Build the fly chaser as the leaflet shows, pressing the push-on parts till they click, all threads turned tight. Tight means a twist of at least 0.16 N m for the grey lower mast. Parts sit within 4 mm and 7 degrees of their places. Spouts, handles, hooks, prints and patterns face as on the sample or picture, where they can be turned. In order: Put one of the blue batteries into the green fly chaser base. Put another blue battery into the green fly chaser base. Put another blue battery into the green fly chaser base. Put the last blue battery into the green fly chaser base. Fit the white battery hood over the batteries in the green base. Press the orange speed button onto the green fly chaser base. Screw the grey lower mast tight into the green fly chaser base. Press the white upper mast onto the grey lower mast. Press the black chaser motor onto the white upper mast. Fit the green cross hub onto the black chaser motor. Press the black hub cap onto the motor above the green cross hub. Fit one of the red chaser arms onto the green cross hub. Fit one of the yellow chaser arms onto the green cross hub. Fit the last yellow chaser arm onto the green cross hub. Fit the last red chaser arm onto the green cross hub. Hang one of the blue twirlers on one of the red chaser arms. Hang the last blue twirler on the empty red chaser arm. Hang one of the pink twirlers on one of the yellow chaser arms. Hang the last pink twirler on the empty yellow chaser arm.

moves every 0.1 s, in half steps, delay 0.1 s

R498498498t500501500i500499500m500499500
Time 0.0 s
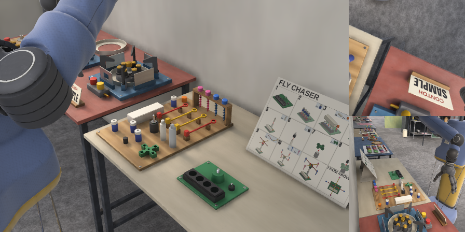C531 R387662617500600500414500551152t500408677i515590678m485590678e467537553

R498496498t500509500i500491500m500491500
R498494498t500512500i500488500m500488500
R498492498t500511500i500489500m500489500
Rt500509499i500490499m500490499
Rt500507499i500489499m500489499
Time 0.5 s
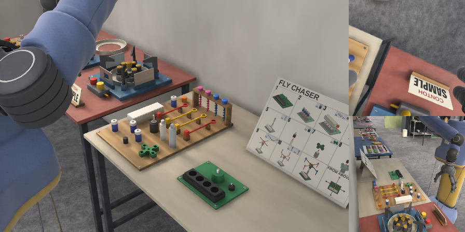C531 R387661617500600500414500551134t500421677i515577679m485577679e467536553

Rt500506500i500489500m500489500
Rt500506500i500488500m500488500
Rt500507500i500488500m500488500
Rt500508500i500488500m500488500
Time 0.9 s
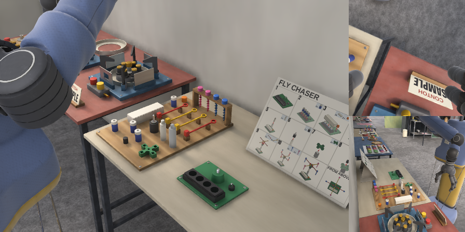C531 R387661617500600500414500551112t500429677i515563678m485563678e467536553

R496496498t500508500i500488500m500488500
Rt500509500i500488500m500488500
Rt500509500i500488500m500488500
Rt500509500i500488500m500488500
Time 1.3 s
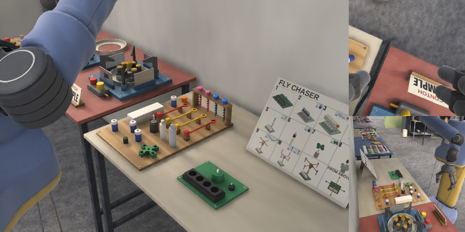C531 R387661617500600500414500551091t500437677i515551678m485551678e467536553

Rt500509500i500488500m500488500
Rt500510500i500488500m500488500
Rt500511500i500495500m500495500 B501503496
Rt500512500i500495500m500495500 B505511485
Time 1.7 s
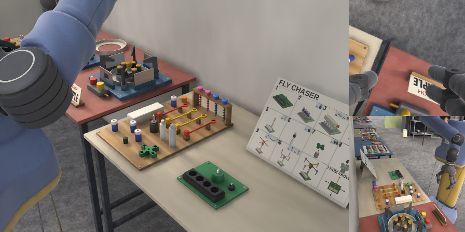C531 R387661617500600500414500551062t500450677i515535678m485535678e467536553

Rt500512500i500496500m500496500 B510522472
Rt500512500 B514531459
Rt500505499i500495499m500495499 B518539448
Rt500501500i500499500m500499500 B523546439
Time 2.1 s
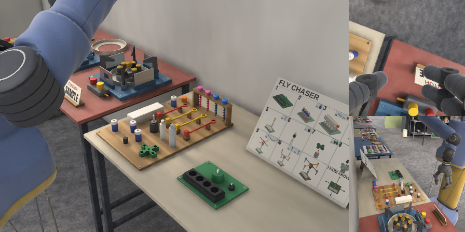C531 R395661622500600501418500557046t500463677i515532678m485532678e469537552

Rt500506499i500496499m500496499 B526551432
Rt500516496i500490497m500490497 B527554427
Rt500502500i500502500m500502500 B527555425
Ri500504501m500504501 B527555426
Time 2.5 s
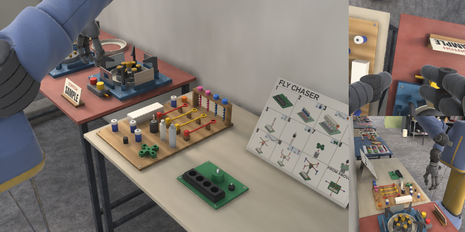C531 R422661635500600500433500575028t500474675i515525676m485525676e479537549

B526553430
B524549435
B521543443
B517536453
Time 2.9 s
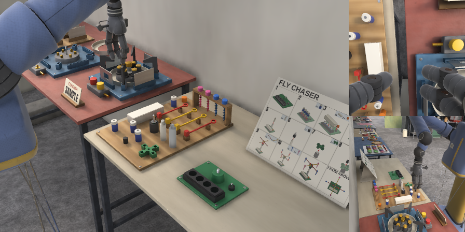C531 R447661641500600500450500587040t500468676i515530678m485530678e486536545

B513527464
B508517478
B503507490
hold
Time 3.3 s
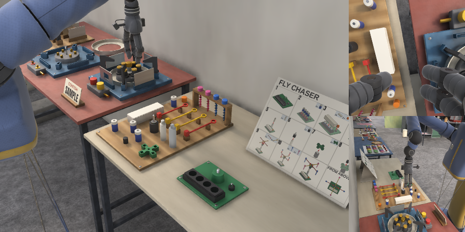C531 R459661642500600500459500591040t500468676i515530678m485530678e488536543

hold
hold
hold
hold
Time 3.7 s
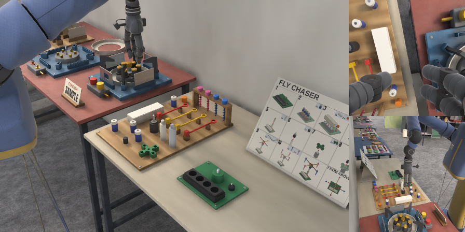C531 R459661641500600500459500591040t500468676i515530678m485530678e488536543

hold
hold
R502492500500504500500
R512490501500510500500
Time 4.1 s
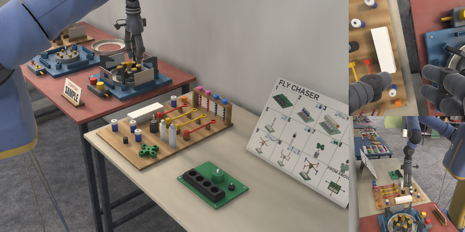C531 R459661642500600500459500591040t500468676i515530678m485530678e488536543

R528502504500524500500
R542522505500538500500
R559548507500550500500
R571566508500558500500e526568504
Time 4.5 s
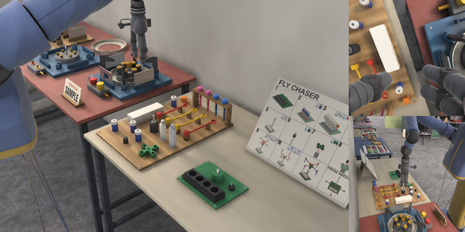C531 R466664643500600500480500598040t500468676i515530678m485530678e492543542

R577580508500564500500e527578506
R577586508500566498500e526586504
R573592508500562498500e523590506
R567594507502558498500e520590504
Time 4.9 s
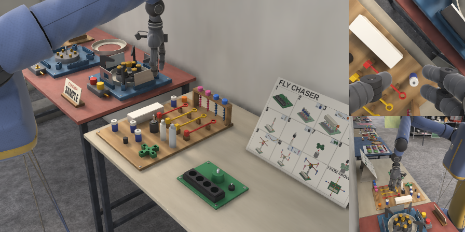C531 R481679644499600499521501598040t500468676i515530678m485530678e496556543

R553584506502546498500
R539570505502534498500
R522550504500520498500
R510532503500510498500
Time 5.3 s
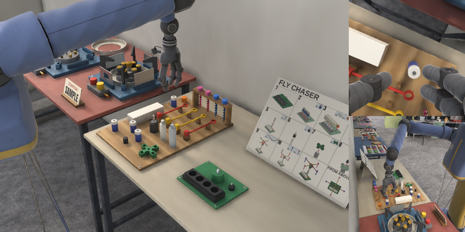C531 R495699645499600500556501583040t500468676i515530678m485530678e499575544

R500512502
R498502500
hold
hold
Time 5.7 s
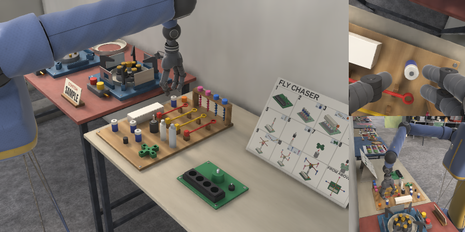C531 R496702646500600500558500581040t500468676i515530678m485530678e499577545

R500512502t500504500i500496500m500496500
R500524504
R498532504t500501500i500500501m500500501e497524508
R498532504502500498500t500503500i500498500m500498500e495522510
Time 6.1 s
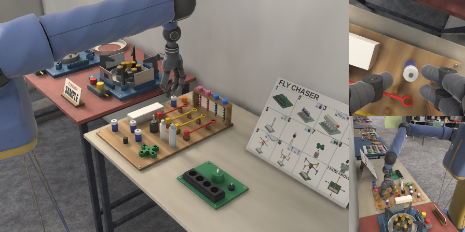C531 R496705646500600500558501581035t500470676i515528678m485528678e499579545

R498528502i500497500m500497500
R498520500t500504501i500494500m500494500
R498510498t500504500i500495500m500495500
Rt500505500i500495500m500495500
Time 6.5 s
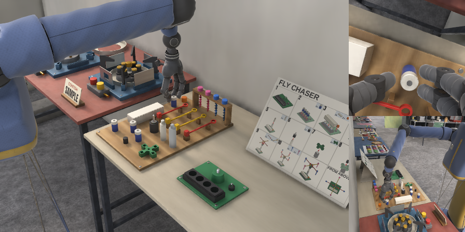C531 R496712647500600500558500581030t500473676i515525678m485525678e498582546

Rt500506500i500494500m500494500
Rt500505500i500495500
R498498500t500505500i500495500m500494500
Rt500499500i500494500m500500499
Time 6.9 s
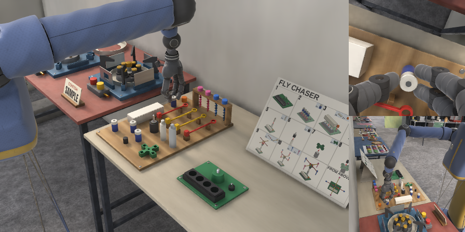C531 R496712647500600500558499581018t500479677i515518678m485520679e499583546

Rt500499500m500500499
Rt500504498i500498499m500495498
R498496500t500510497i500497498m500492498
R498486498t500512496i500496498m500491498
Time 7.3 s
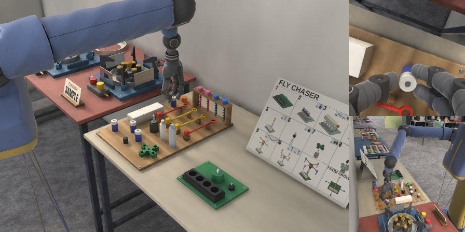C531 R496712647500600500558499581016t500479677i515516678m485519678e499583546

R499472492t500510497i500495498m500492498
R505462467500502500500
R511458439500504500500m500491497e532468445
R519458410500506500500t500509497i500494498m500490497e546464416
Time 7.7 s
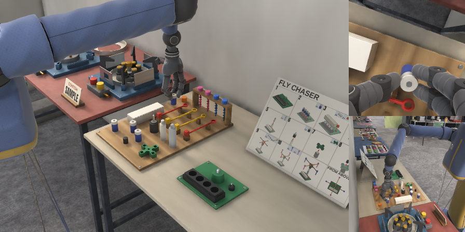C531 R497707642501600500559499581014t500481676i515516678m485520679e503577539

R524464392500506500500t500511496i500493497m500489496e550470400
R525474382500506502500t500512496i500492497m500488496e550480392
R525480382498506502500e544484392
R525484382498506500500e538484393
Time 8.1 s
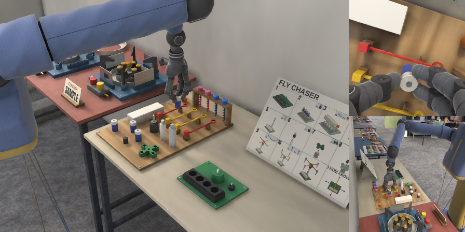C531 R502700618501600501562498578014t500481677i515516678m485519679e514571515

R523484382498506500500e533486389
R523486380498506500500e529488385
R523490382498506500500e523492388
R525492384498506500500e517494390
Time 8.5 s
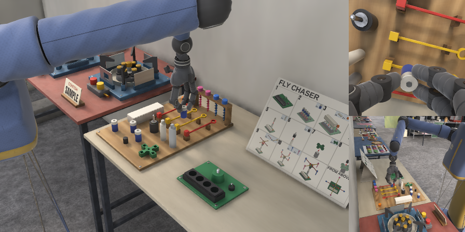C531 R508697592502600501566498575014t500481677i515516678m485519679e520567490

R525492384498506500500e513494387
R525494384500506500500e507496387
R523496382500506500500e503500381
R523496380498508500500e497498384
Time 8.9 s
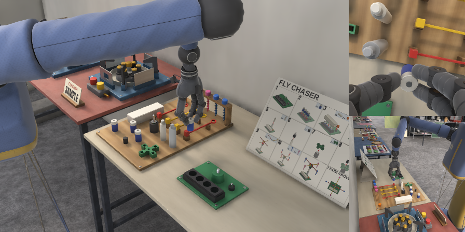C531 R514697566502600502569497572014t500481677i515516678m485519679e522566463

R525496382498508500500e493502382
R525498384498506500500e487502385
R525500384500506500500e481506383
R523502384500506500500e475508384
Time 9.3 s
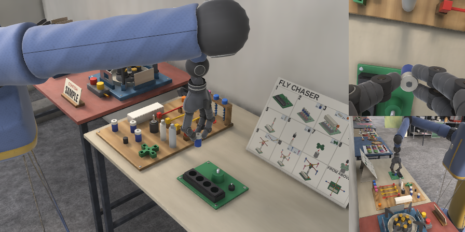C531 R520697540502600502573497569014t500481677i515516678m485519679e519566437

R525502382498506500500e471508384
R523506384498506500500e467512388
R523510386498506500500e463516389
R520514400500506498500e465520408
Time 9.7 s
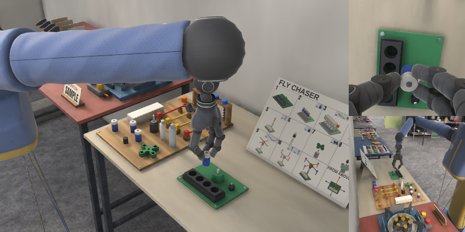C531 R525698514502600502576497565014t500481677i515516678m485519679e511568412

R516516419e470522428
R510514447498502500500e480514453
R504514472498502500500
R501508488
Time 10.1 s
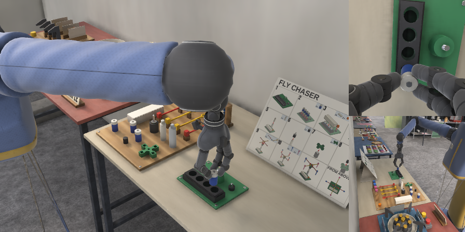C531 R529702498502600502578497563014t500481677i515516678m485519679e506571401

hold
hold
hold
hold
hold
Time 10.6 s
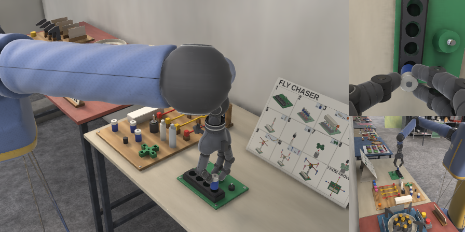C531 R529703497502600502578497563014t500481677i515516678m485519679e506571401

R498494504
hold
hold
hold
R498506504498500498500
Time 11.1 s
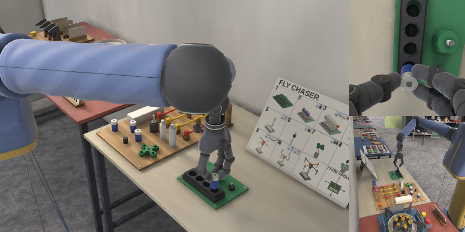C531 R529703497502600502578497563014t500481677i515516678m485519679e506571401

R499514508496500498500
R498520506
R498524504e506530504
R498526500e501540492
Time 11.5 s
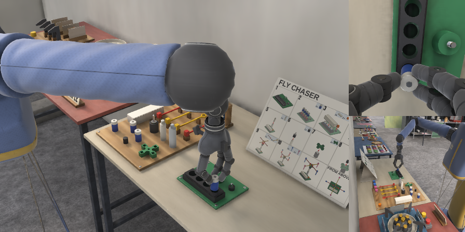C531 R529707498503600500578498563014t500481677i515516678m485519679e508574404

R498526498e502538496
R498522500e502528500
R498514502
R496508502
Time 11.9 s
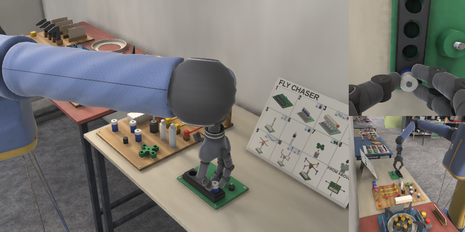C531 R530712498503600500578498563014t500481677i515516678m485519679e509579404

hold
hold
hold
hold
Rt500506498i500496499m500494498
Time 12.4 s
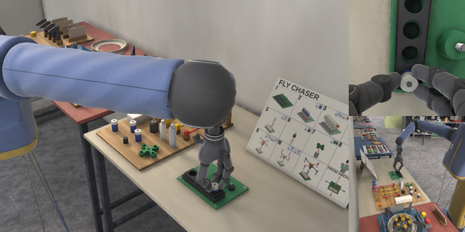C531 R529714498503600500578498563014t500481677i515516678m485520679e509579404

Rt500499500i500499500m500499500
Rt500498500i500502500m500502500
Rt500497500i500503500m500503500
Rt500497500i500504500m500504500
Rt500493500i500509500m500507500
Ri500509500
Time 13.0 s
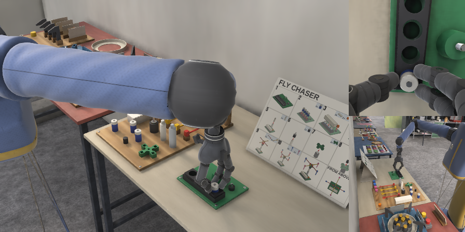C531 R529714498503600500578498563021t500477677i515519678m485523679e509580404

Ri500506500m500503500
Rm500500499
hold
hold
R498482502
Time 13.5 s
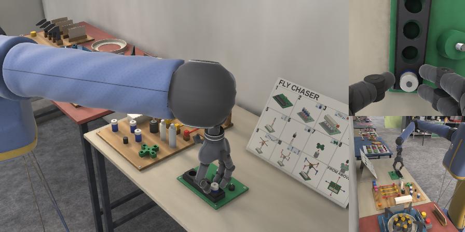C531 R529714498503600500578498563032t500472677i515526678m485526678e509580404

R496468502
R492458507
R483456515500498500500t500496500i500504500m500504500
R465462535500492500500i500505500m500505500e508480521
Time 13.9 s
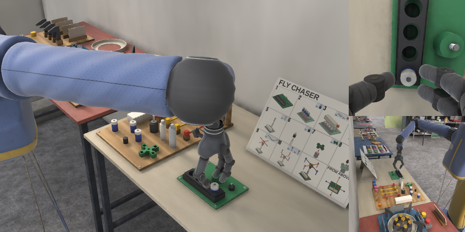C531 R528706500503600500577498563033t500471677i515527678m485527678e508576403

R444472559498486500500i500504500m500504500
R426476578498482500500
R415480589498480502500e532490580
R409484591500480502500e531488592
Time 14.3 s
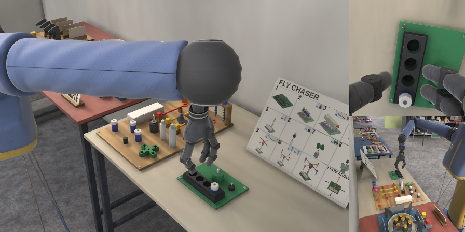C531 R514701515503600500569498572040t500468677i515531678m485531678e514573417

R409486591500478502500e530492598
R409488591500478502500e528496600
R411490591500480502500e524498606
R411494591500480502500e519500615
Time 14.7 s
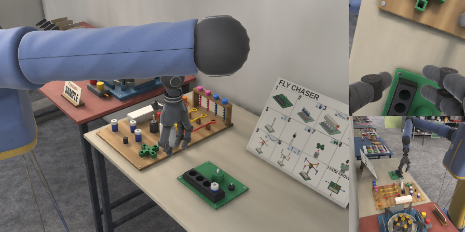C531 R496699533502600500558499581040t500468677i515531678m485531678e519570435

R409494593500478502500e515502617
R409494593500478502500e510504622
R411496591500480502500e502504624
R411498591500480502500e496508625
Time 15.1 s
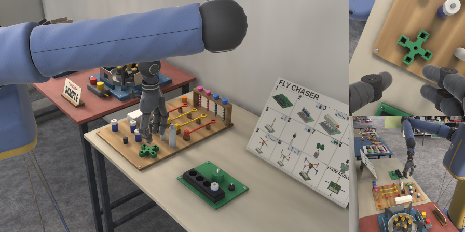C531 R475698556502600500543500591040t500468677i515531678m485531678e522570471

R409500591500478502500e490510625
R411502591502478502500e482512624
R411502591502480502500e475514622
R411506591502480502500e469516621
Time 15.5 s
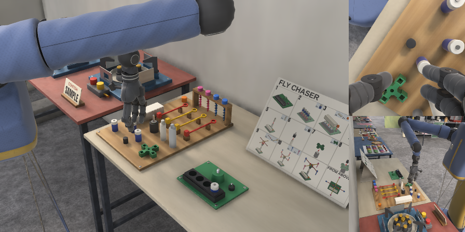C531 R458699573501600500529500596040t500468677i515531678m485531678e520571494

R411510591502478500500
R420514581500480500500
R435516565500484502500
R457516543502490502500
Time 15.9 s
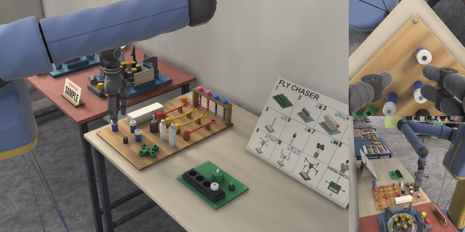C531 R439702593500600499513501599040t500468677i515531678m485531678e510576525

R476516524e488514527
R489510509502498500500
hold
R498498500
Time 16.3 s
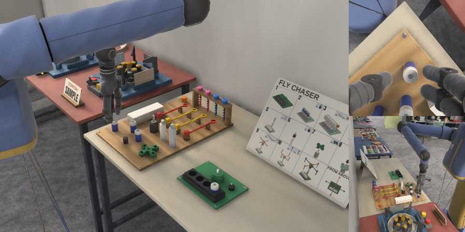C531 R435705597500600500511500599040t500468677i515531678m485531678e508577530

hold
Rt500505500i500495500m500496500
R498508502t500503499i500497499m500498500
R500516504t500507498i500495499m500495499
R500524504t500502500i500499500m500499500
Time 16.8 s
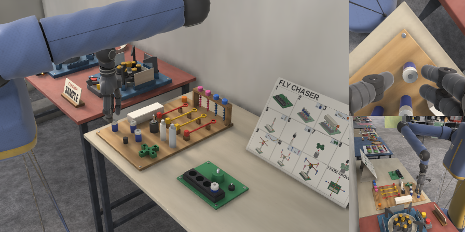C531 R436706597500600500511500599034t500471676i515528678m485529678e508579530

R498526502t500504499i500497499m500497499
R496524502t500501501i500498501m500498501
R498516502t500504500i500496500m500496500
R498508500t500503501i500496501
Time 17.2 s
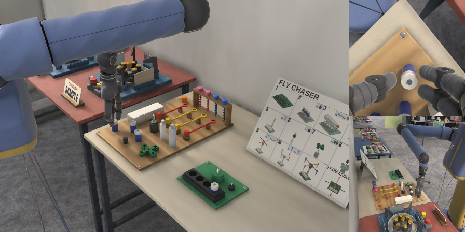C531 R436712597500600500511500599028t500475676i515525678m485526678e508583531

Rt500504500i500495500m500495500
Rt500504500i500495500m500496500
Rt500505500i500495500m500496500
Ri500495500m500500501
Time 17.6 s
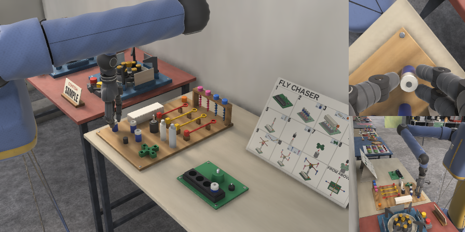C531 R436712597500600500511500599019t500479676i515520678m485522678e508583531

Rt500499500i500495500m500501500
Ri500498500
Rt500505498i500497498m500495498
Rt500510497i500496498m500492498
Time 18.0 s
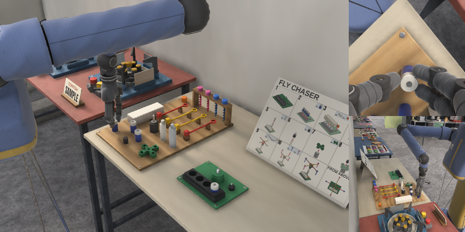C531 R436712597500600500511500599018t500479677i515517679m485523678e508583531

Rt500507498m500495498
Rt500506498m500494498
Rt500507498i500495498m500493498
Rt500508497i500494498m500492498
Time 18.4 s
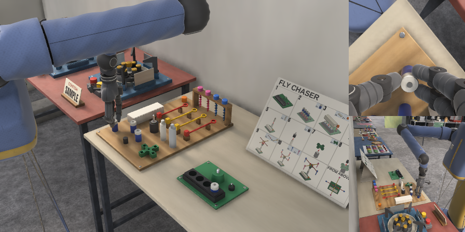C531 R436712597500600500511500599015t500481676i515516678m485522678e508583531

hold
hold
R498486500t500508497
R504472494500502500500
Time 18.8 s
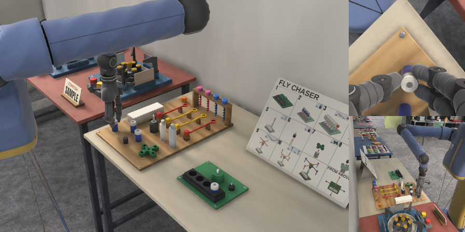C531 R436712597500600500511500599014t500482676i515515677m485521678e508583531

R520460476500506500500m500492497
R541454457500512500500e527462434
R561458435500516500500t500510497i500494498m500491497e535462407
R576466420500520498500t500511496i500493498m500490497e541472384
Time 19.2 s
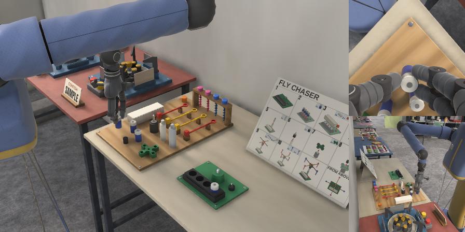C531 R445703588500600501519499598014t500482676i515515677m485521678e513575517

R581474413500522500500e536480375
R583478411498522500500e532482369
R581482413498520500500e526486368
R579486414500520498500e518492368
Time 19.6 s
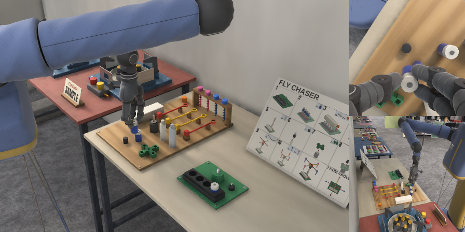C531 R461699571500600501533499595014t500482676i515515678m485521678e519571496

R583488413500522498500e513492361
R583490413500522500500e505496361
R581494413498522500500e500498368
R581496411498522498500e494500368
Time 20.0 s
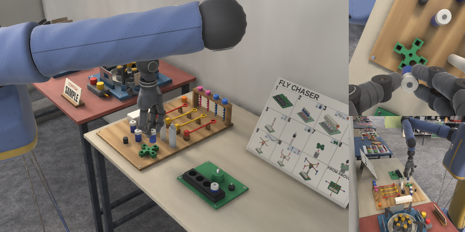C531 R482697549500600501550499587014t500482676i515515678m485521678e522569458

R581496413500522498500e486504371
R583498413500522498500e480504375
R583502413500522498500e475508386
R581502413500522498500e471510392
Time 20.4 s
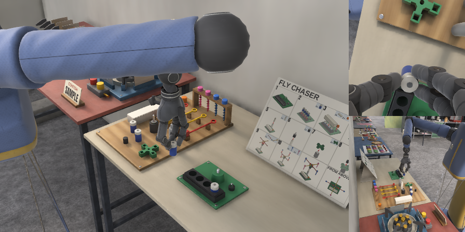C531 R500697530501600502563498577014t500482676i515515678m485521678e518570431

R583504413500522498500e469516392
R580508416500522498500e469516406
R570514424500518498500e472516426
R557516439500514498500e478516444
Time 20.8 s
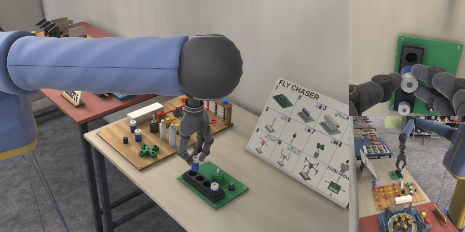C531 R518700511501600502575498567014t500482676i515515678m485521678e511573411

R537516461500510498500
R518516478500506498500
R506508494
hold
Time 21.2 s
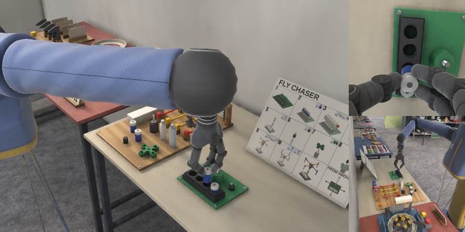C531 R524703505502600502578497563014t500482676i515515678m485521678e509575405

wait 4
R498496502
hold
hold
hold
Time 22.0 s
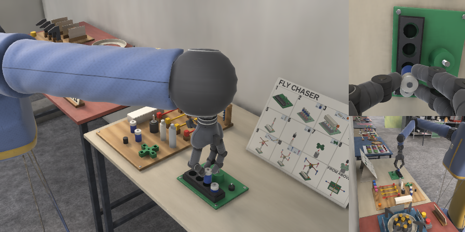C531 R524703505502600502578497563014t500482676i515515678m485521678e509575406

R496504502
R496514502
R496520502
R498522502
R498524500500502500500
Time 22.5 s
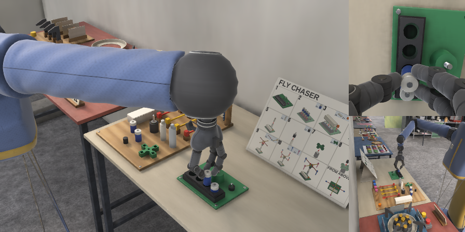C531 R524706505502600502578497563014t500482676i515515678m485521678e510577406

R496524500
R496520502
R496516502
hold
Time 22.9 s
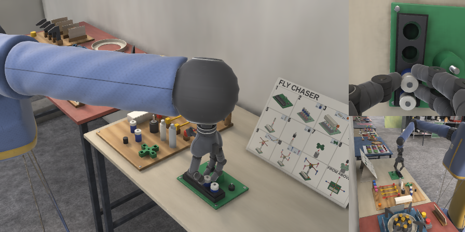C531 R524712505502600502578497562014t500482676i515515678m485521678e511580407

R498500500
hold
Ri500494498m500489496
Rt500508497i500496498m500492497
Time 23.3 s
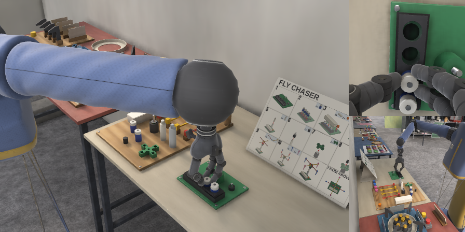C531 R523714505502600502578497562014t500482676i515515678m485521678e511581407

Rt500503499i500498499m500497499
R498496500t500499500i500501500m500501500
Rt500498500i500502500m500502500e500494504
R498496502t500497500i500503500m500503500
Rt500496500i500504500m500504500
Rt500492500i500510500m500507500
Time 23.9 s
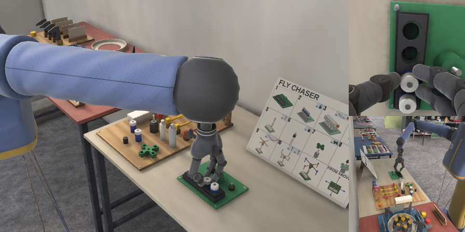C531 R524713505502600502578497562018t500480676i515517678m485524678e511580408

Rt500494500i500508500m500504500
Rm500501500
Rm500498500
hold
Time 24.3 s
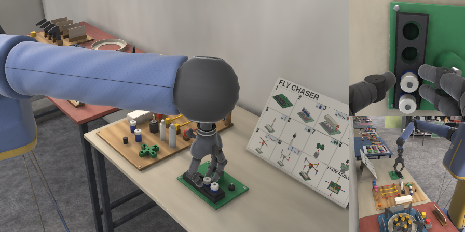C531 R524713505502600502578497562032t500473677i515526678m485528678e511580408

hold
R498484500
R496468502t500495500i500504500m500504500
R492456507500498500500i500505500
R483454515500496500500
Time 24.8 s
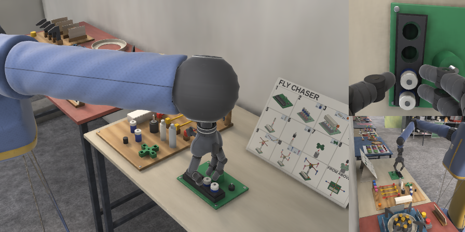C531 R523709506502600502578497562035t500470677i515528678m485528678e510577407

R463458541498492500500
R443466567498486500500e523480560
R427474586498482500500e530480580
R417478595498480502500e532486598
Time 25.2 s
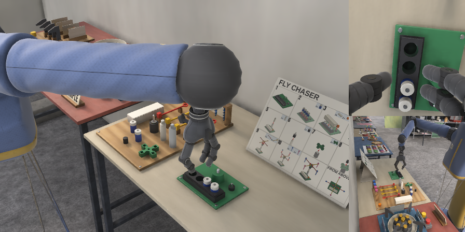C531 R516702514502600502574497567041t500468677i515531678m485531678e513574414

R413484595498480502500e530492606
R411490597500480502500e527496610
R413492595500480500500e523498615
R415494595500480500500e518500621
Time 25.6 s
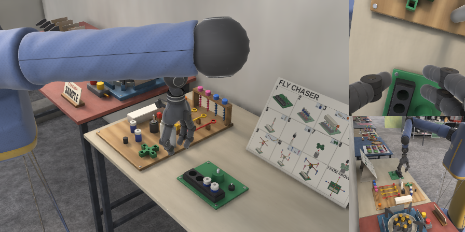C531 R496699537501600501562499579041t500468677i515531678m485531678e521570445

R415496597500480502500e510504628
R413500597500480502500e504508630
R413504597500480502500e500512626
R415508595500480502500e492516627
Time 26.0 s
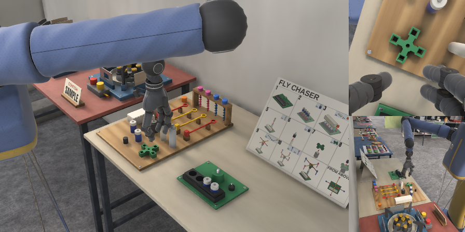C531 R477699559501600500549499587041t500468677i515531678m485531678e522571475

R424514584500482500500e491520611
R437518571500486500500e487524595
R458520547500490500500e491524563
R478520524e496520528
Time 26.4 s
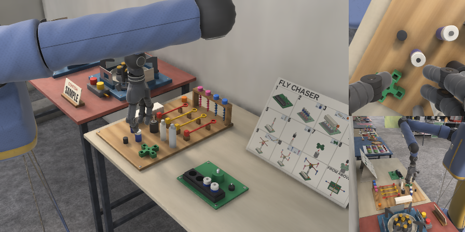C531 R463703576500600499538501592041t500468677i515531678m485531678e519575498

R491510509502498502500
hold
R498498500
hold
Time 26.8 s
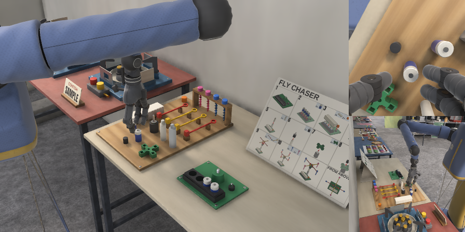C531 R461705578500600500537500593041t500468677i515531678m485531678e519576499

hold
hold
hold
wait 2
R498508502t500505500i500496500m500495500
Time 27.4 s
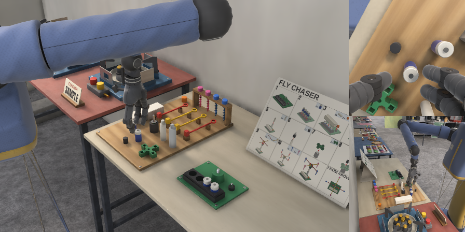C531 R461705578500600500537500593041t500468677i515531678m485531678e519576499

R498518504
R498524504i500496500
R498524504500500498500
R498520502t500506498i500495499m500495498
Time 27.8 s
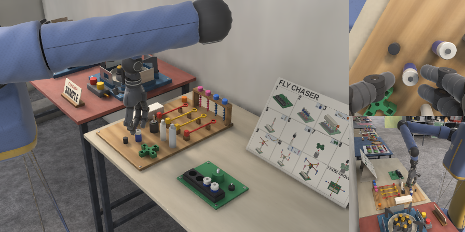C531 R461709578500600500537500593032t500472676i515527678m485526678e519580500

R498516500t500505500i500496500m500495500
R498508500i500496500
R498502500t500503501i500497501m500497501
Rt500504500i500496500m500496500
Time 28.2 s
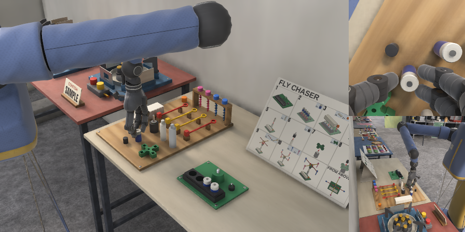C531 R461712578500600500536500593023t500477676i515524678m485522678e519582501

Rt500504500i500496500m500495500
Rt500501500i500495500m500499500
Rt500499500i500496500
Ri500495500
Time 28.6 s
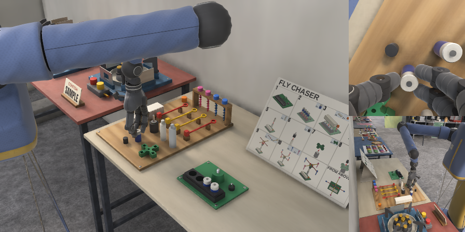C531 R461713578500600500536500593018t500479677i515519678m485521679e519582501

Rt500502500i500499500m500497499
R498496500t500507498i500498499m500495498
R500486498t500510497i500496498m500493498
R504476494i500495498m500493498
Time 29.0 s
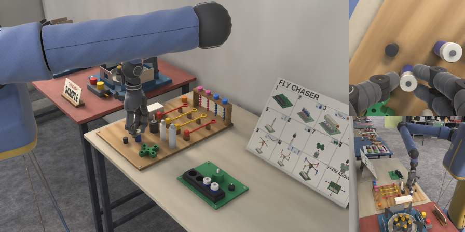C531 R461712578500600500536500593016t500480677i515517678m485520678e519581500

R518466477500506500500i500495498m500492498e509472457
R538462453500512500500t500508497i500494498e512468427
R559464431500516500500t500509497m500491497e516472394
R570470416500518500500t500511496i500493498m500490497e514480375
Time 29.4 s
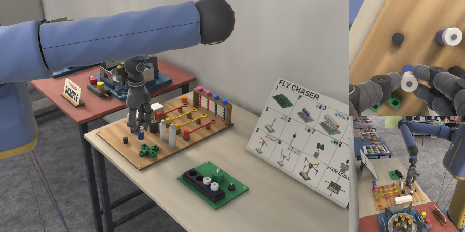C531 R468705571500600500542500591015t500481676i515517678m485520678e522575485

R577474410500520498500m500489496e509482365
R577478410500522498500i500493497e502486367
R575482410500522500500e494490370
R577484410500522500500e488492371
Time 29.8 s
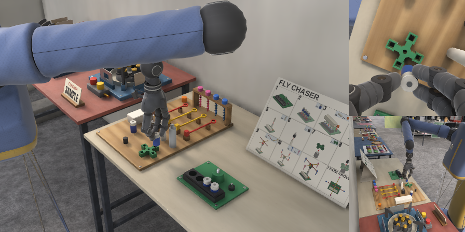C531 R485701551501600501556499583014t500481676i515516677m485520678e522571456

R579488408500522498500e482498375
R579492408498520498500e479500381
R579496408500520498500e473504386
R575500410500520498500e471508390
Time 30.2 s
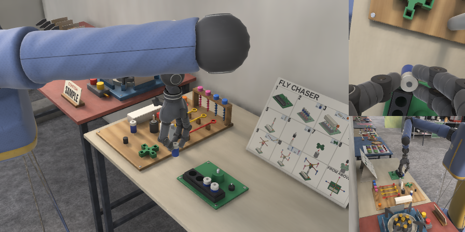C531 R500699533501600501567499574014t500481676i515516677m485519678e519571436

R566506421500520498500e473514410
R555512435500516498500e477516432
R535516459498510498500
R518516478
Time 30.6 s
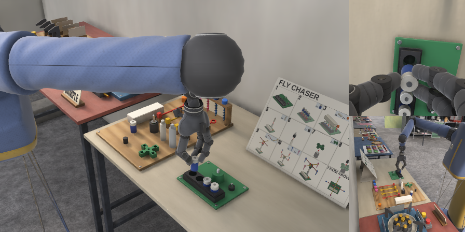C531 R516701514501600501577498564014t500481676i515516677m485519678e513573414

R506508494500502498500
hold
hold
hold
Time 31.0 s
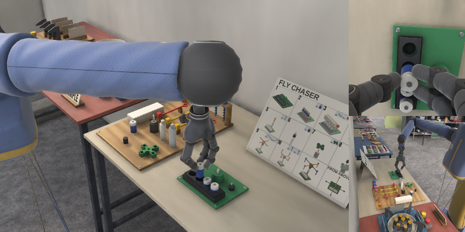C531 R518703512502600501578498562014t500481676i515516677m485519678e512574413

hold
hold
R496498502
hold
hold
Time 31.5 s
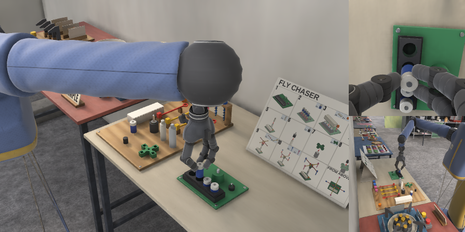C531 R518703512502600501578498562014t500481676i515516677m485519678e512574413

R498496502
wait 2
R498504500
R498514502498500500500
R498522502
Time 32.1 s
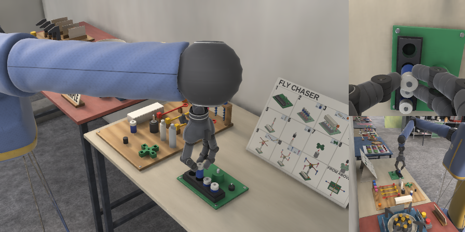C531 R518705512502600501578498563014t500481676i515516677m485519678e513575414

R500522502
R498524500
R496524500t500509496i500495499m500491497
R496520500t500507497i500497499m500492497
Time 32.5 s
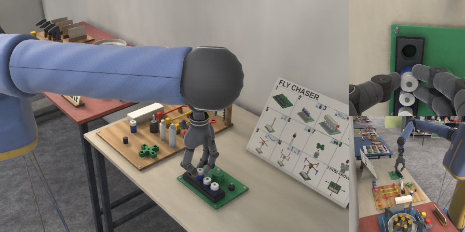C531 R518710512502600500578499562014t500481676i515516677m485519678e514578415

R498514502e502506504
R498508502
Rt500508497
hold
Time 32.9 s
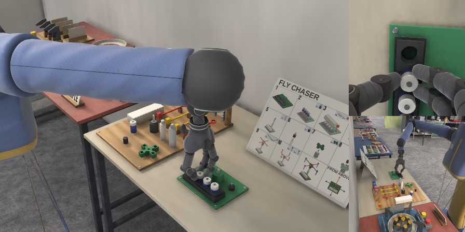C531 R518714513502600500578498562014t500481676i515516677m485519678e514579416

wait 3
R498496500t500504499i500498500m500496499
Rt500499500i500499500m500499500
Rt500498500i500502500m500501500
Rt500497500i500503500m500503500
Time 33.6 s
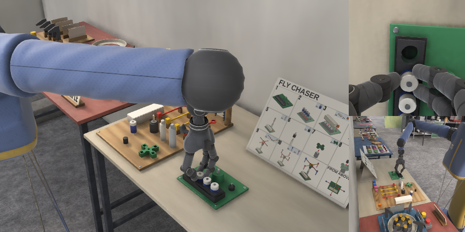C531 R518713512502600500578498562016t500480677i515517678m485520679e514579416

Rt500497500i500505500m500504500
Rt500494500i500508500m500507500
Rm500505500
Rm500503499
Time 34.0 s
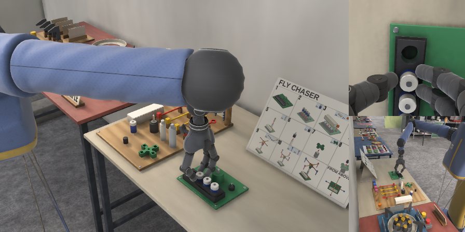C531 R518713512502600500578498562027t500475677i515523678m485525679e514579416

hold
Rt500499500i500501500
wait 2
R498484500
R496468502t500495500i500505500m500504500
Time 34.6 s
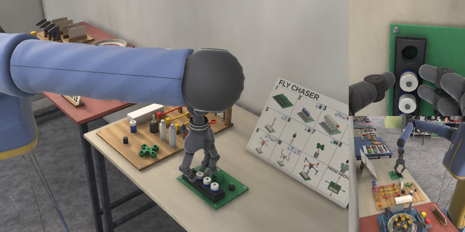C531 R518713512502600500578498562032t500472677i515526678m485527678e514579416

R492452507500498500500
R485442517500494500500
R467440541500488500500t500499500e506468530
R447448566498480500500e517464563
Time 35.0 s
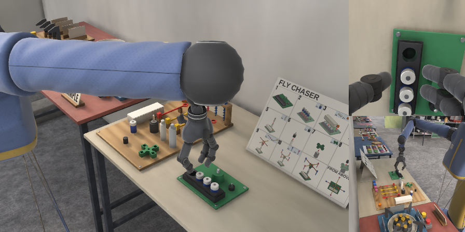C531 R516703515502600501576498565040t500467677i515531678m485531678e514575415

R432458586498472500500e523470588
R427468594498470502500e524480600
R423474598500468502500e522486605
R419482599500468502500e519492613
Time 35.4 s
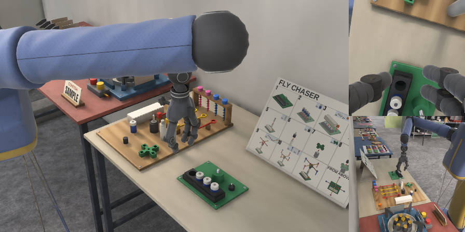C531 R502695534502600500561499579041t500468677i515531678m485531678e518568434

R419486599500468502500e515496615
R421492598500468502500e509496618
R422496600500468500500e505500620
R421498598500468500500e498504625
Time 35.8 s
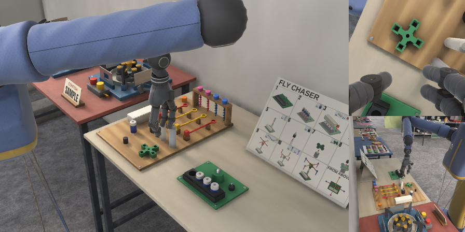C531 R483693558501600500537500593041t500468677i515531678m485531678e522565468

R421504598500468502500e493508621
R421508598500468502500e487512621
R421516596500470502500e481518622
R423522592502470500500e477522616
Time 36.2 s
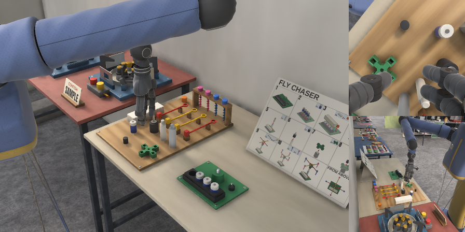C531 R466695579500600499514501599041t500468677i515531678m485531678e518567497

R436530579502474500500e478528598
R451536562502480502500e482532572
R469534537502488502500e489530541
R485526515e497528516
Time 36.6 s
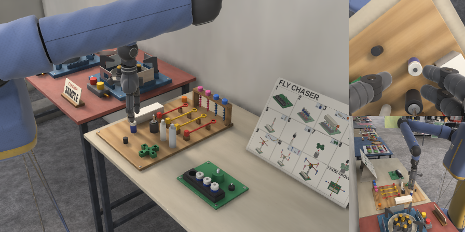C531 R455703593500600499499501600041t500468677i515531678m485531678e514572515

R494514504502498500500
hold
hold
hold
R498508502t500505500i500495500m500496500
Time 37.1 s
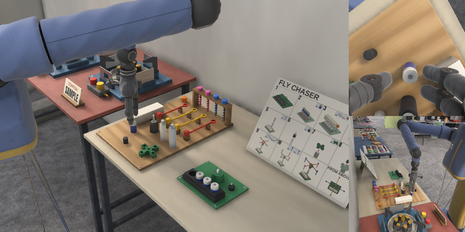C531 R455705594500600500498500600041t500468677i515531678m485531678e514574516

R500518504
R500524502m500496500
R498524502t500503499
R496522502t500503500i500497500m500498500
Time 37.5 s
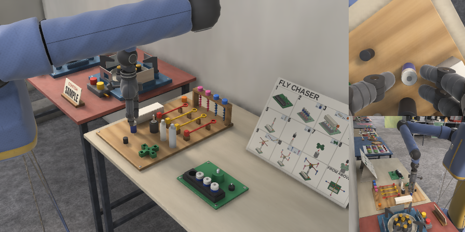C531 R455709594500600500498500600032t500472677i515526678m485527678e514578517

R498516502t500505500i500496500m500496500
R498508500i500496500
Rt500504500i500496500m500496500
Rt500505500i500496500m500496500
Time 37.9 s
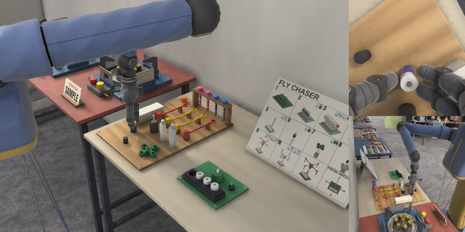C531 R455712594500600500498500600023t500477676i515523678m485524678e514580517

Ri500496500m500496500
Rt500505500i500496500m500500501
Rt500499500i500496500m500501500
Ri500496500
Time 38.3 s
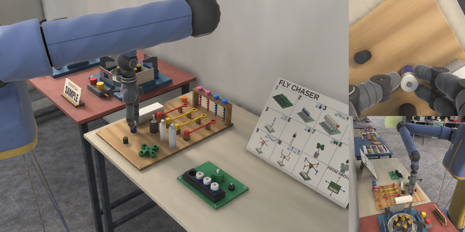C531 R455712594500600500498500600017t500481677i515518678m485523678e514580517

Rt500502499i500499500m500498499
Rt500508498i500497499m500494499
Rt500511497i500495498m500492498
Rt500509497
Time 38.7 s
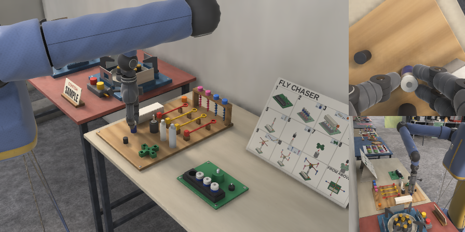C531 R455712594500600500498500600015t500482676i515517678m485522678e514580517

Ri500494498m500492498
R498500500m500491497
Rt500508497
R498498500
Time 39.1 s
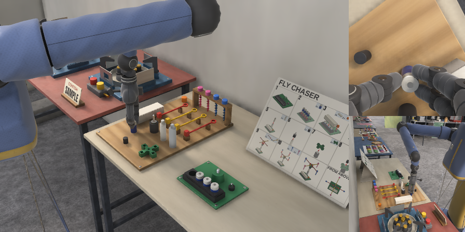C531 R455712594500600500498500600014t500482676i515516678m485522678e514580517

Rt500509497
R498492500m500491497
R498480498i500494497
R507466487498506500500t500510496m500490497
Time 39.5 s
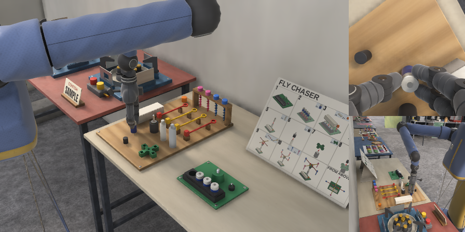C531 R455712594500600500498500600014t500482676i515516678m485522678e514580517

R522454470498512498500e511464461
R538452449500518498500t500511496i500494498e520462428
R554456428500526500500m500489497e528468395
R565466413500530500500e527478382
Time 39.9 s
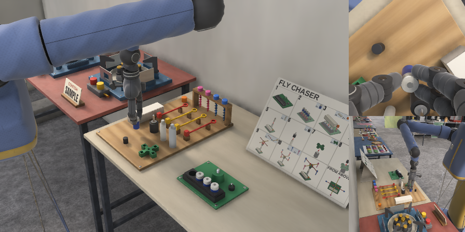C531 R460704588501600500506500600013t500482676i515515677m485522678e516573508

R569474406500532500500i500493498e524484372
R569480408500534500500m500489496e518490372
R569484410500534498500e512494373
R569490408500532498500e506496371
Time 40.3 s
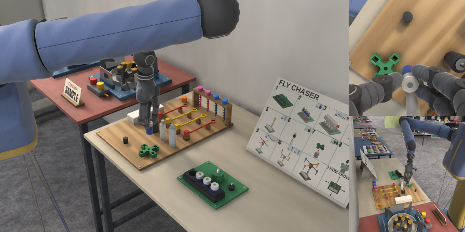C531 R478697565501600501533499594013t500483676i515515677m485522678e522568474

R569494406498532500500e500500374
R571494404498534500500e494506374
R571498406500534498500e488508375
R569504406500534498500e483508381
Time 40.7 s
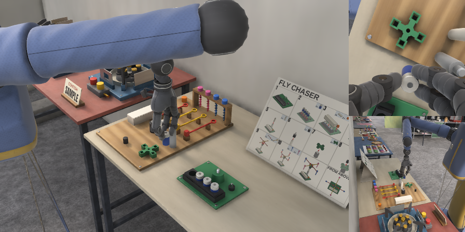C531 R493697544501600501555499583013t500483676i515515677m485522678e521569446

R569508408500532498500e479512385
R564512417500530498500e478518399
R553516430500526500500e479522417
R536518451500518500500e485520443
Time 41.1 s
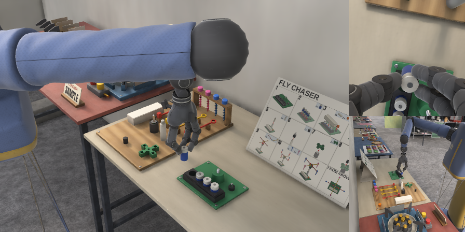C531 R508700525501600501574498568013t500483676i515515677m485522678e516572424

R518518475500510498500
R507514489
hold
hold
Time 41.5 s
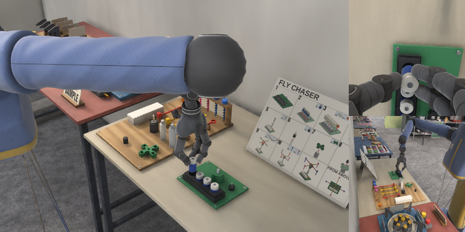C531 R512703519502600502578498563013t500483676i515515677m485522678e515574420

hold
hold
hold
R498496502
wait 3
R496506502
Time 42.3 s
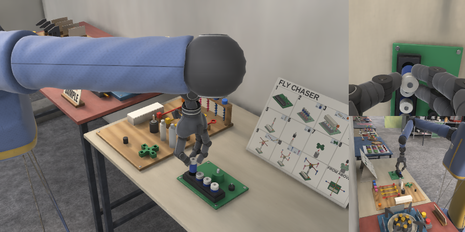C531 R512703519502600502578498563013t500483676i515515677m485522678e515574420

R496514502
R496522500
R496524500502500500500
R496526500
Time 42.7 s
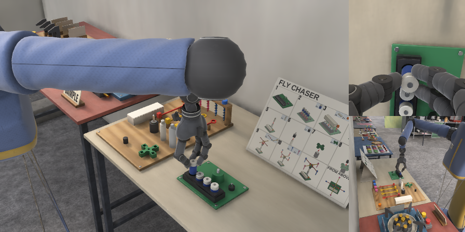C531 R512706519502600501578498563013t500483676i515515677m485522678e516576421

R498524500
R498522500
R498516502
R498506502
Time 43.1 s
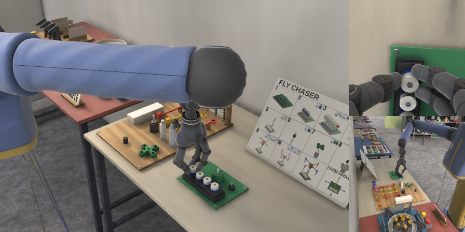C531 R512713519502600502578497563013t500483676i515515677m485522678e516580421

R496500500
Re498500500
hold
hold
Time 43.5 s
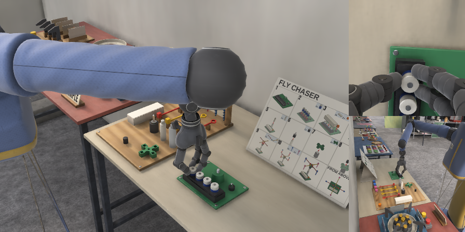C531 R512714519502600502578497563013t500483676i515515677m485522678e516580421

R498498500t500508497i500496498m500491497
Rt500503499i500499499m500497499
Rt500499500i500501500m500501500
Rt500498500i500502500m500502500
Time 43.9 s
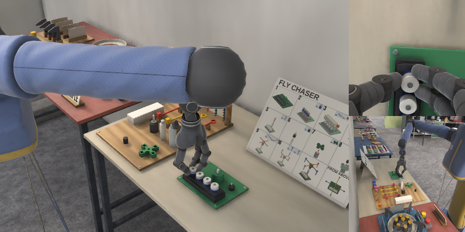C531 R512714519502600502578497563015t500482676i515516677m485523678e516580421

Rt500497500i500503500m500503500
Rt500496500i500504500m500504500
Rt500491500i500510500m500507500
Rt500493500i500508501m500505500
Rm500501500
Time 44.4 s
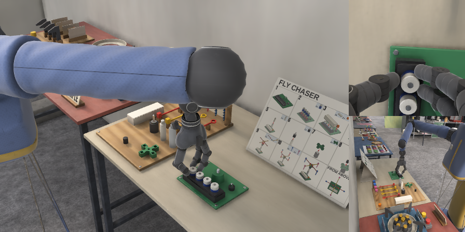C531 R512714519502600502578497563028t500475677i515523677m485528678e516580421

Rm500497500
hold
hold
R498484502
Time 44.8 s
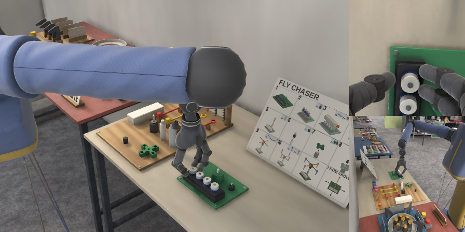C531 R512714519502600502578497563032t500472677i515526678m485527678e516580421

R498468502t500496500i500504500m500504500
R494448506t500487500i500513500m500512500
R491434515498494500500t500484500i500516500m500516500
R477430542498480500500m500512500e507458534
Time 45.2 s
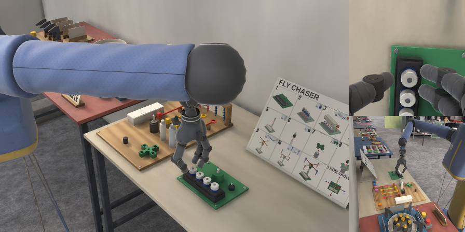C531 R512708520502600503578497563039t500468677i515530678m485530678e515577420

R466434573498468498500e515452567
R453446596498460498500e520460597
R448460606498454500500e519470613
R446470609498452500500e515476619
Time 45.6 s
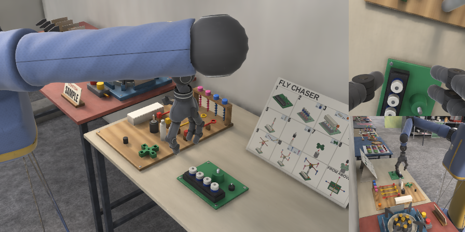C531 R505694534502600502562497578063t500456677i515543678m485542678e518567434

R446476611498450500500e512482621
R445484613498450500500e508490624
R445490613500450502500e500492624
R443496615500450502500e494494627
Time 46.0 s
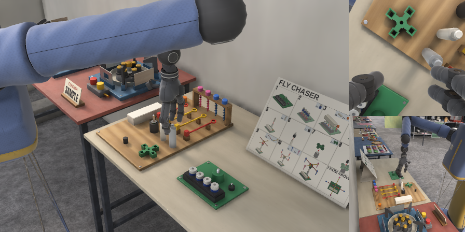C531 R494689558502600501530499595064t500456677i515543678m485542678e521562462

R443500615500450500500e490498623
R443504615500450500500e484504624
R445508613500450500500e477506622
R444516611502452500500e473510616
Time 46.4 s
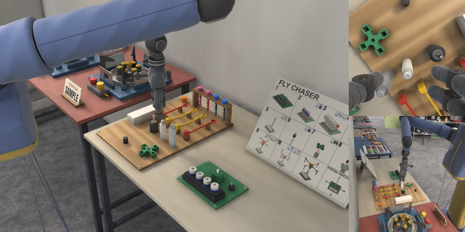C531 R481690586501600500487500599064t500456677i515543678m485542678e516561499

R444522611502452500500e469516615
R448532606500452500500e465524613
R450540602500456500500e462528607
R458548582502464500500e467534587
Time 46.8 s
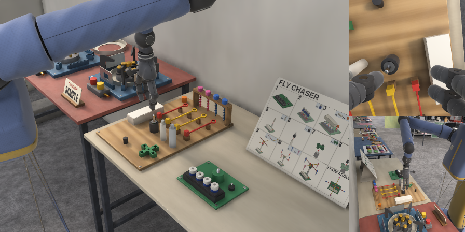C531 R471695607501600499456501590064t500456677i515543678m485542678e510563519

R470552558502474500500e475538564
R484544531502486500500e489534533
R493532513502494500500e497528514
R498516502e502516502
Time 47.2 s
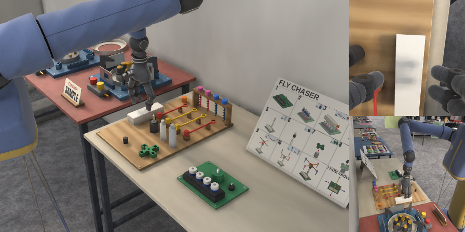C531 R464707621500600499438501578064t500456677i515543678m485542678e504571535

hold
R498498500
hold
R498500500t500504500i500495500m500496500
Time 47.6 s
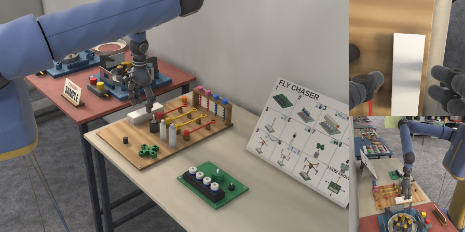C531 R464708621500600500438500578064t500456677i515543678m485542678e504572535

R500510500t500503500i500497500m500498500
R500520502t500509499i500493499m500493499
R500528502t500502500i500498500m500498500
R498530502t500508499i500493499m500493499
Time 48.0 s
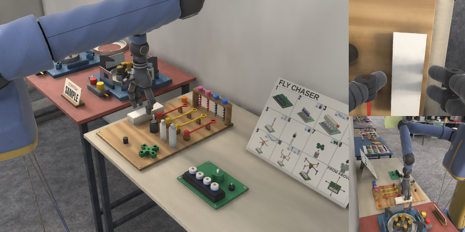C531 R465712622500600500438501578052t500462676i515537678m485537678e504575536

R498526500t500502500i500497500m500498500
R498518500502500500500t500504500i500495500m500495500
Rt500504501i500496501m500496501
R496502500t500500501i500495500
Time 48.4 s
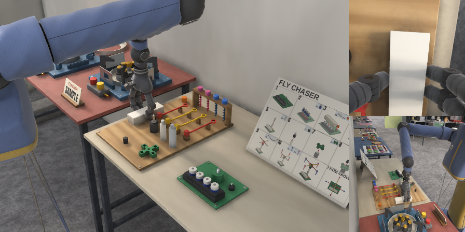C531 R465717622500600500438500578045t500465676i515534678m485534678e505578536

Rt500504499i500497499m500497499
Rt500512496i500492497m500492497
R498500500t500520494i500487496m500487496
Rt500519494
Rt500519494i500485496m500486496
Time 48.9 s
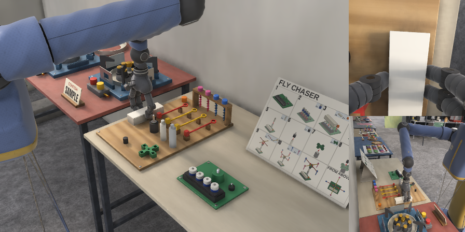C531 R465717622500600500438500578042t500467676i515532677m485532677e505578536

hold
R498496500
R498484500
R500468498e500480496
R507444483500506500500e508462475
R515426465500514500500e516452455
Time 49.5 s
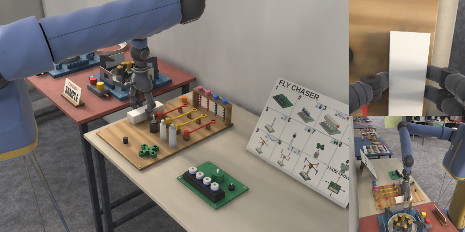C531 R465712621500600500438500579042t500467676i515532677m485532677e506573533

R531424437500526500500e530454423
R543430414500536500500e538464401
R550444398498542500500e541474386
R554458391498544500500e537480383
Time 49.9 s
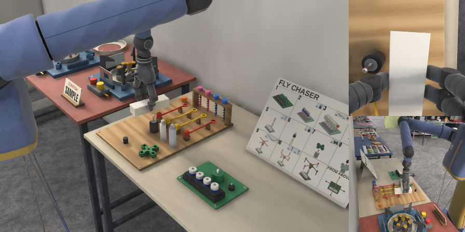C531 R473697606501600501456499590042t500467676i515532677m485532677e513564513

R554470389498546500500e534486375
R554476389498548500500e528494375
R555482387498548500500e524496370
R555486387498546500500e518502370
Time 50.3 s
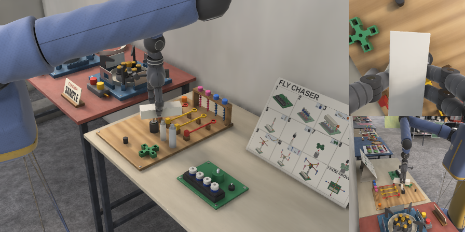C531 R485691581501600501490499600042t500467676i515532677m485532677e519561484

R555492387498546500500e512506371
R555496387498548500500e506508369
R555500387498548500500e498512374
R555504387498546498500e494516370
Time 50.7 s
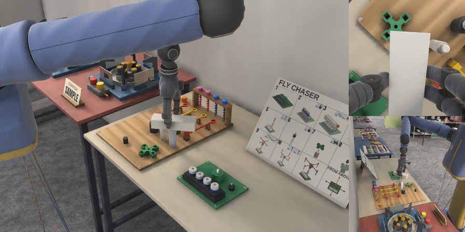C531 R497690556500600501526499597042t500467676i515532677m485532677e520563456

R555508387500546498500e486518373
R554514389500546500500e480520377
R554520389498546500500e477524383
R552526394498544498500e475532392
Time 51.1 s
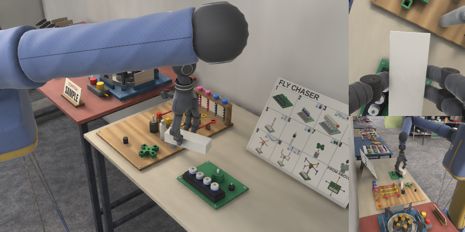C531 R510693531501600501558499581042t500467676i515532677m485532677e516567428

R543532412500538498500e477536412
R533536429500530500500e481534435
R519534458498518500500e489524463
R509526481498508498500
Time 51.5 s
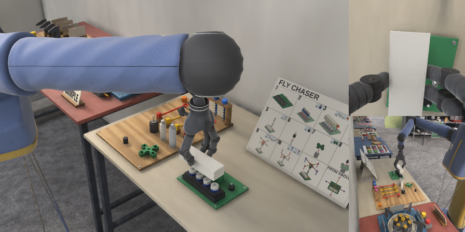C531 R518700514501600501576499565042t500467676i515532677m485532677e513572415

R502512496
R498500500
hold
hold
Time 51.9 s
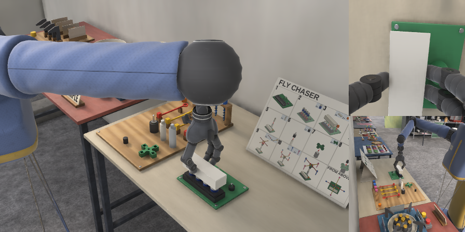C531 R520704511501600500578499562042t500467676i515532677m485532677e512574413

R498506502
R498518502
R496526502
R496526502
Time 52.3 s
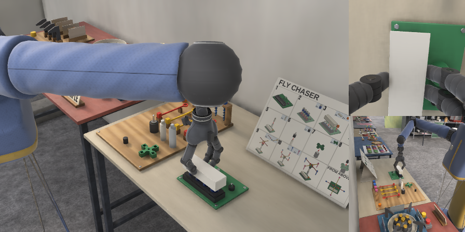C531 R520707511501600500578499562042t500467676i515532677m485532677e513576414

R498526500
R498520500
R498510500502500500500
hold
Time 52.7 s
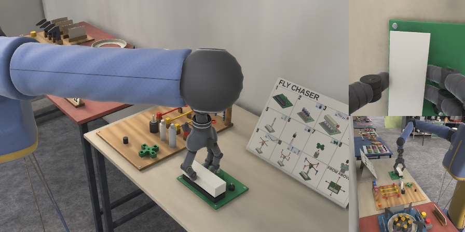C531 R520712511501600500578499562042t500467676i515532677m485532677e513579414

hold
hold
R496504502t500523493i500482496m500482496
R498510502t500532487i500475492m500475492e502504504
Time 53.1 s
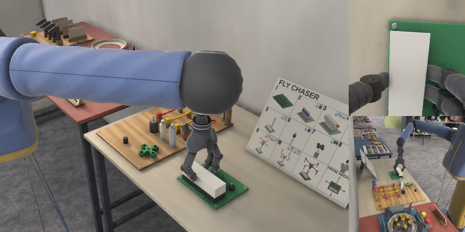C531 R520712512501600501578499562042t500467676i515532677m485532677e513580414

R498512500t500533487i500474492m500474492
R498520500t500534486i500474492m500474492
R498524500t500533487
R498528500
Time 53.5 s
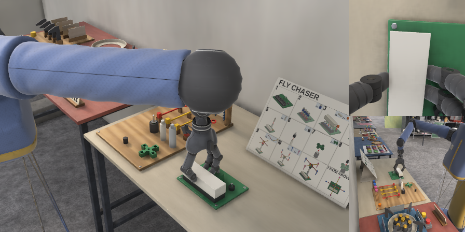C531 R520713512501600501578498562041t500468675i515532677m485532677e514579415

hold
hold
R496518500
R496510500
R496500500
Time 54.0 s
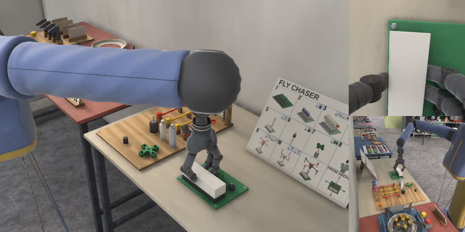C531 R520713512501600501578498562041t500468675i515531677m485531677e514580415

R496494500
R496492500
hold
hold
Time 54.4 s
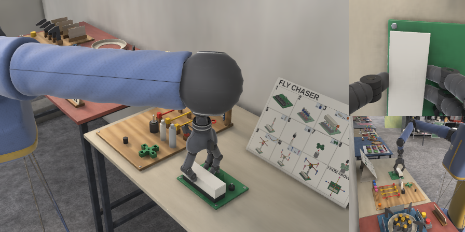C531 R520713512501600501578499562041t500468675i515532677m485532677e513580414

R498496502t500517495i500486497m500486497
Rt500499500i500499500m500499500
Rt500498500i500501500m500501500
Rt500498500i500503500m500503500
R496498500t500498500i500504500m500504500
Rt500496500i500505500m500505500
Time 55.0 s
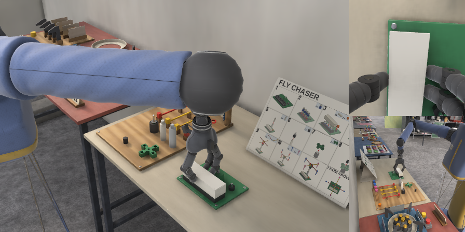C531 R520713512501600501578499562048t500464676i515535678m485535678e514580414

Rt500495500
hold
R498490500
R498478500
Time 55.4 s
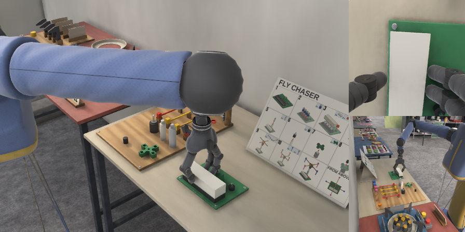C531 R520713512501600501578499562056t500460676i515538678m485538678e514580414

R498466506e498480502
R497458512
R495456533t500504500i500495500m500496500
R491460563t500504500
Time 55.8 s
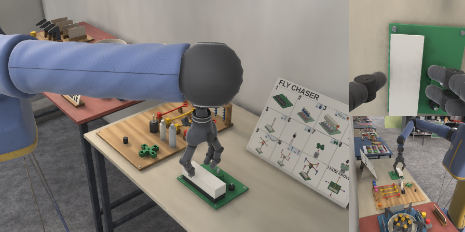C531 R520706513501600501578498562056t500460676i515538678m485538678e513576414

R489466593498500500500m500496500e527482588
R489472611t500504500i500495500m500496500e529480610
R489472621m500496500e525484616
R488474623t500504500m500496500e521492613
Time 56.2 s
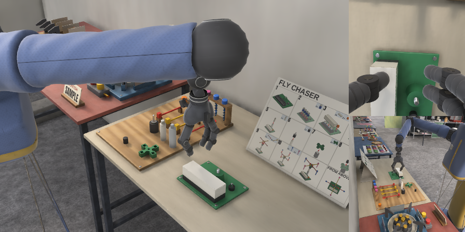C531 R518698538501600500578499562044t500465676i515532678m485533678e519570439

R485478622t500502500i500498500m500498500e517498609
R486480624t500511497i500491498m500491498e511498613
R486482625t500502500i500498500m500498500e505496618
R486484625t500509498i500493498m500492498e501502614
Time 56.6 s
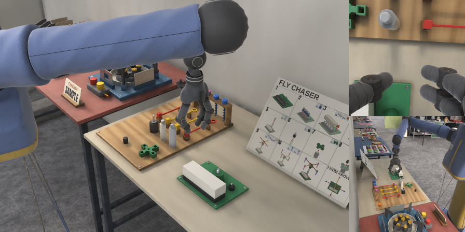C531 R516695561501600500578500562033t500471675i515527677m485528677e522569458

R488486625t500495502i500505501m500504501e497506611
R488488625t500496502e491506613
R488488625e485506616
R486492625500500500500e479506616
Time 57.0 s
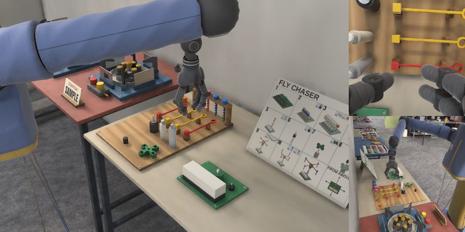C531 R513692592500600500578500562038t500469677i515530678m485530678e520568491

R486494624e475510612
R486496624e469516615
R488500623e465520611
R488504625e457524616
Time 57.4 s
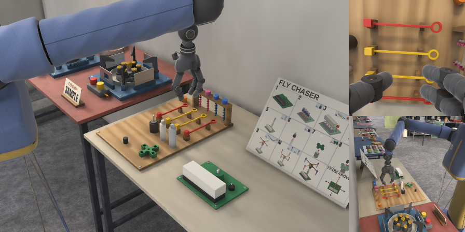C531 R511692616500600499578501562039t500468677i515530678m485530678e515570511

R488508625e449522616
R486514624e441528619
R487526615e439536611
R488540607e436550605
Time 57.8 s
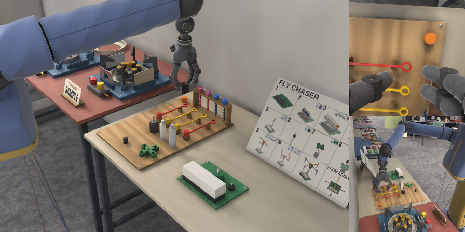C531 R508695646499600499578501562039t500468677i515530678m485530678e500576543

R492552581e446554582
R495564542e468554549
R499560514
R500546498
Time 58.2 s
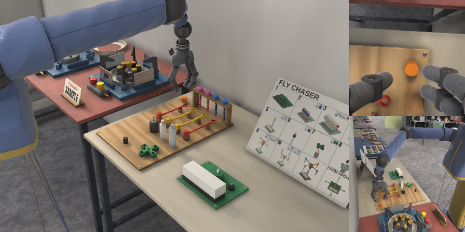C531 R507708658500600499578501562039t500468677i515530678m485530678e491587556

R502524496
R500508496502500500500
hold
hold
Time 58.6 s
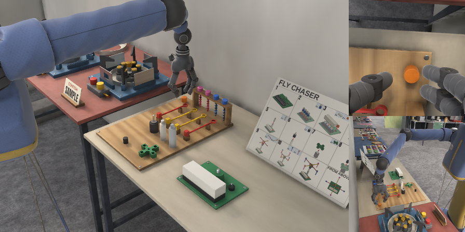C531 R507712657500600500578500562039t500468677i515530678m485530678e492589555

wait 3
R500498498
hold
hold
R498498498
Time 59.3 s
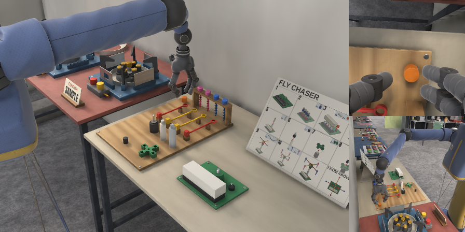C531 R508712657500600500578500562039t500468677i515530678m485530678e492589555

hold
R498498500t500505500i500496500m500497500
R498506502m500496500
R500516504t500504500i500496500
R500524504t500502499i500499500m500499500
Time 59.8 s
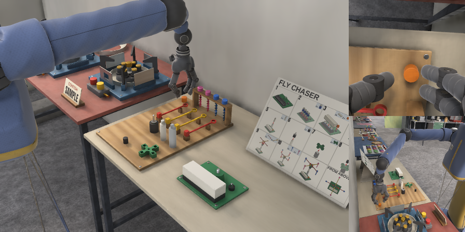C531 R508713657500600500578500562034t500472677i515528678m485528678e492590555

R500526502t500506498i500496499m500497499
R500522500t500505500i500496500m500496500
R498516498
Rt500502501i500497501m500497501
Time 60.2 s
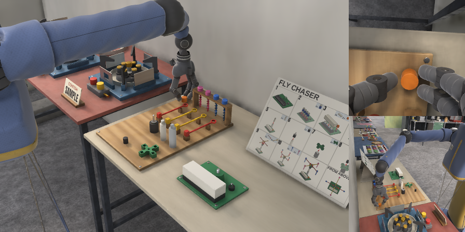C531 R508719658500600500578500562024t500477676i515524677m485525677e491594557

Rt500504501i500496501m500496501
R498498500t500505500i500496500m500496500
Rt500505500i500495500m500495500
Rt500500499i500494500m500499500
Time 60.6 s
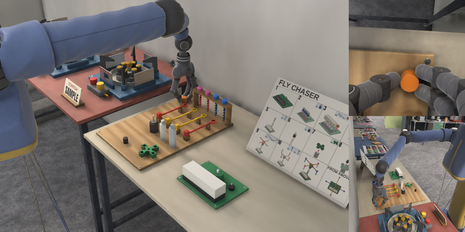C531 R508719658500600500578500562017t500481677i515520678m485522678e491595557

Rt500502499i500499499
Rt500506497i500497498m500495498
Rt500511496i500496497m500493497
Rt500509497i500495498
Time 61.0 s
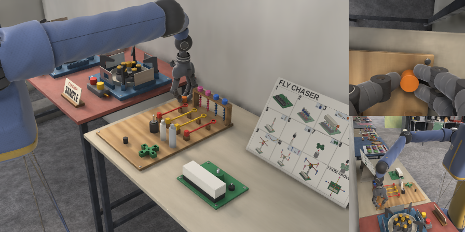C531 R508719658500600500578500562016t500481676i515519678m485521678e491595557

Rt500509497
Ri500494499m500493498
hold
Ri500494498
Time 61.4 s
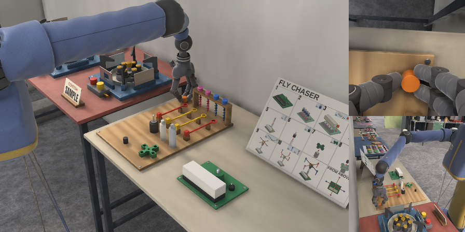C531 R508719658500600500578500562015t500483676i515519678m485521678e491595557

hold
hold
R498484498t500511496i500492497m500490497
R500464496i500491497e500478500
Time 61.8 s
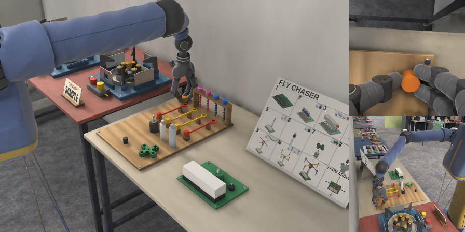C531 R508719658500600500578500562015t500483676i515519678m485521678e491594556

R501438490500496500500e507456491
R504418480500494500500t500511496
R509408455500488500500t500512496i500491497m500489497
R517400432500480500500t500514495i500489497m500488496
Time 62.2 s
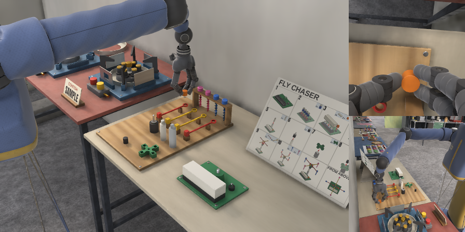C531 R509705655501600500576499565014t500483676i515518678m485521678e496581549

R521418408500472502500t500516494i500488496m500486495e549430414
R524436394500468502500t500516493i500487495e550438402
R527452384500466502500e548448396
R529466379498464502500e544456390
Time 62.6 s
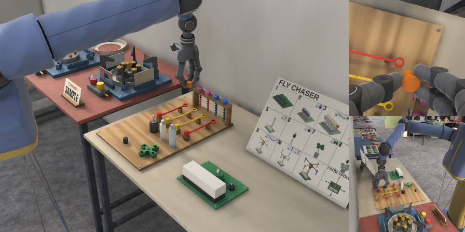C531 R514689634501600502561498579013t500483676i515518678m485521678e507566527

R528478377498464502500e540468391
R528488377500464502500e535474389
R530494375500462502500e529476389
R528500375500462502500e524482392
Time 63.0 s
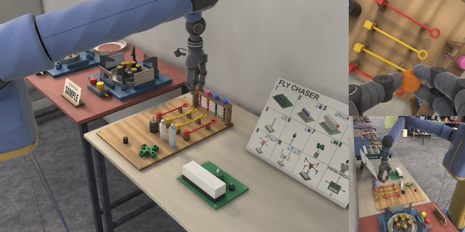C531 R520686611500600502540498591013t500483676i515518678m485521678e514560508

R528504375498462502500e520488392
R529508379500464502500e516492394
R529512381500464502500e512494395
R527514380500464500500e506494399
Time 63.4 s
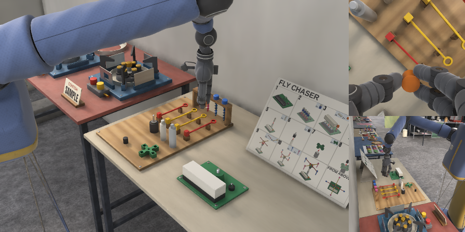C531 R527687580499600503509497600013t500483676i515518678m485521678e519555476

R527518382500464500500e502498402
R529520381500464500500e500502400
R529524381500466500500e496506402
R527526382500466500500e492506404
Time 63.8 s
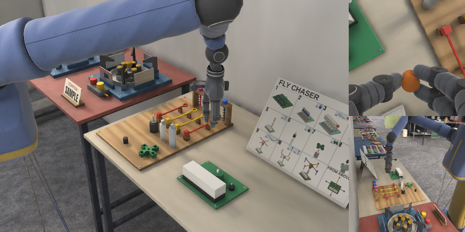C531 R533691557498600503485496599013t500483676i515518678m485521678e519554459

R527530382500464500500e491510406
R527530384502464498500e489514411
R527536388502466498500e487518413
R524536394500468500500e489548409
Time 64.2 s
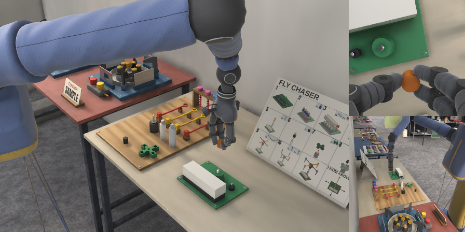C531 R540698531497600504459496591013t500483676i515518678m485521678e516556438

R521538408500472500500e490582404
R518538418502476498500e487592407
R512530445500484498500e489562439
R504522472500492500500
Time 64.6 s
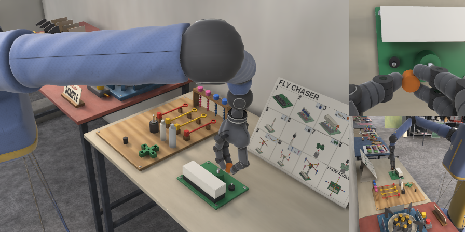C531 R545707510497600505441494580013t500483676i515518678m485521678e513569417

R502508494
R498502500498498498500t500511496i500491497m500489496
Rt500510496
hold
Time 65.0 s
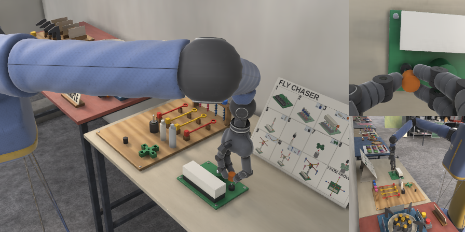C531 R546711506497600504437495578013t500483676i515518678m485521678e513573414

hold
hold
R496496502
R496496504
hold
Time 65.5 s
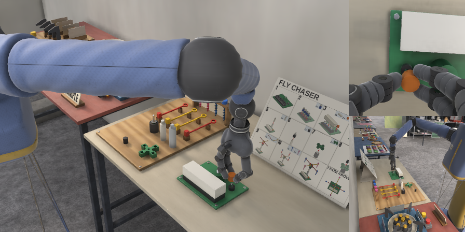C531 R546711506497600504437495578014t500483676i515518678m485520678e513573414

R496496502
hold
hold
R500508496
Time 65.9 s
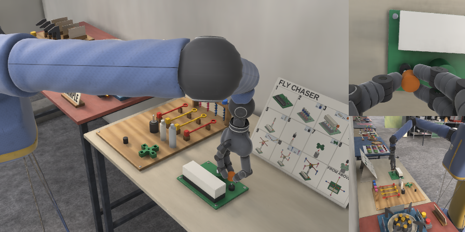C531 R546711507497600504437495578014t500483676i515518678m485520678e513573414

R502518494
R502522496
R500520500e504528504
R498512500e502524498
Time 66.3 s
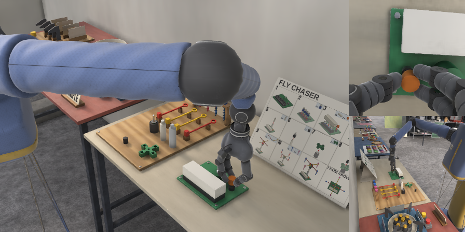C531 R546715506497600504437495578014t500483676i515518678m485520678e513576415

Rt500512495e502516500
Rt500511496i500492497
hold
Rt500514494i500490496m500488495
R498502502t500521490i500484493m500482493
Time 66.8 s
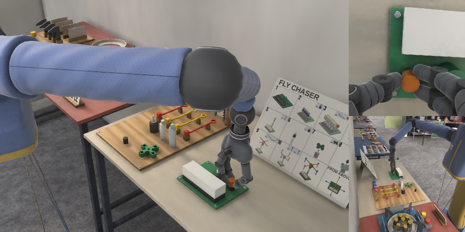C531 R546716506497600504437495578014t500483676i515518678m485520678e513578414

R498510502t500523489i500483493m500481492
R496516500
R496518502t500524489i500482493m500479492
R496522502t500526487i500479491m500477490
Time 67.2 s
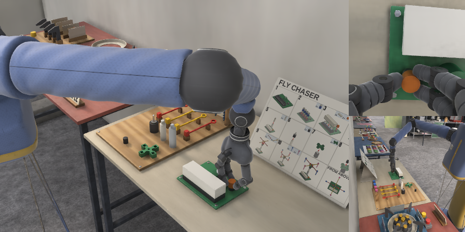C531 R546718506497600504437495578012t500484676i515517677m485520677e514579414

R496526500t500530484i500477490m500476490
R496526500t500532483i500476490m500475490
Rt500531483
hold
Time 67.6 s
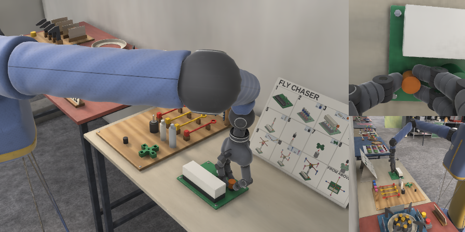C531 R546719505497600504437495578011t500484675i515517677m485519677e514580414

R496524502498500500500
hold
R496522502
R496514502
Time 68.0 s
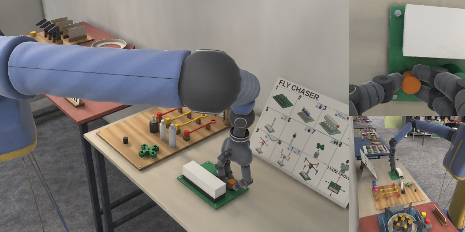C531 R546719505497600504437495578011t500484675i515517677m485519677e514580415

R496508502
R496500502
R496494502
R496494502
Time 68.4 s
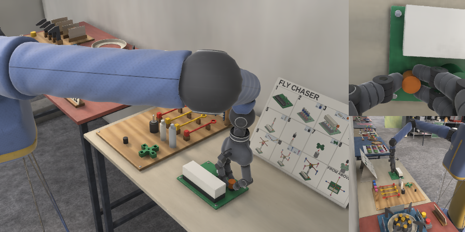C531 R546718505497600503437495578011t500485675i515517677m485520677e514580415

hold
hold
R496494504
R496492504
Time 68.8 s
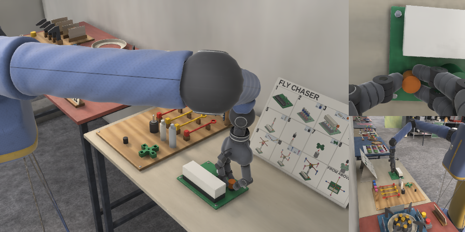C531 R546718505497600503437496578011t500484675i515517677m485520678e514579414

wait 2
R496494502t500516493i500488495m500486495
R498496502t500501500i500499500m500499500
Rt500499500i500501500m500501500
Rt500498500i500503500m500503500
R498498502t500497499i500504499m500504499
Rt500493500i500507500m500506500
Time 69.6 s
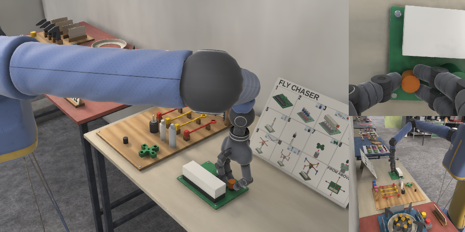C531 R546718506497600503437496578017t500481676i515519677m485522678e514579415

Rt500491500i500508500
Rt500493501i500506501m500502500
R496490500i500503501
R496480500i500500501
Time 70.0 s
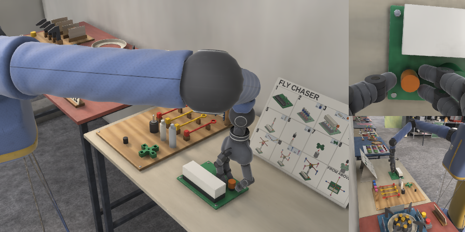C531 R546718506497600503437496578031t500473676i515526677m485527678e514579415

R496466502
R494456504500498500500e496478496
R485450517500492500500t500494500i500505499m500506500
R469452539500482498500
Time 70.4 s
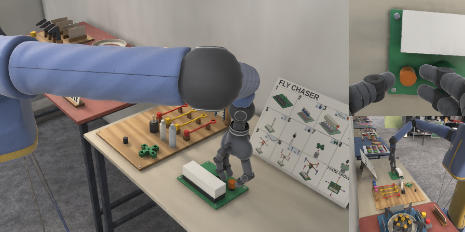C531 R546712506497600504437495577032t500472676i515526678m485526678e513576413

R453454560498472498500i500505500
R438456575498466498500m500502500e516472555
R430458584500462498500e517470565
R429462588500458500500e518472571
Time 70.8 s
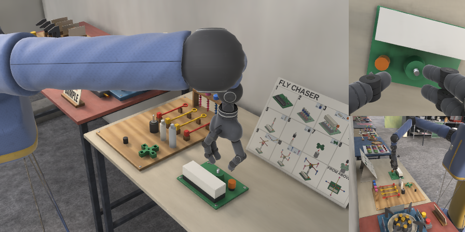C531 R534701520498600502421497561043t500466676i515532678m485532678e515568425

R427468588500456500500e516476579
R425470590500456500500e515478585
R427472590500458498500e513480587
R425474592500456498500e511482591
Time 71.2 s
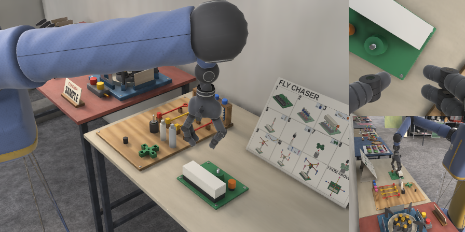C531 R521695537499600502407498536043t500466676i515532678m485532678e518563438

R425480590500458500500e508484596
R425484588500458500500e504486598
R432490582500462500500e501490592
R445500567500468500500
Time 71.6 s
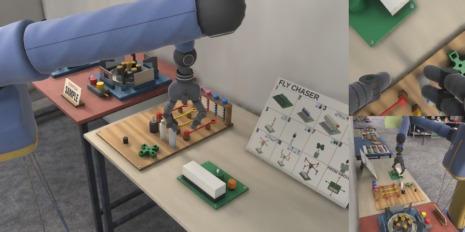C531 R503691559500600500400500500043t500466676i515532678m485532678e520557466

R460506547500476500500
R476512528500486500500
R487510513
hold
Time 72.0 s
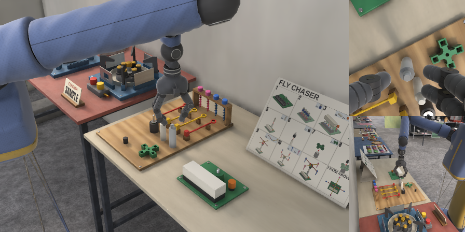C531 R496693568500600500401500485043t500466676i515532678m485532678e520558475

hold
hold
R500510504t500504500i500495500m500495500
R502522504
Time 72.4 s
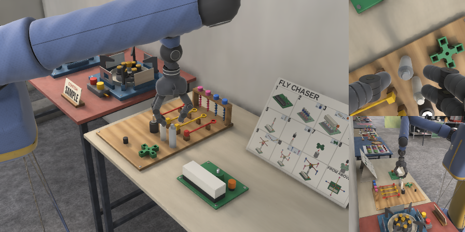C531 R496693568500600500401500485043t500466676i515532678m485532678e520559475

R502534504t500504500
R502538504t500501500i500499500m500499500
R500534502t500505499i500496499m500497499e504524506
R498526500t500504500i500495500m500496500e502516506
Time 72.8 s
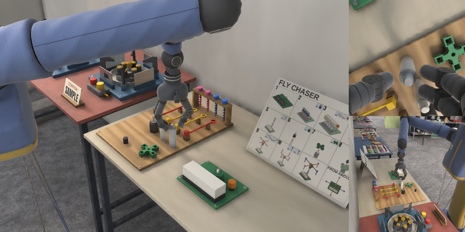C531 R497702569499600500401499485034t500470676i515527678m485528678e521565477

R498520500
R498516500t500503501i500496501m500497501
R498508500t500504500i500495500m500496500
Rt500504500i500495500m500495500
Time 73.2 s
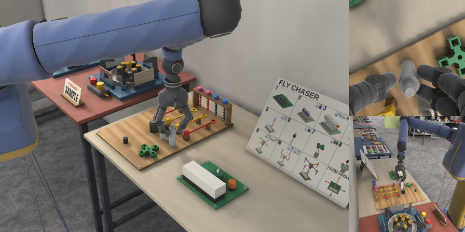C531 R497706569500600500401500485025t500475676i515522678m485524678e521567478

R496498500t500505500i500494500m500495500
Rt500499500i500499500m500495500
Rt500499500m500495500
Rt500504499i500496498m500498499
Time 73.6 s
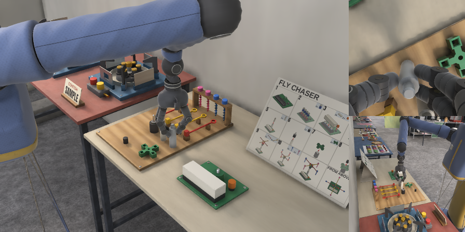C531 R497706569500600500401500485020t500477677i515519679m485519678e521567478

Rt500510497i500493497m500497498
Ri500492498m500496498
Ri500493498
hold
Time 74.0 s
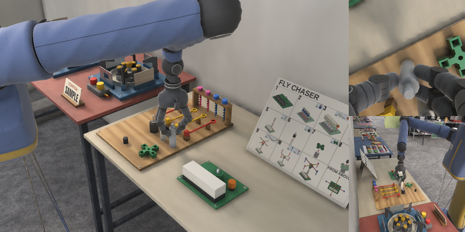C531 R497706569500600500401500485017t500479676i515518678m485519678e521567478

R498490500t500512496i500490497m500492497
R498476502t500514495i500488496m500490497
R502464496500494500500m500489496
R511456485500484500500t500515494i500487495
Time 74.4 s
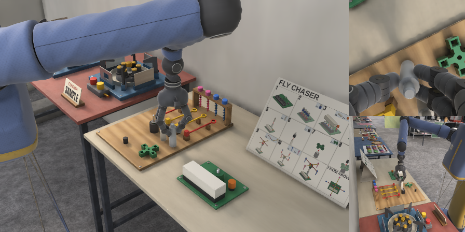C531 R497704569500600500401500485016t500479676i515518678m485519678e521566478

R524456468500468500500m500489496
R538458449500450500500t500517493i500485494m500487495e491456442
R551462434500436500500t500518493i500484494m500486495
R558468423498428500500
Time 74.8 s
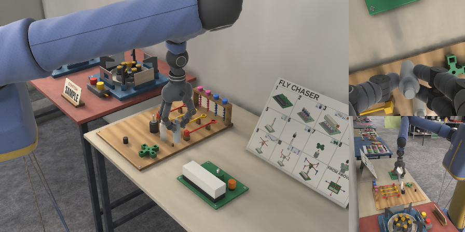C531 R504695560500600500410500457016t500480676i515518678m485518678e519555464

R560474419498424500500t500518492
R560478421498424500500e486472427
R560480421498422500500e483470433
R560486423498422500500e483476437
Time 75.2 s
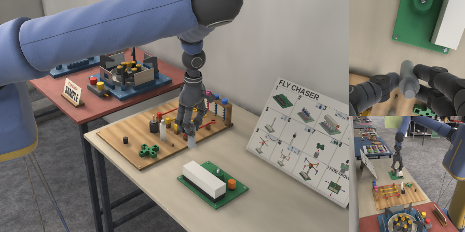C531 R516690544500600499441499419015t500480676i515518678m485518678e517550451

R560492421498424500500e485486439
R556496425498430500500e489500441
R547504438498440500500e497532440
R534512453498452500500e504552448
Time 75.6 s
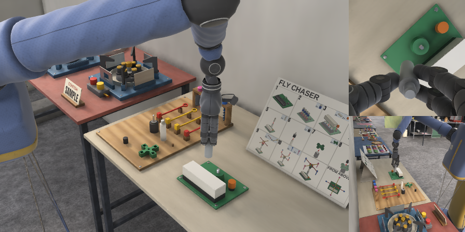C531 R529689527500600498493498400015t500480676i515518678m485518678e513546437

R520518472498470500500e507550467
R507514489500486498500e505532486
R500506498e502514496
Re502508500
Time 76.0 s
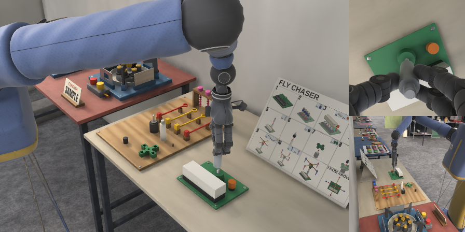C531 R535693520500600497518498402015t500480676i515518678m485518678e514555429

hold
hold
R500510502500500498500e506520500
R500520504e510538499
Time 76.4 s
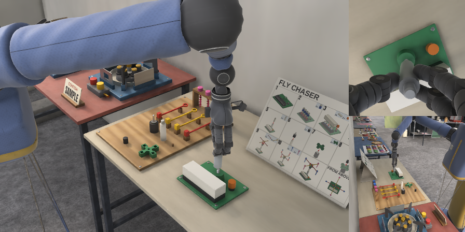C531 R535693520501600497518497402015t500480676i515518678m485518678e514556429

R498526504500500498500e510542497
R498524502e508538495
R496512500e504524496
hold
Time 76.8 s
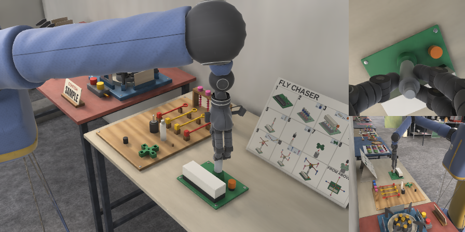C531 R535698521501600497518497402015t500480676i515518678m485518678e516562429

hold
hold
R498500500500514500500
R498500500500534500500
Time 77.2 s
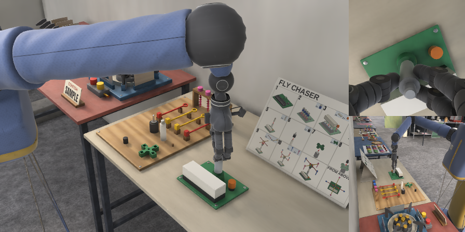C531 R535699520502600497517497402015t500480676i515518678m485518678e516563428

R498500500500562500500
R498500502500584500500
R500500500498594500500e504522498
R500500500498598500500
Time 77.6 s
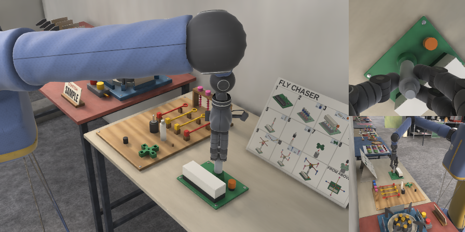C531 R535699520500600497468497405015t500480676i515518678m485518678e516567427

R498500500500598500500
R498498500500598500500e501526490
R498500500500600500500
R498500500500600500500e499522488
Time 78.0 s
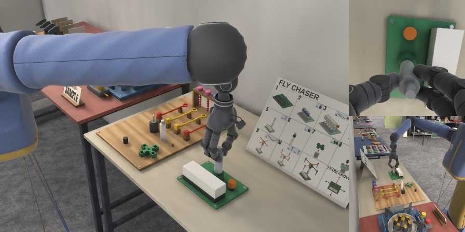C531 R536699520498600497418497443015t500480676i515518678m485518678e516571425

R498498500498598500500
R498500500498598500500
R496500500500598500500e496522480
R496498500500598500500
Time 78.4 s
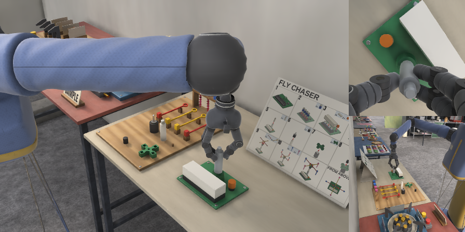C531 R536699520496600499403497522015t500480676i515518678m485518678e516576421

R496498500500596500500
R496500500500598500500e497526486
R496498500500598500500
R496500502500596500500
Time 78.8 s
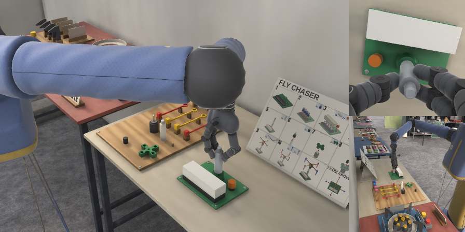C531 R536699519497600502443497582015t500480676i515518678m485518678e515580417

R496500502500594500500e497518492
R496498502500594500500
R496500502500594500500
R496500502500592500500e498516494
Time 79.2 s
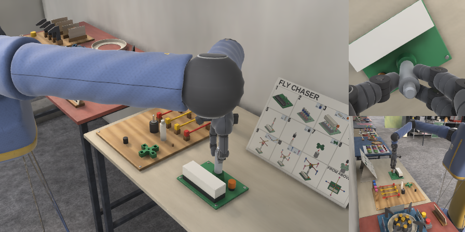C531 R535699519499600503501497600015t500480676i515517678m485518678e514582416

R496498502500592500500
R496498502500594500500
R496500502500594500500e500514502
R496500504498590500500
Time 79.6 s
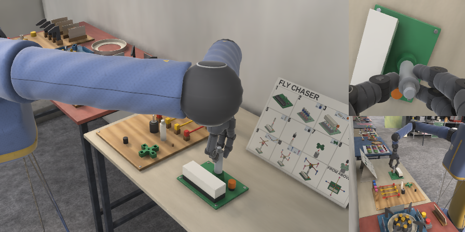C531 R535699519501600504572497570015t500480676i515517678m485518678e514586415

R496498504500572500500e502494506
R498498502500548500500e500480506
R498500502500526500500
hold
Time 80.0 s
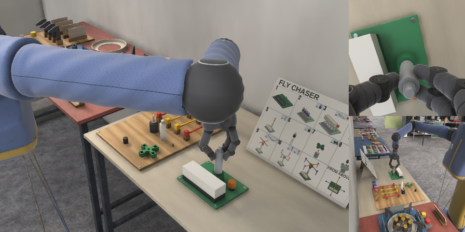C531 R535699520503600502596497529015t500479676i515517678m485517677e514584416

hold
hold
Rt500515495i500487495m500489496
R498500500500498500500t500506498i500494498m500495498
Rt500499500i500501500m500501500
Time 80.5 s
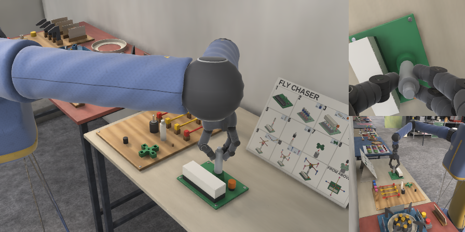C531 R535699520503600502596497528016t500479676i515517678m485518677e514584416

R498500502498498502500t500498500i500502500m500502500e502496506
R500502502496496502500t500497500i500503500m500503500e505488516
R500504504496490502500t500497500i500504500m500504500e506478520
R500500502496472502500t500490500i500513500m500511500e503470516
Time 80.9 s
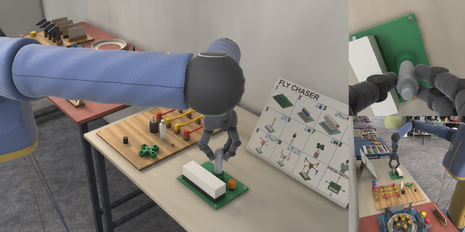C531 R535700520501600501595499530021t500476676i515519678m485520678e515582418

R498496500498452502500t500489500i500511500
R498494500500430500500t500493500i500508500e500488504
R496496500502414500500t500499500
R496498502502406500500t500502500e500488506
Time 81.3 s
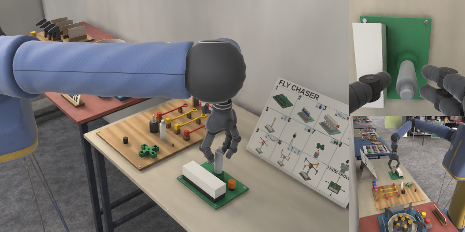C531 R535699520500600500568500573041t500466676i515530678m485530678e515576420

R498498500500406500500
R498496502500404498500e501486508
R498496502500404500500
R498496500500406500500e498482504
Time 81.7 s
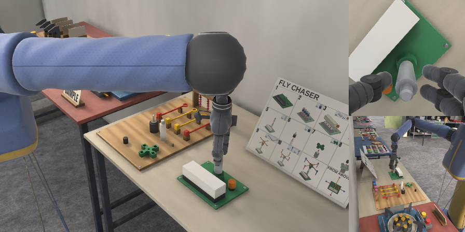C531 R535700520500600500512500599040t500468676i515531678m485530678e515573422

R498498500500408500500e500496500
R498496500500410500500
R498498500500408500500
R496498500502408500500
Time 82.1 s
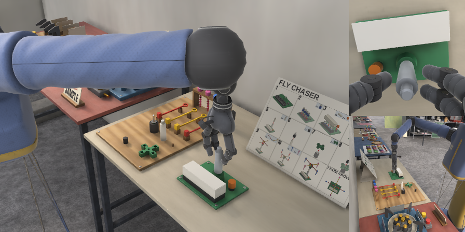C531 R535700520500600500439500579040t500468676i515531678m485530678e515571423

R496496502502404500500e498484506
R498496502500404500500
R498496502500404498500
R498498500500404498500e501486508
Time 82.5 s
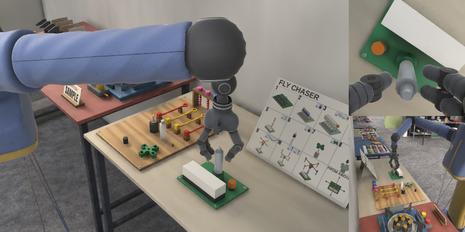C531 R535700520500600500402500518040t500468676i515531678m485530678e515567424

R496498498500404500500
R498496500500404500500e499480510
R498496500502404500500
R496496502500404500500e499482510
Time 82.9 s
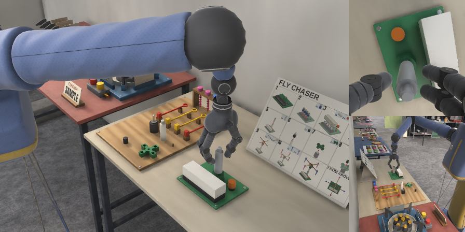C531 R535700520500600500414500448040t500468676i515531678m485530678e515563426

R496496502500404500500
R498496502500404500500e499480512
R498498500502406500500t500502501i500497500m500499501
R498496500502406500500t500501500i500498500m500499500e499482512
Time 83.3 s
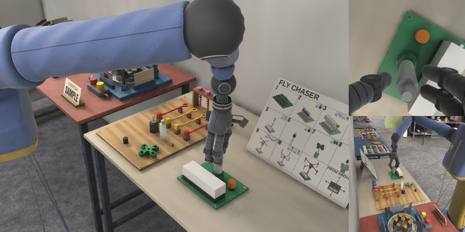C531 R535700520500600500462500407040t500468676i515531678m485530678e515559429

R498496500500404500500t500507498i500494498m500495499
R498496502500402500500t500503499i500498499m500498499e499480518
R496498500500404500500t500509497i500493498m500493498
R498496500502404500500t500499501i500501501m500500501e495476514
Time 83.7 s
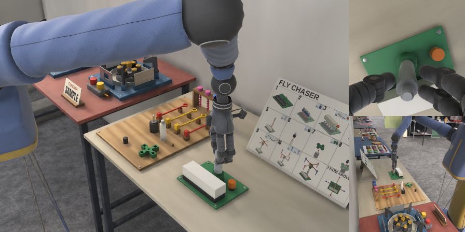C531 R535700520500600500541500409030t500473675i515526677m485527677e514553432

R498498500502404500500t500506499i500495500m500495500
R498496502500410500500t500496502i500498501m500498501
R496496500500426500500i500497501m500497501e503516492
R498496500500448500500i500497501m500497501e506536473
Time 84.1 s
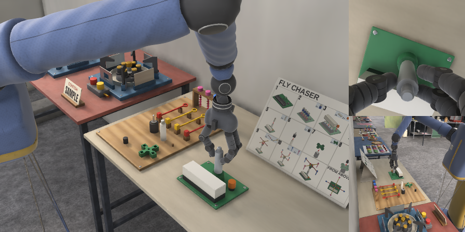C531 R535699520500600500588500453027t500473676i515523678m485523678e513550434

R498498498500474500500i500496500m500496500
Ri500495500m500495500
Ri500495500m500495500
R498496502500506498500i500495500m500495500e503520490
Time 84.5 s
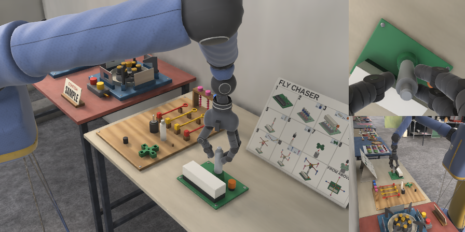C531 R535700520500600500593500464024t500472677i515519678m485519678e514552433

R498498502500526500500i500500499m500495500e506546471
R496500500500552500500t500503499i500498499m500498499e507564465
R496498500500576500500t500509497i500493497m500493497
R496498500500592500500t500516495i500488496m500488495
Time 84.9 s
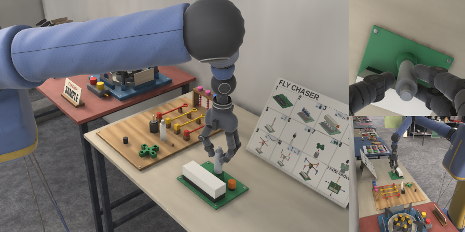C531 R535700520500600500580500440022t500473676i515517678m485517678e515560428

R496496502498598500500t500517494i500486495m500486494
R496496502498596500500e504524494
R496496502500598500500t500516494i500486495m500486495
R496496500500598498500e501524492
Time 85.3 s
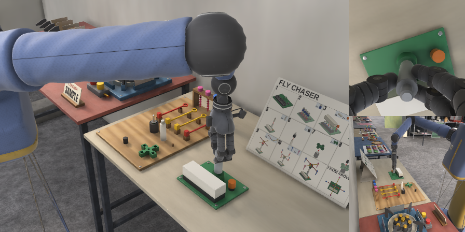C531 R535700520499600500511500401016t500477675i515515677m485515677e515567424

R496496500500598498500
R498496502500598500500e502522494
R498496502500596500500
R496496502500592500500e500508498
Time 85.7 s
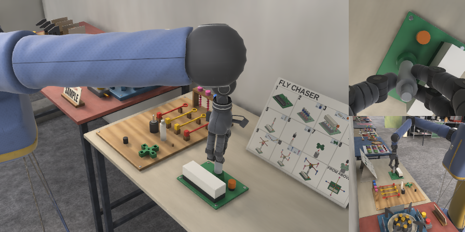C531 R535700520500600500449500414016t500477675i515515677m485515678e515570423

R498496502500590500500e500504502
R498496502500594500500
R498496502500596500500e499518492
R498496500500598500500
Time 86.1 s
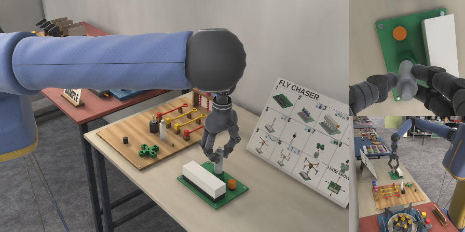C531 R535700520500600500405500468015t500477675i515515677m485515678e515572422

R498496502498598500500
R498496502498596500500e502516494
R498496502500596500500
R498496502500598500500
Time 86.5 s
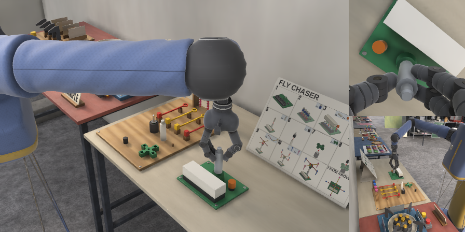C531 R535700520500600500412499548015t500477675i515515678m485515678e515577420

R498496500498598500500e502516498
R498496500498598500500
R498496502500598498500
R498494500500598498500e497516490
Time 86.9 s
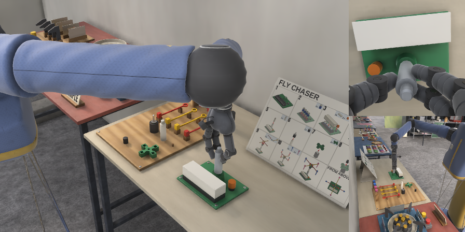C531 R535700520500600500459500591015t500477675i515515678m485515678e516579420

R498494500500596500500
R498494500498598500500
R498496500498596500500e502514498
R498494500500594500500
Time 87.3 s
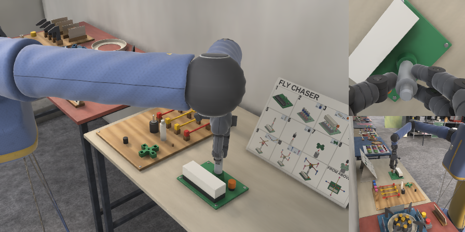C531 R535700520500600500539500592016t500477675i515515678m485515678e516583419

R498496500500594500500
R496494500500594500500e498514498
R496494500498588500500e500504502
R496494500498572500500e500480504
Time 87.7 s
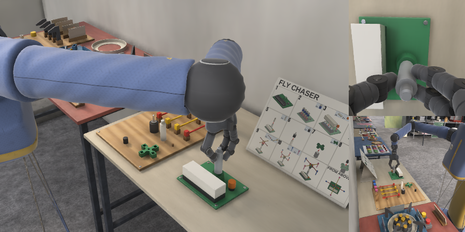C531 R535700520500600500589500546016t500477675i515515678m485515678e515586418

R496496502500554500500e501462508
R496494500500528500500
hold
hold
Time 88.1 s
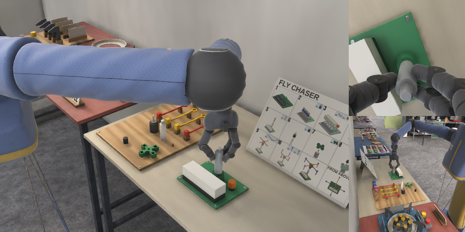C531 R535700520500600500598500522016t500477675i515515678m485515678e515580419

R496494500500498500500t500514495m500488495
R496494500500496500500t500506498i500494498m500494498
R496496500500494500500t500499500i500501500m500501500
R496496500500490500500t500498500i500502500m500502500
R496498502500472500500t500497500i500503500m500503500
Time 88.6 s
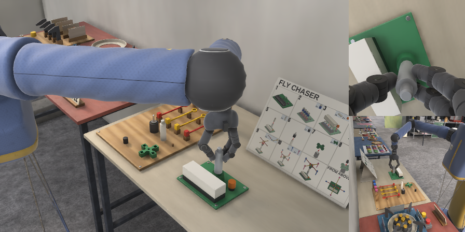C531 R535700520500600500597500524017t500476676i515515678m485516678e515580419

R498498502500452500500t500496500i500503500m500504500
R498498502500430500500t500492501i500512500m500513500e500486504
R498498500500412500500t500495501i500512500m500514500
R498496500500404500500t500498501i500509500m500509500
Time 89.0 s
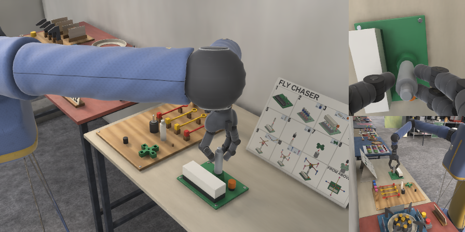C531 R535700520500600500584500555027t500471676i515521678m485521678e515579420

R496496500500404500500t500501500m500503500e500488504
R496496502500402500500t500501500
R498496502500402500500e500484504
R498498500500404500500
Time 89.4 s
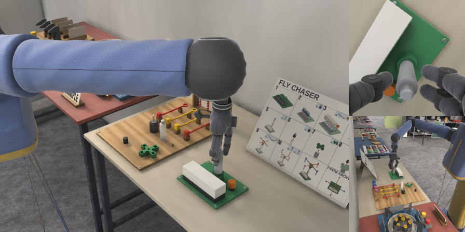C531 R535700520500600500517500599038t500469677i515529678m485530678e516574421

R498496500500404500500e500488506
R496498500500402500500
R498496502502404500500e498480504
R498496500502404500500
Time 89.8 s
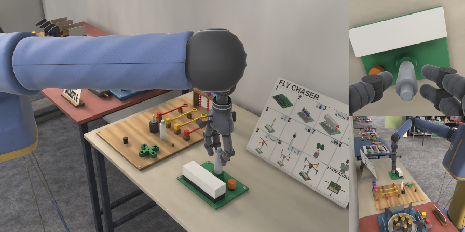C531 R535700520500600500446500584038t500469677i515530678m485530678e515571423

R498496500500402500500
R496498500500402498500e501486510
R498496502502404498500
R498496502500404500500e501484510
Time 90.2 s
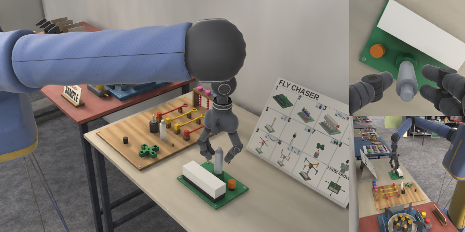C531 R535700520500600500404500526038t500469677i515530678m485530678e515566424

R498496500500404500500
R498496502500402500500e499480510
R496498500500402500500
R496496500500404500500e499480512
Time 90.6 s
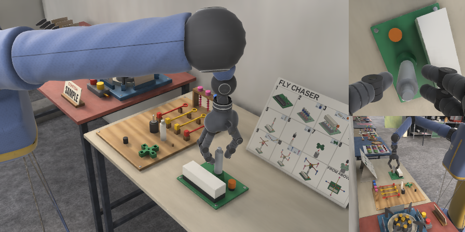C531 R535700520500600500411500455038t500469677i515530678m485530678e515562427

R498496502502404500500
R498496500502404500500e499482510
R498498500500404500500t500503500i500497500m500497500
R498496500500402498500t500505499i500496499m500496499
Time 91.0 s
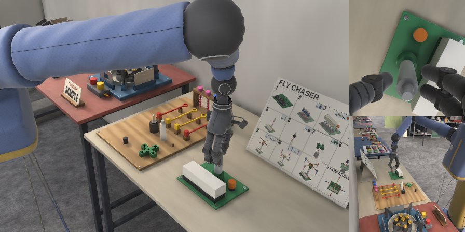C531 R535700520499600500455500411038t500469677i515530678m485530678e515558429

R496498500500402500500t500502500i500498500m500497500e497478514
R496496500502402500500i500499500
R498496502502404500500
R498496500500404500500e497476518
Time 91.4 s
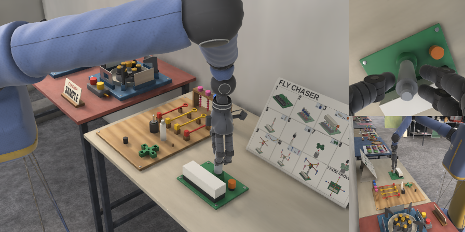C531 R535700520500600500527500404032t500472676i515527678m485527678e514553432

R498496502500404500500
R498496500500412500500t500505500i500495500m500495500e501494508
R498498500500428500500e505522486
R498498500500452500500t500505500i500495500m500495500e506534479
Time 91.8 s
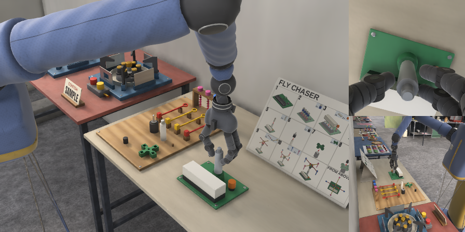C531 R535700520500600500583500444031t500473677i515526678m485526678e513548435

R498498500500478500500t500505500i500495500m500494500
Rt500499500i500495500m500495500
Rt500500499i500495500m500494500
R498498502500510500500i500495500m500494500e503522488
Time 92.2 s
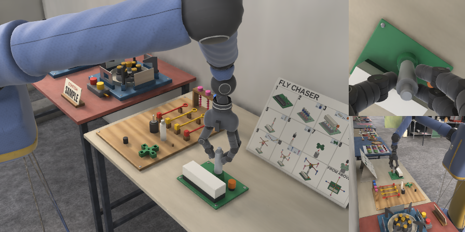C531 R535700520500600500593500464021t500476677i515519678m485519678e514552433

R498498500500532500500t500501500i500499500m500499500e506550469
R496498498500556500500t500508498i500496498m500495497e507564465
R496498500500580500500t500515495i500491496m500489495
R496498500498594498500t500520492i500486494m500484493
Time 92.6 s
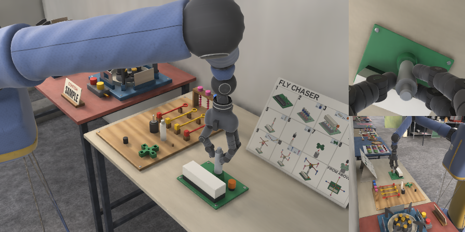C531 R535700520500600500578500438018t500477676i515517678m485517678e515562427

R496496500498598498500m500485494e501522490
R498496502500596500500
R498496500500598500500
R498496500500598500500e501520490
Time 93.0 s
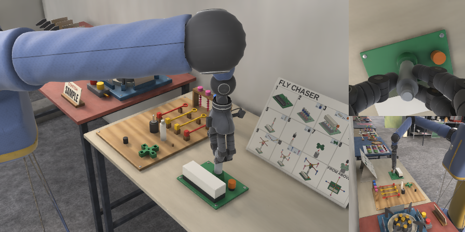C531 R535700520500600500516500401016t500478676i515516678m485517678e515567424

R496496500498596500500
R496496500498598500500
R496496500500596500500
R496496500500592500500e499516492
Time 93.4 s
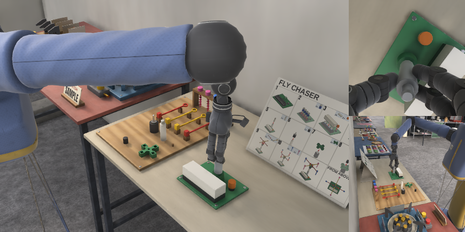C531 R535700520500600500446500416016t500478676i515516677m485516678e515571422

R496496500498592500500e500498500
R496496502498594500500
R496496502500596500500e502516498
R496496500500596500500
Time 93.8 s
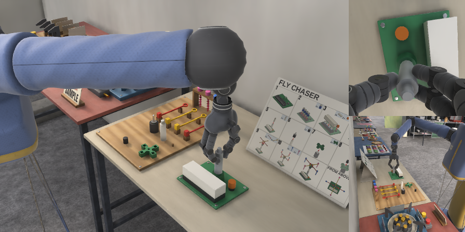C531 R535700520500600500404500471015t500478676i515516677m485516678e515573422

R496496500500598500500
R496494502498598500500e502518496
R496494502498598500500
R496496502500598500500e500518494
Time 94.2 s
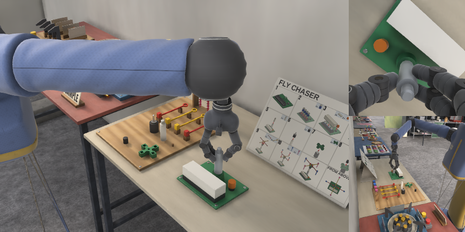C531 R535700520500600500410500543016t500478676i515516677m485516678e516576421

R496494502500598500500
R496494502500598500500
R498494502500598500500e500516496
R498494502500596500500
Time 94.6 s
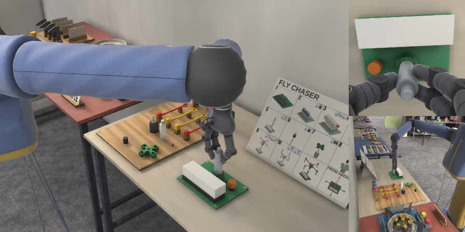C531 R535700520500600500454500589015t500478676i515516677m485516678e516579420

R498494502500596500500
R498494502500598500500e500516498
R498494502500598500500
R498494502500598500500
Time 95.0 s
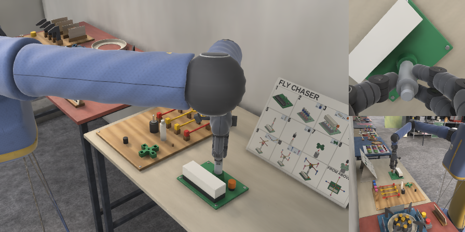C531 R535700520500600500535500594016t500478676i515516677m485516678e515583419

R498494502500596500500e500512498
R498494502498594500500
R498494502498586500500e500498502
R498494502500568500500e498472502
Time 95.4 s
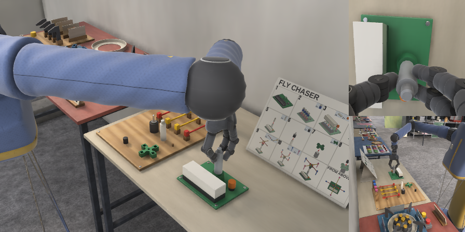C531 R535700520500600500588500548015t500478676i515516677m485516678e516584419

R498494500500546500500e498466502
R498494500500520500500
hold
Rt500516494i500489496m500487495
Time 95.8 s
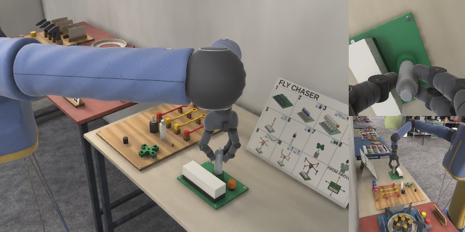C531 R535700520500600500598500522015t500478676i515516677m485516678e515580420

Rt500512496i500491497m500489496
Rt500506498i500496498m500495498
R498494502500498500500t500501500i500499500m500499500
R498496502500496500500t500499500i500501500m500501500
R498496500500494500500t500498500i500503500m500503500
R498498500500484498500t500497499i500504499m500504499
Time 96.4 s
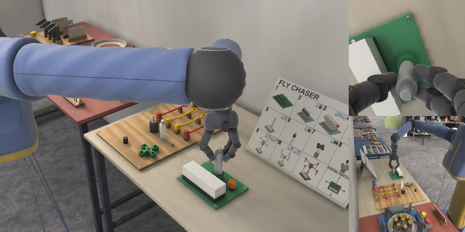C531 R535700520500600500597500524019t500476677i515517678m485518678e515580420

R496498500500464498500t500492500i500511500m500511500
R496498500500442500500t500491500
R498496500500420500500t500495500e500490506
R498496502500406500500t500500501
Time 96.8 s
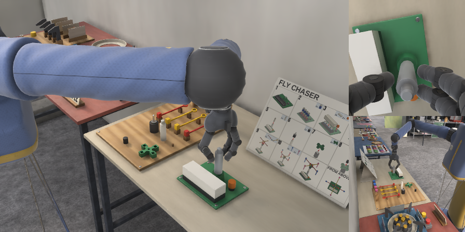C531 R535700520500600500588500548034t500469676i515526678m485526678e515580420

R498496502500402500500t500502500e501486508
R496498500500404500500i500501500m500501500
R496496500500404500500e498482502
R498496500500404500500
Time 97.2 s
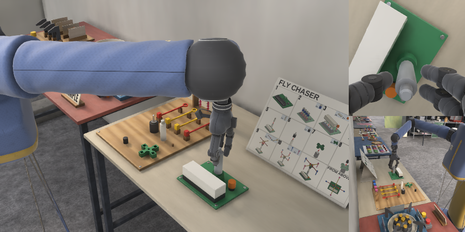C531 R535700520500600500525500597037t500469677i515529678m485529678e515575421

R498496502500404500500e500486504
R498496502502402500500
R498496500500404500500e501486508
R498498498500402500500e498480506
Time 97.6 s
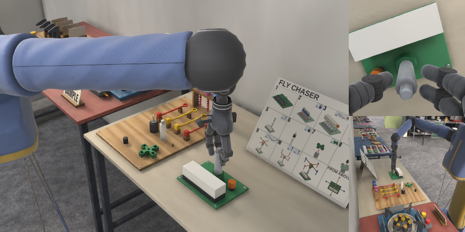C531 R535700520500600500454500589038t500469677i515529678m485530678e515571423

R496496502500402500500
R496496500500404500500
R498498502502404500500e501486510
R498498500502402500500
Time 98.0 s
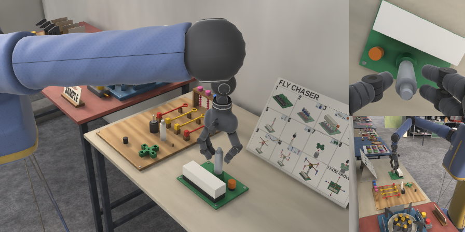C531 R535700520499600500407500536038t500469677i515529678m485530678e515567425

R498496500500402498500e499480510
R496498500500404500500
R496496502500404500500e499482510
R498494502502402500500
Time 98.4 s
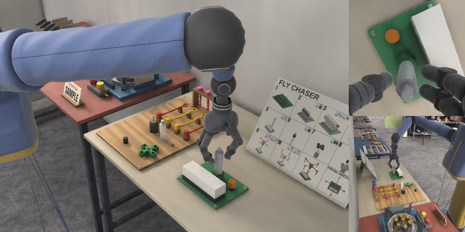C531 R535700520500600500404499472038t500469677i515529678m485530678e515563426

R498496500500404500500e499480512
R498498500500404500500
R498496502502404500500e499482512
R498498500502404500500t500502500i500498500m500498500
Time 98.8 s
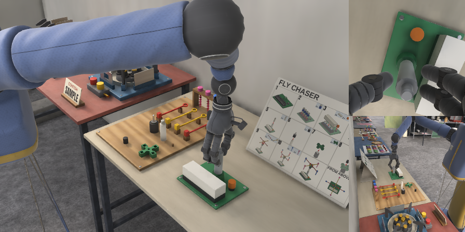C531 R535700520499600500455500411038t500469677i515529678m485530678e514557430

R498496500500402500500t500508498i500494498m500493498e497476514
R498496500500404498500t500503499i500498499m500497499
R498496502502404500500t500509497i500493498m500493498
R498496500500402500500t500498501i500501501m500502501e497476516
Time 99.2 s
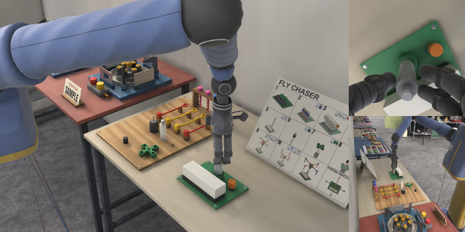C531 R535700520500600500527500404029t500474675i515526677m485525677e514552433

R498496500500404500500m500502501
R496498500500406500500t500496502i500500502m500500502
R496498500502420500500i500497501m500496501e502506496
R498496500500438500500i500495500m500495500e506530479
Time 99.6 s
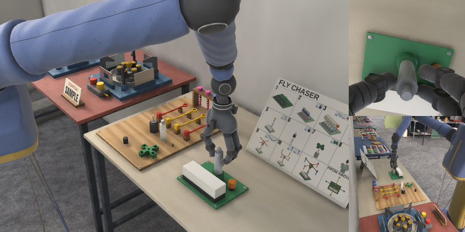C531 R535700520500600500583500445031t500472676i515525678m485526678e513548435

R498498500500466500500i500494500m500494500
R498498500500488500500i500494500m500494500
Ri500495500m500494500
R496496502500504500500i500494500m500494500e502512494
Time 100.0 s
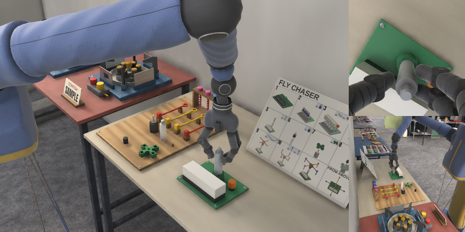C531 R535700520500600500593500464025t500472677i515520678m485520678e514551434

R498498502500522500500i500499500m500497500e506540477
R498498500500542500500t500505498i500496498m500496498e509566465
R496498500500568500500t500512496i500492496m500491496
R496498502500588500500t500518494i500487495m500486494
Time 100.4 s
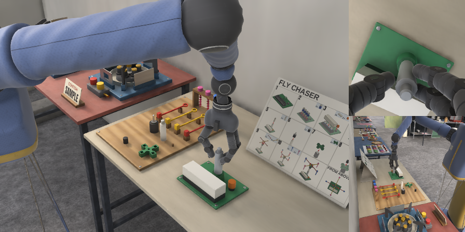C531 R535700520500600500586500450022t500472677i515517678m485517679e514558429

R496496502498596498500t500517494i500487495m500486494
R496496502498600498500t500517494i500486495m500485494
R496496502500598500500e501524490
R498496500500598500500
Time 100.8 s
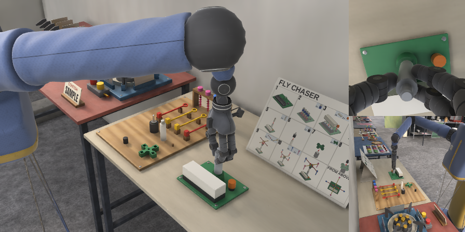C531 R535700520500600500525500403015t500477675i515515677m485515678e515565425

R498496502500598500500
R496496502500598500500e501520490
R496496502500598500500
R498496502498598500500
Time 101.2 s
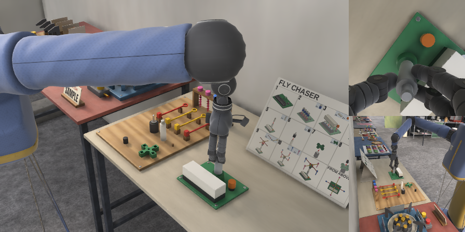C531 R535700520500600500462500408015t500477675i515515677m485515678e515569424

R498494502498598500500e501520492
R496496502500594500500e500504498
R496496502500592500500
R498494502500590500500e500510496
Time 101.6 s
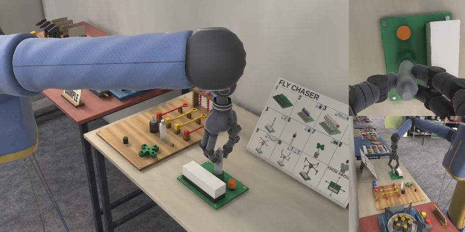C531 R535700520500600500410500457015t500477675i515515678m485515678e515571423

R498494500500594500500
R498494500498596500500
R498494502498598500500e501518492
R498496502500598500500
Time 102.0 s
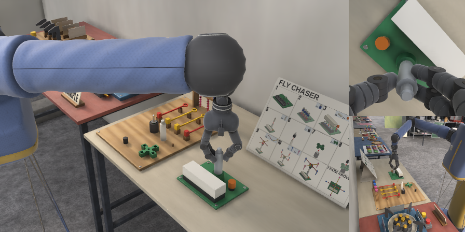C531 R535700520500600500403500526015t500477675i515515678m485515678e515575422

R498494502500598500500
R498494500500598500500e500518494
R498494502498598500500
R498494502498598500500
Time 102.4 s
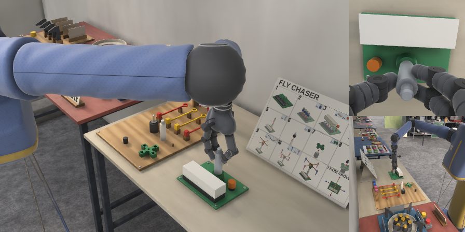C531 R535700520500600500454499589015t500477675i515515678m485515678e516579420

R498494500500598500500e500518496
R498494500500598498500
R498494500500596498500e500514498
R498494500500598500500
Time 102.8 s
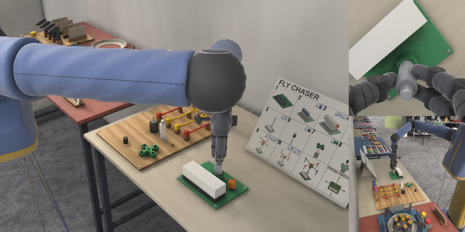C531 R535701520500600500517500599015t500477676i515515678m485515678e516582419

R498494500500598500500
R498494500500596500500e498514494
R496494500500590500500
R496494502498576500500e503486508
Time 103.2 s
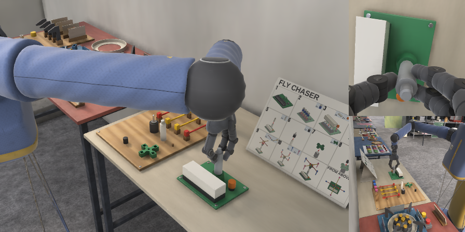C531 R535701520500600500578500562015t500477676i515515678m485515678e515585418

R498494502498558500500e503462514
R496494502500532500500
Re498492498
hold
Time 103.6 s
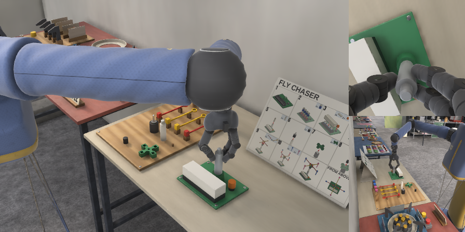C531 R535701520500600500597500523015t500477676i515515678m485515678e516581420

R496494500500500500500
Rt500514495i500488495m500488495
Rt500511496i500490496m500490496
R496494500500498500500t500504499i500497499m500497499
Rt500499500i500501500m500501500
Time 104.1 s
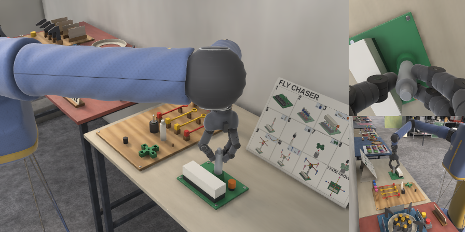C531 R535701520500600500598500522016t500477676i515515678m485515678e515580420

R498496500500496500500t500498500i500502500m500502500
R498496502500490500500t500497500i500503500m500503500
R498498502500474500500t500496500i500504500m500504500
R498498500500454500500t500491500i500514499m500514499
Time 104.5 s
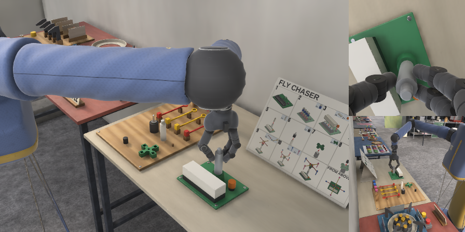C531 R535700520500600500597500526021t500474676i515517678m485518678e515580420

R496498500500430500500t500494500i500511500m500513499e500490504
R496496500500412498500t500498500m500509500
R498496502500404498500m500502500e500484506
R498498502500404500500
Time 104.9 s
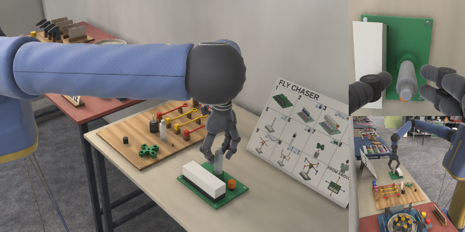C531 R535700520500600500566500575039t500468676i515529678m485530678e515576421

R498496500500404500500m500499500e501488508
R498496500500404500500
R498496500500402500500e498482502
R496498500500404500500
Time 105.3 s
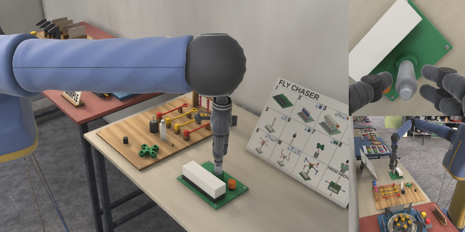C531 R535700520500600500508500600038t500469676i515529678m485530678e515574422

R498496500500404500500e500486506
R496496502500404500500
R496498502500404500500e501486508
R496498500500402500500
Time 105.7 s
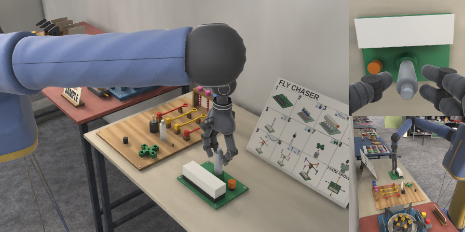C531 R535701520500600500432500573038t500469676i515529678m485530678e515569424

R498494500502402500500e496478506
R498496500502404500500
R498496500500402500500
R498498500500404500500e501484512
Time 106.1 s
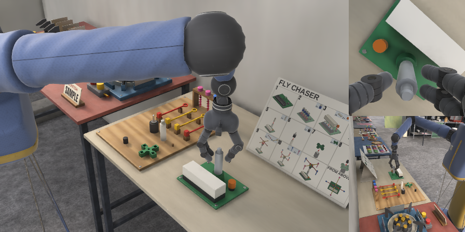C531 R535700520500600500400500508038t500469676i515529678m485530678e515564426

R498498500500404500500
R498496502502404500500e499480512
R496496500502402500500
R498496500502402498500
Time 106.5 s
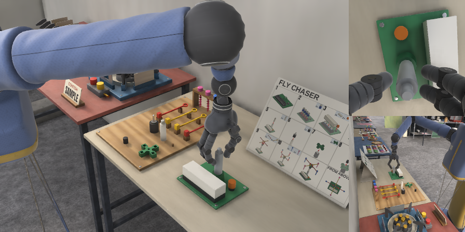C531 R535701520499600500420499440038t500469676i515529678m485530678e515559428

R498496500500404498500e499482514
R498496502500404500500t500503500i500498500m500497500
R498496502500402500500t500505499i500495499m500496499e497476518
R498498500500404500500t500502500i500498500m500498500
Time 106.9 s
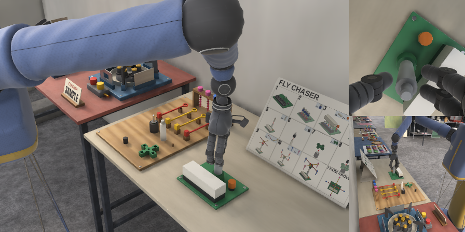C531 R535700520500600500482500402036t500470676i515528678m485528678e514554432

R496496502502404500500t500506499i500494499m500495499
R498496500502404500500t500500501i500501501m500500501e497480514
R498496500500402500500t500505499i500496499m500496499
R498496502500404500500t500498501i500502501m500502501
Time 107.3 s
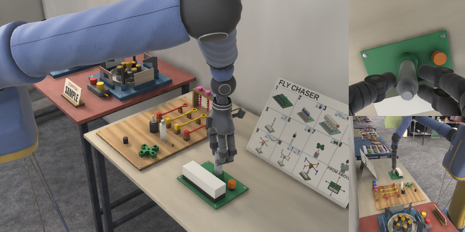C531 R535700520500600500544500410028t500474676i515524678m485525677e513550434

R498498502500412500500t500503500i500495500m500496500
R496498500500428500500t500503501m500497501e503516488
R496498498500452500500i500495500m500496500e506536473
R498498498500480500500t500504500i500495500m500495500
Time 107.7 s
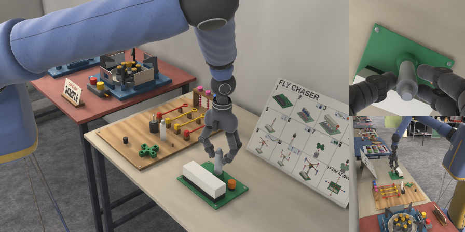C531 R535700520500600500590500455024t500476676i515522678m485523678e513548436

Rt500499500i500495500m500495500
R498496502500500500500i500495500m500495500
R498496502500510500500i500500499m500495500e505524486
R498498500500532500500t500501500i500499500m500499500e508552469
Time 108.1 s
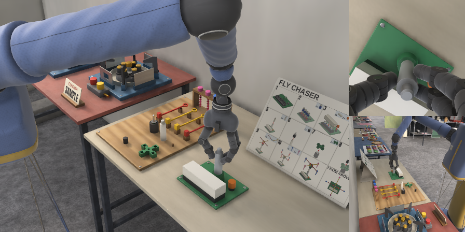C531 R535700520500600500593500463020t500475677i515518679m485518678e514552433

R498498500500556500500t500509497i500493497m500494497e507560465
R496498500500578500500t500518493i500486495m500487494
R496496502500592498500t500527488i500480492m500481492
R498496502498598498500i500480491m500481492
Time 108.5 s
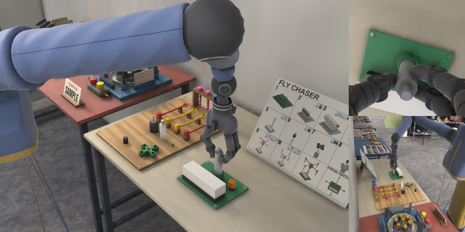C531 R535701520500600500566500425016t500477676i515516678m485516677e515562427

R498496502498598500500e503522490
R498494502500598500500
R498494500500596500500
R498494500500598500500e501522490
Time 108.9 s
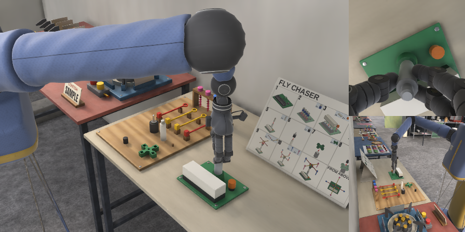C531 R535701520500600500507500400015t500478676i515516677m485516677e515565426

R498494500498598500500
R498494500498598500500
R498494500500598500500e499520490
R496494500500596498500
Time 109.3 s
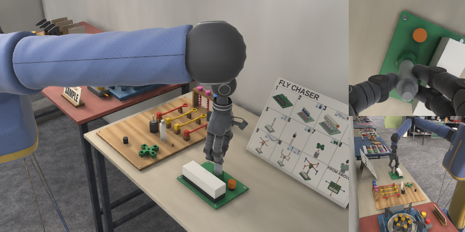C531 R535701520499600500431500427015t500478676i515516677m485516677e515571423

R496494500498594500500
R498494500498590500500e502504500
R498494500500592500500
R496494500500596500500e500510496
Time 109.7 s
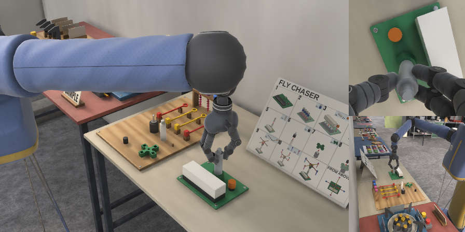C531 R535701520500600500402500480015t500478676i515516677m485516677e515573422

R496494500500598500500
R496494500498598500500
R496494500498598500500e502520498
R496494502500598500500
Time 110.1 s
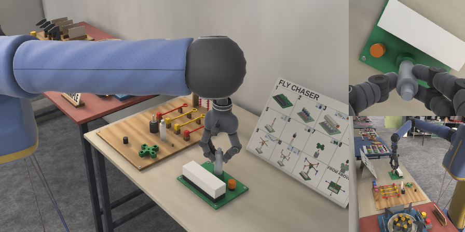C531 R535701520500600500419500559015t500478676i515516677m485516677e516576421

R496494502500590500500e500516494
R496494500500572500500
R496494502500556500500
R496494502500546500500
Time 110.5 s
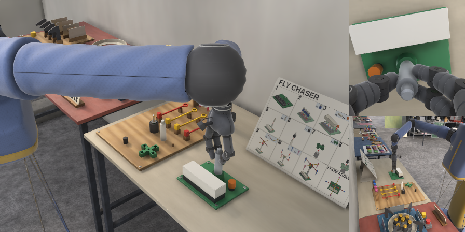C531 R535701520500600501468500595015t500478676i515516677m485516677e515579420

R496494502498542500500e502492506
R496494502498542500500e501470510
R496494502500542500500
R496492502500540500500i500480491m500483493
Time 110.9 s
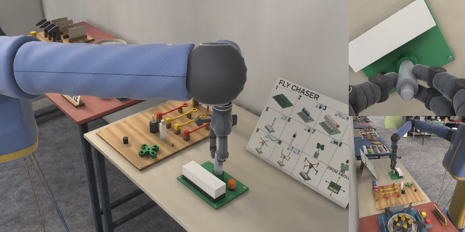C531 R535701520500600500496500600015t500478676i515516677m485515677e516577421

R496494502500542500500e500504496
R496494502500542500500
R496494502500542500500
R496494502500542500500
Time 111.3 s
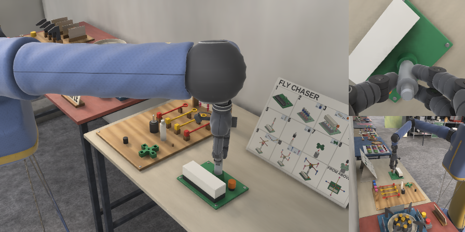C531 R535701520500600500530500596014t500478676i515515677m485515677e515578420

R498494502500536500500
R500494502500520500500
Ri500484492m500480492
hold
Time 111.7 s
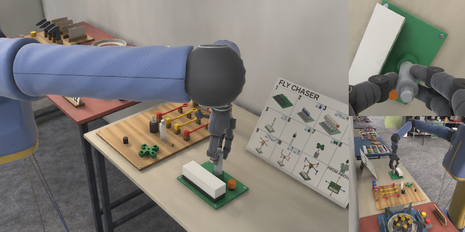C531 R535701520500600500547500588014t500478676i515512677m485517677e515579420

hold
R500494500500516500500
R500494500500532500500e500500498
R502494500500536500500
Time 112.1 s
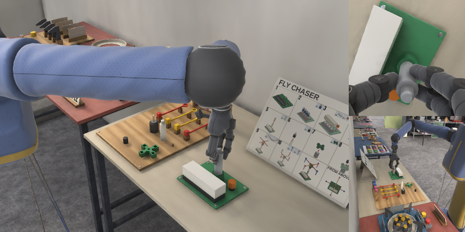C531 R535701520500600500553500585013t500478676i515512677m485517678e515579420

R502494500500534500500
R502492500500524500500t500525488i500487493
hold
Ri500489494m500477491
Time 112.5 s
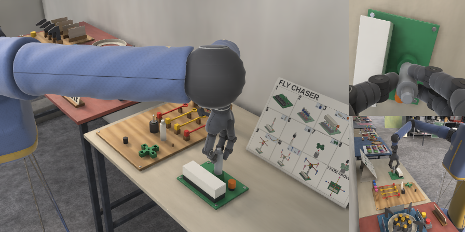C531 R534701520500600500568500573013t500479676i515510676m485519678e516580420

hold
Rt500519493i500491496m500482494
Rt500507498i500497499m500494498
R504492498500500500500t500499500i500501500m500501500
Rt500498500i500502500m500502500
Rt500497499i500504499m500503500
Rt500496500i500505500m500504500
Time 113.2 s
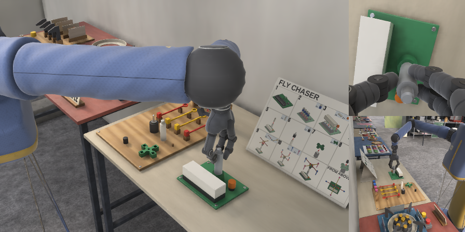C531 R534701520500600500568500573017t500476676i515511677m485521678e516579420

Rt500488500i500521500m500511500
Rt500490501i500524501
Rt500495501i500521501m500507500
Ri500507501
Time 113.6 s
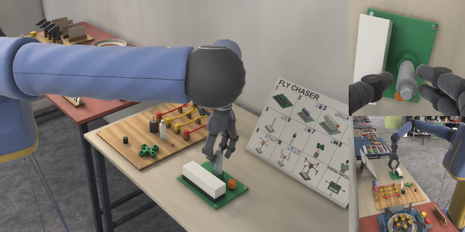C531 R535700520500600500569500573042t500466676i515530677m485531678e515579420

Rt500501500i500499501
hold
hold
hold
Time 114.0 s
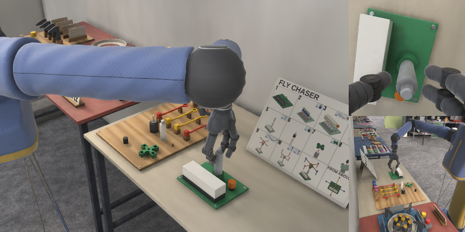C531 R535700520500600500568500573043t500467677i515533678m485532678e515579420

R498484500e498478504
R496470502t500501500i500499500m500499500e496456504
R492456507t500505499i500496499m500496499e497462508
R485454515500498500500t500501500i500499500m500499500e499474508
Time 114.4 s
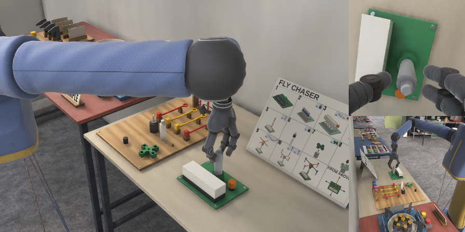C531 R535698520500600501568500573043t500467677i515532678m485532678e515574420

R467458539500494500500t500506499i500495499m500495499e504478526
R447468562500492500500t500499500i500499500m500500501
R430478582498490500500i500500501m500501500
R423486592498488500500i500501500m500501500e519472591
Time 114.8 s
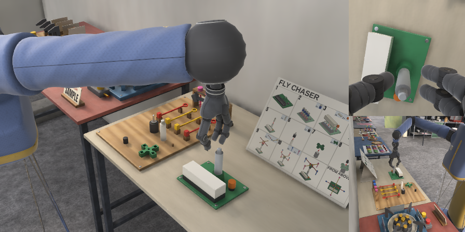C531 R529689528500600501566499575035t500471676i515529678m485529678e516569426

R417494597500488500500i500501500m500501500e514458605
R417496595500488500500e512472601
R415502593500488502500e512496597
R419504595502488502500e510510598
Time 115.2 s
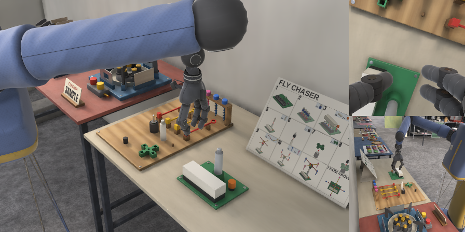C531 R509688551501600500558500582039t500469676i515530678m485530678e520561455

R419510593500488500500e506512606
R421516592500488500500e502516608
R428522584502490500500e499518594
R441524567502492502500
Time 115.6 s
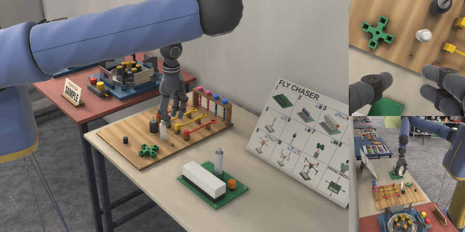C531 R493691571501600500550500587039t500469676i515530678m485530678e520564479

R461524543
R480520522500498500500
R491512509
hold
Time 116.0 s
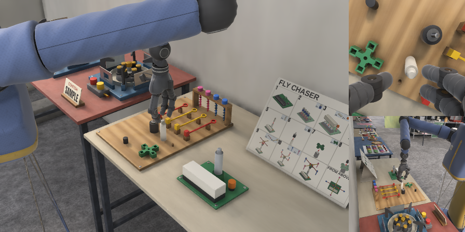C531 R486697579500600499547500588039t500469676i515530678m485530678e520567488

R498498500502500500500
hold
R498498500t500503501i500496500m500496500
R500508502t500504501i500495500m500495500
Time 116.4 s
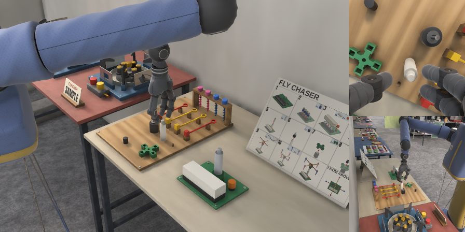C531 R485697579500600500547500588039t500469676i515530678m485530678e520568487

R502520504t500504500i500495500m500495500
R502532504i500498499m500498499
R502536502t500506498i500495499m500495499
R498534500t500503500i500498500m500498500e502522506
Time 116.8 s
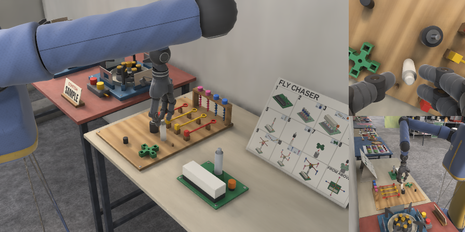C531 R486702580500600500547500588029t500473676i515525678m485525678e521573488

R498526500t500505498i500496499m500496499
R498518502t500503501i500497501m500496501
R496516502t500503501i500496501
Rt500502501i500497501m500497501
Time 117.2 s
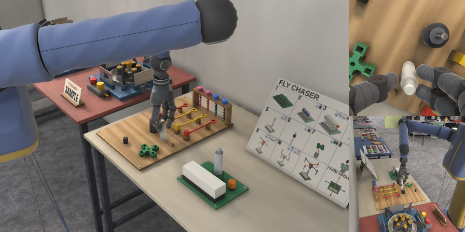C531 R487708580500600500547500588021t500478675i515521677m485522677e521575489

R498502500t500504500i500495500m500495500
Rt500505500i500494500m500494500
Rt500502500m500494500
Ri500498499m500498499
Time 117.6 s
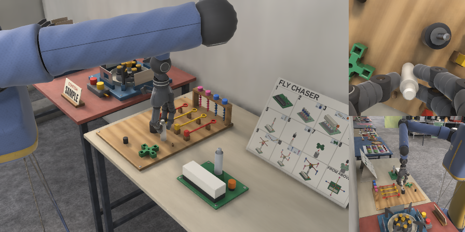C531 R486709580500600500547500588014t500481677i515517679m485517679e521576489

Rt500506497i500496497m500495497
Rt500511495i500493496m500492496
Rt500513495i500492497m500491496
R498494500t500514495i500491497m500489496
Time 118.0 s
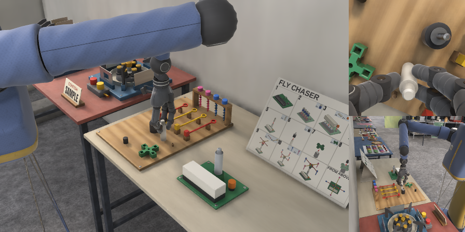C531 R486709580500600500547500588012t500481676i515516677m485517678e521576489

R496484500t500517493i500488496m500486495
R498472500t500518492i500487495m500485494
R507458489m500484494
R520446474i500487495
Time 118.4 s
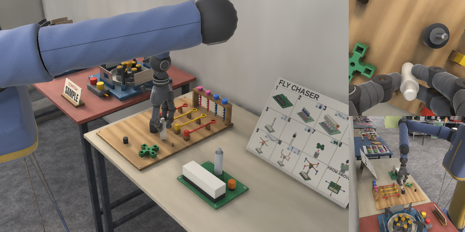C531 R487707580500600500547500588011t500483676i515515677m485517678e521574489

R538438451e502456426
R553436430500500500500e500454402
R564438419502500500500e497458386
R566442415e493466384
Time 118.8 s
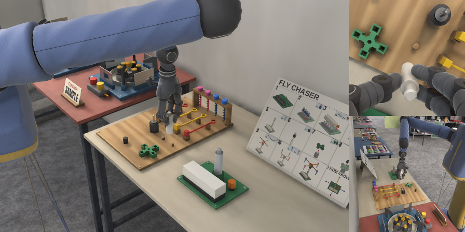C531 R496693567500600501547499588010t500483676i515515677m485517678e521563467

R568444414500500498500e489472387
R570448414500500498500e483474391
R569452412e480478393
R571454410e477486391
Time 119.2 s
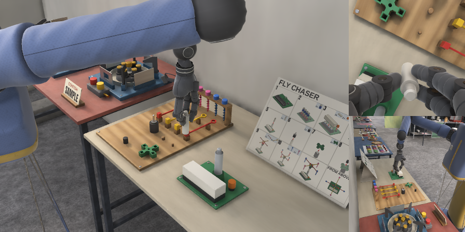C531 R512681548501600503547497588010t500483676i515515677m485517678e517557442

R571458408500500498500e474492396
R569462410502502498500e470492402
R562472419
R555484432
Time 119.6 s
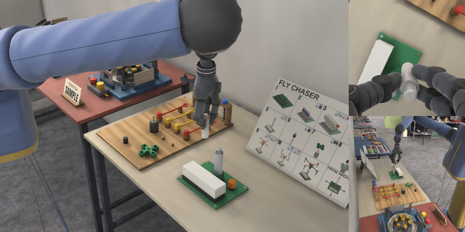C531 R528673528501600504548496588010t500483676i515515677m485517678e511555420

R537500455
R518508478
R505506492
R498500498500500498500
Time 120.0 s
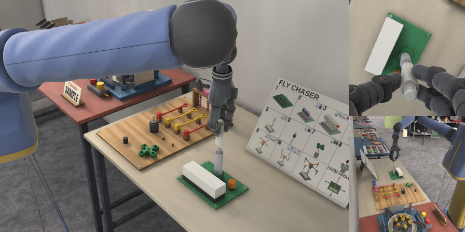C531 R535673519501600504548496588010t500483676i515515677m485517678e509557415

hold
hold
R496508504498500498500
R494520504496500498500
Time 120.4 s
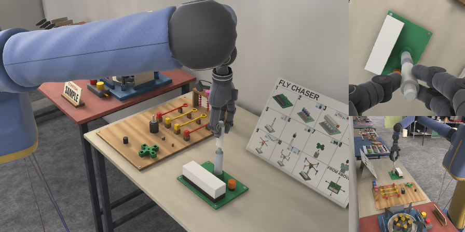C531 R535674519502600504548495588010t500483676i515515677m485517678e509557415

R494524504e507508511
R498520502
R498508500
hold
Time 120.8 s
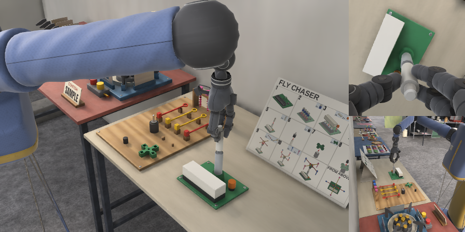C531 R535679519502600502548497588010t500483676i515515677m485517678e511558417

R496496500
hold
R498498502t500521490i500484494m500481492
R498504502t500530484i500477490m500474488
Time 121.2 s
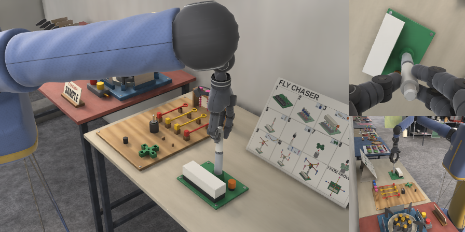C531 R534679519503600502548497588010t500483676i515515677m485517678e511559417

R498512500t500531483i500477489m500473487
R496518500i500477489
R496520500
R496522500
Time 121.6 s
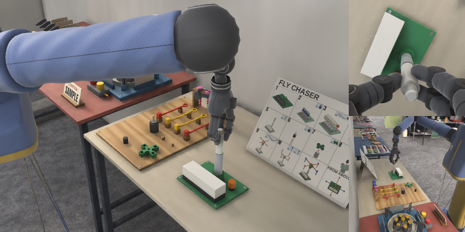C531 R535682519503600502548496588009t500484675i515514677m485516678e511560418

R498528500
R498528500
hold
hold
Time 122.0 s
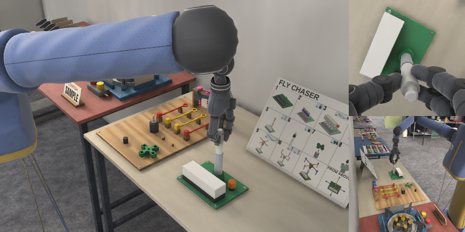C531 R535682519503600503548496588009t500484674i515514676m485516677e511561418

R496518500
R496510500
R496502500e500498500
R496494500
R496494500
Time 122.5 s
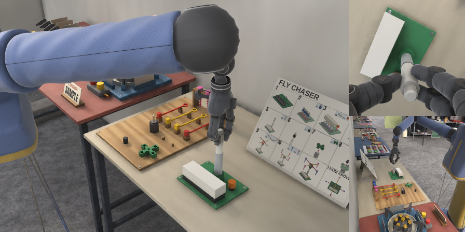C531 R535682519503600502548497588009t500483675i515514677m485516677e511560418

hold
R496494502
hold
Rt500523489i500482492m500480492
R496496502t500508497i500494498m500493498
Rt500499500i500501500m500501500
R496498500t500498500i500502500m500502500
Rt500497500i500503500m500503500
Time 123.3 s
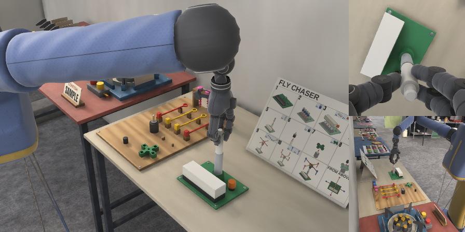C531 R535682519503600502548497588011t500482675i515515677m485517678e511560418

Rt500497500i500504500m500504500
Rt500493501i500509501m500507500
Rt500495501i500510501m500507500
Rt500496501i500506501m500505500
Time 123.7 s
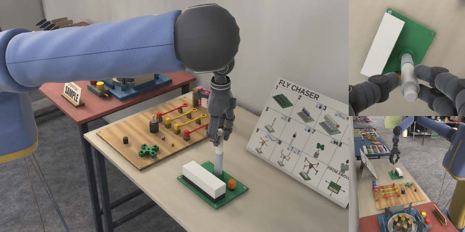C531 R534682519503600502548497588023t500476676i515522678m485523678e511560418

Ri500502500m500501500
R498490502
R498478502t500499500
R496468502
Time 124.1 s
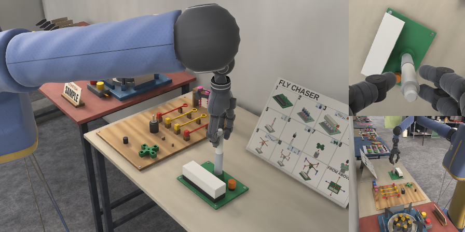C531 R534681519503600502548497588029t500474677i515526678m485526678e511560418

R492460507
R482464522500498500500t500491500i500508500m500508500
R465478543498494500500t500488500i500512500m500512500e509484535
R447496566498492500500t500489500e517488563
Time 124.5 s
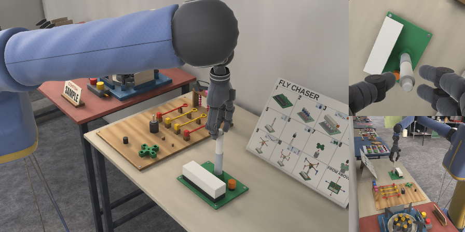C531 R532674522503600503547496588037t500469677i515529678m485529678e511555421

R434508585498492500500e524498578
R427518594500492500500e525504588
R427522594500492502500e523506594
R425524592500490502500e522514597
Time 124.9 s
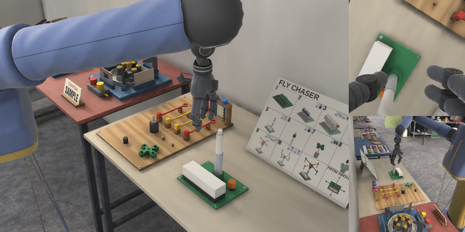C531 R518677541503600501541498591053t500461677i515537678m485537678e516554441

R423526594500490502500e518516605
R425530592500490500500e514520605
R427532590500492500500e510524606
R427534590500492502500e506528608
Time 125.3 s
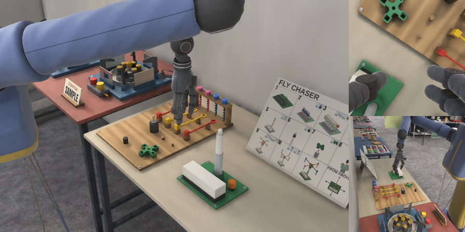C531 R502684561502600500535499594054t500461677i515537678m485537678e519557466

R427536592500490502500e503532610
R429538592500490502500e498532606
R429542588500492502500e494538605
R434544581502492500500e490542599
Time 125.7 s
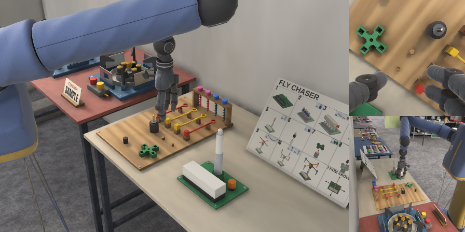C531 R487692581500600500528500596054t500461677i515537678m485537678e518564491

R445544568502492500500e488540583
R460538549
R476528528502498500500
R489516513
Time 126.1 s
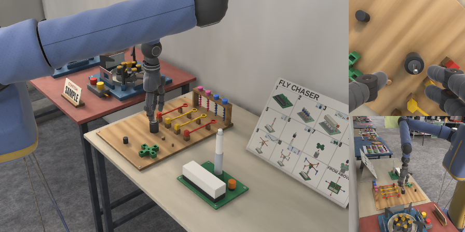C531 R477701594500600500524500597054t500461677i515537678m485537678e516569504

R494506504
hold
hold
hold
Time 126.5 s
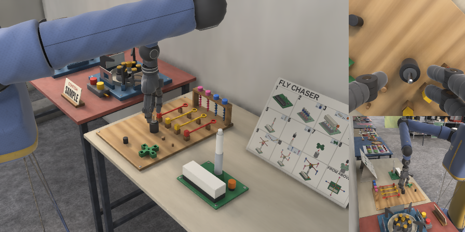C531 R476703595500600500524500597054t500461677i515537678m485537678e516572506

R500508502t500501500i500499500
R502520504t500504499i500497499m500497499
R502532504t500503500i500497500m500497500
R502538502t500503500i500498500m500498500
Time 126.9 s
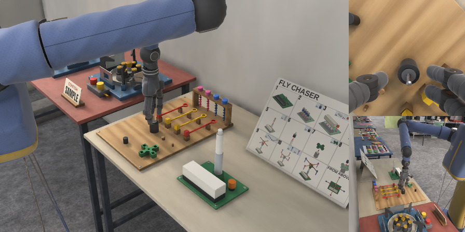C531 R477708596500600500524500597049t500464676i515535678m485536677e517575507

R500534502t500506499i500495500m500495500e499524510
R498526502t500504500m500496500
R498520500500500500500t500504500i500496500m500496500
R498516500t500503501i500496501m500496501
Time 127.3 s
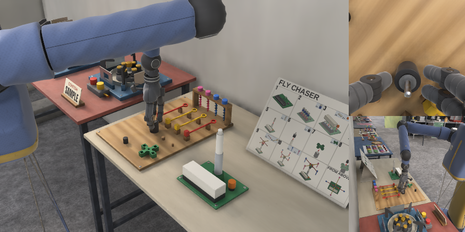C531 R477714596500600500524500597041t500468676i515532678m485532678e516578509

R498508500t500504500i500496500m500496500
Rt500504500i500495500m500495500
Rt500505500i500494500m500495500
Rt500504500m500495500
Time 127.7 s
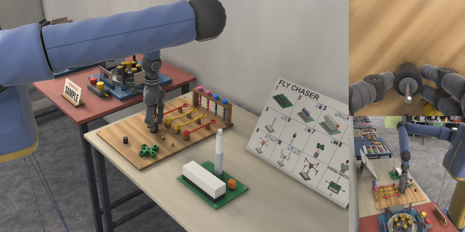C531 R477716596500600500524500597031t500472676i515526678m485526678e517580509

Rt500499500i500499500m500495500
Rt500502499i500498499m500499499
Rt500507498i500495498m500496499
Rt500510497i500493498m500495498
hold
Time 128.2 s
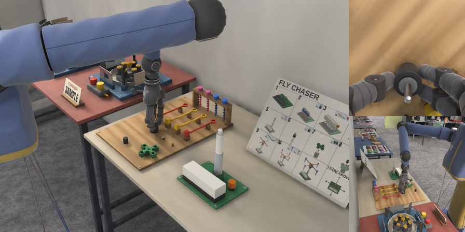C531 R477716596500600500524500597028t500474676i515525678m485525678e517580509

hold
R498486500t500512496i500490497m500491497
R500470498t500514496i500488497m500489497
R507448487t500515495i500488496
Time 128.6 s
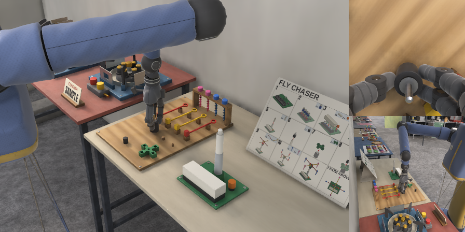C531 R477713596500600500524500597027t500474676i515525678m485524678e517578508

R518430475e505450459
R535418455t500516494i500486496m500488496e509438433
R543416438t500518493i500485495m500486495e511444413
R553420428e510448399
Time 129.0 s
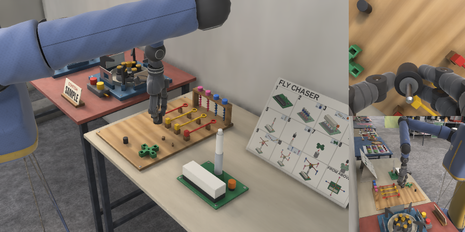C531 R483699588500600501524499597027t500475676i515524678m485524678e518569499

R558426423e506450395
R560432421500500500500e502456392
R560436421e498462392
R562440419e494468394
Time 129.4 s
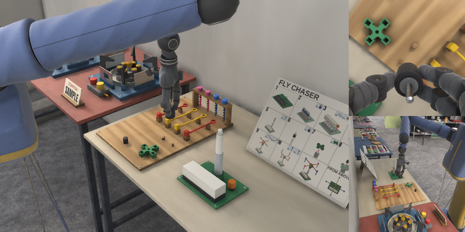C531 R496684571500600502524498597026t500475676i515524678m485524678e519558476

R564442417e490470394
R562446415e486474395
R563448413500500498500e482480395
R566452415e480484399
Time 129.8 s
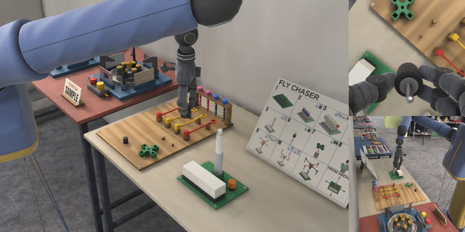C531 R512671550500600502524498597026t500475676i515524678m485524678e516550446

R567452412e476488404
R565458413e475490408
R566462415500500500500e473494414
R560470421
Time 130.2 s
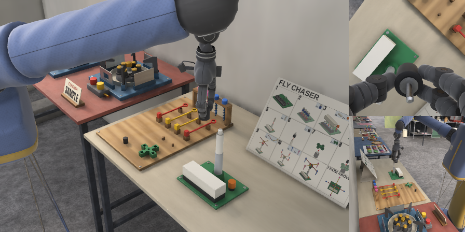C531 R525663533500600503524497597026t500475676i515524678m485524678e511547430

R549484432
R533498457
R516506479
R503504492
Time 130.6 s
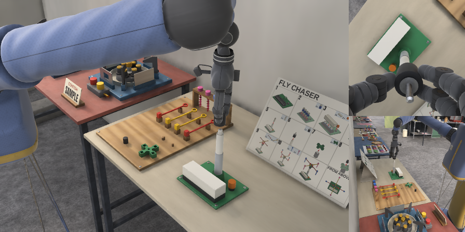C531 R535661520500600503524497597026t500475676i515524678m485524678e507548417

hold
hold
R498498502
R498500502
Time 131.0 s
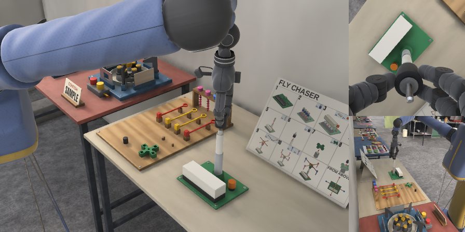C531 R535662519500600502524498597026t500475676i515524678m485524678e507549416

R496508500
R496516500
R496520500e504510504
R496518502
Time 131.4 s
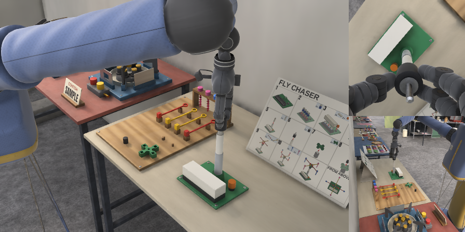C531 R535664519500600502524498597026t500475676i515524678m485524678e508550416

R496510502500500500500
hold
hold
hold
R498504500t500527488i500477491m500479492
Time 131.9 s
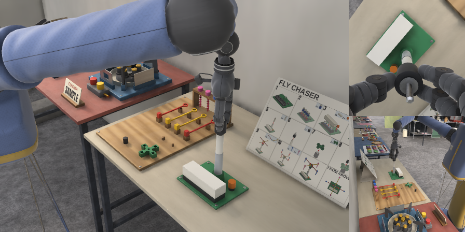C531 R535667519500600502524498597026t500475676i515524678m485524678e508551417

R498512502t500531485i500474489m500475490
R498518502t500532485i500473489
R498518502m500475490
R496522500
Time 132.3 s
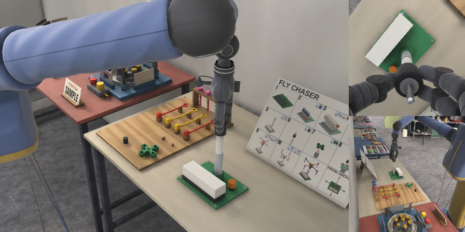C531 R535669519500600502524498597025t500476675i515524677m485523677e509552417

R496528500
R498528500
hold
hold
R496518500
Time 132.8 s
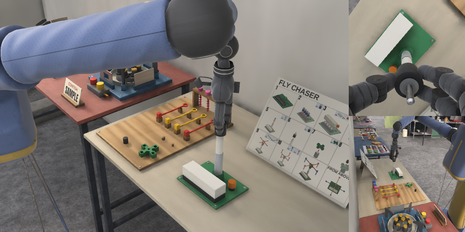C531 R535670519500600502524498597025t500476675i515524677m485523677e509553417

R496510500
R496500500
R496494500e498494498
R496492500
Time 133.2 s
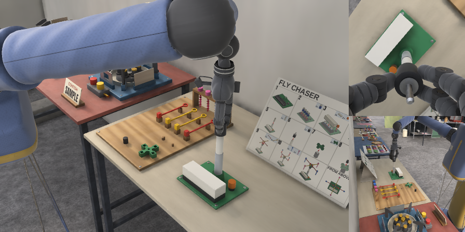C531 R535669519500600502524498597025t500476675i515524677m485523677e509553417

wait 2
R496496502t500517494i500486496m500487496
Rt500499500i500499500m500499500
Rt500499500i500501500m500501500
R498498500t500498500i500503500m500503500
Rt500497500i500504500m500504500
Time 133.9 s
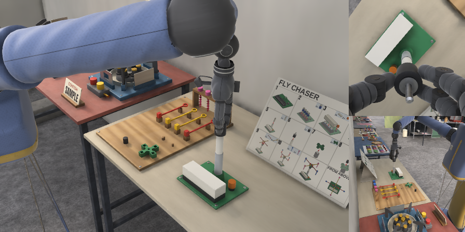C531 R535669519500600502524498597029t500473676i515525678m485525678e509552417

Rt500494500i500507500m500507500
Rt500493500i500507500m500507500
Ri500505500
R496496502t500497501
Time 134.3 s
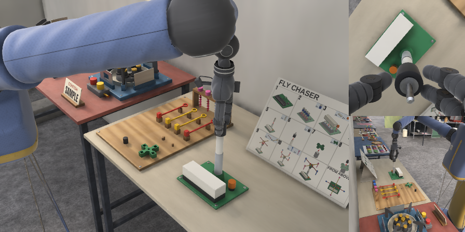C531 R535669519500600502524498597044t500466676i515533678m485532678e509552417

R496484502
R496472502
R494464502
R487464507t500496500i500504500m500505500
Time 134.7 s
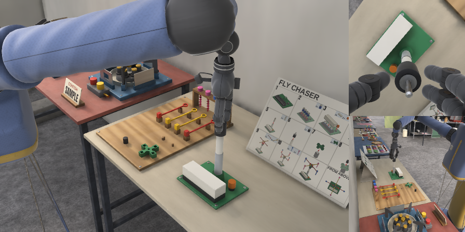C531 R535664519500600502524498597046t500465677i515533678m485533678e508550417

R466484521t500490500i500510500m500510500
R443510537498498500500e510498529
R424534550498496500500t500494500e520510545
R414548557e524518552
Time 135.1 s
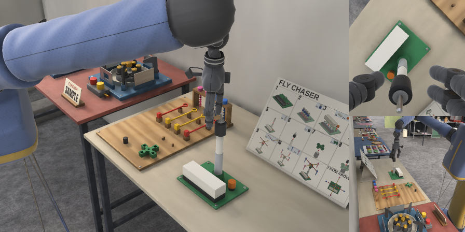C531 R524666526500600501522499597064t500456677i515542678m485542678e510549423

R408558559500498500500e527526560
R406562560500496500500e528528570
R408566557
R410566557500496502500
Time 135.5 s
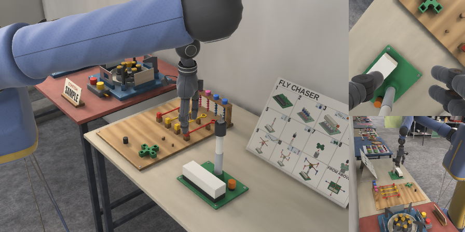C531 R505680539501600501520499598065t500455677i515543678m485543678e516554440

R412568555
R414570555500498500500e523546586
R414574555500496500500e518548599
R416574553e515554593
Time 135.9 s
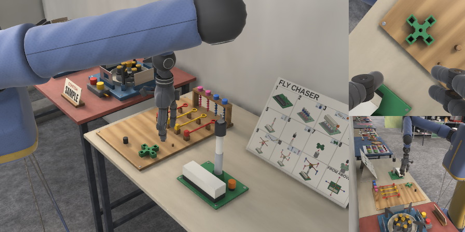C531 R486696551500600500518500598065t500455677i515543678m485543678e521564461

R427572546e510558581
R445564534502498500500
R464548521
R481530512
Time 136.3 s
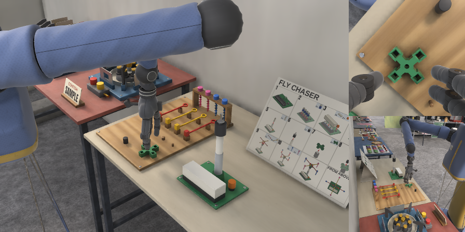C531 R474709559500600500517500599065t500455677i515543678m485543678e522573476

R490514505500500500500
hold
hold
hold
R500506502t500501500i500499500
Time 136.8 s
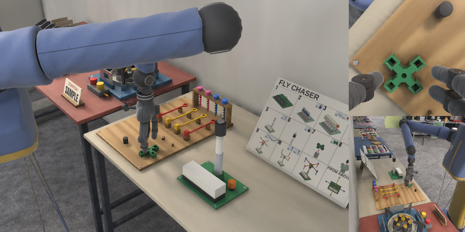C531 R473713560500600500517500599065t500455677i515543678m485543678e522577479

R504516506t500505499i500497500m500497500
R502522506t500503500
R500524504i500498500m500498500
R500522502t500506499i500495499m500495499
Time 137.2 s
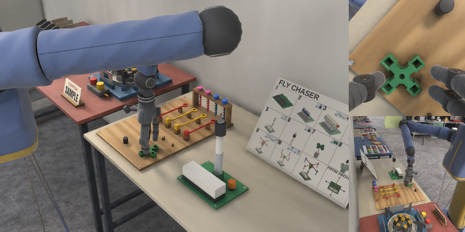C531 R474717560500600500517500599060t500459676i515541678m485541678e523581480

R498516500t500505500i500495500m500495500
R498508500t500505500
Rt500504501i500496501m500496501
R498498500t500504500i500496500m500496500
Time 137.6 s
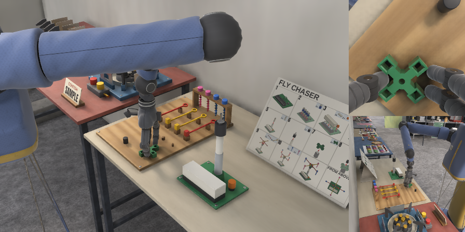C531 R474720561500600500517500599050t500464676i515536678m485536678e523583480

Rt500499500i500495500m500496500
Rt500503499i500498499m500498499
Rt500508498i500495499m500496499
Rt500514497i500493498m500493499
Ri500492498m500492498
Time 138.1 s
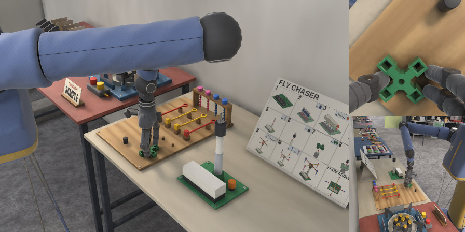C531 R474720560500600500517500599047t500465676i515534678m485535678e523583480

R498494500t500512497i500491498m500491498
R498484500t500512497i500490498m500490498e501488490
R500470500e501476486
R511448493500498500500e500460470
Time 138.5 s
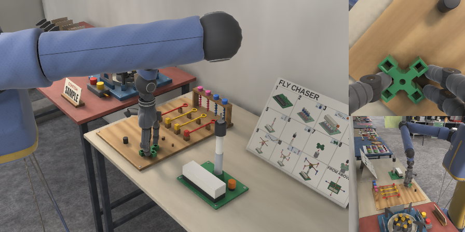C531 R474719560500600500517500599045t500467676i515534678m485534678e523582480

R527428482e498448450
R544412472e495434430
R555408466e491434416
R563406459500498500500e487440407
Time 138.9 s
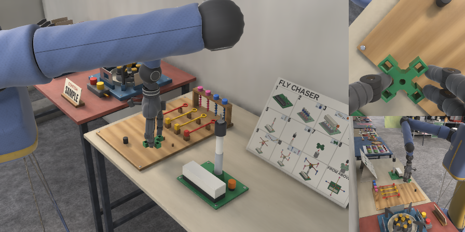C531 R482702556500600501516499599044t500467676i515534678m485534678e521566465

R569408456e483442407
R571412458498498500500e479444415
R573414458498498500500e477452418
R573416456e476458420
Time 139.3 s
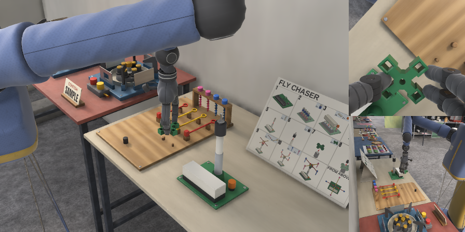C531 R497683546500600501514499599044t500467676i515534678m485534678e517554446

R575418454500498500500e474462422
R574420452
R576422452498498498500
R578424450498498498500
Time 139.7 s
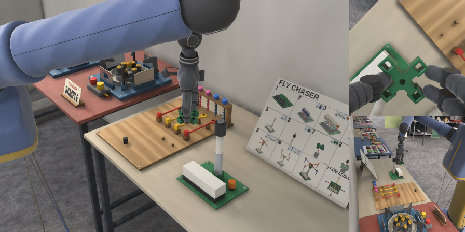C531 R514665535499600501513499599044t500467676i515534678m485534678e511546430

R578430452e474472452
R571442456500498498500e469454468
R559458463e475456482
R540480477e487480491
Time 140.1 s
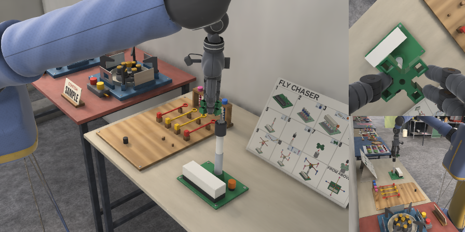C531 R529653526500600502511498599044t500467676i515534678m485534678e506540422

R521498486e500504498
R508504495e502508498
hold
R496496500
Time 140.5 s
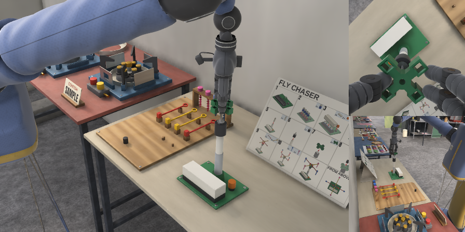C531 R536651522500600501511499599044t500467676i515534678m485534678e504537421

hold
hold
hold
R496506500498498498500
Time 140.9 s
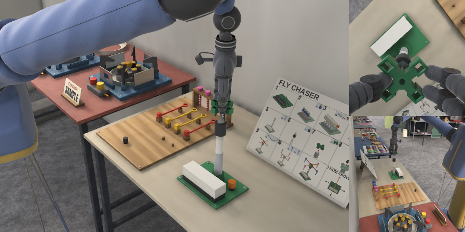C531 R536651522500600501511499599044t500467676i515534678m485534678e504537421

R494516498498498496500
R494522498500500496500
R496524500
R496526500
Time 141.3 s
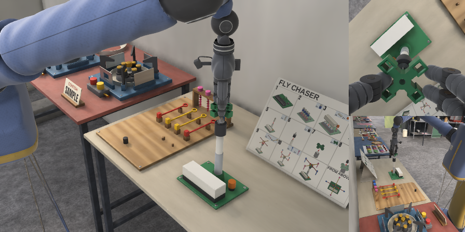C531 R535654521502600500511500599044t500467676i515534678m485534678e505539421

R496526502
R496522502
R498518502
R498508500
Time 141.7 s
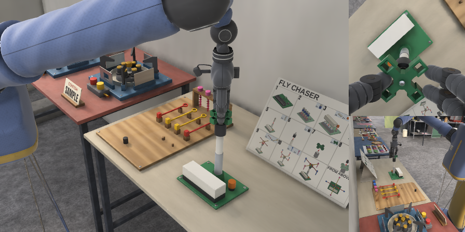C531 R535661521502600500511499599044t500467676i515534678m485534678e506542421

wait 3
Rt500506498i500495499m500495499
R496496502t500499500i500499500m500499500
Rt500498500i500502500m500502500
Rt500498500i500503500m500503500
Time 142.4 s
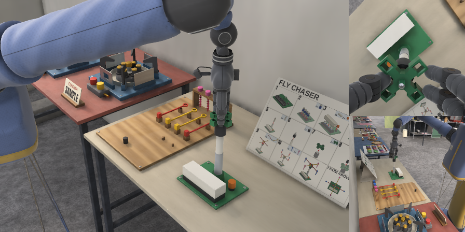C531 R535662521502600501511499599048t500465676i515535678m485535678e507543421

Rt500497500i500504500m500504500
Rt500494500i500505500m500506500
Rt500494500m500504500
R498496500t500496500i500502500m500502500
R498488500
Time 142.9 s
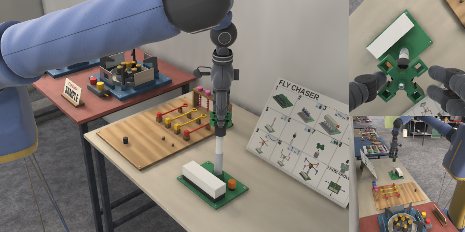C531 R535662521502600501511499599058t500459676i515540678m485540678e507543421

R498476500t500501500i500499500e496490498
R494464502t500509500i500491500m500491500e492480499
R489454507t500501500i500499500m500499500
R469462518t500506499i500495499m500495499
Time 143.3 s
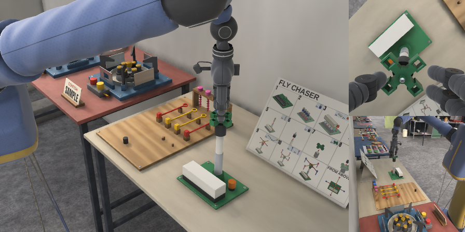C531 R534655522502600501511499599049t500463676i515535678m485536678e505539421

R444484532500502500500t500505500i500495500m500496500
R423512546498504502500t500504500i500495500e513500535
R408532557498504502500t500504501i500496501e520506551
R401544562500504502500t500503500i500497500m500496500e523512558
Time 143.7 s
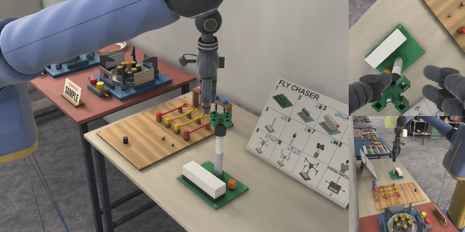C531 R520657531502600500513500599042t500467676i515531678m485532678e507537429

R400550560500504502500m500498500
R402552558500504502500t500508498i500493498m500493499
R402558558502504502500t500502500i500499500m500499500
R406558556502504502500t500506499i500495499m500496499e524534578
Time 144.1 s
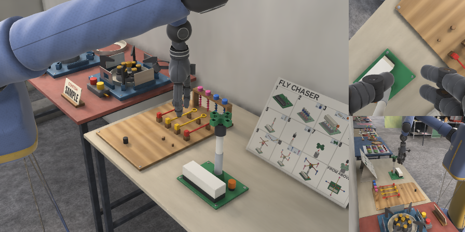C531 R501667542502600500516500599032t500472676i515527677m485528677e511540441

R404560556500504502500t500497501i500502501m500501501e523532588
R406562556500504500500e520536599
R406564556502504500500e518546599
R408566555502504502500e516554597
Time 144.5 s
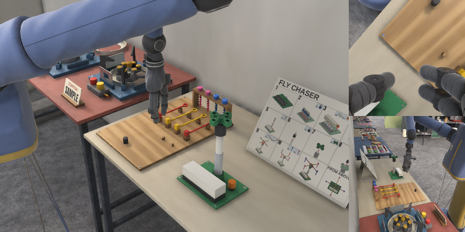C531 R479683556502600500519500598035t500471676i515528678m485528678e517549469

R412566553500504502500e510558604
R410570553500504502500e506562606
R414570553e500562602
R421568546502502500500
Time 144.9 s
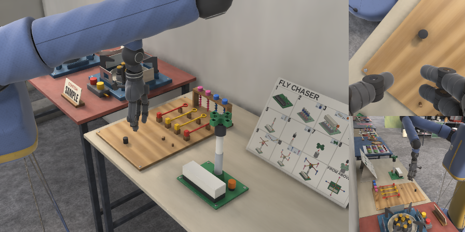C531 R462697566500600499522501598035t500470676i515528678m485529678e518558488

R433562539502504500500
R452550528
R473536514
R488520505
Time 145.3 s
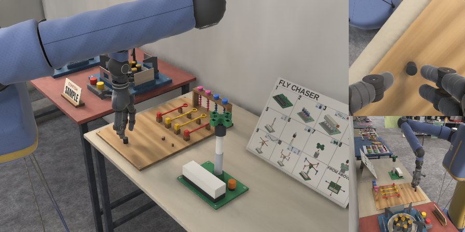C531 R450710574500600500523500597035t500470676i515528678m485529678e516571507

hold
hold
R498498502i500499500m500499500
R498506504t500501500
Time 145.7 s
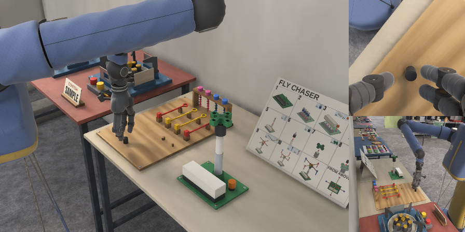C531 R449711574500600500523500597035t500470676i515528678m485528678e516574509

R500516504t500505499i500496499m500496499e504510498
R502524504t500501500i500499500m500499500e500516504
R500526504t500504499i500497499m500496499
R498522502t500502501i500498501m500497501
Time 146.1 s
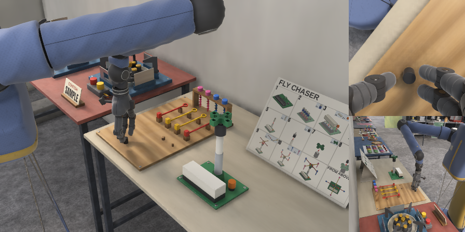C531 R450716575500600500523500597030t500473676i515526678m485526678e516576510

R498516500500500500500t500504500i500496500m500496500
Rt500503501m500496501
Rt500504500i500495500m500495500
R498498502t500504500i500496500m500495500
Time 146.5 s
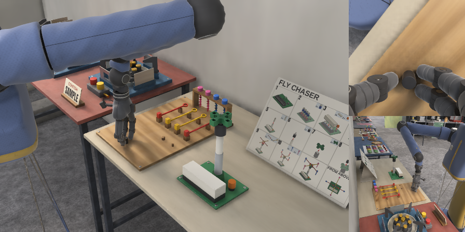C531 R450719575500600500523500597023t500477676i515523678m485522678e516579510

Rt500505500i500496500m500494499
Rt500505500i500495500m500494500
Rt500504500m500495500
Rt500505500i500496500m500495500
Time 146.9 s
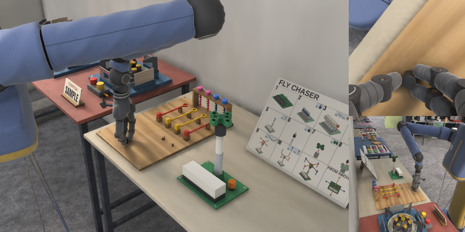C531 R450719575500600500523500597011t500482677i515517678m485516678e516579510

Rt500499500i500495500m500500499
Rt500499500i500495500
Rt500504499i500499500m500496499
R498500500t500509497i500498498m500493498
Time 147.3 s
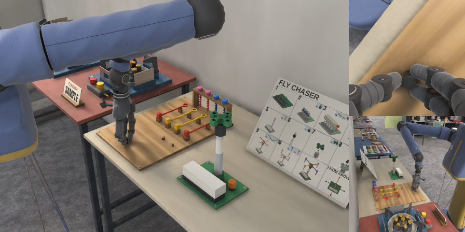C531 R450719575500600500523500597010t500482677i515514678m485515678e516579510

R498500498
Rt500509497i500495498m500493498
hold
Rt500508497i500494498
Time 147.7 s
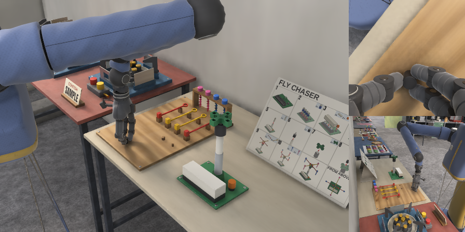C531 R450719575500600500523500597007t500485676i515515678m485514678e516579510

Rm500492497
R500492500t500510495i500493497m500490496
R502480498
R513462491500504500500t500511495
R534442477500510500500t500510496m500489496e510452443
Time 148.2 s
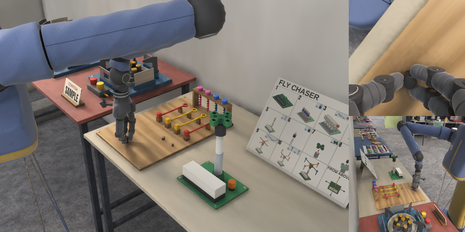C531 R450717575500600500523500597006t500485676i515514677m485514678e516578509

R555428464500514500500e512438417
R571420454502516498500e513436391
R578418448502518498500t500511496i500492497e509440379
R582420445500518498500t500513495i500491497m500488495e504444375
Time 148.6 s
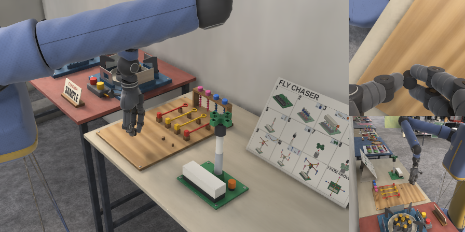C531 R464701566501600502534498594006t500485676i515514677m485514678e519562485

R584422445500518498500t500514494i500490496m500486494e496446376
R584422445500520498500e490450378
R584424445500520498500e487458381
R586426443500520498500e481462385
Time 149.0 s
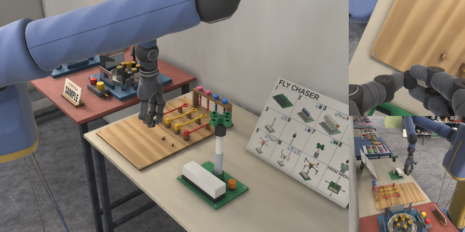C531 R480686555502600502546497589005t500485676i515513677m485514678e518553465

R586428443500520498500e477466389
R586428443500520498500e474472396
R590428441500520498500e472478400
R590430441500520498500e471480408
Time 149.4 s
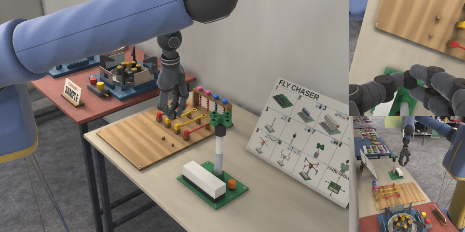C531 R502668540503600503560496580005t500485676i515513677m485514678e511544434

R590432441502520498500e470484418
R588434443502520498500e470488426
R586440445500520498500e475494438
R576452450500518498500e480498451
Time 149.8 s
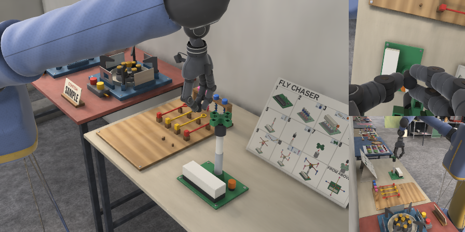C531 R520655528504600505570494571005t500485676i515513677m485514678e506541421

R557472461500514498500e487502467
R536490477500508498500
R517500489498504498500
Rt500509496i500495498m500489496
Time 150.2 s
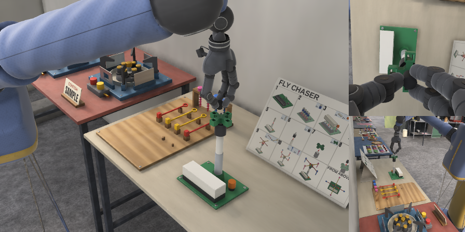C531 R534649519504600505577493563005t500485676i515513677m485514678e503541413

R498498502500500498500
hold
hold
hold
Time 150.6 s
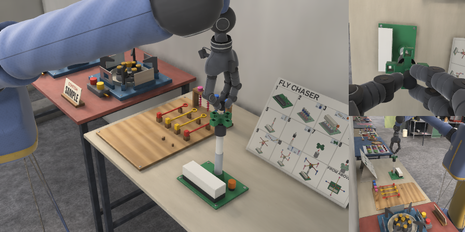C531 R534650519505600505578493563006t500485676i515513677m485514678e503541413

hold
R496496502
hold
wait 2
R496508502
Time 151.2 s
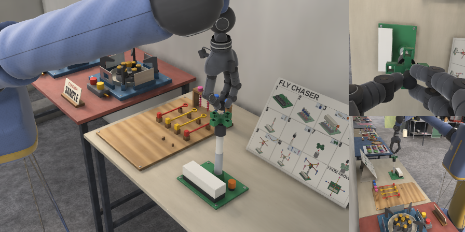C531 R534649519505600505578493563006t500485676i515513677m485514678e503541413

R496518502498500500500
R496522502
R496518502
R496510500
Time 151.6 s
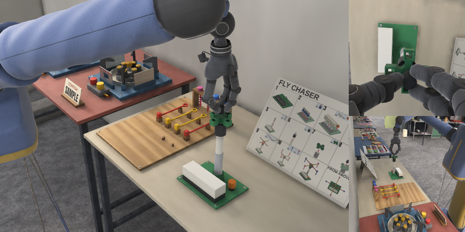C531 R534654519505600504578494563006t500485676i515513677m485514678e504543414

hold
hold
hold
R498504502t500512496i500493498m500487495
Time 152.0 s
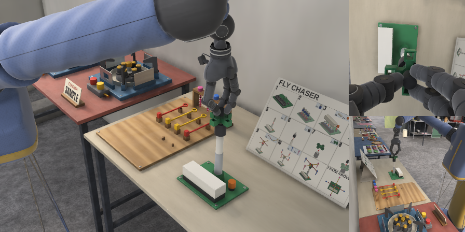C531 R534655519505600504578494563006t500485676i515513677m485514678e504544414

R498512502t500519491i500487495m500481491
R496516502t500522490i500485494m500479490
R496518500t500523489i500484493m500478490
R498524500t500526487i500482492m500476489e504510502
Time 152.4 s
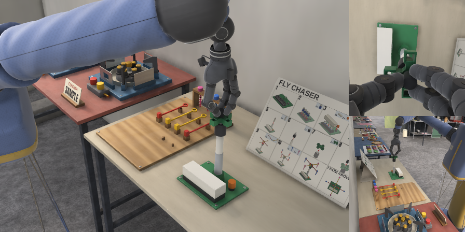C531 R534657519505600504578493563004t500486676i515512677m485513677e505545414

R498526500t500529484i500478490
R496526500t500530482i500477489m500475488
R498526500t500530483
hold
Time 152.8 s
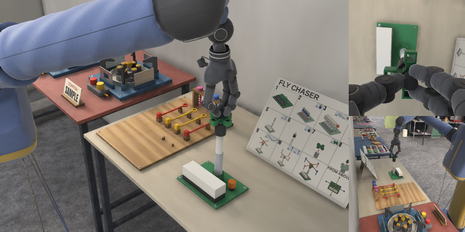C531 R534657519506600504578493563003t500487674i515512676m485513676e505544414

hold
R496516500
R496508500
R498502500
R496494500
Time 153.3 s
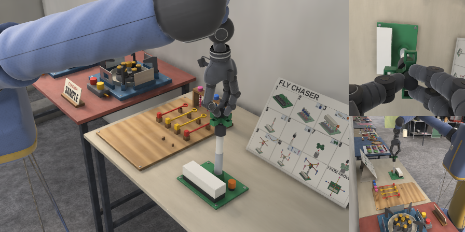C531 R534657519505600504578493563003t500487675i515512676m485513677e505544414

R496494502
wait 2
R496496502t500516493i500488495m500487495
R496498502t500499500i500499500m500499500
Rt500499500i500501500m500501500
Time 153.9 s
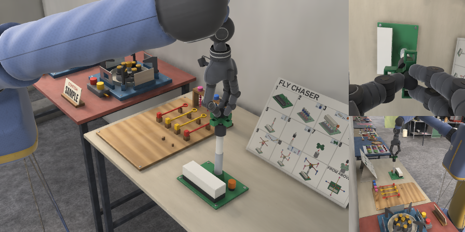C531 R534657519505600504578494563004t500486675i515512677m485513677e505544414

Rt500498500i500503500m500503500
Rt500497500i500504500m500504500
Rt500492500i500510500m500509500
Rt500489501i500513501m500512501
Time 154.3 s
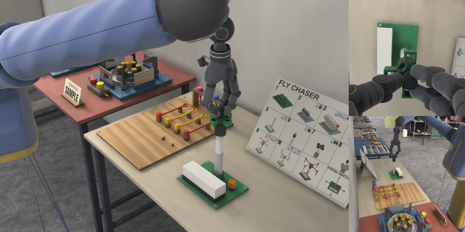C531 R534657519505600504578494563009t500483675i515514677m485515677e505544414

Rt500492501i500512501m500512501
Ri500505501m500505501
Rm500501500
Ri500499500m500498500
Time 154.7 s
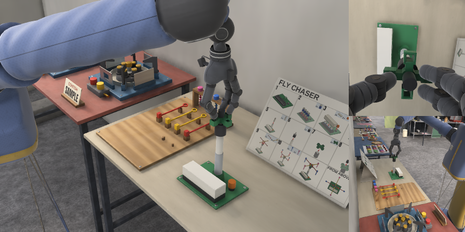C531 R534657519505600504578494563031t500474676i515527678m485527678e505544414

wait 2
R498484500
R498468500t500499500m500501500
R494454506500496500500
R491454515498490500500e495476510
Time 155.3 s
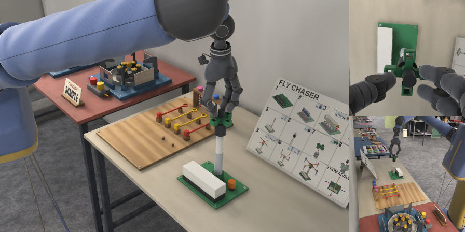C531 R534652519505600504577494563030t500473676i515526678m485526678e504542414

R485474535498478500500t500499500e505480534
R476500558496462500500e516488553
R468532577496446500500e526498576
R463552591496436500500e531506590
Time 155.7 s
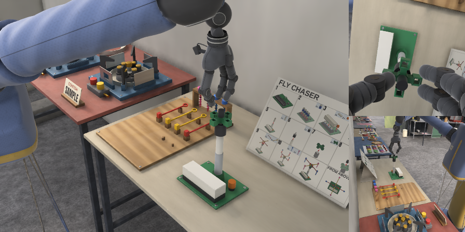C531 R530650528504600503562495579032t500472677i515526678m485527678e506538426

R459568595496432500500e536520599
R459574595498432500500e534526600
R459580593498434500500e530530604
R461584589500436500500e526536604
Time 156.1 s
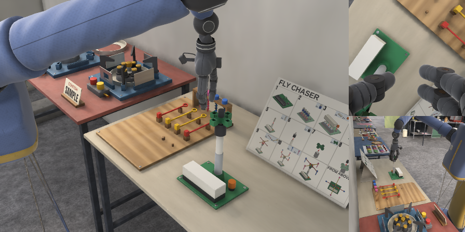C531 R524663546502600501522498598032t500472677i515526678m485527678e512540444

R463588585500438500500e522542603
R464590583500440502500e520548603
R466594581500444502500e516554601
R470596575500448500500e511556595
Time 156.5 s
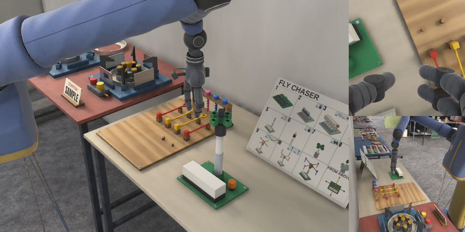C531 R515685568500600500469500595032t500472677i515526678m485527678e517551474

R474590558502458500500e508556578
R481576544502468500500
R488554525502482500500
R495536508502492500500
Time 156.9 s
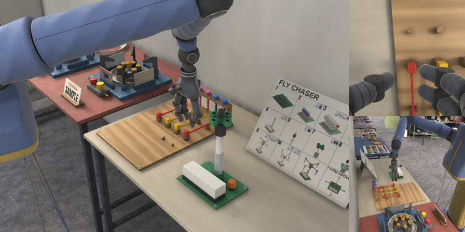C531 R511702579500600499444500583032t500472677i515526678m485527678e518559487

R496518502
hold
hold
hold
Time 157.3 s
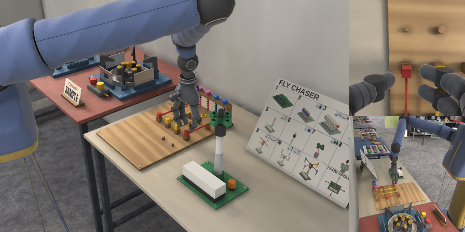C531 R510707580500600500441500581032t500472677i515526678m485527678e519562489

R500508502t500504500i500497500m500496500
R504520504t500504499i500497499m500497499
R504528504t500503500i500497500m500497500
R502530502t500504499i500497499m500497499e501522516
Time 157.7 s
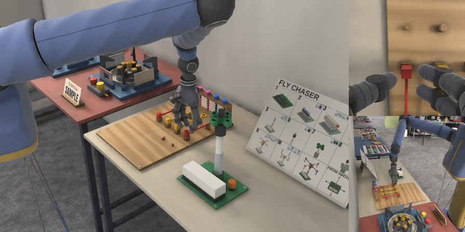C531 R511711581500600500442500581026t500475676i515524678m485524678e519564490

R498526500t500509497i500493498m500493498e501518512
R498516500t500504500i500496500m500496500e502516504
R498508500t500502501e502514502
Rt500500502i500498501m500499501e500506504
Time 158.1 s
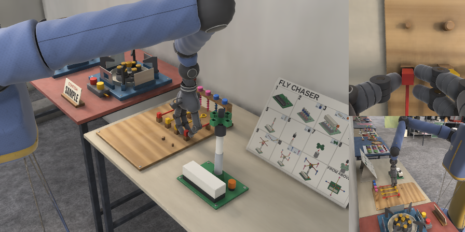C531 R511716581500600500442500581016t500481676i515519677m485519677e519568491

Rt500502501i500497501m500497501
Rt500504501i500496501m500496501
Rt500505500i500496500m500496500
Rt500499500i500500499m500495500
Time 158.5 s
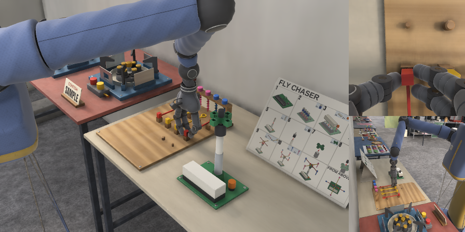C531 R511716581500600500442500581011t500483677i515517679m485516678e519568492

Rm500495500
Rt500505498i500496499m500497499
Rt500515495i500490497m500494497
Rt500521491i500485495m500490495
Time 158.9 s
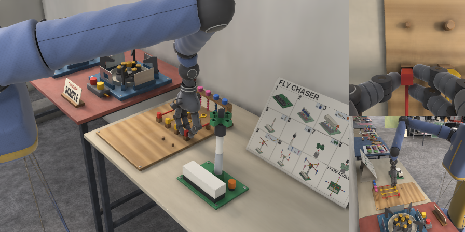C531 R511716581500600500442500581010t500482677i515517678m485513678e519568492

Rt500521491i500484494m500487494
Rt500519491
Ri500483494
Rt500518492
hold
R498496500
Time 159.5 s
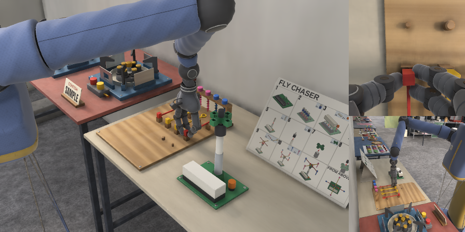C531 R511716581500600500442500581007t500485676i515516678m485514678e519568492

R498484500
R498470500
R498448500
R500426496498504500500
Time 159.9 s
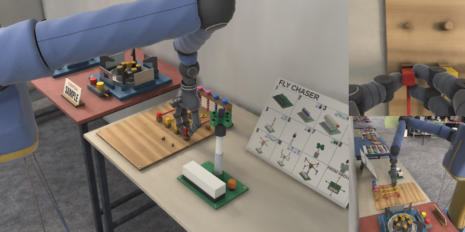C531 R511713581500600500442500581007t500485676i515516678m485514678e519566491

R503404486498510500500
R510388475500518500500e490436449
R515386459500526500500e489434433
R520390448500534500500e488444423
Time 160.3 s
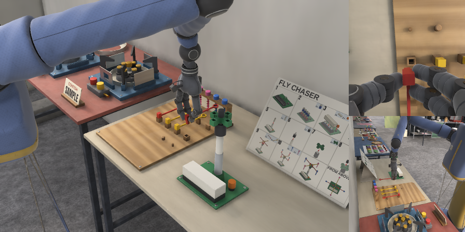C531 R513691576500600501450500587007t500485676i515516678m485514678e517550478

R525398438500542500500i500482493e489454413
R531404429500548500500e487460407
R534412421500554500500e484468403
R535418415500558500500e482476397
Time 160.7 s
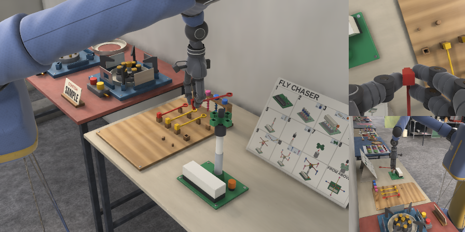C531 R520669562501600502481498598007t500485676i515516678m485514678e513540457

R537424411500560500500e482486395
R539430405500564502500e478490395
R540440401500568502500e476496394
R542448398502568502500e474504396
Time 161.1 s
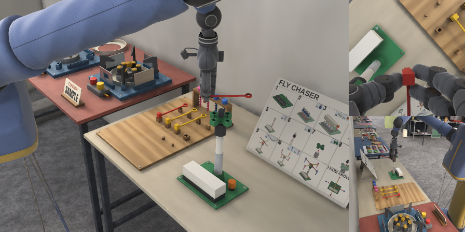C531 R527655544501600503521497598007t500485676i515516678m485514678e509537439

R542462398502568502500e474512404
R541474403500564502500e477520414
R534492419500554500500e483524431
R525510440500542500500e488524449
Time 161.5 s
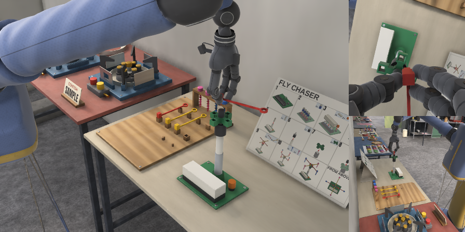C531 R538646519502600505570495571007t500485676i515516678m485514678e502540413

R513520465500526500500
R503522486498512500500
R498514496
hold
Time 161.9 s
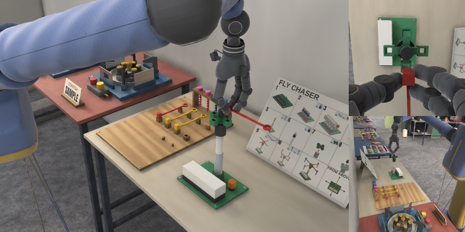C531 R541651512502600505581496558007t500485676i515516678m485514678e502544409

Ri500482492m500488495
hold
hold
R498502500502502500500
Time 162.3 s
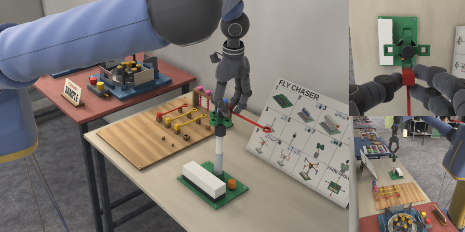C531 R541651512502600504581496558007t500485676i515516678m485514678e502544409

R498508500504506502500
R496514500
R496518500502502500500
R496518502
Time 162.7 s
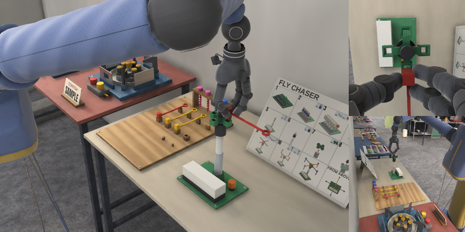C531 R541654512501600506583496556007t500485676i515516678m485514678e502546407

R496514502
R496508502
hold
hold
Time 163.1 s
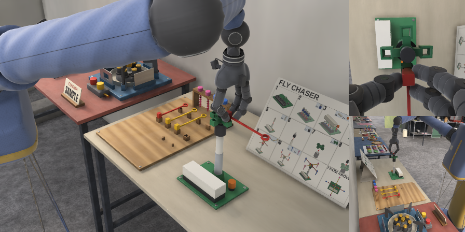C531 R541657512502600507583495556007t500485676i515516678m485514678e503548407

R496508500
R496514500
R496516502t500517493i500481492
R498516502
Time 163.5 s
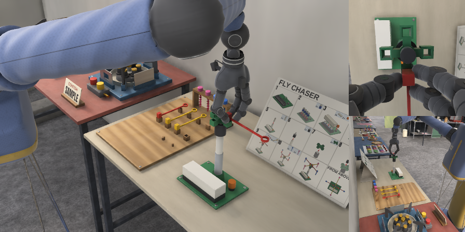C531 R541658512502600507583495556007t500485676i515516678m485514678e503548407

R496512500
R496506500
hold
hold
R496502500
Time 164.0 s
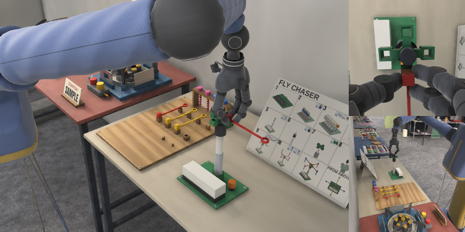C531 R541659512502600507583495556007t500485676i515516678m485514677e503549407

R496498500t500513495i500486495m500491497e500500500
Rt500504498i500495498m500497499e498494500
Rt500499500i500501500m500501500
Rt500498500i500502500m500502500
Rt500497500i500503500m500503500
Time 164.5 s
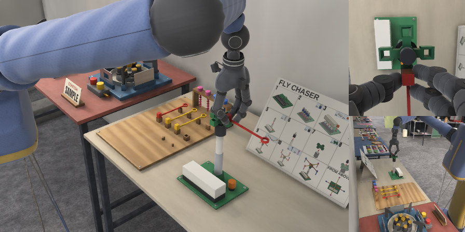C531 R541659512501600507583495556009t500484676i515517678m485514678e503548407

Rt500496500i500504500m500504500
Rt500493500i500507500m500507500
Ri500504500
hold
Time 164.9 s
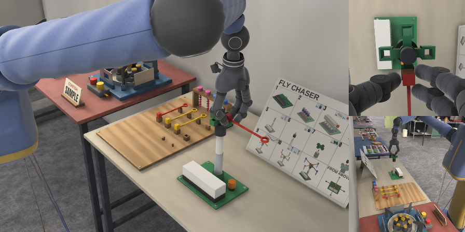C531 R541659512501600507583495556021t500478677i515523678m485520678e503548407

Rm500502500
hold
Rm500501500
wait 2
R496484502
R496470502t500497500i500503500m500503500
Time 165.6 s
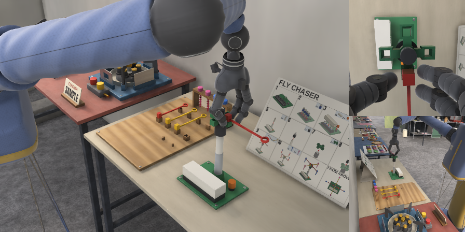C531 R541659512501600507583495556026t500475677i515524678m485524678e503548407

R496452504500498500500
R493444511500494500500
R482454529498484498500
R472474552498472498500e512478545
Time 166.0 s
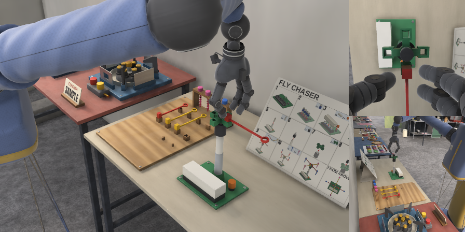C531 R540649513502600507581495558031t500472677i515526678m485526678e502543409

R462498577498458498500e519480565
R453520592498448498500e527486582
R449538596498444498500e531498592
R447548596498444498500e532504596
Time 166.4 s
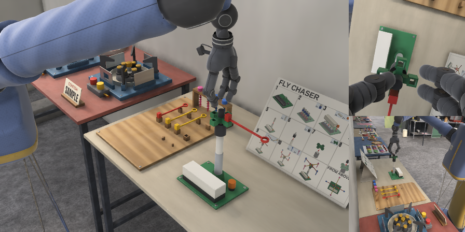C531 R533650528501600505561495579031t500472677i515526678m485526678e505539421

R447556594498444498500
R449558594498446498500
R451562592500448498500e526524600
R451566592500448498500e522524601
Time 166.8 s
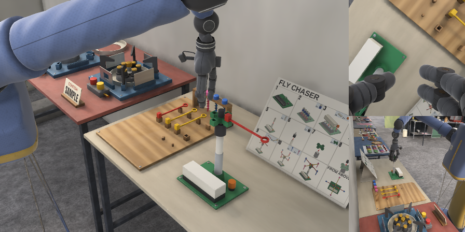C531 R521664551501600502519498598031t500472677i515526678m485526678e513541450

R455568588500448498500e518530603
R455570586500450500500e514534603
R454572584500452500500e512540603
R456574582500452500500e508544604
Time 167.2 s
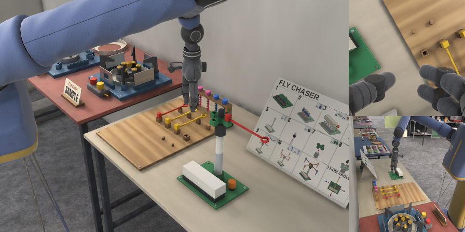C531 R512680570500600501480499598031t500472677i515526678m485526678e516547475

R458580580500454500500e504548602
R463580571500460498500e500550596
R468574559500468500500e500550576
R477564542502476500500e499546558
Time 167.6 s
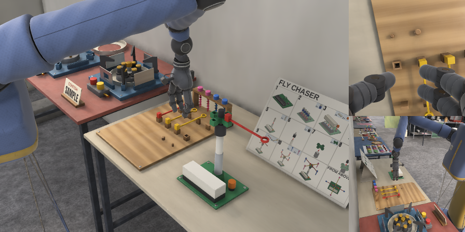C531 R504695585500600500452500588031t500472677i515526678m485526678e516555492

R486548523502486500500
R493530509502494498500
R496512504
hold
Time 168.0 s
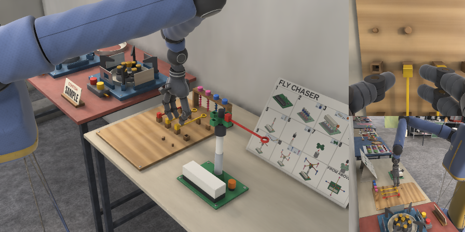C531 R501707591500600500442500581031t500472677i515526678m485526678e516562501

R498498502500500500500
hold
Rt500503500i500497500m500497500
R500508502t500505499i500496499m500497499
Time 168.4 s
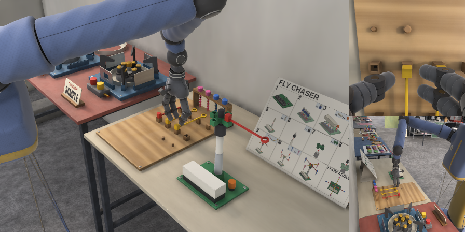C531 R501707592500600500442500581031t500472677i515526678m485526678e516562502

R502520504t500503500i500497500m500497500
R502528504t500506498i500495499m500495499
R500530502t500502500i500498500m500498500
R498526502t500504500i500496500m500496500
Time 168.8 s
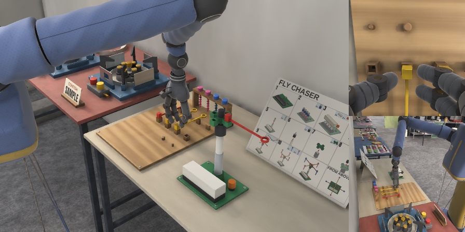C531 R502712592500600500442500581021t500478676i515522678m485522677e516567503

R498518500t500502501i500496501m500497501
R498508500t500503501m500496501
Rt500504500i500496500m500496500
R498498500t500504500i500495500m500495500
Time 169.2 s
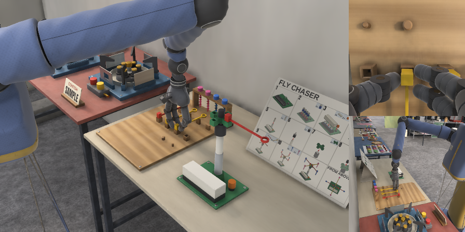C531 R502716592500600500442500581015t500481677i515518678m485519678e517569504

Rt500505500i500494500m500495500
Rt500499500i500499500m500495500
Rt500503499i500496499m500498499
Rt500511495i500491496m500493496
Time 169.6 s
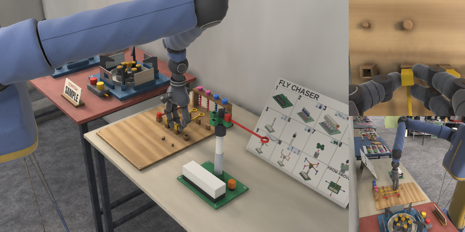C531 R502716592500600500442500581010t500482677i515516679m485515679e517569503

Rt500518492i500486494m500489495
Rt500520491i500484493m500487494
hold
R498490500t500518492
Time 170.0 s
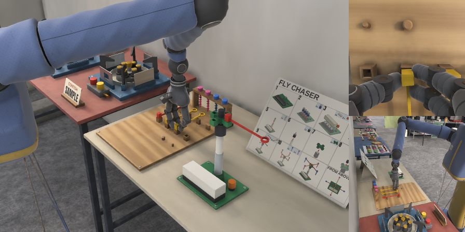C531 R502716592500600500442500581008t500484676i515515678m485514677e517569503

R498476500e498484498
R500458498e497470490
R503438490e498462476
R516420473e500452454
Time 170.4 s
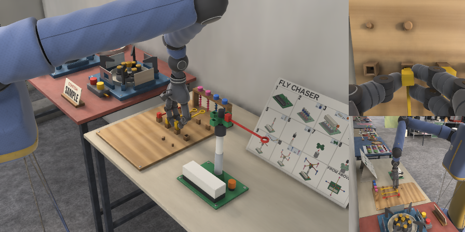C531 R502710592500600500442500581007t500484676i515515678m485514677e516563501

R528410452500498502500e501440432
R539406435e499438414
R544408424500500502500e496442404
R548412422e494448400
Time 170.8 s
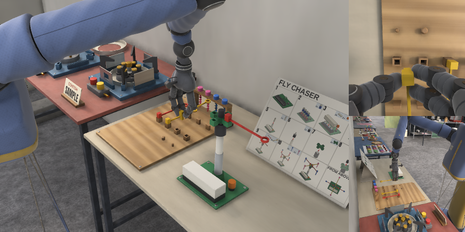C531 R509691580500600501441499581007t500484676i515515678m485514677e516549482

R550416420500500502500e490452402
R550420418e488460403
R549422414498500502500e484462403
R551424414498502504500e481464407
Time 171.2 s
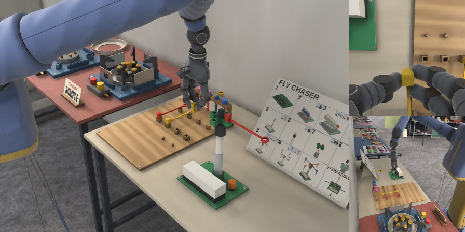C531 R520673562498600502441497581007t500484676i515515678m485514677e513539460

R553426412e477468410
R555430409500500502500e475474414
R555434409e473476416
R553442414e476482428
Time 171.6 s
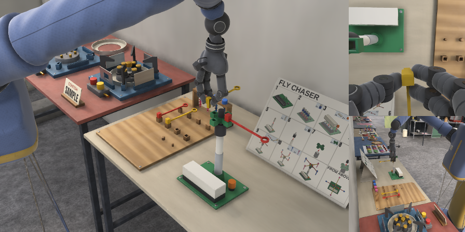C531 R533658542496600503442495581007t500484676i515515678m485514677e507532439

R546454422498500502500e479490441
R535472439e487498459
R521494464e496506476
R511504483e501506492
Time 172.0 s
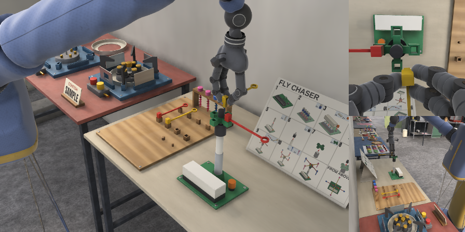C531 R541650527495600503442494581007t500484676i515515678m485514677e503530429

hold
hold
hold
hold
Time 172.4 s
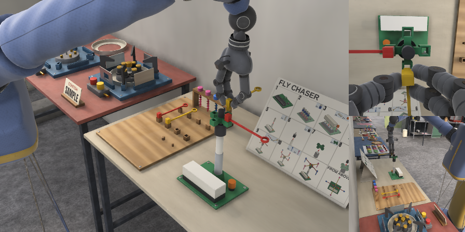C531 R543651525495600502442495581007t500484676i515515678m485514677e503530428

R496502502498506500500
R496506504496510500500
R496514504498508500500
R496520502498506500500
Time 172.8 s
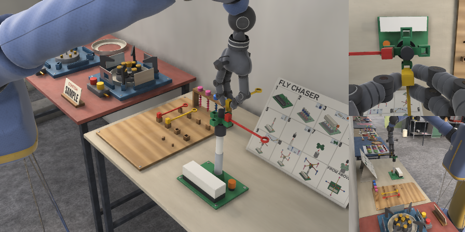C531 R543652525495600501445496584007t500484676i515515678m485514677e504531430

R496520498
R496516500i500483493m500488496
R496508500
hold
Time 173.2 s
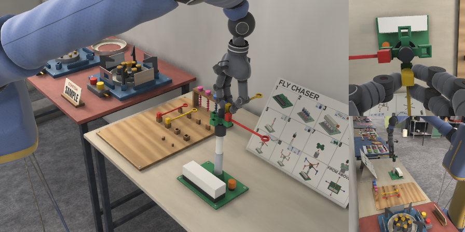C531 R543657525495600501447497585007t500484676i515515678m485514677e505533430

hold
R496508500
R496514500e512526495
R496518500e515536491
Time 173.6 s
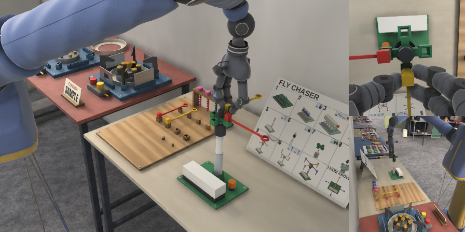C531 R543657525495600501447497585007t500484676i515515678m485514678e506534430

R496518500e513534491
Re508522495
R496506500
hold
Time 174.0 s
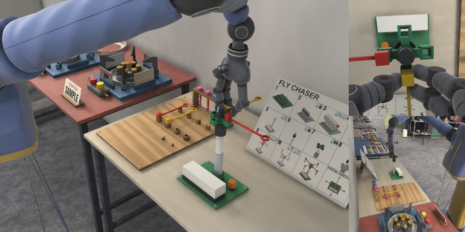C531 R543659525495600501447497585007t500484676i515515678m485514678e507538429

hold
R496502498
R496500498t500513495i500487495m500491497
R496500500t500505498i500496498m500497499
Rt500499500i500501500m500501500
R496500500t500498500i500502500m500502500
Rt500497500i500503500m500503500
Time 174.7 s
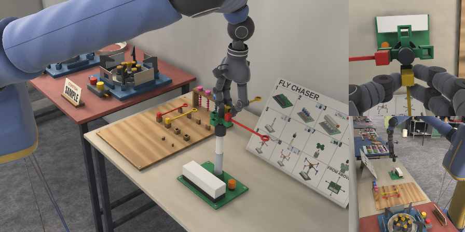C531 R543659525495600501447497585009t500483676i515516678m485515678e507538429

Rt500496500i500504500m500504500
Rt500492500i500506500m500507500
Rt500495500
Rm500505500
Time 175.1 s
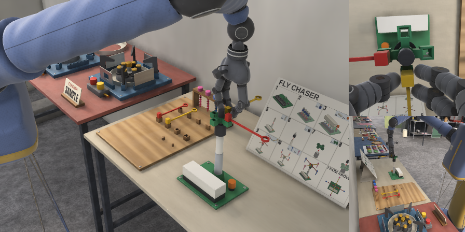C531 R543659525495600501447497585018t500478676i515520678m485519678e507539429

hold
hold
hold
R498484500
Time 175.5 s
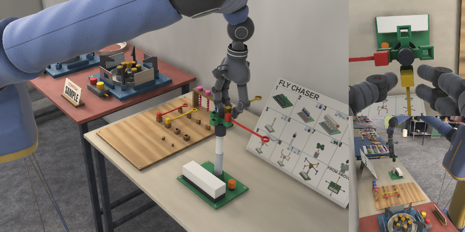C531 R543659525495600501447497585025t500476676i515524678m485524678e507538429

R498470502t500496500i500503499m500503500
R494454504i500503499
R489444513i500503500
R476452532500500498500e496476520
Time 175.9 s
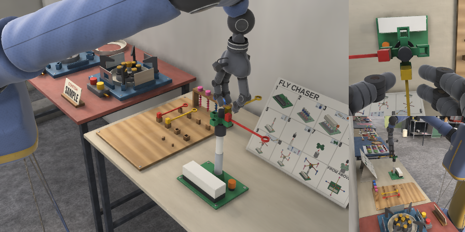C531 R542651526495600501447497585031t500472676i515526678m485526678e506535428

R462474557500498498500e503482540
R446502578e513496559
R437526591500498498500e520508573
R437540595500498498500e524518578
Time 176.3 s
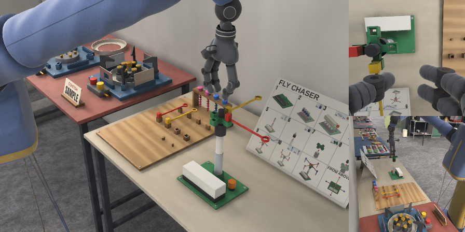C531 R533649539496600500446497584032t500472676i515527678m485526678e506532437

R437546591e524524580
R437552587500498500500e525530582
R439556589502496498500e523534586
R439562589e519538589
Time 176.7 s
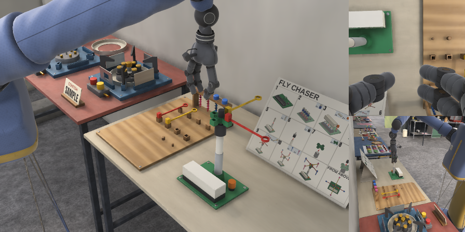C531 R519662562497600500444499583032t500472676i515527678m485526678e512537461

R440562585502498498500e517544587
R442564583e513544589
R444568581502498498500
R444570581
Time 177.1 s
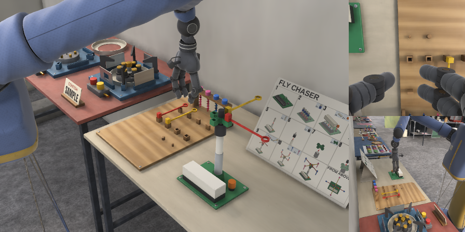C531 R507677580499600500443499582032t500472676i515527678m485526678e515545482

R444576579502498498500
R448578576e499558592
R451580570502498498500e495558589
R461574559e494560577
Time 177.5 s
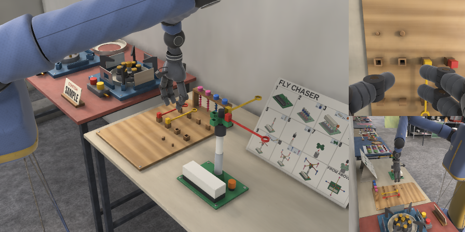C531 R496695597500600500442500582032t500472676i515527678m485526678e514558503

R469568543e496556556
R480550526502498500500
R489532511
R496514502
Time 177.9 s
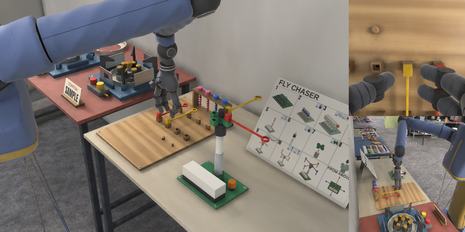C531 R491707603500600500441500581032t500472676i515527678m485526678e514566512

hold
hold
hold
R500508504i500499500
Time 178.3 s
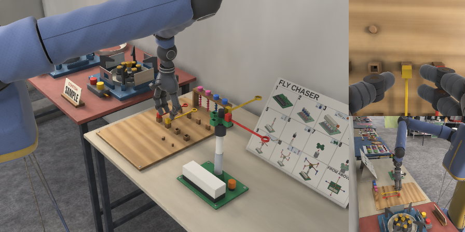C531 R491707603500600500441499581032t500472676i515527678m485526678e514567512

R504520506t500505499i500496499m500496499
R502528504t500502500i500497500m500497500
R502528502500500498500t500502500
R500526502t500507498i500494498m500494498
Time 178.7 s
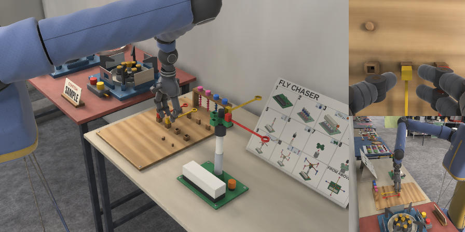C531 R493713604500600500441500581027t500474676i515524678m485524678e514571513

R498520502t500503500i500496500m500496500
Rt500503501i500496501m500496501
R496500500t500501501i500498501
Rt500503501i500496500m500496500
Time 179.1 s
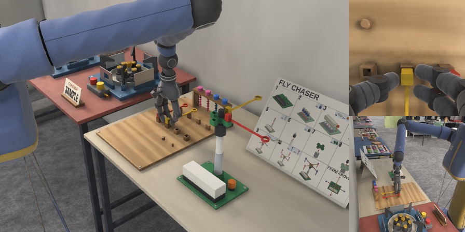C531 R493716604500600500441500581019t500478676i515520678m485520678e514573514

R498498500t500504501i500495500m500495500
Rt500504501i500495500m500494500
Rt500505500i500495500m500495500
Rt500500499i500501500m500495500
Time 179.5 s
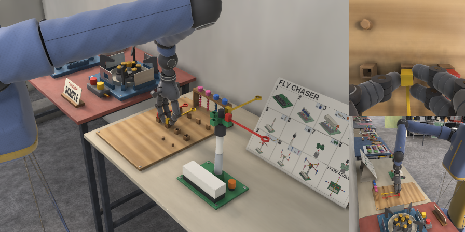C531 R493716604500600500441500581011t500482677i515516678m485514678e514573514

Rt500503499i500498499m500498499
Rt500510496i500492497m500493497
Rt500518493i500486495m500489495
Rt500521491i500483494m500486494
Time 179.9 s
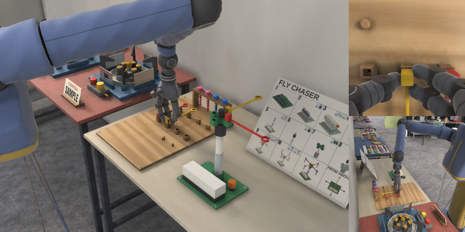C531 R493716604500600500441500581009t500483677i515516678m485513678e514573514

R498498500
Rt500519491i500484493
hold
hold
R498484500e498490500
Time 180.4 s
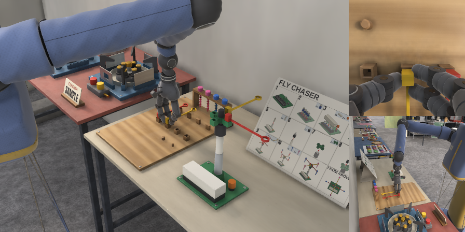C531 R493716604500600500441500581007t500484676i515515678m485513678e514573514

R498470498e498480496
R500458494500494500500e497472492
R503454488498488500500
R510446473498472500500
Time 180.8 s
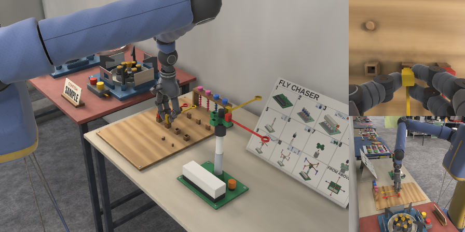C531 R493710603500600500439500579007t500484676i515516678m485513678e514566512

R515442457500456500500
R523432438500438500500e499428440
R528428424498424500500e495416432
R530424417498416498500e492416422
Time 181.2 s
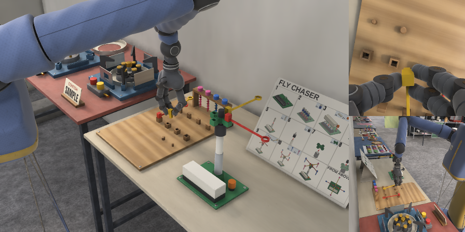C531 R497699594501600500418500557007t500484676i515516678m485513678e514556503

R531424415498412500500e487418417
R531426415498412500500e483422417
R531430415496412500500e479426417
R531434415496412500500e476432422
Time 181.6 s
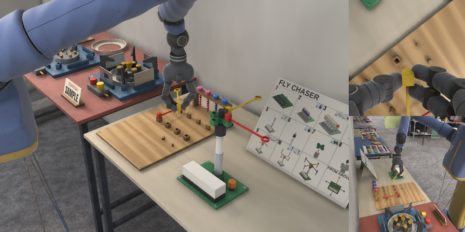C531 R504681573502600500401502488007t500484676i515516678m485513678e510533480

R531434415496412500500e472434420
R530436419496416500500e472442422
R528442422496418500500e470450424
R530444421496418500500e468452426
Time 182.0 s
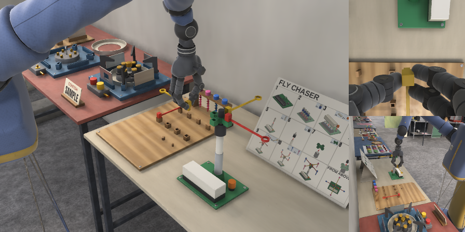C531 R511669557502600499423501436007t500484676i515516678m485513678e505522466

R530446419496418500500e464454429
R530448421496418500500e464458431
R528452424496420500500e465462435
R528454426496422500500e465466441
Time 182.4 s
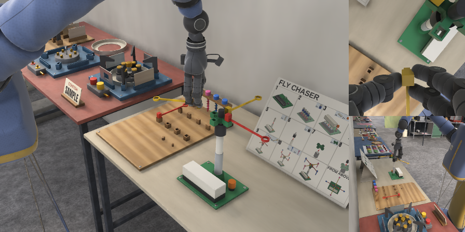C531 R518656537503600499482499402007t500484676i515516678m485513678e494509446

R528460426496420500500e465472443
R526466428496422500500e470482444
R523478436496434500500e491510439
R518492450496448500500t500518492i500483493m500486494e511538439
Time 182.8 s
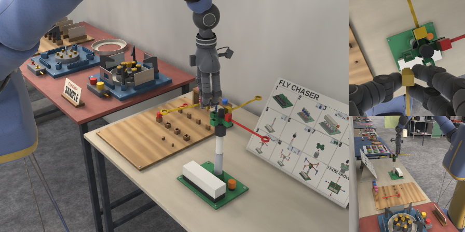C531 R524649522503600499534498406007t500484676i515516678m485513678e488505435

R511508467496466500500e521546456
R503516486498482500500e520536478
R498510498e513520491
R496502502498498498500e508510499
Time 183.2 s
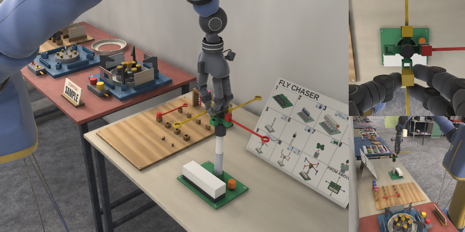C531 R528651514503600498558497419007t500484676i515516678m485513678e491512425

Re504506500
R496496500
hold
hold
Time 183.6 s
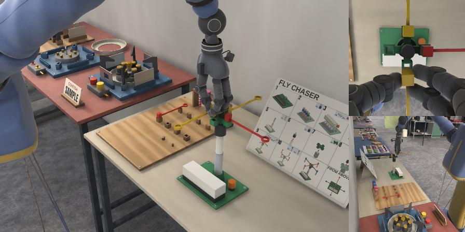C531 R527651514504600497559496419007t500484676i515516678m485513678e491513426

R498504500502502498500e509518489
R500510500502504498500e515530481
R500516500502504498500e519536482
R498518502e521538486
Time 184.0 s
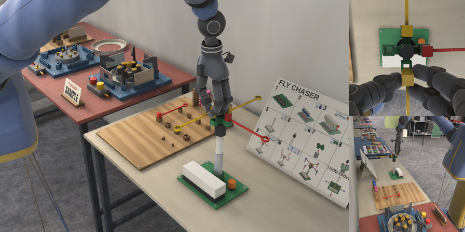C531 R528653514505600498557496418007t500484676i515516678m485513678e493517423

R496518502e519536488
R496514502e517532489
R496508500e511522491
hold
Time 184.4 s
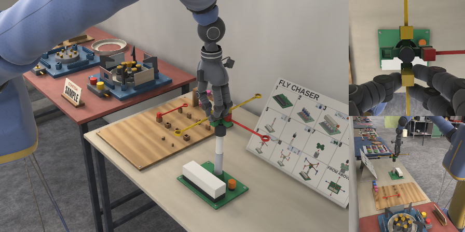C531 R528656514505600498557496418007t500484676i515515678m485513678e496522421

hold
R498502502
hold
R498508502e510518495
R498512500e513530491
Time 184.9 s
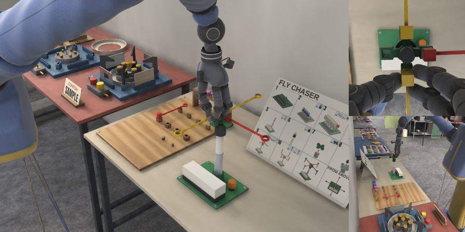C531 R528657514505600498557496418007t500484676i515515678m485513678e497523421

R498516500e515534489
R498516502e515532491
Re511524493
R496506500
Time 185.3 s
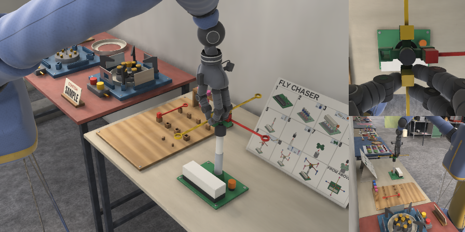C531 R528659514505600498557496418007t500484676i515515678m485513678e499528420

hold
hold
R498502500e506514494
R498500500t500513495i500487495m500489496e507520489
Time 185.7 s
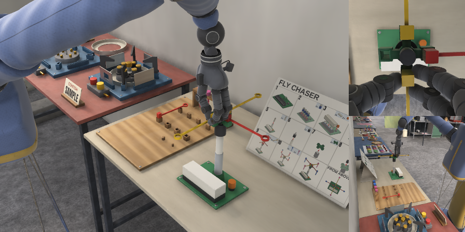C531 R528659514505600498557496418007t500484676i515515678m485513678e499529419

R498500500t500504499i500495499m500496499e506516494
Rt500499500i500501500m500501500
R496500502t500498500i500502500m500502500
Rt500497500i500503500m500504500
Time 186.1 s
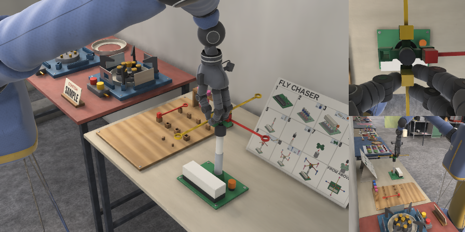C531 R528659514505600498557496418010t500482677i515517678m485514678e500530418

Rt500497500i500504500m500504500
Rt500493500i500507500m500509500
Rt500495500i500505500
hold
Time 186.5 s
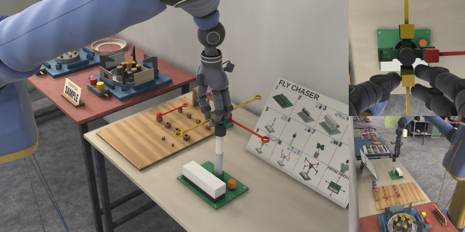C531 R528659514505600498557496418021t500477677i515522678m485520678e500530418

hold
hold
hold
R498486502e505518488
R496472502e506526479
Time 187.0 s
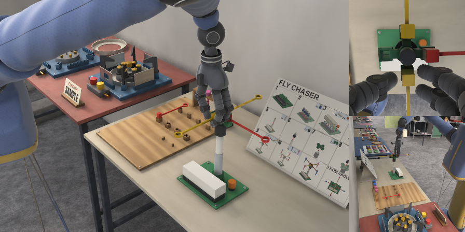C531 R528659514505600498557496418026t500475677i515524678m485524678e500532418

R496460502500504500500e501512484
R493454509500510500500t500497500i500503500m500503500e494492496
R484462527500524500500
R476478548502538500500t500497500
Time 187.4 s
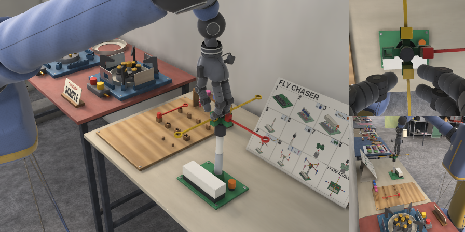C531 R527651515505600499552496415028t500474677i515525678m485525678e499531418

R469494569502556500500
R464508579502570500500e527504568
R458518584504574500500e528508574
R458520584504574500500e528516572
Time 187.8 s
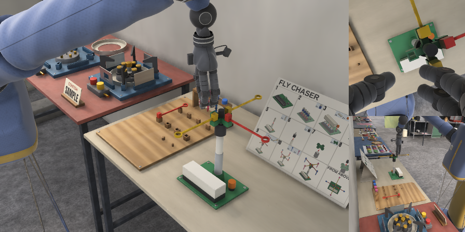C531 R521651531505600498510498400032t500472677i515526678m485527678e505530432

R458526584504576500500e530524576
R457530588504580500500e530528582
R457532592504580500500e529532584
R457536590504578502500e525536584
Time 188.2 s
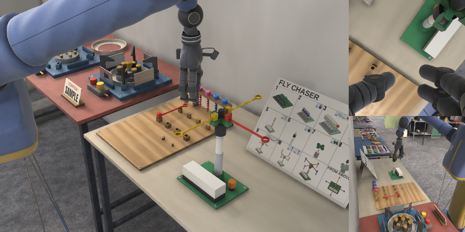C531 R512657549504600498453500412032t500472677i515526678m485527678e511535452

R457538590504580500500
R457542590504582500500
R457546592504582500500
R455548592504582500500e515554593
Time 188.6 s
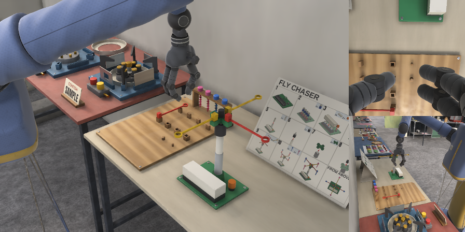C531 R504665567503600499415502448032t500472677i515526678m485527678e514541467

R455550592502582500500e510554596
R453554594502584500500e506560598
R455560594502584500500e503570594
R457564592504582500500e491546595
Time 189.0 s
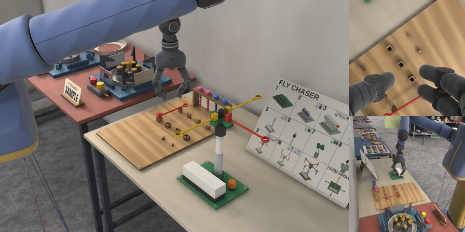C531 R495677587502600498400502508032t500472677i515526678m485527678e516553490

R459568587504580500500e485544595
R462568579502572500500e488558583
R467570569502562500500e491572569
R476568552502548500500e494570551
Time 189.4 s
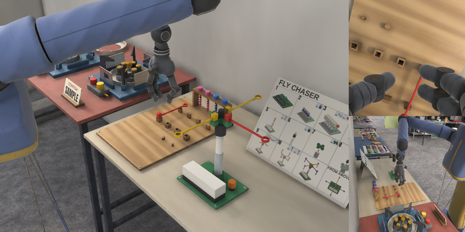C531 R485694608500600499425501567032t500472677i515526678m485527678e513568515

R483560535502534500500
R489544519502518500500
R494528506502506500500
R498512502
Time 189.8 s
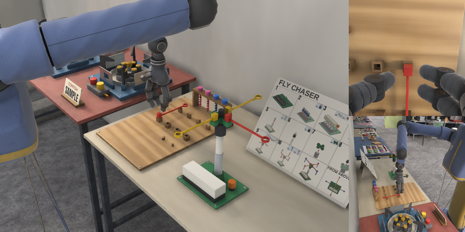C531 R482705615500600499441500581032t500472677i515526678m485527678e512577521

hold
R498498500500500498500
hold
hold
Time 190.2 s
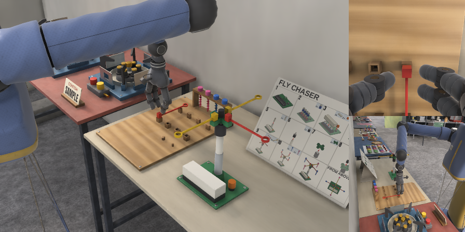C531 R482707615500600500442500581032t500472677i515526678m485527678e512578521

R500510502t500501500i500499500
R504522504t500506499i500496499m500496499
R504528504t500503500i500497500m500497500
R502528504t500505498i500496499m500496499
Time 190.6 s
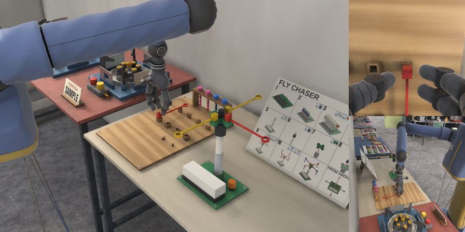C531 R483710615500600500442500581030t500473677i515526678m485526678e512580522

R498524502t500502500i500497500m500498500
R498518500t500504500i500495500m500496500
R498510500
Rt500503500i500496500m500496500
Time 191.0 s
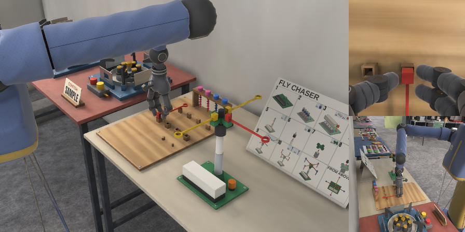C531 R483716616500600500442500581020t500478676i515520678m485522678e512585522

Rt500504500i500495500m500496500
Rm500496500
Rt500504500i500495500m500496500
Rt500499500i500501500m500496500
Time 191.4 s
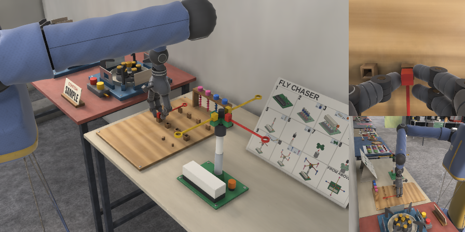C531 R483716616500600500442500581013t500482676i515517678m485518678e512585522

Rm500496500
Rm500496500
Rm500495500
Rm500495500
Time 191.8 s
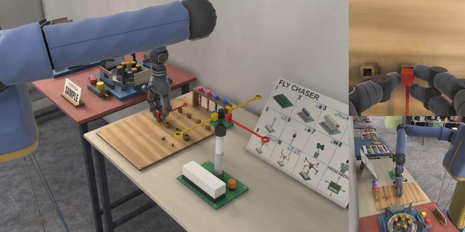C531 R483716616500600500442500581012t500481676i515518678m485513678e512584522

Rt500506498i500494498m500496498
Rt500513495i500489496m500492496
Rt500519492i500484494m500488494
hold
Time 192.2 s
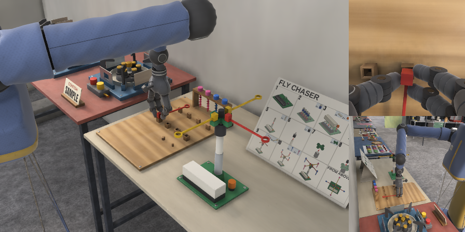C531 R483716616500600500442500581009t500482676i515517678m485511677e512585522

Rm500487494
R496496500i500485494
R498486500
R498472500500498500500e502480494
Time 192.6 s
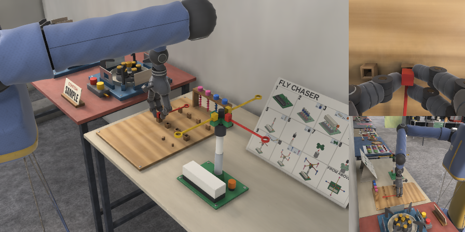C531 R483716616500600500442500581007t500483676i515516678m485511677e512584522

R502458494500496500500e503470488
R507450483500492500500e504462480
R517440467500482500500e509456463
R526434446498472502500e515448441
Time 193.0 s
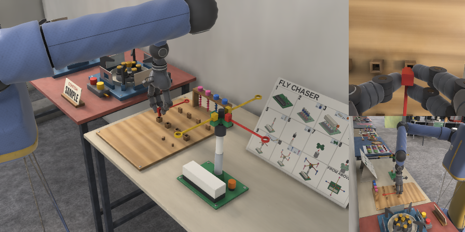C531 R485707613500600500438500578007t500483676i515516678m485511677e513575517

R535430429498464502500e516442426
R542428418498458500500e515438415
R545428412498454500500e511436409
R545428410498454502500e507436405
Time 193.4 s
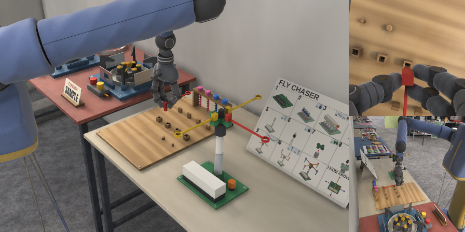C531 R492694599500600500421500561007t500483676i515516678m485511677e516564503

R545432410496454502500e503442406
R547430410496452502500e498444404
R547434410498452502500e492444404
R549434408498452502500
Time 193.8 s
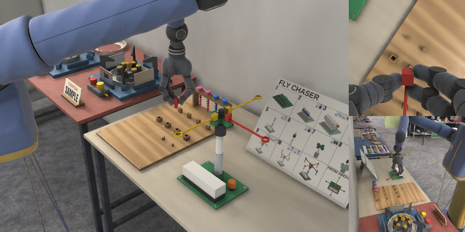C531 R502679579499600499404500530007t500483676i515516678m485511677e516551482

R547436406498452502500
R547436408498452502500
R549438406498450500500e477458410
R549440408498450500500e473458414
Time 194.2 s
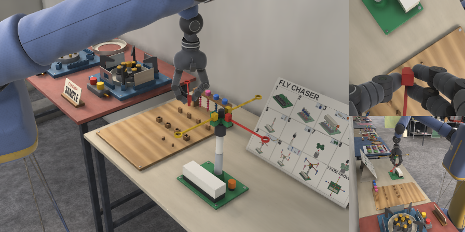C531 R513665559498600498400498493007t500483676i515516678m485511677e513540459

R547444408496452502500e473466418
R545448410496454502500e474474422
R542460420498458502500e477482434
R533474435498466502500
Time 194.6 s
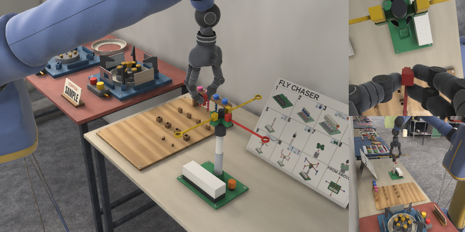C531 R525652536498600497411497454007t500483676i515516678m485511677e506531436

R521490458498478500500
R510500479498488498500
R503502492498494498500
hold
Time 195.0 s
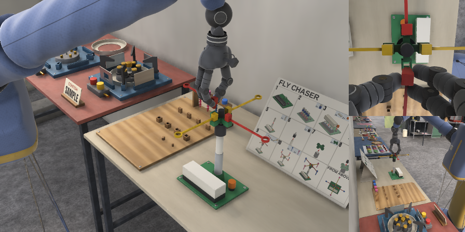C531 R529651527498600496419496441007t500483676i515516678m485511677e504531431

R496498502
hold
hold
hold
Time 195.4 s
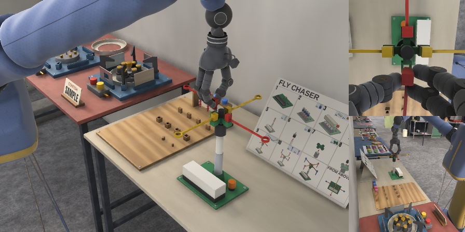C531 R529651527498600496419496441007t500483676i515516678m485511677e504531431

hold
R496496502
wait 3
R496502500502496500500
R496508500502490500500
R496516500
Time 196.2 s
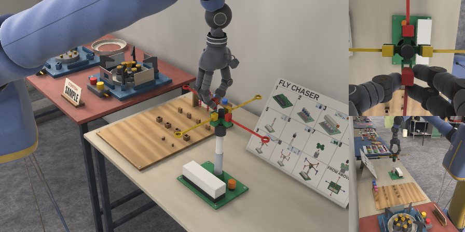C531 R529652527498600496422497438007t500483676i515516678m485511677e504531431

R496520500500496498500
R496520500
R496516500
hold
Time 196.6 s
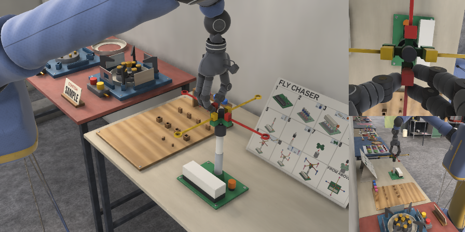C531 R529656527499600496423497437007t500483675i515516678m485511677e506533431

R496504500
hold
hold
R498508500
R496514500e504508502
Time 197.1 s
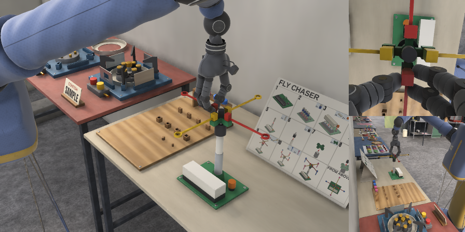C531 R529657527499600496423497437007t500484675i515516678m485511677e506534431

R496518500e504508502
R496518500
hold
hold
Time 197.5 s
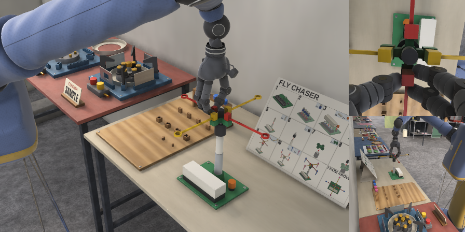C531 R529659528499600496423497437007t500484675i515516677m485511677e506534432

hold
R498502498
R498500498t500512495i500488495m500491496
R496500500t500504499i500496499m500497499
R496500500t500499500i500501500m500501500
Rt500498500i500502500m500502500
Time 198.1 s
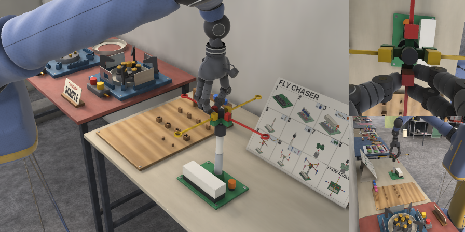C531 R529659527499600496423497437008t500483675i515517678m485512677e506534432

Rt500497500i500503500m500503500
Rt500496500i500504500m500504500
Rt500493500i500505500m500509500
Rt500496500m500509500
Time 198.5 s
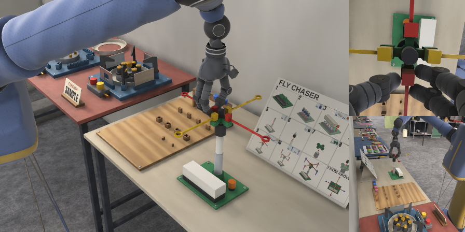C531 R529659527499600496423497437016t500479676i515521678m485515677e506534432

Rt500497501i500502500
Rm500503501
hold
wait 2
R498482500
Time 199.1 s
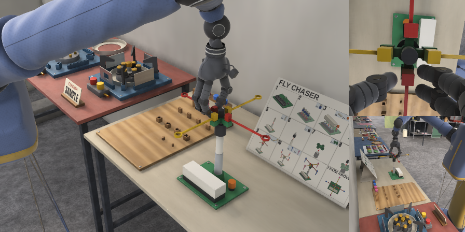C531 R529659527499600496423497437026t500475677i515523678m485523678e506534432

R498468502t500496500i500504500m500504500
R499454508t500493500i500507500m500507500
R500450522
R508466554e504482546
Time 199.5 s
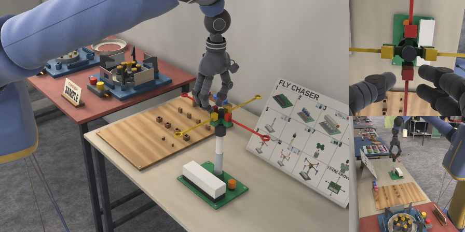C531 R529654528499600497423497437032t500472677i515526678m485526678e505532431

R517490585500500500500e516494579
R524516606500500500500e526512600
R527532618502500500500e529524610
R525540618e527532612
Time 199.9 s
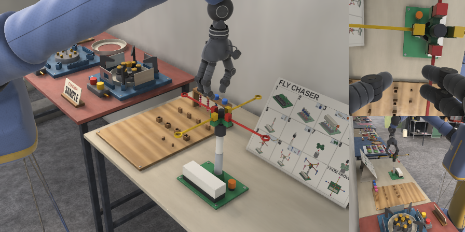C531 R533651544499600497423497437039t500468677i515530678m485530678e507530447

R523544617e523538611
R523550617504502498500e519544611
R523554615
R525556610
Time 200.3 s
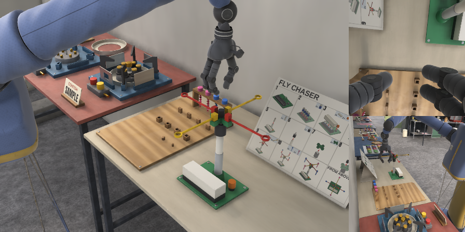C531 R540663573498600497422497437039t500468677i515530678m485530678e512539479

R525560612504500496500
R523564611
R522564605504500498500
R519564591
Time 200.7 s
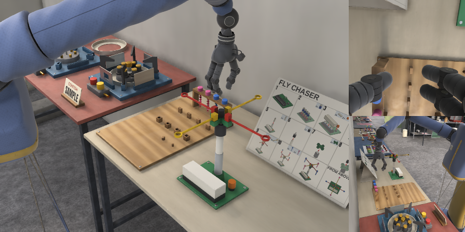C531 R545675594499600498422498437039t500468677i515530678m485530678e513549498

R516560575
R510546547e492546553
R504530524e496530528
R502512506e499514510
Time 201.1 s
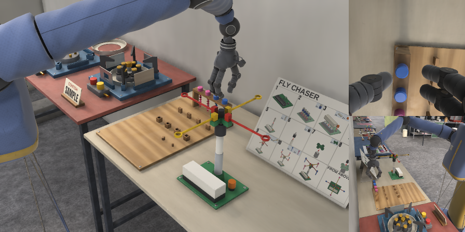C531 R549689611499600499422498437039t500468677i515530678m485530678e511561517

R500502502
R498498502502500498500
hold
hold
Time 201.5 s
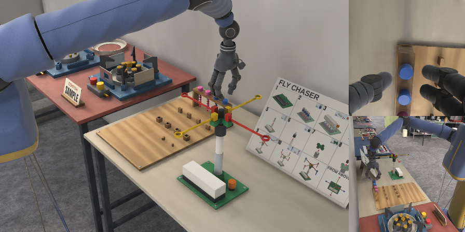C531 R549690612500600500422500437039t500468677i515530678m485530678e511561517

hold
hold
R498496498
hold
R498498498
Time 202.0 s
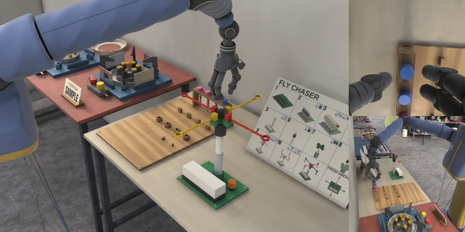C531 R550690611500600500422500437039t500468677i515530678m485530678e511561516

hold
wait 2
R498506502t500501500m500499500
R500514504t500504499i500497500m500496499
R500522504t500503500m500496500
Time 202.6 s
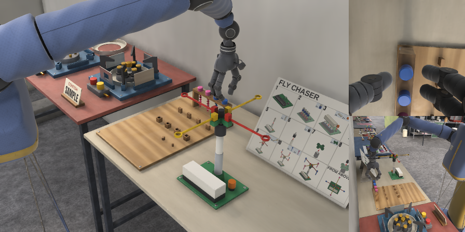C531 R550691611500600500422500437039t500468677i515530678m485530678e511563517

R500526502i500499500m500498500
R498524500t500505499i500497499m500496499
R498516500t500504500i500496500m500495500
Rt500504500
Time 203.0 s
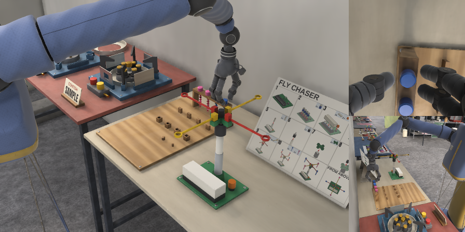C531 R550697612500600500422500437031t500473676i515527677m485526678e511566518

R496500502t500503501i500497501m500496501
Rt500504500i500496500m500495500
Rt500504500i500495500m500495500
Rt500505500i500495500m500494500
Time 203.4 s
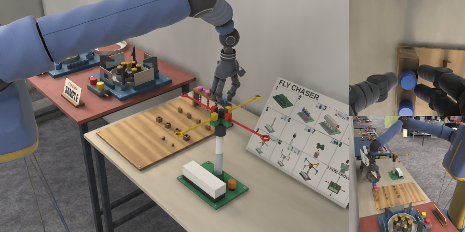C531 R550697612500600500422500437021t500477676i515523678m485520678e511567518

Rt500504500i500495500m500495500
Rt500504500i500495500m500500499
R498498500t500499500i500495500m500500499
Rt500503499i500498499m500495498
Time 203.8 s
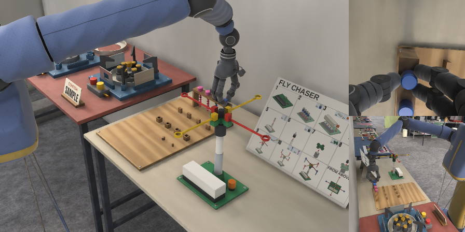C531 R550697612500600500422500437015t500481677i515519678m485519679e511567518

Rt500507497i500495498m500492498
Rt500511496i500493497m500490497
hold
Rt500508497m500490497
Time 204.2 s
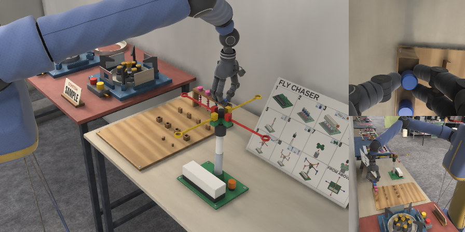C531 R550697612500600500422500437014t500482676i515518678m485518678e511567518

Ri500492497
hold
hold
R498484502
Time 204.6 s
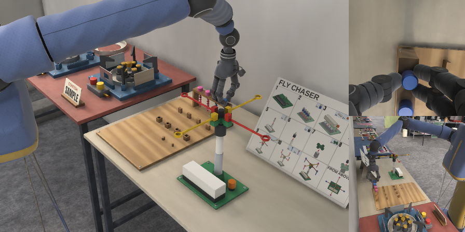C531 R550697612500600500422500437013t500482676i515518678m485518679e511567518

R498468502
R498450500
R496438498
R496432500
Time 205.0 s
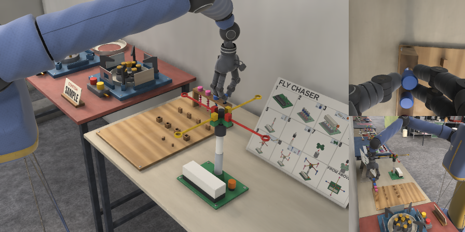C531 R550688612500600500422500437012t500482676i515518678m485517678e511561516

R498432500
R498432498
R500426494
R500416476e490450481
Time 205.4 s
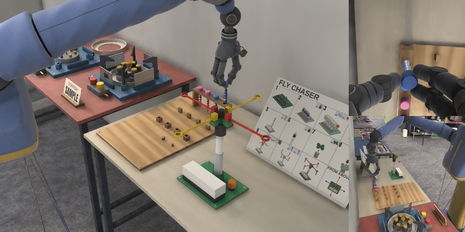C531 R550675611500600500422500437012t500482676i515518678m485517678e509554515

R502406450e495440456
R506408423e501442432
R509416405498500502500e502448420
R510428393e503456411
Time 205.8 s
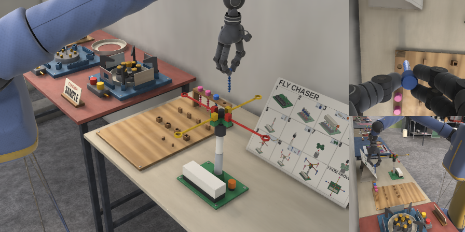C531 R552654596500600500422500437012t500482676i515518678m485517678e509538498

R509436389e501460406
R511444385498500502500e498464404
R511450383e497470406
R511454381496502502500e492474404
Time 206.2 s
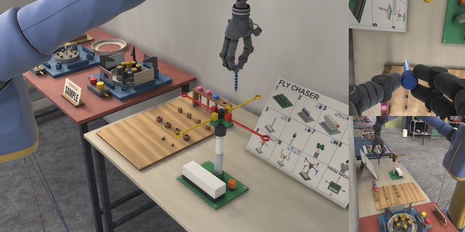C531 R554643574500600500422500437012t500482676i515518678m485517678e508530480

R509458379e490480404
R510460377498500502500e489482405
R512464377e485484407
R510468377498500502500
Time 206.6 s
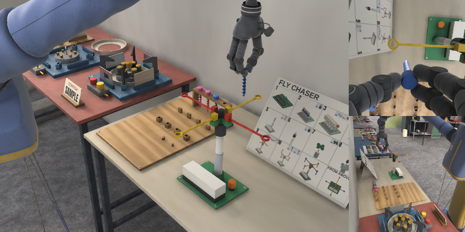C531 R557635547499600500422499438012t500482676i515518678m485517678e505524457

R511470379496500502500
R512472375
R510476375e475496416
R510480375498500502500e473500418
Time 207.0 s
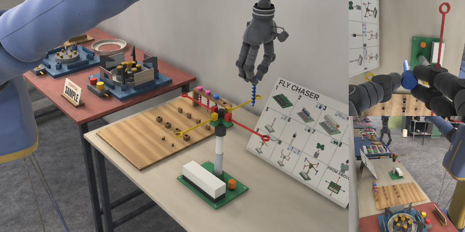C531 R560629516498600499422497438012t500482676i515518678m485517678e499522429

R510482377e476506424
R509492389e481510433
R509500405496500500500
R505506437
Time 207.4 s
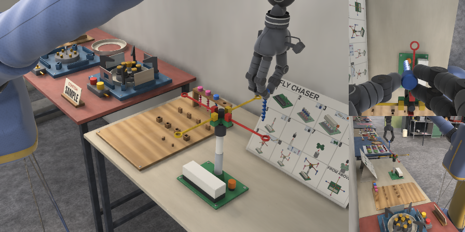C531 R563627494497600499422497438012t500482676i515518678m485517678e494522416

R501510466
R499506490
hold
hold
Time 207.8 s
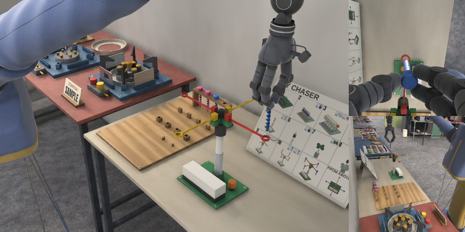C531 R564629487496600498422496438012t500482676i515518678m485517678e492524410

R496496500
hold
hold
hold
R496496504
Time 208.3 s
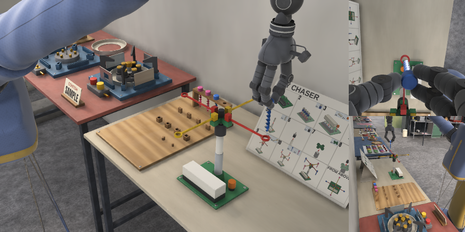C531 R563629486496600497422495438012t500482676i515518678m485517678e492524410

hold
hold
R496498500
hold
R498502500500500502500
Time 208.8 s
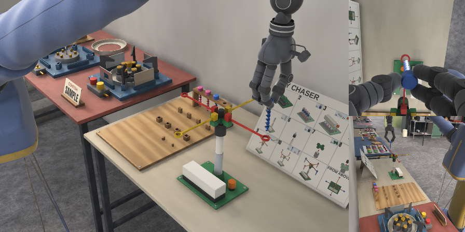C531 R563629487496600497422495438012t500482676i515518678m485517678e492524410

R500510500500500504500
R500520502500500504500
R498526502
R498526500
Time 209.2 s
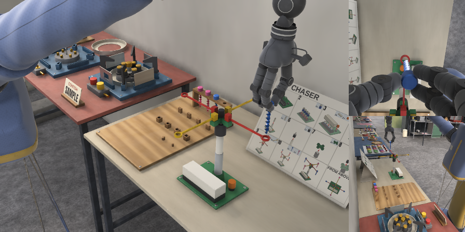C531 R564633487494600497422494438012t500482676i515518678m485517678e494527411

R496524500
R494528500
R494536498e510520497
R494540498e508520495
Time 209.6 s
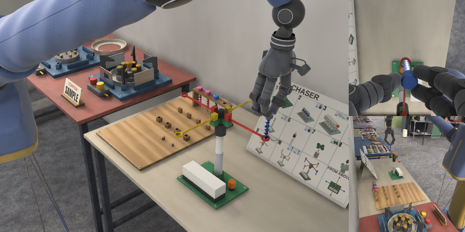C531 R564640486494600497422494438012t500482676i515518678m485517678e496530410

R492538499
R494534498
R496530500
R498526502
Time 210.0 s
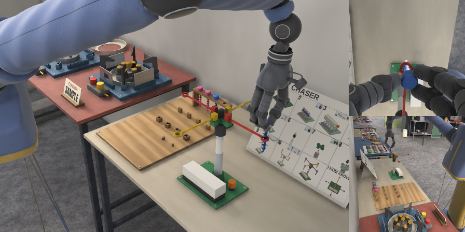C531 R563649486494600497422494438012t500482676i515518678m485517678e498534409

R498520502
R498512502
hold
hold
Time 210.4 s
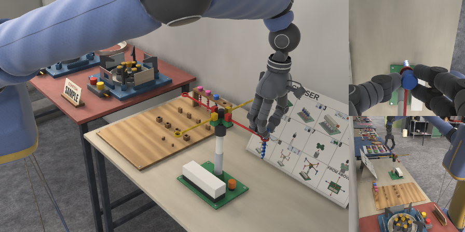C531 R563653486494600497422494438012t500482676i515518678m485517678e499536410

R496496500
hold
R498500502
R498506502502500500500
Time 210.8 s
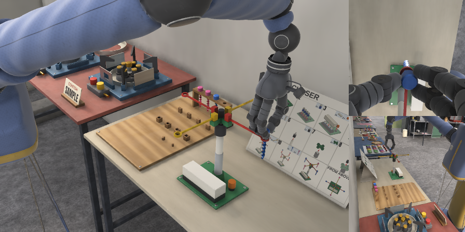C531 R563653486494600498422494438012t500482676i515518678m485517678e499536410

R498508502
hold
hold
hold
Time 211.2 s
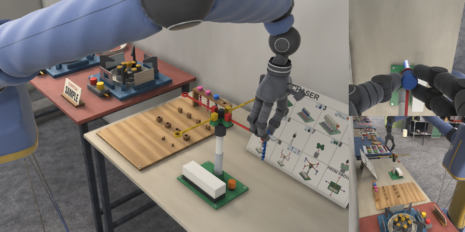C531 R563655486494600498422494438012t500482676i515518678m485517678e499537409

R494500500
R494504498t500506498i500494497m500494498
Rt500502499i500498499m500498499
Rt500499500i500501500m500501500
Rt500498500i500502500m500502500
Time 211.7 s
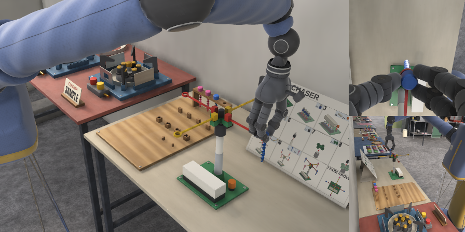C531 R563656486494600498422494438014t500481676i515518678m485517678e499537408

R496498502t500497500i500504500m500503500
Rt500496500i500505500m500504500
Rt500490500i500510500m500511499
R498496500t500492500i500507500
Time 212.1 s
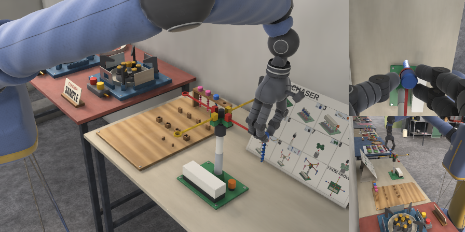C531 R563656486494600498422494438021t500477676i515522678m485521678e499537409

Rm500507500
Rm500502500
hold
hold
R496482502
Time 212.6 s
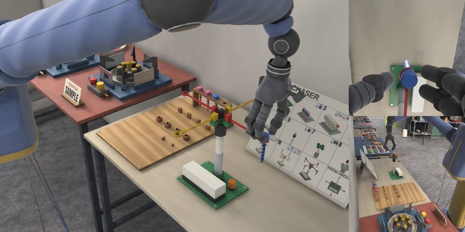C531 R563656486494600498422494438035t500470676i515528678m485529678e499537408

R496468502e496486506
R496458506
R495456516t500498500i500502500m500502500
R491466545
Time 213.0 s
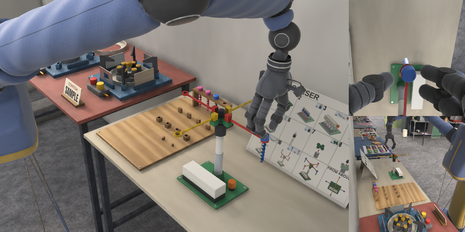C531 R563649487494600499422494438035t500470676i515528678m485529678e497533410

R486480575
R480492604500500498500e526490570
R477498620e529492582
R476502626e529498588
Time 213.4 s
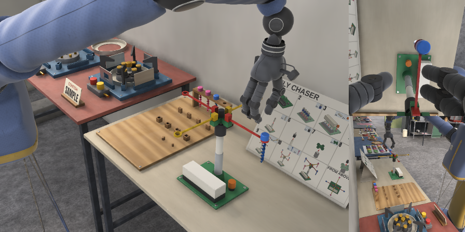C531 R560646505495600498422495438039t500469676i515530678m485530678e502530424

R476508624502500498500e529506590
R476512624e527510590
R478514624502500498500e528514596
R478516626e526518598
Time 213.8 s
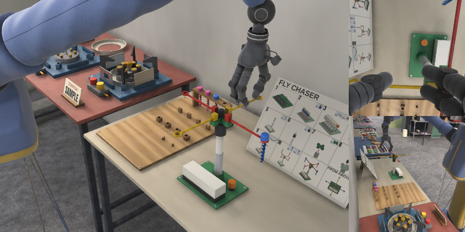C531 R556649532496600498422496438039t500469676i515530678m485531678e507530445

R476520624502500498500e522520599
R476524624e518522601
R477524622502500498500e514524603
R477528622e510528604
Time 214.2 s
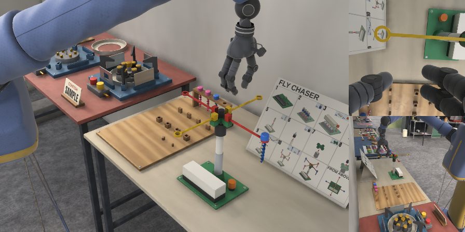C531 R552653556496600498422496438039t500468676i515530678m485531678e510533462

R477530622502500496500
R477534620
R477538618
R477544618504500498500
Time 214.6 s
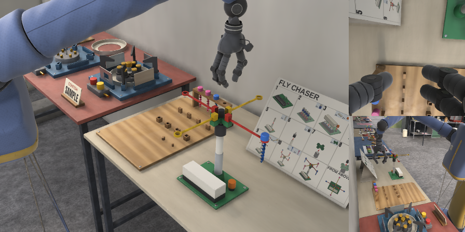C531 R547661586498600498422497438039t500468676i515530678m485531678e511541493

R479552614e490548605
R480562608
R482568602502500496500
R484574579
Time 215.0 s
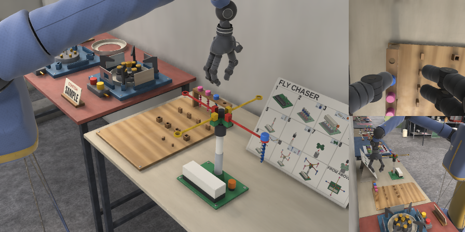C531 R543674611498600499422498438039t500468676i515530678m485531678e508552516

R488574555
R494558529
R497536510
R498516500
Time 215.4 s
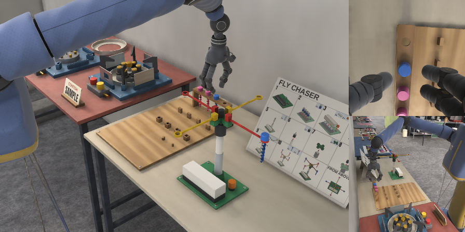C531 R541688621499600499422499438039t500468676i515530678m485531678e507561524

hold
hold
R500506502t500504500i500496500m500496500
R502516504m500495500
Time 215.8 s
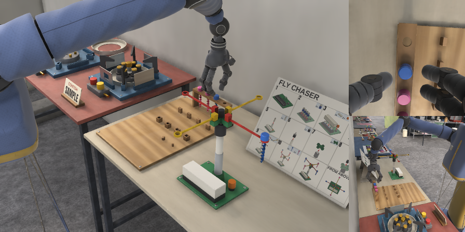C531 R541690621500600500422500438039t500469676i515530678m485530678e508563524

R502524504t500500501i500500501m500499500
R500526502t500503500i500498500m500498500
R498520502t500503500i500497500m500497500
R498514500t500505500i500494500m500495500
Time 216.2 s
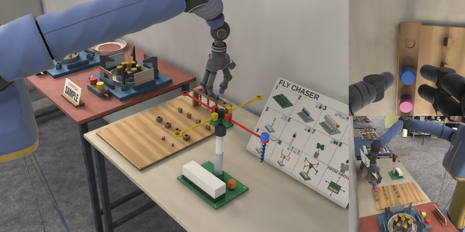C531 R542695622499600500422500438034t500471677i515528678m485528678e508566525

Rt500505500m500495500
Rt500505500i500495500m500495500
R496498500t500505500i500495500m500495500
Rt500505500i500495500m500495500
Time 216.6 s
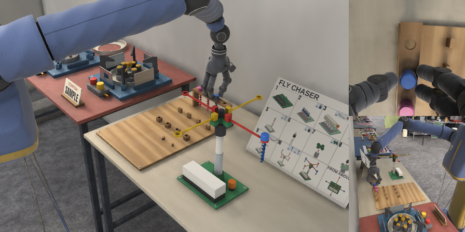C531 R542697622500600500422500438021t500478677i515521678m485521678e508567526

Rt500505500i500495500m500495500
Rt500501500i500499500m500495500
Rt500502499i500498499m500498499
Rt500506497i500495498m500496498
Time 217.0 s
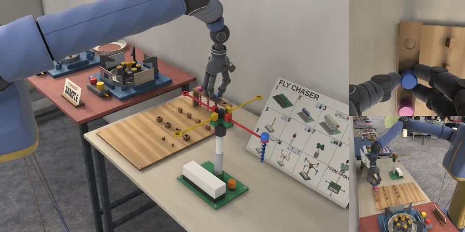C531 R542697622500600500422500438015t500481677i515519679m485518679e508567526

Rt500510496i500492497m500494497
Rm500493497
R498490500i500492497m500492497
R498478500
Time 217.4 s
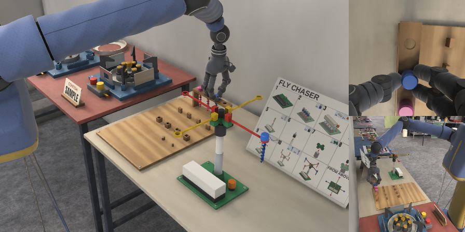C531 R542697622500600500422500438013t500482676i515518678m485518678e508567526

R498462500i500491497
R498448500m500495498
R498436502
R498434502e488462503
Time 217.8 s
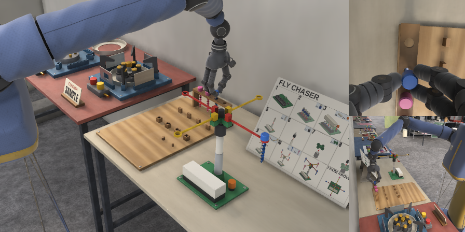C531 R542690622500600500422500438012t500482676i515518678m485516677e508563524

R498436500
R496438500
R489436487
R481434465
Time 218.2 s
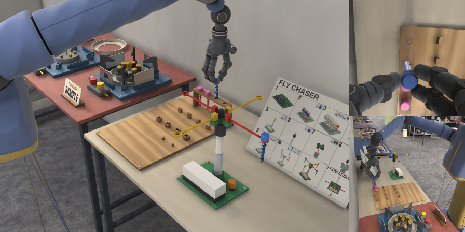C531 R542675621500600500422500438012t500482676i515518678m485516677e506552521

R471428442
R460426425498500502500
R453424415
R451426412e503444411
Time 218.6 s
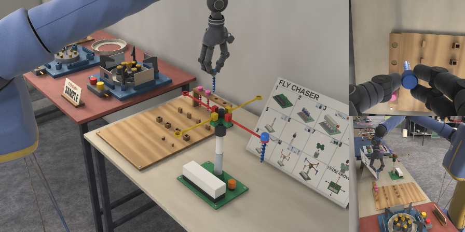C531 R536660608500600500422500438012t500482676i515518678m485516677e508539503

R451430410496500504500
R449432410
R448436406
R448436404496498504500
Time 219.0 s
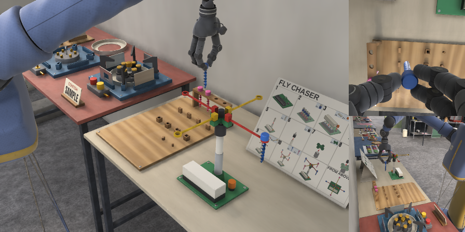C531 R526647590499600500422499438012t500482676i515518678m485516677e507530487

R448440404e485462409
R448442404496500504500e483466407
R449450408e473456414
R453462417e466452426
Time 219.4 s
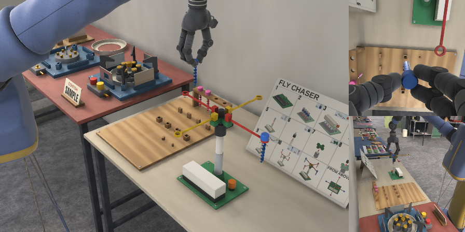C531 R516634569498600499422498437012t500482676i515518678m485516677e504521464

R463480437e476470446
R477500464496500504500e494496470
R489506483
R496504496
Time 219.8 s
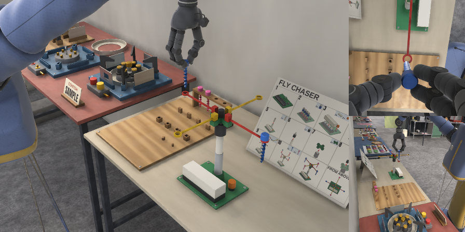C531 R508630555496600498422496437012t500482676i515518678m485516677e499515451

hold
hold
hold
R500506502
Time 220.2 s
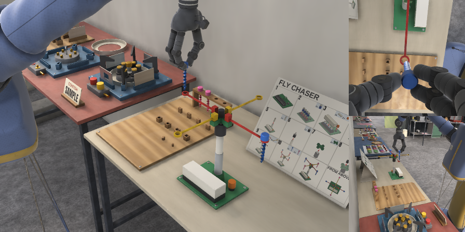C531 R508630554496600497422495437012t500482676i515518678m485516677e499515451

R502516506498500498500
R500522506
R498524504
R496530500
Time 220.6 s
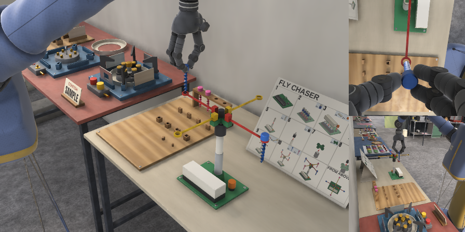C531 R509634555496600496422495437012t500482676i515518678m485516677e501517454

R496536498
R496538500
R496542502e514522505
R498542502
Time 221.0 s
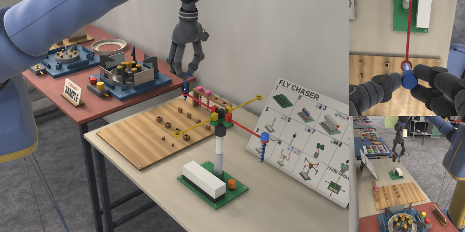C531 R509643555496600496422495437012t500482676i515518678m485516677e504521455

R496540500
R496532500
R496524500
R496518500
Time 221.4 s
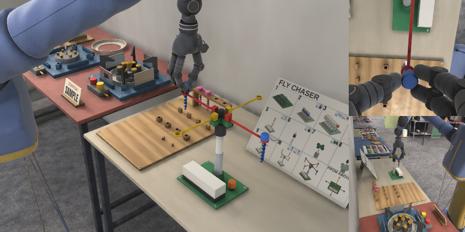C531 R509651555496600496422495437012t500482676i515518678m485516677e506525456

R498514500
R498508502
hold
hold
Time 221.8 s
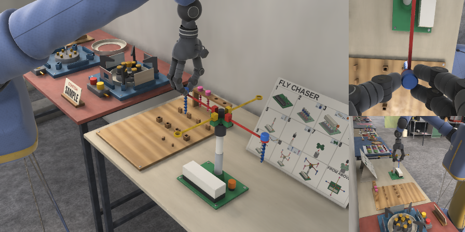C531 R509655555496600496422495437012t500482676i515518678m485516677e507527457

R496496500
hold
R496500500
R496504502t500506498i500493497m500496499
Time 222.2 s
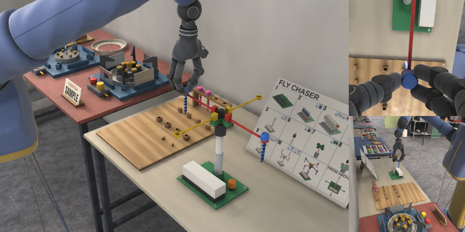C531 R508655555497600496422495437012t500482676i515518678m485516677e507527457

R496502502t500502499i500498499m500499499
Rt500499500i500501500m500501500
Rt500498500i500502500m500502500
Rt500497500i500503500m500503500
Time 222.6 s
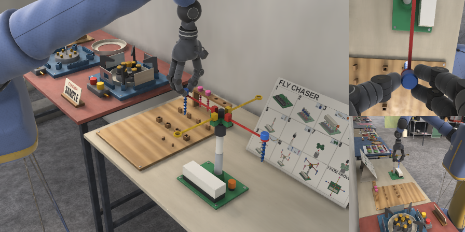C531 R508655555497600496422495437015t500481676i515519678m485517677e507528457

Rt500496500i500504500m500505500
Rt500491500i500509500m500510500
Ri500507500m500509501
Rt500494500
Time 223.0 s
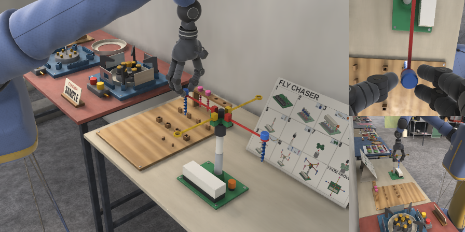C531 R508655555497600496422495437028t500474676i515525678m485524677e507528457

hold
hold
hold
R496484500
R496468502t500497500i500502500m500502500
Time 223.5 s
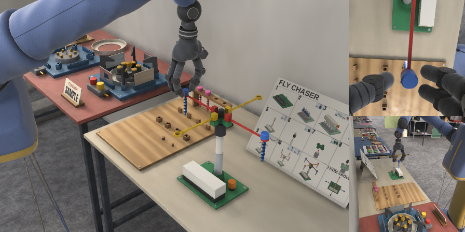C531 R508654555497600496422495437035t500471676i515528678m485528678e507527457

R498454506e488476495
R501450514m500502500e486474503
R509466539e494486531
R522488571500500498500e503500562
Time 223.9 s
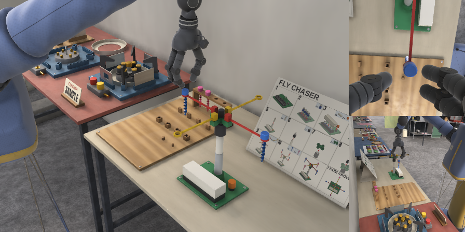C531 R509645559497600497422495437040t500468676i515530678m485530678e504522459

R530516596502500498500e511518589
R533534608e514532601
R533548610502500498500e514542607
R533554610e512548607
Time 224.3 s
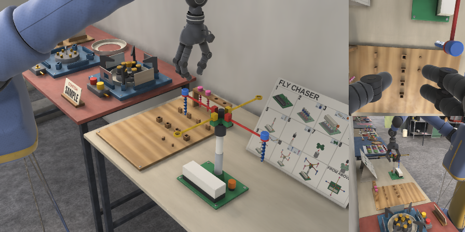C531 R517652581497600497422496437040t500468676i515530678m485530678e507527481

R533558608504500496500e508552608
R530562606e504558604
R530566606e500564604
R530568604504500496500e496566603
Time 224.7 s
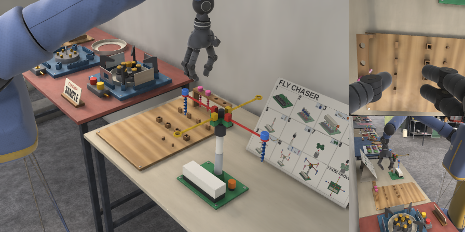C531 R525666604498600498422497437040t500468676i515530678m485530678e507538505

R530572602e492574603
R530572596504502496500e488576597
R527570584e485572585
R519564569504500496500e486568573
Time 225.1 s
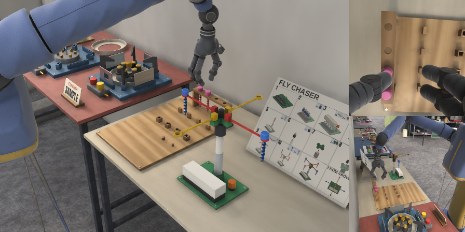C531 R531680623499600499422498438040t500468676i515530678m485530678e505550522

R511550543e490552549
R506534522
R500514506
hold
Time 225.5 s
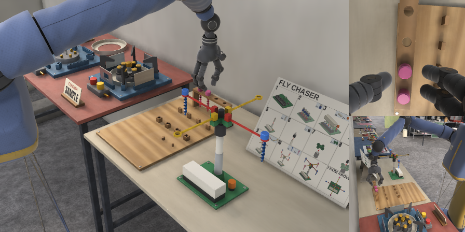C531 R534690631500600499422499438040t500468676i515530678m485530678e502559533

R498498500
hold
hold
hold
R500506502t500504500i500495500m500495500
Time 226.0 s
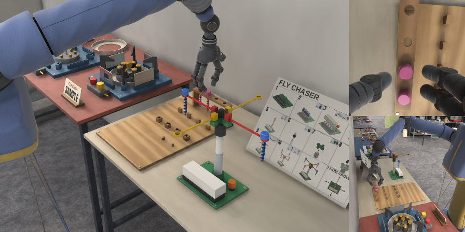C531 R534690631500600500422500438040t500468676i515530678m485530678e502560533

R502514504
R502522504t500504500
R500526502
R498524500t500505499i500496499m500496499
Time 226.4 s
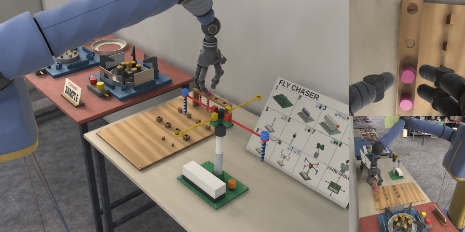C531 R534695632500600500422500438031t500472676i515526678m485526678e502564535

R498516500t500504500i500495500m500495500
R498506500i500495500m500495500
Rt500503501i500496500m500496500
Rt500504501i500495500m500495500
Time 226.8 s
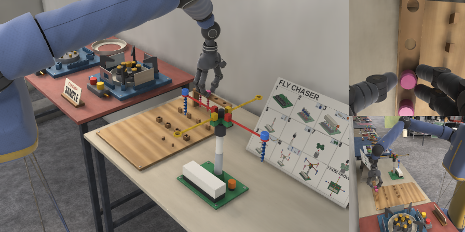C531 R534697632500600500422500438023t500476676i515521678m485521678e503565535

Rt500504500i500495500m500495500
Rt500505500i500495500m500495500
Rt500505500i500501500m500501500
Rt500503499i500497499m500497499
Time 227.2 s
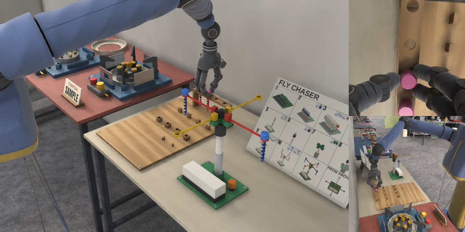C531 R534697631500600500422500438016t500480677i515518679m485518679e503565535

Rt500506497i500494497m500494497
Rt500508496i500490497m500491497
hold
Ri500490497m500491497
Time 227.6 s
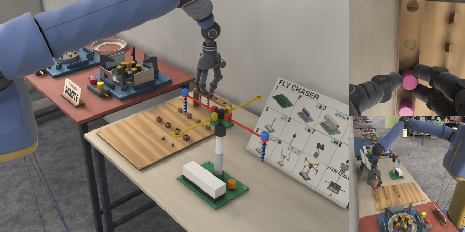C531 R534697631500600500422500437013t500482676i515518678m485518678e503565535

hold
hold
Rm500491497
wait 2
R498486502
R498470502
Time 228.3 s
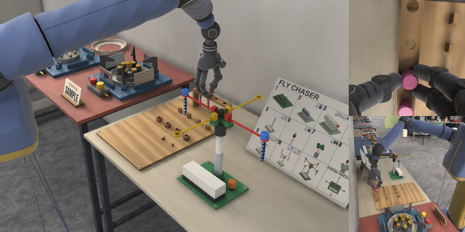C531 R534697632500600500422500437012t500482676i515518678m485517678e503565535

R498452500
R496442498
R496436500
R498434502
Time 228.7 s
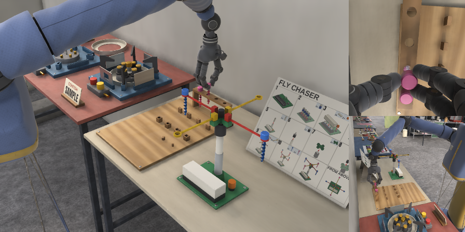C531 R535687631500600500422500438012t500482676i515517678m485516678e502560533

R498438500
R500440496
R508440477e497464482
R518438452e505458461
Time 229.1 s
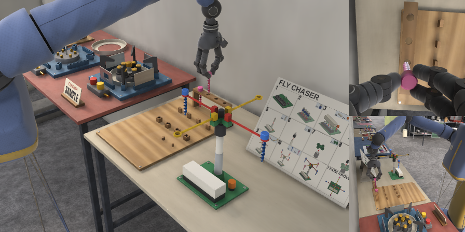C531 R535674631500600500422500438012t500481676i515517678m485515678e501552531

R528436428e513458441
R535432413498500502500e514456429
R539432405e514458425
R539436403498500502500e510460425
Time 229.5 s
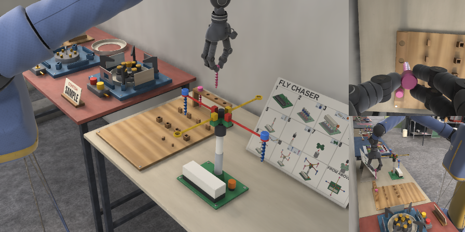C531 R542660614500600500422500438012t500481676i515517678m485515678e503540517

R538438401m500495498
R539440403498500502500
R540442401496500502500
R540444399
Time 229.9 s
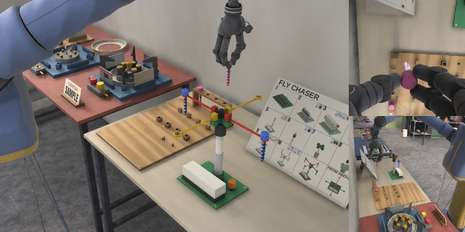C531 R552646589499600499422499438012t500481676i515517678m485516678e505529494

R540446399e497468436
R540448399498500502500e493470440
R542450398
R542456398496500502500
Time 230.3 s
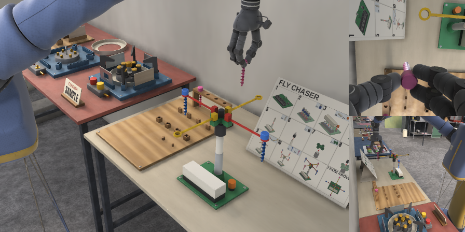C531 R562635566498600499422497437012t500481676i515517678m485516678e504521477

R537464407
R532474421
R520492446
R510504471
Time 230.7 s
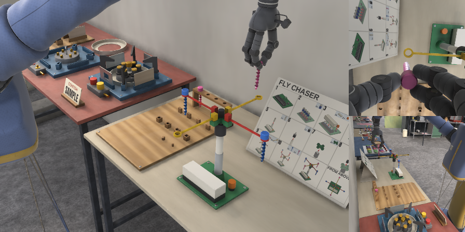C531 R569630550497600498422496437012t500481676i515517678m485516678e503519468

R501506490
hold
hold
hold
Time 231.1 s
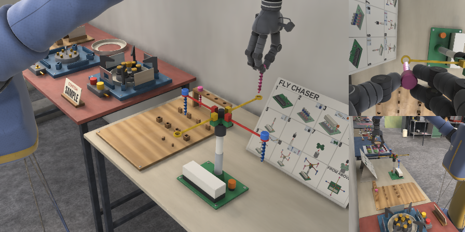C531 R570631547497600497422496438012t500481676i515517678m485516678e503519466

R496506500496500498500
R498514502494500496500
R498522504
R496524502
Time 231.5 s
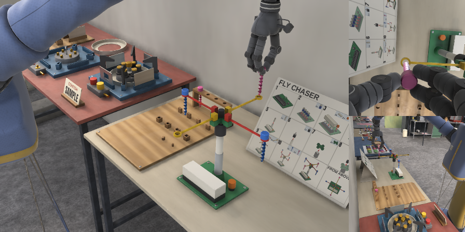C531 R570633547498600495422495438012t500481676i515517678m485516678e503520468

R496528498e510516503
R496532498
R496536500
R496540502
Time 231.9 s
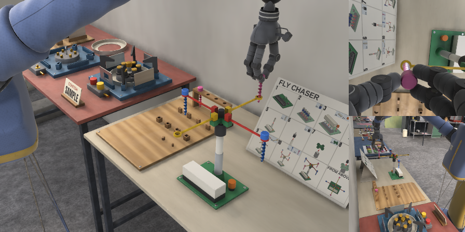C531 R570642547498600494422495438012t500481676i515517678m485516678e506524468

R496540502e524542498
R496538502e527552492
R498532500
R496524498
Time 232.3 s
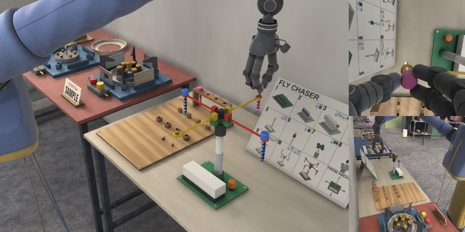C531 R570651547498600494422495438012t500481676i515517678m485516678e510531466

R496516500
R496514502
R496508502
hold
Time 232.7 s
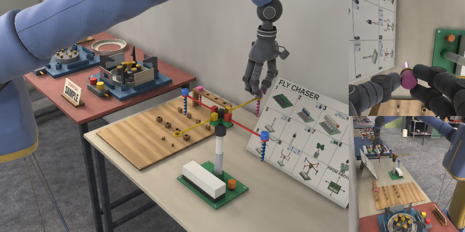C531 R570654548498600494422495438012t500481676i515517678m485516678e511533466

R498496500
hold
hold
hold
R496502502
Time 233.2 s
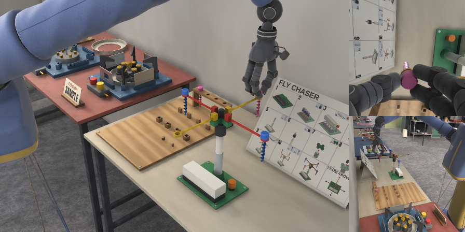C531 R570654547498600495422495438012t500481676i515517678m485516678e511533466

R496504502t500506498i500493497m500497499
R496502502t500502499i500498499m500499499
Rt500499500i500501500m500501500
Rt500498500i500502500m500502500
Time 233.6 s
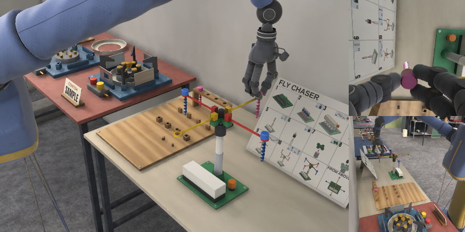C531 R570655548498600495422495438014t500481676i515518678m485516678e511534466

Rt500497500i500503500m500503500
Rt500496500i500504500m500505500
R498498500t500490500i500511500m500511500
Rt500493500i500508500
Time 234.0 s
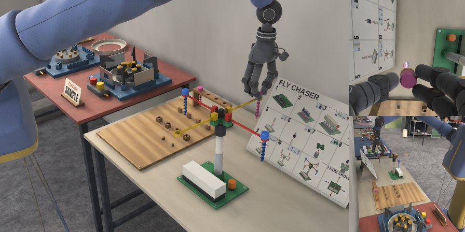C531 R570655548498600495422495438024t500475676i515523678m485522678e511534466

Rt500495500
hold
hold
hold
R496484502
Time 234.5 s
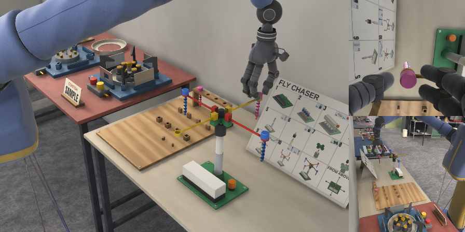C531 R570656548498600495422495438035t500471676i515528678m485528678e511534466

R496472502
R496460504
R493458509t500497500i500502499m500502500
R482472529
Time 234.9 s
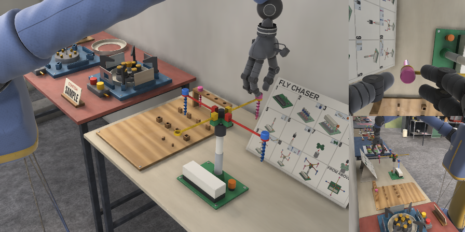C531 R570651548498600495422495438035t500471676i515528678m485529678e510532466

R472490554i500502500
R462508579502500500500
R453522596e505520566
R448532602e504524574
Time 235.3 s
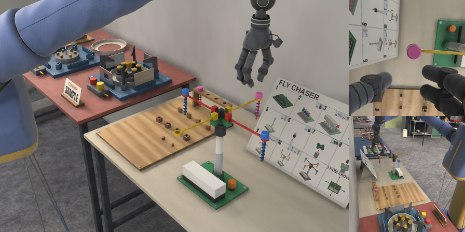C531 R565648559498600495422496438040t500468676i515530678m485530678e509531473

R446532605502500498500e504528576
R446536603e504534576
R448538602e502540578
R448542602504500500500e500542582
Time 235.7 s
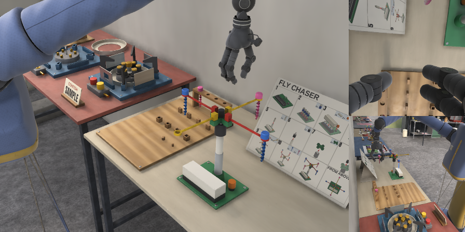C531 R553657584499600496422497438040t500468676i515531678m485530678e510538494

R450542602
R450542600
R450544600504500498500
R448548600
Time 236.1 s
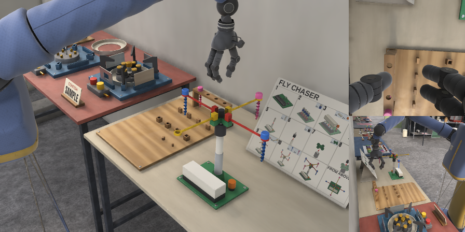C531 R542667606499600497422497438040t500468676i515531678m485530678e508546512

R450550598
R452552600e473550590
R453554594504500498500e473550586
R458550582
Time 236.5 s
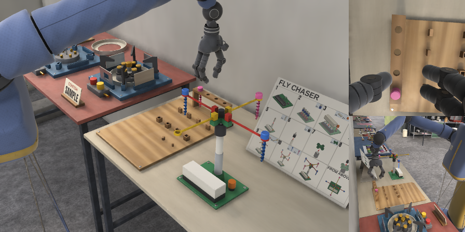C531 R533677625499600498422498438040t500468676i515531678m485530678e504554527

R465548565
R477536542
R488524521
R494510506
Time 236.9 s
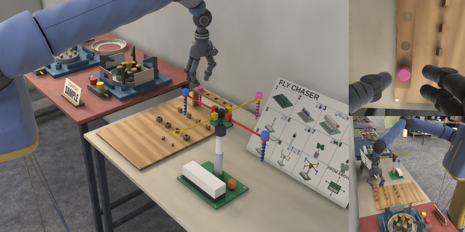C531 R526688640500600499422499438040t500468676i515531678m485530678e499563540

hold
R498498500
hold
hold
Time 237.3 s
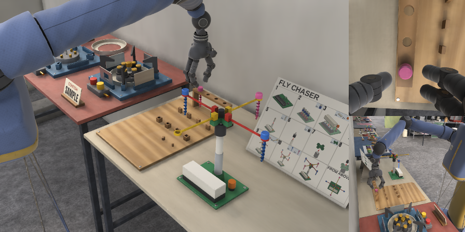C531 R526690641500600500422500438040t500468676i515531678m485530678e499564541

hold
R498498498
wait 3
R500506502t500504500i500495500m500496500
R502516504
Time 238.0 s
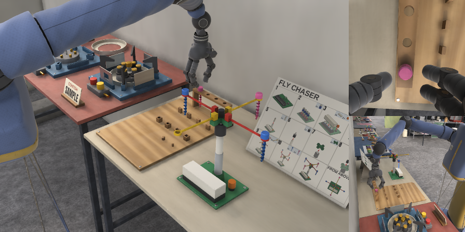C531 R526690641500600500422500438040t500468676i515531678m485530678e499565541

R502524504t500504500m500496500
R502526502502500500500t500501500m500499500
R498522500t500504499i500496499m500496499
R498516500t500504500i500495500m500496500
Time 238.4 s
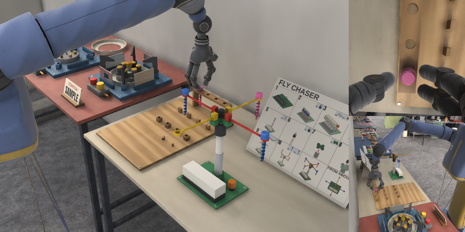C531 R527695641500600500422500438032t500472676i515526678m485527678e499568542

hold
Rt500503501i500496501m500497501
Rt500503500i500495500m500496500
R496498500t500504500i500495500m500496500
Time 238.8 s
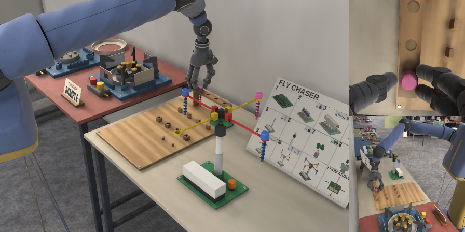C531 R527697641500600501422500438023t500476676i515521678m485522678e500569542

Rt500504500i500494500m500495500
Rt500504500i500500499m500495500
Rt500504500i500500499m500495500
Rt500501499i500496498m500498499
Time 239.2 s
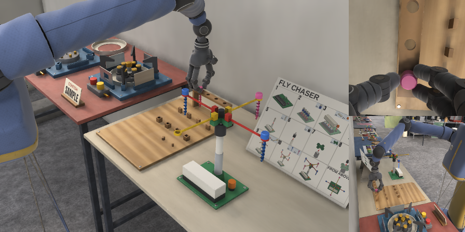C531 R527697641500600500422500438016t500480676i515518679m485519678e500569542

Rt500504498i500493498m500495498
Rt500507497i500490498m500492497
Rt500508497i500490497m500492497
hold
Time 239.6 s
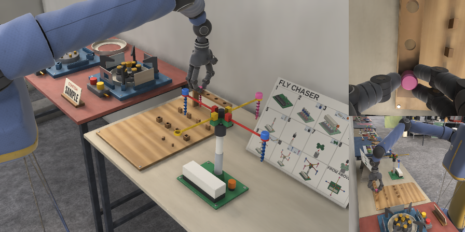C531 R527697641500600500422500438014t500482676i515518678m485518678e500569542

Ri500490497
hold
Rt500506498m500492497
R500496502
R500484502
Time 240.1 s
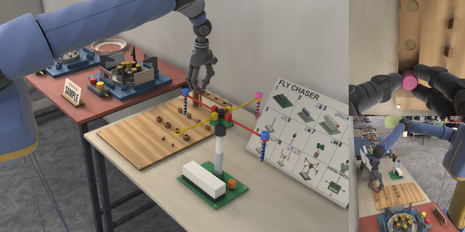C531 R527697641500600500422500438013t500482675i515518679m485518678e499569542

R498468502
R498450500
R496440498
R498432500
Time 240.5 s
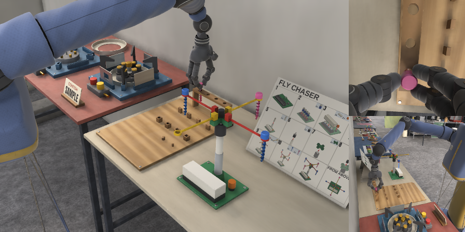C531 R527692641500600501422500438012t500481676i515517678m485516678e499566541

R498432500
R498434500e486462503
R498430496
R494414480498502500500
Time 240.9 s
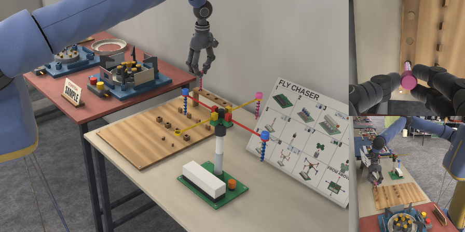C531 R527677641500600501422501438012t500481676i515517678m485516678e498556539

R491402459498504500500
R487400435500506502500
R483408413500510502500
R482422399498512502500
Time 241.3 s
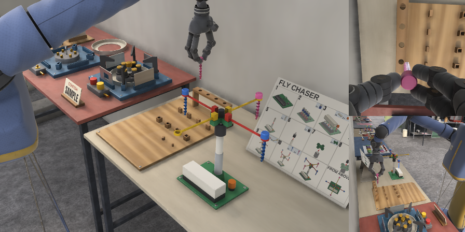C531 R525655630500600501419501441012t500481676i515516678m485516678e501539522

R479434391498512502500e520454398
R479442387498512502500e517456390
R477450383498512502500e502442394
R476456379498514504500e498444392
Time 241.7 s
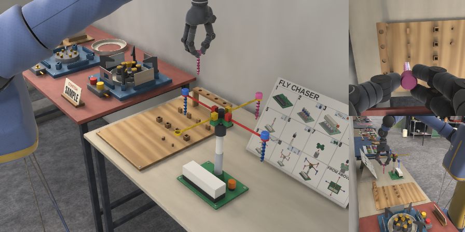C531 R521642606500600501414501448012t500481676i515516678m485516678e503527497

R476460377496514504500e503464385
R476466375496514502500e505480383
R476472377498514502500e503488381
R476472377498514504500e498492378
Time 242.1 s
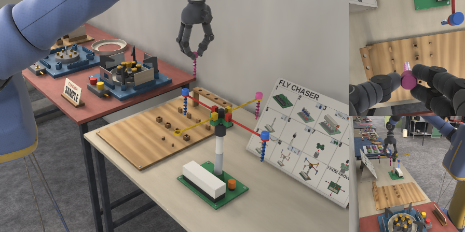C531 R517635583499600501410500456012t500481676i515516678m485516678e503521477

R476474373498514504500e494496378
R476478373496514502500e488500379
R476482373496514502500e484504379
R476486375496514502500e480510379
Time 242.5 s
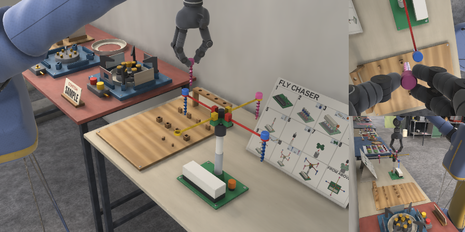C531 R513629556499600501406499466012t500481676i515516678m485516678e502519449

R476486375498514502500e474514378
R476490373498514502500e470520374
R476492373496514502500e468526378
R476496373496514504500e463532381
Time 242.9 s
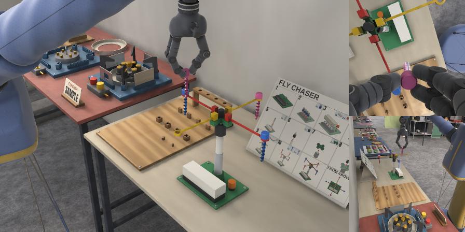C531 R507627525498600501403498477012t500481676i515516678m485516678e494523414

R476502375496514504500e459540381
R477506389498512502500e461544393
R481510405496510500500e465538412
R487514437496508500500e472518444
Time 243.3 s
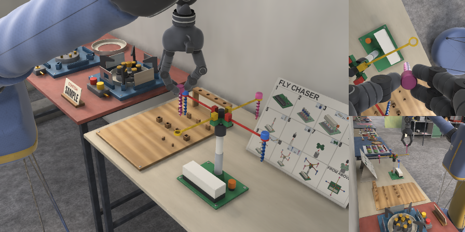C531 R503628499496600502401497487012t500481676i515516678m485516678e484531391

R492516469e478500472
R495508490e487494489
R496502496e496500494
hold
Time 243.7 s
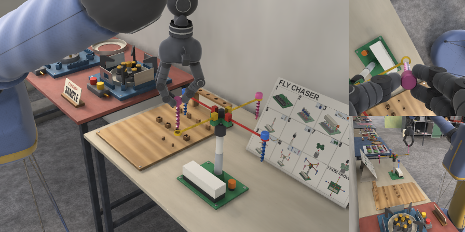C531 R502630492496600500401496489012t500481676i515516678m485516678e481530388

hold
hold
hold
R496496504
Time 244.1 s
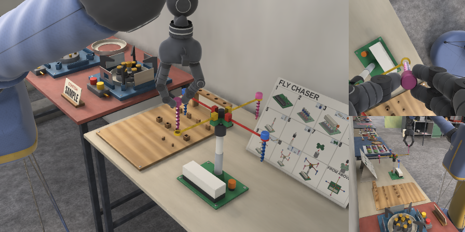C531 R502631492496600500401496489012t500481676i515516678m485516678e481530387

hold
hold
R496498502500502500500
hold
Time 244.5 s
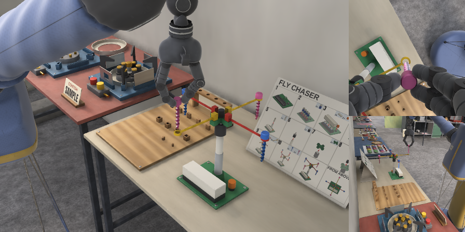C531 R502630492496600500401496489012t500481676i515516678m485516678e481530388

R496498500500500500500
R496502502
R498508504496500498500e501488508
R498516506e503486516
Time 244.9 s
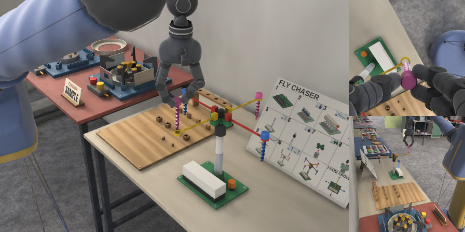C531 R501631492496600500401496490012t500481676i515516678m485516678e482528389

R496520504e504502504
R496528500
R498534498
R498538500
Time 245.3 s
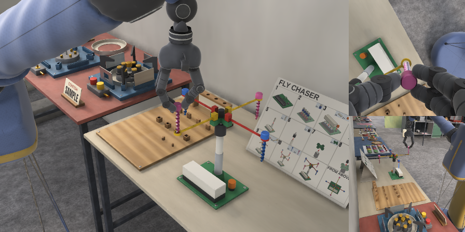C531 R502637493496600498401496490012t500481676i515516678m485516678e484530391

R498540502
R496540502
R496540502e512520499
R496536500
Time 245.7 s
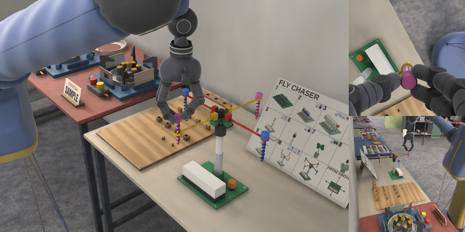C531 R502647493496600498401496490012t500481676i515516678m485516678e487533392

R496528500
R496522500
R496516502
R496512502
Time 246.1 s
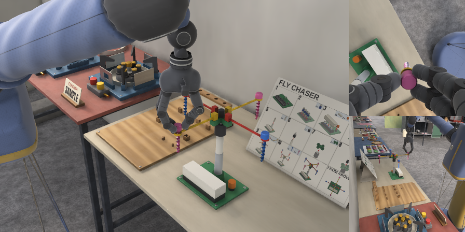C531 R502653493496600498401496490012t500481676i515516678m485516678e489536392

hold
R498498500
hold
hold
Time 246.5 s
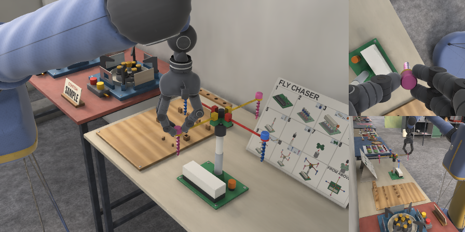C531 R502654493496600498401496490012t500481676i515516678m485516678e489537392

R498500500
R498502500t500506498i500493498m500496499
R498502500t500502499i500498499m500499499
Rt500499500i500501500m500501500
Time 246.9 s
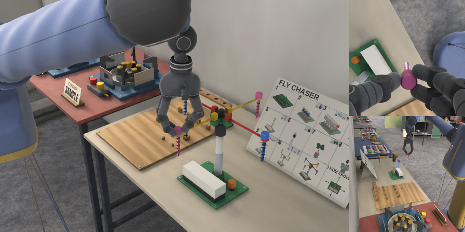C531 R502655493496600498401496490012t500481676i515517678m485516678e489537392

Rt500498500i500502500m500502500
Rt500497500i500503500m500503500
Rt500496500i500504500m500504500
Rt500491500i500511499m500510500
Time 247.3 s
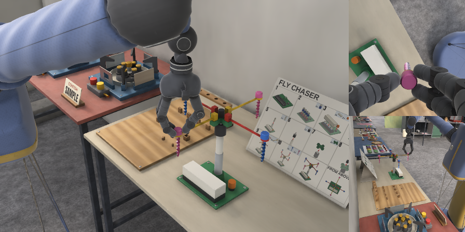C531 R502655493496600498401496490018t500478676i515519679m485519678e489537392

Rt500493500i500509499
hold
hold
hold
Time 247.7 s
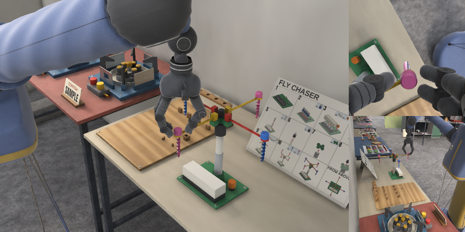C531 R502655493496600498401496490034t500471676i515528678m485527678e489537392

hold
R498484500
R498468500t500494500i500505500m500505500
R496450500t500486500i500513500m500513500e481482489
R492438495t500483500i500516500m500517500e475476484
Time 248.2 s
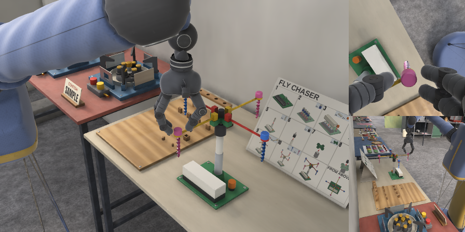C531 R502651492497600498401496490040t500468676i515531678m485530678e487535391

R480426475500500498500e459484459
R468422452m500507500e447498436
R456430429500500498500e437520415
R452446422500500498500e435530411
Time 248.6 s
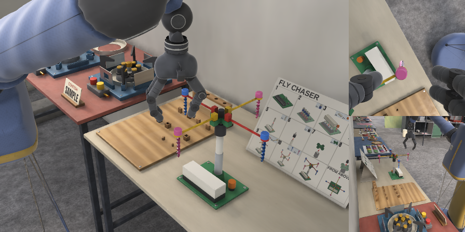C531 R498637487498600499401498490068t500454676i515544678m485545678e479532383

R456466431500500498500e438522427
R466480449e446506446
R471486458498500500500e446498456
R473488462e449498460
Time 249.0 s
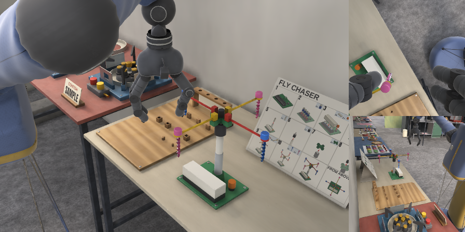C531 R490629472500600500401500490069t500453676i515545678m485545678e466536367

R475490468e457502463
R482492477500500500500e470506474
hold
hold
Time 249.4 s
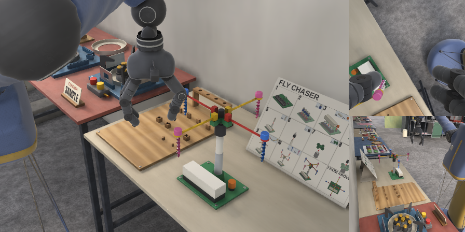C531 R485628465500600501401500490069t500453676i515545678m485545678e456535361

hold
hold
hold
hold
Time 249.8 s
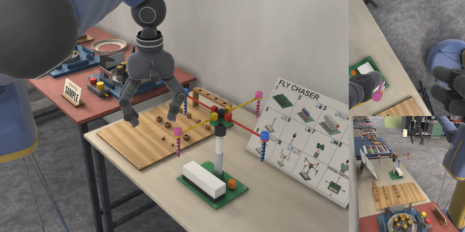C531 R486628465500600500401500490069t500453676i515545678m485545678e456534361

hold
hold
hold
hold
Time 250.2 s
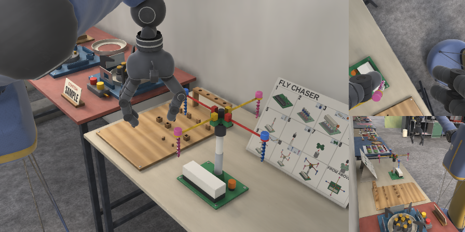C531 R485628464500600500401500490069t500453676i515545678m485545678e456534361

hold
hold
hold
hold
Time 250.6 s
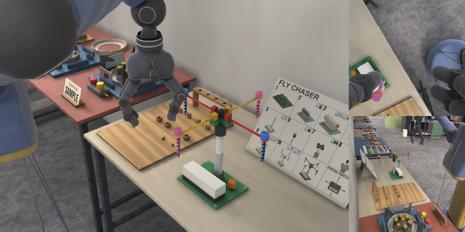C531 R485628464500600500401500490069t500453676i515545678m485545678e456534361

hold
hold
hold
hold
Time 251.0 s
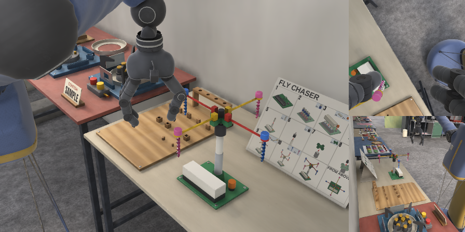C531 R485628464500600500401500490069t500453676i515545678m485545678e456534361

done
